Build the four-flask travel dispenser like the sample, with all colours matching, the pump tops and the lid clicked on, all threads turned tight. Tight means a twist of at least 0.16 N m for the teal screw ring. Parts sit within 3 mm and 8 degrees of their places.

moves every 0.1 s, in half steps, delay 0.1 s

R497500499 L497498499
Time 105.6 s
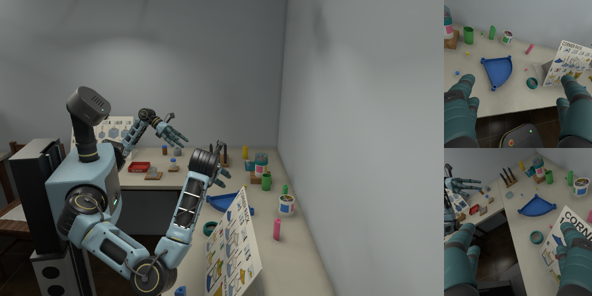C522 R486613474501553585586542472112t519434631i519566631m481566631r481434631e455642389 L444628584576550459479459411112t519566631i519434631m481434631r481566631e357659591

L498498496497500499500
L502494484489502500500
L509484464474506500500e501498502
R498498496 L513472438452510500500e499496503
L517456415428514504500e499496503
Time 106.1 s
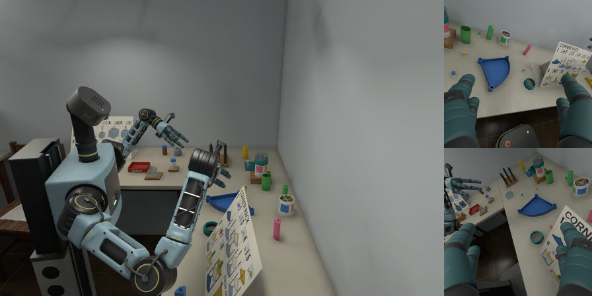C522 R486613474501553585586542472112t519434631i519566631m481566631r481434631e455642389 L445627582575548456478455413112t519566631i519434631m481434631r481566631e358659591

L515438396402518510500e499496503
L510418390376522524500e501496502
L507398393350526541500e499496503
L506382415328534561500e499498503
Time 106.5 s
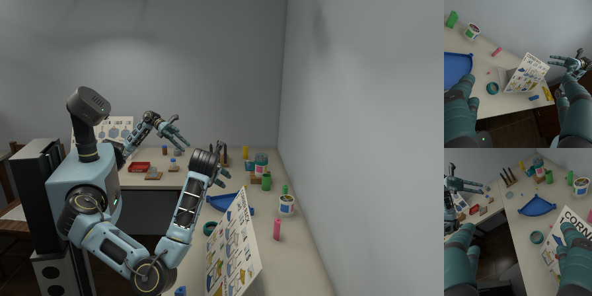C522 R486613474501553585586542472112t519434631i519566631m481566631r481434631e455642389 L448618567569525432475420445112t519566631i519434631m481434631r481566631e357658591

L515376448309542582500e499498503
L532384493293550606500e501498502
L560412536280560627500e498498501
L593462572271568643500e498498501
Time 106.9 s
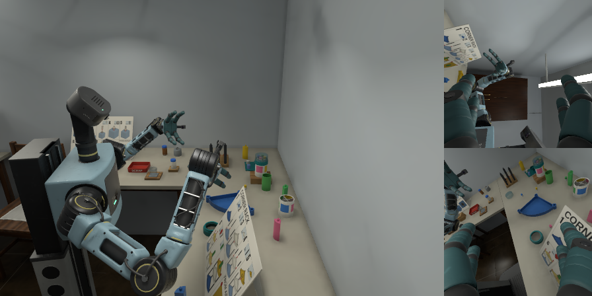C522 R486613474501553585586542472112t519434631i519566631m481566631r481434631e455642389 L450598556554472421511409540112t519566631i519434631m481434631r481566631e358657592

L622528590267576654500e498498501
L637600590267578658500
L633664570272574656500
L611708538283566649500
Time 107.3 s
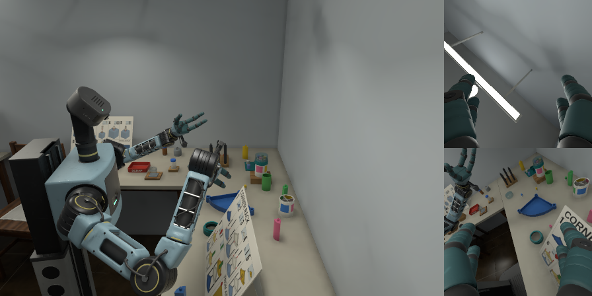C522 R486613474501553585586542472112t519434631i519566631m481566631r481434631e455642389 L467596569569440459567533566112t519566631i519434631m481434631r481566631e357657592

L578730500297558641500
L543732463314550630500e486508488
L511714433331544620500e486510486
L486682415353538605500e487514484
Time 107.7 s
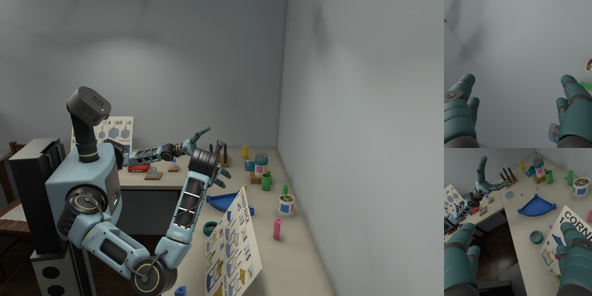C522 R486613474501553585586542472112t519434631i519566631m481566631r481434631e455642389 L483635572597483481506587450112t519566631i519434631m481434631r481566631e355658590

L471644410375534589500e489512485
L465606415396528574500e491510489
L463574427418524558500e492506492
L468548444440518542500e496504495
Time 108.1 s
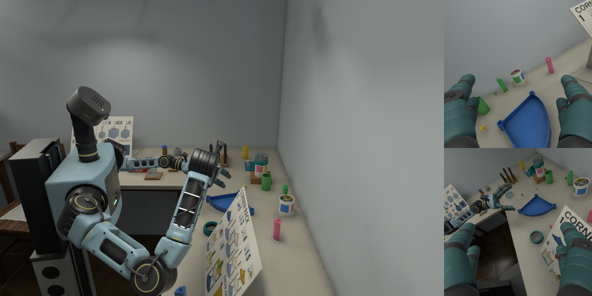C522 R486613474501553585586542472112t519434631i519566631m481566631r481434631e455642389 L480657559594510467465534412112t519566631i519434631m481434631r481566631e353660588

L478526464461512527500e498502496
L487512479e502502499
Le503500501
L497500497499502503500
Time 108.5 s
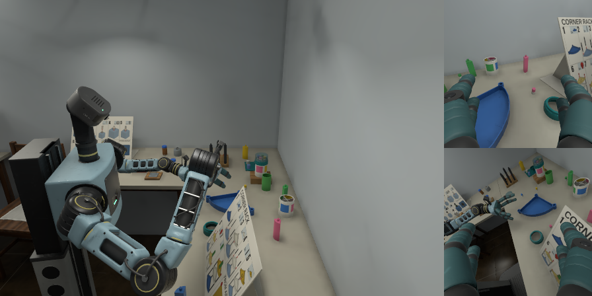C522 R486613474501553585586542472112t519434631i519566631m481566631r481434631e455642389 L476664552588517456455501411112t519566631i519434631m481434631r481566631e352661587

hold
hold
hold
L504502494501498502500t500488500i500512500m500512500r500488500
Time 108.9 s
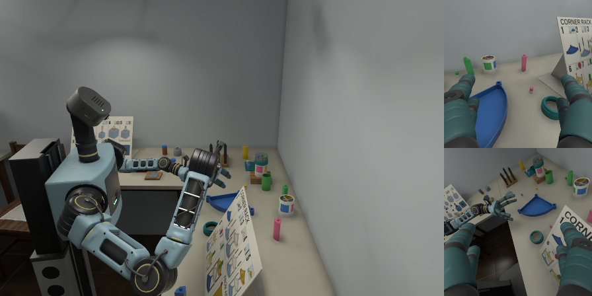C522 R486613474501553585586542472112t519434631i519566631m481566631r481434631e455642389 L476664552587518455454500411112t519566631i519434631m481434631r481566631e352660588

L510504487502496506500
L517506478504494509500t500489500i500511500m500511500r500489500
L523506473506492510500t500489499i500510499m500510499r500490499
L528508469507490512500t500489500i500511500m500511500r500489500
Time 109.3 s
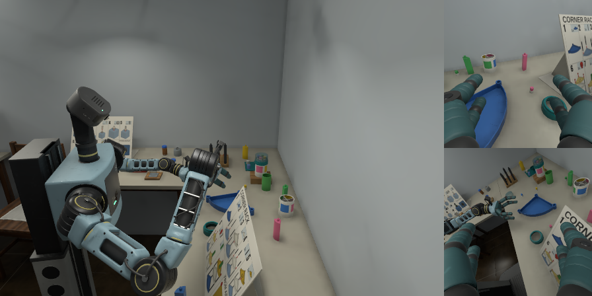C522 R486613474501553585586542472112t519434631i519566631m481566631r481434631e455642389 L478665550588520456456500410093t519554631i519445631m481445631r481555631e354659589

L533510465508488514500t500489500i500511500m500511500r500489500
L540512460508486518500t500488500i500512500m500512500r500488500
L544512456508486520500t500488500i500511500m500511500r500489500
L547512452508484520500t500488500i500511500m500511500r500489500
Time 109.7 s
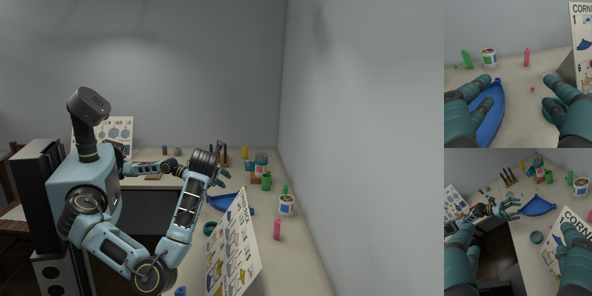C522 R486613474501553585586542472112t519434631i519566631m481566631r481434631e455642389 L483667545588528462461500408066t519540631i519458631m481458631r481542631e362668586

L549514451509484522500t500488500i500512500m500512500r500488500
L549514451507484523500t500495500i500512500m500512500r500488500
L549514451507484523500t500495500i500506500m500506500r500495500
L548514450507484523500t500499500r500498500
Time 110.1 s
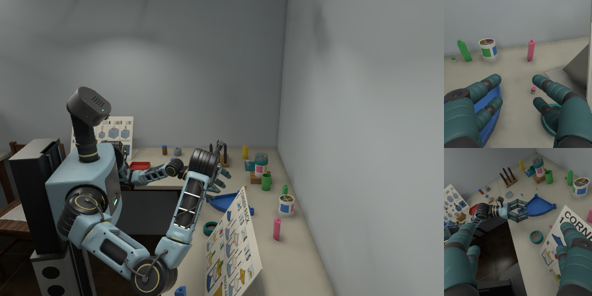C522 R486613474501553585586542472112t519434631i519566631m481566631r481434631e455642389 L491670538587541472469500405039t519526631i519471631m481471632r481529631e377677577

L548514450507484523500t500491498i500512497m500512497r500488497
L548516450506484524500t500499499i500502499m500502499r500498499
L549516451506484524500t500501500r500499500
L547516452505484522500i500497501m500497501
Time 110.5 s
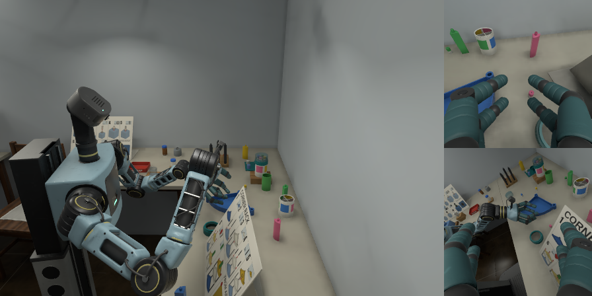C522 R486613474501553585586542472112t519434631i519566631m481566631r481434631e455642389 L499673530583552481478500403026t519521630i519479630m481479630r481521630e393681569

L544514454505486522500
L539514458504488520500
L535514464502490516500
L527518471501492513500
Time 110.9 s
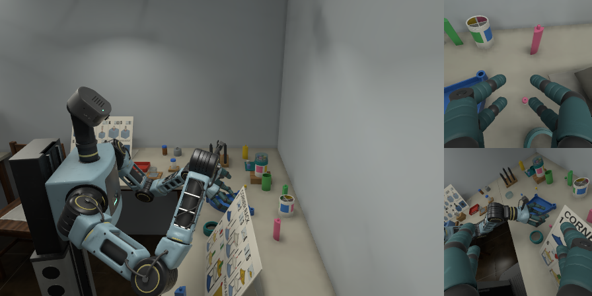C522 R486613474501553585586542472112t519434631i519566631m481566631r481434631e455642389 L507676523577563489486500401032t519524631i519476631m481476631r481524631e406680559

L518520482499494509500
L509522490500496506500
L503520497
L501514497
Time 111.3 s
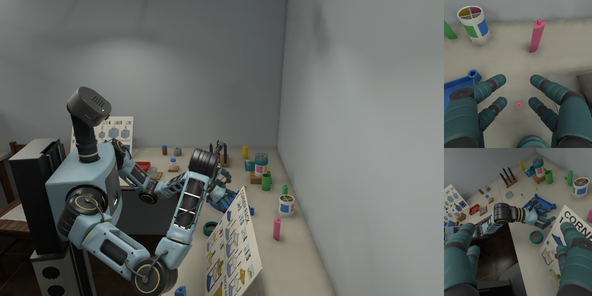C522 R486613474501553585586542472112t519434631i519566631m481566631r481434631e455642389 L511679519573568493490500401032t519524631i519476631m481476631r481524631e411679554

hold
L498502501
Le502496506
hold
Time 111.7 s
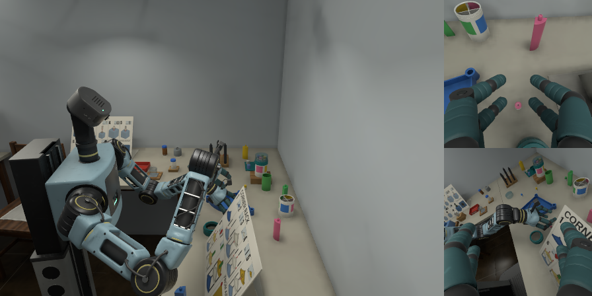C522 R486613474501553585586542472112t519434631i519566631m481566631r481434631e455642389 L511681518573568493490500400032t519524631i519476631m481476631r481524631e411679554

hold
hold
L500520500t500497500i500506499m500506499r500494499
L502540499t500485495i500523491m500523491r500477491
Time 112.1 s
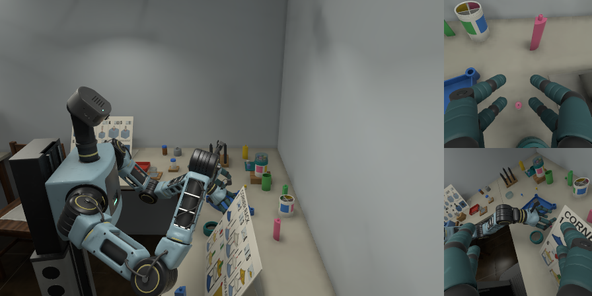C522 R486613474501553585586542472112t519434631i519566631m481566631r481434631e455642389 L511681519573568493490500400032t519524631i519476631m481476631r481524631e411679555

L502560499t500493498i500510497m500510497r500490497
L500564500t500502501i500496502m500495502r500505502
L500562500t500507503m500489504
L498554501
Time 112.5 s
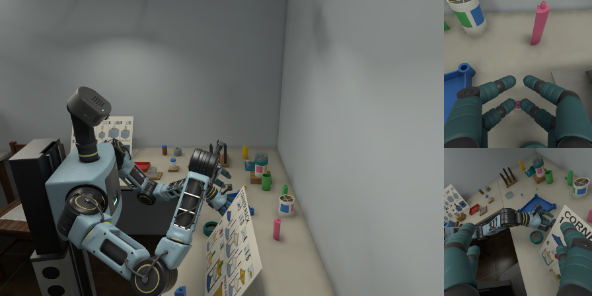C522 R486613474501553585586542472112t519434631i519566631m481566631r481434631e455642389 L512689518573568493490500400013t519516629i519488628m481487628r481512628e409681554

L498536501i500496501
hold
hold
hold
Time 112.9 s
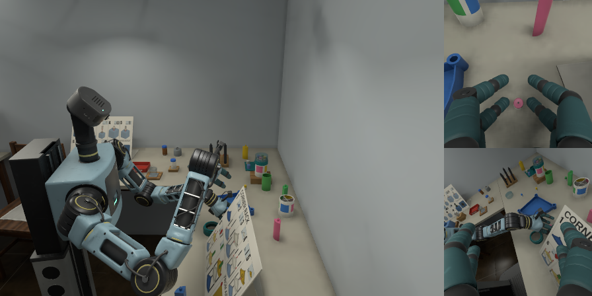C522 R486613474501553585586542472112t519434631i519566631m481566631r481434631e455642389 L512696518573568493490500400025t519521631i519480631m481480631r481521631e406682554

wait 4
L496496502
hold
hold
hold
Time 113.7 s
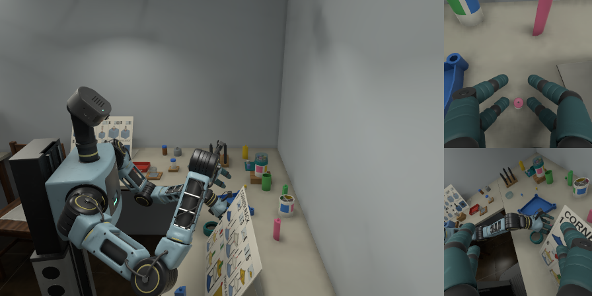C522 R486613474501553585586542472112t519434631i519566631m481566631r481434631e455642389 L512696518573568493490500400026t519521631i519479631m481480631r481521631e406682554

Lm500508500r500492500
Lm500519495r500480494
Lm500520494r500479493
Lm500518493r500482492
Lm500522489r500478489
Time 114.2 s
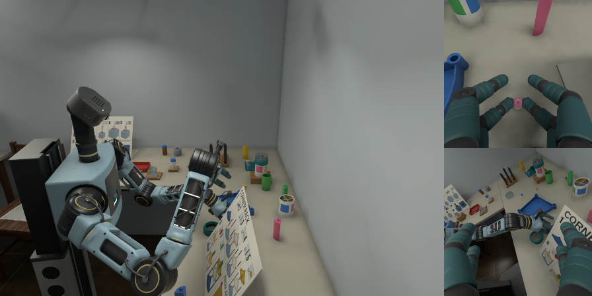C522 R486613474501553585586542472112t519434631i519566631m481566631r481434631e455642389 L512696519573568493490500400026t519521631i519479631m481488630r481513630e406682554

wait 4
L498476505e508492510
L496454517498504501500
L495440550498514501500
L491438586500526500500
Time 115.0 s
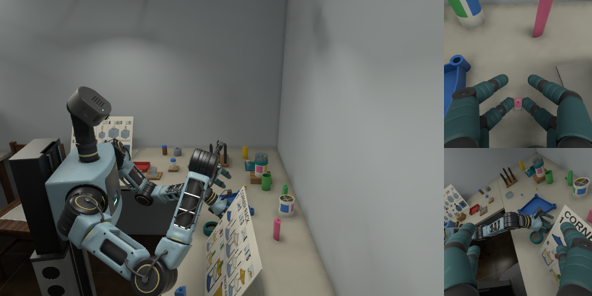C522 R486613474501553585586542472112t519434631i519566631m481566631r481434631e455642389 L511692520573568492489500401026t519521631i519479631m481488630r481513630e407680557

L488438618500536500500
L486436634500542500500
L487434640499544498500
L488434642499544498500
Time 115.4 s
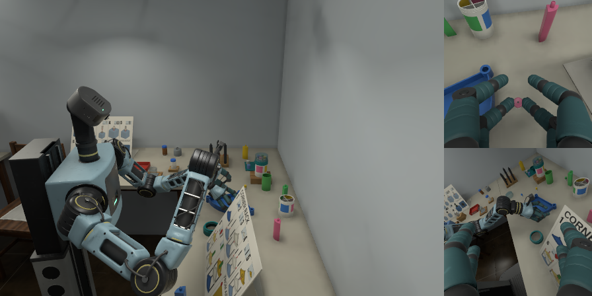C522 R486613474501553585586542472112t519434631i519566631m481566631r481434631e455642389 L510682537569569479471500404026t519521631i519479631m481488630r481512630e404675572

L486434642499544498500
L486434642500544500500
L485434641500546500500
L487434640500544500500
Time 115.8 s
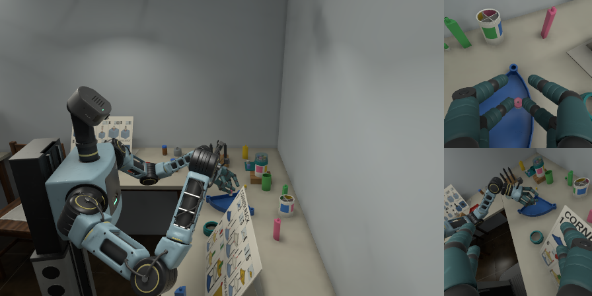C522 R486613474501553585586542472112t519434631i519566631m481566631r481434631e455642389 L508674557564568464451500413026t519521631i519479631m481488630r481512630e403668581

L486436634499544498500
L486440623499540498500
L488450600499532498500
L490462576500524500500
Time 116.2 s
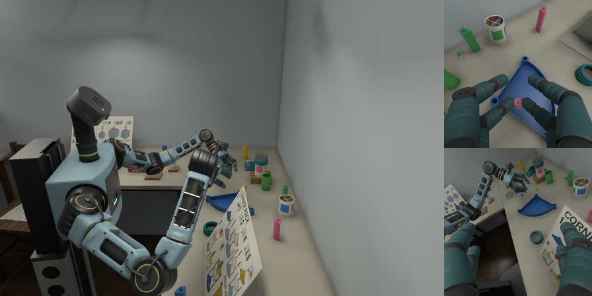C522 R486613474501553585586542472112t519434631i519566631m481566631r481434631e455642389 L506664579553568450431500427026t519521631i519479631m481488630r481512630e409656588

L493476546500514500500
hold
hold
hold
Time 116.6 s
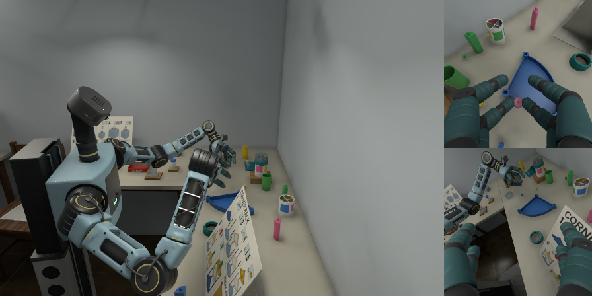C522 R486613474501553585586542472112t519434631i519566631m481566631r481434631e455642389 L505659589548567444424499435026t519521631i519479631m481488630r481512630e413649590

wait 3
L497500497
hold
hold
L498498496
hold
hold
B500500497
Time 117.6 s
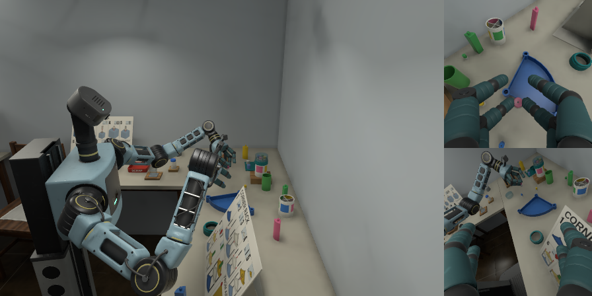C522 R486613474501553585586542472112t519434631i519566631m481566631r481434631e455642389 L505659588548568444424500435026t519521631i519479631m481488630r481512630e413649590

B502500487
B503501473
L498500496 B505501458
B506501445
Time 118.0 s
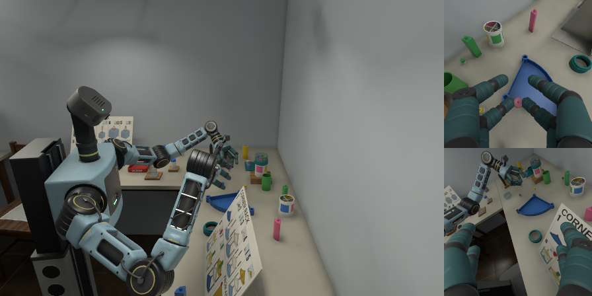C522 R486613470504553584585542469112t519434631i519566631m481566631r481434631e452642386 L509659584546568442422500438026t519521631i519479631m481488630r481512630e418649588

B508501435
B509501429
B509501425
B509501423
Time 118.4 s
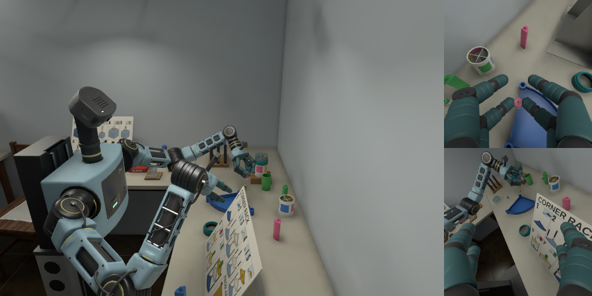C522 R486613451519553582578542455112t519434631i519566631m481566631r481434631e438642374 L529659558535568435412500453026t519521631i519479631m481488630r481512630e440649579

B509502425
B509502430
B507501438
B506500449
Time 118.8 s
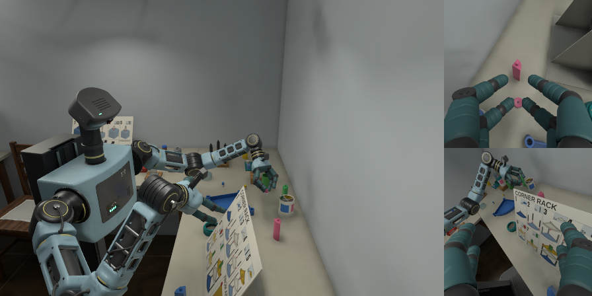C522 R482613427536553577567542439112t519434631i519566631m481566631r481434631e418642363 L547659523520568429404500473026t519521631i519479631m481488630r481512630e464649563

B505501462
B503501476
hold
hold
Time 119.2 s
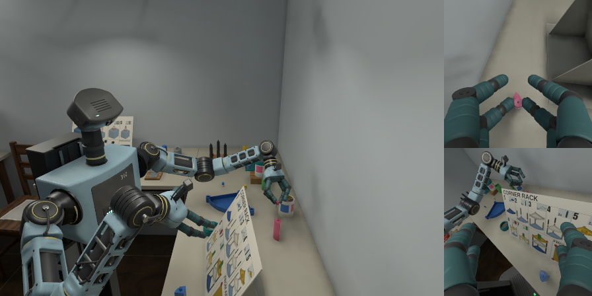C522 R477613415545553572559542431112t519434631i519566631m481566631r481434631e406642359 L553659502511568427401500485026t519521631i519479631m481488630r481512630e476649551

hold
hold
hold
L498516505
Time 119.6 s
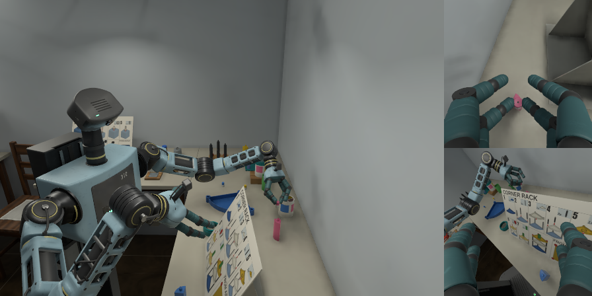C522 R477613415545553572559542431112t519434631i519566631m481566631r481434631e406642359 L553659503511568427401500484026t519521631i519479631m481488630r481512630e476649552

L496534512
L497546519502498499500
L497546519
L498532512
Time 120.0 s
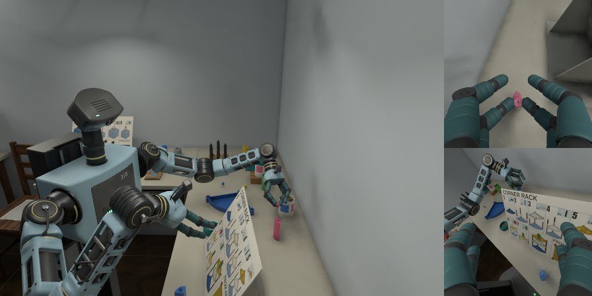C522 R477613415545553572559542431112t519434631i519566631m481566631r481434631e406642359 L553664505512568428401500484026t519521631i519479631m481488630r481512630e474651553

L498518505
hold
hold
hold
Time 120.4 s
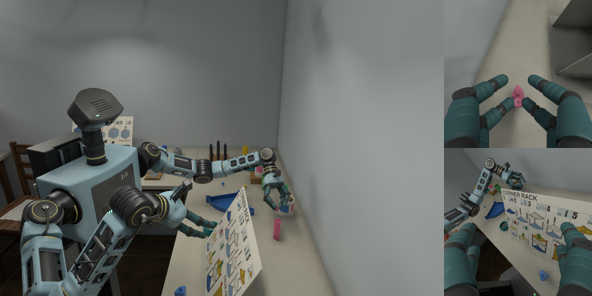C522 R477613415545553572559542431112t519434631i519566631m481566631r481434631e406642359 L553668506512568428401500484026t519521631i519479631m481488630r481512630e473652553

L499502483
L501506467
L504510462
L503514471
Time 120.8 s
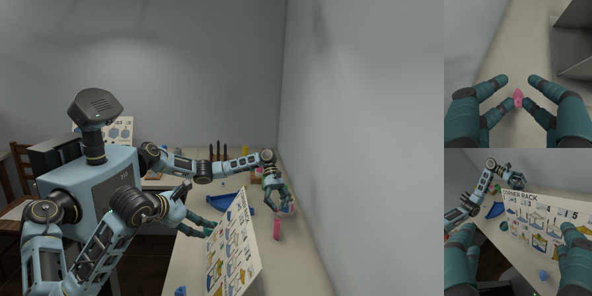C522 R477613415545553571559542431112t519434631i519566631m481566631r481434631e406642359 L554669502512568428401500484026t519521631i519479631m481488630r481512630e474652551

L499516483
L498516494
L497512499
hold
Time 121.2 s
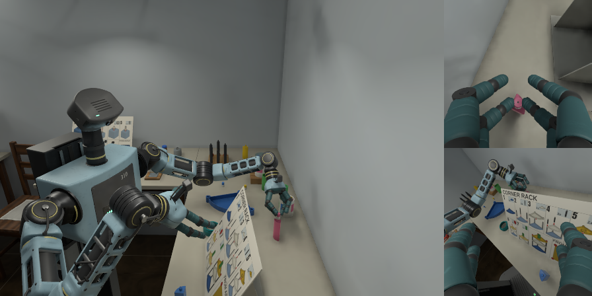C522 R477613415545553572559542431112t519434631i519566631m481566631r481434631e406642359 L554671500512568428401500484026t519521631i519479631m481488630r481512630e474653550

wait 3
L497500499m500511495r500489495
Lm500501500r500501500
L497502499t500502500i500498500m500498500r500502500
Lt500505500i500495500m500496500r500504500
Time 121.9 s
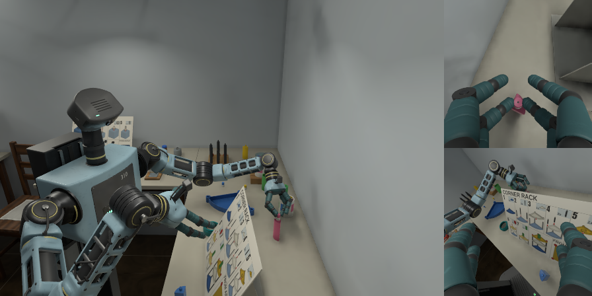C522 R477613415545553572559542431112t519434631i519566631m481566631r481434631e406642359 L554672500512568428401500484026t519521631i519479631m481488630r481514630e474654550

L496492500t500502500i500497500m500496500
L497480499t500501500
L498474501m500493500r500506500
L497474499
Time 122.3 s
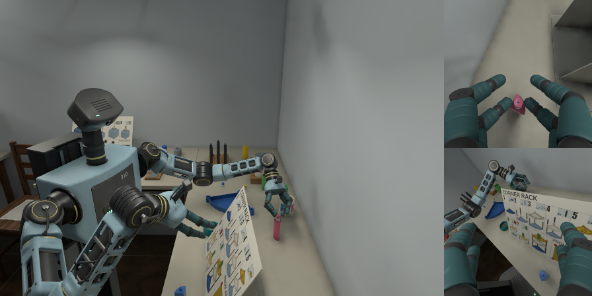C522 R477613415545553572559542431112t519434631i519566631m481566631r481434631e406642359 L554671500512568428401500484032t519524631i519476631m481484630r481517630e474654550

L497482499m500494501r500505501
hold
hold
Lm500499500r500501500
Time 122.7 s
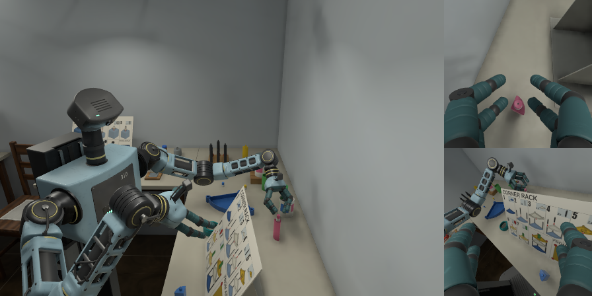C522 R477613415545553572559542431112t519434631i519566631m481566631r481434631e406642359 L554668500512568428401500484032t519524631i519476631m481477631r481523631e475652550

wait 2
Lm500515499r500485499
Lm500520495r500480495
Lm500520494r500480494
Lm500515494r500485494
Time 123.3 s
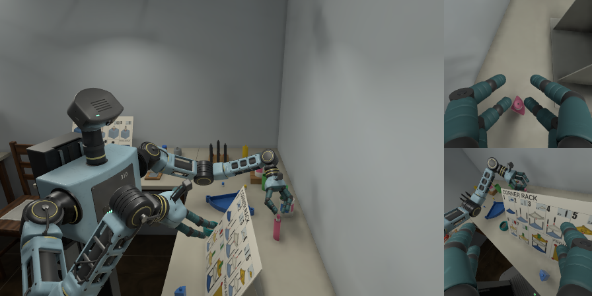C522 R477613415545553572559542431112t519434631i519566631m481566631r481434631e406642359 L554668500512568428401500484032t519524631i519476631m481487630r481513630e475652550

hold
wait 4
L498504501
L497512499
L497520499
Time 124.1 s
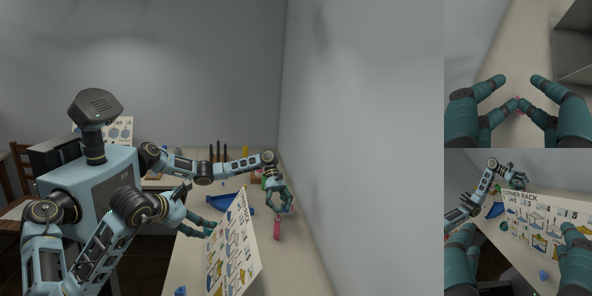C522 R477613415545553572559542431112t519434631i519566631m481566631r481434631e406642359 L554668500512568428401500484032t519524631i519476631m481494628r481506628e475652550

L497524499
L498524501
L498526501500500500500r500489494
L500526500r500486493
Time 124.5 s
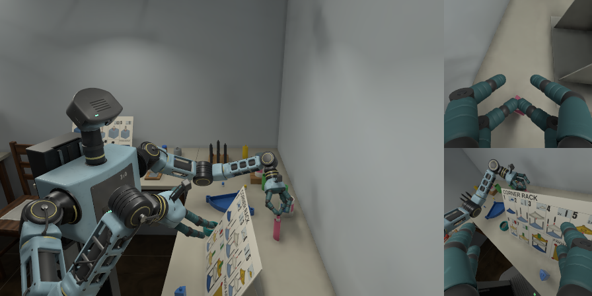C522 R476613415545553572559542431112t519434631i519566631m481566631r481434631e406642359 L554670500512568428401501484032t519524631i519476631m481494628r481505628e474653550

Lm500514493
L503510501
L503498503r500489495
L503486501
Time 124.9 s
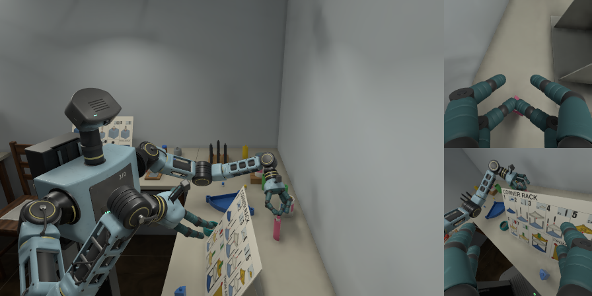C522 R476613415545553572559542431112t519434631i519566631m481566631r481434631e406642359 L554671499512568428401501484032t519524631i519476631m481492629r481503625e474653550

L501478502
L496478502
L494482500
hold
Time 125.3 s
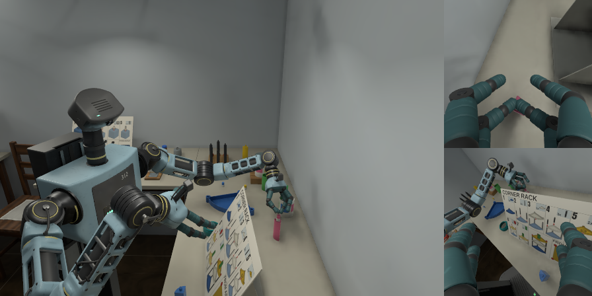C522 R477613415545553572559542431112t519434631i519566631m481566631r481434631e406642359 L554669500512568428401500484032t519524631i519476631m481492629r481503626e475653550

hold
hold
hold
Lt500497500i500503500m500487502r500518505
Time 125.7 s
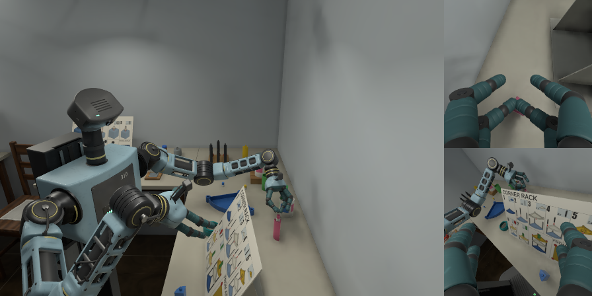C522 R477613415545553572559542431112t519434631i519566631m481566631r481434631e406642359 L554668500512568428401500484032t519524631i519476631m481492629r481503626e475652550

Lm500486503r500519505
L496502502m500487502
L498514501m500493501
L498524501r500503500
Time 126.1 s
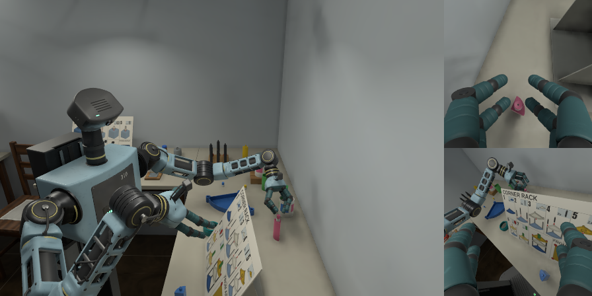C522 R477613415545553572559542431112t519434631i519566631m481566631r481434631e406642359 L554669500512568428401500484027t519521631i519478631m481480631r481520631e474653550

L497530499
L497526499
L497518499
hold
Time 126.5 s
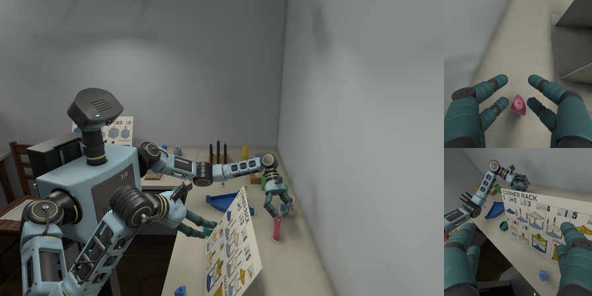C522 R477613415545553572559542431112t519434631i519566631m481566631r481434631e406642359 L554673500512568428401500484027t519521631i519479631m481479631r481521631e474654550

hold
hold
hold
Lm500515499r500486500
Lm500520494r500481495
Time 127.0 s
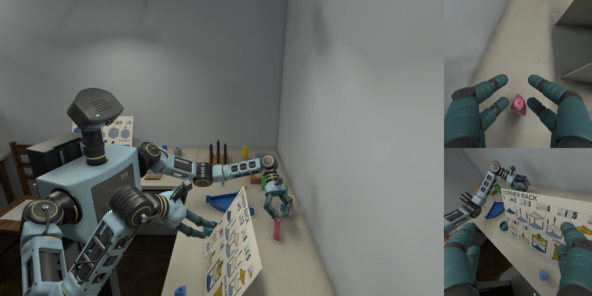C522 R477613415545553572559542431112t519434631i519566631m481566631r481434631e406642359 L554673500512568428401500484027t519521631i519479631m481481631r481519631e474654550

Lm500520493r500480494
Lm500521490r500479490
Lm500522489r500478489
Lm500522488
hold
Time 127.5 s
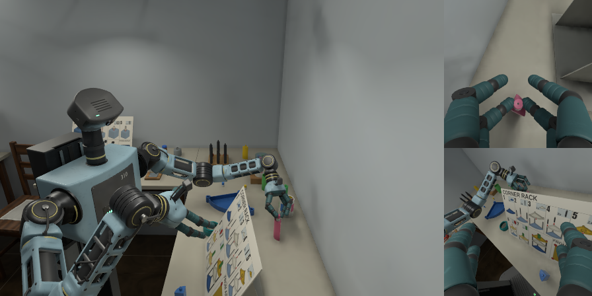C522 R477613415545553572559542431112t519434631i519566631m481566631r481434631e406642359 L554673500512568428401500484027t519521631i519479631m481488630r481513630e474654550

hold
Lm500521489
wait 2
R489498485494510496500 L496474502500496500500
R482498466488520492500 L496452502500492500500
R471498441479536487500 L498434501500474500500
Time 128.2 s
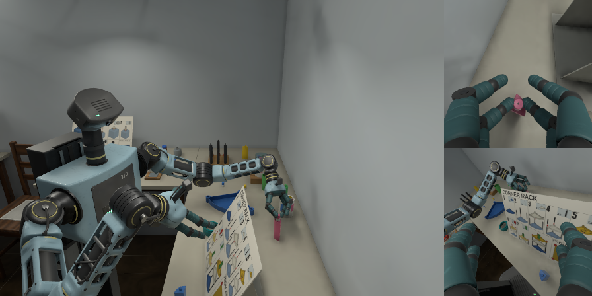C522 R477613415546553571559542430112t519434631i519566631m481566631r481434631e406642359 L554673500512568428401500483027t519521631i519479631m481489630r481513630e474654550

R463498422472546484500 L497428499500456500500
R459498407465556484500 L497426499500438500500
R457498401460560488500 L496424500499430498500
R458498400460560493500 L498428505499426498500
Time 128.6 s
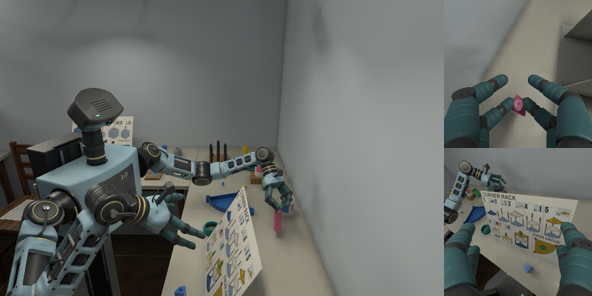C522 R473613403564557551544527414112t519434631i519566631m481566631r481434631e394640353 L555662500526569432407500464027t519521631i519479631m481489630r481513630e472655553

R461498408461556499500 L502434510497426499500
R469498422468546502500 L506444519497424499500
R477498440476536504500 L511452526497424499500
R485498463484522502500 L515464537497424499500
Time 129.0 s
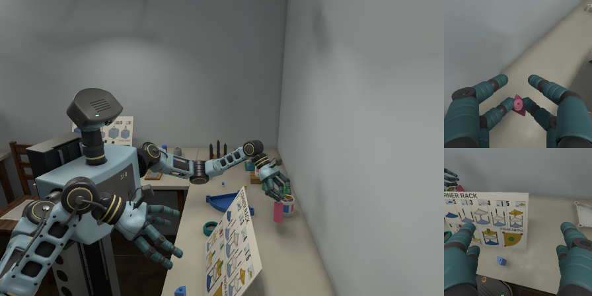C522 R467613386577563513512505401112t519434631i519566631m481566631r481434631e381633349 L556651502554568451432500426027t519521631i519479631m481489630r481513630e469655557

L517472547500424500500
L521482556500424500500
L524490562500424500500e512488493
L525496565500424500500
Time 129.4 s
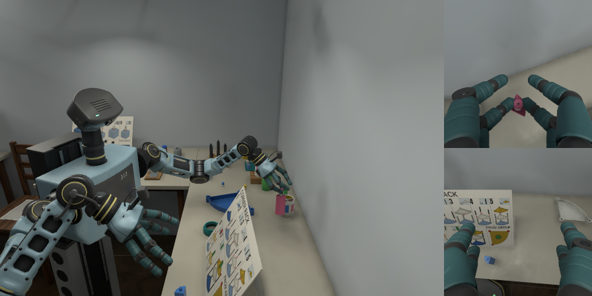C522 R465613383577564504505500400112t519434631i519566631m481566631r481434631e380632348 L559647509568568473463500407026t519521631i519479631m481489630r481513630e470655557

L525498570500424500500
L526498572500424500500
L526498572500424500500
L525500570500424500500
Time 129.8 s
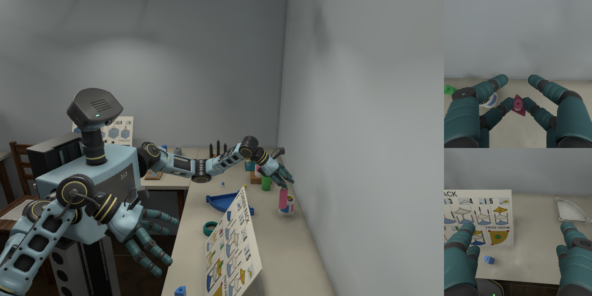C522 R465613383577564504505500400112t519434631i519566631m481566631r481434631e380632348 L564646520573568503504500400026t519521631i519479631m481489630r481513630e472653555

L525500570502424499500
L523500566502428499500
L521500561502432499500
L516500550501444502500
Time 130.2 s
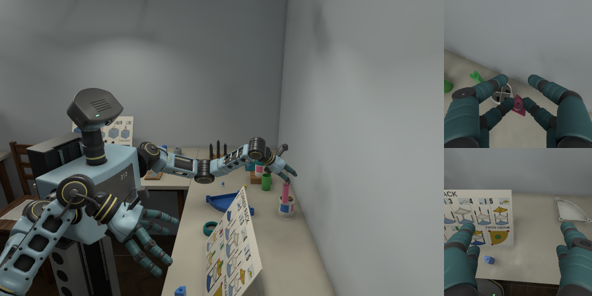C522 R465613383577564504505500400112t519434631i519566631m481566631r481434631e380632348 L568646532566568532544499410026t519521631i519479631m481489630r481513630e477650548

L512500538501458502500
L506500524501474502500
hold
hold
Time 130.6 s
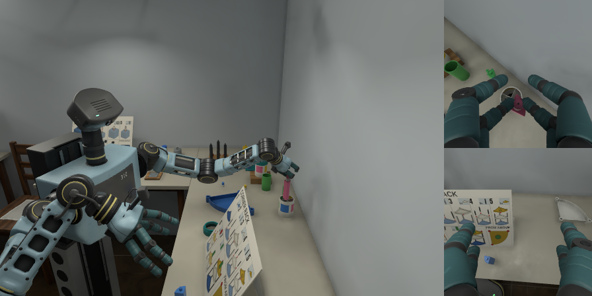C522 R465613382577564504505500400112t519434631i519566631m481566631r481434631e380632348 L570646539555569548566500425026t519521631i519479631m481489630r481513630e480646543

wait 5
R496500502
hold
hold
hold
L512502512499502498500
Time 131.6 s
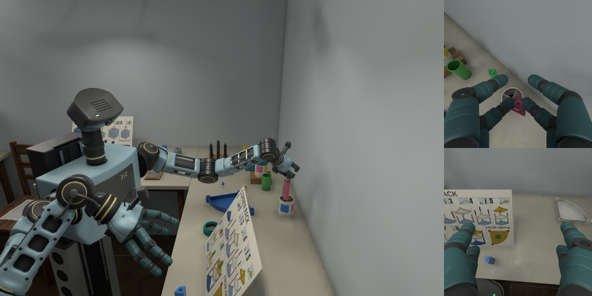C522 R465613383577564504505500400112t519434631i519566631m481566631r481434631e380632348 L571647540554568549568500426026t519521631i519479631m481489630r481513630e480646542

L526506526499504498500
L537512537499506498500e504484509
L537516537500506500500
L527522528
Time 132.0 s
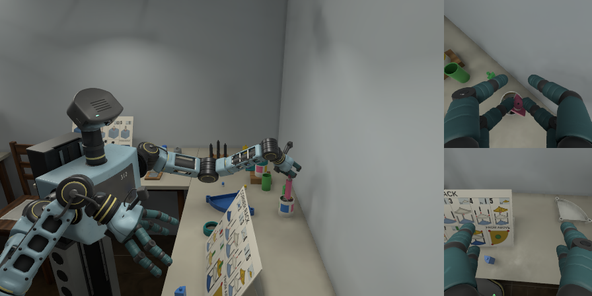C522 R465613383577564504505500400112t519434631i519566631m481566631r481434631e380632348 L574648543555568548567500425026t519521631i519479631m481489630r481513630e481645542

L516528517
L507532506
L501530502499502498500
L500520500
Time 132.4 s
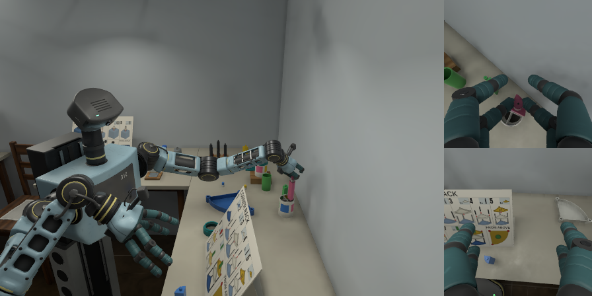C522 R465613383577564504505500400112t519434631i519566631m481566631r481434631e380632348 L578652546555569548565500424026t519521631i519479631m481489630r481513630e481644543

hold
hold
hold
hold
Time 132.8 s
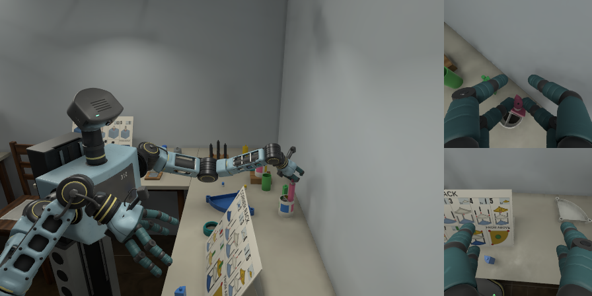C522 R465613383577564504505500400112t519434631i519566631m481566631r481434631e380632348 L578655546556568547565499424026t519521631i519479631m481489630r481513630e480646544

L496516500
L496536502
L496560502
L498572501
L496570502
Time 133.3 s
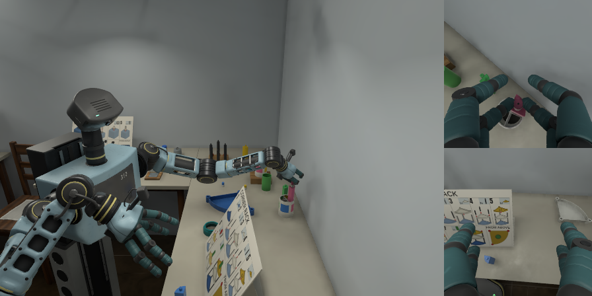C522 R465613383577564504505500400112t519434631i519566631m481566631r481434631e380632348 L578661546556568547565499424026t519521631i519479631m481489630r481513630e478649544

L496560502
L496546502
L496536502
L498522501
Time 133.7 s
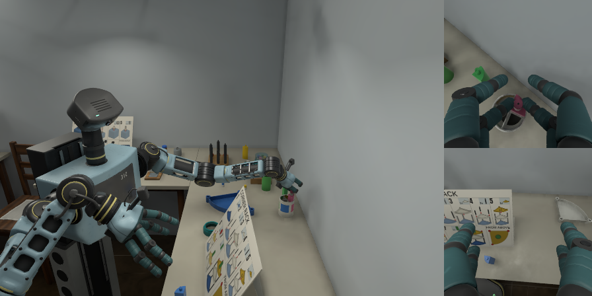C522 R465613383577564504505500400112t519434631i519566631m481566631r481434631e380632348 L578670546556568547565499424026t519521631i519479631m481489630r481513630e477652544

hold
hold
hold
hold
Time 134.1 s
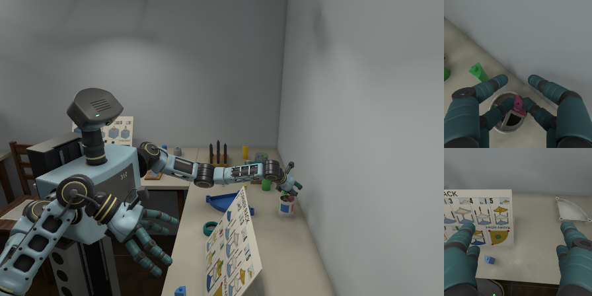C522 R465613383577564504505500400112t519434631i519566631m481566631r481434631e380632348 L578673546556568547565499424026t519521631i519479631m481488630r481513631e476653544

Lm500511495r500489495
Lm500499500r500499500
Lt500502500i500498500m500498500r500502500
Lt500505500i500495500m500496500r500504500
Lt500502500i500497500
Li500499500
Lm500493500r500507500
Lm500493501
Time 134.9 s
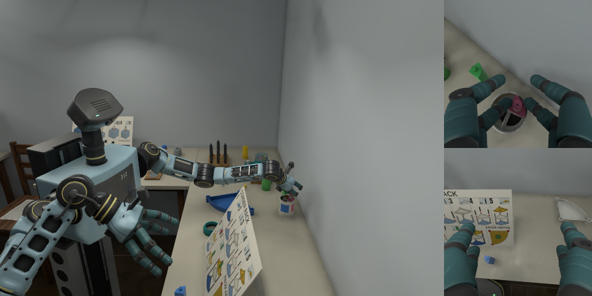C522 R465613383577564504505500400112t519434631i519566631m481566631r481434631e380632348 L578673546556568547565499424032t519524631i519475631m481484630r481517631e476653544

Lm500494501
Lr500503500
L496486500
L496466502m500499500
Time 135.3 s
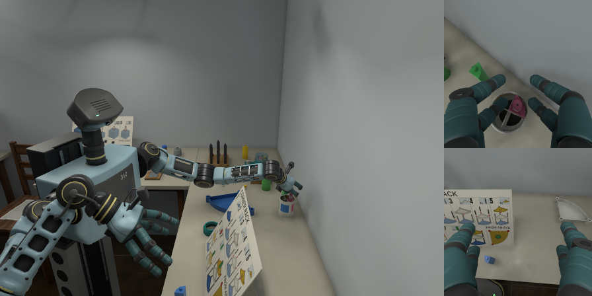C522 R465613383577564504505500400112t519434631i519566631m481566631r481434631e380632348 L578673546556568547565499424032t519524631i519476631m481477631r481523631e476653544

L480450515500504500500e497490525
L455446538500512500500e473500565
L425452564502520499500e443510606
L403458584501526497500
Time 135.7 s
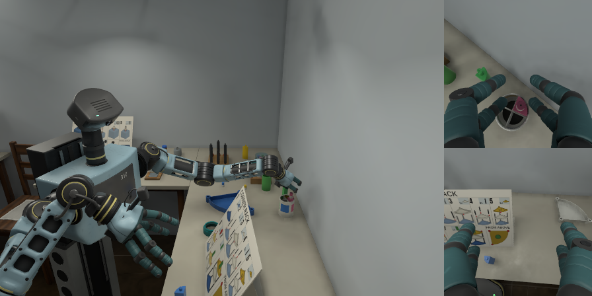C522 R465613382577564504505500400112t519434631i519566631m481566631r481434631e380632348 L576667548557568546563499423032t519524631i519476631m481477631r481524631e475652548

L388464595503530497500
L380468598503532497500
L379472594503534497500
L380476591503534497500
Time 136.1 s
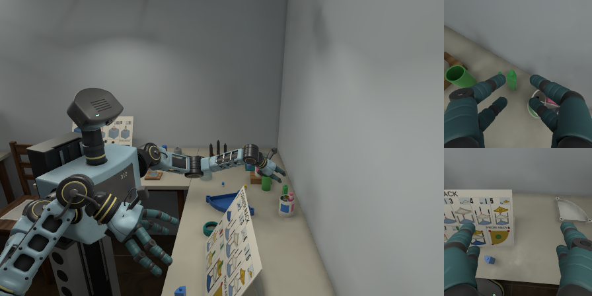C522 R465613383577564504505500400112t519434631i519566631m481566631r481434631e380632348 L560661562565567537551499414032t519524631i519476631m481477631r481524631e459654570

L379482594503534497500
L377490601505532496500
L376500608505530496500
L375510611505530496500
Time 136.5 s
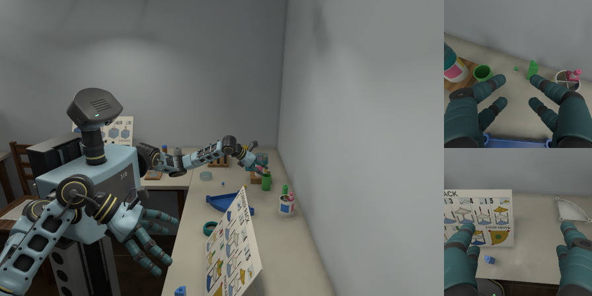C522 R465613383577564504505500400112t519434631i519566631m481566631r481434631e380632348 L541658576572565524533498405032t519524631i519476631m481477631r481524631e437660579

L376522608505530496500
L377534605503530497500e387536469
R497498499 L382548601503530497500
L385562598502530495500
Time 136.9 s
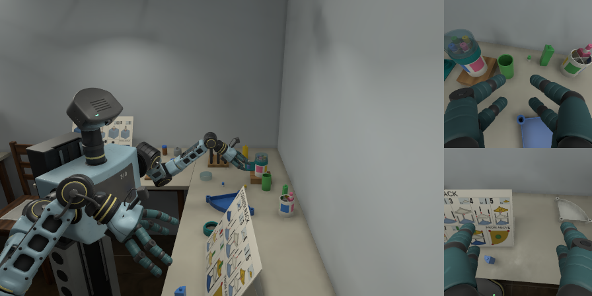C522 R465613383577564504505500400112t519434631i519566631m481566631r481434631e380632348 L520662594577563510513499401032t519524631i519476631m481477631r481524631e413670574

L391570591502530495500
L397572586500530496500
L414568570501524497500
L440564549501516497500
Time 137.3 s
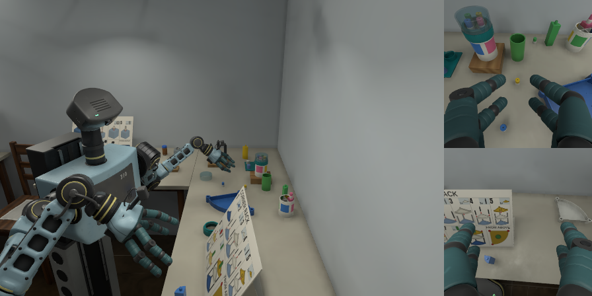C522 R465613383577564504505500400112t519434631i519566631m481566631r481434631e380632348 L505671607579561498498500400032t519523631i519476631m481477631r481524631e404672570

L466550527
L483532511500504500500
hold
hold
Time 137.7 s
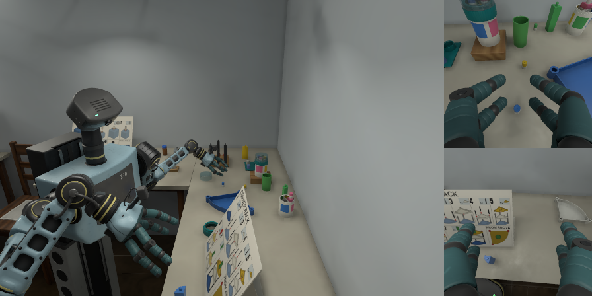C522 R465613383577564504505500400112t519434631i519566631m481566631r481434631e380632348 L498681613580560492491500400032t519523631i519476631m481477631r481524631e401673567

hold
hold
L503520501t500496499i500506499m500505499r500495499
L504542500t500486496i500521493m500521493r500480494
L507560501t500494499i500509498m500509498r500492498
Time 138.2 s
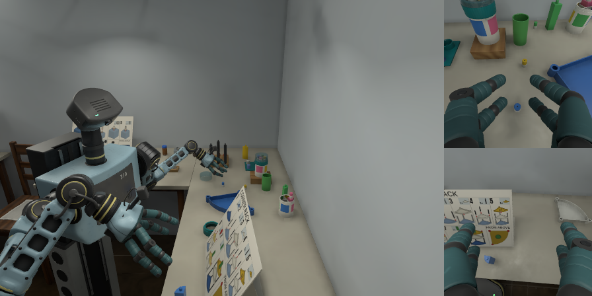C522 R465613383577564504505500400112t519434631i519566631m481566631r481434631e380632348 L497681613580560492490500400030t519523631i519477631m481477631r481523631e401673567

L504566500t500503501i500496501m500496501r500503501
L503562501r500509503
L500552500
L498536501i500497501
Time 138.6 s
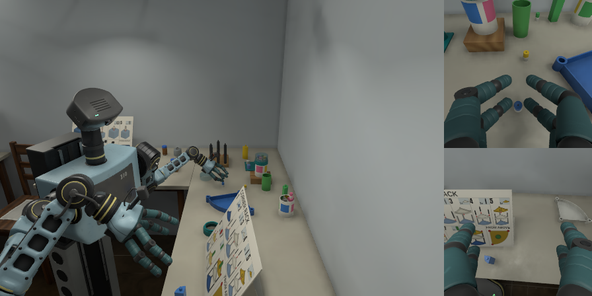C522 R465613383577564504505500400112t519434631i519566631m481566631r481434631e380632348 L499691613580560492490500400022t519519630i519482630m481482630r481518630e402675565

hold
hold
L499500498
hold
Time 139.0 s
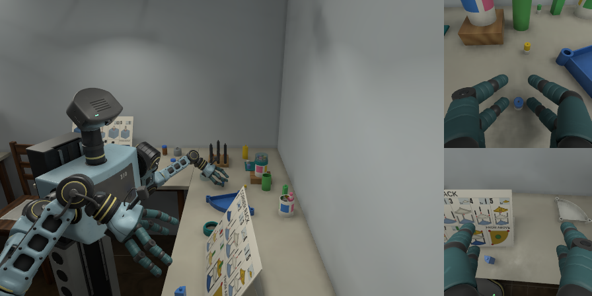C522 R465613383577564504505500400112t519434631i519566631m481566631r481434631e380632348 L499696613580560492490500400026t519521631i519479631m481479630r481521631e403676563

hold
Lm500516498r500484497
L498498501m500519495r500480494
Lm500519494r500481494
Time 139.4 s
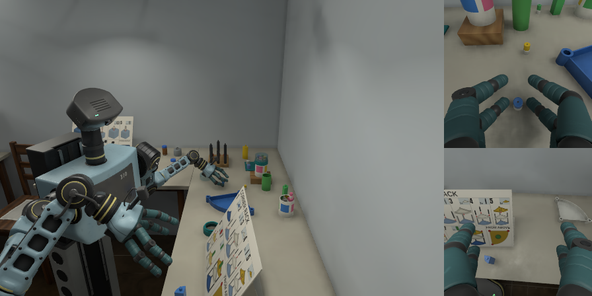C522 R465613383577564504505500400112t519434631i519566631m481566631r481434631e380632348 L499696613580560492490500400026t519521631i519479631m481486630r481514630e403676563

Lm500521490r500480491
Lm500522489r500479489
hold
Lr500479489
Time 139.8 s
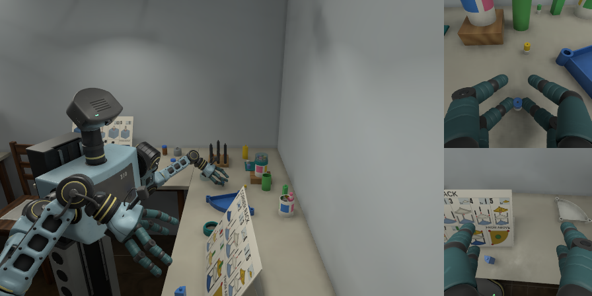C522 R465613383577564504505500400112t519434631i519566631m481566631r481434631e380632348 L499696613580560492490500400026t519521631i519479631m481488630r481512630e403676563

hold
hold
L498476494500502500500
L496454486500508500500
L492436456500524500500
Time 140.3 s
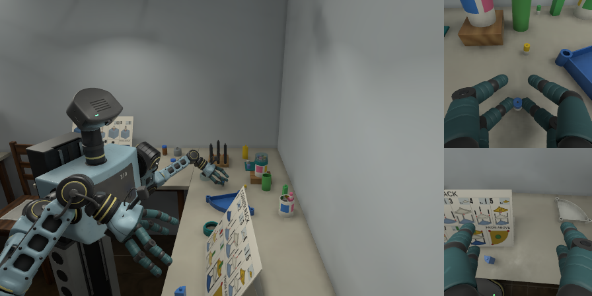C522 R465613383577564504505500400112t519434631i519566631m481566631r481434631e380632348 L499694613580560492490500400026t519521631i519479631m481488630r481512630e403676563

L488434425500542500500
L483432397500558500500
L480432380500568500500
L479430372500572500500
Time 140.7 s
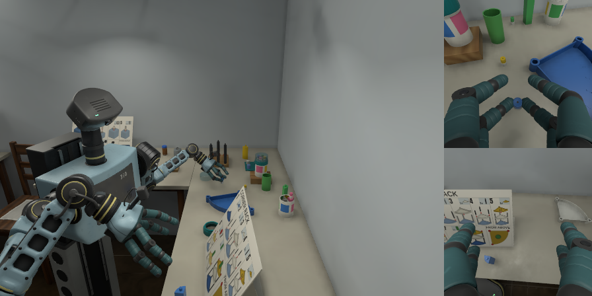C522 R465613383577564504505500400112t519434631i519566631m481566631r481434631e380632348 L497682598575560472464501407026t519521631i519479631m481488630r481512630e401673567

L480430370498574501500
L479434368498574501500
L479436366498572501500
L478442364497570499500e522482528
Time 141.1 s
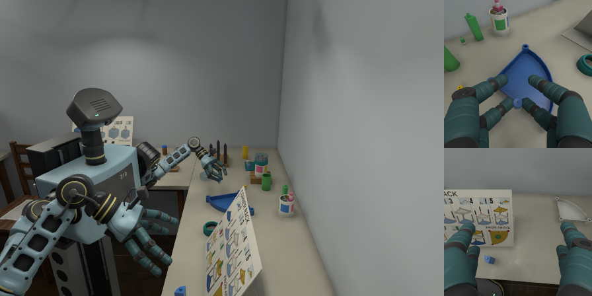C522 R465613383577564504505500400112t519434631i519566631m481566631r481434631e380632348 L494673580561561449435500424026t519521631i519479631m481488630r481512630e401671570

L478446360497566499500
L477454358497564499500
L477458356498560501500
L476466354498556501500
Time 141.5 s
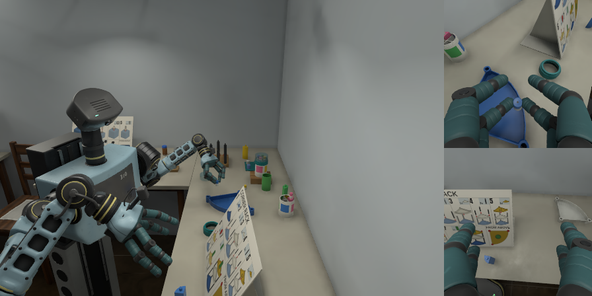C522 R465613383577564504505500400112t519434631i519566631m481566631r481434631e380632348 L490664554536560429411500455026t519521631i519479631m481488630r481512630e406668574

L477472351498552501500
L475480348498548501500
L475484348497544499500
L475490348497540499500
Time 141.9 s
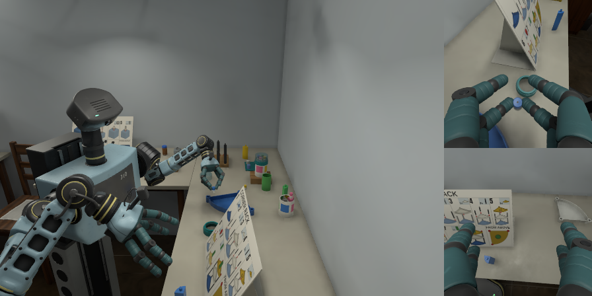C522 R465613383577564504505500400112t519434631i519566631m481566631r481434631e380632348 L487661533518561423403500477026t519521631i519479631m481488630r481512630e411667576

L475494348497536499500
L475498346497534499500
L475500346497534499500
L475502346497534499500e596460518
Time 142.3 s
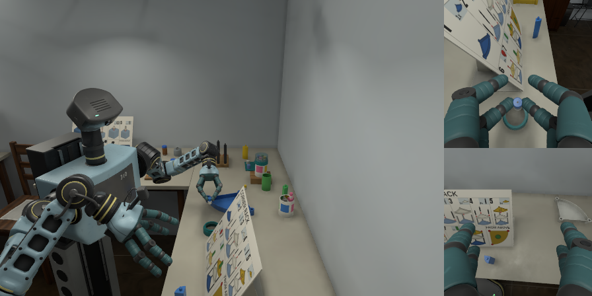C522 R465613383577564504505500400112t519434631i519566631m481566631r481434631e380632348 L483660509502561420400500497026t519521631i519479631m481488630r481512630e420666577

L475504346498534501500e614450513
L475506346498532501500e627442503
L475508348498530501500e633454477
L477510351499528498500e630486442
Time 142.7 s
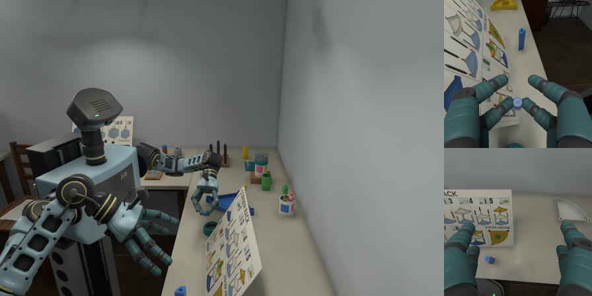C522 R465613383577564504505500400112t519434631i519566631m481566631r481434631e380632348 L479661480485560422402499519026t519521631i519479631m481488630r481512630e443657579

L480512352499528498500e620522402
L479512351499528498500e605546372
L477514345497528499500
L474514344499528498500
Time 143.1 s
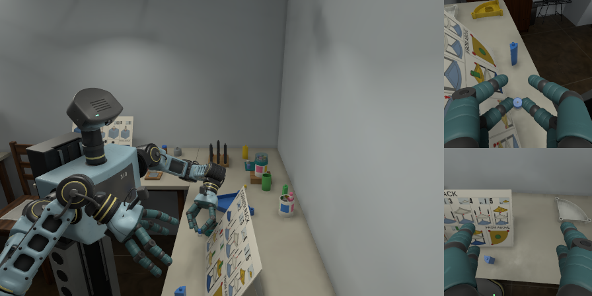C522 R465613383577564504505500400112t519434631i519566631m481566631r481434631e380632348 L476663460474560424405499532026t519521631i519479631m481488630r481512630e457660567

L474516344499528498500
L475516352499526498500
L475516363499524498500
L479514387499520498500
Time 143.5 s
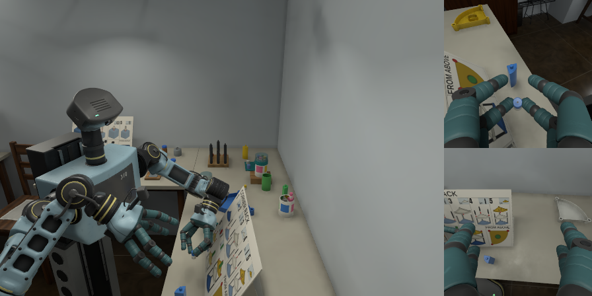C522 R465613382577564504505500400112t519434631i519566631m481566631r481434631e380631348 L472666436463560429411499546026t519521631i519479631m481488630r481512630e468665543

L483510414499514498500
L489506448499508498500
hold
hold
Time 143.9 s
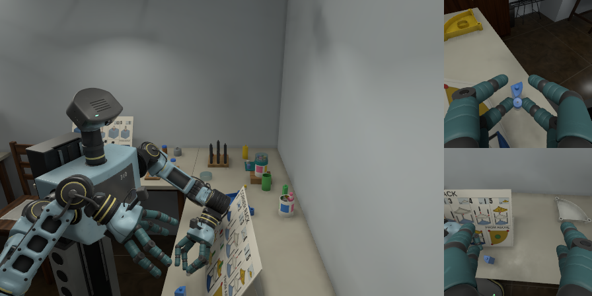C522 R465613382577564504505500400112t519434631i519566631m481566631r481434631e380631348 L470668422457560433415499553026t519521631i519479631m481488630r481512630e471665526

hold
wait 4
L502498504
hold
hold
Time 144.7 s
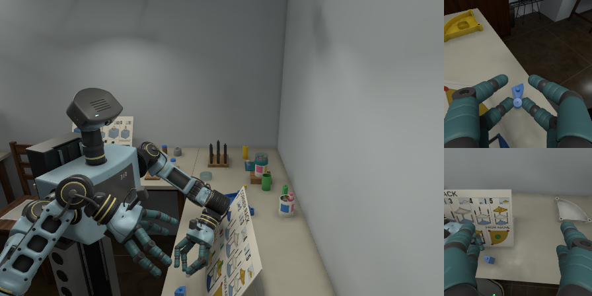C522 R465613382577564504505500400112t519434631i519566631m481566631r481434631e380632348 L470667422457560432415500553026t519521631i519479631m481488630r481512630e471665526

hold
hold
L491502489
L481506475
L473508461
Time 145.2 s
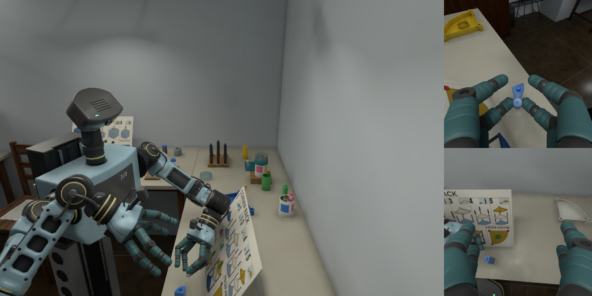C522 R465613382577564504505500400112t519434631i519566631m481566631r481434631e380632348 L470667422458560432415500553026t519521631i519479631m481488630r481512630e471665526

L470510458
L476510469
L483514481
L492516492
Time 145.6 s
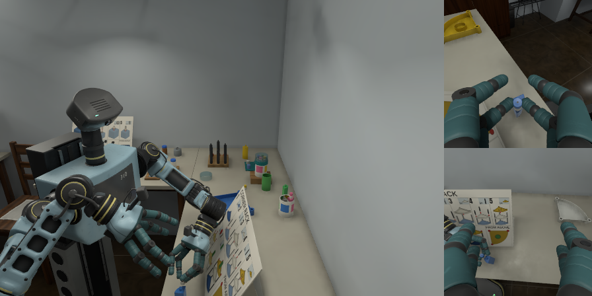C522 R465613382577564504505500400112t519434631i519566631m481566631r481434631e380632348 L466669415457560433415500553026t519521631i519479631m481488630r481512630e470666521

L497516499
hold
L499506503
L499502503500498500500
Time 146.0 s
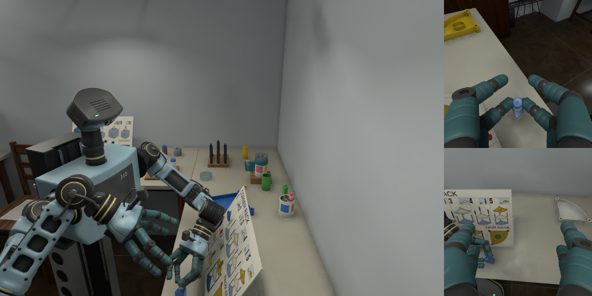C522 R465613382577564504505500400112t519434631i519566631m481566631r481434631e380632348 L465672414457560432415500553026t519521631i519479631m481488630r481512630e470666520

hold
hold
hold
L499500503m500511495r500489495
Lm500499500r500499500
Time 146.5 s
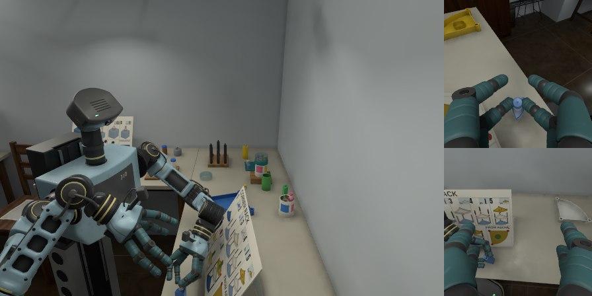C522 R465613382577564504505500400112t519434631i519566631m481566631r481434631e380632348 L465672414458560432415500552026t519521631i519479631m481488630r481512630e469667520

L499502503t500502500i500498500m500498500r500502500
L499500503t500504500i500496500m500497500r500504500
L499492503t500502500i500498500
L499480503i500499500
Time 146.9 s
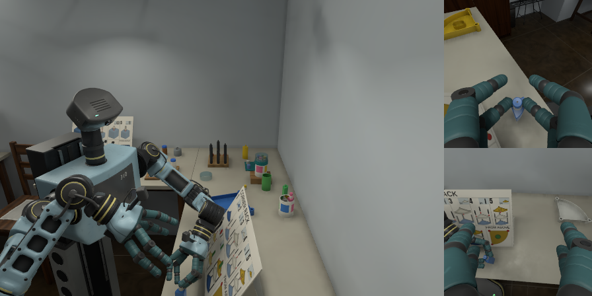C522 R465613382577564504505500400112t519434631i519566631m481566631r481434631e380632348 L465672414458560432415500552031t519524631i519477631m481484630r481515630e469667520

L499474503m500494500r500507500
L501474502m500493501r500507501
L501480502r500506501
hold
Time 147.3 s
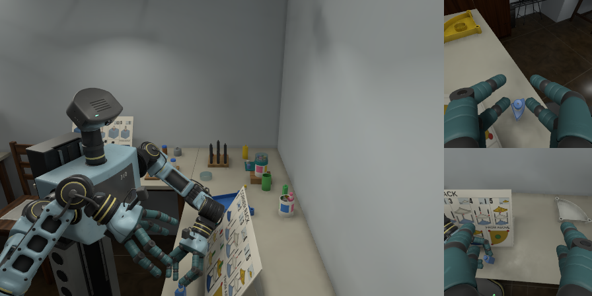C522 R465613382577564504505500400112t519434631i519566631m481566631r481434631e380632348 L465669414458560432415500552031t519524631i519476631m481480630r481520630e470666520

L499494503m500498500
hold
Lr500501500
hold
Lm500514500r500486500
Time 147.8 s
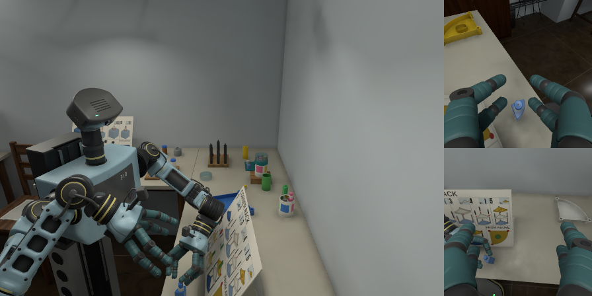C522 R465613382577564504505500400112t519434631i519566631m481566631r481434631e380632348 L465668414458560432415500552031t519524631i519476631m481476631r481523631e471665519

Lm500520495r500480495
Lm500520494r500480494
Lm500515494r500485494
Lm500509496
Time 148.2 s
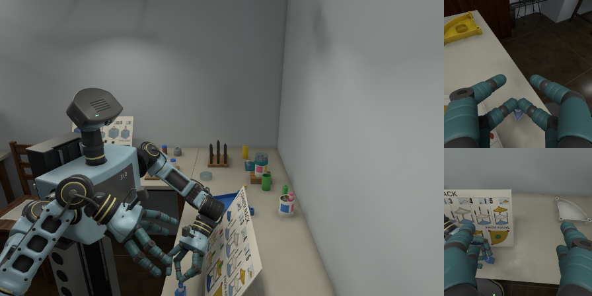C522 R465613382577564504505500400112t519434631i519566631m481566631r481434631e380632348 L465668414458560432415500552031t519524631i519476631m481493628r481506628e471665519

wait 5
L499506503
L499512503
L499518503497500499500
L499520503
L499520503
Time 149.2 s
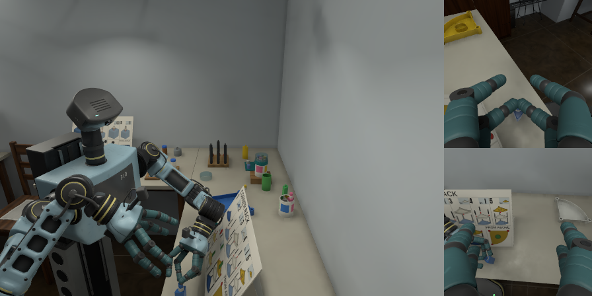C522 R465613382577564504505500400112t519434631i519566631m481566631r481434631e380632348 L465669414458560432415500552031t519524631i519476631m481494628r481506628e470666520

L499522503r500490495
L501522502502500499500r500488494
hold
L502508499
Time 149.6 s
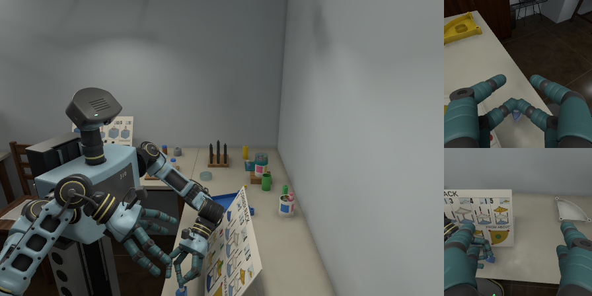C522 R465612383577564504505500400112t519434631i519566631m481566631r481434631e380631348 L465671414458559431415501553031t519524631i519476631m481492628r481503626e469667520

L500496500m500514494
L498486501m500512495
L498480501m500511495
L496478502
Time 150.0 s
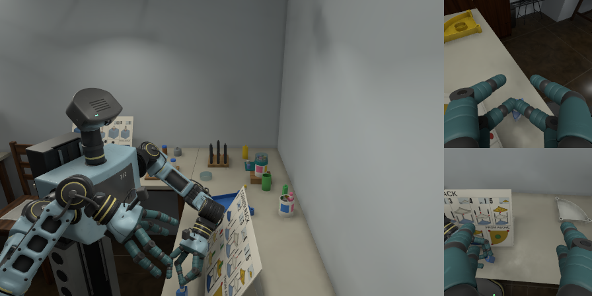C522 R465613382577564504505500400112t519434631i519566631m481566631r481434631e380632348 L465671414458560432415500552031t519524631i519476631m481491629r481502626e470666520

hold
hold
hold
hold
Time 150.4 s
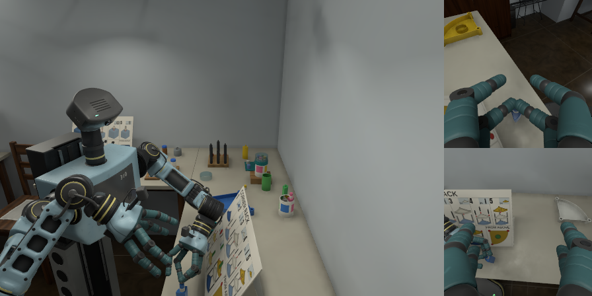C522 R465613382577564504505500400112t519434631i519566631m481566631r481434631e380632348 L465668414458560432415500552031t519524631i519476631m481491629r481502626e471665520

Lt500497500i500503500m500491501r500511503
Lm500487502r500520505
L499502503i500502500
L499510503r500512503
L499520503r500504501
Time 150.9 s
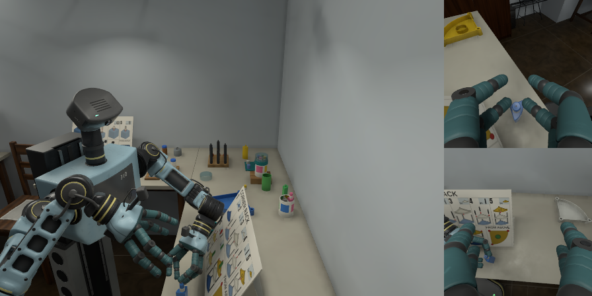C522 R465613382577564504505500400112t519434631i519566631m481566631r481434631e380632348 L465668414458560432415500553026t519521631i519479631m481480631r481519630e470666520

L499528503m500499500
L499530503
L499522503
hold
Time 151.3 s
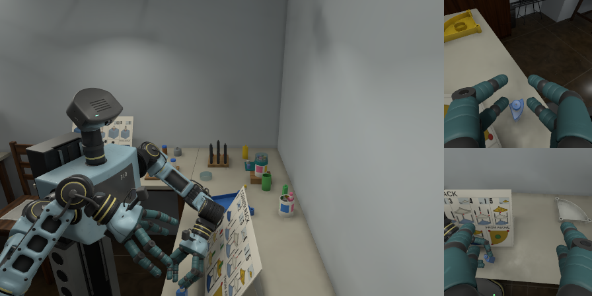C522 R465613382577564504505500400112t519434631i519566631m481566631r481434631e380632348 L465672414458560432415500553026t519521631i519479631m481479631r481521631e469667520

hold
hold
hold
L503500503
L505498502
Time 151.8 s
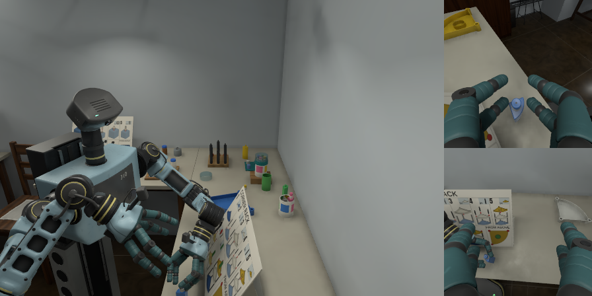C522 R465613382577564504505500400112t519434631i519566631m481566631r481434631e380632348 L465673414458560432415500553026t519521631i519479631m481479631r481521631e469667521

L505498502
L503498503
hold
hold
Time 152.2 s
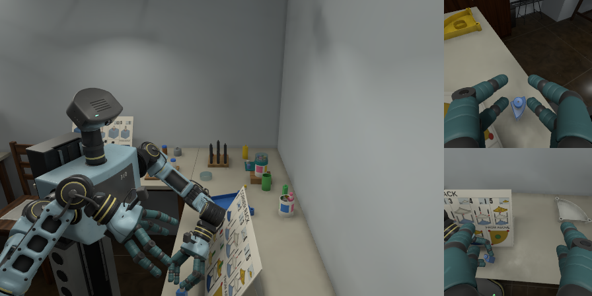C522 R465613382577564504505500400112t519434631i519566631m481566631r481434631e380632348 L466673414458560432415500553026t519521631i519479631m481479631r481521631e469667520

hold
Lm500507500r500492500
Lm500520494r500480494
Lm500520494r500480494
Lm500519493r500482493
Lm500521490r500479489
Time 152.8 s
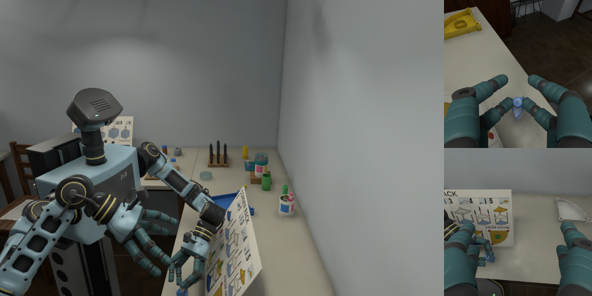C522 R465613382577564504505500400112t519434631i519566631m481566631r481434631e380632348 L466673414458560432415500553026t519521631i519479631m481487630r481512630e469667521

Lm500521489
Lr500478488
Lr500479489
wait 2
L500476506
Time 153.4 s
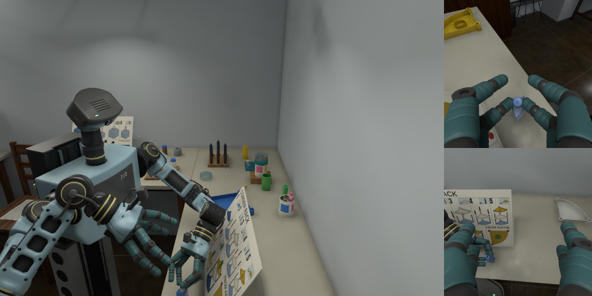C522 R465613382577564504505500400112t519434631i519566631m481566631r481434631e380632348 L466673414458560432415500553026t519521631i519479631m481488630r481512630e469667521

L504454516
L520432542
L533424575
L547420602501502502500
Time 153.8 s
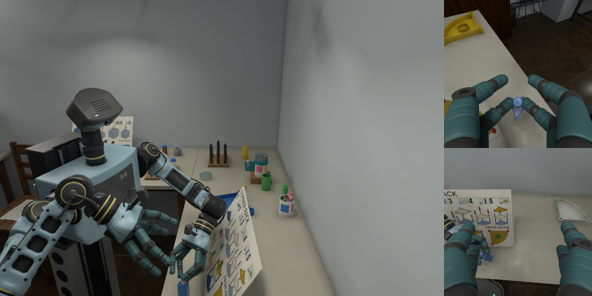C522 R465613382577564504505500400112t519434631i519566631m481566631r481434631e380632348 L469665419459560432415501552026t519521631i519479631m481488630r481512630e472664523

L552418615
L555420616
L552426608
L542438591
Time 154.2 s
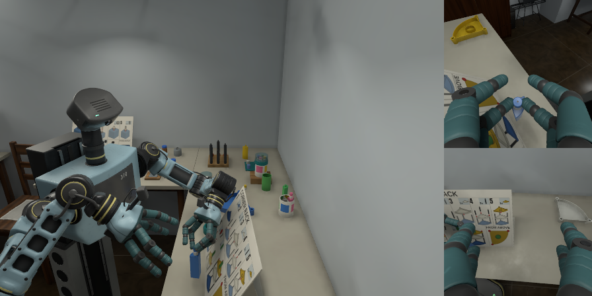C522 R465613382577564504505500400112t519434631i519566631m481566631r481434631e380632348 L476654434458560432415500553026t519521631i519479631m481488630r481512630e474661531

L532452571
L518470544
hold
hold
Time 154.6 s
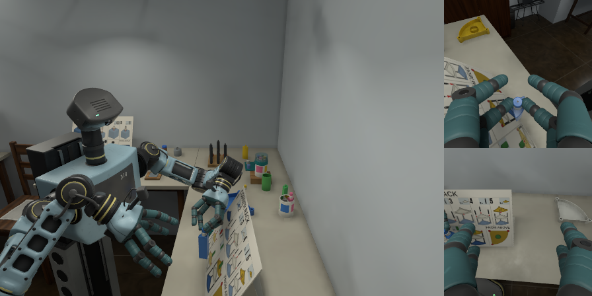C522 R465613382577564504505500400112t519434631i519566631m481566631r481434631e380632348 L481646445458560432415500553026t519521631i519479631m481488630r481512630e476657538

hold
hold
R497496503 L499496503
R497488503e503492501 L499488503e501488502
R499474503e503478501 L499474503e501474502
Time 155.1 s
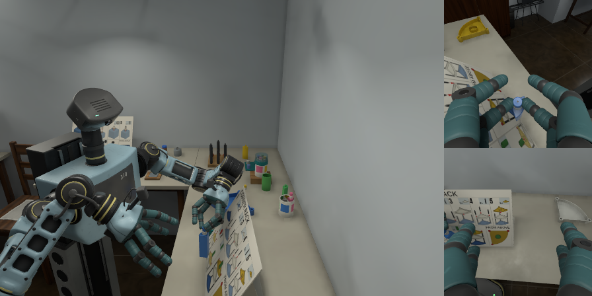C522 R465612382577564504505500400112t519434631i519566631m481566631r481434631e380631348 L482646446457560432415500553026t519521631i519479631m481488630r481512630e476656538

R499460503e503462501 L498460501e501458502
R498446501e504450500 L496446502e502448499
R496432502e511442500 L496432502e505440496
R498432501e511442500 L497432503e503440497
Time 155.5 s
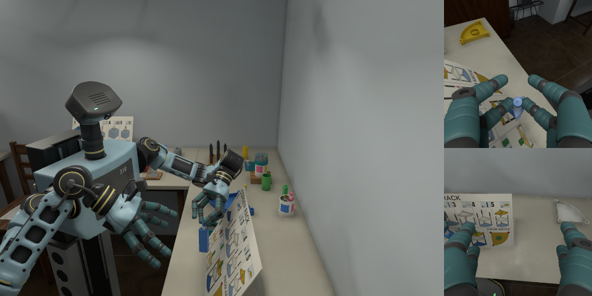C522 R465606382577564504505500400112t519434631i519566631m481566631r481434631e380627348 L482640445457560432415500553026t519521631i519479631m481488630r481512630e476651539

R499434503e509440501 L499434503e503440497
R499442503e503444501 L499442503e499444498
R499440503e502442499 L498440501e499442498
R497440503e500442500 L498440501e500442500
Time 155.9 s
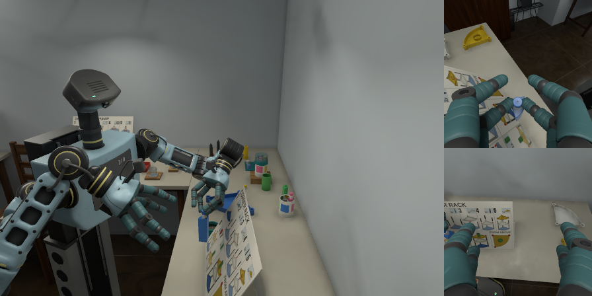C522 R465596382577564504505500400112t519434631i519566631m481566631r481434631e382617348 L482629446457560432415500553026t519521631i519479631m481488630r481512630e476642538

R497440503e502442499 L498440501e502442499
R496444502e500446500 L499444503e500446500
R498446501e500448500 L499446503e500446500
R498446501e500448500 L499446503e498446501
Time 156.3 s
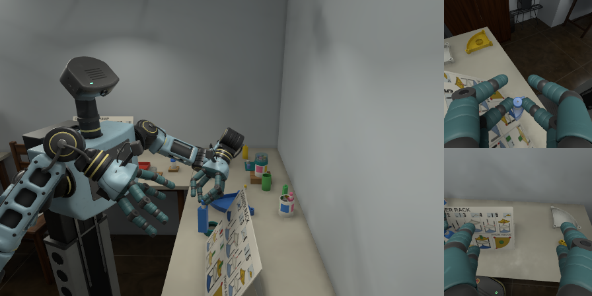C522 R465586382577564504505500400112t519434631i519566631m481566631r481434631e382608348 L482620445457560432415500553026t519521631i519479631m481488630r481512630e477632538

R499444503e500444500 L498446501e500444500
R499444503e500446500 L496446502e500446500
R497446503e502446499 L496446502e499446498
R497446503e500446500 L497444503e499446498
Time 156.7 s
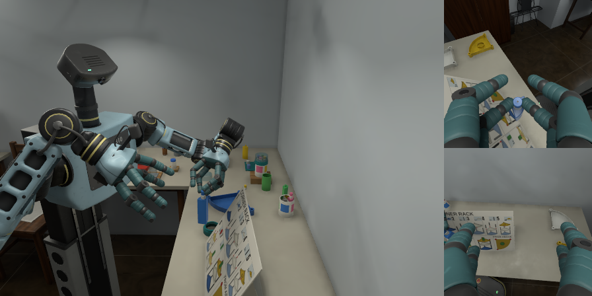C522 R465578382577564504505500400112t519434631i519566631m481566631r481434631e381599348 L481611445457560432415500553026t519521631i519479631m481488630r481512630e476624538

R497450503e496448500 L499448503e498446501
R498460501e491454499 L499460503e496454502
R498474501e494470500 L499474503e496468502
hold
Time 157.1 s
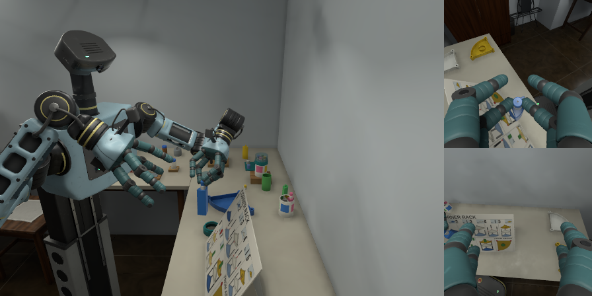C522 R465570382577564504505500400112t519434631i519566631m481566631r481434631e381590348 L482604446457560432415500553026t519521631i519479631m481488630r481512630e476615538

hold
hold
hold
hold
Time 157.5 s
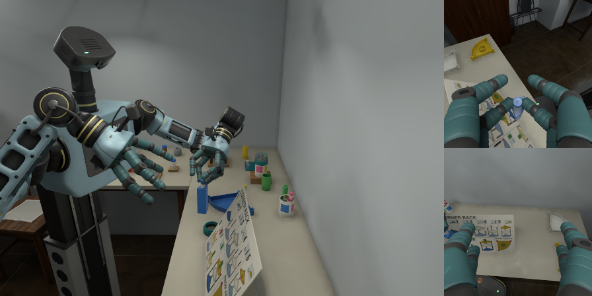C522 R465570382577564504505500400112t519434631i519566631m481566631r481434631e380589348 L482603446457560432415500553026t519521631i519479631m481488630r481512630e476613539

L507498523500490500500
L520498548500480500500
L538500582500466500500
L552500608500456500500
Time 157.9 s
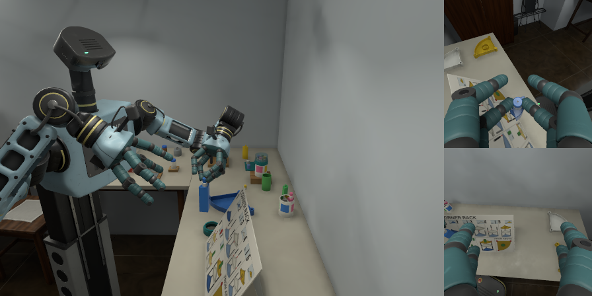C522 R465570382577564504505500400112t519434631i519566631m481566631r481434631e380589348 L484603449462560430412500548026t519521631i519479631m481488630r481512630e475614542

R498498505 L562500628500448500500
L566500637500442500500
L569500638500440500500
L569500638500440500500e415474607
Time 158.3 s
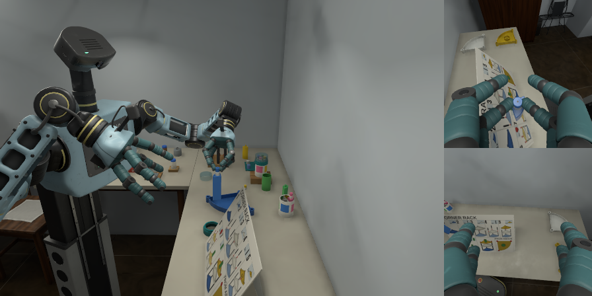C522 R465569383577564504505500400112t519434631i519566631m481566631r481434631e380589348 L494603469483559421402499521026t519521631i519479631m481488630r481512630e466612561

L569498638502440499500e414484586
L570498638502440499500e421500559
L576498635502438499500
L585500631502438499500
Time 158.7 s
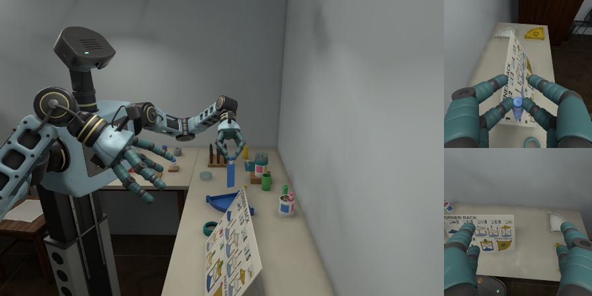C522 R465569383577564504505500400112t519434631i519566631m481566631r481434631e380589348 L508603493513559421401500484026t519521631i519479631m481488630r481512630e450611577

L598500621502436499500
L609502611503436501500
L619510598501436502500
L624522589500436500500
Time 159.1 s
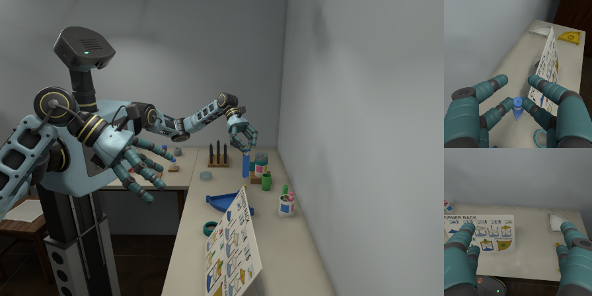C522 R465569383577564504505500400112t519434631i519566631m481566631r481434631e380589348 L523603510536560428411499455026t519521631i519479631m481488630r481512630e446611579

L621544582500434500500
L615564578502434499500
L608584572502434499500
L601596566502436499500
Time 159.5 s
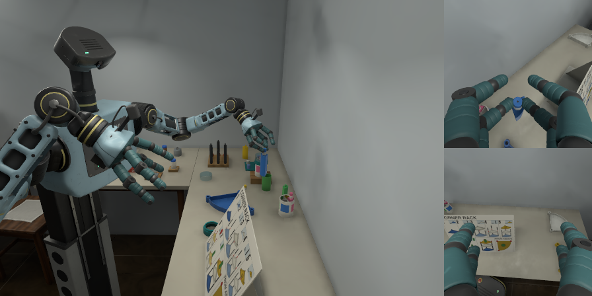C522 R465569383577564504505500400112t519434631i519566631m481566631r481434631e380589348 L545612524560560447434499425026t519521631i519479631m481488630r481512630e447610579

L596604564501436497500
L595606562501436497500
L590604560501440497500
L583596554502444499500
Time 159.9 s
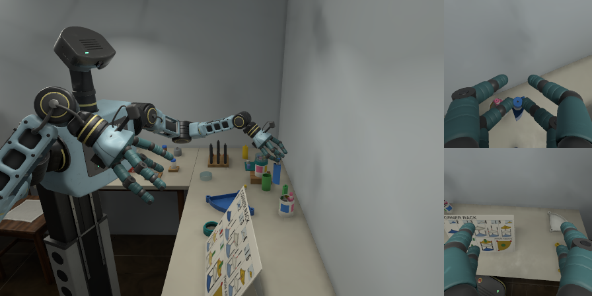C522 R465569383577564504505500400112t519434631i519566631m481566631r481434631e380589348 L559626534573560467460499408026t519521631i519479631m481488630r481512630e448613576

L568580543500454500500
L552562530500464500500
L531538517502476499500
hold
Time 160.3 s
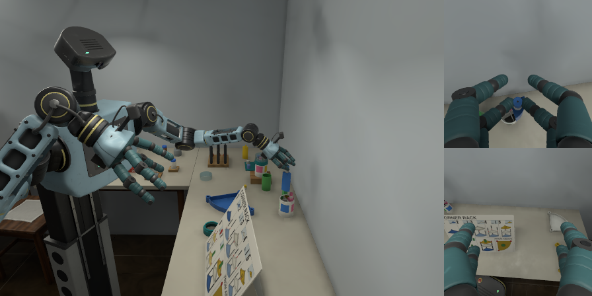C522 R465569383577564504505500400112t519434631i519566631m481566631r481434631e380589348 L570639541578560486483499401026t519521631i519479631m481488630r481512630e453618569

L503508503
hold
hold
L497500499
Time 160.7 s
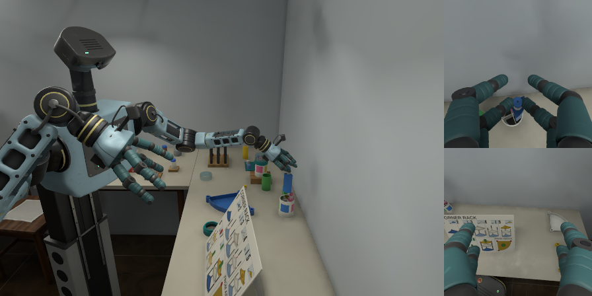C522 R465569383577564504505500400112t519434631i519566631m481566631r481434631e380589348 L572641542579560490487500401026t519521631i519479631m481488630r481512630e455619566

hold
hold
L495498498
hold
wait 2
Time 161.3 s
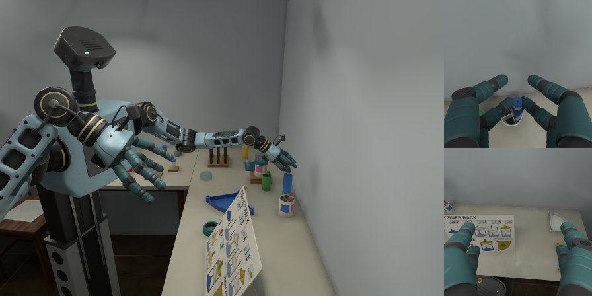C522 R465569383577564504505500400112t519434631i519566631m481566631r481434631e380589348 L571641542579560490487500401026t519521631i519479631m481488630r481512630e455620566

hold
L498502501500494500500
L498508501501490502500
L497520499502488504500
L499530498503488503500
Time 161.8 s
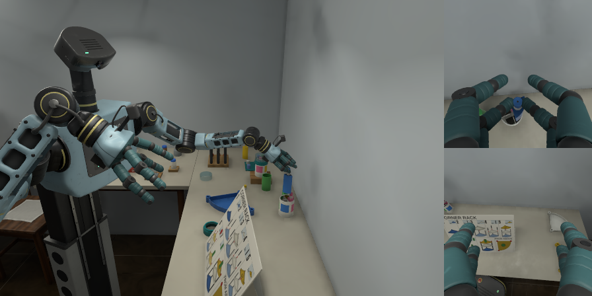C522 R465569383577564504505500400112t519434631i519566631m481566631r481434631e380589348 L572642542579561493491500400026t519521631i519479631m481488630r481512630e455621565

L499542498
L497548499e497512488
L496546502e497510493
L496540500e498508494
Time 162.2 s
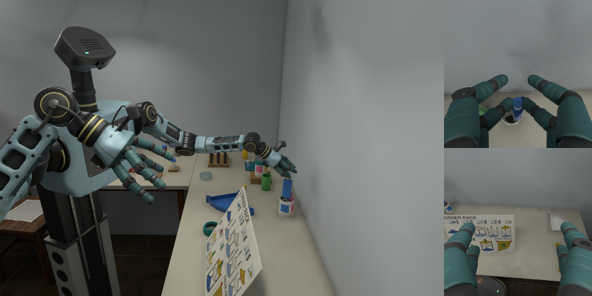C522 R465569383577564504505500400112t519434631i519566631m481566631r481434631e380589348 L572648542579562496494501400026t519521631i519479631m481488630r481512630e455622563

L496534500
L497526499
L497518499
hold
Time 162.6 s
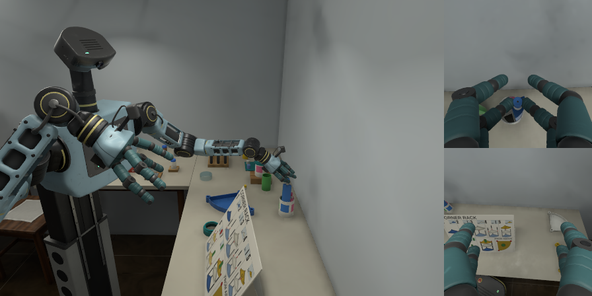C522 R465569383577564504505500400112t519434631i519566631m481566631r481434631e380589348 L572654542579562496494501400026t519521631i519479631m481488630r481512630e454624562

hold
hold
hold
L497516499
L498534501
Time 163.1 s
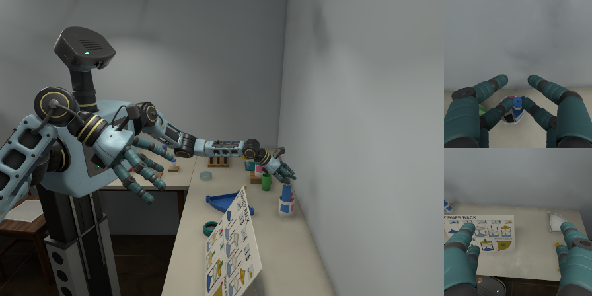C522 R465569383577564504505500400112t519434631i519566631m481566631r481434631e380589348 L572655542579562496494501400026t519521631i519479631m481488630r481512630e454624562

L498558501
L498570501
L498568501
L498560501
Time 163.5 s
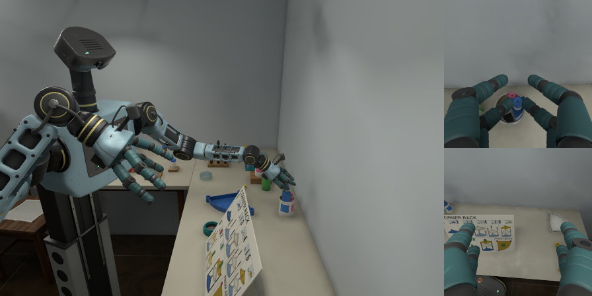C522 R465569383577564504505500400112t519434631i519566631m481566631r481434631e380589348 L572665542579562496494501400026t519521631i519479631m481488630r481512630e453627559

L498546501
L497536499
L496522500
hold
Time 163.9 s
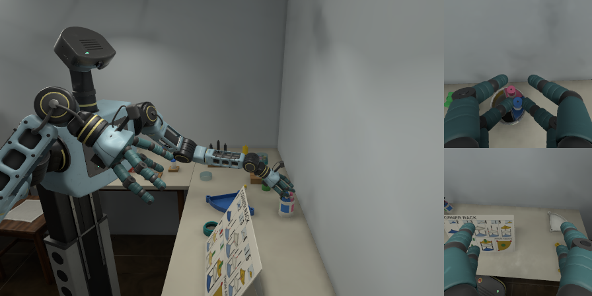C522 R465569383577564504505500400112t519434631i519566631m481566631r481434631e380589348 L572672542579562496494501400026t519521631i519479631m481488630r481512630e453628557

hold
L498500501
hold
hold
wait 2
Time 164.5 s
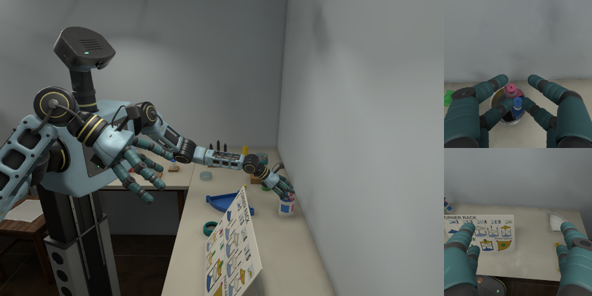C522 R465569383577564504505500400112t519434631i519566631m481566631r481434631e380589348 L572672542579562496494501400026t519521631i519479631m481486630r481513630e453628557

Lm500516492r500484492
Lm500506498r500494498
Lt500501500i500499500m500499500r500501500
Lt500504500i500496500m500497500r500503500
Lt500503500i500497500m500497500r500504500
Lt500501500
Lm500495500r500506500
Lm500494500r500507500
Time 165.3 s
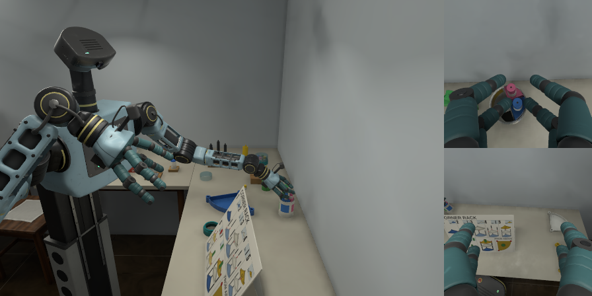C522 R465569383577564504505500400112t519434631i519566631m481566631r481434631e380589348 L572673542579562496494501400032t519523631i519476631m481484630r481516630e453628557

Lm500494501r500506501
Lt500501500
L498494501r500502501
L498476501m500498500
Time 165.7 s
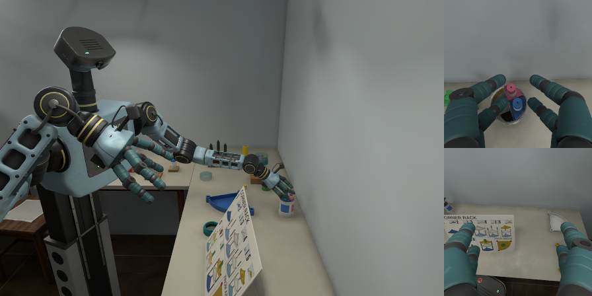C522 R465569383577564504505500400112t519434631i519566631m481566631r481434631e380589348 L572673542579562496494501400032t519524631i519476631m481478631r481523631e453628557

L494456507r500501500e500488520
L477444529498498501500m500499500e485482541
L459442558499496503500e466474564
L439448588500494504500
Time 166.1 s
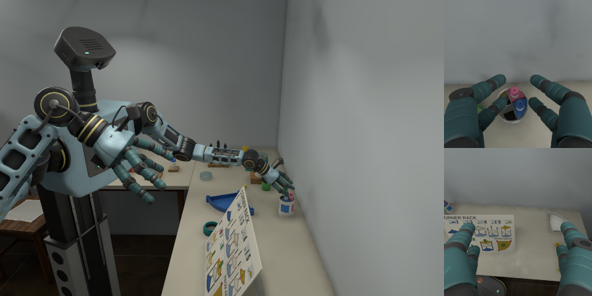C522 R465570382577564504505500400112t519434631i519566631m481566631r481434631e380589348 L569665545578562497495501400032t519524631i519476631m481476631r481524631e451626562

L426454609500494504500
L417464619500494504500
L413474623500494504500
L413486625500494504500
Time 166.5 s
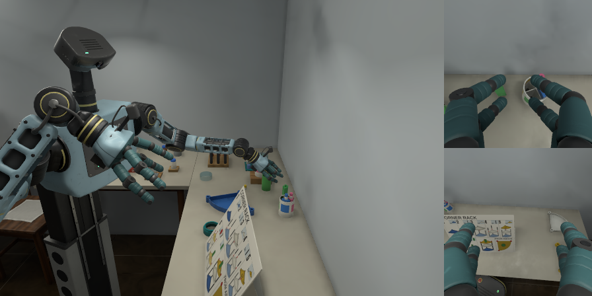C522 R465569383577564504505500400112t519434631i519566631m481566631r481434631e380589348 L559660561577564499498501400032t519524631i519476631m481476631r481524631e442622573

L413496625500492504500
L414512627500492504500e420470538
L414532627500492504500e427476528
L418554621500492504500e439482519
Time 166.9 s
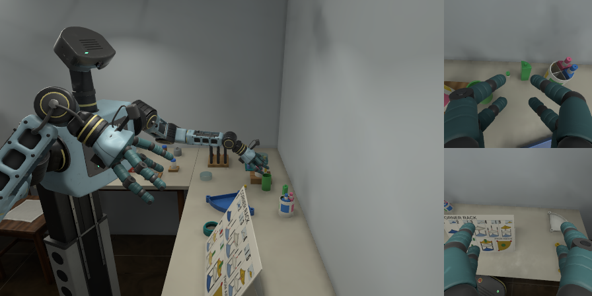C522 R465569383577564504505500400112t519434631i519566631m481566631r481434631e380589348 L545660580576566501502500400032t519524631i519476631m481476631r481524631e429616582

L422570615500492504500
L430580603500492504500
L437582589500492504500
L453576565
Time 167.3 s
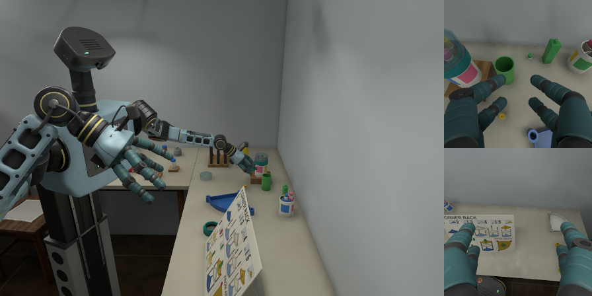C522 R465569383577564504505500400112t519434631i519566631m481566631r481434631e381589348 L534671598574567503505499400032t519524631i519476631m481476631r481524631e420614584

L469564541
L484542520
hold
hold
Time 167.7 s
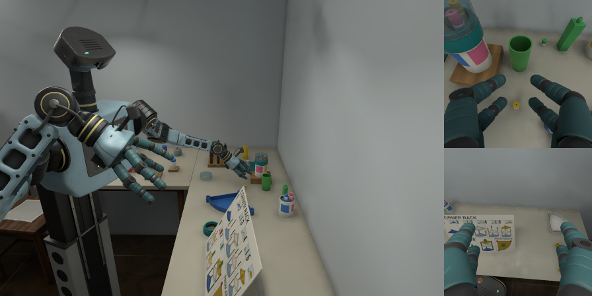C522 R465569383577564504505500400112t519434631i519566631m481566631r481434631e381589349 L529681605573568505507499400032t519524631i519476631m481476631r481524631e420616583

L496500502
hold
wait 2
L502518499t500496499i500506498m500506498r500494498
L504540500t500484495i500525491m500524491r500476491
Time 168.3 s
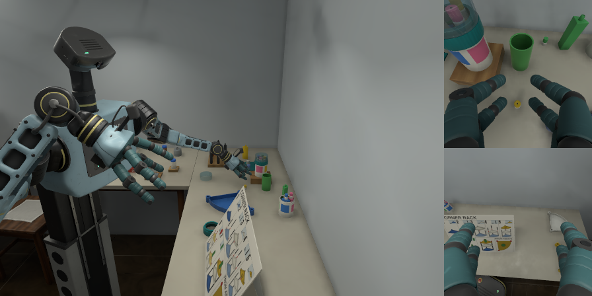C522 R465569383577564504505500400112t519434631i519566631m481566631r481434631e381589348 L529682605573568505507499400032t519524631i519476631m481476631r481523631e420616583

L504558500500498500500t500494498i500511497m500511497r500489497
L504564500t500483493i500525488m500525488r500475488
L503558501t500507504i500488505m500488505r500512505
L500550500t500509504i500485506
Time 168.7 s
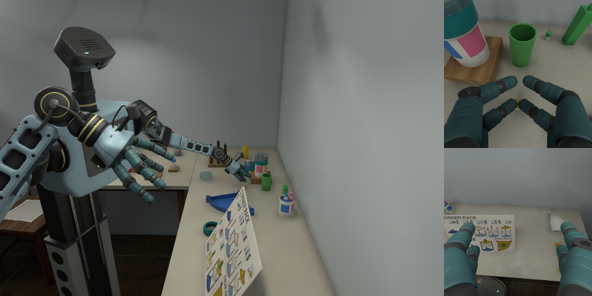C522 R465569383577564504505500400112t519434631i519566631m481566631r481434631e381589349 L530689605573568505508499400002t519512627i519494625m481493626r481506626e424619580

L497534499m500486505
hold
hold
hold
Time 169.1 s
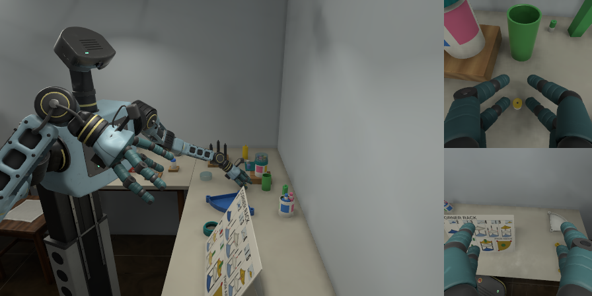C522 R465569383577564504505500400112t519434631i519566631m481566631r481434631e381589348 L530696605573568505508499400024t519520631i519480631m481480631r481520631e427623576

Lr500501500
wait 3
L498496501
hold
hold
L498498501
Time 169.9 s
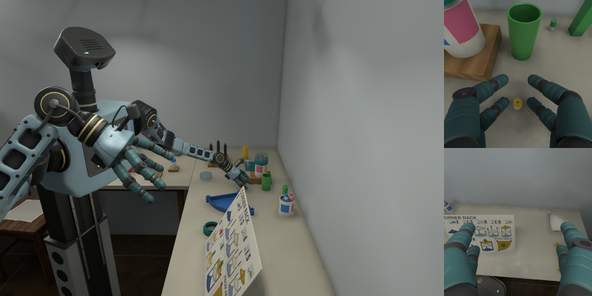C522 R465569383577564504505500400112t519434631i519566631m481566631r481434631e381589348 L530696606573568505508499400026t519521631i519479631m481479631r481521631e427623576

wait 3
Lm500517497r500484498
Lm500520494r500479494
Lm500519493r500480493
Lm500521490r500478489
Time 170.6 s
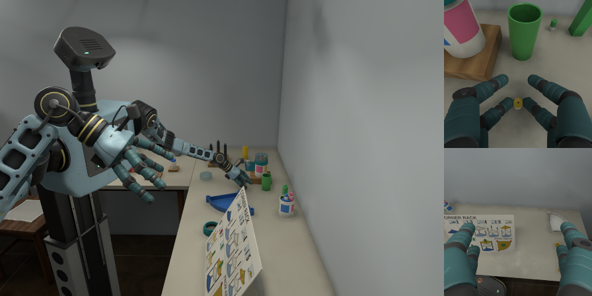C522 R465569383577564504505500400112t519434631i519566631m481566631r481434631e381589348 L530696606573568505508499400026t519521631i519479631m481488630r481513631e427623576

Lm500522489r500478489
hold
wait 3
L498474501502502499500e492480518
L498446501502504499500
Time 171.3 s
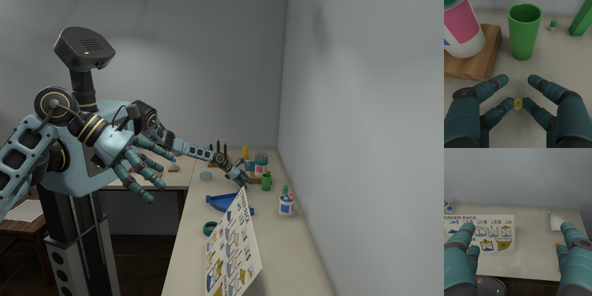C522 R465569383577564504505500400112t519434631i519566631m481566631r481434631e381589348 L530696606573568505508499400026t519521631i519479631m481488630r481513631e427623576

L498410501502512499500
L497382497500522500500
L498360496500532500500
L500348496500536500500
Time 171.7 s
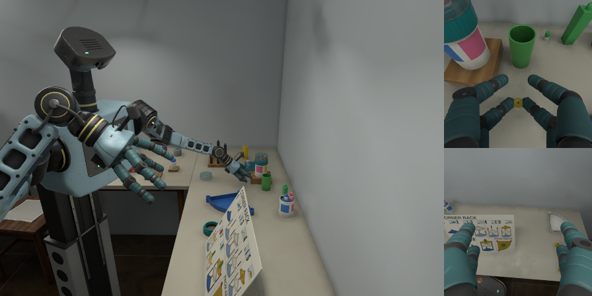C522 R465569383577564504505500400112t519434631i519566631m481566631r481434631e381589348 L530685606573568503503500400026t519521631i519479631m481488630r481513631e423617582

L500342496500540500500
L500340496500540500500
L498338496500540500500
L494340496499540498500e510456520
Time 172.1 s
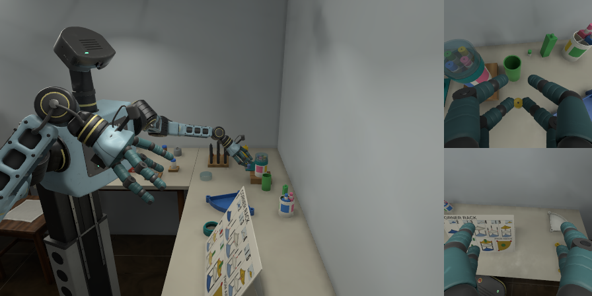C522 R465569383577564504505500400112t519434631i519566631m481566631r481434631e381589349 L530661605572569488483500401026t519521631i519479631m481488630r481513631e419608587

L485342491499542498500e514468514
L471348482499542498500e509482507
L442368466500540500500
L411396448500538500500e462520492
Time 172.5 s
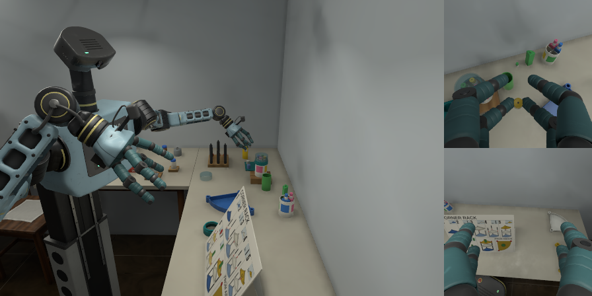C522 R465569383577564504505500400112t519434631i519566631m481566631r481434631e380589348 L528636604568568473462500407026t519521631i519479631m481488630r481513631e421603589

L384432434500532500500e435542479
L369462425500528500500
L366484413498524501500
L375496403498522501500
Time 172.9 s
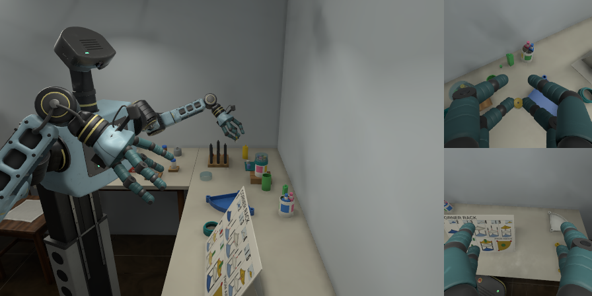C522 R465569383577564504505500400112t519434631i519566631m481566631r481434631e381589348 L510622593561569461445501417026t519521631i519479631m481488630r481513631e408610585

L401504383498522501500
L430512364498522501500e448552448
L457530355498520501500
L472550356498520501500
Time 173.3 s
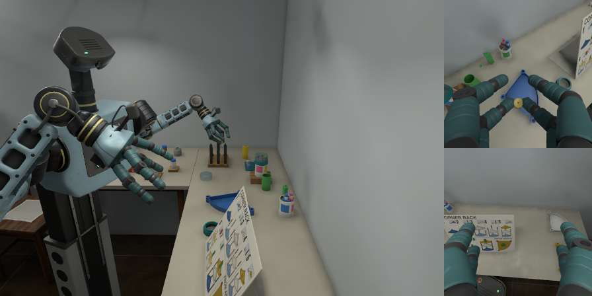C522 R465569383577564504505500400112t519434631i519566631m481566631r481434631e381589349 L495623574557569454436501423026t519521631i519479631m481488630r481513631e397617577

L480566363498518501500
L483572377496516500500
L486564400496514500500
L489550422497510499500
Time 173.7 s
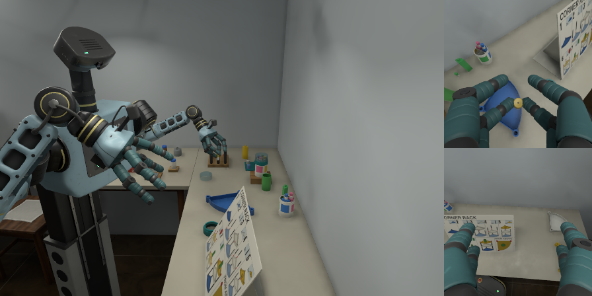C522 R465569383577564504505500400112t519434631i519566631m481566631r481434631e381589349 L493632555552569450430501428026t519521631i519479631m481488630r481513631e393621572

L493530451
L494516476500504500500
L497504493
hold
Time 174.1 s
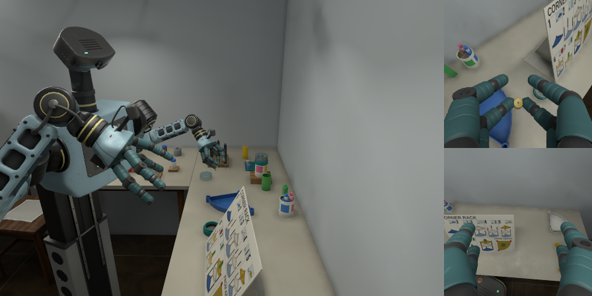C522 R465569382577564504505500400112t519434631i519566631m481566631r481434631e381589349 L491638545551568447427501431026t519521631i519479631m481488630r481513631e391623569

hold
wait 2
L498500501
L498502501
hold
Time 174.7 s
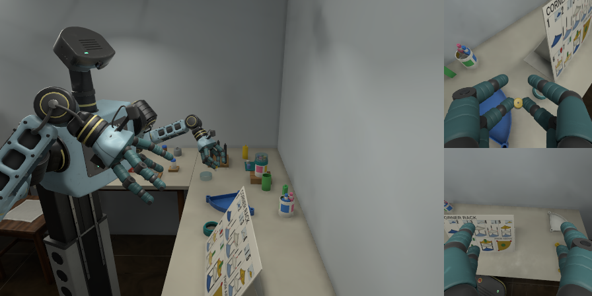C522 R465569383577564504505500400112t519434631i519566631m481566631r481434631e381589348 L491639545550569447427500432026t519521631i519479631m481488630r481513631e391623569

hold
hold
hold
B500506496
B499515490
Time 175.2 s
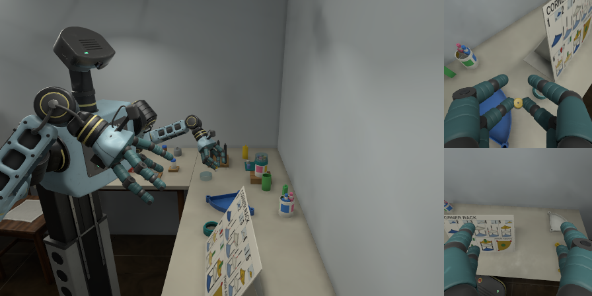C522 R465569383577564504505500400112t519434631i519566631m481566631r481434631e381589348 L491639545550569447427500432026t519521631i519479631m481488630r481513631e391623569

B498527483
B497537476
B497547470
B496555465
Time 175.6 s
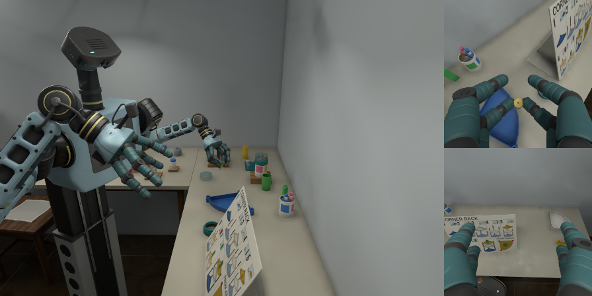C522 R463570389577564500500500400112t519434631i519566631m481566631r481434631e378589358 L498639549547569444423501436026t519521631i519479631m481488630r481513631e398623578

B496560462
B497563459
B497565458
B497565459
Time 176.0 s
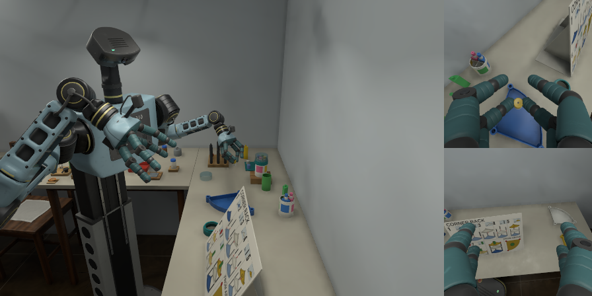C522 R461569404576564491489500401112t519434631i519566631m481566631r481434631e373589382 L514639560540568439417501445026t519521631i519479631m481488630r481513631e417623598

B497562461
B497557463
B497550467
B497542473
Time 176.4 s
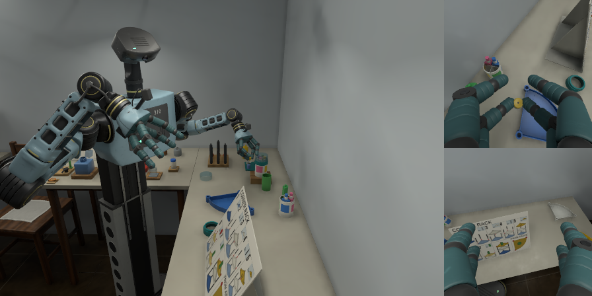C522 R463569422574564481476499403112t519434631i519566631m481566631r481434631e371589412 L534639569532568435410500456026t519521631i519479631m481488630r481513631e444623620

B498532479
B498521486
B499510493
hold
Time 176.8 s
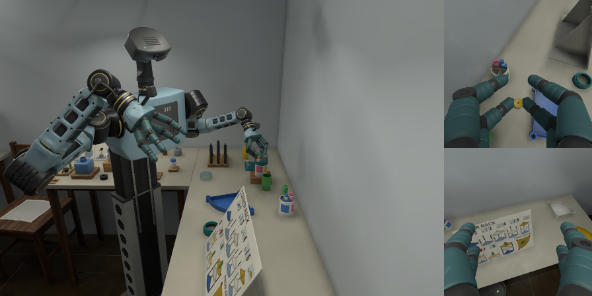C522 R463569427573564478472499404112t519434631i519566631m481566631r481434631e371589422 L541639572530568433409500460026t519521631i519479631m481488630r481513631e453623626

hold
hold
L501500502
hold
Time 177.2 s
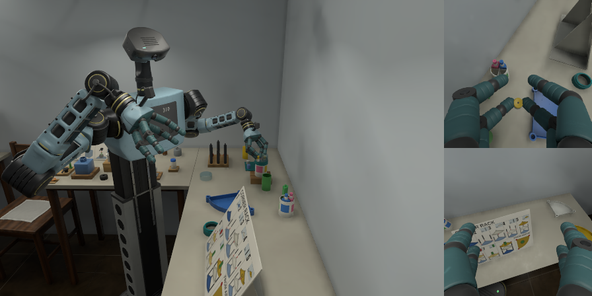C522 R462570426574564478472500404112t519434631i519566631m481566631r481434631e371589422 L540639571530569434409501460026t519521631i519479631m481488630r481513631e454623627

hold
hold
hold
L496502517500512500500
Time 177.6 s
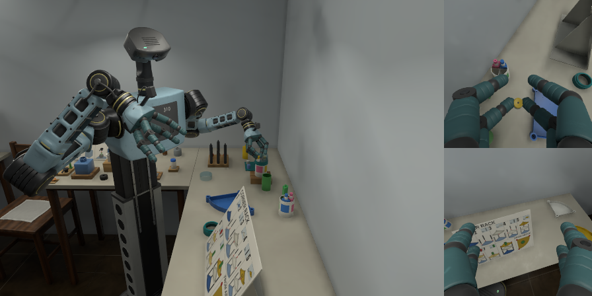C522 R463569427574564478472500404112t519434631i519566631m481566631r481434631e371589422 L541639571530568433409500460026t519521631i519479631m481488630r481513631e454623627

L498508536500526500500
L498514562500544500500
L496518580500560500500
L495518593500570500500
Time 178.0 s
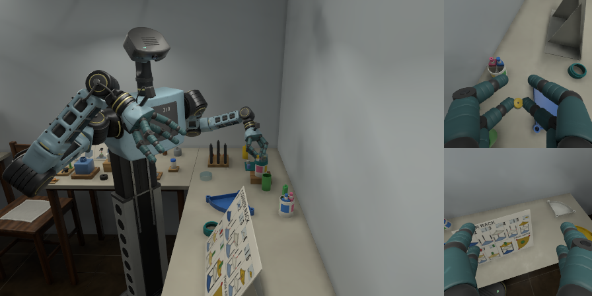C522 R462569426574564478472500404112t519434631i519566631m481566631r481434631e371589422 L540641578516569429402500478026t519521631i519479631m481488630r481513631e458622629

L494518600500576500500
L495518602500580500500
L494520604500580500500
L494520604500580500500e593430531
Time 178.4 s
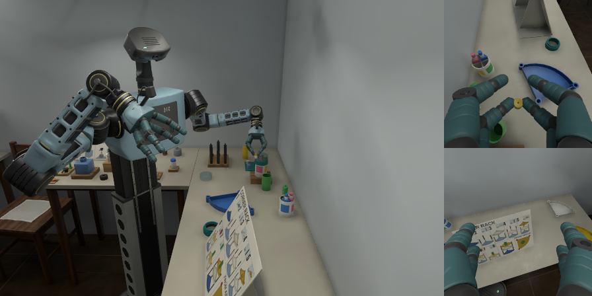C522 R462569427574564478472500404112t519434631i519566631m481566631r481434631e371589422 L538644594485568428402501520026t519521631i519479631m481488630r481513631e471616634

L494520604500580500500e593424526
L494520604503580501500e595420519
L495522606503580501500e595412510
L493520607503582501500e596404501
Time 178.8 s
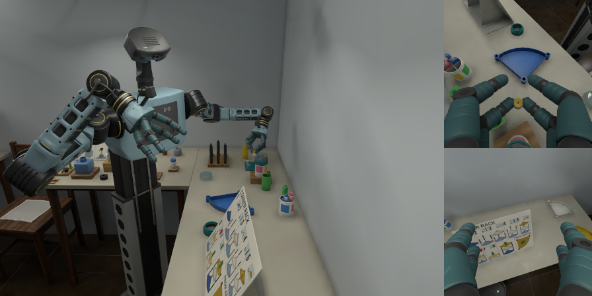C522 R463569427574564478472500404112t519434631i519566631m481566631r481434631e371589422 L537647609460568438417501555026t519521631i519479631m481488630r481513631e481607637

L493520607502582499500e596404490
L493520607504582498500e591420479
L493522607504582498500
L493522607504582498500
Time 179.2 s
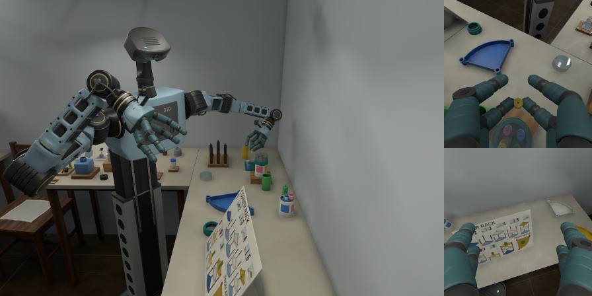C522 R463569427574564478472500404112t519434631i519566631m481566631r481434631e371589422 L536651626438568461449501586026t519521631i519479631m481488630r481513631e496593636

L493522607504582500500e550486470
L495520608504582500500e538494476
L495520608503582501500e517506484
L495520608502582499500e503504497
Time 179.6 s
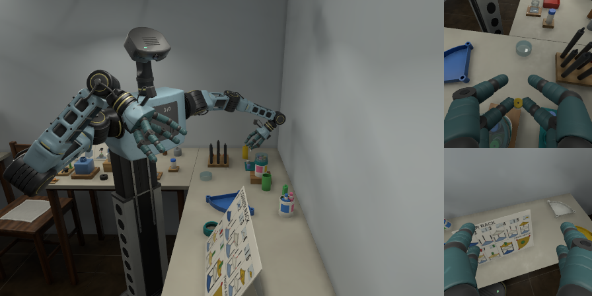C522 R463569427574564478472500404112t519434631i519566631m481566631r481434631e371589422 L535655646427568496495501600026t519521631i519479631m481488630r481513631e506589631

L495522608502582499500e483510507
L495522608502582499500e472516516
L495522608504584498500e454526526
L495522608504584498500e441532531
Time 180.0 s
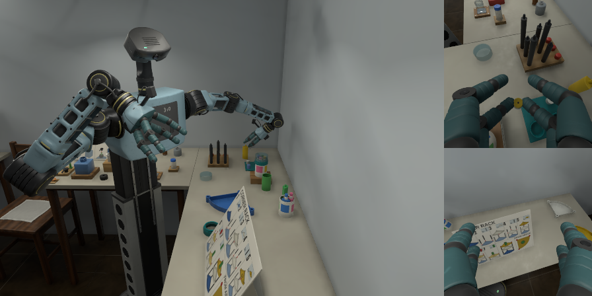C522 R463569427574564478472500404112t519434631i519566631m481566631r481434631e371589422 L535658662431569523533501594026t519521631i519479631m481488630r481513631e505590632

L495522608504584498500e429536532
L495522606504582498500e417540530
L496520606502582499500e413542525
L496520606502582499500e407544521
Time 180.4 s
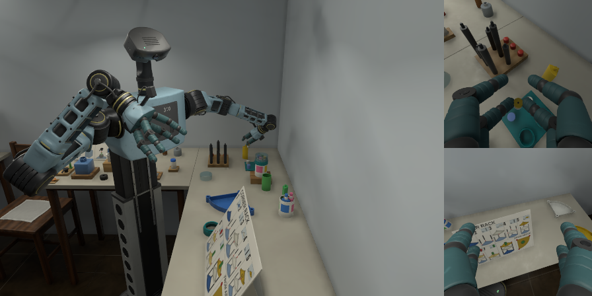C522 R463569427574564478472500404112t519434631i519566631m481566631r481434631e371589422 L535662679448569551571501571026t519521631i519479631m481488630r481513631e495595636

L496520606504582498500e405544516
L495520602504580498500e406536513
L494518596504574498500
L496514580504562498500
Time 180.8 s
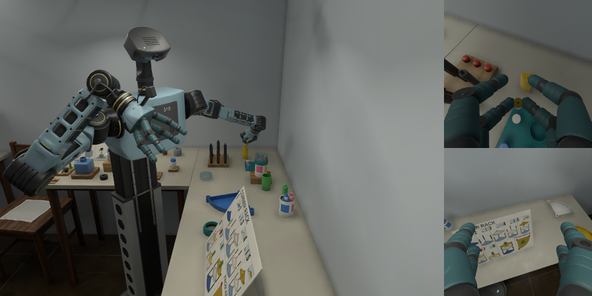C522 R463569427574564478472500404112t519434631i519566631m481566631r481434631e371589422 L535666696474569568594501535026t519521631i519479631m481488630r481513631e481602639

L497510560504548498500
L498506536503532497500
hold
hold
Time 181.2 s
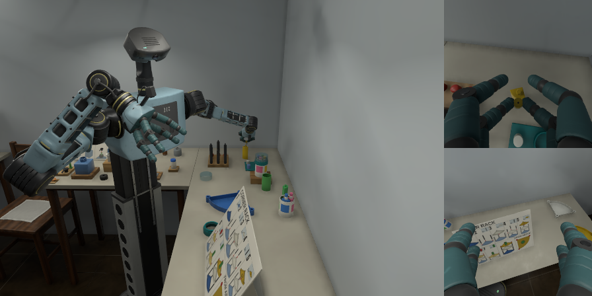C522 R462569427574564478472500404112t519434631i519566631m481566631r481434631e371589422 L535667705492568573599500510026t519521631i519479631m481488630r481513631e473602641

hold
L498498501
L498498501500500500500
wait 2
L498504516
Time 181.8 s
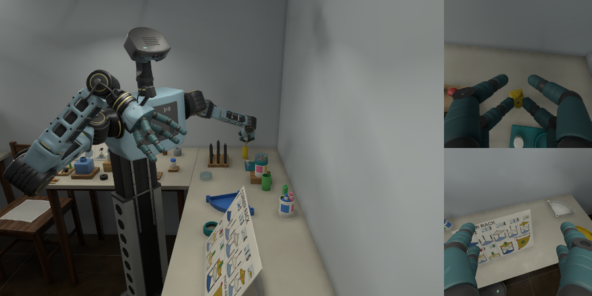C522 R463569427574564478472500404112t519434631i519566631m481566631r481434631e371589422 L535667706494568573600500508026t519521631i519479631m481488630r481513631e472602641

L496510532500498500500
L495514535
L496516528
L497518514
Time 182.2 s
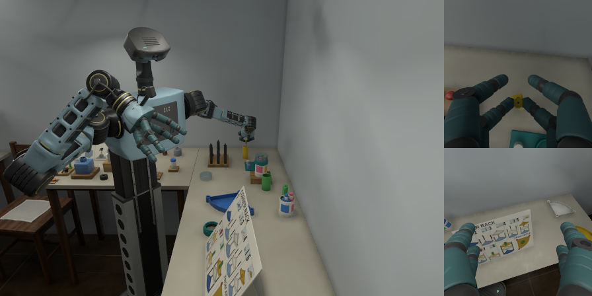C522 R462569427574564478472500404112t519434631i519566631m481566631r481434631e371589422 L535669710493568573600500509026t519521631i519479631m481488630r481513631e474602640

L498516505
L498512501
hold
hold
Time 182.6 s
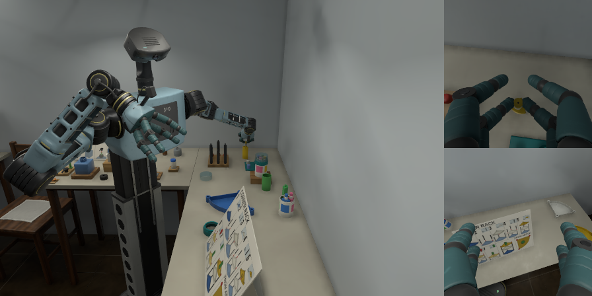C522 R463569427574564478472500404112t519434631i519566631m481566631r481434631e371589422 L535672711493568573600500509026t519521631i519479631m481488630r481513631e476604640

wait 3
L497498499
hold
hold
L497500499m500516492r500483492
Lm500506498r500494498
L497502499t500501500i500499500m500499500r500501500
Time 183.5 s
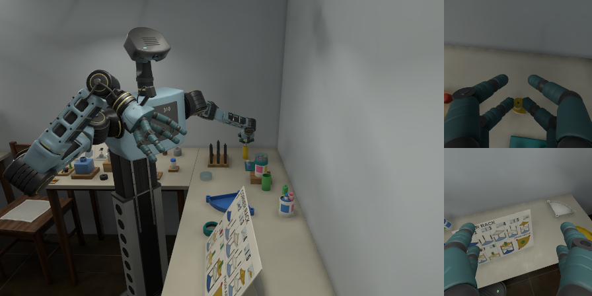C522 R463569427574564478472500404112t519434631i519566631m481566631r481434631e371589422 L535672711493568573600500509026t519521631i519479631m481488630r481513631e476604640

L497500499t500504500i500496500m500497500r500503500
L497490499m500496500r500504500
L497480499t500501500
L497474499i500499500m500493500r500507500e495480509
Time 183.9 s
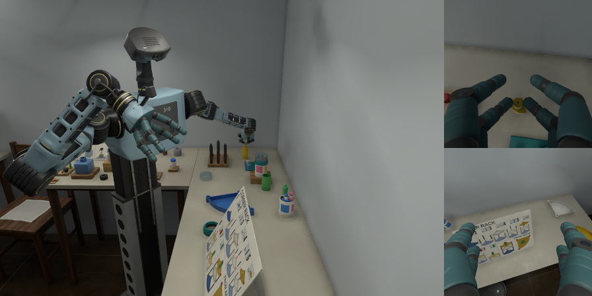C522 R463569427574564478472500404112t519434631i519566631m481566631r481434631e371589422 L535672711493568573600500509032t519524631i519476631m481485630r481516631e476604640

L497474499m500493501
L497482499i500501500r500505500
Lr500503500
Lt500501500m500498500
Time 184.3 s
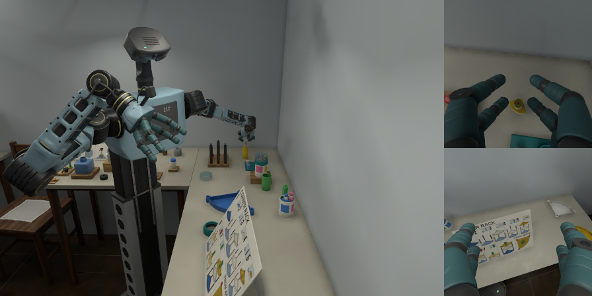C522 R462569427574564478472500404112t519434631i519566631m481566631r481434631e371589422 L535668711493568573600500509032t519523631i519476631m481478631r481522631e475601641

hold
hold
Lm500514500r500486500
Lm500520495r500480495
Lm500520494r500480494
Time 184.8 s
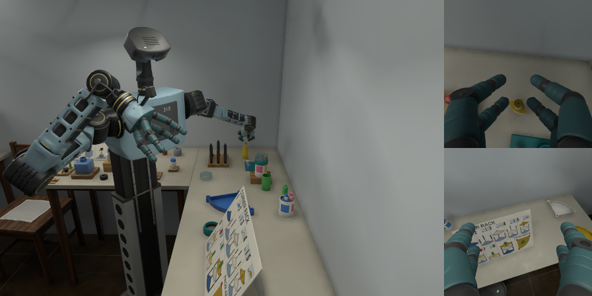C522 R463569427574564478472500404112t519434631i519566631m481566631r481434631e371589422 L535668711493568573600500509032t519524631i519476631m481483631r481517631e475601641

Lm500515494r500485494
Lr500491496
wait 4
L498504501500498500500
L498508501
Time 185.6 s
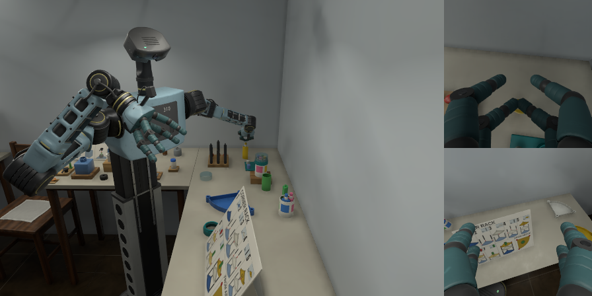C522 R463569427574564478472500404112t519434631i519566631m481566631r481434631e371589422 L535668711493568573600500509032t519524631i519476631m481494628r481506628e475601641

L498514501
L498518501
L497520499
L497518499
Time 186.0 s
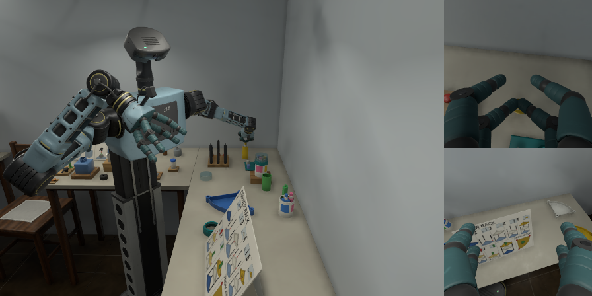C522 R463569427574564478472500404112t519434631i519566631m481566631r481434631e371589422 L535670711493568573600500510032t519524631i519476631m481494628r481506628e476602640

Lm500513493r500490495
Lr500487493
L500506504
L500496506
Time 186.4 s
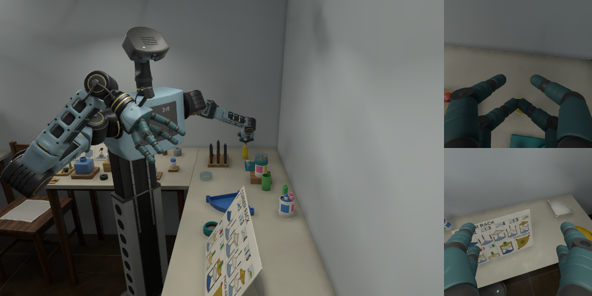C522 R462570426574564479472500404112t519434631i519566631m481566631r481434631e371589422 L534671711493568573600500510032t519524631i519476631m481494628r481506627e476602640

L500488506r500487494
L500480504
L497480499
hold
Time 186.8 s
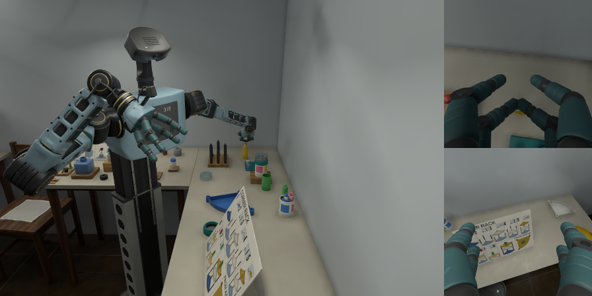C522 R463569427573564478472499404112t519434631i519566631m481566631r481434631e371589422 L535669712493568573600500510032t519524631i519476631m481495628r481506628e476601641

hold
hold
hold
hold
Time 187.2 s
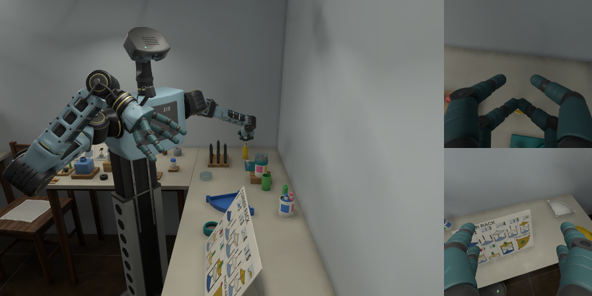C522 R462569427574564478472500404112t519434631i519566631m481566631r481434631e371589422 L535668711493568573599500510032t519524631i519476631m481495628r481506628e475601641

hold
Lt500497500i500503500m500484504r500516504
hold
L498504501m500485503r500515503
L498514501
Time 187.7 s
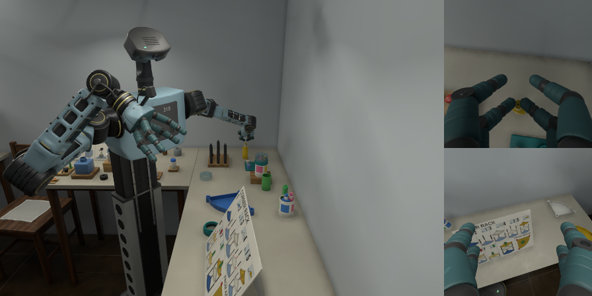C522 R462569427574564478472500404112t519434631i519566631m481566631r481434631e371589422 L535668711493568573599500510027t519522631i519479631m481483631r481517631e475601641

L500524500m500498500r500502500
L497530499
L499526498
hold
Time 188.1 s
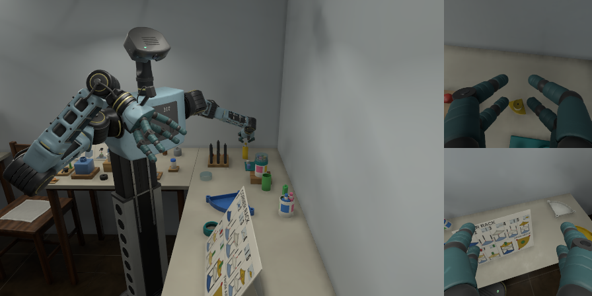C522 R463569427574564478472500404112t519434631i519566631m481566631r481434631e371589422 L535671711493568573600500510026t519521631i519479631m481479631r481521631e476602640

hold
hold
hold
Lm500508500r500492500
Lm500520494r500480494
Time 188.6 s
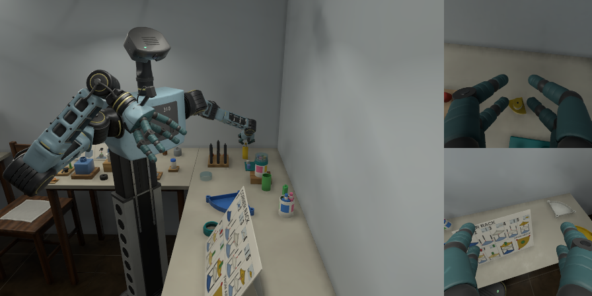C522 R463569427574564478472500404112t519434631i519566631m481566631r481434631e371589422 L535673711493568573600500510026t519521631i519479631m481479631r481521631e477603640

Lm500520493r500480493
Lm500518492r500482492
Lm500522489r500478489
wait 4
L497474499500498500500
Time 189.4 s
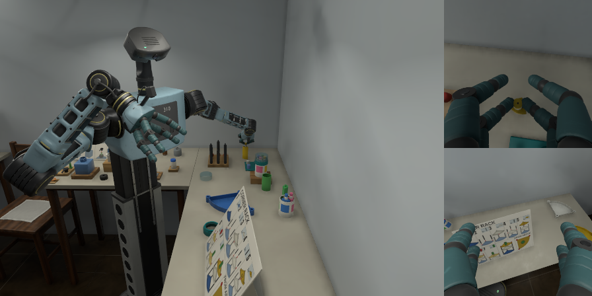C522 R463569427574564478472500404112t519434631i519566631m481566631r481434631e371589422 L535673711493568573600500510026t519521631i519479631m481488630r481512630e477603640

L498450501500492500500
L498424501500474500500
L497412497500454500500e538490497
L497416482500436500500e562496487
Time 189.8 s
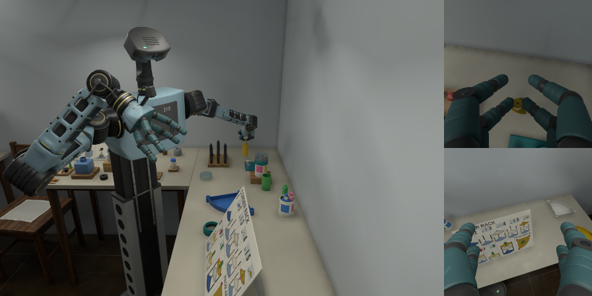C522 R462569427574564478472500404112t519434631i519566631m481566631r481434631e371589422 L534664712485568571598500521026t519521631i519479631m481488630r481512630e478600641

L497428462500426500500e578498478
L497452436501422502500
L496472413501420502500
L494486398501420502500
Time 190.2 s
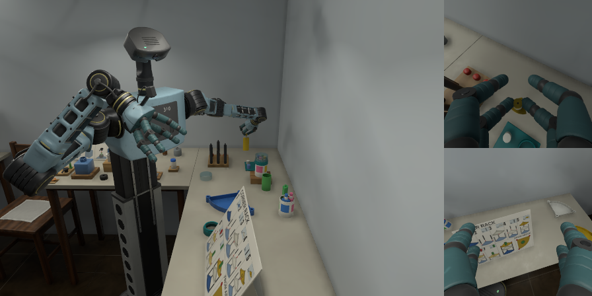C522 R463569427574564478472500404112t519434631i519566631m481566631r481434631e371589422 L534656705461569562585500553026t519521631i519479631m481488630r481512630e487600638

L492490393501420502500
L493494390501420502500
L493494390501418502500
L492496388500418500500e561494464
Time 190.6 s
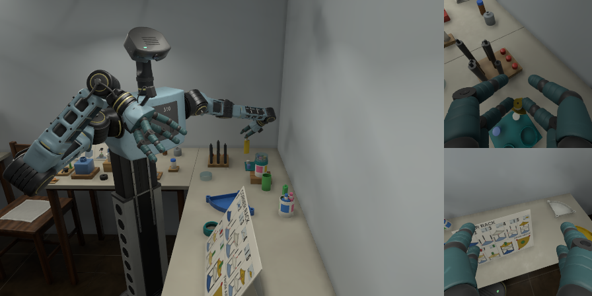C522 R463569427574564478472500404112t519434631i519566631m481566631r481434631e371589422 L533655688439568540555500584026t519521631i519479631m481488630r481512630e499600633

L492496388500420500500e549474477
L492496388500420500500e536460487
L491494389500418500500e525450498
L491494389498416501500e510452504
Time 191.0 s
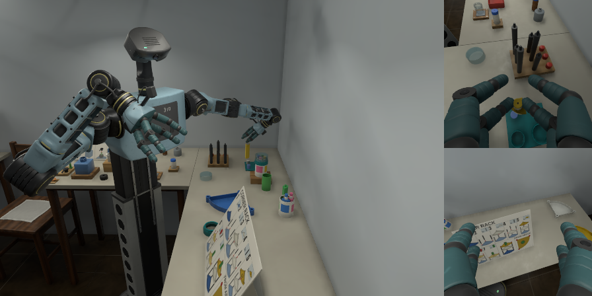C522 R463569427573564478472500404112t519434631i519566631m481566631r481434631e371589422 L532655670427568511515499599026t519521631i519479631m481488630r481512630e507597628

L491496389497416499500e489458520
L492498388497418499500e470472532
L492496386498418501500e446486542
L492494388498418501500
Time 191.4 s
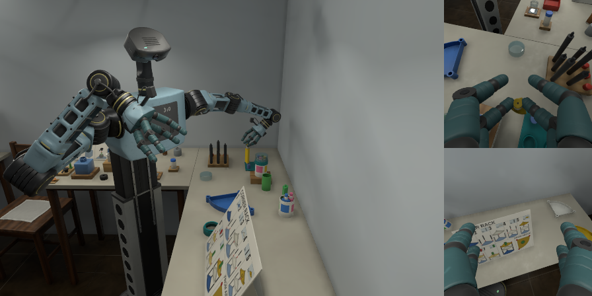C522 R463569427573564478472500404112t519434631i519566631m481566631r481434631e371589422 L531655651430568479471499596026t519521631i519479631m481488630r481512630e506591630

L493492390498418501500e408532545
L494492392499418498500e393548540
L494494392499418498500
L494496392499418498500
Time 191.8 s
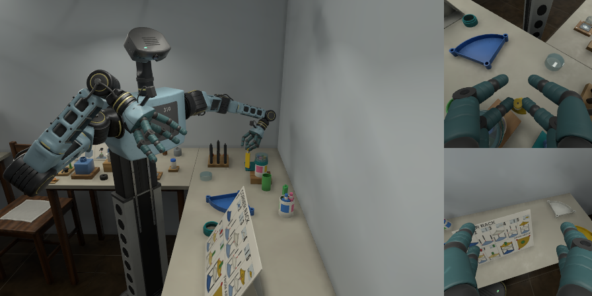C522 R463569427573564478472500404112t519434631i519566631m481566631r481434631e371589422 L531655631448569449430499571026t519521631i519479631m481488630r481512630e489596639

L494496392498418501500e379568507
L495496389498416501500e379570496
L495496389496418500500e379578479
L497496393497420499500e382576467
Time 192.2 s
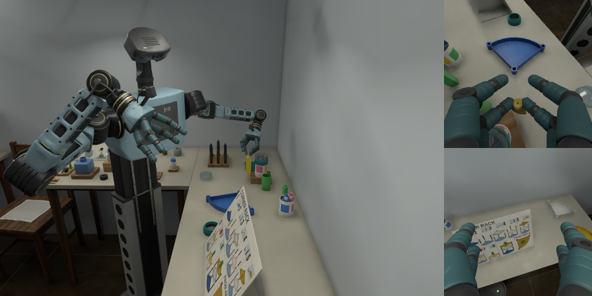C522 R463569427573564478472500404112t519434631i519566631m481566631r481434631e371589422 L531655616471569434408499539026t519521631i519479631m481488630r481512630e475603640

L496496402497426499500e394578453
L498496418497438499500e414572449
L498496438496452500500e436554455
L499496461
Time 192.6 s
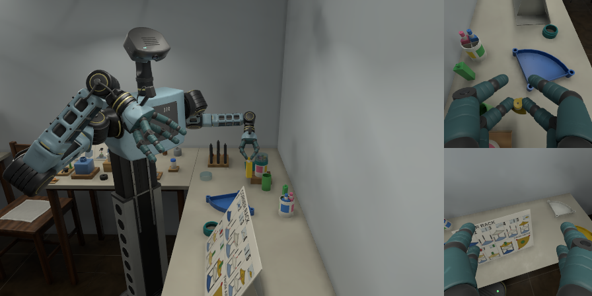C522 R462569427573564478472500404112t519434631i519566631m481566631r481434631e371589422 L531654601498569428400500502026t519521631i519479631m481488630r481512630e458615634

L499498481497486499500
hold
L499500498
hold
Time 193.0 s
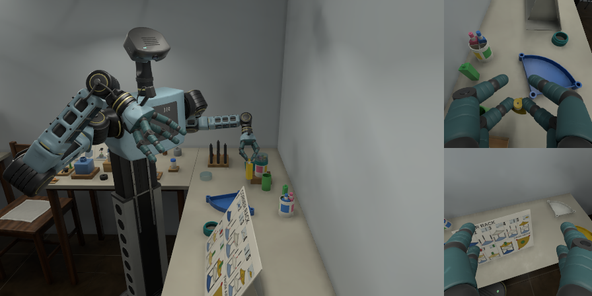C522 R462569427574564478472500404112t519434631i519566631m481566631r481434631e371589422 L532654597505568427400500493026t519521631i519479631m481488630r481512630e453618631

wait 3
L498500501
hold
hold
R498496501 L498496501
R498484501e500484500 L498484501e502486499
R498466501e500468500 L500468500e502468499
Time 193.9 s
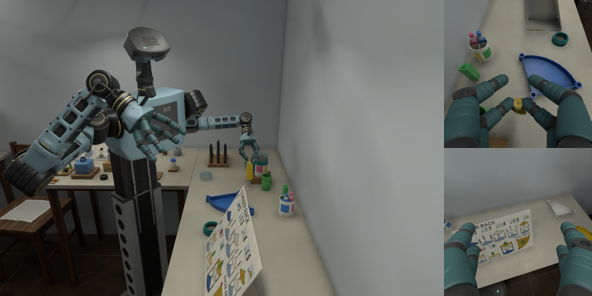C522 R462569426574564478472500404112t519434631i519566631m481566631r481434631e371589422 L531654597505568427400500493026t519521631i519479631m481488630r481512630e453619631

R498446501e502450499 L500448500e502450499
R498432501e507440497 L498434501e501440502
R498432501e507438497 L498432501e501440502
R498436501e506440498 L498436501e501442502
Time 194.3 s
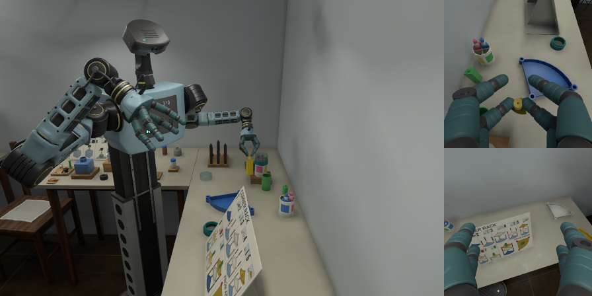C522 R462561427574564478472500404112t519434631i519566631m481566631r481434631e372582422 L532646597505568427400500493026t519521631i519479631m481488630r481512630e453612631

R498442501e502444499 L498440501e500444500
R498444501e498444501 L498444501e500444500
R498446501e496446502 L498446501e500444500
R496456502e491448504 L498456501e499446498
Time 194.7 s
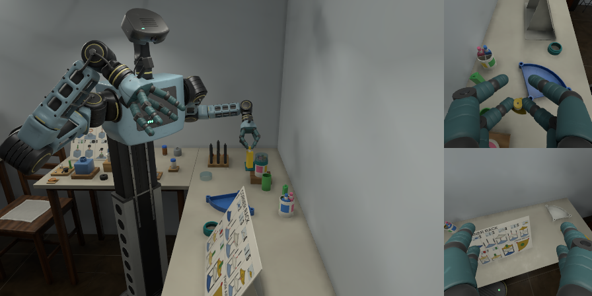C522 R463551427574564478472500404112t519434631i519566631m481566631r481434631e373573422 L532636597505568427400500493026t519521631i519479631m481488630r481512630e453603631

R496470502e489464505 L498470501e501460497
hold
hold
hold
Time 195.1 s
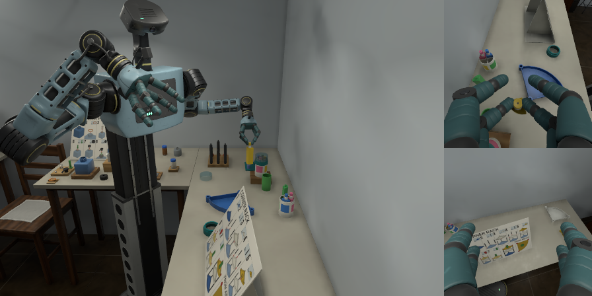C522 R462547427574564478472500404112t519434631i519566631m481566631r481434631e371566422 L532632597505568427400500493026t519521631i519479631m481488630r481512630e453596630

hold
L516502487
L535506470
L562512446
L581516429
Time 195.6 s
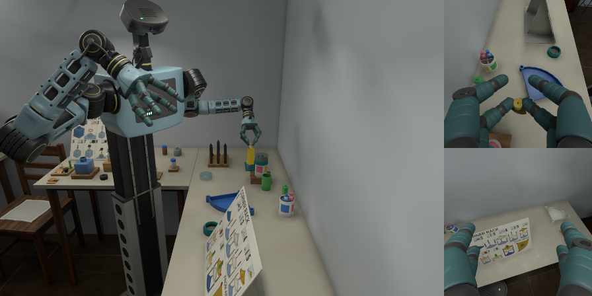C522 R462547427574564478472500404112t519434631i519566631m481566631r481434631e371566422 L534632595505568427400500493026t519521631i519479631m481488630r481512630e455596630

L596520414
L606520406500498500500
L611520402
L611520404
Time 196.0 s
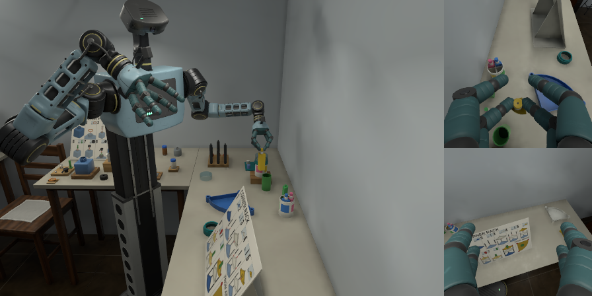C522 R462547427574564478472500404112t519434631i519566631m481566631r481434631e371566422 L548635583504568427400499494026t519521631i519479631m481488630r481512630e469599629

L607520408
L597518416
L580514432501498497500
L561510449
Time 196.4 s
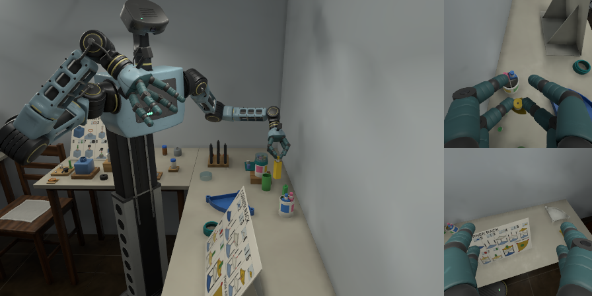C522 R463547427574564478472500404112t519434631i519566631m481566631r481434631e371566422 L565639567504568427400499493026t519521631i519479631m481488630r481512630e488600623

L537504469
hold
hold
hold
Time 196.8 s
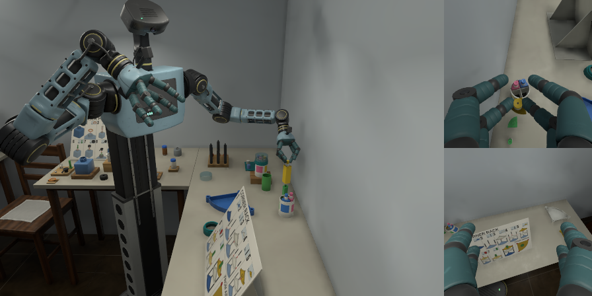C522 R463547427574564478472500404112t519434631i519566631m481566631r481434631e371566422 L573640561505568427400499493026t519521631i519479631m481488630r481512630e496600619

hold
R497500499
L498500490
L497502473502500499500e507498497
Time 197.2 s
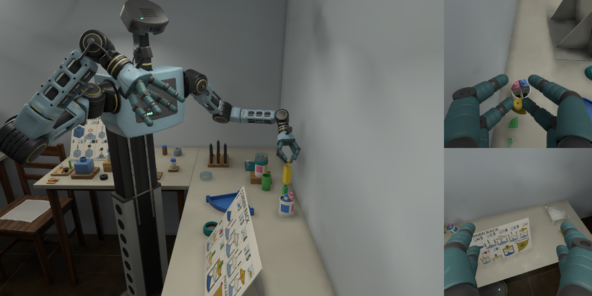C522 R463547427574564478472500404112t519434631i519566631m481566631r481434631e371566422 L574640561505568427400500493026t519521631i519479631m481488630r481512630e496600618

L499504457
L499506446504498500500
L500510444504498500500
L499516446
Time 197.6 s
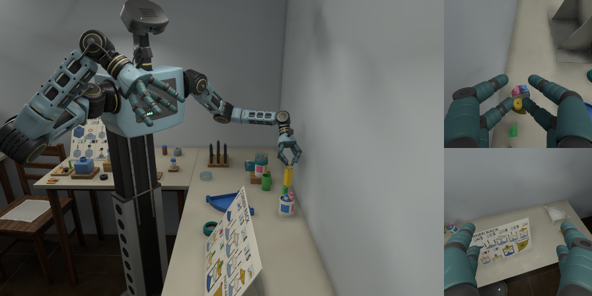C522 R463547426574564478472500404112t519434631i519566631m481566631r481434631e371566422 L574641554505569428400500492026t519521631i519479631m481488630r481512630e497600617

L499528457
L498542475502500499500
L498550490
L497548499
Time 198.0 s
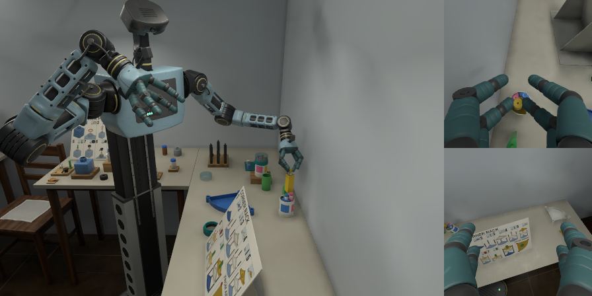C522 R463547426574564478472500404112t519434631i519566631m481566631r481434631e371566422 L574647547506570429400500492026t519521631i519479631m481488630r481512630e499602614

L496542502
L499534503
L499524503
hold
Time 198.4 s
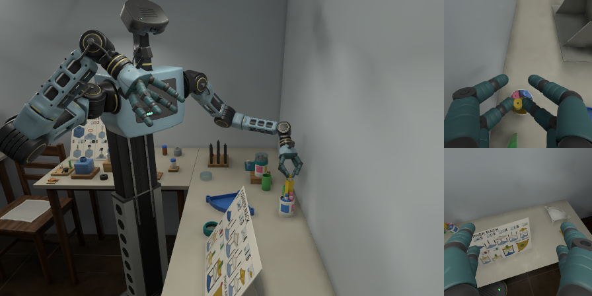C522 R462547426574564478472500404112t519434631i519566631m481566631r481434631e371566422 L574653547506571429400500492026t519521631i519479631m481488630r481512630e499604611

hold
hold
hold
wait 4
L498516501
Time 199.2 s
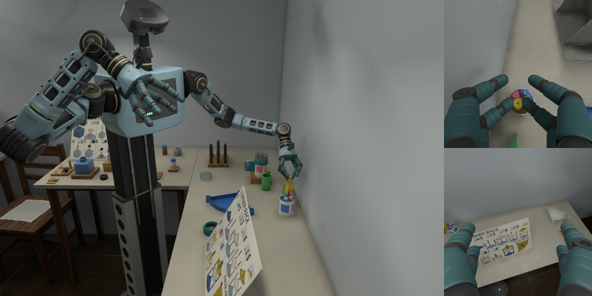C522 R463547426574564478472500404112t519434631i519566631m481566631r481434631e371566422 L574655548506571429400500492026t519521631i519479631m481488630r481512630e499604611

L498534501
L496558502
L498568501
L497568499
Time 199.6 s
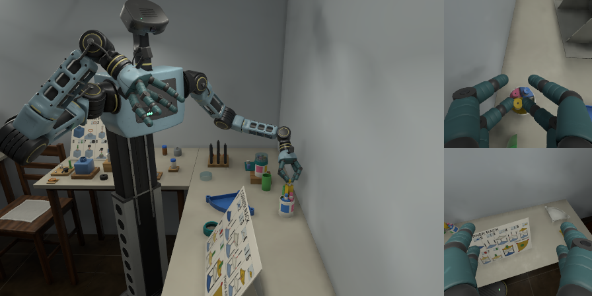C522 R462547426574564478472500404112t519434631i519566631m481566631r481434631e371566422 L574660548506570429400500492026t519521631i519479631m481488630r481512630e499605609

L497560499
L496548500
L496536500
L498522501
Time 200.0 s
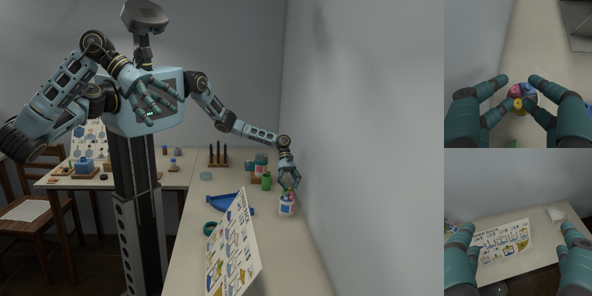C522 R463547426574564478472500404112t519434631i519566631m481566631r481434631e371566422 L574670547505570429400500492026t519521631i519479631m481488630r481512630e500608604

L498510501
hold
hold
hold
Lm500517492r500483492
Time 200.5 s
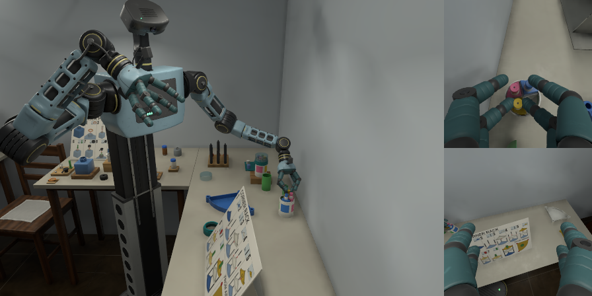C522 R462547426574564478472500404112t519434631i519566631m481566631r481434631e371566422 L574672547506571429400500492026t519521631i519479631m481488630r481512630e500608603

Lm500506498r500494498
Lt500501500i500499500m500499500r500501500
Lt500504500i500496500m500497500r500503500
Lt500503500m500496500r500504500
Lt500501500
Li500499500m500494500r500506500
Lm500494500r500506500
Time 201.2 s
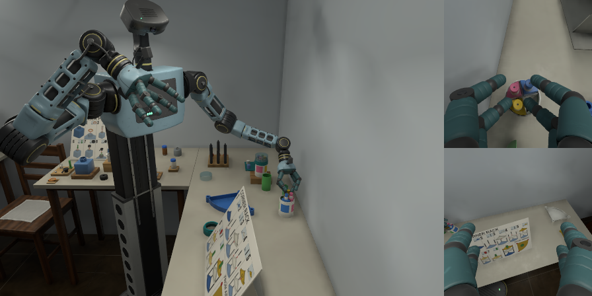C522 R462547426574564478472500404112t519434631i519566631m481566631r481434631e371566422 L574672547506571429400500492032t519524631i519476631m481484630r481516630e500608603

Lm500494501r500506501
hold
L498496501
L498480501
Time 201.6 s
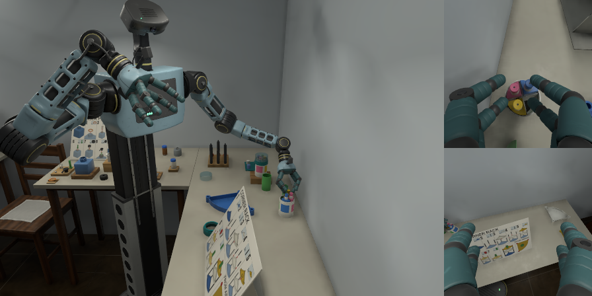C522 R462547426574564478472500404112t519434631i519566631m481566631r481434631e371566422 L574672547506571429400500492032t519524631i519476631m481477631r481523631e500608603

L495460504
L481442517
L462430533
L438426554
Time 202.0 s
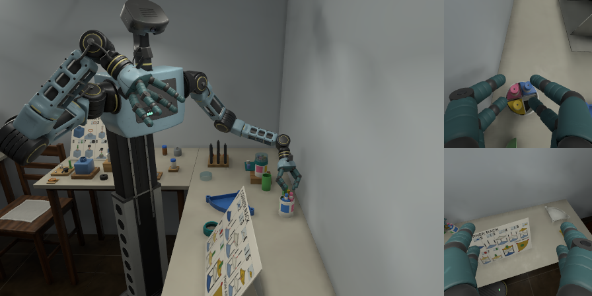C522 R463547426574564478472500404112t519434631i519566631m481566631r481434631e371566422 L573668548506571430400500492032t519524631i519476631m481477631r481523631e499607606

L420424568
L415426572
L417430567
L434444554
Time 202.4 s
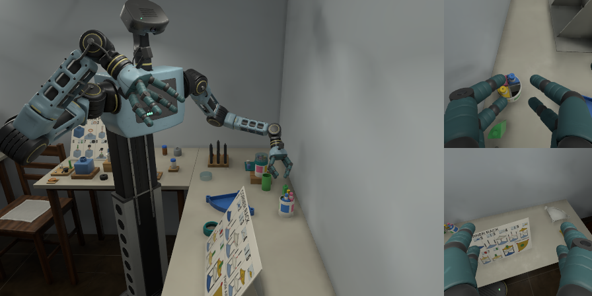C522 R462547427574564478472500404112t519434631i519566631m481566631r481434631e371566422 L563656557507571430400500491032t519524631i519476631m481477631r481523631e488604620

L449458543
L468474526
hold
hold
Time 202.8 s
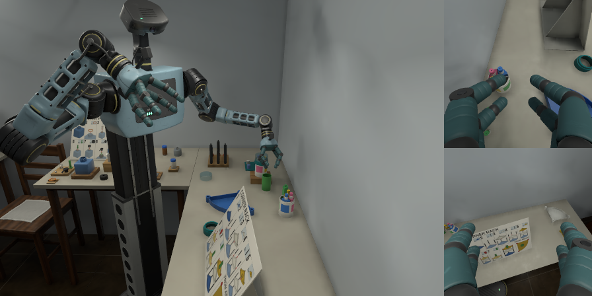C522 R462547426574564478472500404112t519434631i519566631m481566631r481434631e371566422 L554649565506571430400500491032t519524631i519476631m481477631r481523631e478601626

hold
hold
R496502502 L499504503
R496514502e500516500 L498516501e503512503
R498532501e500532500 L498532501e503528503
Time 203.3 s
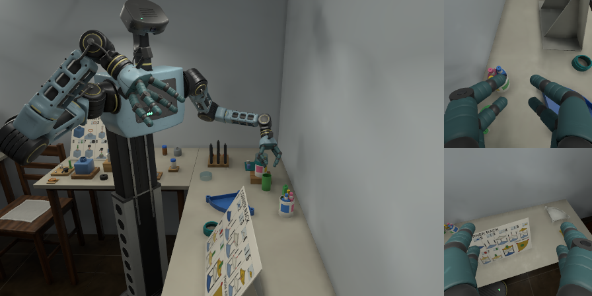C522 R463547426574564478472500404112t519434631i519566631m481566631r481434631e371566422 L553648565506571429400500492032t519524631i519476631m481477631r481523631e477600627

R498552501e496548502 L498550501e502544504
R498562501e493556503 L498562501e502554499
R496562502e494558502 L498560501e502556499
R496558502e496556502 L498558501e499556498
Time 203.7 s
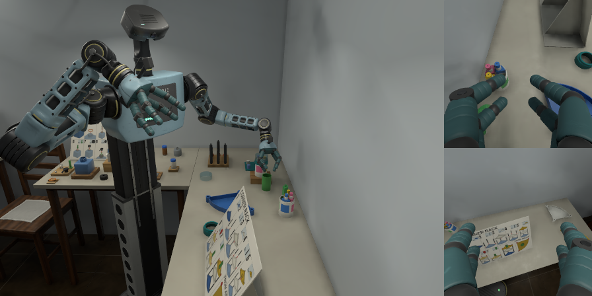C522 R463554426574564478472500404112t519434631i519566631m481566631r481434631e370572422 L553655565506571429400500492032t519524631i519476631m481477631r481523631e478606627

R496552502e500554500 L498552501e500554500
R496552502e502554499 L498552501e500554500
R498554501e502554499 L498552501e500554500
R498548501e506552498 L498548501e501554502
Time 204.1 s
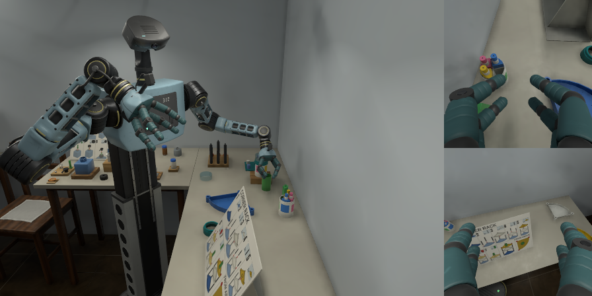C522 R462564427574564478472500404112t519434631i519566631m481566631r481434631e370583423 L553665565506571429400500492032t519524631i519476631m481477631r481523631e478617627

R498534501e511544495 L498534501e500546504
hold
hold
hold
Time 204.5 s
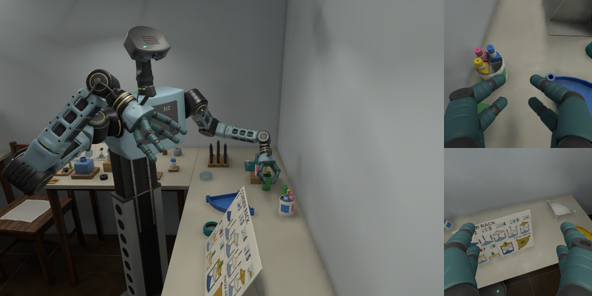C522 R463569426573564478472500404112t519434631i519566631m481566631r481434631e371589422 L553671565506571429400500492032t519524631i519476631m481477631r481523631e478622627

hold
L512500512507502501500
L529500523518506501500
L552502537529510501500
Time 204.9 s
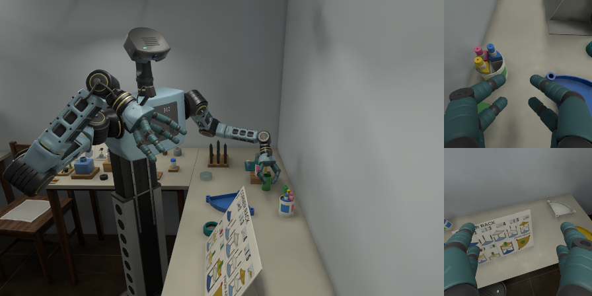C522 R462569426574564478472500404112t519434631i519566631m481566631r481434631e371589422 L555671567505573432400500493032t519524631i519476631m481477631r481523631e480622628

L570504549539514501500
L581510559548518500500
L588518565554518499500
R496500502 L581532564553518497500
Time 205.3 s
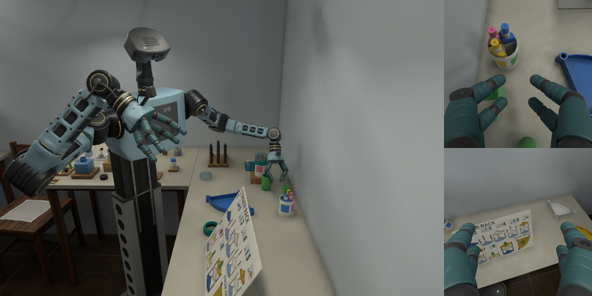C522 R463569426574564478472500404112t519434631i519566631m481566631r481434631e371589422 L565672574499585447400500501032t519524631i519476631m481477631r481523631e491617628

L569542556549514497500
L547548541535510496500
L528546525523506497500
L512534512512504497500
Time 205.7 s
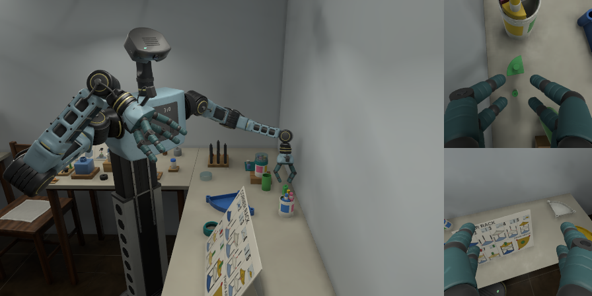C522 R463569427574564478472500404112t519434631i519566631m481566631r481434631e371589422 L576680583497595470400499509032t519524631i519476631m481477631r481523631e506610621

hold
L498506501
hold
hold
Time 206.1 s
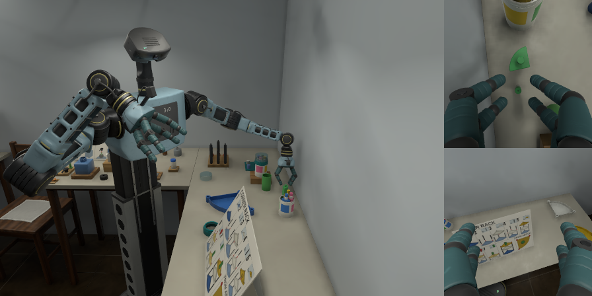C522 R463569427574564478472500404112t519434631i519566631m481566631r481434631e371589422 L577683584497596472400500510032t519524631i519476631m481477631r481523631e507611620

hold
hold
L497520499i500501500m500501500r500499500
L497540497t500493498i500512497m500512497r500488497
L496558495t500497500i500503500m500502500r500498500
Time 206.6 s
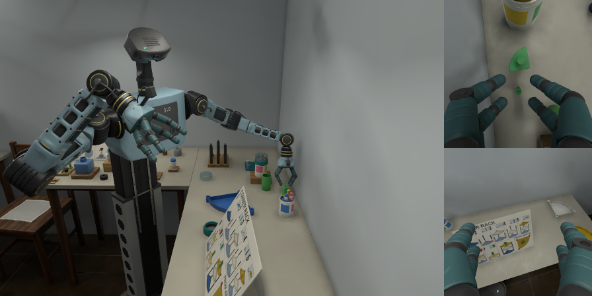C522 R463569427574564478472500404112t519434631i519566631m481566631r481434631e371589422 L577684583497596472400500510031t519523631i519476631m481477631r481523631e507611620

L498564496t500490497i500516495m500515495r500484495
L497560499t500502501i500497501m500496501r500504501
L497552499t500503501r500505501
L497534499
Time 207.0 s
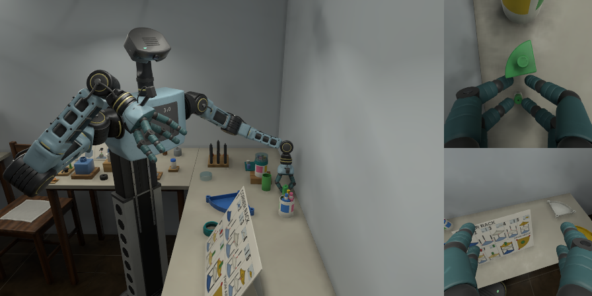C522 R463569427574564478472500404112t519434631i519566631m481566631r481434631e371589422 L577695583497596472400500510021t519519630i519483630m481483630r481517630e508617614

hold
hold
L498500501
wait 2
Lm500517497r500484497
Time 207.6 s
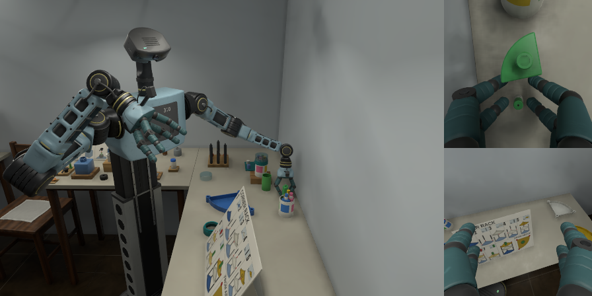C522 R463569427574564478472500404112t519434631i519566631m481566631r481434631e371589422 L577698583497596472400500510026t519521631i519479631m481479631r481521631e508618613

Lm500520494r500480494
Lm500520493r500481494
Lm500521490r500480491
Lm500522488r500479489
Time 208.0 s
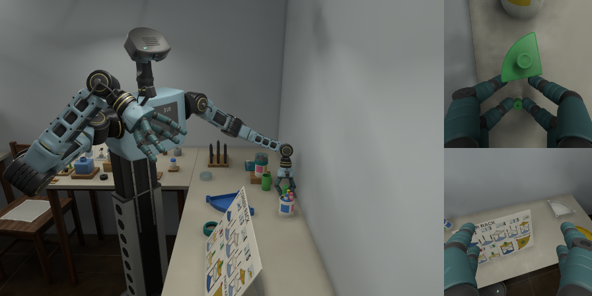C522 R463569427574564478472500404112t519434631i519566631m481566631r481434631e371589422 L577698583497596472400500510026t519521631i519479631m481488630r481512630e508618613

Lm500521489
hold
Lr500479489
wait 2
L498476501500498500500
L498448501
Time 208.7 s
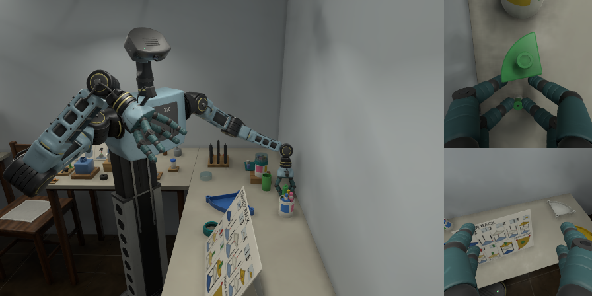C522 R463569427574564478472500404112t519434631i519566631m481566631r481434631e371589422 L577698583497596472400500510026t519521631i519479631m481488630r481512630e508618613

L498412501500496500500
L496386500500492500500
L480374498500484500500
L455376491500478500500
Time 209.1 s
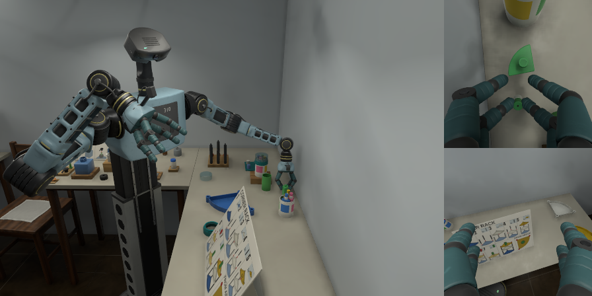C522 R463569427574564478472500404112t519434631i519566631m481566631r481434631e371589422 L577687583498596473400500508026t519521631i519479631m481488630r481512630e507613619

L419406482500470500500
L388440475498464501500
L370470474499458503500
L370486474498450501500
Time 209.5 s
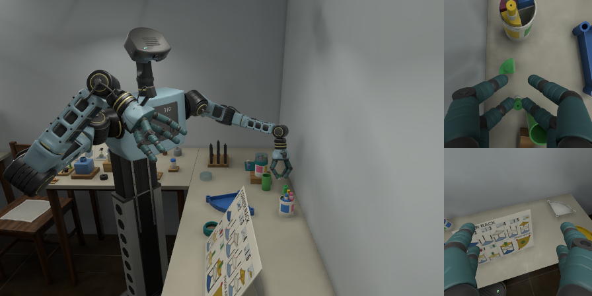C522 R463569427574564478472500404112t519434631i519566631m481566631r481434631e371589422 L567671580503596473400501493026t519521631i519479631m481488630r481512630e498608630

L407494474500440500500
L454496474500432500500
L522498476498428501500
L575500477498428501500e556508472
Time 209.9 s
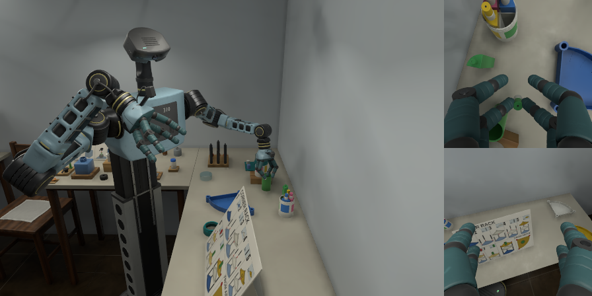C522 R462569427574564478472500404112t519434631i519566631m481566631r481434631e371589422 L551669576511596475407501463026t519521631i519479631m481488630r481512630e483613634

L610500482498434501500
L618498487500440500500
L603496492500452500500
L580496495499462498500
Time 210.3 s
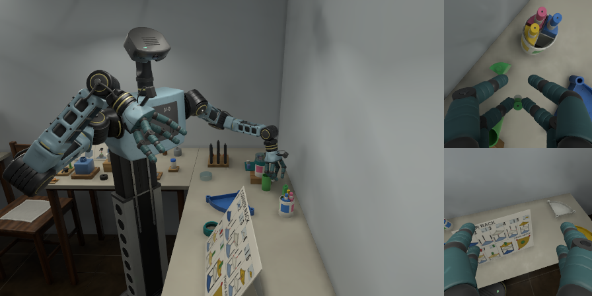C522 R463570426574564478472500404112t519434631i519566631m481566631r481434631e371589422 L565670573518596480427500432026t519521631i519479631m481488630r481512630e493613629

L548496500
L524496501501488497500
hold
hold
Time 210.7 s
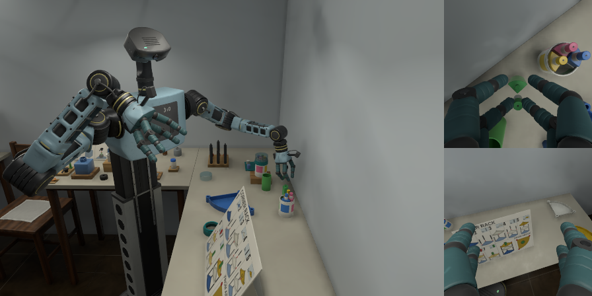C522 R463569427574564478472500404112t519434631i519566631m481566631r481434631e371589422 L576669572522596483439500421026t519521631i519479631m481488630r481512630e500613624

L498500501500500500500
hold
L502502495
L512508486
L516514482
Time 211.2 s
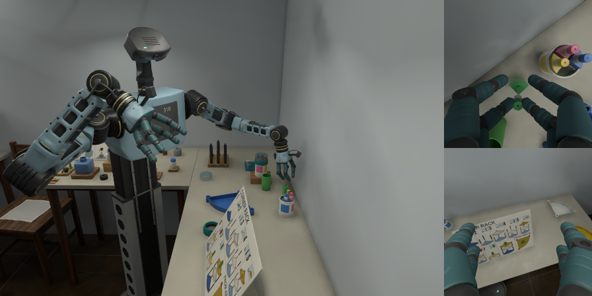C522 R463569427574564478472500404112t519434631i519566631m481566631r481434631e371589422 L576669572522596484439500420026t519521631i519479631m481488630r481512630e501613624

L514518486
L506518493
L499516498
L498512501
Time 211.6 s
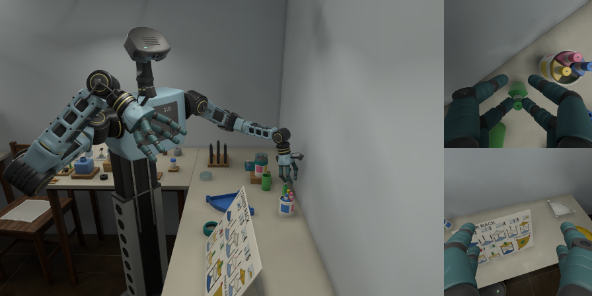C522 R463570426574564478472500404112t519434631i519566631m481566631r481434631e371589422 L579672570522596484439500420026t519521631i519479631m481488630r481512630e503614621

hold
L498502501
hold
hold
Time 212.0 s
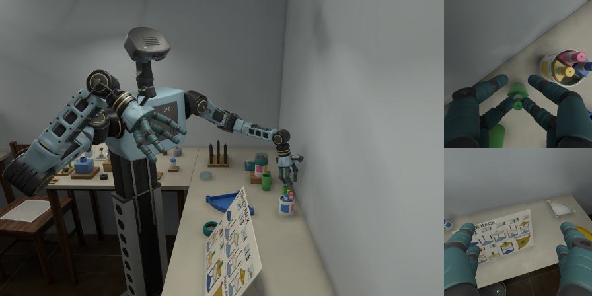C522 R463569427574564478472500404112t519434631i519566631m481566631r481434631e371589422 L579674570522596483439500420026t519521631i519479631m481488630r481512630e503614621

L498500501m500511495r500489495
L498502501m500500501r500501500
Lt500502500i500498500m500498500r500502500
L498500501t500504500i500496500m500496500r500504500
L498490501t500502500i500497500
L498480501
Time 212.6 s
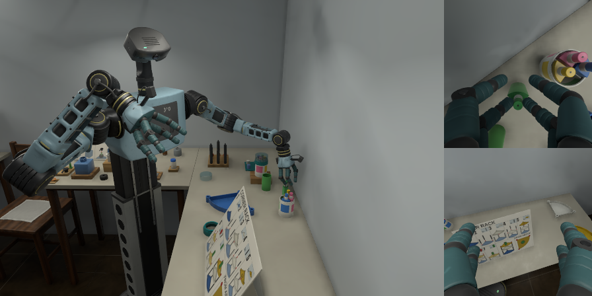C522 R463569427574564478472500404112t519434631i519566631m481566631r481434631e371589422 L579674570522596483439500420030t519523631i519477631m481486630r481515630e503615621

L498474501m500493500r500506500
L498474501497502499500m500493501r500506501
L496480502492502492500r500506501
L494488502484502483500
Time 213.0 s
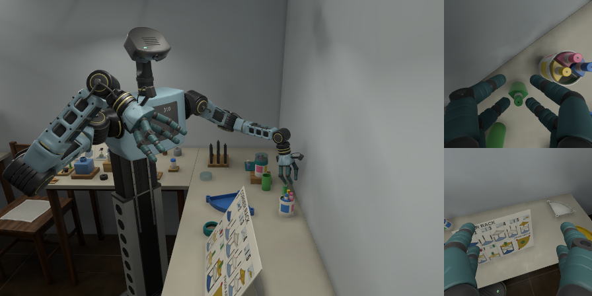C522 R463569427574564478472500404112t519434631i519566631m481566631r481434631e371589422 L579671570522596483439500421032t519524631i519476631m481480630r481520630e503614622

L490492506476500469500m500498500
L488492507467500457500
L487492510462498451500
L488494512462498451500e388540517
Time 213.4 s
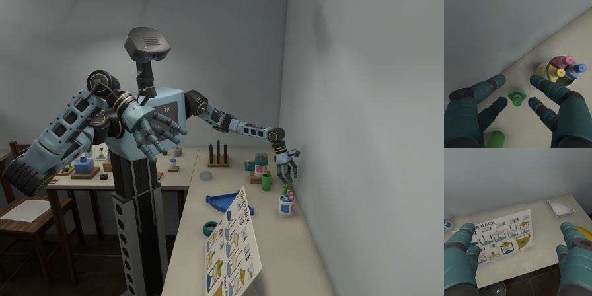C522 R463569427574564478472500404112t519434631i519566631m481566631r481434631e371589422 L578670570534590472438499421032t519524631i519476631m481477631r481523631e494617625

L490494513469498457500
L491496510476500464500
L494498507484500478500
hold
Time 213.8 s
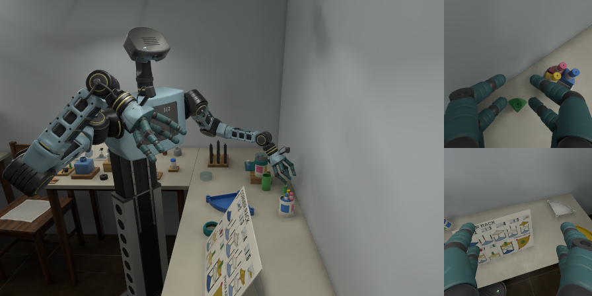C522 R462569427574564478472500404112t519434631i519566631m481566631r481434631e371589422 L577668571556571457439500421032t519524631i519476631m481476631r481523631e477623627

hold
hold
hold
Lm500514500r500486500
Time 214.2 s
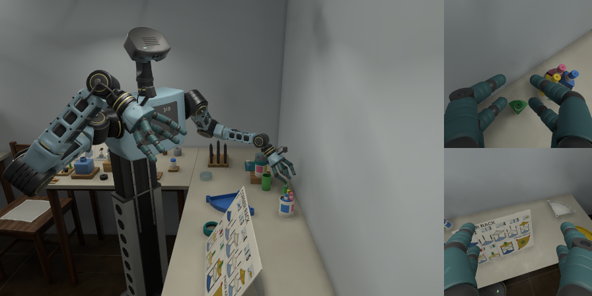C522 R463569426574564478472500404112t519434631i519566631m481566631r481434631e371589422 L577668571558568455439500421032t519524631i519476631m481476631r481523631e476623627

Lm500520495r500480495
Lm500520494r500480494
Lm500515494r500485494
Lm500509496
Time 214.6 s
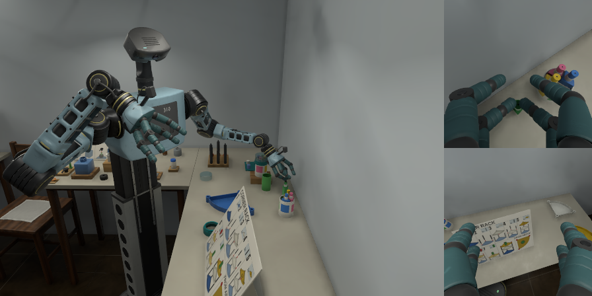C522 R463569427574564478472500404112t519434631i519566631m481566631r481434631e371589422 L577668571558568455439500421032t519524631i519476631m481493628r481507628e476623627

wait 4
L498504501
L496512502
L496518502
L496522502
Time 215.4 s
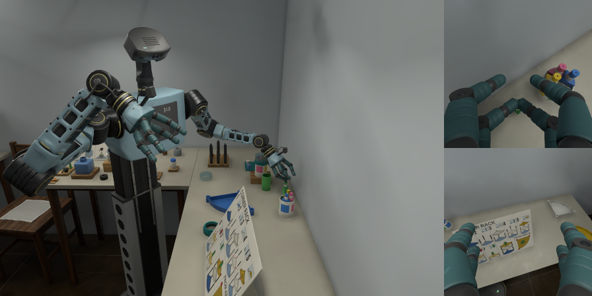C522 R463569426574564478472500404112t519434631i519566631m481566631r481434631e371589422 L577669571558568455439500421032t519524631i519476631m481494628r481506628e476624627

L498520501
L499522503r500490495
L499524503m500511495r500488494
L499520503m500514494
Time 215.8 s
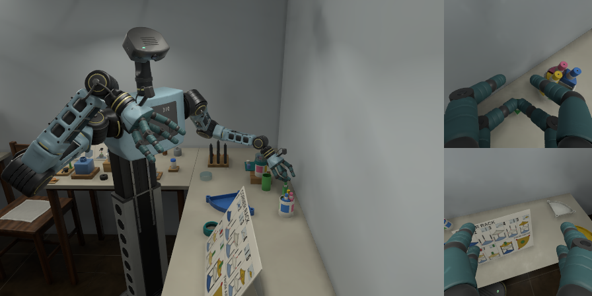C522 R462569426574564478472500404112t519434631i519566631m481566631r481434631e371589422 L577671571558568455439500421032t519524631i519476631m481493628r481505627e476624626

L501512502501500502500r500488494
L501500502
L501490502
L501482502
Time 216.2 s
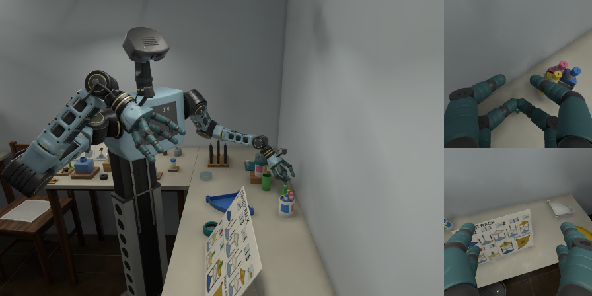C522 R462570426574564478472500404112t519434631i519566631m481566631r481434631e371589422 L577670571558568455439500421032t519524631i519476631m481494628r481505627e476624626

hold
hold
hold
L496496502
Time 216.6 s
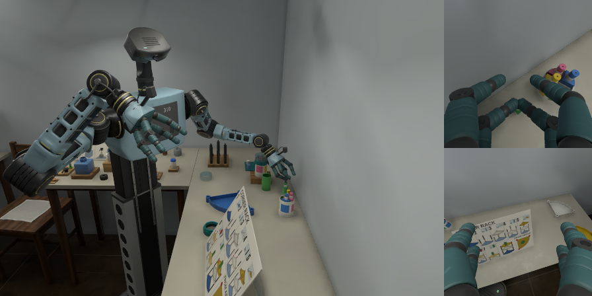C522 R463569426574564478472500404112t519434631i519566631m481566631r481434631e371589422 L577668571558568455439500421032t519524631i519476631m481495628r481506628e475624627

hold
hold
Lt500498500i500503500m500484503r500515503
Lr500516503
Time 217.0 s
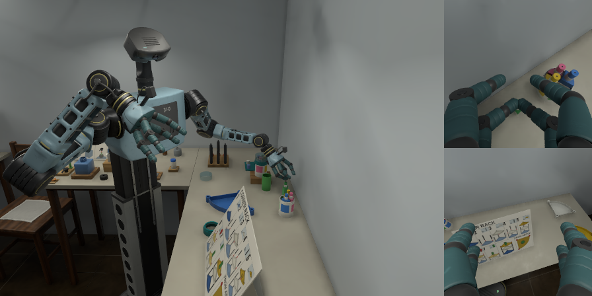C522 R463569426574564478472500404112t519434631i519566631m481566631r481434631e371589422 L577668571558568455439500421032t519523631i519476631m481494628r481506628e475624627

L500498500504500505500t500498500
L501500497510500513500
L507500495519500525500r500503501
L508502492529500538500
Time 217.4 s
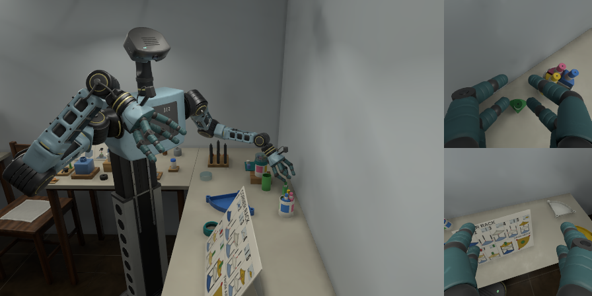C522 R462569427574564478472500404112t519434631i519566631m481566631r481434631e371589422 L577668571555572457439500421027t519521631i519479631m481480631r481521631e477623627

L510502492536500544500
L510502494540500548500
L507500497536498546500
L506498500531498537500
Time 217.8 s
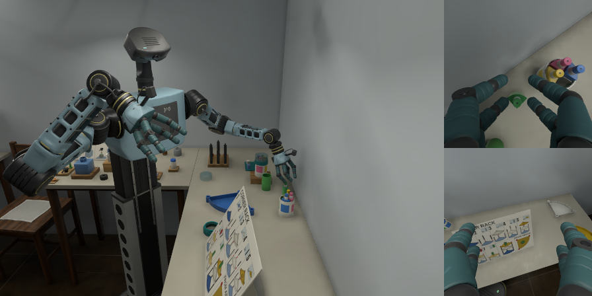C522 R463569426574564478472500404112t519434631i519566631m481566631r481434631e371589422 L578670569536589472439500421027t519521631i519479631m481479631r481522631e491619626

L503502501522498526500e561468481
L500512504512500514500
L495522504
L494530502
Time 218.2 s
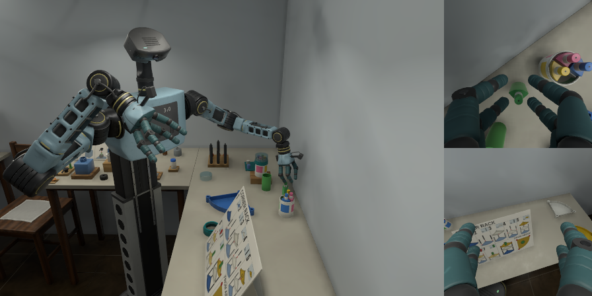C522 R463569426574564478472500404112t519434631i519566631m481566631r481434631e371589422 L579671570522596483439500421027t519521631i519479631m481479631r481522631e503613623

L496526502
hold
L498508501
hold
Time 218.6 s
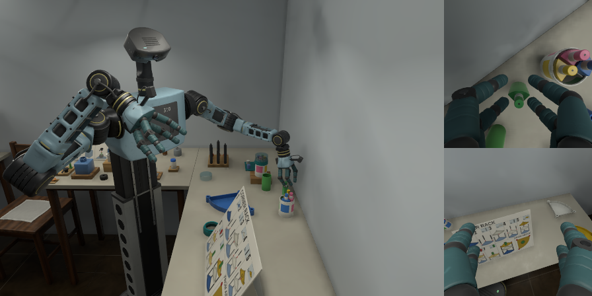C522 R463569427574564478472500404112t519434631i519566631m481566631r481434631e371589422 L578675570522596484439500421027t519521631i519479631m481479631r481522631e503614622

hold
hold
Lm500508500r500492500
Lm500520494r500479494
Lm500520494r500479493
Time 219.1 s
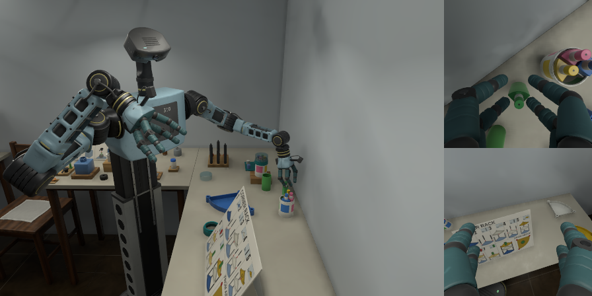C522 R463569427574564478472500404112t519434631i519566631m481566631r481434631e371589422 L578675570522596483439500421027t519521631i519479631m481486630r481514631e503614622

Lm500518493r500481492
Lm500522489r500478489
hold
hold
hold
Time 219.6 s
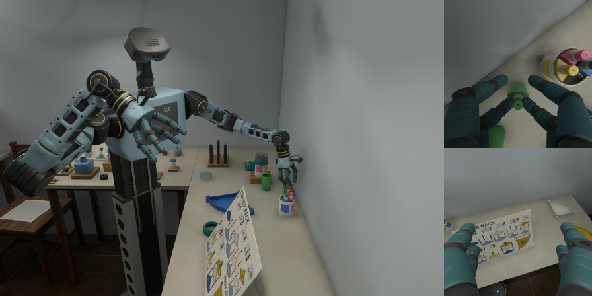C522 R463569427574564478472500404112t519434631i519566631m481566631r481434631e371589422 L578675570522596483439500421027t519521631i519479631m481488630r481512630e503614622

hold
L496476500500504500500
L490456498500512500500
L480448493500530500500
L469456487500550500500
L461466484500566500500
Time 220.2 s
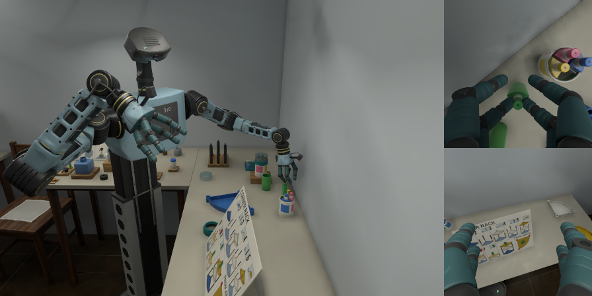C522 R463569427574564478472500404112t519434631i519566631m481566631r481434631e371589422 L577671570521596482435500424027t519521631i519479631m481488630r481512630e503612623

L456472482500574500500
L454472482500578500500
L452472483500580500500
L450472484498580501500
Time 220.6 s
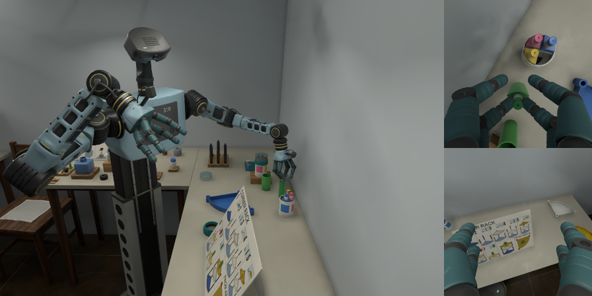C522 R463569427574564478472500404112t519434631i519566631m481566631r481434631e371589422 L571666567513596476411501454027t519521631i519479631m481488630r481512630e502609626

L452474483498580501500
L454474484501580502500
L459474485501580502500e520470500
L463472485501580502500e525466498
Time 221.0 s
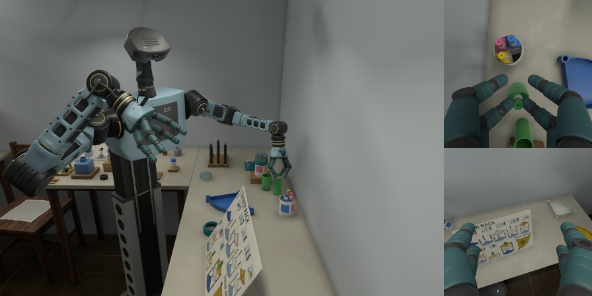C522 R463569427574564478472500404112t519434631i519566631m481566631r481434631e371589422 L563662564502596472400501496027t519521631i519479631m481488630r481512630e502607627

L468472485500580500500
L472472486500580500500
L478472483500580500500
L484472483501580502500
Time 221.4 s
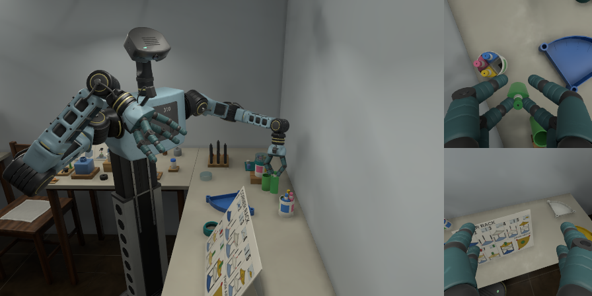C522 R463569427574564478472500404112t519434631i519566631m481566631r481434631e371589422 L558657561490596475408501540027t519521631i519479631m481488630r481512630e506602626

L489472483499578503500
L495472483498578501500
L499472483498578501500
L505472481500580500500
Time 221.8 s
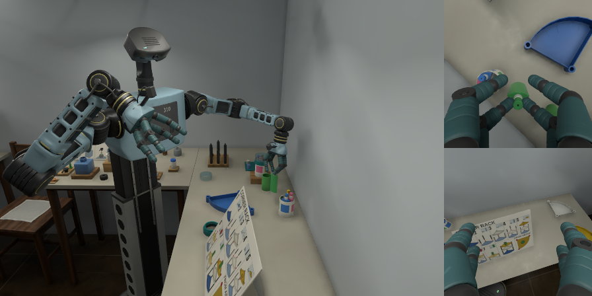C522 R463569426574564478472500404112t519434631i519566631m481566631r481434631e371589422 L556653558479596482434500575027t519521631i519479631m481488630r481512630e513596623

L509472481500580500500
L514472477500580500500
L519472477500580500500e536512440
L520472476500580500500e538496441
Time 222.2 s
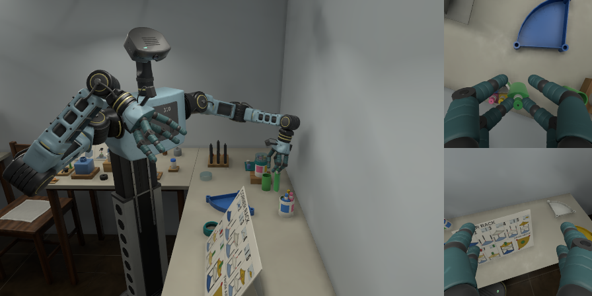C522 R463569427574564478472500404112t519434631i519566631m481566631r481434631e371589422 L558649555473596493478500598027t519521631i519479631m481488630r481512630e519602612

L523472477501578497500e539478447
L521474478499576498500e536474450
L522474480499570498500e532470456
L517478484499558498500e524478464
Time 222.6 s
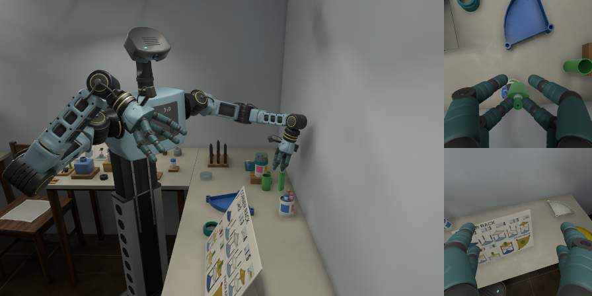C522 R463569426574564478472500404112t519434631i519566631m481566631r481434631e371589422 L561645552472596504516500599027t519521631i519479631m481488630r481512630e524599606

L514482488499546498500e518484471
hold
L503494497500514500500
hold
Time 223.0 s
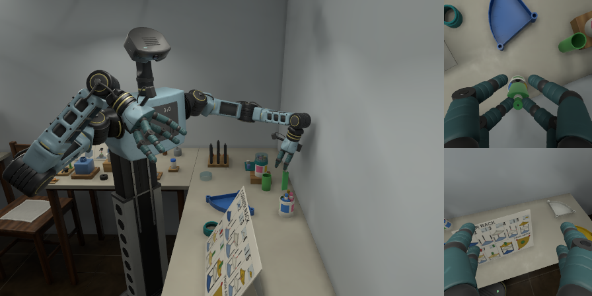C522 R463569426574564478472500404112t519434631i519566631m481566631r481434631e371589422 L564642550475596511543500590027t519521631i519479631m481488630r481512630e527596601

hold
hold
L495516504499498498500
L493534505499496498500
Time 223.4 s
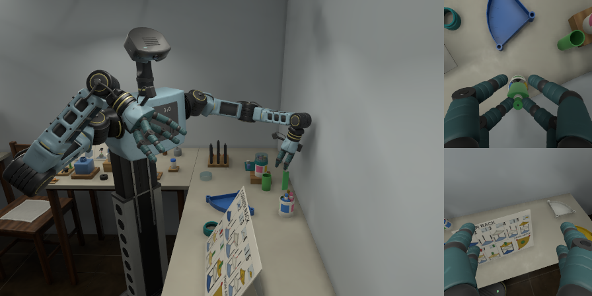C522 R463569427574564478472500404112t519434631i519566631m481566631r481434631e371589422 L564642550475596512545500589027t519521631i519479631m481488630r481512630e527596601

L493550505
L495556504
L496550502
L496542502
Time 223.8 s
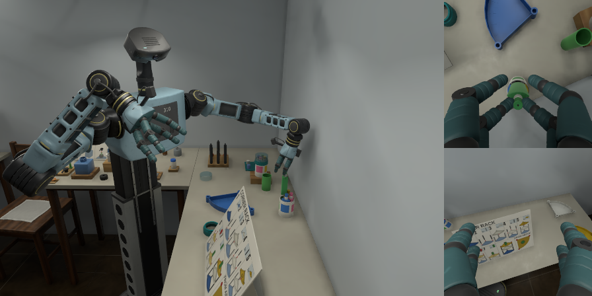C522 R463569427574564478472500404112t519434631i519566631m481566631r481434631e371589422 L563651550475596512543500590027t519521631i519479631m481488630r481512630e526598602

L496534502
L496528502
L496518502
hold
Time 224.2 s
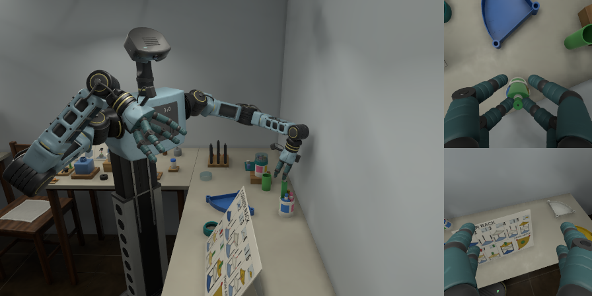C522 R463569426574564478472500404112t519434631i519566631m481566631r481434631e371589422 L563656550475596512544500590027t519521631i519479631m481488630r481512630e526599601

hold
hold
hold
L498516501
L498536501
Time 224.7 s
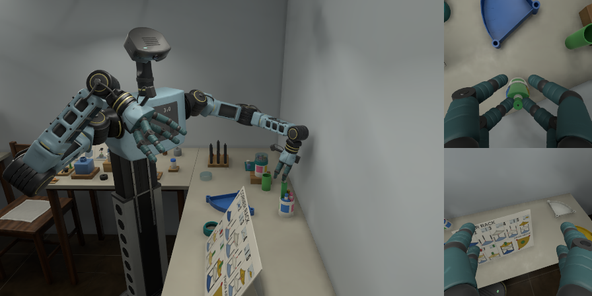C522 R463569426574564478472500404112t519434631i519566631m481566631r481434631e371589422 L563656550476596511543500590027t519521631i519479631m481488630r481512630e526600602

L498560501
L498570501
L500568500
L498560501
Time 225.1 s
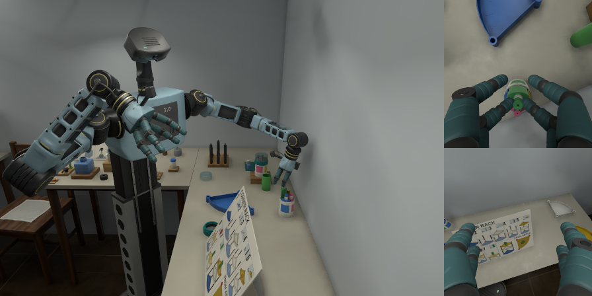C522 R463569426574564478472500404112t519434631i519566631m481566631r481434631e371589422 L563666550475596511543500590027t519521631i519479631m481488630r481512630e525602600

L498548501
L498536501
L498522501
hold
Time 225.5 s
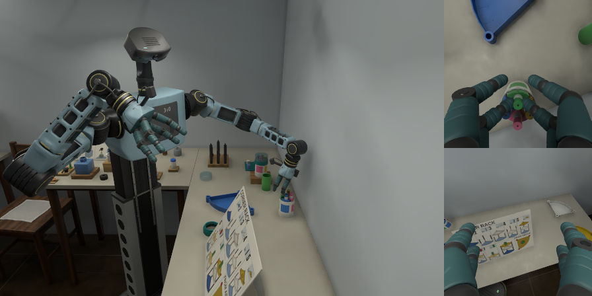C522 R463569426574564478472500404112t519434631i519566631m481566631r481434631e371589422 L563673550475596512543500590027t519521631i519479631m481488630r481512630e525605598

hold
L498500501
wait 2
Lm500511495r500489495
Lm500499500r500499500
Lt500502500i500498500m500498500r500502500
Lt500505500i500495500m500496500r500504500
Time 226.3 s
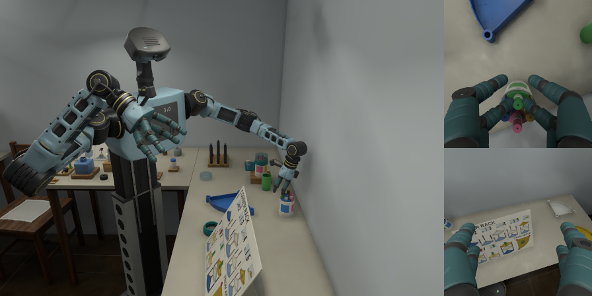C522 R463569426574564478472500404112t519434631i519566631m481566631r481434631e371589422 L563675550476596511543500590027t519521631i519479631m481487630r481513630e525606598

Lt500511500i500489500m500485500r500516500
Lt500521500i500479500m500472500r500528500
Lt500523500i500476500m500469501r500531500
Lt500516500i500483500r500522500
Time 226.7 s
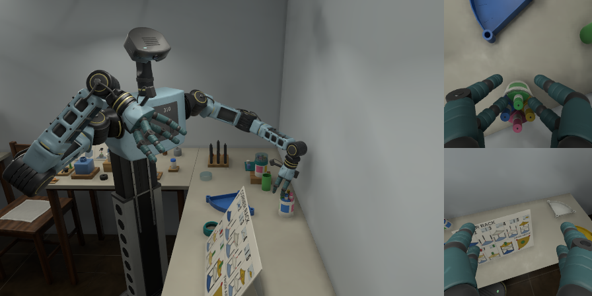C522 R463569426574564478472500404112t519434631i519566631m481566631r481434631e371589422 L563674550476596511543500590049t519533631i519468632m481473631r481527631e525606598

hold
hold
hold
hold
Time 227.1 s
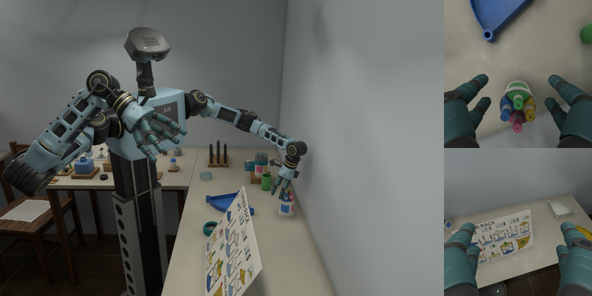C522 R463569426574564478472500404112t519434631i519566631m481566631r481434631e371589422 L563674550476596511543500590081t519549631i519452632m481451631r481549631e525606598

L498486501
L496466500
L480456493499488498500
L451466481498470494500
L419486467497452493500
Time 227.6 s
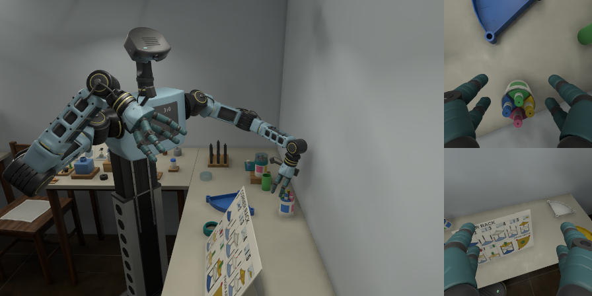C522 R463569426574564478472500404112t519434631i519566631m481566631r481434631e371589422 L563671550476596511543500590082t519549631i519452632m481451631r481549631e525605599

L393502456498438490500
L379510449498430490500e481492543
L372516447498424490500
L371518445498422490500
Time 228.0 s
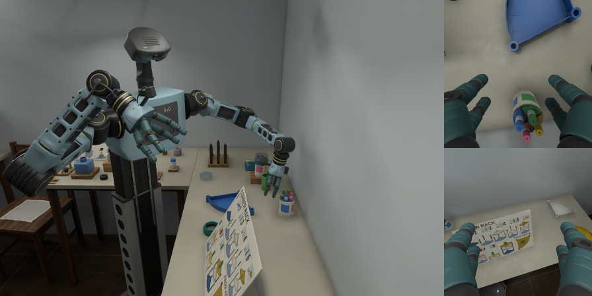C522 R463569427574564478472500404112t519434631i519566631m481566631r481434631e371589422 L549670544480598504514499599082t519549631i519452632m481451631r481549631e522603607

L371518445500422489500
L370518444500424489500
L370518442501424491500
L370518442502424490500
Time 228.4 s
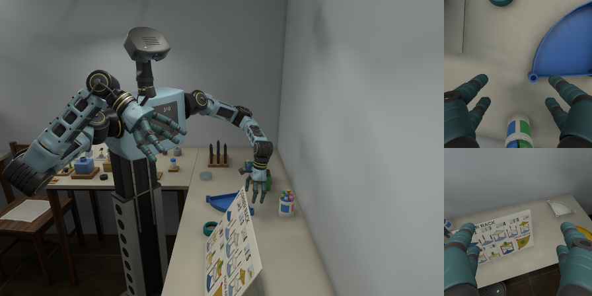C522 R462569426574564478472500404112t519434631i519566631m481566631r481434631e371589422 L529673535487599497472499596082t519549631i519451632m481451631r481549631e519604610

L370518444505424491500
L372516443505424491500
L374518442507422491500
L377516443508424492500
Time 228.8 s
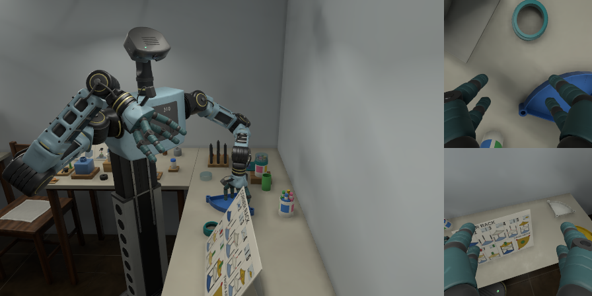C522 R462569426574564478472500404112t519434631i519566631m481566631r481434631e371589422 L509676525494600495436500577082t519549631i519451632m481451631r481549631e517615604

L382516445508428492500
L401520455507440495500
L430530468505456496500
L458532483504474498500
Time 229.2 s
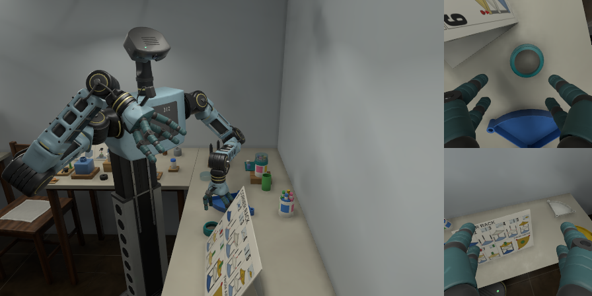C522 R462570426574564478472500404112t519434631i519566631m481566631r481434631e371588422 L489679515500600499410500543082t519549631i519451632m481451631r481549631e507631589

hold
hold
hold
hold
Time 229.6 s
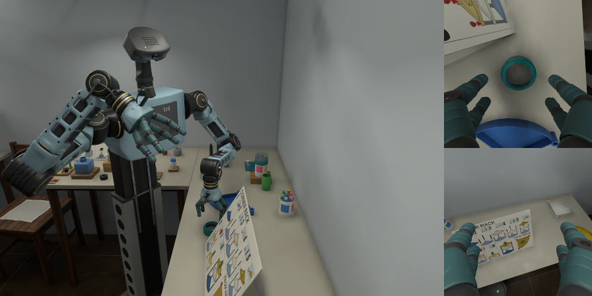C522 R462569426574564478472500404112t519434631i519566631m481566631r481434631e371589422 L485683514500600501406500535082t519549631i519451632m481451631r481549631e505633587

L499500503
hold
hold
L501500502
L501502502
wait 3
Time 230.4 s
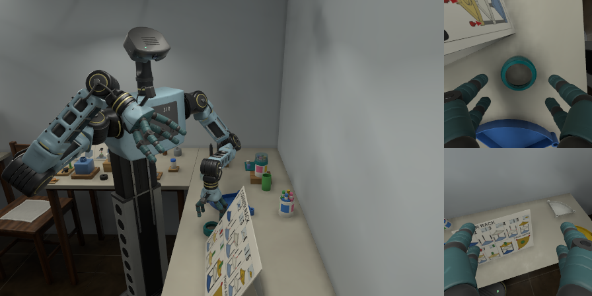C522 R462570426574564478472500404112t519434631i519566631m481566631r481434631e371589422 L485683514500600500406500535082t519549631i519451632m481451631r481549631e505633587

L499516503e504498500
L499534503
L498554501
L500562500
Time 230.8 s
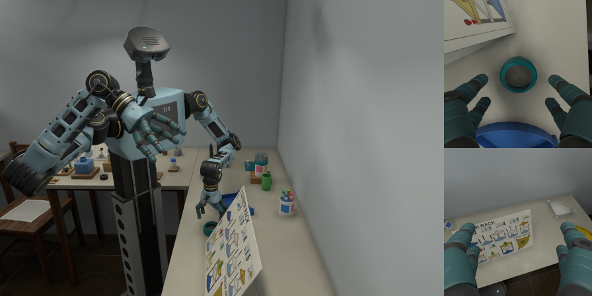C522 R462570426574564478472500404112t519434631i519566631m481566631r481434631e371589422 L485686514500600501406500535082t519549631i519451632m481451631r481549631e505633587

L498562501498500501500
L498558501
L498550501
L498542501
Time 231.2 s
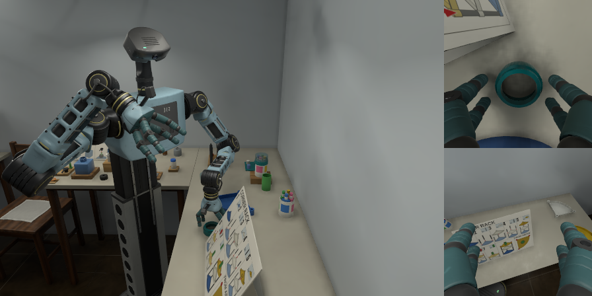C522 R462569426574564478472500404112t519434631i519566631m481566631r481434631e371589422 L485696514500600501406500535082t519549631i519451632m481451631r481549631e503634587

L499528503
hold
hold
hold
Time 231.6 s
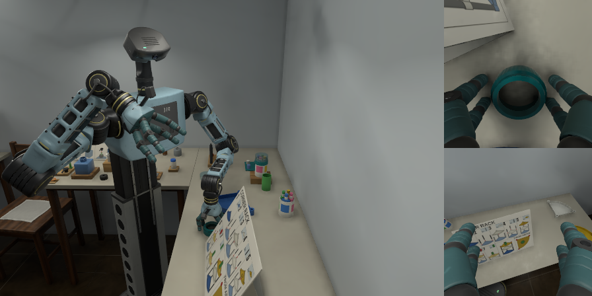C522 R462570426574564478472500404112t519434631i519566631m481566631r481434631e371589422 L485701513500600500406500535082t519549631i519451632m481451631r481549631e502635587

L501500502
hold
Lt500495500i500504500m500504500r500495500
hold
Lt500495500r500495500
Lt500495500i500504500m500504500r500495500
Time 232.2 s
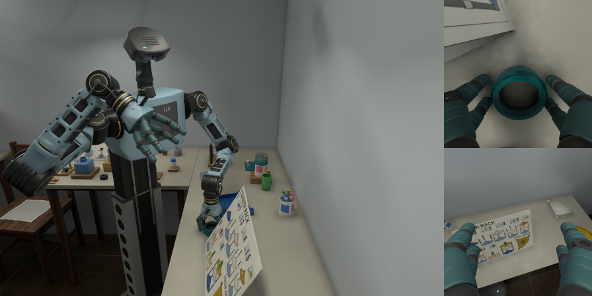C522 R462570426574564478472500404112t519434631i519566631m481566631r481434631e371589422 L485701513500600500406500535075t519545631i519454632m481454631r481545631e502635587

Lt500495500m500504500r500495500
Lt500495500i500504500m500504500r500495500
Lt500495500i500504500m500504500r500495500
Lt500495500i500504500m500499500r500495500
Lt500499500i500500499m500501500r500499500
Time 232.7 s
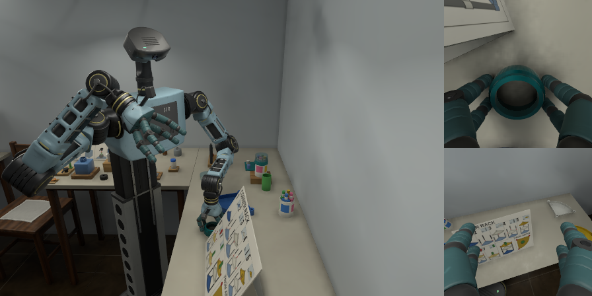C522 R462570426574564478472500404112t519434631i519566631m481566631r481434631e371589422 L485701513500600500406500535064t519538631i519458632m481457631r481540631e502635587

Lt500483497i500527495m500528495r500473495
Lt500466489i500552481m500553481r500450480
Lt500456480i500564464m500565464r500438463
hold
Lt499459482r500440463
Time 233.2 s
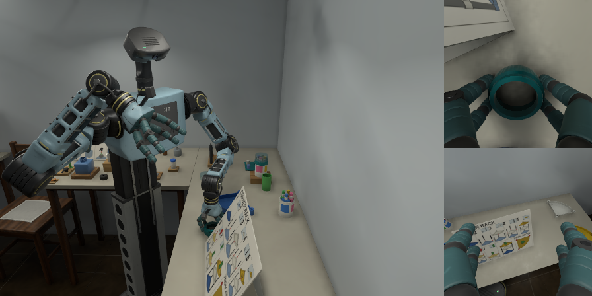C522 R462570426574564478472500404112t519434631i519566631m481566631r481434631e371589422 L485701513500600500406500535058t520534630i519461631m481459631r481536631e502635587

Lm500564463
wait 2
L499478503
L501454502
L509430505499496498500
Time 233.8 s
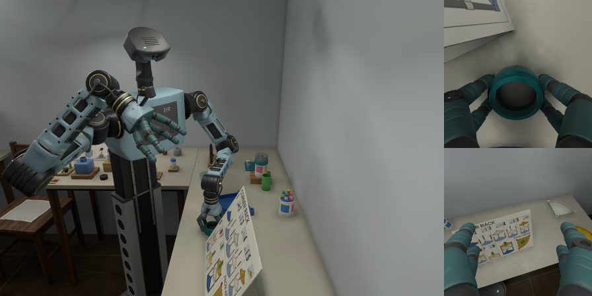C522 R462570426574564478472500404112t519434631i519566631m481566631r481434631e371589422 L485700513500600500406500535057t520534630i519461631m481459631r481536631e502635587

L520416511500492500500
L545402520500486500500
L567390531500480500500e544460532
L585382538500474500500e548450538
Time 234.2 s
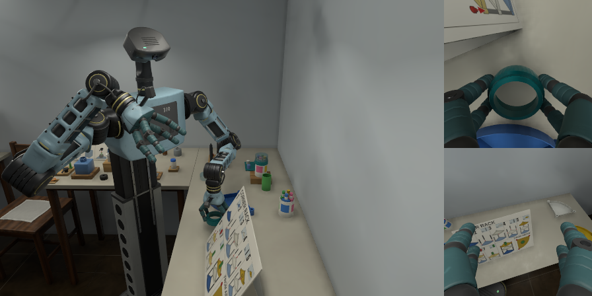C522 R462570426574564479472500404112t519434631i519566631m481566631r481434631e371589422 L489686515500600499405500531057t520534630i519461631m481459631r481536631e505632590

L596380542500468500500
L607386549502462499500
L617400551502456499500
L628422557502450499500
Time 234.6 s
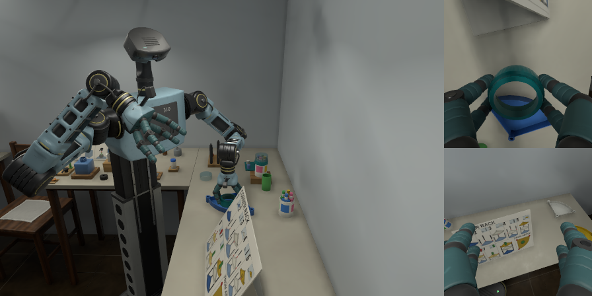C522 R462570426574564479472500404112t519434631i519566631m481566631r481434631e371589422 L505668522500600499401500514057t520534630i519461631m481459631r481536631e512624596

L638444560502442499500
L645466563500434500500
L648484564500428500500
L647500562500426500500
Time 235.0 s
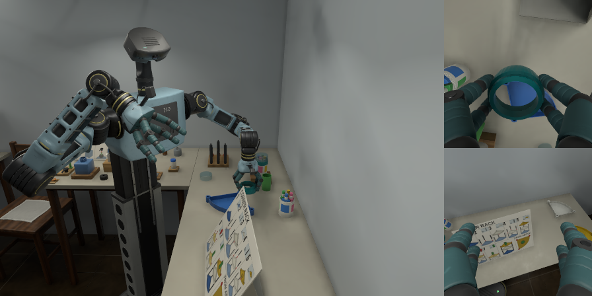C522 R462569426574564478472500404112t519434631i519566631m481566631r481434631e371589422 L527659531500600500402500481057t520534630i519461631m481459631r481536631e516615605

L642510560501424497500
L634518557501422497500
L624524554501422497500
L614526550501424497500
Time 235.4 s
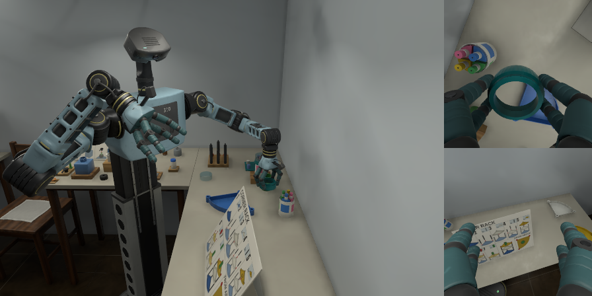C522 R463569426574564478472500404112t519434631i519566631m481566631r481434631e371589422 L552661541499600500421499438057t520534630i519461631m481459631r481536631e517611609

L602528546501430497500
L583524537501442497500
L562520528501456497500
L537510517501472497500
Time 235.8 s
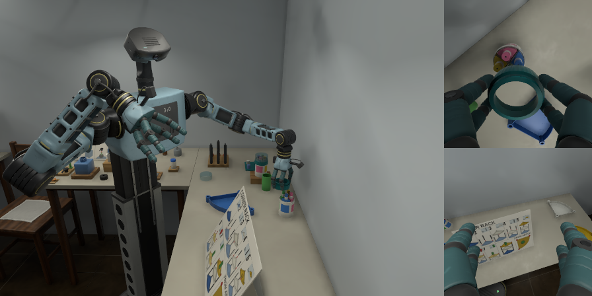C522 R463569427574564478472500404112t519434631i519566631m481566631r481434631e371589422 L565665547499600500445499417057t520534630i519461631m481459631r481536631e517612607

L516506508t498460483i501563464m501564464r501441463
Li501563464m501564464r501441463
Li501563464m501564463r501441463
Li501563464m501564464r501441463
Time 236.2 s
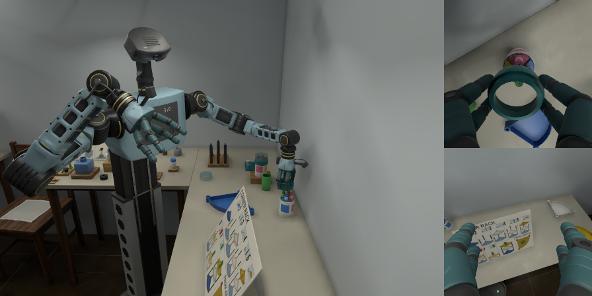C522 R463569426574564478472500404112t519434631i519566631m481566631r481434631e371589422 L569666548500600500452500412058t519534630i519461631m481459631r481536631e518612605

Li501563464m501563465r501441463
Li501563464m501564464r501441463
Li501563464m501564464r501441463
L497498499i502563464m502564464r501441463
Li502563464m502564464r502441463
Li502563464m502564464r502441463
Li502563464m502564464r502441463
Li502563464m502564464r502441463
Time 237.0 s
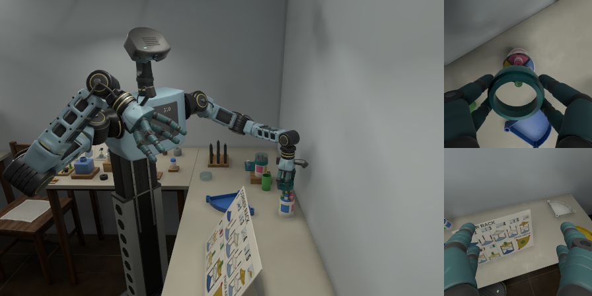C522 R463569426574564478472500404112t519434631i519566631m481566631r481434631e371589422 L569666548500600500452500412058t519534630i519461631m481459631r481536631e518612605

Li502563464m502564464r502441463
Li502563464m502564464r502441463
L503504497i502563464m502564464r502441463
L512512488i502563464m502564464r502441463
L517526484i502563464m502564464r502441463
L516540487i502563464m502564464r502441463
L508548492i502563464m502564464r502441463
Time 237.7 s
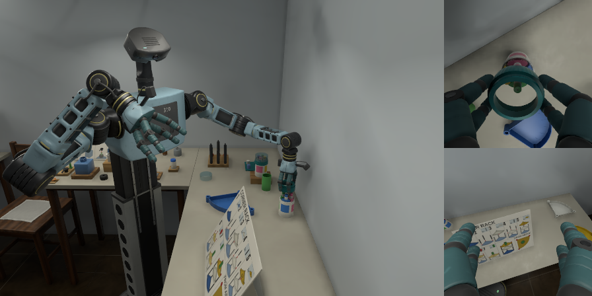C522 R462569427574564478472500404112t519434631i519566631m481566631r481434631e371589422 L571668546500600500452500412058t519534630i519461631m481459631r481536631e518614603

L501548497i502563464m502564464r502441463
L498542501i502563464m502564464r502441463
L498536501i502563464m502564464r502441463
L498532501i502563464m502564464r502441463
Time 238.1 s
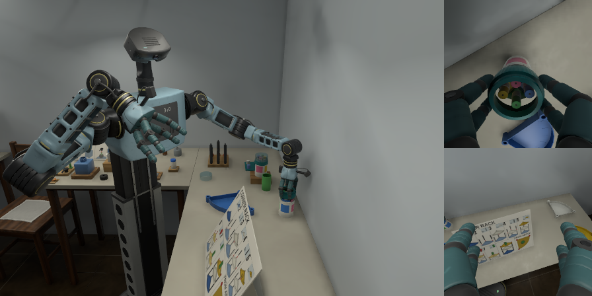C522 R463569427574564478472500404112t519434631i519566631m481566631r481434631e371589422 L572676546500600500452500412058t519534630i519461631m481459631r481536631e518616600

L498528501i502563464m502564464r502441463
L498522501i502563464m502564464r502441463
Li502563464m502564464r502441463
Li502563464m502564464r502441463
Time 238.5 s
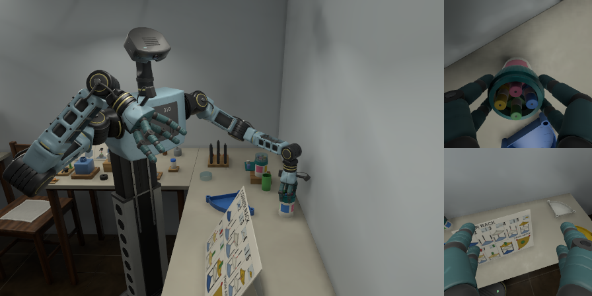C522 R463569426574564478472500404112t519434631i519566631m481566631r481434631e371589422 L572681545500600500452500412058t519534630i519461631m481459631r481536631e517618599

Li502563463m502563464r502441462
Li502563463m502563464r502441462
Li502563464m502564464r502441463
L498502501i502563464m502564464r502441463
L498506501i502563464m502563465r502441463
L498510501498504501500i502563464m502563465r502441463e502496499
L496512502498522501500i502563464m502564464r502441463
L497512503498548501500i502563464m502564464r502441463
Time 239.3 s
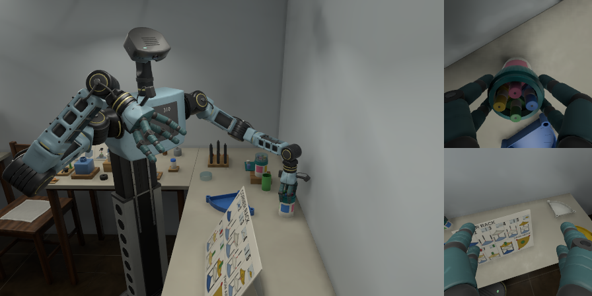C522 R462569426574564478472500404112t519434631i519566631m481566631r481434631e371589422 L572681545500600500451500413058t519534630i519460631m481459631r481536631e517617598

L495512504500584500500i502563464m502563465r502441463
L495514504500614500500i502563464m502563465r502441463
L495514504500634500500t499460484i502563464m502563465r502441463
L494514507498642501500i502563464m502564464r502441463
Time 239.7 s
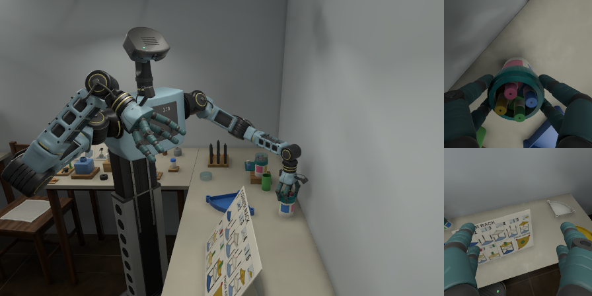C522 R462569426574564478472500404112t519434631i519566631m481566631r481434631e371589422 L572681545500600501424501435058t519534630i519460631m481459631r481536631e518616599

L495516509498646501500i502563464m502564464r502441463
L497516508498646501500i502563464m502563464r502441463
L497516508500648500500i502563464m502564464r502441463
L498516510501646502500t499459482m500564465
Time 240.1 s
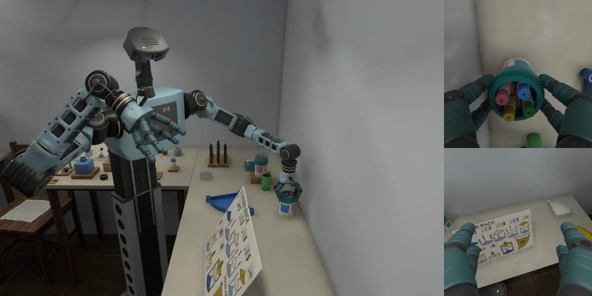C522 R462570426574564478472500404112t519434631i519566631m481566631r481434631e371589422 L571681546501600500400501508057t520534630i519460631m481459631r481536631e519613601

L499516509501646502500
L499516509501646502500
L501516508501648502500
L501516508501648502500
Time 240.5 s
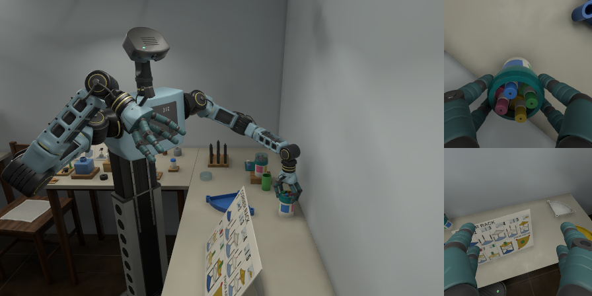C522 R462570426574564478472500404112t519434631i519566631m481566631r481434631e371589422 L571681546501600500436501577057t521533630i519460631m481459631r481536631e520611602

L503516507501648502500
L503516507501646502500
L503516507503646501500
L504516505503646501500
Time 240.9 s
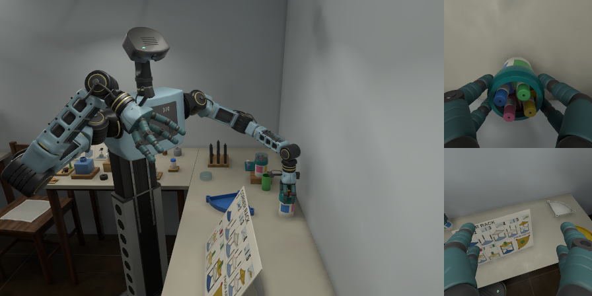C522 R462569426574564478472500404112t519434631i519566631m481566631r481434631e371589422 L572682547501600499512501599057t521533630i519460631m481459631r481536631e521609602

L504516505503646501500
L503516503503646501500
L503516503502646499500
L503516501502648499500e510490492
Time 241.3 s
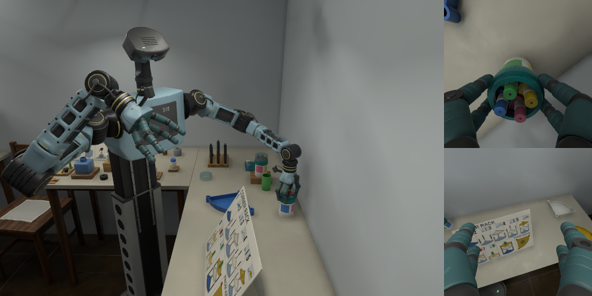C522 R462569426574564478472500404112t519434631i519566631m481566631r481434631e371589422 L572682547500600499579500561057t521533630i519460631m481459631r481536631e522608602

L503516501502648499500
L503516501502644499500
L501516502502624499500
L501516502501598497500
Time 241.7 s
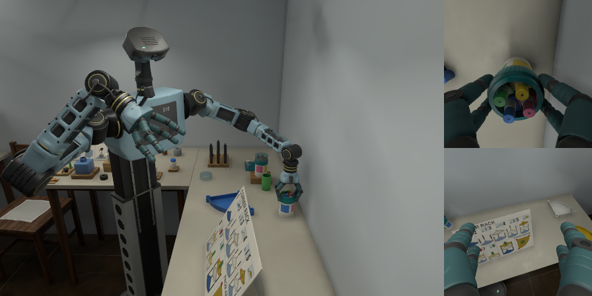C522 R462569426574564478472500404112t519434631i519566631m481566631r481434631e371589422 L573682546499600499597500476057t521533630i519460631m481459631r481536631e523606601

L501516502501562497500
L501514502501534497500
hold
hold
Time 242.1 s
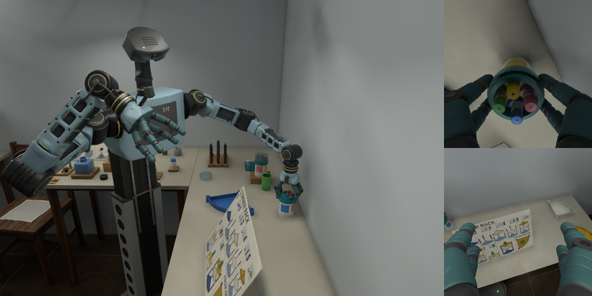C522 R462569426574564478472500404112t519434631i519566631m481566631r481434631e371589422 L573682546500600500583500444057t521533630i519460631m481459631r481536631e524605600

hold
hold
L500506504t499478494i500537490m500538490r500464489
L500500504t500499500i500500499m500499500r500499500
Lt500502500i500498500m500498500r500502500
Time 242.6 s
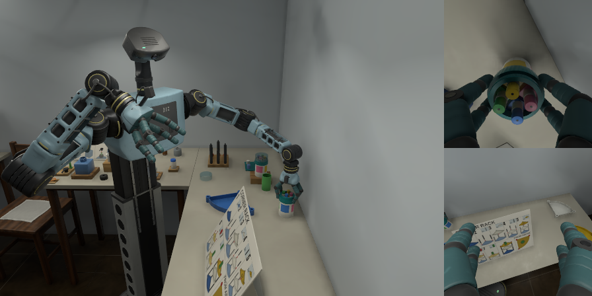C522 R462569426574564478472500404112t519434631i519566631m481566631r481434631e371589422 L573682546500600500582500443058t521534630i519460631m481459631r481536631e524605600

L500500504500496500500t500504500i500497500m500496500r500504500
L500500504500478500500t500511500i500493500m500493500r500509500
L499498503500452500500t499512501i500492500m500492500r500510500
L497498503499416498500t498507501i500497500m500497500r500507500
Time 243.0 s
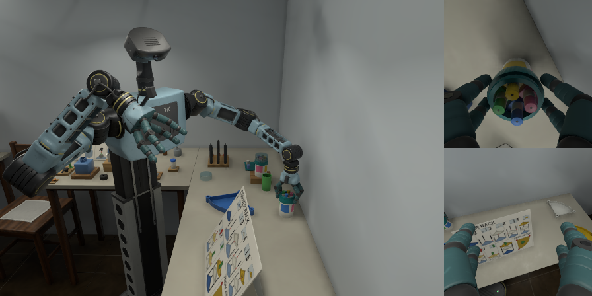C522 R463569426574564478472500404112t519434631i519566631m481566631r481434631e371589422 L573682546500600500584500445068t521539630i519455631m481454631r481541631e524605601

L497498503499386498500i500501500m500503500r500502500
L498500505500368500500
L496500506500360500500i500502500
L496500506500356500500
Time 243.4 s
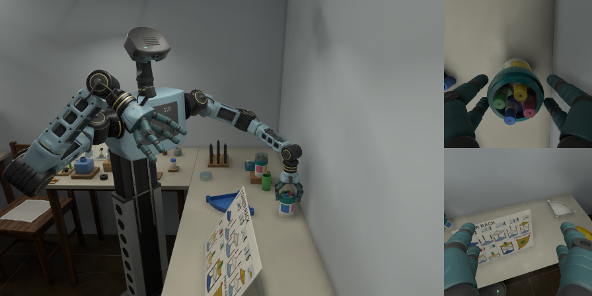C522 R463569426574564478472500404112t519434631i519566631m481566631r481434631e371589422 L573682547500600500600500496078t519546631i519452631m481452631r481547631e523606602

L493500505500354500500
L494498502500354500500
L494498502498354501500
L494498500498354501500
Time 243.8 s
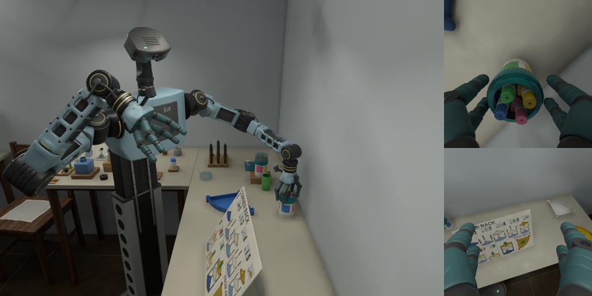C522 R463569427574564478472500404112t519434631i519566631m481566631r481434631e371589422 L572682547500600500566500576077t519546631i519453631m481453631r481547631e522608602

L494500500498356501500e497506499
L494500500500356500500
L493500499501356502500
L493500499500354500500
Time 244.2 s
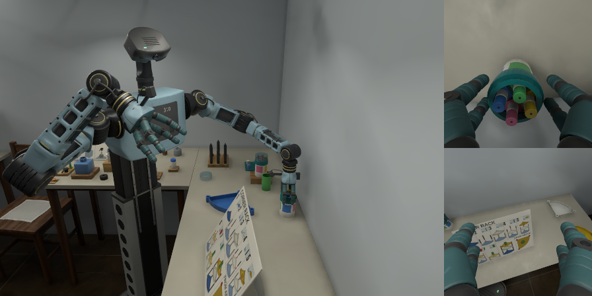C522 R463569426574564478472500404112t519434631i519566631m481566631r481434631e371589422 L572682547500600500502500600077t519546631i519453631m481453631r481547631e521608603

L495498498500354500500
L497498497500354500500
L497498497498354501500
L497500497500354500500
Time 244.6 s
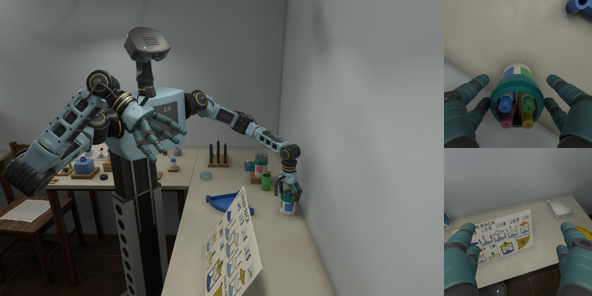C522 R463569426574564478472500404112t519434631i519566631m481566631r481434631e371589422 L571682547500600500429500570077t519546631i519453631m481453631r481547631e520611602

L498500496500354500500
L498500496500356500500e496514491
L501498497500356500500
L501498497500356500500
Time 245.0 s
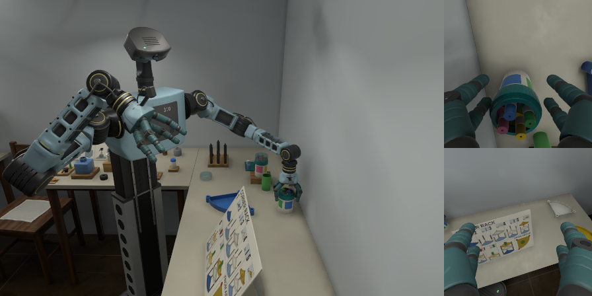C522 R463569426574564478472500404112t519434631i519566631m481566631r481434631e371589422 L571682546500600500400500498077t519546631i519453631m481453631r481547631e519613601

L501498497500358500500
L500500500500376500500
L500500500500402500500
L500498500499438498500
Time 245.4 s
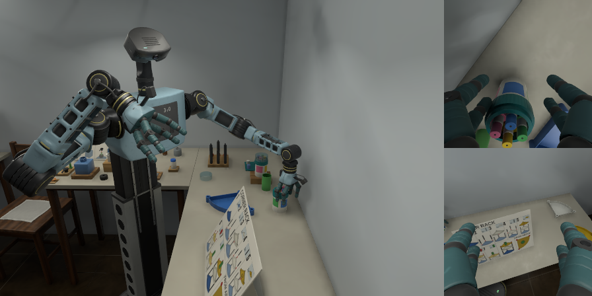C522 R463569426574564478472500404112t519434631i519566631m481566631r481434631e371589422 L572682546499600500430499428077t519546631i519453631m481453631r481547631e518616600

hold
hold
hold
hold
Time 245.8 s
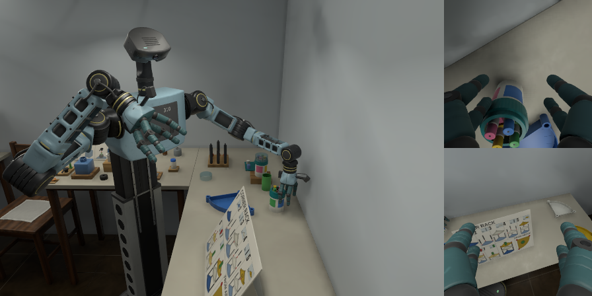C522 R463569426574564478472500404112t519434631i519566631m481566631r481434631e371589422 L572682546500600499452500412077t519546631i519453631m481453631r481547631e517617599

Lm500501500
Lt500494500i500506500m500506500r500494500
hold
Lt500494500i500506500
Lt500495500i500506500m500505500r500495500
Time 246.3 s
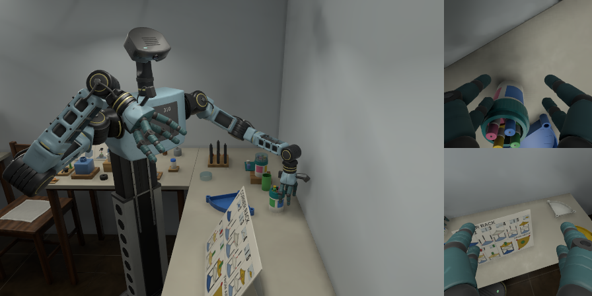C522 R463569426574564478472500404112t519434631i519566631m481566631r481434631e371589422 L572682545500600499452500412069t519542631i519457631m481457631r481543631e517617599

Lt500495500i500506500m500505500r500495500
Lt500495500i500505500m500505500r500495500
Lt500495500i500505500m500505500r500495500
Lt500495500i500505500m500505500r500495500
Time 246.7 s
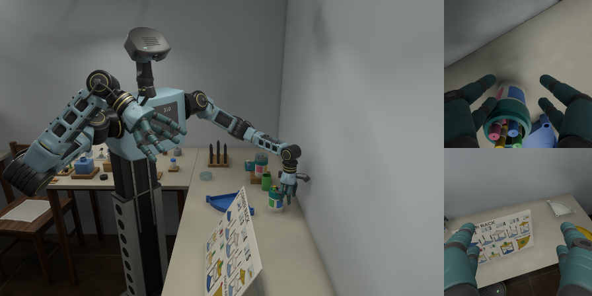C522 R463569426574564478472500404112t519434631i519566631m481566631r481434631e371589422 L572682546500600499452500412057t519536631i519463631m481461631r481538631e517617599

Lt500495500i500505500m500505500r500495500
Lt500495500i500505500m500505500r500495500
Lt500495500i500505500m500505500r500495500
Lt500495500i500505500m500505500r500495500
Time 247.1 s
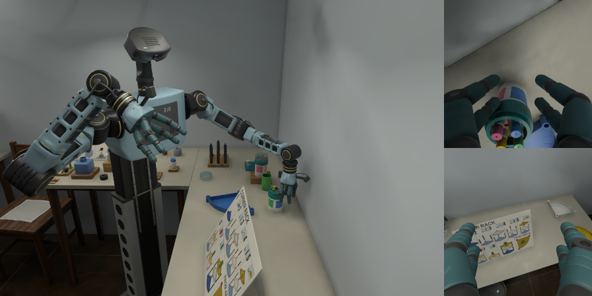C522 R463569426574564478472500404112t519434631i519566631m481566631r481434631e371589422 L572682546500600499452500412046t519530631i519469631m481466631r481532631e517617599

Lt500495500i500505500m500505500r500495500
Lt500495500i500504500m500505500r500495500
Lt500495500i500504500m500505500r500495500
Lt500495500i500504500m500505500r500495500
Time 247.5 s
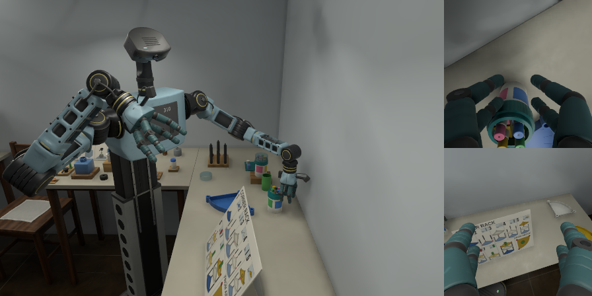C522 R463569426574564478472500404112t519434631i519566631m481566631r481434631e371589422 L572682546500600499452500412033t519523631i519474631m481472631r481526631e517617599

Lt500495500i500504500m500505500r500495500
Lt500495500i500504500m500505500r500495500
Lt500495500i500504500m500505500r500495500
Lt500495500i500504500m500506500r500495500
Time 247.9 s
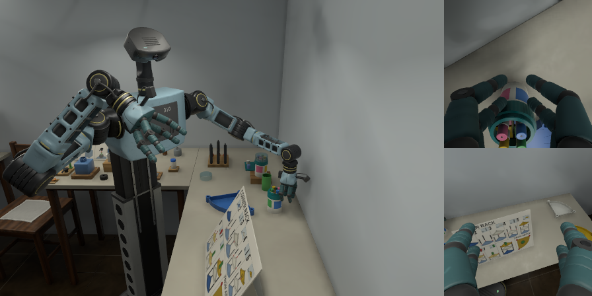C522 R463569426574564478472500404112t519434631i519566631m481566631r481434631e371589422 L572682546500600499452500412023t519517631i519479631m481476631r481521631e517617599

Lt500495500i500504500m500506500r500495500
Lt500495500i500504500m500506500r500495500
Lt500495500i500504500m500506500r500495500
Lt500495500i500504500m500506499r500495500
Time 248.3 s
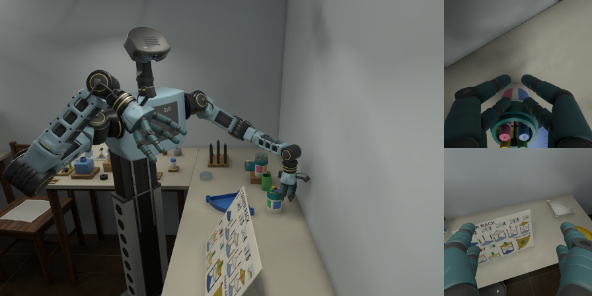C522 R463569426574564478472500404112t519434631i519566631m481566631r481434631e371589422 L572682546500600499452500412012t519511631i519483631m481483631r481515631e517617599

Lt500495500i500504500m500506499r500495500
Lt500496500i500504500m500506500r500495500
Li500504500r500495500
Li500504500m500505500r500495500
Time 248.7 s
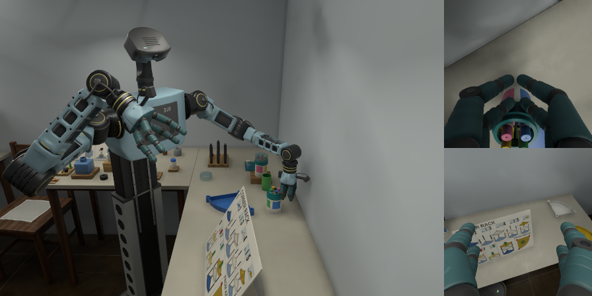C522 R463569426574564478472500404112t519434631i519566631m481566631r481434631e371589422 L572682545500600499452500412002t519505631i519488631m481489631r481509631e517617599

L498502501i500504500m500505500r500496500
L498510501i500504500m500505500
L496512502500510500500i500505500
L496510502500532500500i500501500m500503499
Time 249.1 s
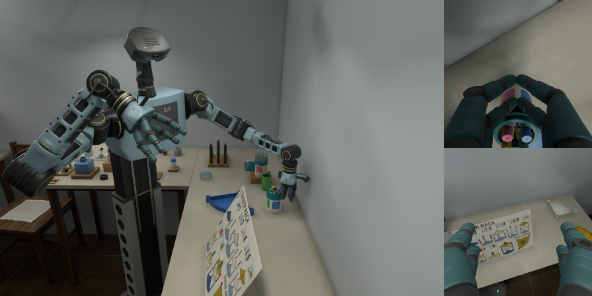C522 R463569426574564478472500404112t519434631i519566631m481566631r481434631e371589422 L572682545500600499452500412000t519505631i519491631m481493632r481506632e517617599

L496506502500562500500t500496498i500505498m500507497r500493497
L496504502500594500500
L495502504500618500500
L495502504500632500500r500493497
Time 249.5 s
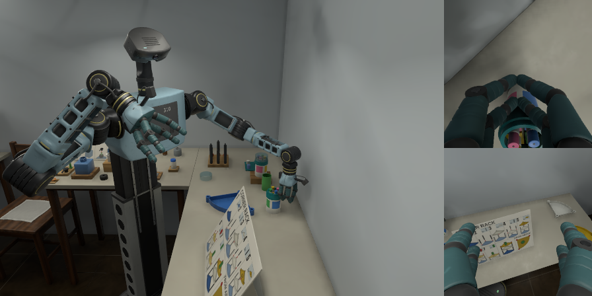C522 R463569426574564478472500404112t519434631i519566631m481566631r481434631e371589422 L572684545500600499430500429000t519504631i519492631m481494632r481506632e517617599

L495502504500636500500
L495502504500638500500
L496500506500638500500e509480507
L499498507499638498500m500506497r500494497
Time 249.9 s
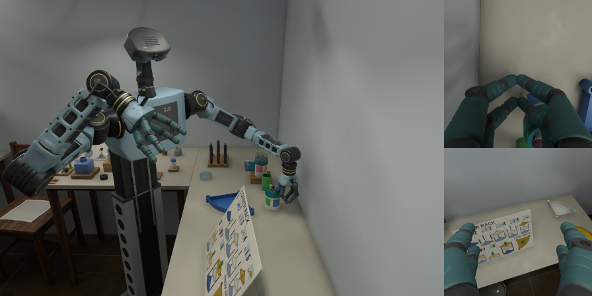C522 R463569426574564478472500404112t519434631i519566631m481566631r481434631e371589422 L571685546500600500400500503000t519504631i519492631m481494632r481506632e519614601

L498498505500638500500
L499500507500638500500
L500500504500638500500
L502500506500638500500m500505497
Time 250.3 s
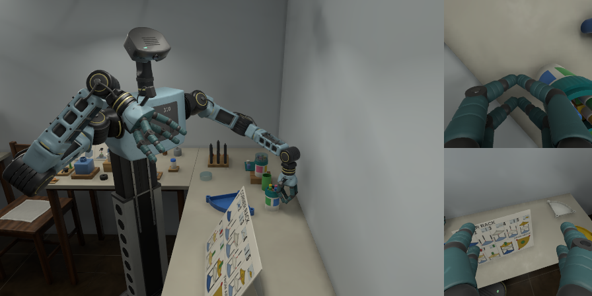C522 R463569427574564478472500404112t519434631i519566631m481566631r481434631e371589422 L571685547500600500424500564000t519504631i519492631m481494632r481506631e520612601

L502500504500638500500t500497499i500504498
L502500504500640500500r500495498
L503498501500640500500t500498499
L503498501500640500500i500504498
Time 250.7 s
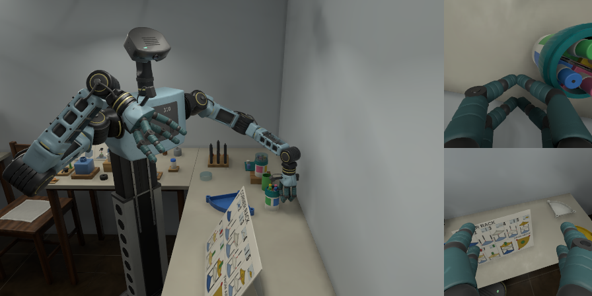C522 R463569426574564478472500404112t519434631i519566631m481566631r481434631e371589422 L571685547500600500489500599000t519504631i519492631m481493631r481506631e521610602

L503498501500638500500m500505498
L503498501500638500500
L503500501499626498500r500496498
L500500500499606498500
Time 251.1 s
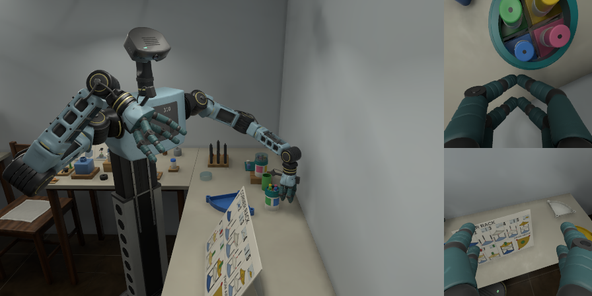C522 R463569426574564478472500404112t519434631i519566631m481566631r481434631e371589422 L572685547500600500561500579000t519505631i519492631m481493631r481506631e522609601

L500500500499588498500
L499502498500578500500i500503498m500504498
L499504498500574500500
L499506498500572500500
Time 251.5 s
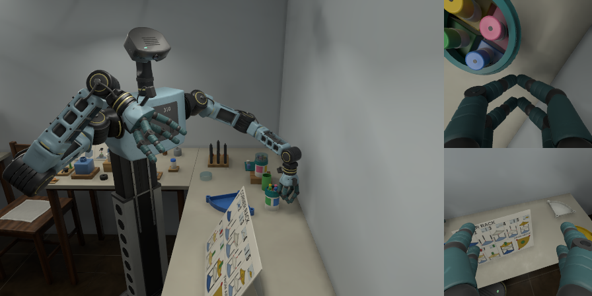C522 R463569427574564478472500404112t519434631i519566631m481566631r481434631e371589422 L573685547500600500595500530000t519505631i519491631m481493631r481506631e522608601

L499506498500572500500r500496498
L499506498500572500500
L497504499500572500500
L498502501499572498500
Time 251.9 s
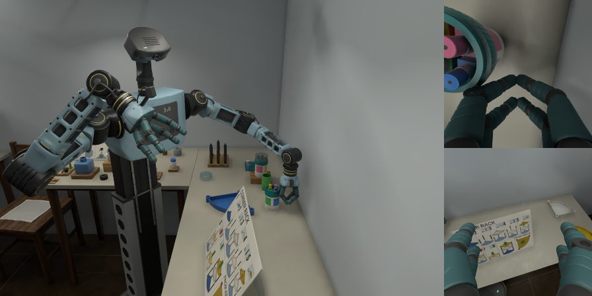C522 R463569426574564478472500404112t519434631i519566631m481566631r481434631e371589422 L573686547500600500600500496000t519504631i519491630m481493631r481506631e523608600

L498502501499572498500
L497500499499572498500e506492498
L497500499500560500500r500497498
L497498499500538500500m500504498
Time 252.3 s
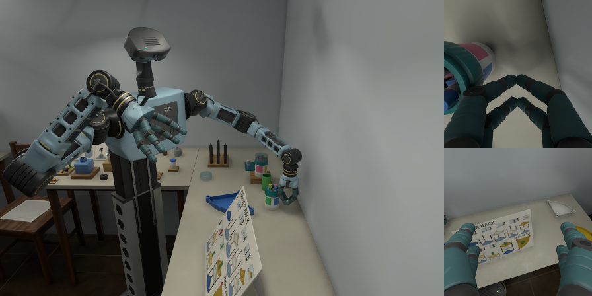C522 R463569426574564478472500404112t519434631i519566631m481566631r481434631e371589422 L573687546500600500590500457000t519504631i519491630m481493631r481506631e523608600

L498498501500518500500
hold
hold
hold
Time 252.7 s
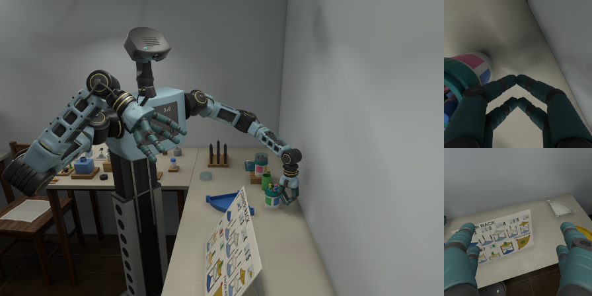C522 R463569426574564478472500404112t519434631i519566631m481566631r481434631e371589422 L573687546500600500582500443000t519504631i519491630m481493631r481506630e523607600

Lt500499499m500503499
Lt500509501i500493501m500492501r500508501
L498498501t500529503i500475503m500472503r500528503
Lt500539501i500464501m500461501r500540501
Lt500532499i500469499m500467499r500534499
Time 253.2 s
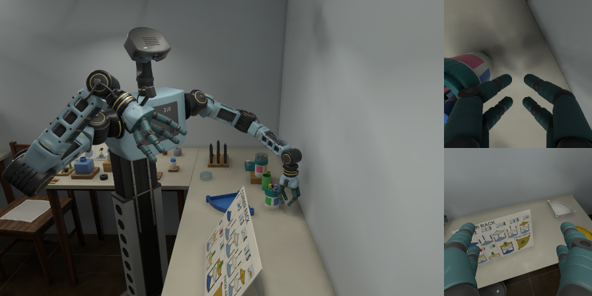C522 R463569426574564478472500404112t519434631i519566631m481566631r481434631e371589422 L573687546500600500582500443029t519523633i519478633m481478633r481521633e523607600

Lr500520498
Lt500506498m500492498r500508498
Lt500501499r500502499
hold
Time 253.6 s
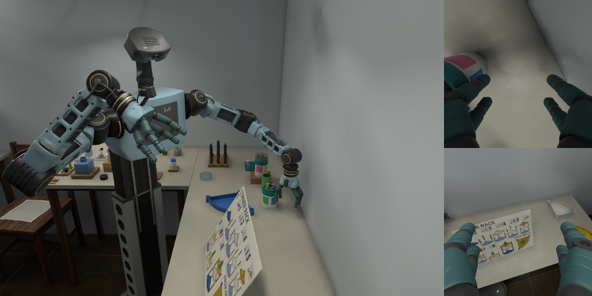C522 R463569426574564478472500404112t519434631i519566631m481566631r481434631e371589422 L573687546500600500582500443077t519547631i519454631m481453631r481547631e523607600

hold
L498498501500498500500m500501500
L498498501500480500500i500501500r500499500
L499498503500458500500
L497500503500428500500
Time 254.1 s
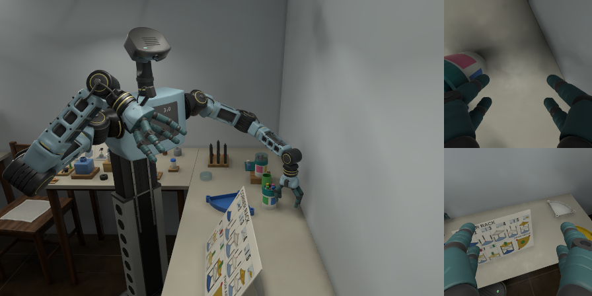C522 R463569426574564478472500404112t519434631i519566631m481566631r481434631e371589422 L573687546500600500586500450077t519546631i519454631m481453631r481547631e523607600

L498500505500402500500
L498500505500386500500
L497498503500380500500
L497498503500394500500
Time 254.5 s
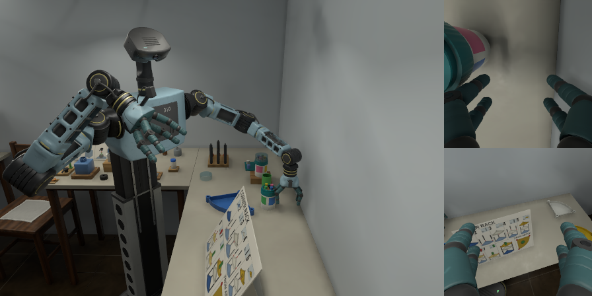C522 R463569426574564478472500404112t519434631i519566631m481566631r481434631e371589422 L573687547500600500600500496076t519546631i519454631m481453631r481546631e523607600

L497498503500416500500
L497498503500446500500
hold
hold
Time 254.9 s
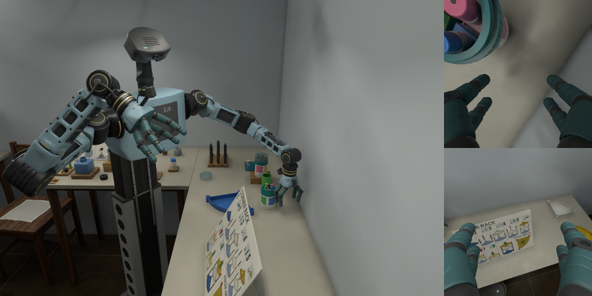C522 R463569426574564478472500404112t519434631i519566631m481566631r481434631e371589422 L573687547500600500591500541076t519546631i519454631m481453631r481546631e522608601

hold
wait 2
Lt500494500i500505500m500505500r500495500
hold
Lt500494500i500505500m500505500r500495500
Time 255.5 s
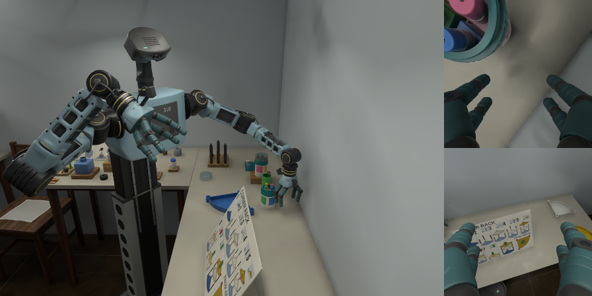C522 R463569426574564478472500404112t519434631i519566631m481566631r481434631e371589422 L572687547500600500591500542074t519545631i519455631m481454631r481545631e522608601

Lt500495500i500505500m500505500r500495500
Lt500495500i500505500m500505500r500495500
Lt500495500i500505500m500505500r500495500
Lt500495500i500505500m500505500r500495500
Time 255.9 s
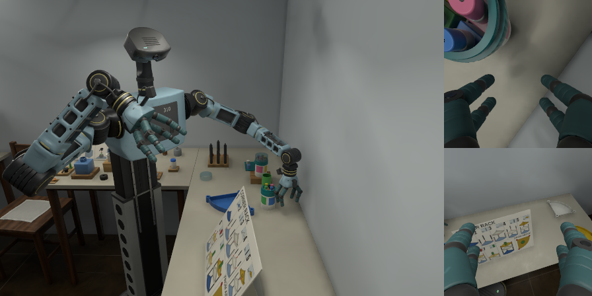C522 R463569426574564478472500404112t519434631i519566631m481566631r481434631e371589422 L572687547500600500591500542061t519538631i519461631m481460631r481539631e522608601

Lt500495500i500505500m500505500r500495500
Lt500495500i500505500m500505500r500495500
Lt500495500i500505500m500505500r500495500
Lt500495500i500505500m500505500r500495500
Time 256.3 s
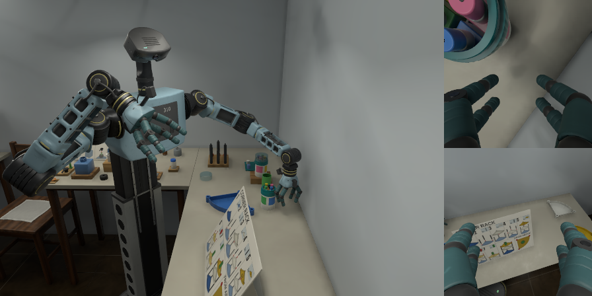C522 R463569426574564478472500404112t519434631i519566631m481566631r481434631e371589422 L572687547500600500591500542049t519532631i519467631m481466631r481534631e522608601

Lt500495500i500505500m500505500r500495500
Lt500495500i500505500m500505500r500495500
Lt500495500i500505500m500505500r500495500
Lt500495500i500505500m500505500r500495500
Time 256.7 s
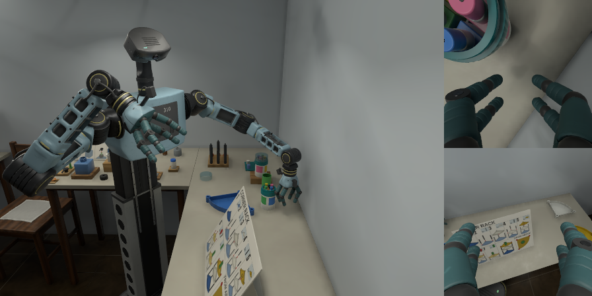C522 R463569426574564478472500404112t519434631i519566631m481566631r481434631e371589422 L572687547500600500591500542037t519525631i519472631m481471631r481528631e522608601

Lt500495500i500505500m500505500r500495500
Lt500495500i500505500m500505500r500495500
Lt500495500i500505500m500505500r500495500
Lt500495500i500505500m500505500r500495500
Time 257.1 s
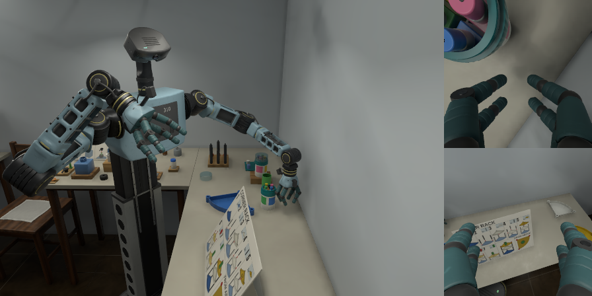C522 R463569426574564478472500404112t519434631i519566631m481566631r481434631e371589422 L572687547500600500591500542024t519518631i519479631m481478631r481522631e522608601

Lt500495500i500505500m500505500r500495500
Lt500495500i500505500m500505500r500495500
Lt500495500i500505500m500505500r500495500
Lt500495500i500505500m500505500r500495500
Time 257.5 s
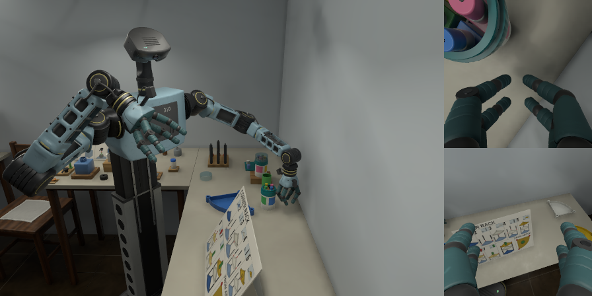C522 R463569426574564478472500404112t519434631i519566631m481566631r481434631e371589422 L572687547500600500591500542013t519513631i519484631m481483631r481517631e522608601

Lt500495500i500505500m500505500r500495500
Lt500495500i500505500m500505500r500495500
Lt500496500i500505500m500505500r500495500
Li500505500m500505500r500495500
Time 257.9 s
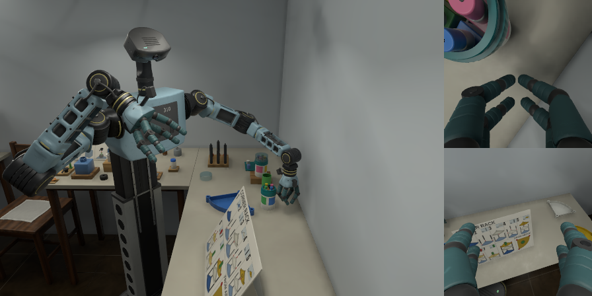C522 R463569426574564478472500404112t519434631i519566631m481566631r481434631e371589422 L572687547500600500591500542001t519507631i519490631m481489631r481511631e522608601

Li500505500m500505500r500495500
L498504501t500495498i500507497m500506497r500494497
L498516501i500506497m500505498r500495498
L497522499500514500500i500506497
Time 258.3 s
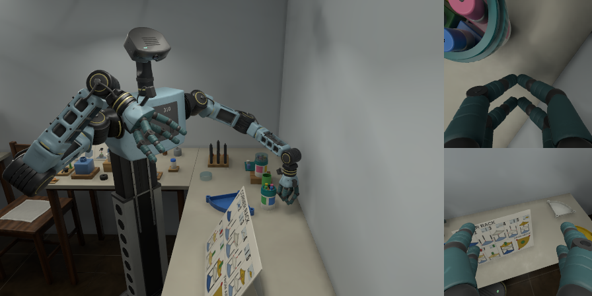C522 R463569426574564478472500404112t519434631i519566631m481566631r481434631e371589422 L572687547500600500591500542000t519505631i519493632m481493631r481506631e522609600

L499520498500540500500
L499514498500566500500
L499508498500580500500
L500506500499572498500t500497498
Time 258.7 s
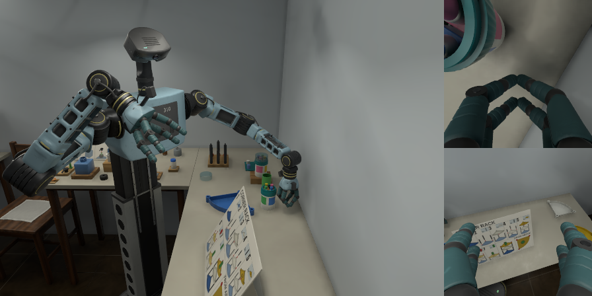C522 R463569426574564478472500404112t519434631i519566631m481566631r481434631e371589422 L573690547500600500598500521000t519505631i519492631m481493631r481506631e522610599

L500502500499546498500i500505497
hold
L498498501500508500500t500497499i500505498
Li500505498m500504498
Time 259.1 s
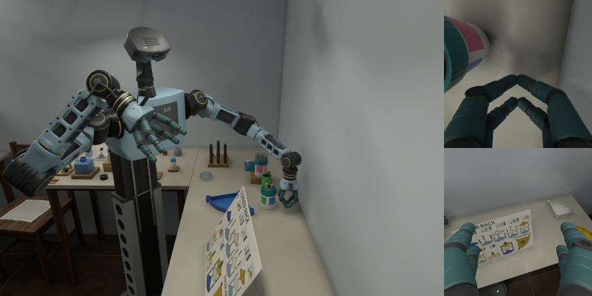C522 R463569426574564478472500404112t519434631i519566631m481566631r481434631e371589422 L573691547500600500600500496000t519505631i519492631m481493631r481506631e522610599

hold
hold
L498510501
L498520501500504500500
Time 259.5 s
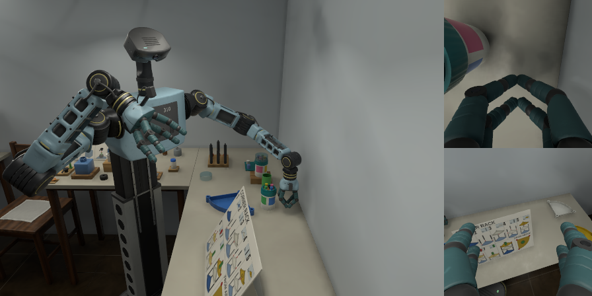C522 R463569426574564478472500404112t519434631i519566631m481566631r481434631e371589422 L573691547500600500600500494000t519505631i519492631m481493631r481506631e522610599

L498522501500526500500i500504498
L497516499500552500500
L497510499499574498500
L499506498499580498500t500498499r500497498
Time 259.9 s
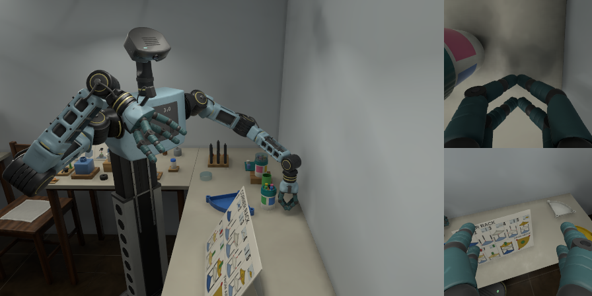C522 R463569426574564478472500404112t519434631i519566631m481566631r481434631e371589422 L573694547499600500598500478000t519505631i519492631m481493631r481506631e522611597

L497504499499560498500
hold
L498500501500514500500
hold
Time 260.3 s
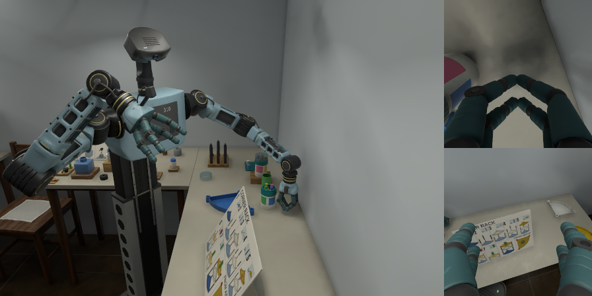C522 R463569426574564478472500404112t519434631i519566631m481566631r481434631e371589422 L573695546500600499586500449000t519505631i519492631m481494631r481507630e522611597

hold
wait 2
Lt500502500i500500499m500499500r500501500
Lt500519502i500484502m500484502r500516502
Lt500536502i500466502m500466502r500533502
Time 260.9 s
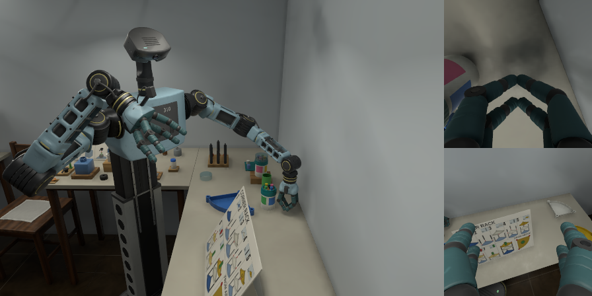C522 R463569426574564478472500404112t519434631i519566631m481566631r481434631e371589422 L573695546500600499585500448000t519505631i519492631m481493631r481507630e522611597

Lt500538499i500463500m500463500r500536500
Lt500524498
Li500487498m500487498
hold
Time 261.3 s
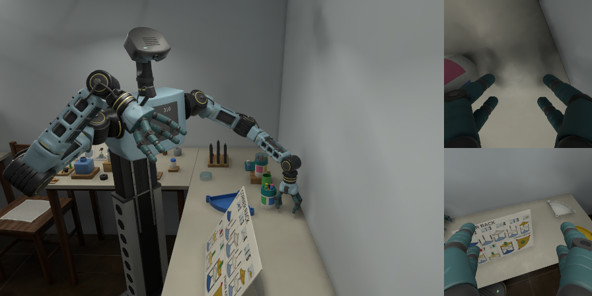C522 R463569426574564478472500404112t519434631i519566631m481566631r481434631e371589422 L573695546500600499585500448071t519545632i519457632m481459632r481541632e522611597

Li500499500
hold
Lt500499500i500501500
L498498501500490500500
L498498501500470500500
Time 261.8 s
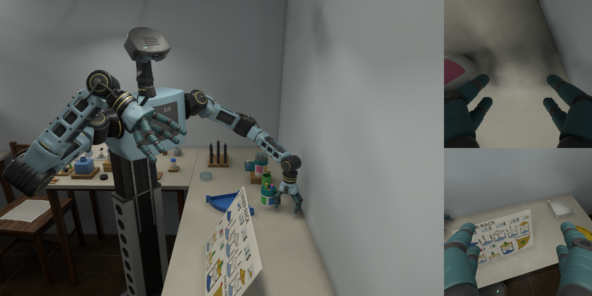C522 R463569426574564478472500404112t519434631i519566631m481566631r481434631e371589422 L573695546500600499586500448077t519547631i519453631m481454631r481546631e522611597

L497500503500442500500
L497500503500414500500e500500500
L495500504500392500500
L497498503500380500500
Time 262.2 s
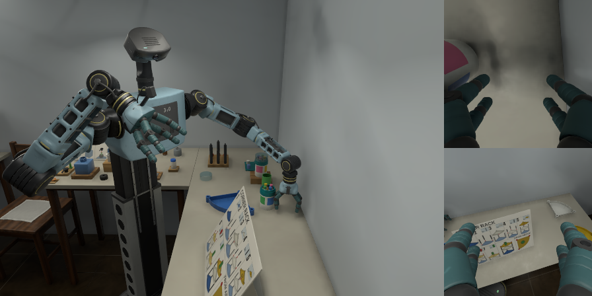C522 R463569426574564478472500404112t519434631i519566631m481566631r481434631e371589422 L573695547500600500598500478076t519546631i519454631m481454631r481546631e522611597

L496498506500386500500
L497498503500402500500
L497498503500430500500
hold
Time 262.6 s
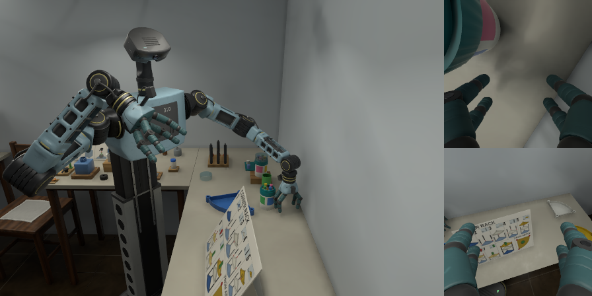C522 R463569426574564478472500404112t519434631i519566631m481566631r481434631e371589422 L572695547500600500593500538076t519546631i519454631m481454631r481546631e522612598

hold
hold
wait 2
L498498501500500500500t500495500i500504500m500505500r500495500
hold
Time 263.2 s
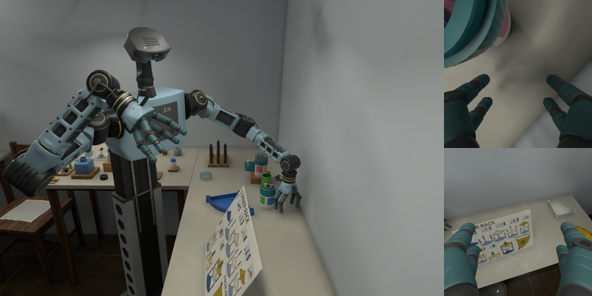C522 R463569426574564478472500404112t519434631i519566631m481566631r481434631e371589422 L572695547500600500588500548076t519546631i519454631m481454631r481546631e521612598

Lt500495500i500505500m500505500r500495500
Lt500495500i500505500m500505500r500495500
Lt500495500i500505500m500505500r500495500
Lt500495500i500505500m500505500r500495500
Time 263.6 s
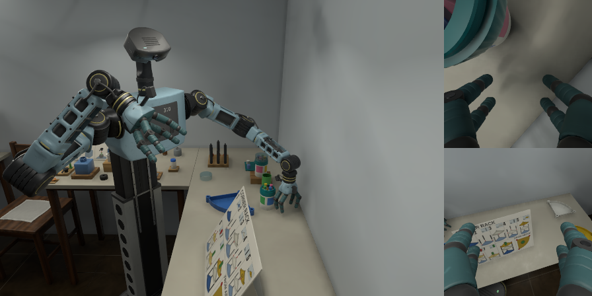C522 R463569426574564478472500404112t519434631i519566631m481566631r481434631e371589422 L572695547500600500588500548064t519539631i519460631m481460631r481540631e521612598

Lt500495500i500505500m500505500r500495500
Lt500495500i500505500m500505500r500495500
Lt500495500i500505500m500505500r500495500
Lt500495500i500505500m500505500r500495500
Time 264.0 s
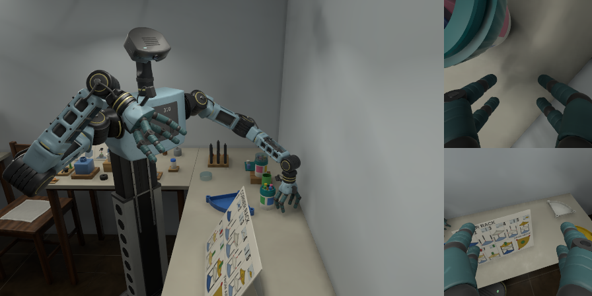C522 R463569426574564478472500404112t519434631i519566631m481566631r481434631e371589422 L572695547500600500588500548052t519533631i519465631m481466631r481534631e521612598

Lt500495500i500505500m500505500r500495500
Lt500495500i500505500m500505500r500495500
Lt500495500i500505500m500505500r500495500
Lt500494500i500506500m500505500r500495500
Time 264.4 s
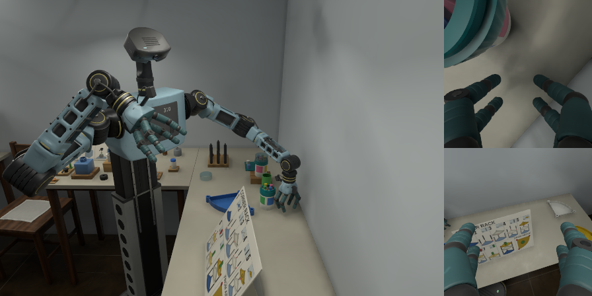C522 R463569426574564478472500404112t519434631i519566631m481566631r481434631e371589422 L572695547500600500588500548042t519528631i519470631m481470631r481529631e521612598

Lt500494500i500506500m500505500r500495500
Lt500494500i500506500m500505500r500495500
Lt500494500i500506500m500505500r500495500
Lt500494500i500506500m500505500r500495500
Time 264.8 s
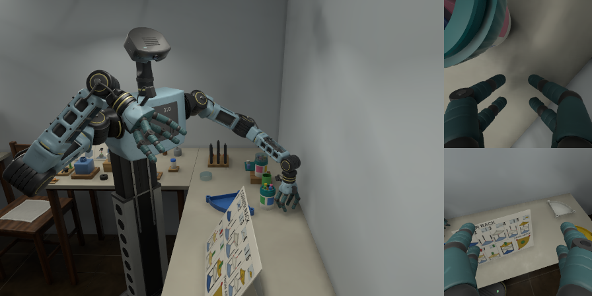C522 R463569426574564478472500404112t519434631i519566631m481566631r481434631e371589422 L572695547500600500588500548028t519520631i519476631m481476631r481524631e521612598

Lt500494500i500506500m500505500r500495500
Lt500494500i500506500m500505500r500495500
Lt500494500i500506500m500505500r500495500
Lt500494500i500506500m500505500r500495500
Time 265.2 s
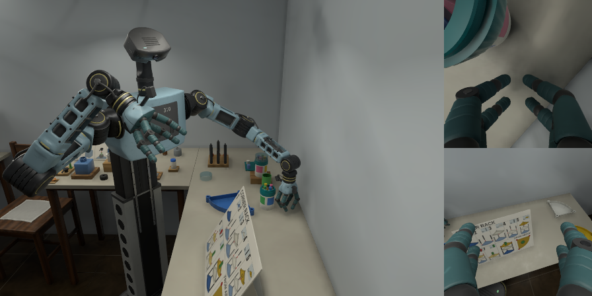C522 R463569426574564478472500404112t519434631i519566631m481566631r481434631e371589422 L572695547500600500588500548012t519512631i519484631m481483631r481517631e521612598

Lt500494500i500506500m500505500r500495500
Lt500495500i500506500m500505500r500495500
Li500506500m500505500r500495500
Li500506500m500505500r500495500
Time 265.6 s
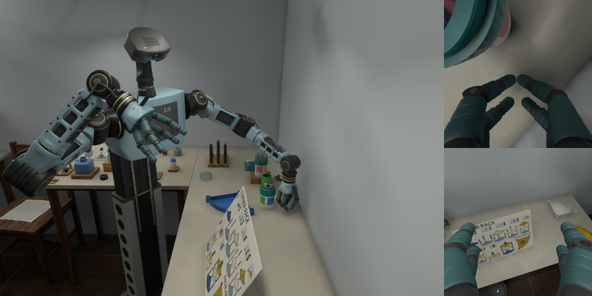C522 R463569426574564478472500404112t519434631i519566631m481566631r481434631e371589422 L572695547500600500588500548000t519506631i519490631m481488631r481512631e521612598

L498506501m500505500r500495500
L498516501i500504499m500505500r500495500
L498522501500514500500t500496498i500507497m500504498r500496498
L500518500500540500500r500497498
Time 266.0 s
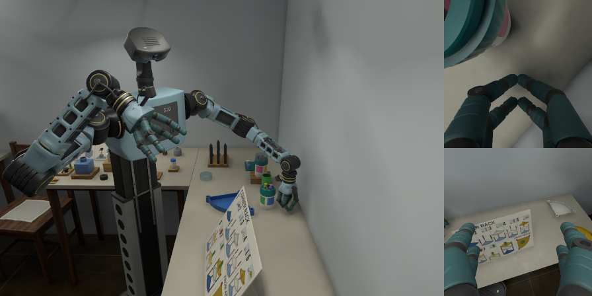C522 R463569426574564478472500404112t519434631i519566631m481566631r481434631e371589422 L572696547500600500588500548000t519506632i519493632m481493632r481507631e521612597

L499512498500564500500i500507497m500503498
L499508498500580500500t500495498i500508497m500504498r500496498
L499506498499572498500
L498504501499548498500
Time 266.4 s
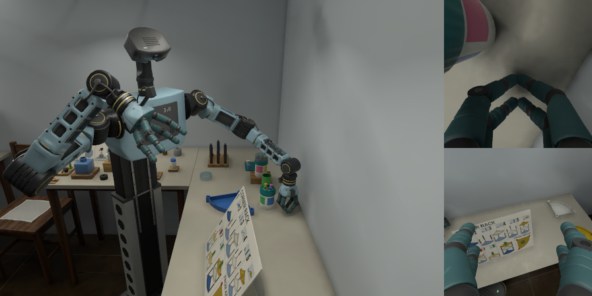C522 R463569426574564478472500404112t519434631i519566631m481566631r481434631e371589422 L573699547500600500599500517000t519505632i519493632m481493631r481507630e521613595

Lt500496498
Li500507497
hold
Lt500497498
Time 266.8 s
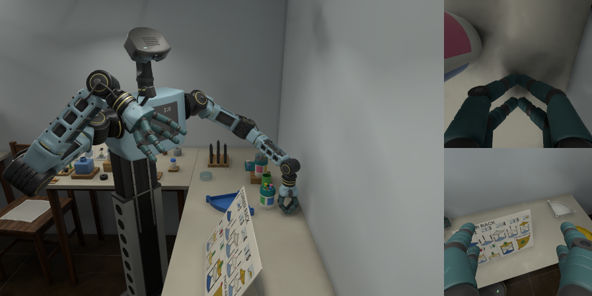C522 R463569426574564478472500404112t519434631i519566631m481566631r481434631e371589422 L573699547500600499600500501000t519505632i519493632m481493631r481507630e521613595

L498500501
L498510501i500506497
L498518501500504500500
L498520501500526500500
L499516498500554500500
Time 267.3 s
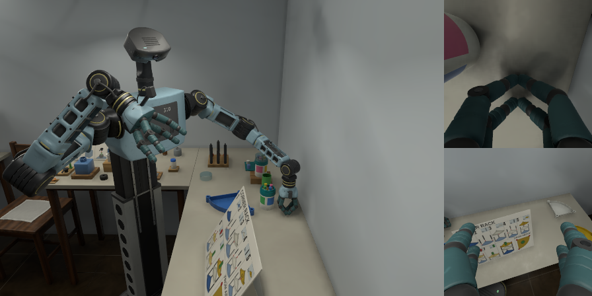C522 R463569426574564478472500404112t519434631i519566631m481566631r481434631e371589422 L573701547500600500600500500000t519506631i519494632m481493631r481507630e521614595

L499510498500574500500t500497498i500505497
L499510498500580500500
L502510499500562500500t500483490i500527483m500525485r500475485
Lt500470478i500542462m500541464r500459464
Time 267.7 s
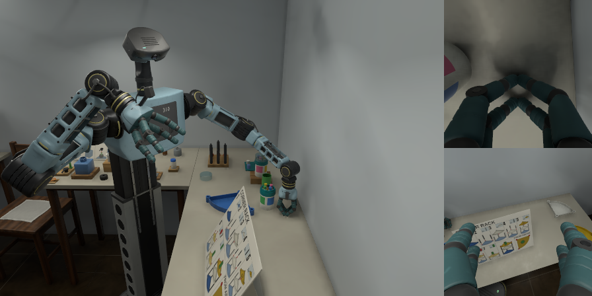C522 R462569426574564478472500404112t519434631i519566631m481566631r481434631e371589422 L572702546500600500593500464000t519506630i519494630m481494630r481506630e521614593

Lt500464468i500547445m500546447r500454447
Lt500465469i500547446m500545448r500455448
Lt500465470
hold
L498506501t499470476i500544455m500542457r500459457
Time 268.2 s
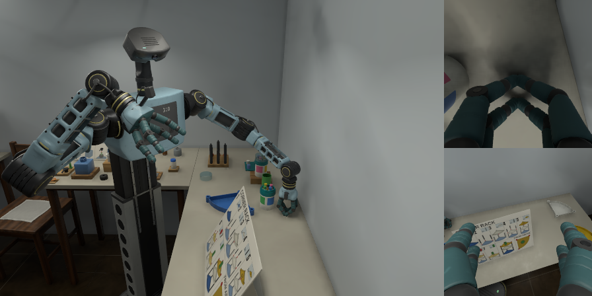C522 R462569426574564478472500404112t519434631i519566631m481566631r481434631e371589422 L573702546500600500589500454000t519503629i519495630m481496630r481504630e522614592

L498500501t499494495i500522484m500519486r500482486
Lt500527503i500484501m500479502r500521502
Lt500542502i500458501m500458501r500542501
L499498503499490498500t500538502r500540502
L497502503500470500500t500530499i500470500m500466499r500533499
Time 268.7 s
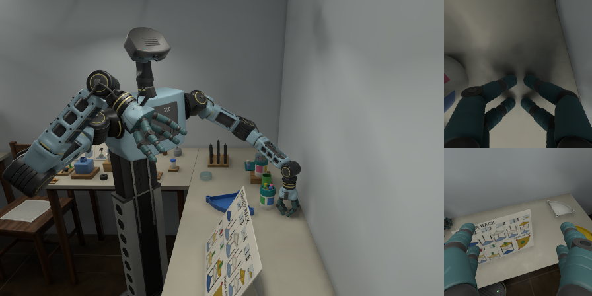C522 R463569426574564478472500404112t519434631i519566631m481566631r481434631e371589422 L573702546500600500589500454025t519523631i519483631m481481631r481519631e522614593

L498502505500442500500t500511498i500482498m500478497r500521497
L498500505498414501500t500501500i500488499m500491499r500506500
L498498505499392498500t500496500i500492499m500502500r500498500
L497498503500380500500t500496501i500498500m500506501r500495501e498500501
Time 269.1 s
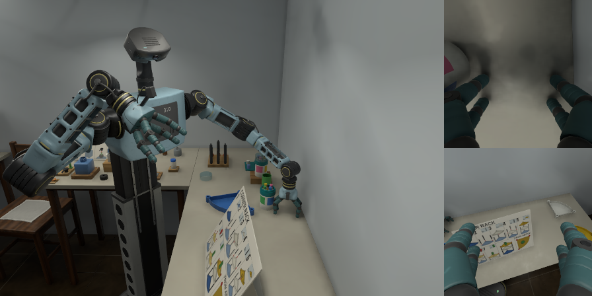C522 R463570426574564478472500404112t519434631i519566631m481566631r481434631e371589422 L573702547500600500598500478082t519550630i519452630m481448630r481552630e521614593

L495498504500386500500i500504501
L496498502500404500500i500505501
L496500502500430500500
Lr500499500
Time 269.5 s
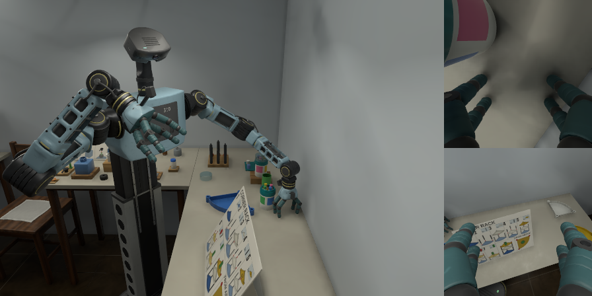C522 R462569426574564478472500404112t519434631i519566631m481566631r481434631e371589422 L572702547500600500592500539079t519546631i519451631m481453631r481547631e521615594

hold
Li500501500
Li500501500
hold
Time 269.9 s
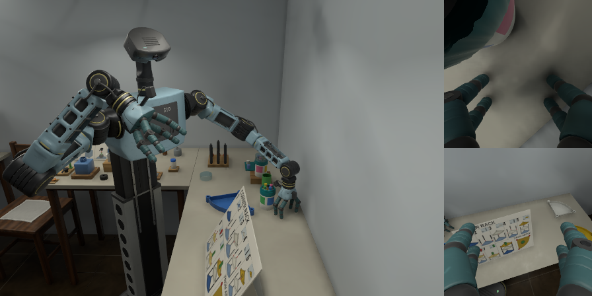C522 R462569426574564478472500404112t519434631i519566631m481566631r481434631e371589422 L572702547500600500584500554077t519546631i519453631m481453631r481546631e521615594

Lt500495500i500505500m500506500r500495500
hold
Lt500495500i500505500m500506500r500495500
Lt500495500i500505500m500506500r500495500
Lt500495500i500505500m500506500r500495500
Lt500495500i500505500m500505500r500495500
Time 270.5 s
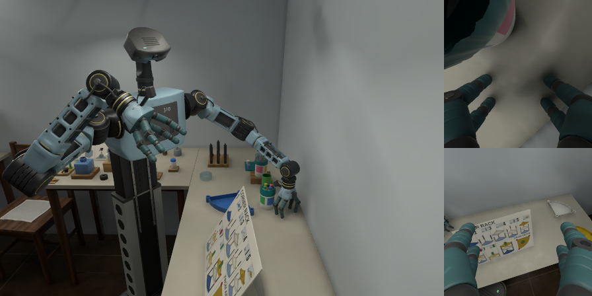C522 R462569426574564478472500404112t519434631i519566631m481566631r481434631e371589422 L572702547500600500584500554068t519541631i519458631m481460631r481541631e521615594

L499500503t500495500i500505500m500505500r500495500
Lt500495500i500505500m500505500r500495500
Lt500495500i500505500m500505500r500495500
Lt500495500i500505500m500505500r500495500
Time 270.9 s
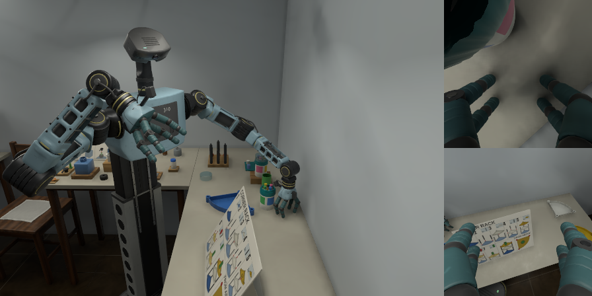C522 R462569426574564478472500404112t519434631i519566631m481566631r481434631e371589422 L572702547500600500584500554058t519536631i519463631m481465631r481536631e521615594

Lt500495500i500505500m500505500r500495500
Lt500495500i500505500m500505500r500495500
Lt500495500i500505500m500505500r500495500
Lt500495500i500505500m500505500r500495500
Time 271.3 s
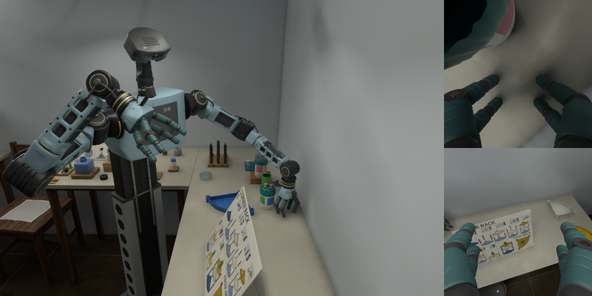C522 R462569426574564478472500404112t519434631i519566631m481566631r481434631e371589422 L572702547500600500584500554047t519531631i519468631m481470631r481531631e521615594

Lt500495500i500505500m500505500r500495500
Lt500495500i500505500m500505500r500495500
Lt500495500i500505500m500505500r500495500
Lt500495500i500505500m500505500r500495500
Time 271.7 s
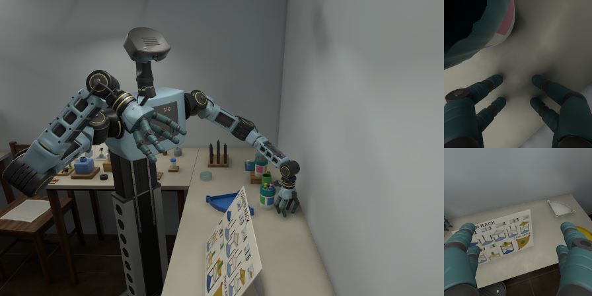C522 R462569426574564478472500404112t519434631i519566631m481566631r481434631e371589422 L572702547500600500584500554037t519525631i519472631m481476631r481525631e521615594

Lt500495500i500505500m500504500r500495500
Lt500495500i500505500m500505500r500495500
Lt500495500i500505500m500504500r500495500
Lt500495500i500505500m500504500r500495500
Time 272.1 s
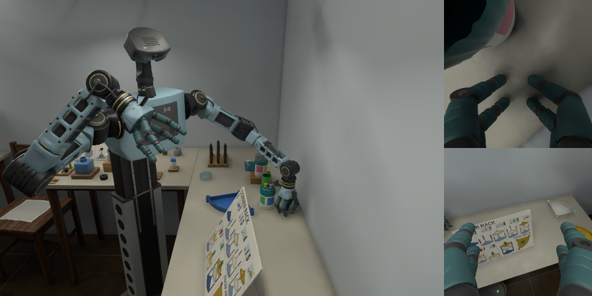C522 R462569426574564478472500404112t519434631i519566631m481566631r481434631e371589422 L572702547500600500584500554026t519520631i519478631m481481631r481520631e521615594

Lt500495500i500505500m500504500r500495500
Lt500495500i500505500m500504500r500495500
Lt500495500i500505500m500504500r500495500
Lt500495500i500505500m500504500r500495500
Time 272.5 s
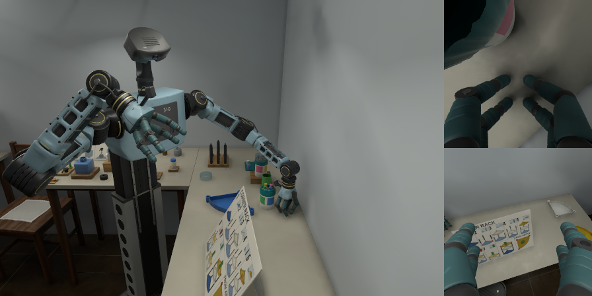C522 R462569426574564478472500404112t519434631i519566631m481566631r481434631e371589422 L572702547500600500584500554015t519514631i519483631m481486631r481514631e521615594

Lt500495500i500505500m500504500r500495500
Lt500495500i500505500m500504500r500495500
Lt500495500i500505500m500504500r500495500
Li500505500m500504500r500495500
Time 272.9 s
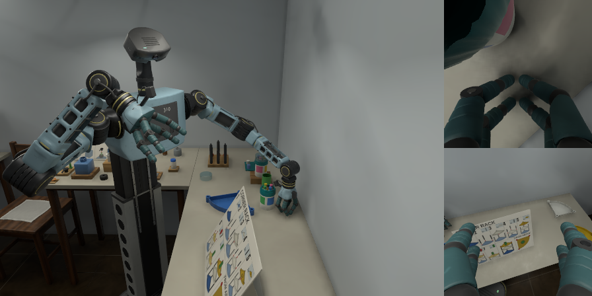C522 R462569426574564478472500404112t519434631i519566631m481566631r481434631e371589422 L572702547500600500584500554004t519508631i519488631m481490631r481509631e521615594

Li500505500m500504500
L498502501i500505500m500504500
Lt500484491i500523487m500523487r500477486
Lt500470479i500541466m500541466r500459465
Lt500463467i500547445m500547445r500452444
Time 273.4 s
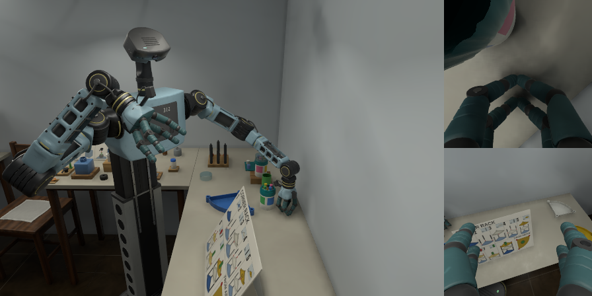C522 R462569426574564478472500404112t519434631i519566631m481566631r481434631e371589422 L572702547500600500584500554000t519504631i519494631m481494631r481505631e521615594

Lt500464468i500547446
Lt500465469m500546446r500454445
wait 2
Lt500468472i500545450m500545450r500456449
Lt500472478i500541460m500541460r500459459
Lt500477483i500536469m500535469r500465468
L499502503t500482487i500529477m500529477r500471476
L498512501t500488492i500521485m500521485r500479484
L498522501500504500500t500494496i500512492m500512492r500488492
L498524501500526500500t500501500i500502499m500502498r500498498
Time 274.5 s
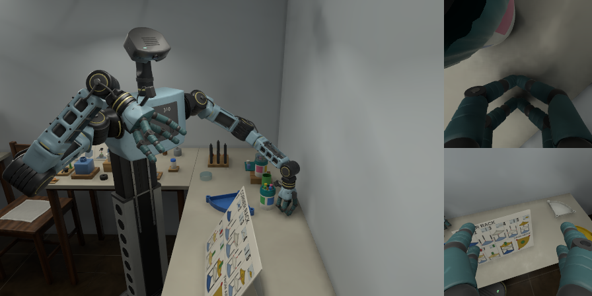C522 R462569426574564478472500404112t519434631i519566631m481566631r481434631e371589422 L572702547500600500584500554000t519504629i519494629m481494629r481504629e521615594

L500526500500554500500t500502500i500498500m500498500r500501500
L502528499500574500500t500487492i500520487m500520487r500479486
L503530501500582500500t500504502i500496502m500496502r500503502
L501530502500562500500r500504503
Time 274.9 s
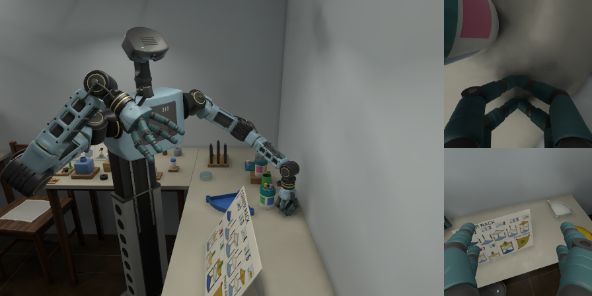C522 R461569426574564478472500404112t519434631i519566631m481566631r481434631e371589422 L572703547501600500595500530000t519504628i519493628m481495628r481505628e521615592

Lt500504503m500496503
L502530504501516502500t500503503i500497503
Lt500502503m500498503
Lt500505502i500496502m500496502r500503502
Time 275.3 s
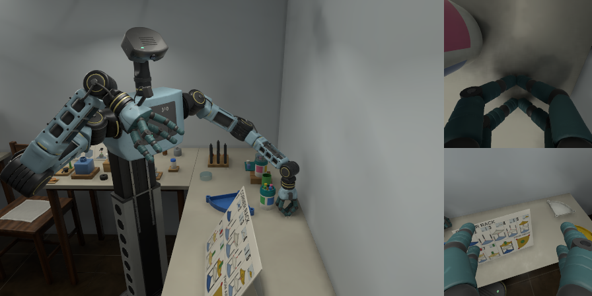C522 R461569426574564478472500404112t519434631i519566631m481566631r481434631e371589422 L572702546501600500600499510000t519504629i519490629m481494629r481507629e521615592

Lt500488493i500521489m500521488r500479488
L500532504t500475481i500539469m500538467r500462467
L500524504t500481486i500533475m500532474r500467474
L498510505t500505500i500507496m500506496r500493496
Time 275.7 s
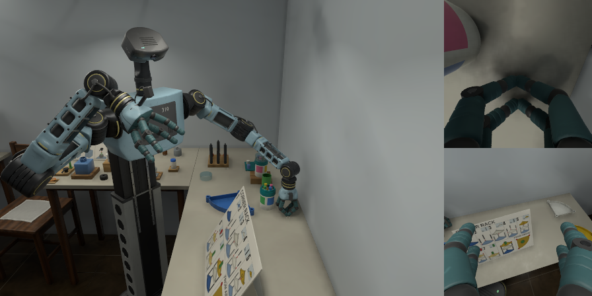C522 R461569426574564478472500404112t519434631i519566631m481566631r481434631e371589422 L573703546500600499600500509000t519502627i519493627m481496627r481505628e521615592

L500502504t500535505i500472505m500469505r500530505
L500494504t500542505i500458504m500456504r500544504
L500490504t500545502i500458503m500456503r500544503
L497494503t499535497i500466498m500465498r500536498
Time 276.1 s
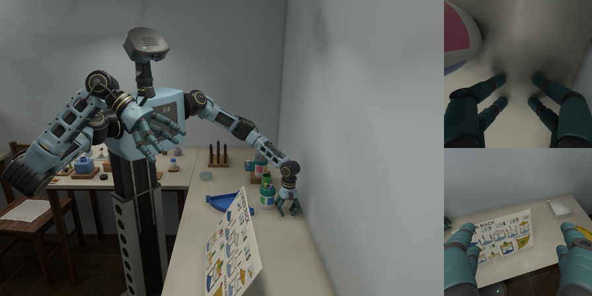C522 R462570426574564478472500404112t519434631i519566631m481566631r481434631e371589422 L573702547500600500600500509065t519542632i519461632m481462632r481538632e521614593

L499482503t499514497i500486498m500476495r500524495
L498462501t500499500i500498500m500495499r500506499
L497446503t500493502m500504501r500496501
L496440502i500504501m500508502r500492502
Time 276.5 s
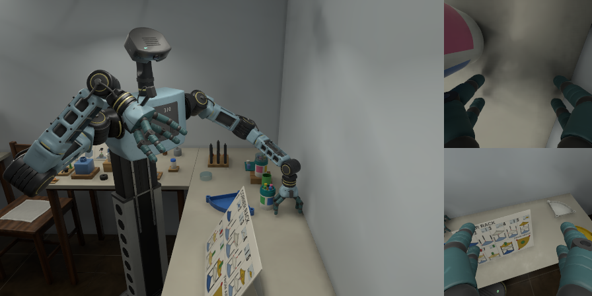C522 R463569426574564478472500404112t519434631i519566631m481566631r481434631e371589422 L573699547500600500600500509090t518554630i519448631m481444630r481556630e521613595

L498450501t500497501i500502500
L498468501
hold
hold
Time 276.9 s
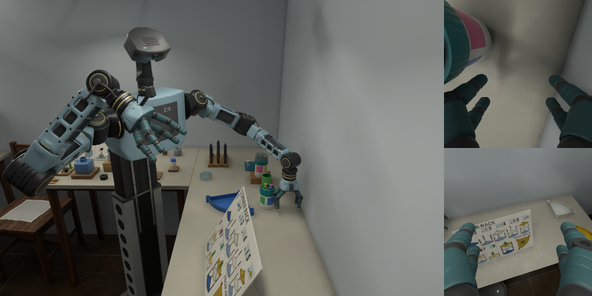C522 R462569427574564478472500404112t519434631i519566631m481566631r481434631e371589422 L573691547500600500600500509083t518549631i519451631m481450631r481550631e522610599

hold
hold
L498514501t500496500i500507500m500507500r500493500
L500530500t500480500i500531498m500531498r500470498
L498544501t500493500i500512500m500511500r500489500
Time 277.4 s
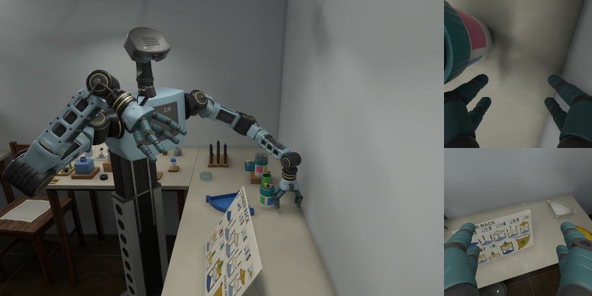C522 R462569427574564478472500404112t519434631i519566631m481566631r481434631e371589422 L573692547500600500600500509076t518547632i519455631m481455631r481546631e522610599

L498548501t500503500i500494500m500494500r500506500
L498546501t500509499m500485500r500514500
L498542501
L498528501
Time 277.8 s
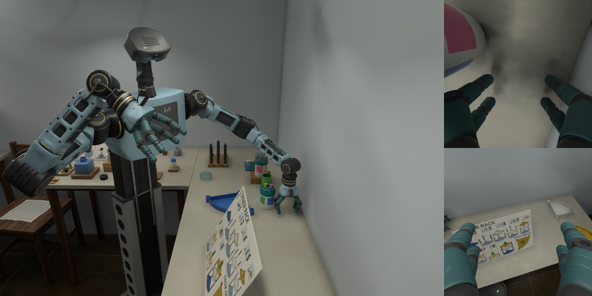C522 R463569426574564478472500404112t519434631i519566631m481566631r481434631e371589422 L573700547499600500600501509073t518545631i519456631m481456631r481544631e521614594

hold
hold
hold
hold
Lt500494500i500504500m500505500r500495500
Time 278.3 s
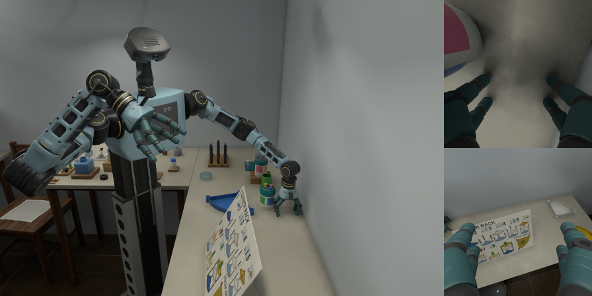C522 R462569426574564478472500404112t519434631i519566631m481566631r481434631e371589422 L573702547500600500600500509075t518546631i519455631m481454631r481546631e521615594

hold
Lt500494500i500504500
Lt500495500i500504500m500505500r500495500
Lt500495500i500505500m500505500r500495500
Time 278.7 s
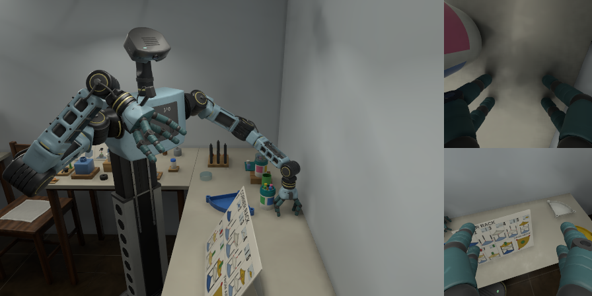C522 R462569426574564478472500404112t519434631i519566631m481566631r481434631e371589422 L573702547500600500600500509066t518539631i519457631m481458631r481542631e521615594

Lt500495500m500505500r500495500
Lt500495500i500505500m500505500r500495500
Lt500495500i500505500m500505500r500495500
Lt500495500i500505500m500505500r500495500
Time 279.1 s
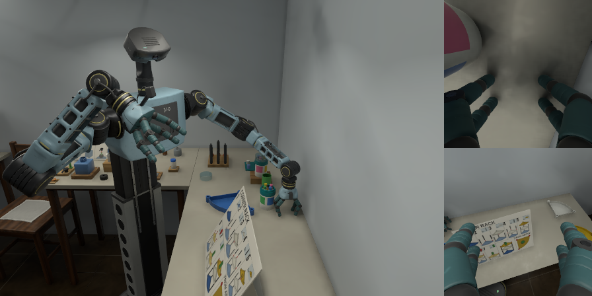C522 R462569426574564478472500404112t519434631i519566631m481566631r481434631e371589422 L573702547500600500600500509056t518534631i519461631m481463631r481538631e521615594

Lt500495500i500505500m500505500r500495500
Lt500495500i500505500m500505500r500495500
Lt500495500i500505500m500505500r500495500
Lt500495500i500505500m500505500r500495500
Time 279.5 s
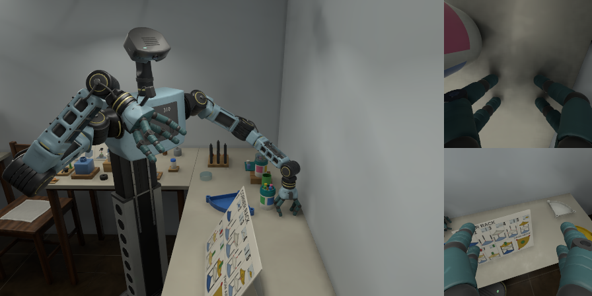C522 R462569426574564478472500404112t519434631i519566631m481566631r481434631e371589422 L573702547500600500600500509046t518528631i519466631m481467631r481533631e521615594

Lt500495500i500505500m500505500r500495500
Lt500495500i500505500m500505500r500495500
Lt500496500i500505500m500505500r500495500
Lt500496500i500505500m500505500r500495500
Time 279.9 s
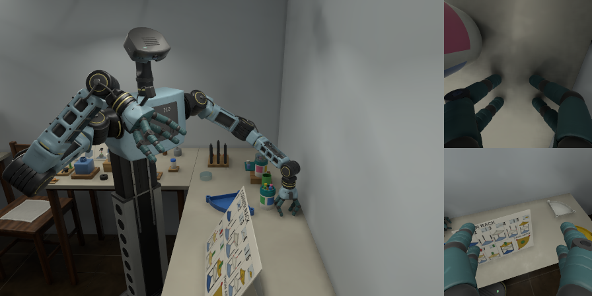C522 R462569426574564478472500404112t519434631i519566631m481566631r481434631e371589422 L572702547500600500600500509034t518521631i519471631m481472631r481528631e521615594

Lt500496500i500505500m500505500r500495500
Lt500496500i500506500m500506500r500495500
Lt500496500m500505500r500495500
Lt500496500i500506500m500505500r500495500
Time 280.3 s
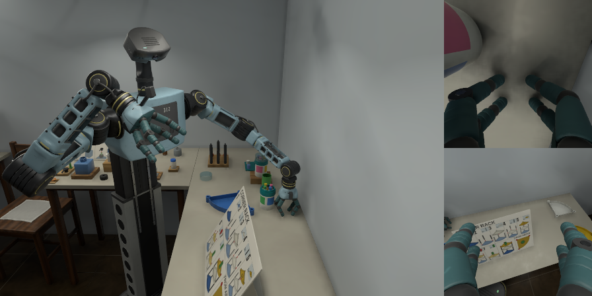C522 R462569426574564478472500404112t519434631i519566631m481566631r481434631e371589422 L572702547500600500600500509026t518517631i519475631m481477631r481523631e521615594

Lt500496500i500506500m500506500r500495500
Lt500496500i500506500r500495500
Lt500496500i500506500m500505500r500495500
Lt500496500i500506500m500505500r500495500
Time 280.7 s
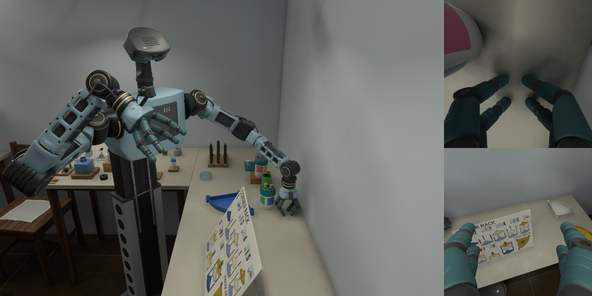C522 R462569426574564478472500404112t519434631i519566631m481566631r481434631e371589422 L572702547500600500600500509016t518512631i519481631m481483631r481518631e521615594

Lt500496500i500506500m500505500r500495500
Lt500496500i500506500m500505500r500495500
Lt500495500i500506500m500505500r500495500
Li500506500m500505500r500495500
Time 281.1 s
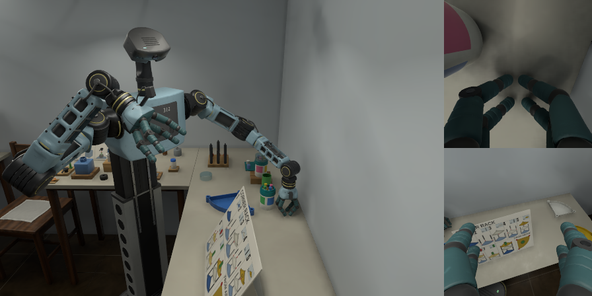C522 R462569426574564478472500404112t519434631i519566631m481566631r481434631e371589422 L572702547500600500600500509005t518507631i519486631m481488631r481512631e521615593

Li500506500m500505500r500495500
L499506503i500506500m500505500r500495500
L499514503i500506500m500504500r500495500
L501524502499506498500t500491496i500513494m500512494r500488494
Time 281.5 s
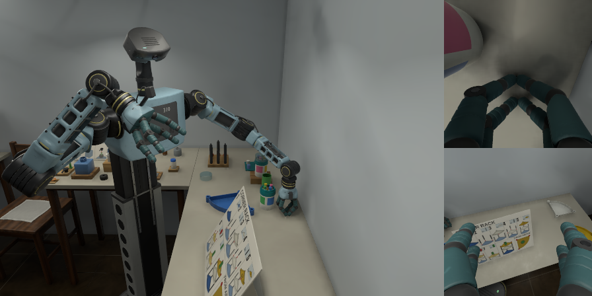C522 R462569426574564478472500404112t519434631i519566631m481566631r481434631e371589422 L572702547500600500600500509000t518505631i519491632m481493632r481507632e521615593

L501530502499528498500t500484491i500524486m500523486r500477486
L503532501499554498500t500491495i500514493m500513493r500487493
L504532500500574500500t500480487i500531479m500530479r500470479
L504534500500580500500t500469474i500545457m500543457r500456457
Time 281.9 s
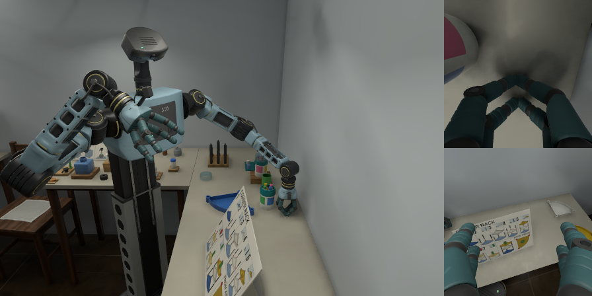C522 R461569426574564478472500404112t519434631i519566631m481566631r481434631e371589422 L572702546501600500599499487000t518502630i519492630m481496630r481506630e521615592

L503534501501562502500t500466469i500548448m500545447r500453447
L502534504501538502500m500545448r500454448
L500534504
Lt500467471
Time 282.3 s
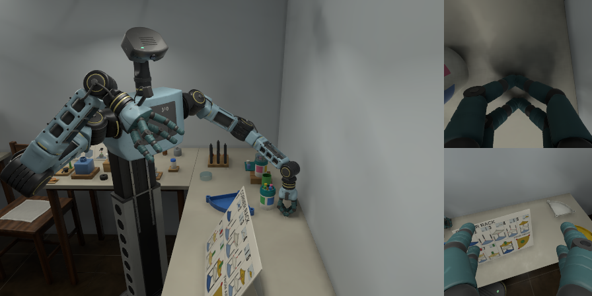C522 R461569426574564478472500404112t519434631i519566631m481566631r481434631e371589422 L573702546501600500593499463000t518501629i519493629m481497629r481505630e522615591

hold
hold
L500522504t501472477i500544458m500541458r500458458
L500510504t501497496i500520487m500517487r500482487
L500502504t500532504i500479503m500476503r500523503
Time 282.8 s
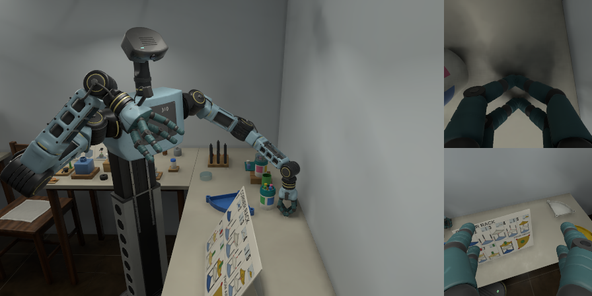C522 R461569426574564478472500404112t519434631i519566631m481566631r481434631e372589422 L573702546500600500592500461000t519503629i519493629m481496629r481505629e522615592

L500496504t500548502i500456502m500453502r500546502
L497492503t500546502
L496490502t500536497i500463498m500462498r500538498
L496474502t500511498i500482497m500478496r500525495
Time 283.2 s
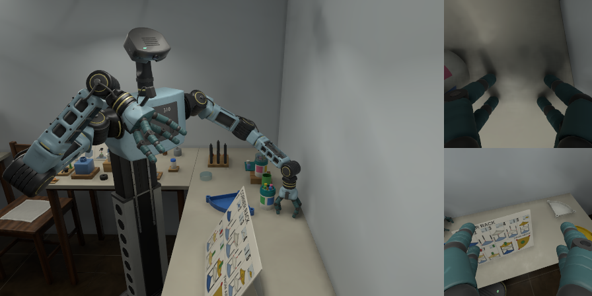C522 R463569426574564478472500404112t519434631i519566631m481566631r481434631e371589422 L573702546500600500592500461083t519552631i519453632m481453632r481547632e522614593

L498454501t500499500i500495499m500495499r500507498
L497444503i500503500m500503500r500497500
L497442503t500496501r500493502
L498458501m500504500
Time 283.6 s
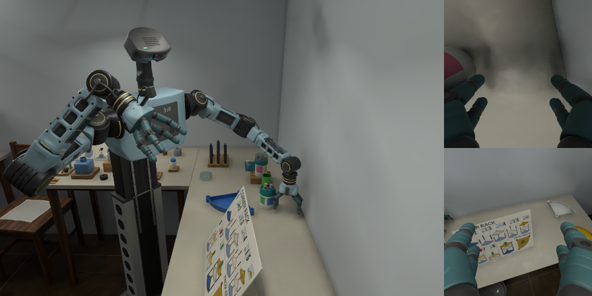C522 R463569426574564478472500404112t519434631i519566631m481566631r481434631e371589422 L573695546500600500592500461087t519551631i519448631m481447630r481554630e522612596

Lt500498500i500502500r500496500
L498492501r500498500
Lm500501501
hold
hold
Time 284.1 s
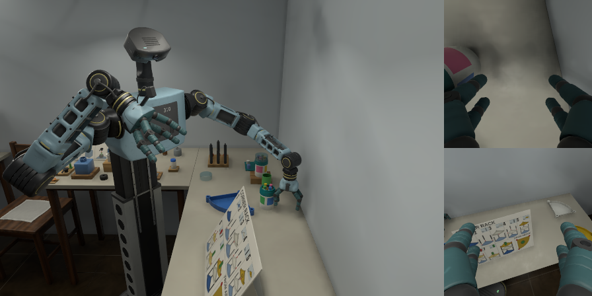C522 R463569426574564478472500404112t519434631i519566631m481566631r481434631e371589422 L573691546500600500592500461083t519549631i519450631m481450631r481549631e523609598

R496496502 L498496501e502488499
R496484502e502486499 L498484501e504480498
R498468501e504472498 L498468501e504466498
R498450501e510458498 L498448501e501456502
R498440501e512448497 L498440501e501448502
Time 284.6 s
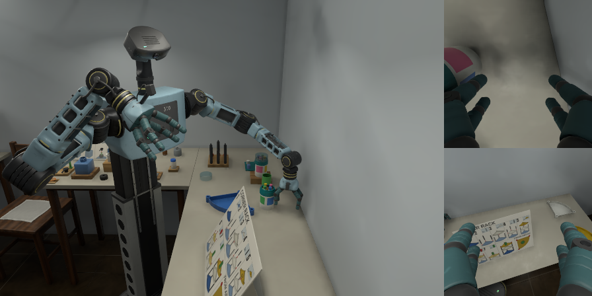C522 R462567426574564478472500404112t519434631i519566631m481566631r481434631e371587422 L573689546500600500592500461083t519549631i519451631m481451631r481549631e523607598

R496444502e506448500 L498442501e500448500
R496446502e504450498 L498446501e499450498
R496450502e502450499 L498448501e499450498
R498448501e502450499 L498448501e499450498
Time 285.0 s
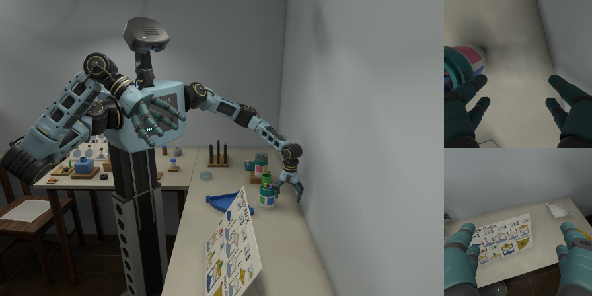C522 R462557426574564478472500404112t519434631i519566631m481566631r481434631e372577422 L573679546500600500592500461083t519549631i519451631m481451631r481549631e523596599

R498450501e500450500 L498450501e499450498
R498450501e500450500 L498450501e499450498
R496450502e500452500 L498450501e499452498
R496452502e500454500 L498452501e499452498
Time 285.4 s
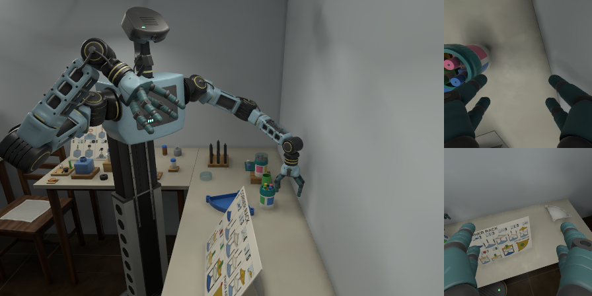C522 R463550426574564478472500404112t519434631i519566631m481566631r481434631e372571422 L573672546500600500592500461083t519549631i519451631m481451631r481549631e523590599

R496460502e496456502 L498460501e498456494
Re493468503 L498474501e499468492
hold
hold
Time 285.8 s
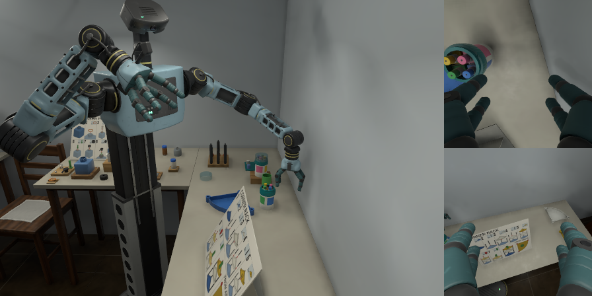C522 R463544426574564478472500404112t519434631i519566631m481566631r481434631e372563422 L573665546500600500592500461083t519549631i519451631m481451631r481549631e523583599

hold
hold
L493498499499488498500t500501500i500499500m500499500r500501500
L487498495499474498500
L478498490500456500500
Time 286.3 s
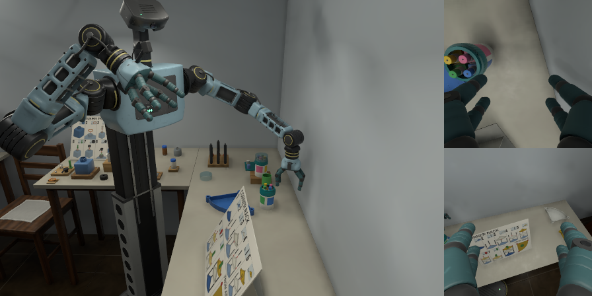C522 R463543426573564478472500404112t519434631i519566631m481566631r481434631e371563422 L573665546500600500592500462083t519549631i519450631m481450631r481550631e523582598

R496498502 L472498484500442500500
L468498481500430500500
L467498479500424500500
L465498478498422501500
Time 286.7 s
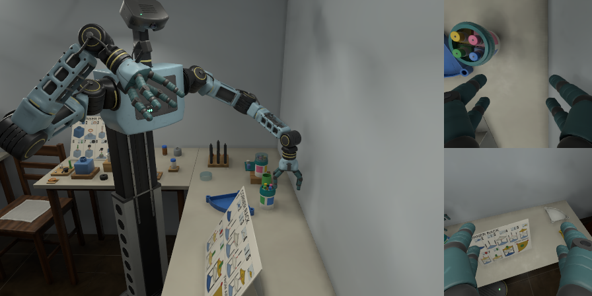C522 R462543426574564478472500404112t519434631i519566631m481566631r481434631e371563422 L569665544500600500599500489084t519550631i519450631m481450631r481550631e522583599

L465498478498422501500
L465498478498422501500
L465500478500420500500
L465498478500420500500
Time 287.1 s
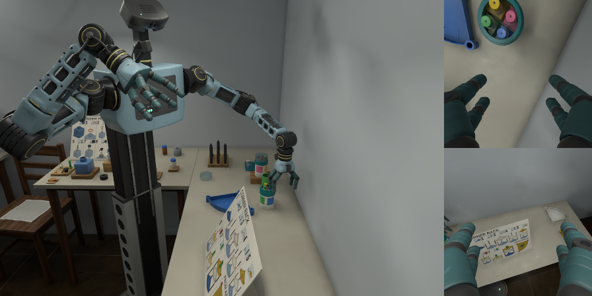C522 R463543426574564478472500404112t519434631i519566631m481566631r481434631e371563422 L564665540500600500595500532084t519550631i519450631m481450631r481550631e521584600

L466498480500420500500
L465498478498422501500
L465498478498422501500
L465500478498422501500
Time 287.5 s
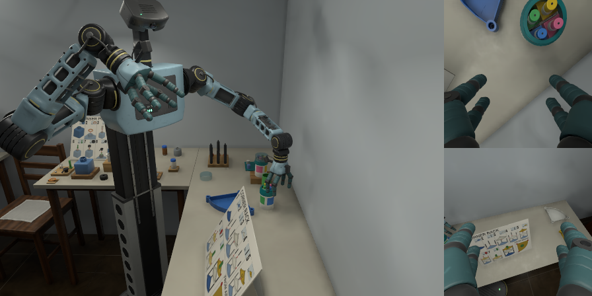C522 R462543426574564478472500404112t519434631i519566631m481566631r481434631e371563422 L559665537501600500572500569084t519550631i519450631m481450631r481550631e520586600

L466500480500420500500
L466500480500420500500
L465498478500420500500
L465498478500420500500
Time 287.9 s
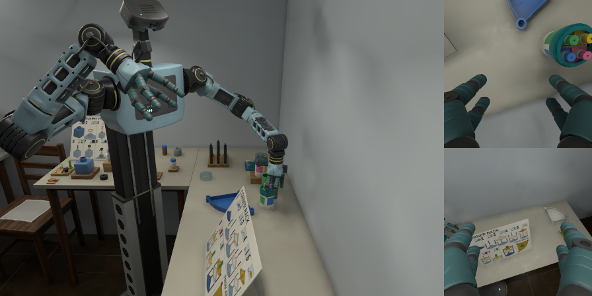C522 R462543426574564478472500404112t519434631i519566631m481566631r481434631e371563422 L553665533501600500536500593084t519550631i519450631m481450631r481550631e519589599

L465498478498422501500
L466500480498422501500
L466500482498422501500
L470500484500420500500
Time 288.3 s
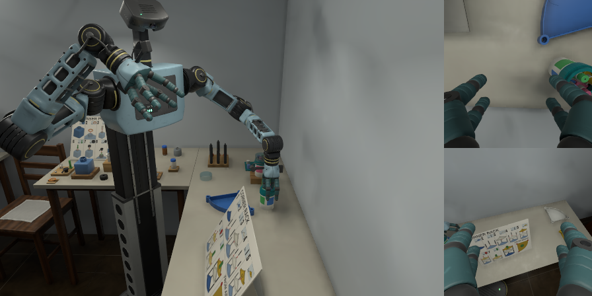C522 R462543426574564478472500404112t519434631i519566631m481566631r481434631e371563422 L548665529501600500493500600084t519550631i519450631m481450631r481550631e517592598

L471500488500420500500
L475498493500420500500
L480498500498422501500e489510500
L485498506498422501500e491506504
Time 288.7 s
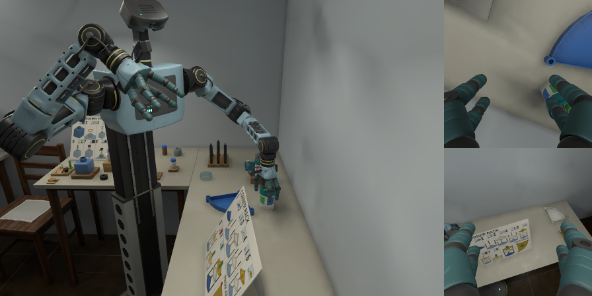C522 R462543426574564478472500404112t519434631i519566631m481566631r481434631e371563422 L543665527501600500451500587084t519550631i519450631m481450631r481550631e515595597

L490500513500422500500
L495500519500420500500
L499500524500420500500
L504500531500420500500
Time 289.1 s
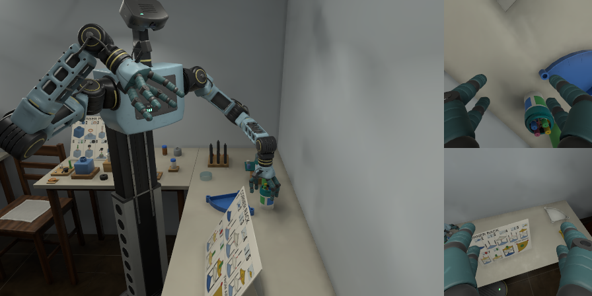C522 R462543426574564478472500404112t519434631i519566631m481566631r481434631e371562422 L542665528501600500419500558084t519550631i519450631m481450631r481550631e513596598

L506498536500422500500
L510498539500422500500
L510498539500422500500
L510500539500420500500
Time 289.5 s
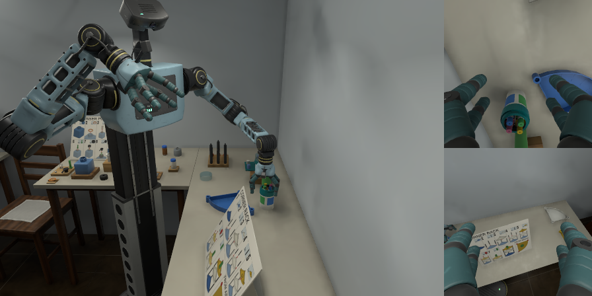C522 R462543426574564478472500404112t519434631i519566631m481566631r481434631e371562422 L543665533500600500402500518084t519550631i519450631m481450631r481550631e511597602

L508502540500420500500
L508502540500422500500
L511500541500422500500
L511500541500422500500
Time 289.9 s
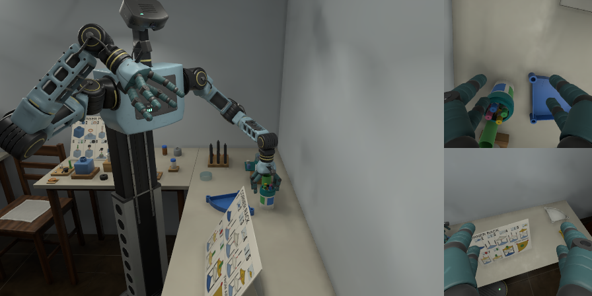C522 R462543426574564478472500404112t519434631i519566631m481566631r481434631e371562422 L544665539500600500403500474084t519550631i519450631m481450631r481550631e508597606

L511500541500422500500
L510502539500422500500
L510502539500422500500
L510502539500420500500e483502516
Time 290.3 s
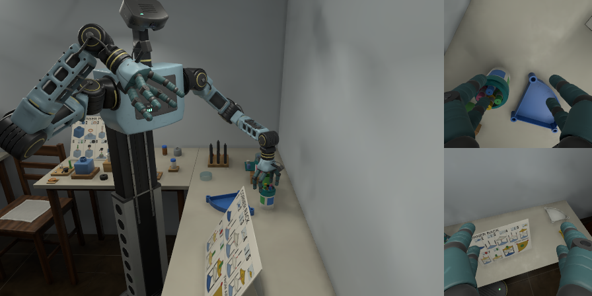C522 R462543426574564478472500404112t519434631i519566631m481566631r481434631e371562422 L547665546500600500427499432084t519550631i519450631m481450631r481550631e504598610

L510502539502420499500
L510502539502422499500
L510502539502422499500
L510502539500422500500
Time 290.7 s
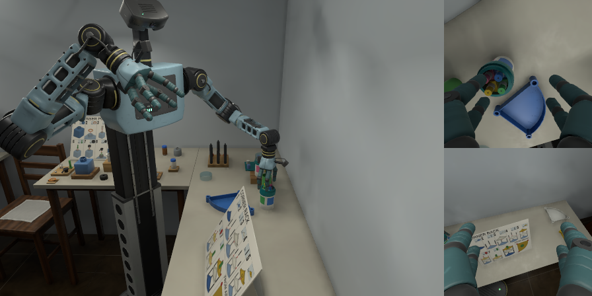C522 R462543426574564478472500404112t519434631i519566631m481566631r481434631e371562422 L548666552500600500458500409084t519550631i519450631m481450631r481550631e502598612

L510500539499422498500
L509502537499424498500
L508502536500430500500
L506500530502442499500
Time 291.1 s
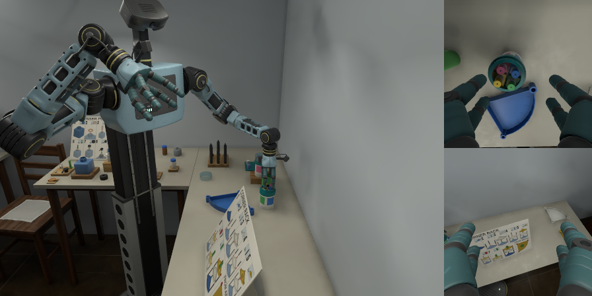C522 R462543426574564478472500404112t519434631i519566631m481566631r481434631e371562422 L550666558500600499505499400084t519550631i519450631m481450631r481550631e497600613

L506500524502456499500
L502500514502472499500
L501500508500486500500e501498502
hold
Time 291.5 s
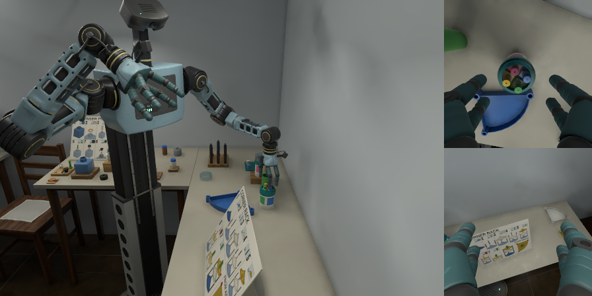C522 R462543426574564478472500404112t519434631i519566631m481566631r481434631e371562422 L551666562500600500529500404084t519550631i519450631m481450631r481550631e495601613

hold
hold
hold
L496520502t500496501i500506501m500504501r500494501
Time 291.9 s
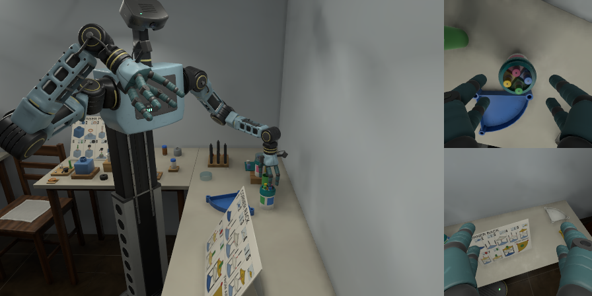C522 R462543426574564478472500404112t519434631i519566631m481566631r481434631e371562422 L551667562500600500530500405084t519550631i519450631m481450631r481550631e495601614

L497542503t500485500i500523500m500521500r500477500
L497560503t500495500i500509500m500507500r500492500
L499564503t500503500i500496500m500497499r500504500
L498560501t500507500
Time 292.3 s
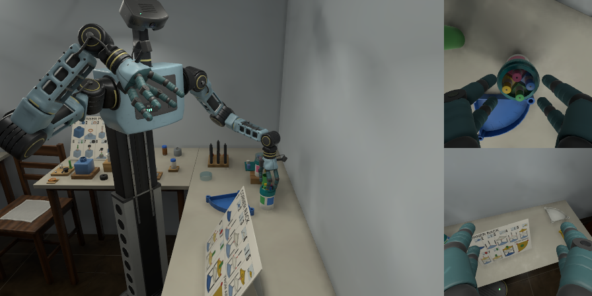C522 R462543426574564478472500404112t519434631i519566631m481566631r481434631e371562422 L551673562500600500530500405063t519541631i519463631m481461632r481538632e495602612

L498550501
L498534501r500503499
hold
hold
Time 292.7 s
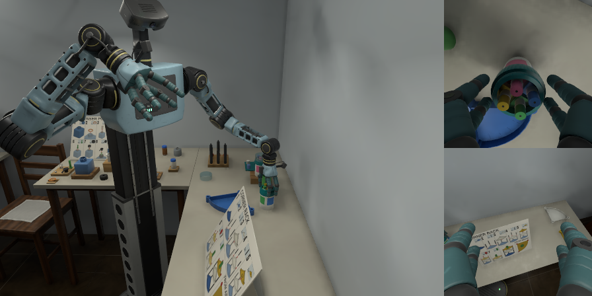C522 R462543426574564478472500404112t519434631i519566631m481566631r481434631e371562422 L551681562500600500530500405078t519547631i519454632m481453631r481547631e494605609

hold
hold
Lt500496500i500503500m500505500r500494500
hold
Lt500496500i500504500
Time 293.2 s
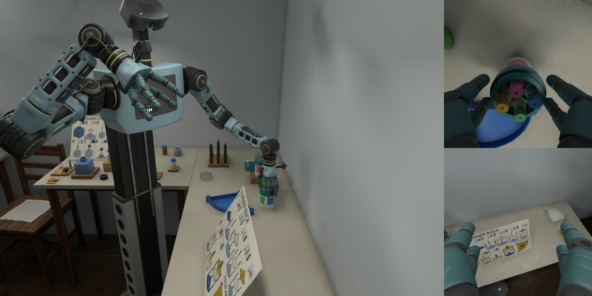C522 R462543426574564478472500404112t519434631i519566631m481566631r481434631e371562422 L551681562500600500530500405073t519544631i519455632m481456631r481543631e494605609

Lt500496500i500504500m500505500r500495500
Lt500496500i500504500m500505500r500495500
Lt500496500i500504500m500505500r500499500
Lt500495500i500504500m500499500
Lt500501500i500499500
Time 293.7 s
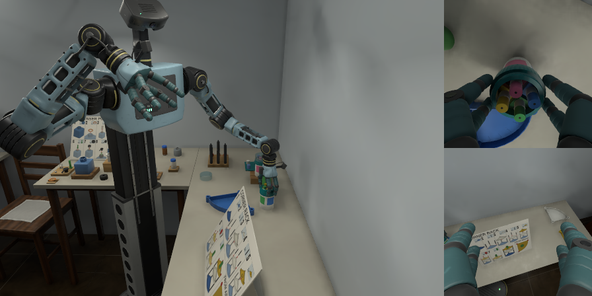C522 R462543426574564478472500404112t519434631i519566631m481566631r481434631e371562422 L551681562500600500530500405065t519540631i519459632m481459631r481541631e494605609

Lt500483497i500525495m500527495r500472495
Lt500466490i500550482m500552481r500449481
Lt500455481i500563464m500564463r500437463
hold
Li500562463m500563462
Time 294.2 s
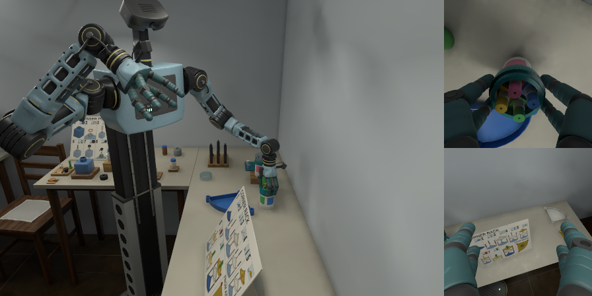C522 R462543426574564478472500404112t519434631i519566631m481566631r481434631e371562422 L551681562500600500530500405059t520536630i519461631m481461631r481537631e494605609

Lt499458483r500440463
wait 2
L498504501
L498508501500504500500
L498510501500522500500
L496510502500548500500
L497510503500584500500
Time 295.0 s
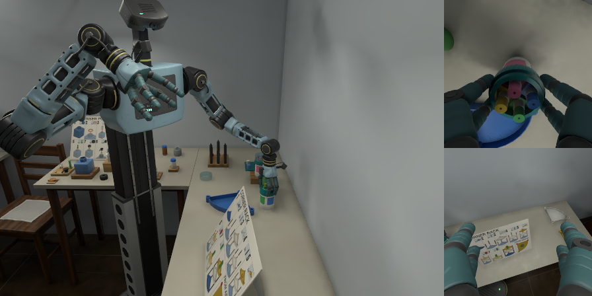C522 R462543426574564478472500404112t519434631i519566631m481566631r481434631e371562422 L551681562500600500528500404059t520536630i519461631m481461631r481537631e494605609

L497512503500616500500e531472517
L497512503500636500500
L499512503500644500500
L499514503500648500500
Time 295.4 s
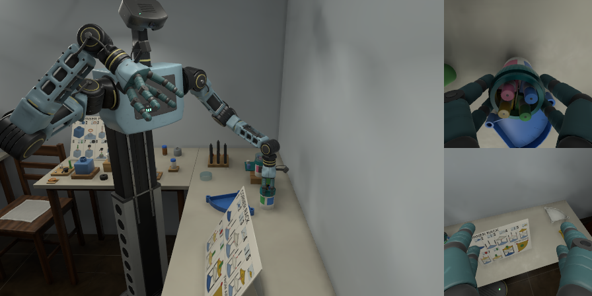C522 R462543426574564478472500404112t519434631i519566631m481566631r481434631e371563422 L551682562500600500475500403059t520536630i519461631m481461631r481536631e499601611

L500514504500648500500
L500512504498648501500
L500514504499648503500
L500514504501648502500
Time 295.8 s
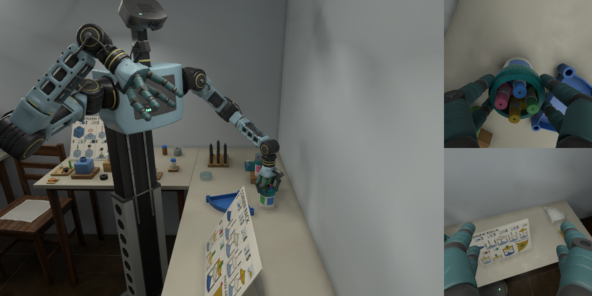C522 R462543426574564478472500404112t519434631i519566631m481566631r481434631e371563422 L551682562501600500413501451059t520536630i519461631m481461631r481536631e503596613

L501514502500650500500
L501514502500650500500i500562464m500562463
L501514502498650501500
L501514502499648503500
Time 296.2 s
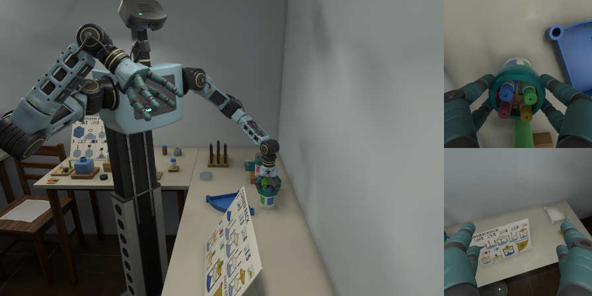C522 R462543426574564478472500404112t519434631i519566631m481566631r481434631e371563422 L551682562501600501408501540059t520536630i519461631m481461631r481537631e508591614

L501514502501648502500
L500514500501648502500
L498514501500648500500
L498514501501648502500
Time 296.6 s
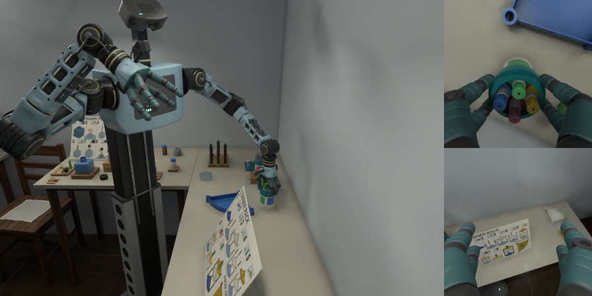C522 R462543426574564478472500404112t519434631i519566631m481566631r481434631e371563422 L551682562501600500466500594059t520536630i519461631m481461631r481537631e510588614

L499514503501644502500
L499514503501626502500
L497514503501606502500
L497516503501592502500
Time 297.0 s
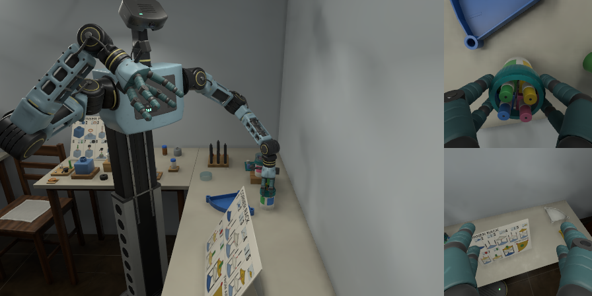C522 R462543426574564478472500404112t519434631i519566631m481566631r481434631e371563422 L552682562501600500533500595059t520536630i519461631m481461631r481537631e512587613

L496518502501586502500
L496520502501586502500
L496522502500588500500
L497524503500588500500
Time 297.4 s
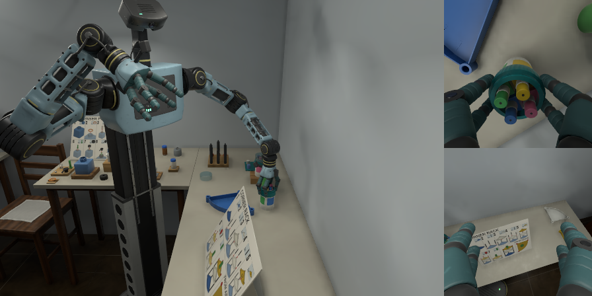C522 R462543426574564478472500404112t519434631i519566631m481566631r481434631e371563422 L552682562500600500574500568059t520536630i519461631m481461631r481537631e513585613

L495524504500588500500
L497526503503588501500
L495526504503590501500
L495526504503590501500
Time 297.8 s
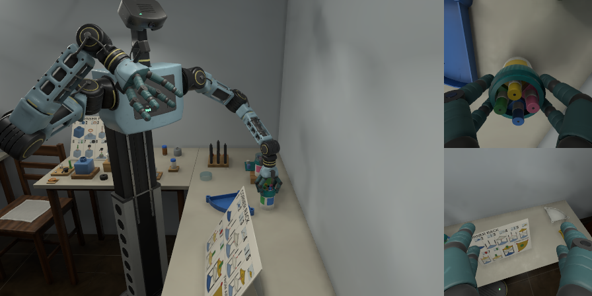C522 R461543426574564478472500404112t519434631i519566631m481566631r481434631e371563422 L552682562501600500598500520059t520536630i519461631m481461631r481537631e514584613

L495526504501588502500
L495526504500588500500
L495526504500584500500
L495524504502562499500
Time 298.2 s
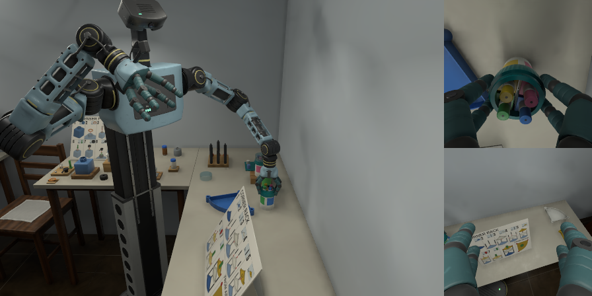C522 R461543426574564478472500404112t519434631i519566631m481566631r481434631e371563422 L552683562500600500598500478059t520536630i519461631m481461631r481537631e515584612

hold
hold
L496526506500506500500
hold
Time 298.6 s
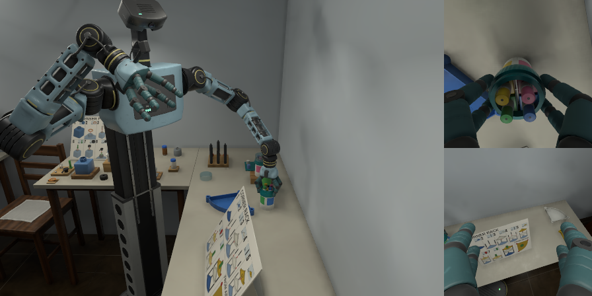C522 R462543426574564478472500404112t519434631i519566631m481566631r481434631e371563422 L552683562500600500588500453059t520536630i519461631m481461631r481537631e515583612

hold
hold
L496512506t499477495i500537490m500538490r500464489
L496502506t499500500i500501500m500500501r500501500
L496500506t500502500i500498500m500498500r500502500
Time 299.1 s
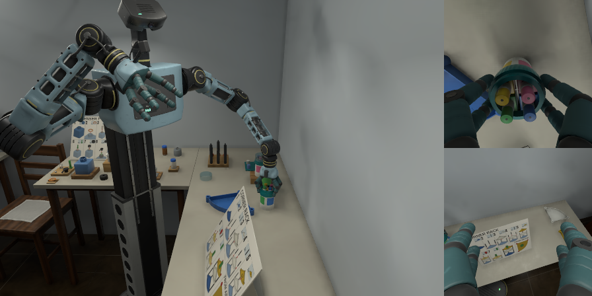C522 R462543426574564478472500404112t519434631i519566631m481566631r481434631e371563422 L552682562500600500588500453060t520537630i519461631m481461631r481538631e515583612

L495500504500500500500t500503500i500496500m500496500r500503500
L495500504t500510500i500490500m500490499r500509500
Lt499512501i500488500m500489500r500511500
Lt499508501i500494500m500494500r500508500
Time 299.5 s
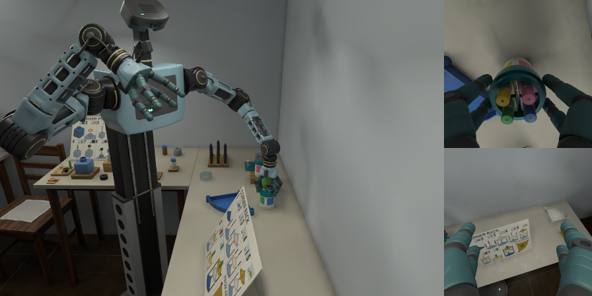C522 R463543426573564478472500404112t519434631i519566631m481566631r481434631e371563422 L551683562500600500588500452070t520542630i519456631m481456631r481542631e515583613

L498500501500498500500i500499500m500499500r500503500
L500500500500480500500t500499500
L500500500500458500500t500499500
L498500501500428500500
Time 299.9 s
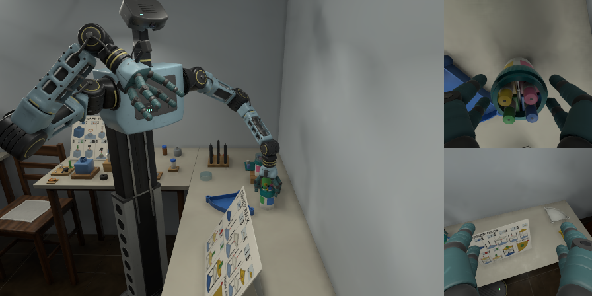C522 R462543426574564478472500404112t519434631i519566631m481566631r481434631e371562422 L551683562500600500589500455084t519550631i519450631m481450631r481550631e515583613

L498500501500402500500
L498500501500386500500
L498500501500380500500
L498500501500394500500
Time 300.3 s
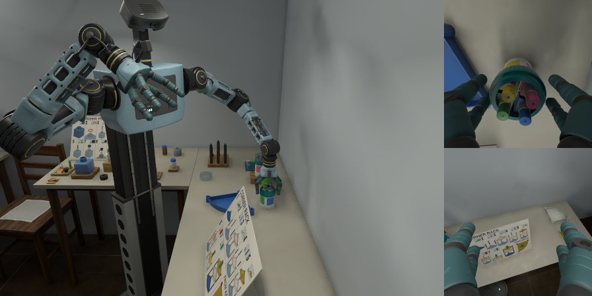C522 R463543426574564478472500404112t519434631i519566631m481566631r481434631e371562422 L551683562500600500600500499083t519549631i519450631m481451631r481550631e514584613

L498500501500416500500
L498500501500446500500
hold
hold
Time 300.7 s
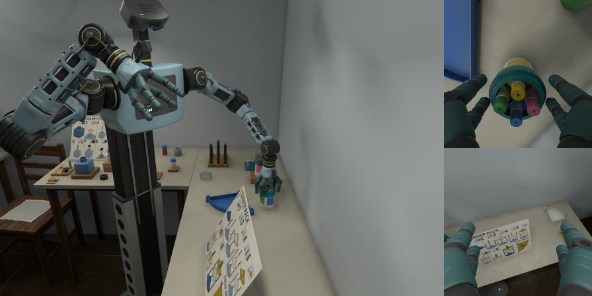C522 R463543426574564478472500404112t519434631i519566631m481566631r481434631e371562422 L551683562500600500588500548083t519549631i519450631m481451631r481550631e513585613

hold
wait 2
Lt500495500i500505500m500506500r500494500
hold
Lt500495500i500505500m500506500r500494500
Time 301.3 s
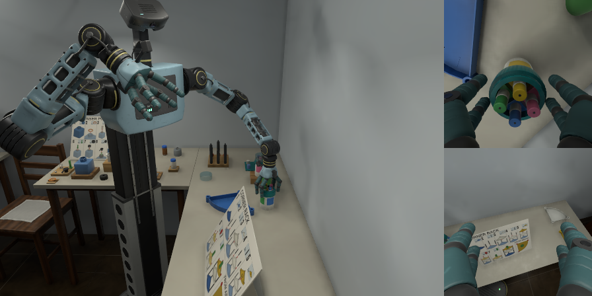C522 R463543426574564478472500404112t519434631i519566631m481566631r481434631e371562422 L551683562500600500585500552081t519548631i519451631m481452631r481548631e513585613

Lt500495500i500505500m500506500r500494500
Lt500495500i500505500m500506500r500494500
Lt500495500i500505500m500506500r500494500
Lt500495500i500505500m500501500r500499500
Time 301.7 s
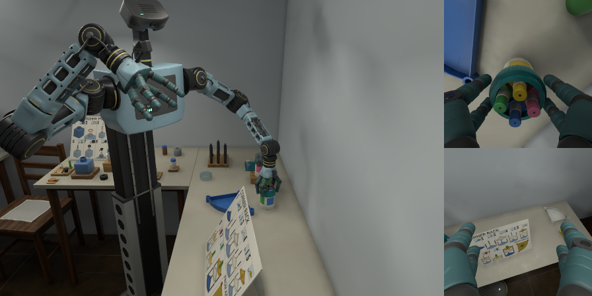C522 R462543426574564478472500404112t519434631i519566631m481566631r481434631e371562422 L551683562500600500585500552068t519541631i519457631m481459631r481541631e513585613

Lt499500500i500505500
Lt500492499i500513499m500514499r500486499
Lt500473494i500540489m500542489r500459489
Lt500458484i500558471m500560470r500440470
Lt500455481i500562464m500563463r500437463
L499504503i500562463
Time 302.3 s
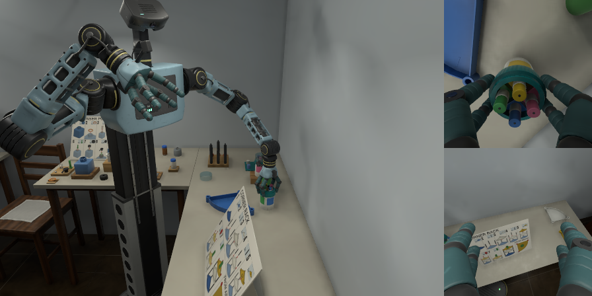C522 R463543426574564478472500404112t519434631i519566631m481566631r481434631e371562422 L551683562500600500585500552059t519536630i519462631m481461631r481538631e513585613

L499514503m500563462
L498520501500514500500t498458482
L498522501502540499500
L498524501502566499500
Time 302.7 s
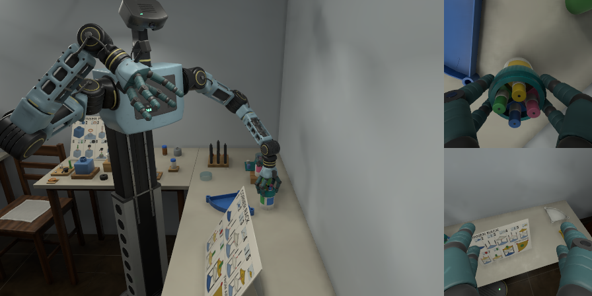C522 R462543426574564478472500404112t519434631i519566631m481566631r481434631e371562422 L551683562500600499587500550058t520536630i519462631m481461631r481537631e513585613

L498526501502582499500
L497526503502574499500
L498526505
hold
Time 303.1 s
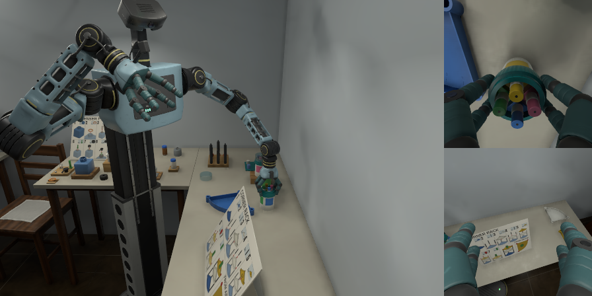C522 R461543426574564478472500404112t519434631i519566631m481566631r481434631e371563422 L551683562500600499599500513058t519536630i519462631m481461631r481537631e514585612

L499526509502510499500
hold
hold
hold
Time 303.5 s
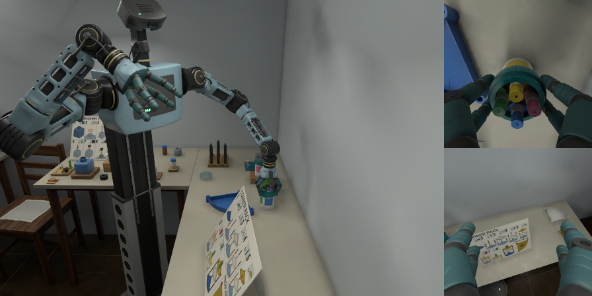C522 R461543426574564478472500404112t519434631i519566631m481566631r481434631e371563422 L551683561500600499600500507058t519536630i519462631m481461631r481537631e514585612

L499514507t499466489i500552478m500552478r500449477
L499504507t500488498i500520497m500520497r500480497
L499500507t500501500i500499500m500499500r500501500
L499496507t500503500i500497500m500497500r500503500
L498490505t500505500i500496500m500496500r500505500
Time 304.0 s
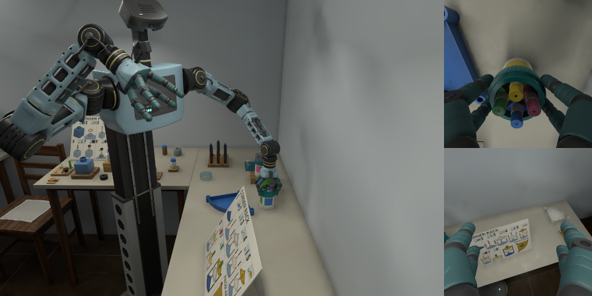C522 R463543426574564479472500404112t519434631i519566631m481566631r481434631e371563422 L551683562500600500600500507064t519538630i519459631m481458631r481540631e514584613

L498484505t499512501i500490500m500490500r500511500
R494498502 L496468502t499511501i500490500m500489500r500510500
L496454500t499506501i500495500m500495500r500506500
L498446501m500500501
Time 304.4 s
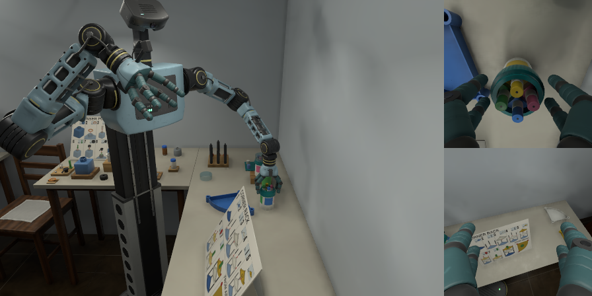C522 R462543427574564478472500404112t519434631i519566631m481566631r481434631e371563422 L551680563500600500600500506083t519549631i519450631m481449631r481549631e514583614

L498446501i500501500m500502500
L498462501
L498478501
hold
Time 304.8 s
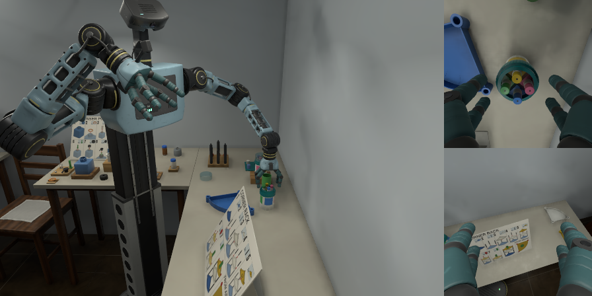C522 R463543426574564478472500404112t519434631i519566631m481566631r481434631e371562422 L551672562501600500600499506083t518549631i519451631m481451631r481549631e515577617

hold
hold
hold
Le494512500
Le484526502
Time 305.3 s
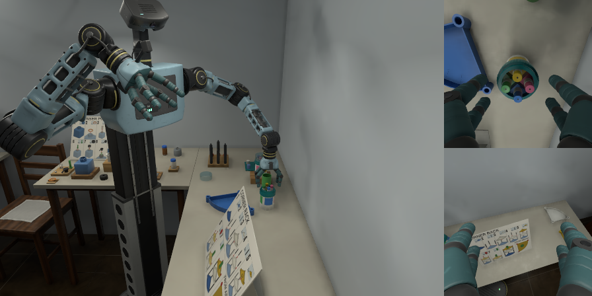C522 R463543426574564478472500404112t519434631i519566631m481566631r481434631e371562422 L551672562500600500600500506083t518549631i519451631m481451631r481549631e515577617

L498500501e472542505
Le463552505
Le455562501
Le449568497
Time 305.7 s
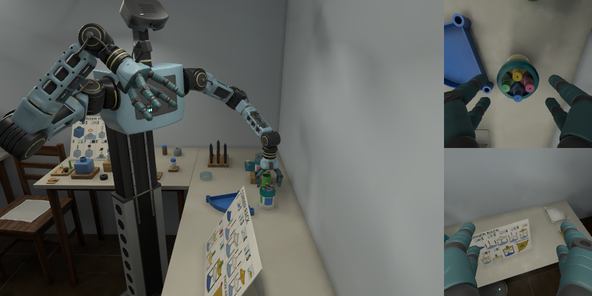C522 R462543426574564478472500404112t519434631i519566631m481566631r481434631e371563422 L551672562500600500600500506083t518549631i519451631m481451631r481549631e512582618

Le442574490
Le449564487
hold
hold
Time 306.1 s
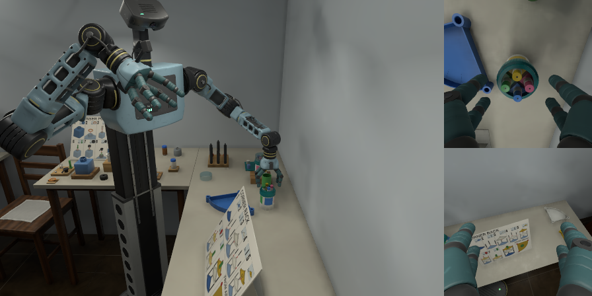C522 R463543426574564478472500404112t519434631i519566631m481566631r481434631e371562422 L551672562500600500600500506083t518549631i519451631m481451631r481549631e503592617

hold
hold
hold
L498486501500488500500
L497472503500474500500
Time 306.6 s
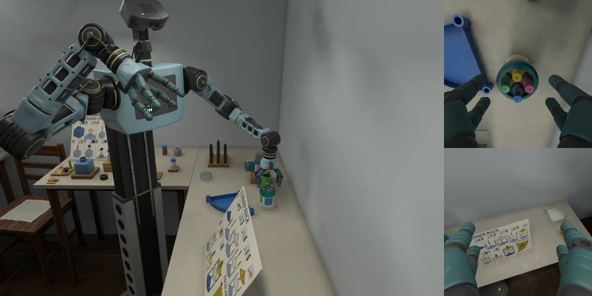C522 R463543426574564478472500404112t519434631i519566631m481566631r481434631e371562422 L551672562500600500600500506083t518549631i519451631m481451631r481549631e502595616

L496454506500454500500
L493444509500440500500e487496516
L489440515500430500500e480498519
L483444522500424500500
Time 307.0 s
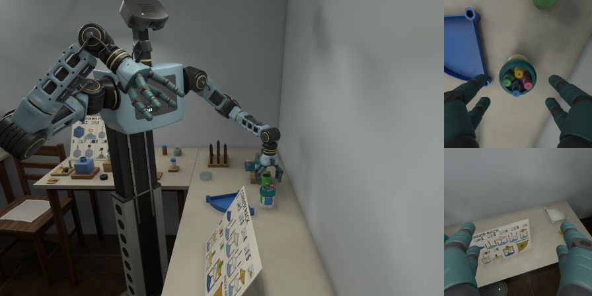C522 R463543426574564478472500404112t519434631i519566631m481566631r481434631e371562422 L551666563500600500597500526083t518549631i519451631m481451631r481549631e501593618

L476452532500422500500
L471462540500420500500
L466472549500420500500
L461480557501420502500
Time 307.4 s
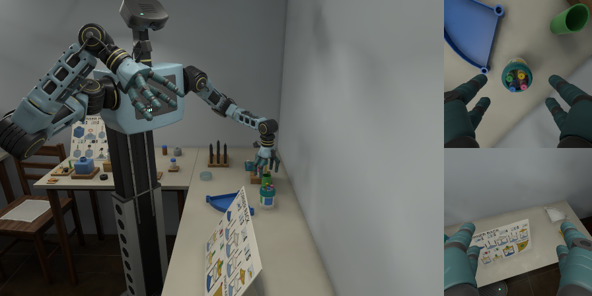C522 R463543426574564478472500404112t519434631i519566631m481566631r481434631e371562422 L548658567501600500577500564083t518549631i519451631m481451631r481549631e496593622

L457488563501420502500e425516523
L452494568501420502500
L451498570500420500500
L450500573500420500500
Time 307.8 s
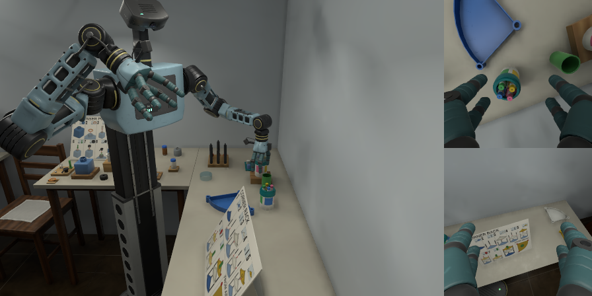C522 R463543426574564478472500404112t519434631i519566631m481566631r481434631e371562422 L542656576500600500542500591083t518549631i519451631m481451631r481549631e484595627

L450500573502420499500
L450500573503420501500
L450500573503420501500
L450500573501420502500
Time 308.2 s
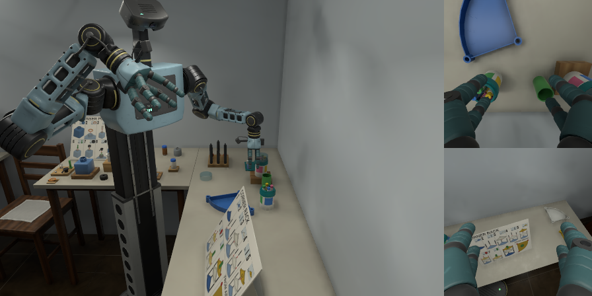C522 R462543426574564478472500404112t519434631i519566631m481566631r481434631e371562422 L534656588500600500499500600083t518549631i519451631m481451631r481549631e469597628

L452500572500422500500
L449500571500422500500
L449500571502420499500
L449500571503420501500
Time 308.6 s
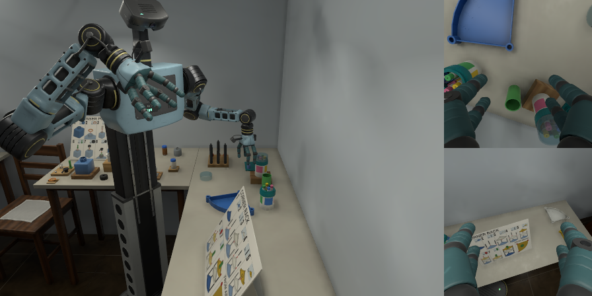C522 R462543426574564478472500404112t519434631i519566631m481566631r481434631e371563422 L526656600500600499451501587083t518549631i519451631m481451631r481549631e452598626

L453502569503420501500
L454506567501420502500
L456512562500420500500
L459518558500420500500
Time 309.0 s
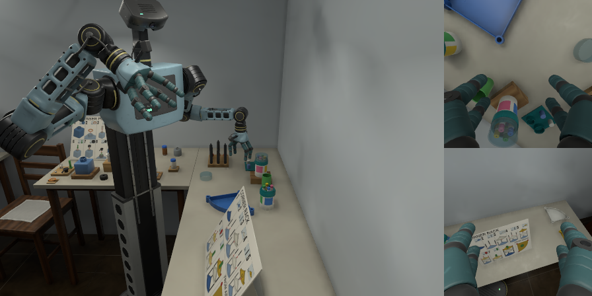C522 R462543426574564478472500404112t519434631i519566631m481566631r481434631e371563422 L519656610500600500421500562083t518549631i519451631m481451631r481549631e444599622

L463524552502422499500e463520453
L468530548503422501500
L472536542501420502500
L474540537500420500500
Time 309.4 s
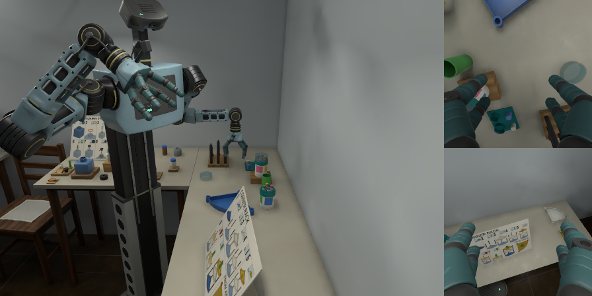C522 R462543426574564478472500404112t519434631i519566631m481566631r481434631e371563422 L513659619500600500403500522083t518549631i519451631m481451631r481549631e437601615

L478546531500420500500
L481552527502420499500
L483560522503420501500
L488564518502422499500
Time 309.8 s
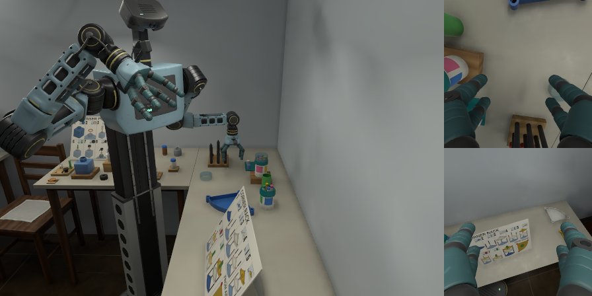C522 R462543426574564478472500404112t519434631i519566631m481566631r481434631e371563422 L509666624500600499403500478083t518549631i519451631m481451631r481549631e435605607

L490568513500424500500
L495566509500430500500
L495558504500442500500
L499546503502456499500
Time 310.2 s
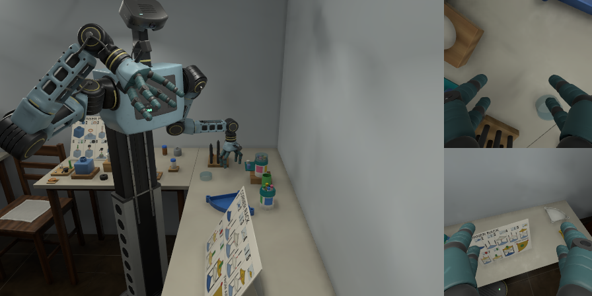C522 R462543426574564478472500404112t519434631i519566631m481566631r481434631e371563422 L508677627500600499421499439083t518549631i519451631m481451631r481549631e438610600

L498528501502472499500
hold
hold
hold
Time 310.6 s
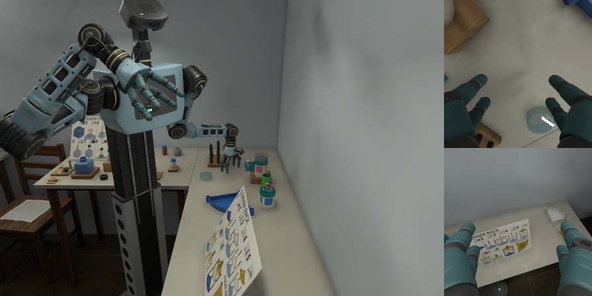C522 R462543426574564478472500404112t519434631i519566631m481566631r481434631e371563422 L508683627500600500435500424083t518549631i519451631m481451631r481549631e440612596

hold
B501499504
B502495516
B505490534
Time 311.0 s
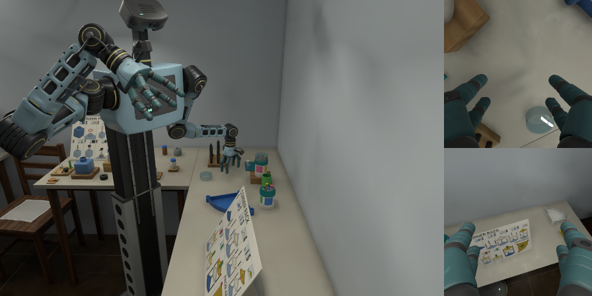C522 R463543427574564479473500404112t519434631i519566631m481566631r481434631e372563422 L507683627500600500435500424083t518549631i519451631m481451631r481549631e439612596

B508486551
B510483562
B511481568
B511481568
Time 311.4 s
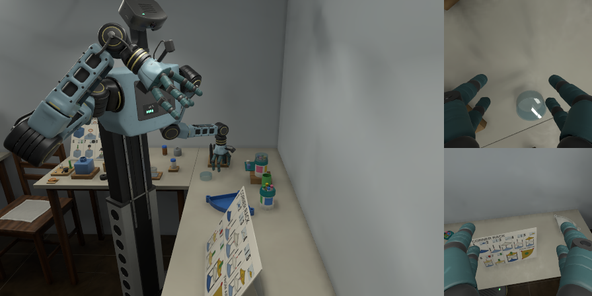C522 R479543429576564490487500401112t519434631i519566631m481566631r481434631e387563412 L492683634500600500447500415083t518549631i519451631m481451631r481549631e431612593

B511483563
B509486552
B506490537
B503495519
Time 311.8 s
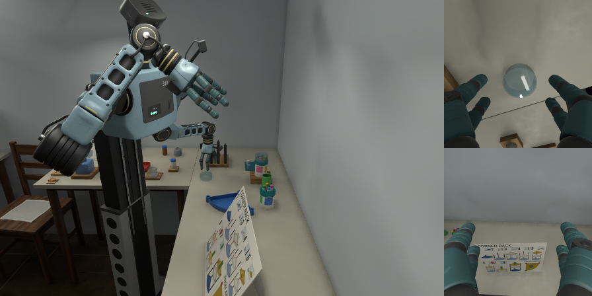C522 R497543433577564503504500400112t519434631i519566631m481566631r481434631e410563401 L475683637500600500463500407083t518549631i519451631m481451631r481549631e421612587

hold
hold
hold
hold
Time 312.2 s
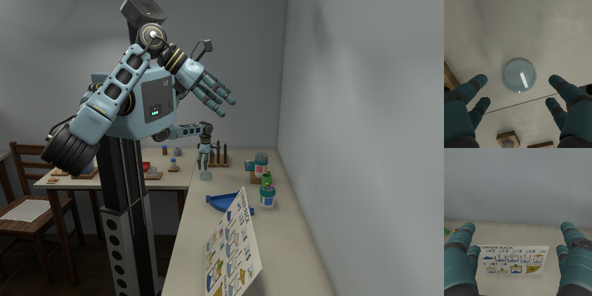C522 R498543435577564505506500400112t519434631i519566631m481566631r481434631e414563399 L473683638500600500464500407083t518549631i519451631m481451631r481549631e419612586

hold
L499516498
L497536499
L496554500
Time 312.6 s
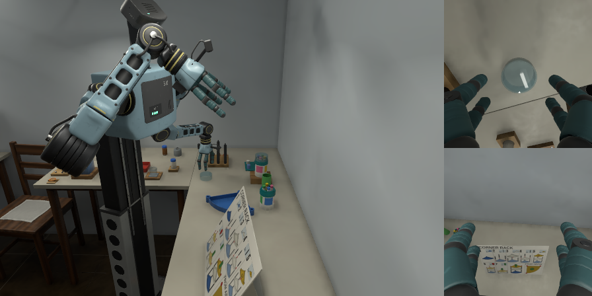C522 R498543434577564505506500400112t519434631i519566631m481566631r481434631e414563399 L473684638500600500464500407083t518549631i519451631m481451631r481549631e419613586

L496562500500498500500
L496562500
L497558499
L498550501
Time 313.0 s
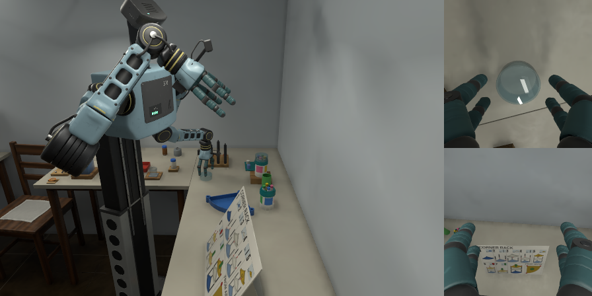C522 R498543434577564505506500400112t519434631i519566631m481566631r481434631e414563399 L472693638500600500465500406083t518549631i519451631m481451631r481549631e422614586

L498542501
L500528500
hold
hold
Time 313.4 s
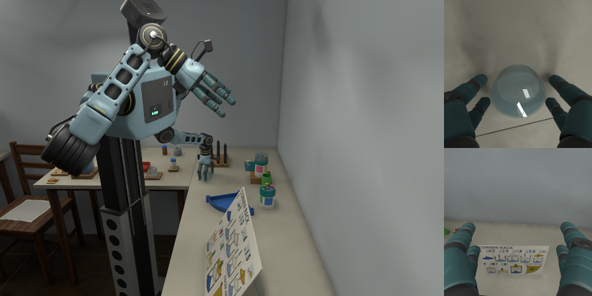C522 R498543434577564505506500400112t519434631i519566631m481566631r481434631e414563399 L472700638500600500465500406083t518549631i519451631m481451631r481549631e424615587

L498502501
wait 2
Lt500495500i500505500m500505500r500495500
hold
Lt500495500i500505500m500505500r500495500
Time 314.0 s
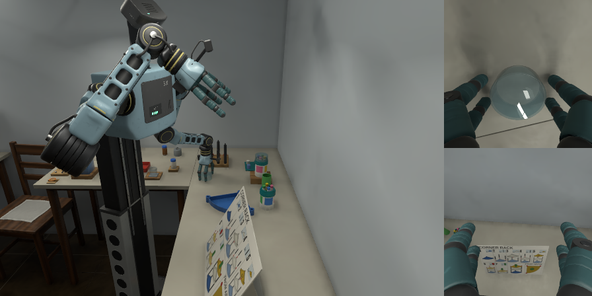C522 R498543434577564505506500400112t519434631i519566631m481566631r481434631e414563399 L472700638500600500465500406078t518547631i519453631m481453631r481547631e425615587

Lt500495500i500505500m500505500r500495500
Lt500495500i500505500m500505500r500495500
Lt500495500i500505500m500505500r500495500
Lt500495500i500505500m500505500r500495500
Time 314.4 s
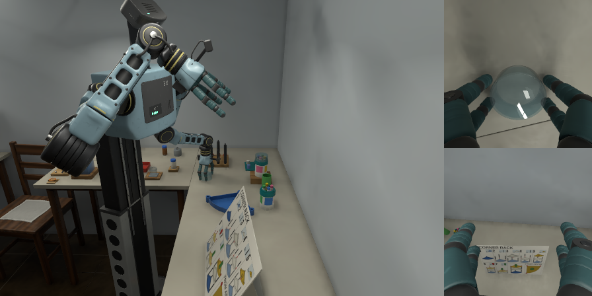C522 R498543434577564505506500400112t519434631i519566631m481566631r481434631e414563399 L472700638500600500465500406065t518540631i519459631m481459631r481541631e425615587

Lt500495500i500505500m500505500r500495500
Lt501500500i500505500m500501500r500499500
Lt500496500i500506500m500507500r500494500
Lt500487498i500519497m500521497r500480497
Lt500478496i500531493m500532493r500467493
Lt500477495i500534491m500535491r500465491
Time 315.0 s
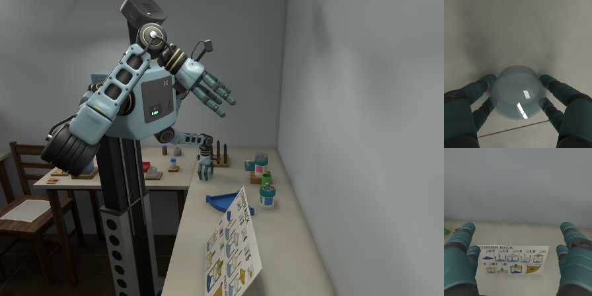C522 R498543434577564505506500400112t519434631i519566631m481566631r481434631e414563399 L472700638500600500465500406056t519536631i519464631m481462631r481538631e425615587

Lt500479495
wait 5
L501500502
hold
hold
hold
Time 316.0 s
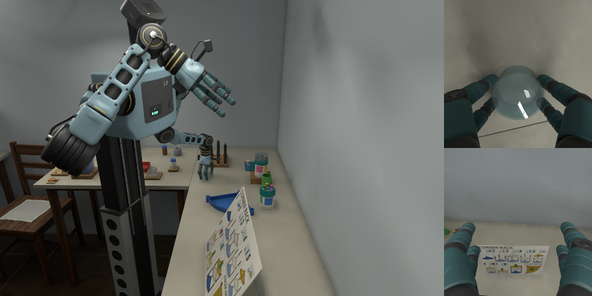C522 R498543434577564505506500400112t519434631i519566631m481566631r481434631e414563399 L472700638500600500465500406052t519533630i519466631m481464631r481535631e425615587

L498478501
L500456500
L509432496
L523418488
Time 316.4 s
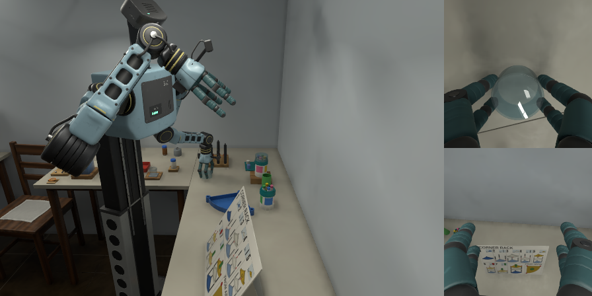C522 R498543434577564505506500400112t519434631i519566631m481566631r481434631e414563399 L473695638500600500465500406052t519533630i519466631m481464631r481535631e423614586

L551406477
L576398464
L596392454
L605388450
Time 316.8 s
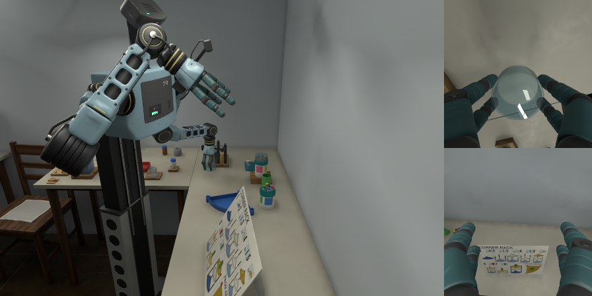C522 R498543434577564505506500400112t519434631i519566631m481566631r481434631e414563399 L481682634500600500465500406052t519533630i519466631m481464631r481535631e423614585

L608390448
L614394446
L622414440
L632434436
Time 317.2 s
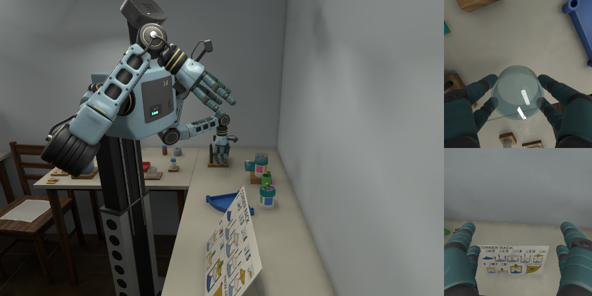C522 R498543434577564505506500400112t519434631i519566631m481566631r481434631e414563399 L498665625500600500465500406052t519533630i519466631m481464631r481535631e431617586

L634460427
L634480416
L620492398
L607498382
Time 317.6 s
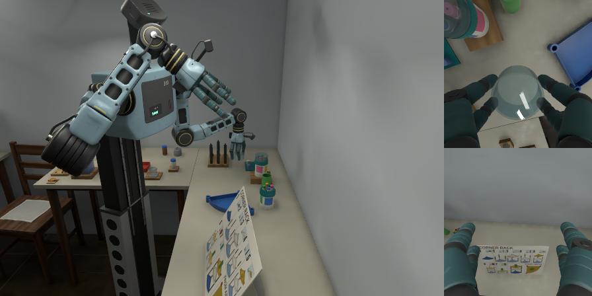C522 R499543434577564505506500400112t519434631i519566631m481566631r481434631e414563399 L520658613499600500465500406052t519533630i519466631m481464631r481535631e448620587

L590502367
L582508359
L577516357
L575524358
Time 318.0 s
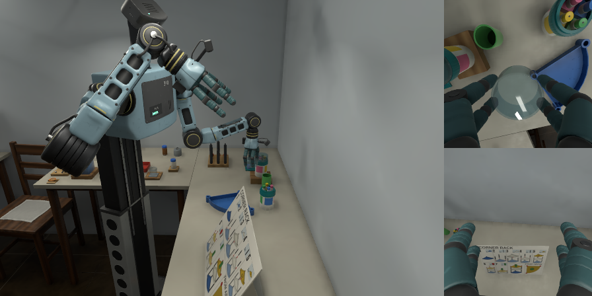C522 R498543434577564505506500400112t519434631i519566631m481566631r481434631e414563399 L535659592499600501465500406052t519533630i519466631m481464631r481535631e460620580

L571528364t499482496i501531490m501533490r501469491
L567528375
L555524397
L540518420i501531491m501533491r501469491
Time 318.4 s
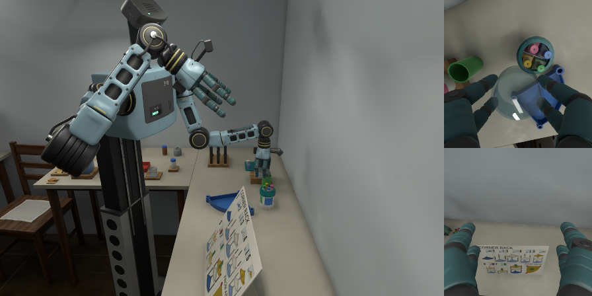C522 R499543434577564505506500400112t519434631i519566631m481566631r481434631e414563399 L548664569499600501465500406051t518533630i519466631m481464631r481535631e472616568

L523510451i501531491m501532491r501469491
Li501531491m501532491r501469491
Li501531491m501532491r501469491
Li501531491m501532491r501469491
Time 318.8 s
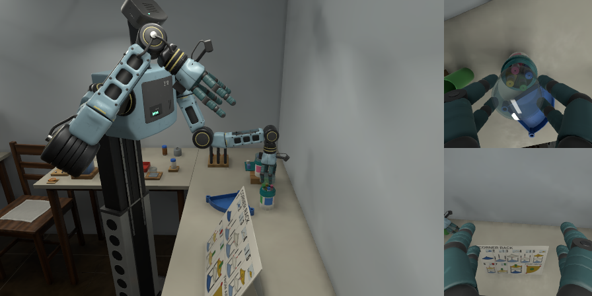C522 R498543434577564505506500400112t519434631i519566631m481566631r481434631e414562399 L551665563500600501465500406051t518533630i519466631m481464631r481535631e475615565

Li501531491m501532491r501469491
Li501531491m501532491r501469491
L500508500i501531491m501532491r501469491
L503522497i501531491m501532491r501469491
L505536496i501531491m501532491r501469491
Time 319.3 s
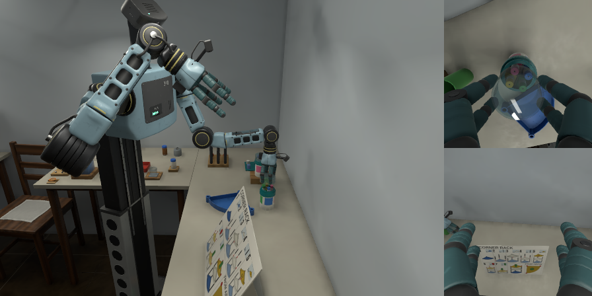C522 R498543434577564505506500400112t519434631i519566631m481566631r481434631e414563399 L551666562500600500465500406051t518533630i519466631m481464631r481535631e475615565

L503544497i501531491m501532491r501469491
L502544499i501531491m501532491r501469491
L498538501i501531491m501532491r501468491
L499530503i501531491m501532491r501468491
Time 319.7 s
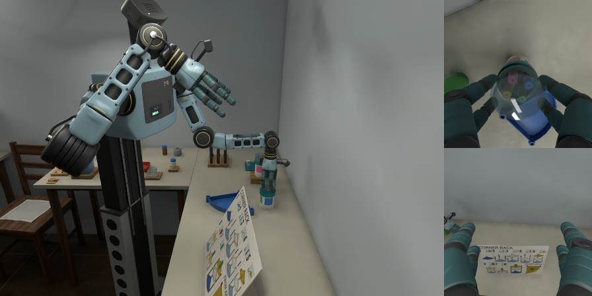C522 R498543434577564505506500400112t519434631i519566631m481566631r481434631e414563399 L552673562500600500465500406052t518534630i519466631m481464631r481536631e475615565

L496524502i501531491m501533491r501468491
L499522503i501531490m501533491r501467491
L498522501i501532490m501533491r501467491
L498522501i501532491m501533491r501467491
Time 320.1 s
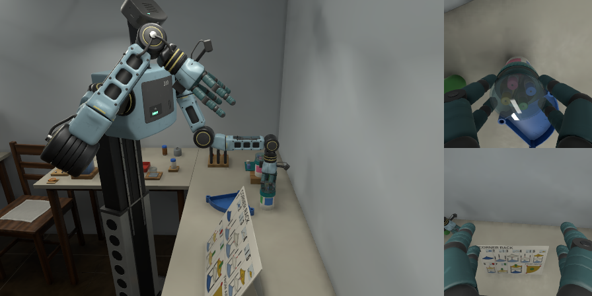C522 R498543434577564505506500400112t519434631i519566631m481566631r481434631e414562399 L552676561500600500465500406055t519535630i519464631m481462631r481537631e476614566

L499522503i501533490m501534491r501467491
L499522503498500501500
hold
hold
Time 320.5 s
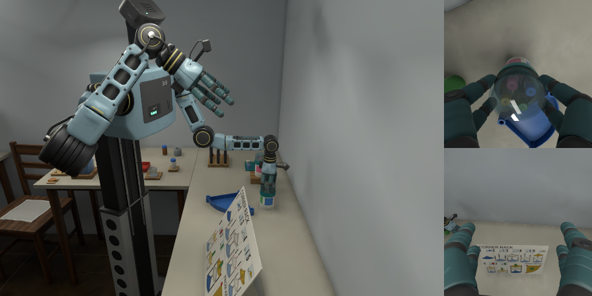C522 R498543434577564505506500400112t519434631i519566631m481566631r481434631e414563399 L552677561500600500465500406055t519535630i519464631m481462631r481537631e476614566

L499510503t500484497i500525494m500526495r500474495
L499500503t500495499i500509499m500509499r500491499
L499498503t500501500i500499500m500499500r500501500
L499494503t500503500i500497500m500497500r500503500
L499486503t500504500i500496500m500495500r500504500
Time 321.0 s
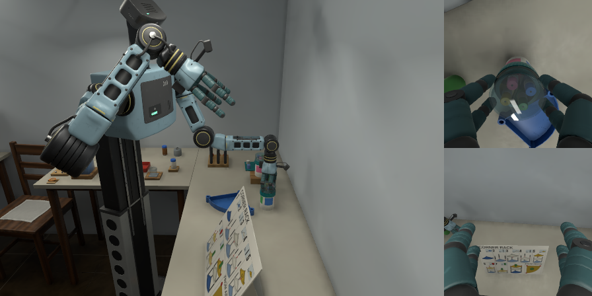C522 R499543434576564505506500400112t519434631i519566631m481566631r481434631e414563399 L552676562500600500465500406059t519537630i519462631m481460631r481539631e476615566

L496474502t499518500i500484500m500484500r500516500
L494450502t499517500m500486500r500516500
L492430501t499510500i500490500m500492500r500509500
L486412504m500499500
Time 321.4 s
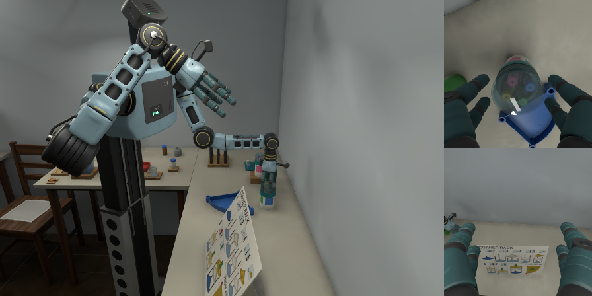C522 R498543434577564505506500400112t519434631i519566631m481566631r481434631e414563399 L552673562500600500465500406085t519551631i519450631m481448631r481551631e475615565

L476404506r500499500e487504501
L462402507
L452408509
L452422509
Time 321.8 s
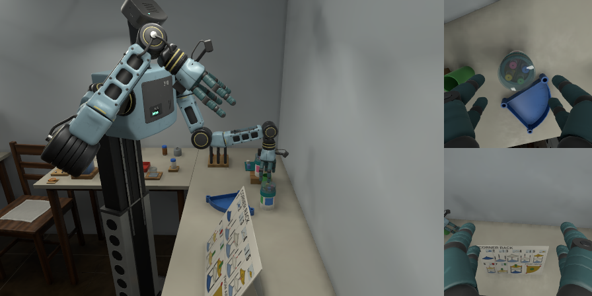C522 R499543434576564505506500400112t519434631i519566631m481566631r481434631e414562399 L549659562501600500465500406091t518554631i519447631m481447631r481553631e473616565

L460438508
L474460504
hold
hold
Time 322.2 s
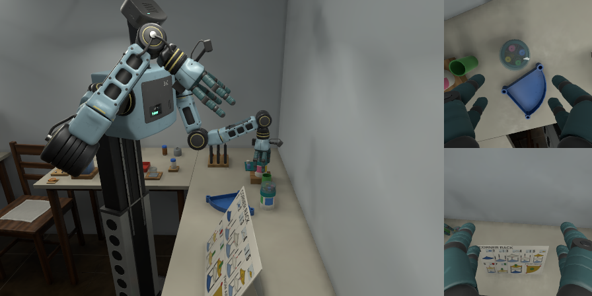C522 R498543434577564505506500400112t519434631i519566631m481566631r481434631e414562399 L542648563501600500465500406091t518554631i519447631m481447631r481553631e469617565

hold
hold
hold
hold
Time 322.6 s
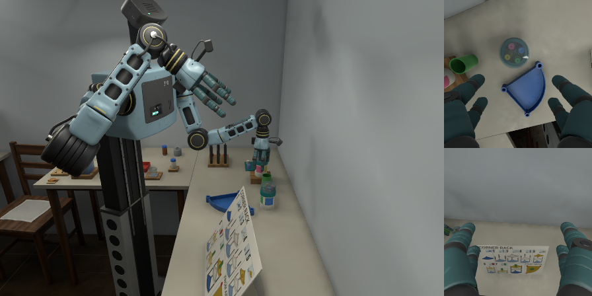C522 R499543434577564505506500400112t519434631i519566631m481566631r481434631e414562399 L542647563500600500465500406091t518554631i519447631m481447631r481553631e469617565

hold
hold
hold
hold
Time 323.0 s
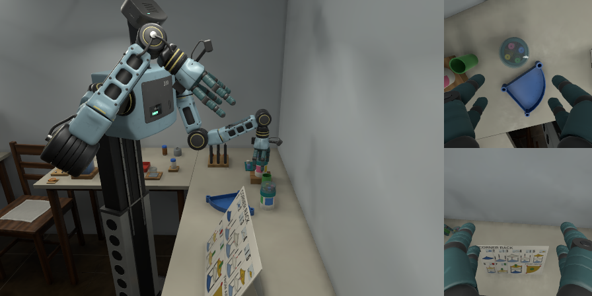C522 R498543434577564505506500400112t519434631i519566631m481566631r481434631e414562399 L542647563500600500465500406091t518554631i519447631m481447631r481553631e469617565

hold
hold
hold
hold
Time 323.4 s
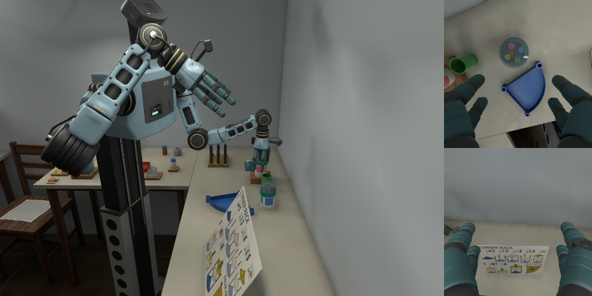C522 R498543434577564505506500400112t519434631i519566631m481566631r481434631e414562399 L542647563500600500465500406091t518554631i519447631m481447631r481553631e469617565

done
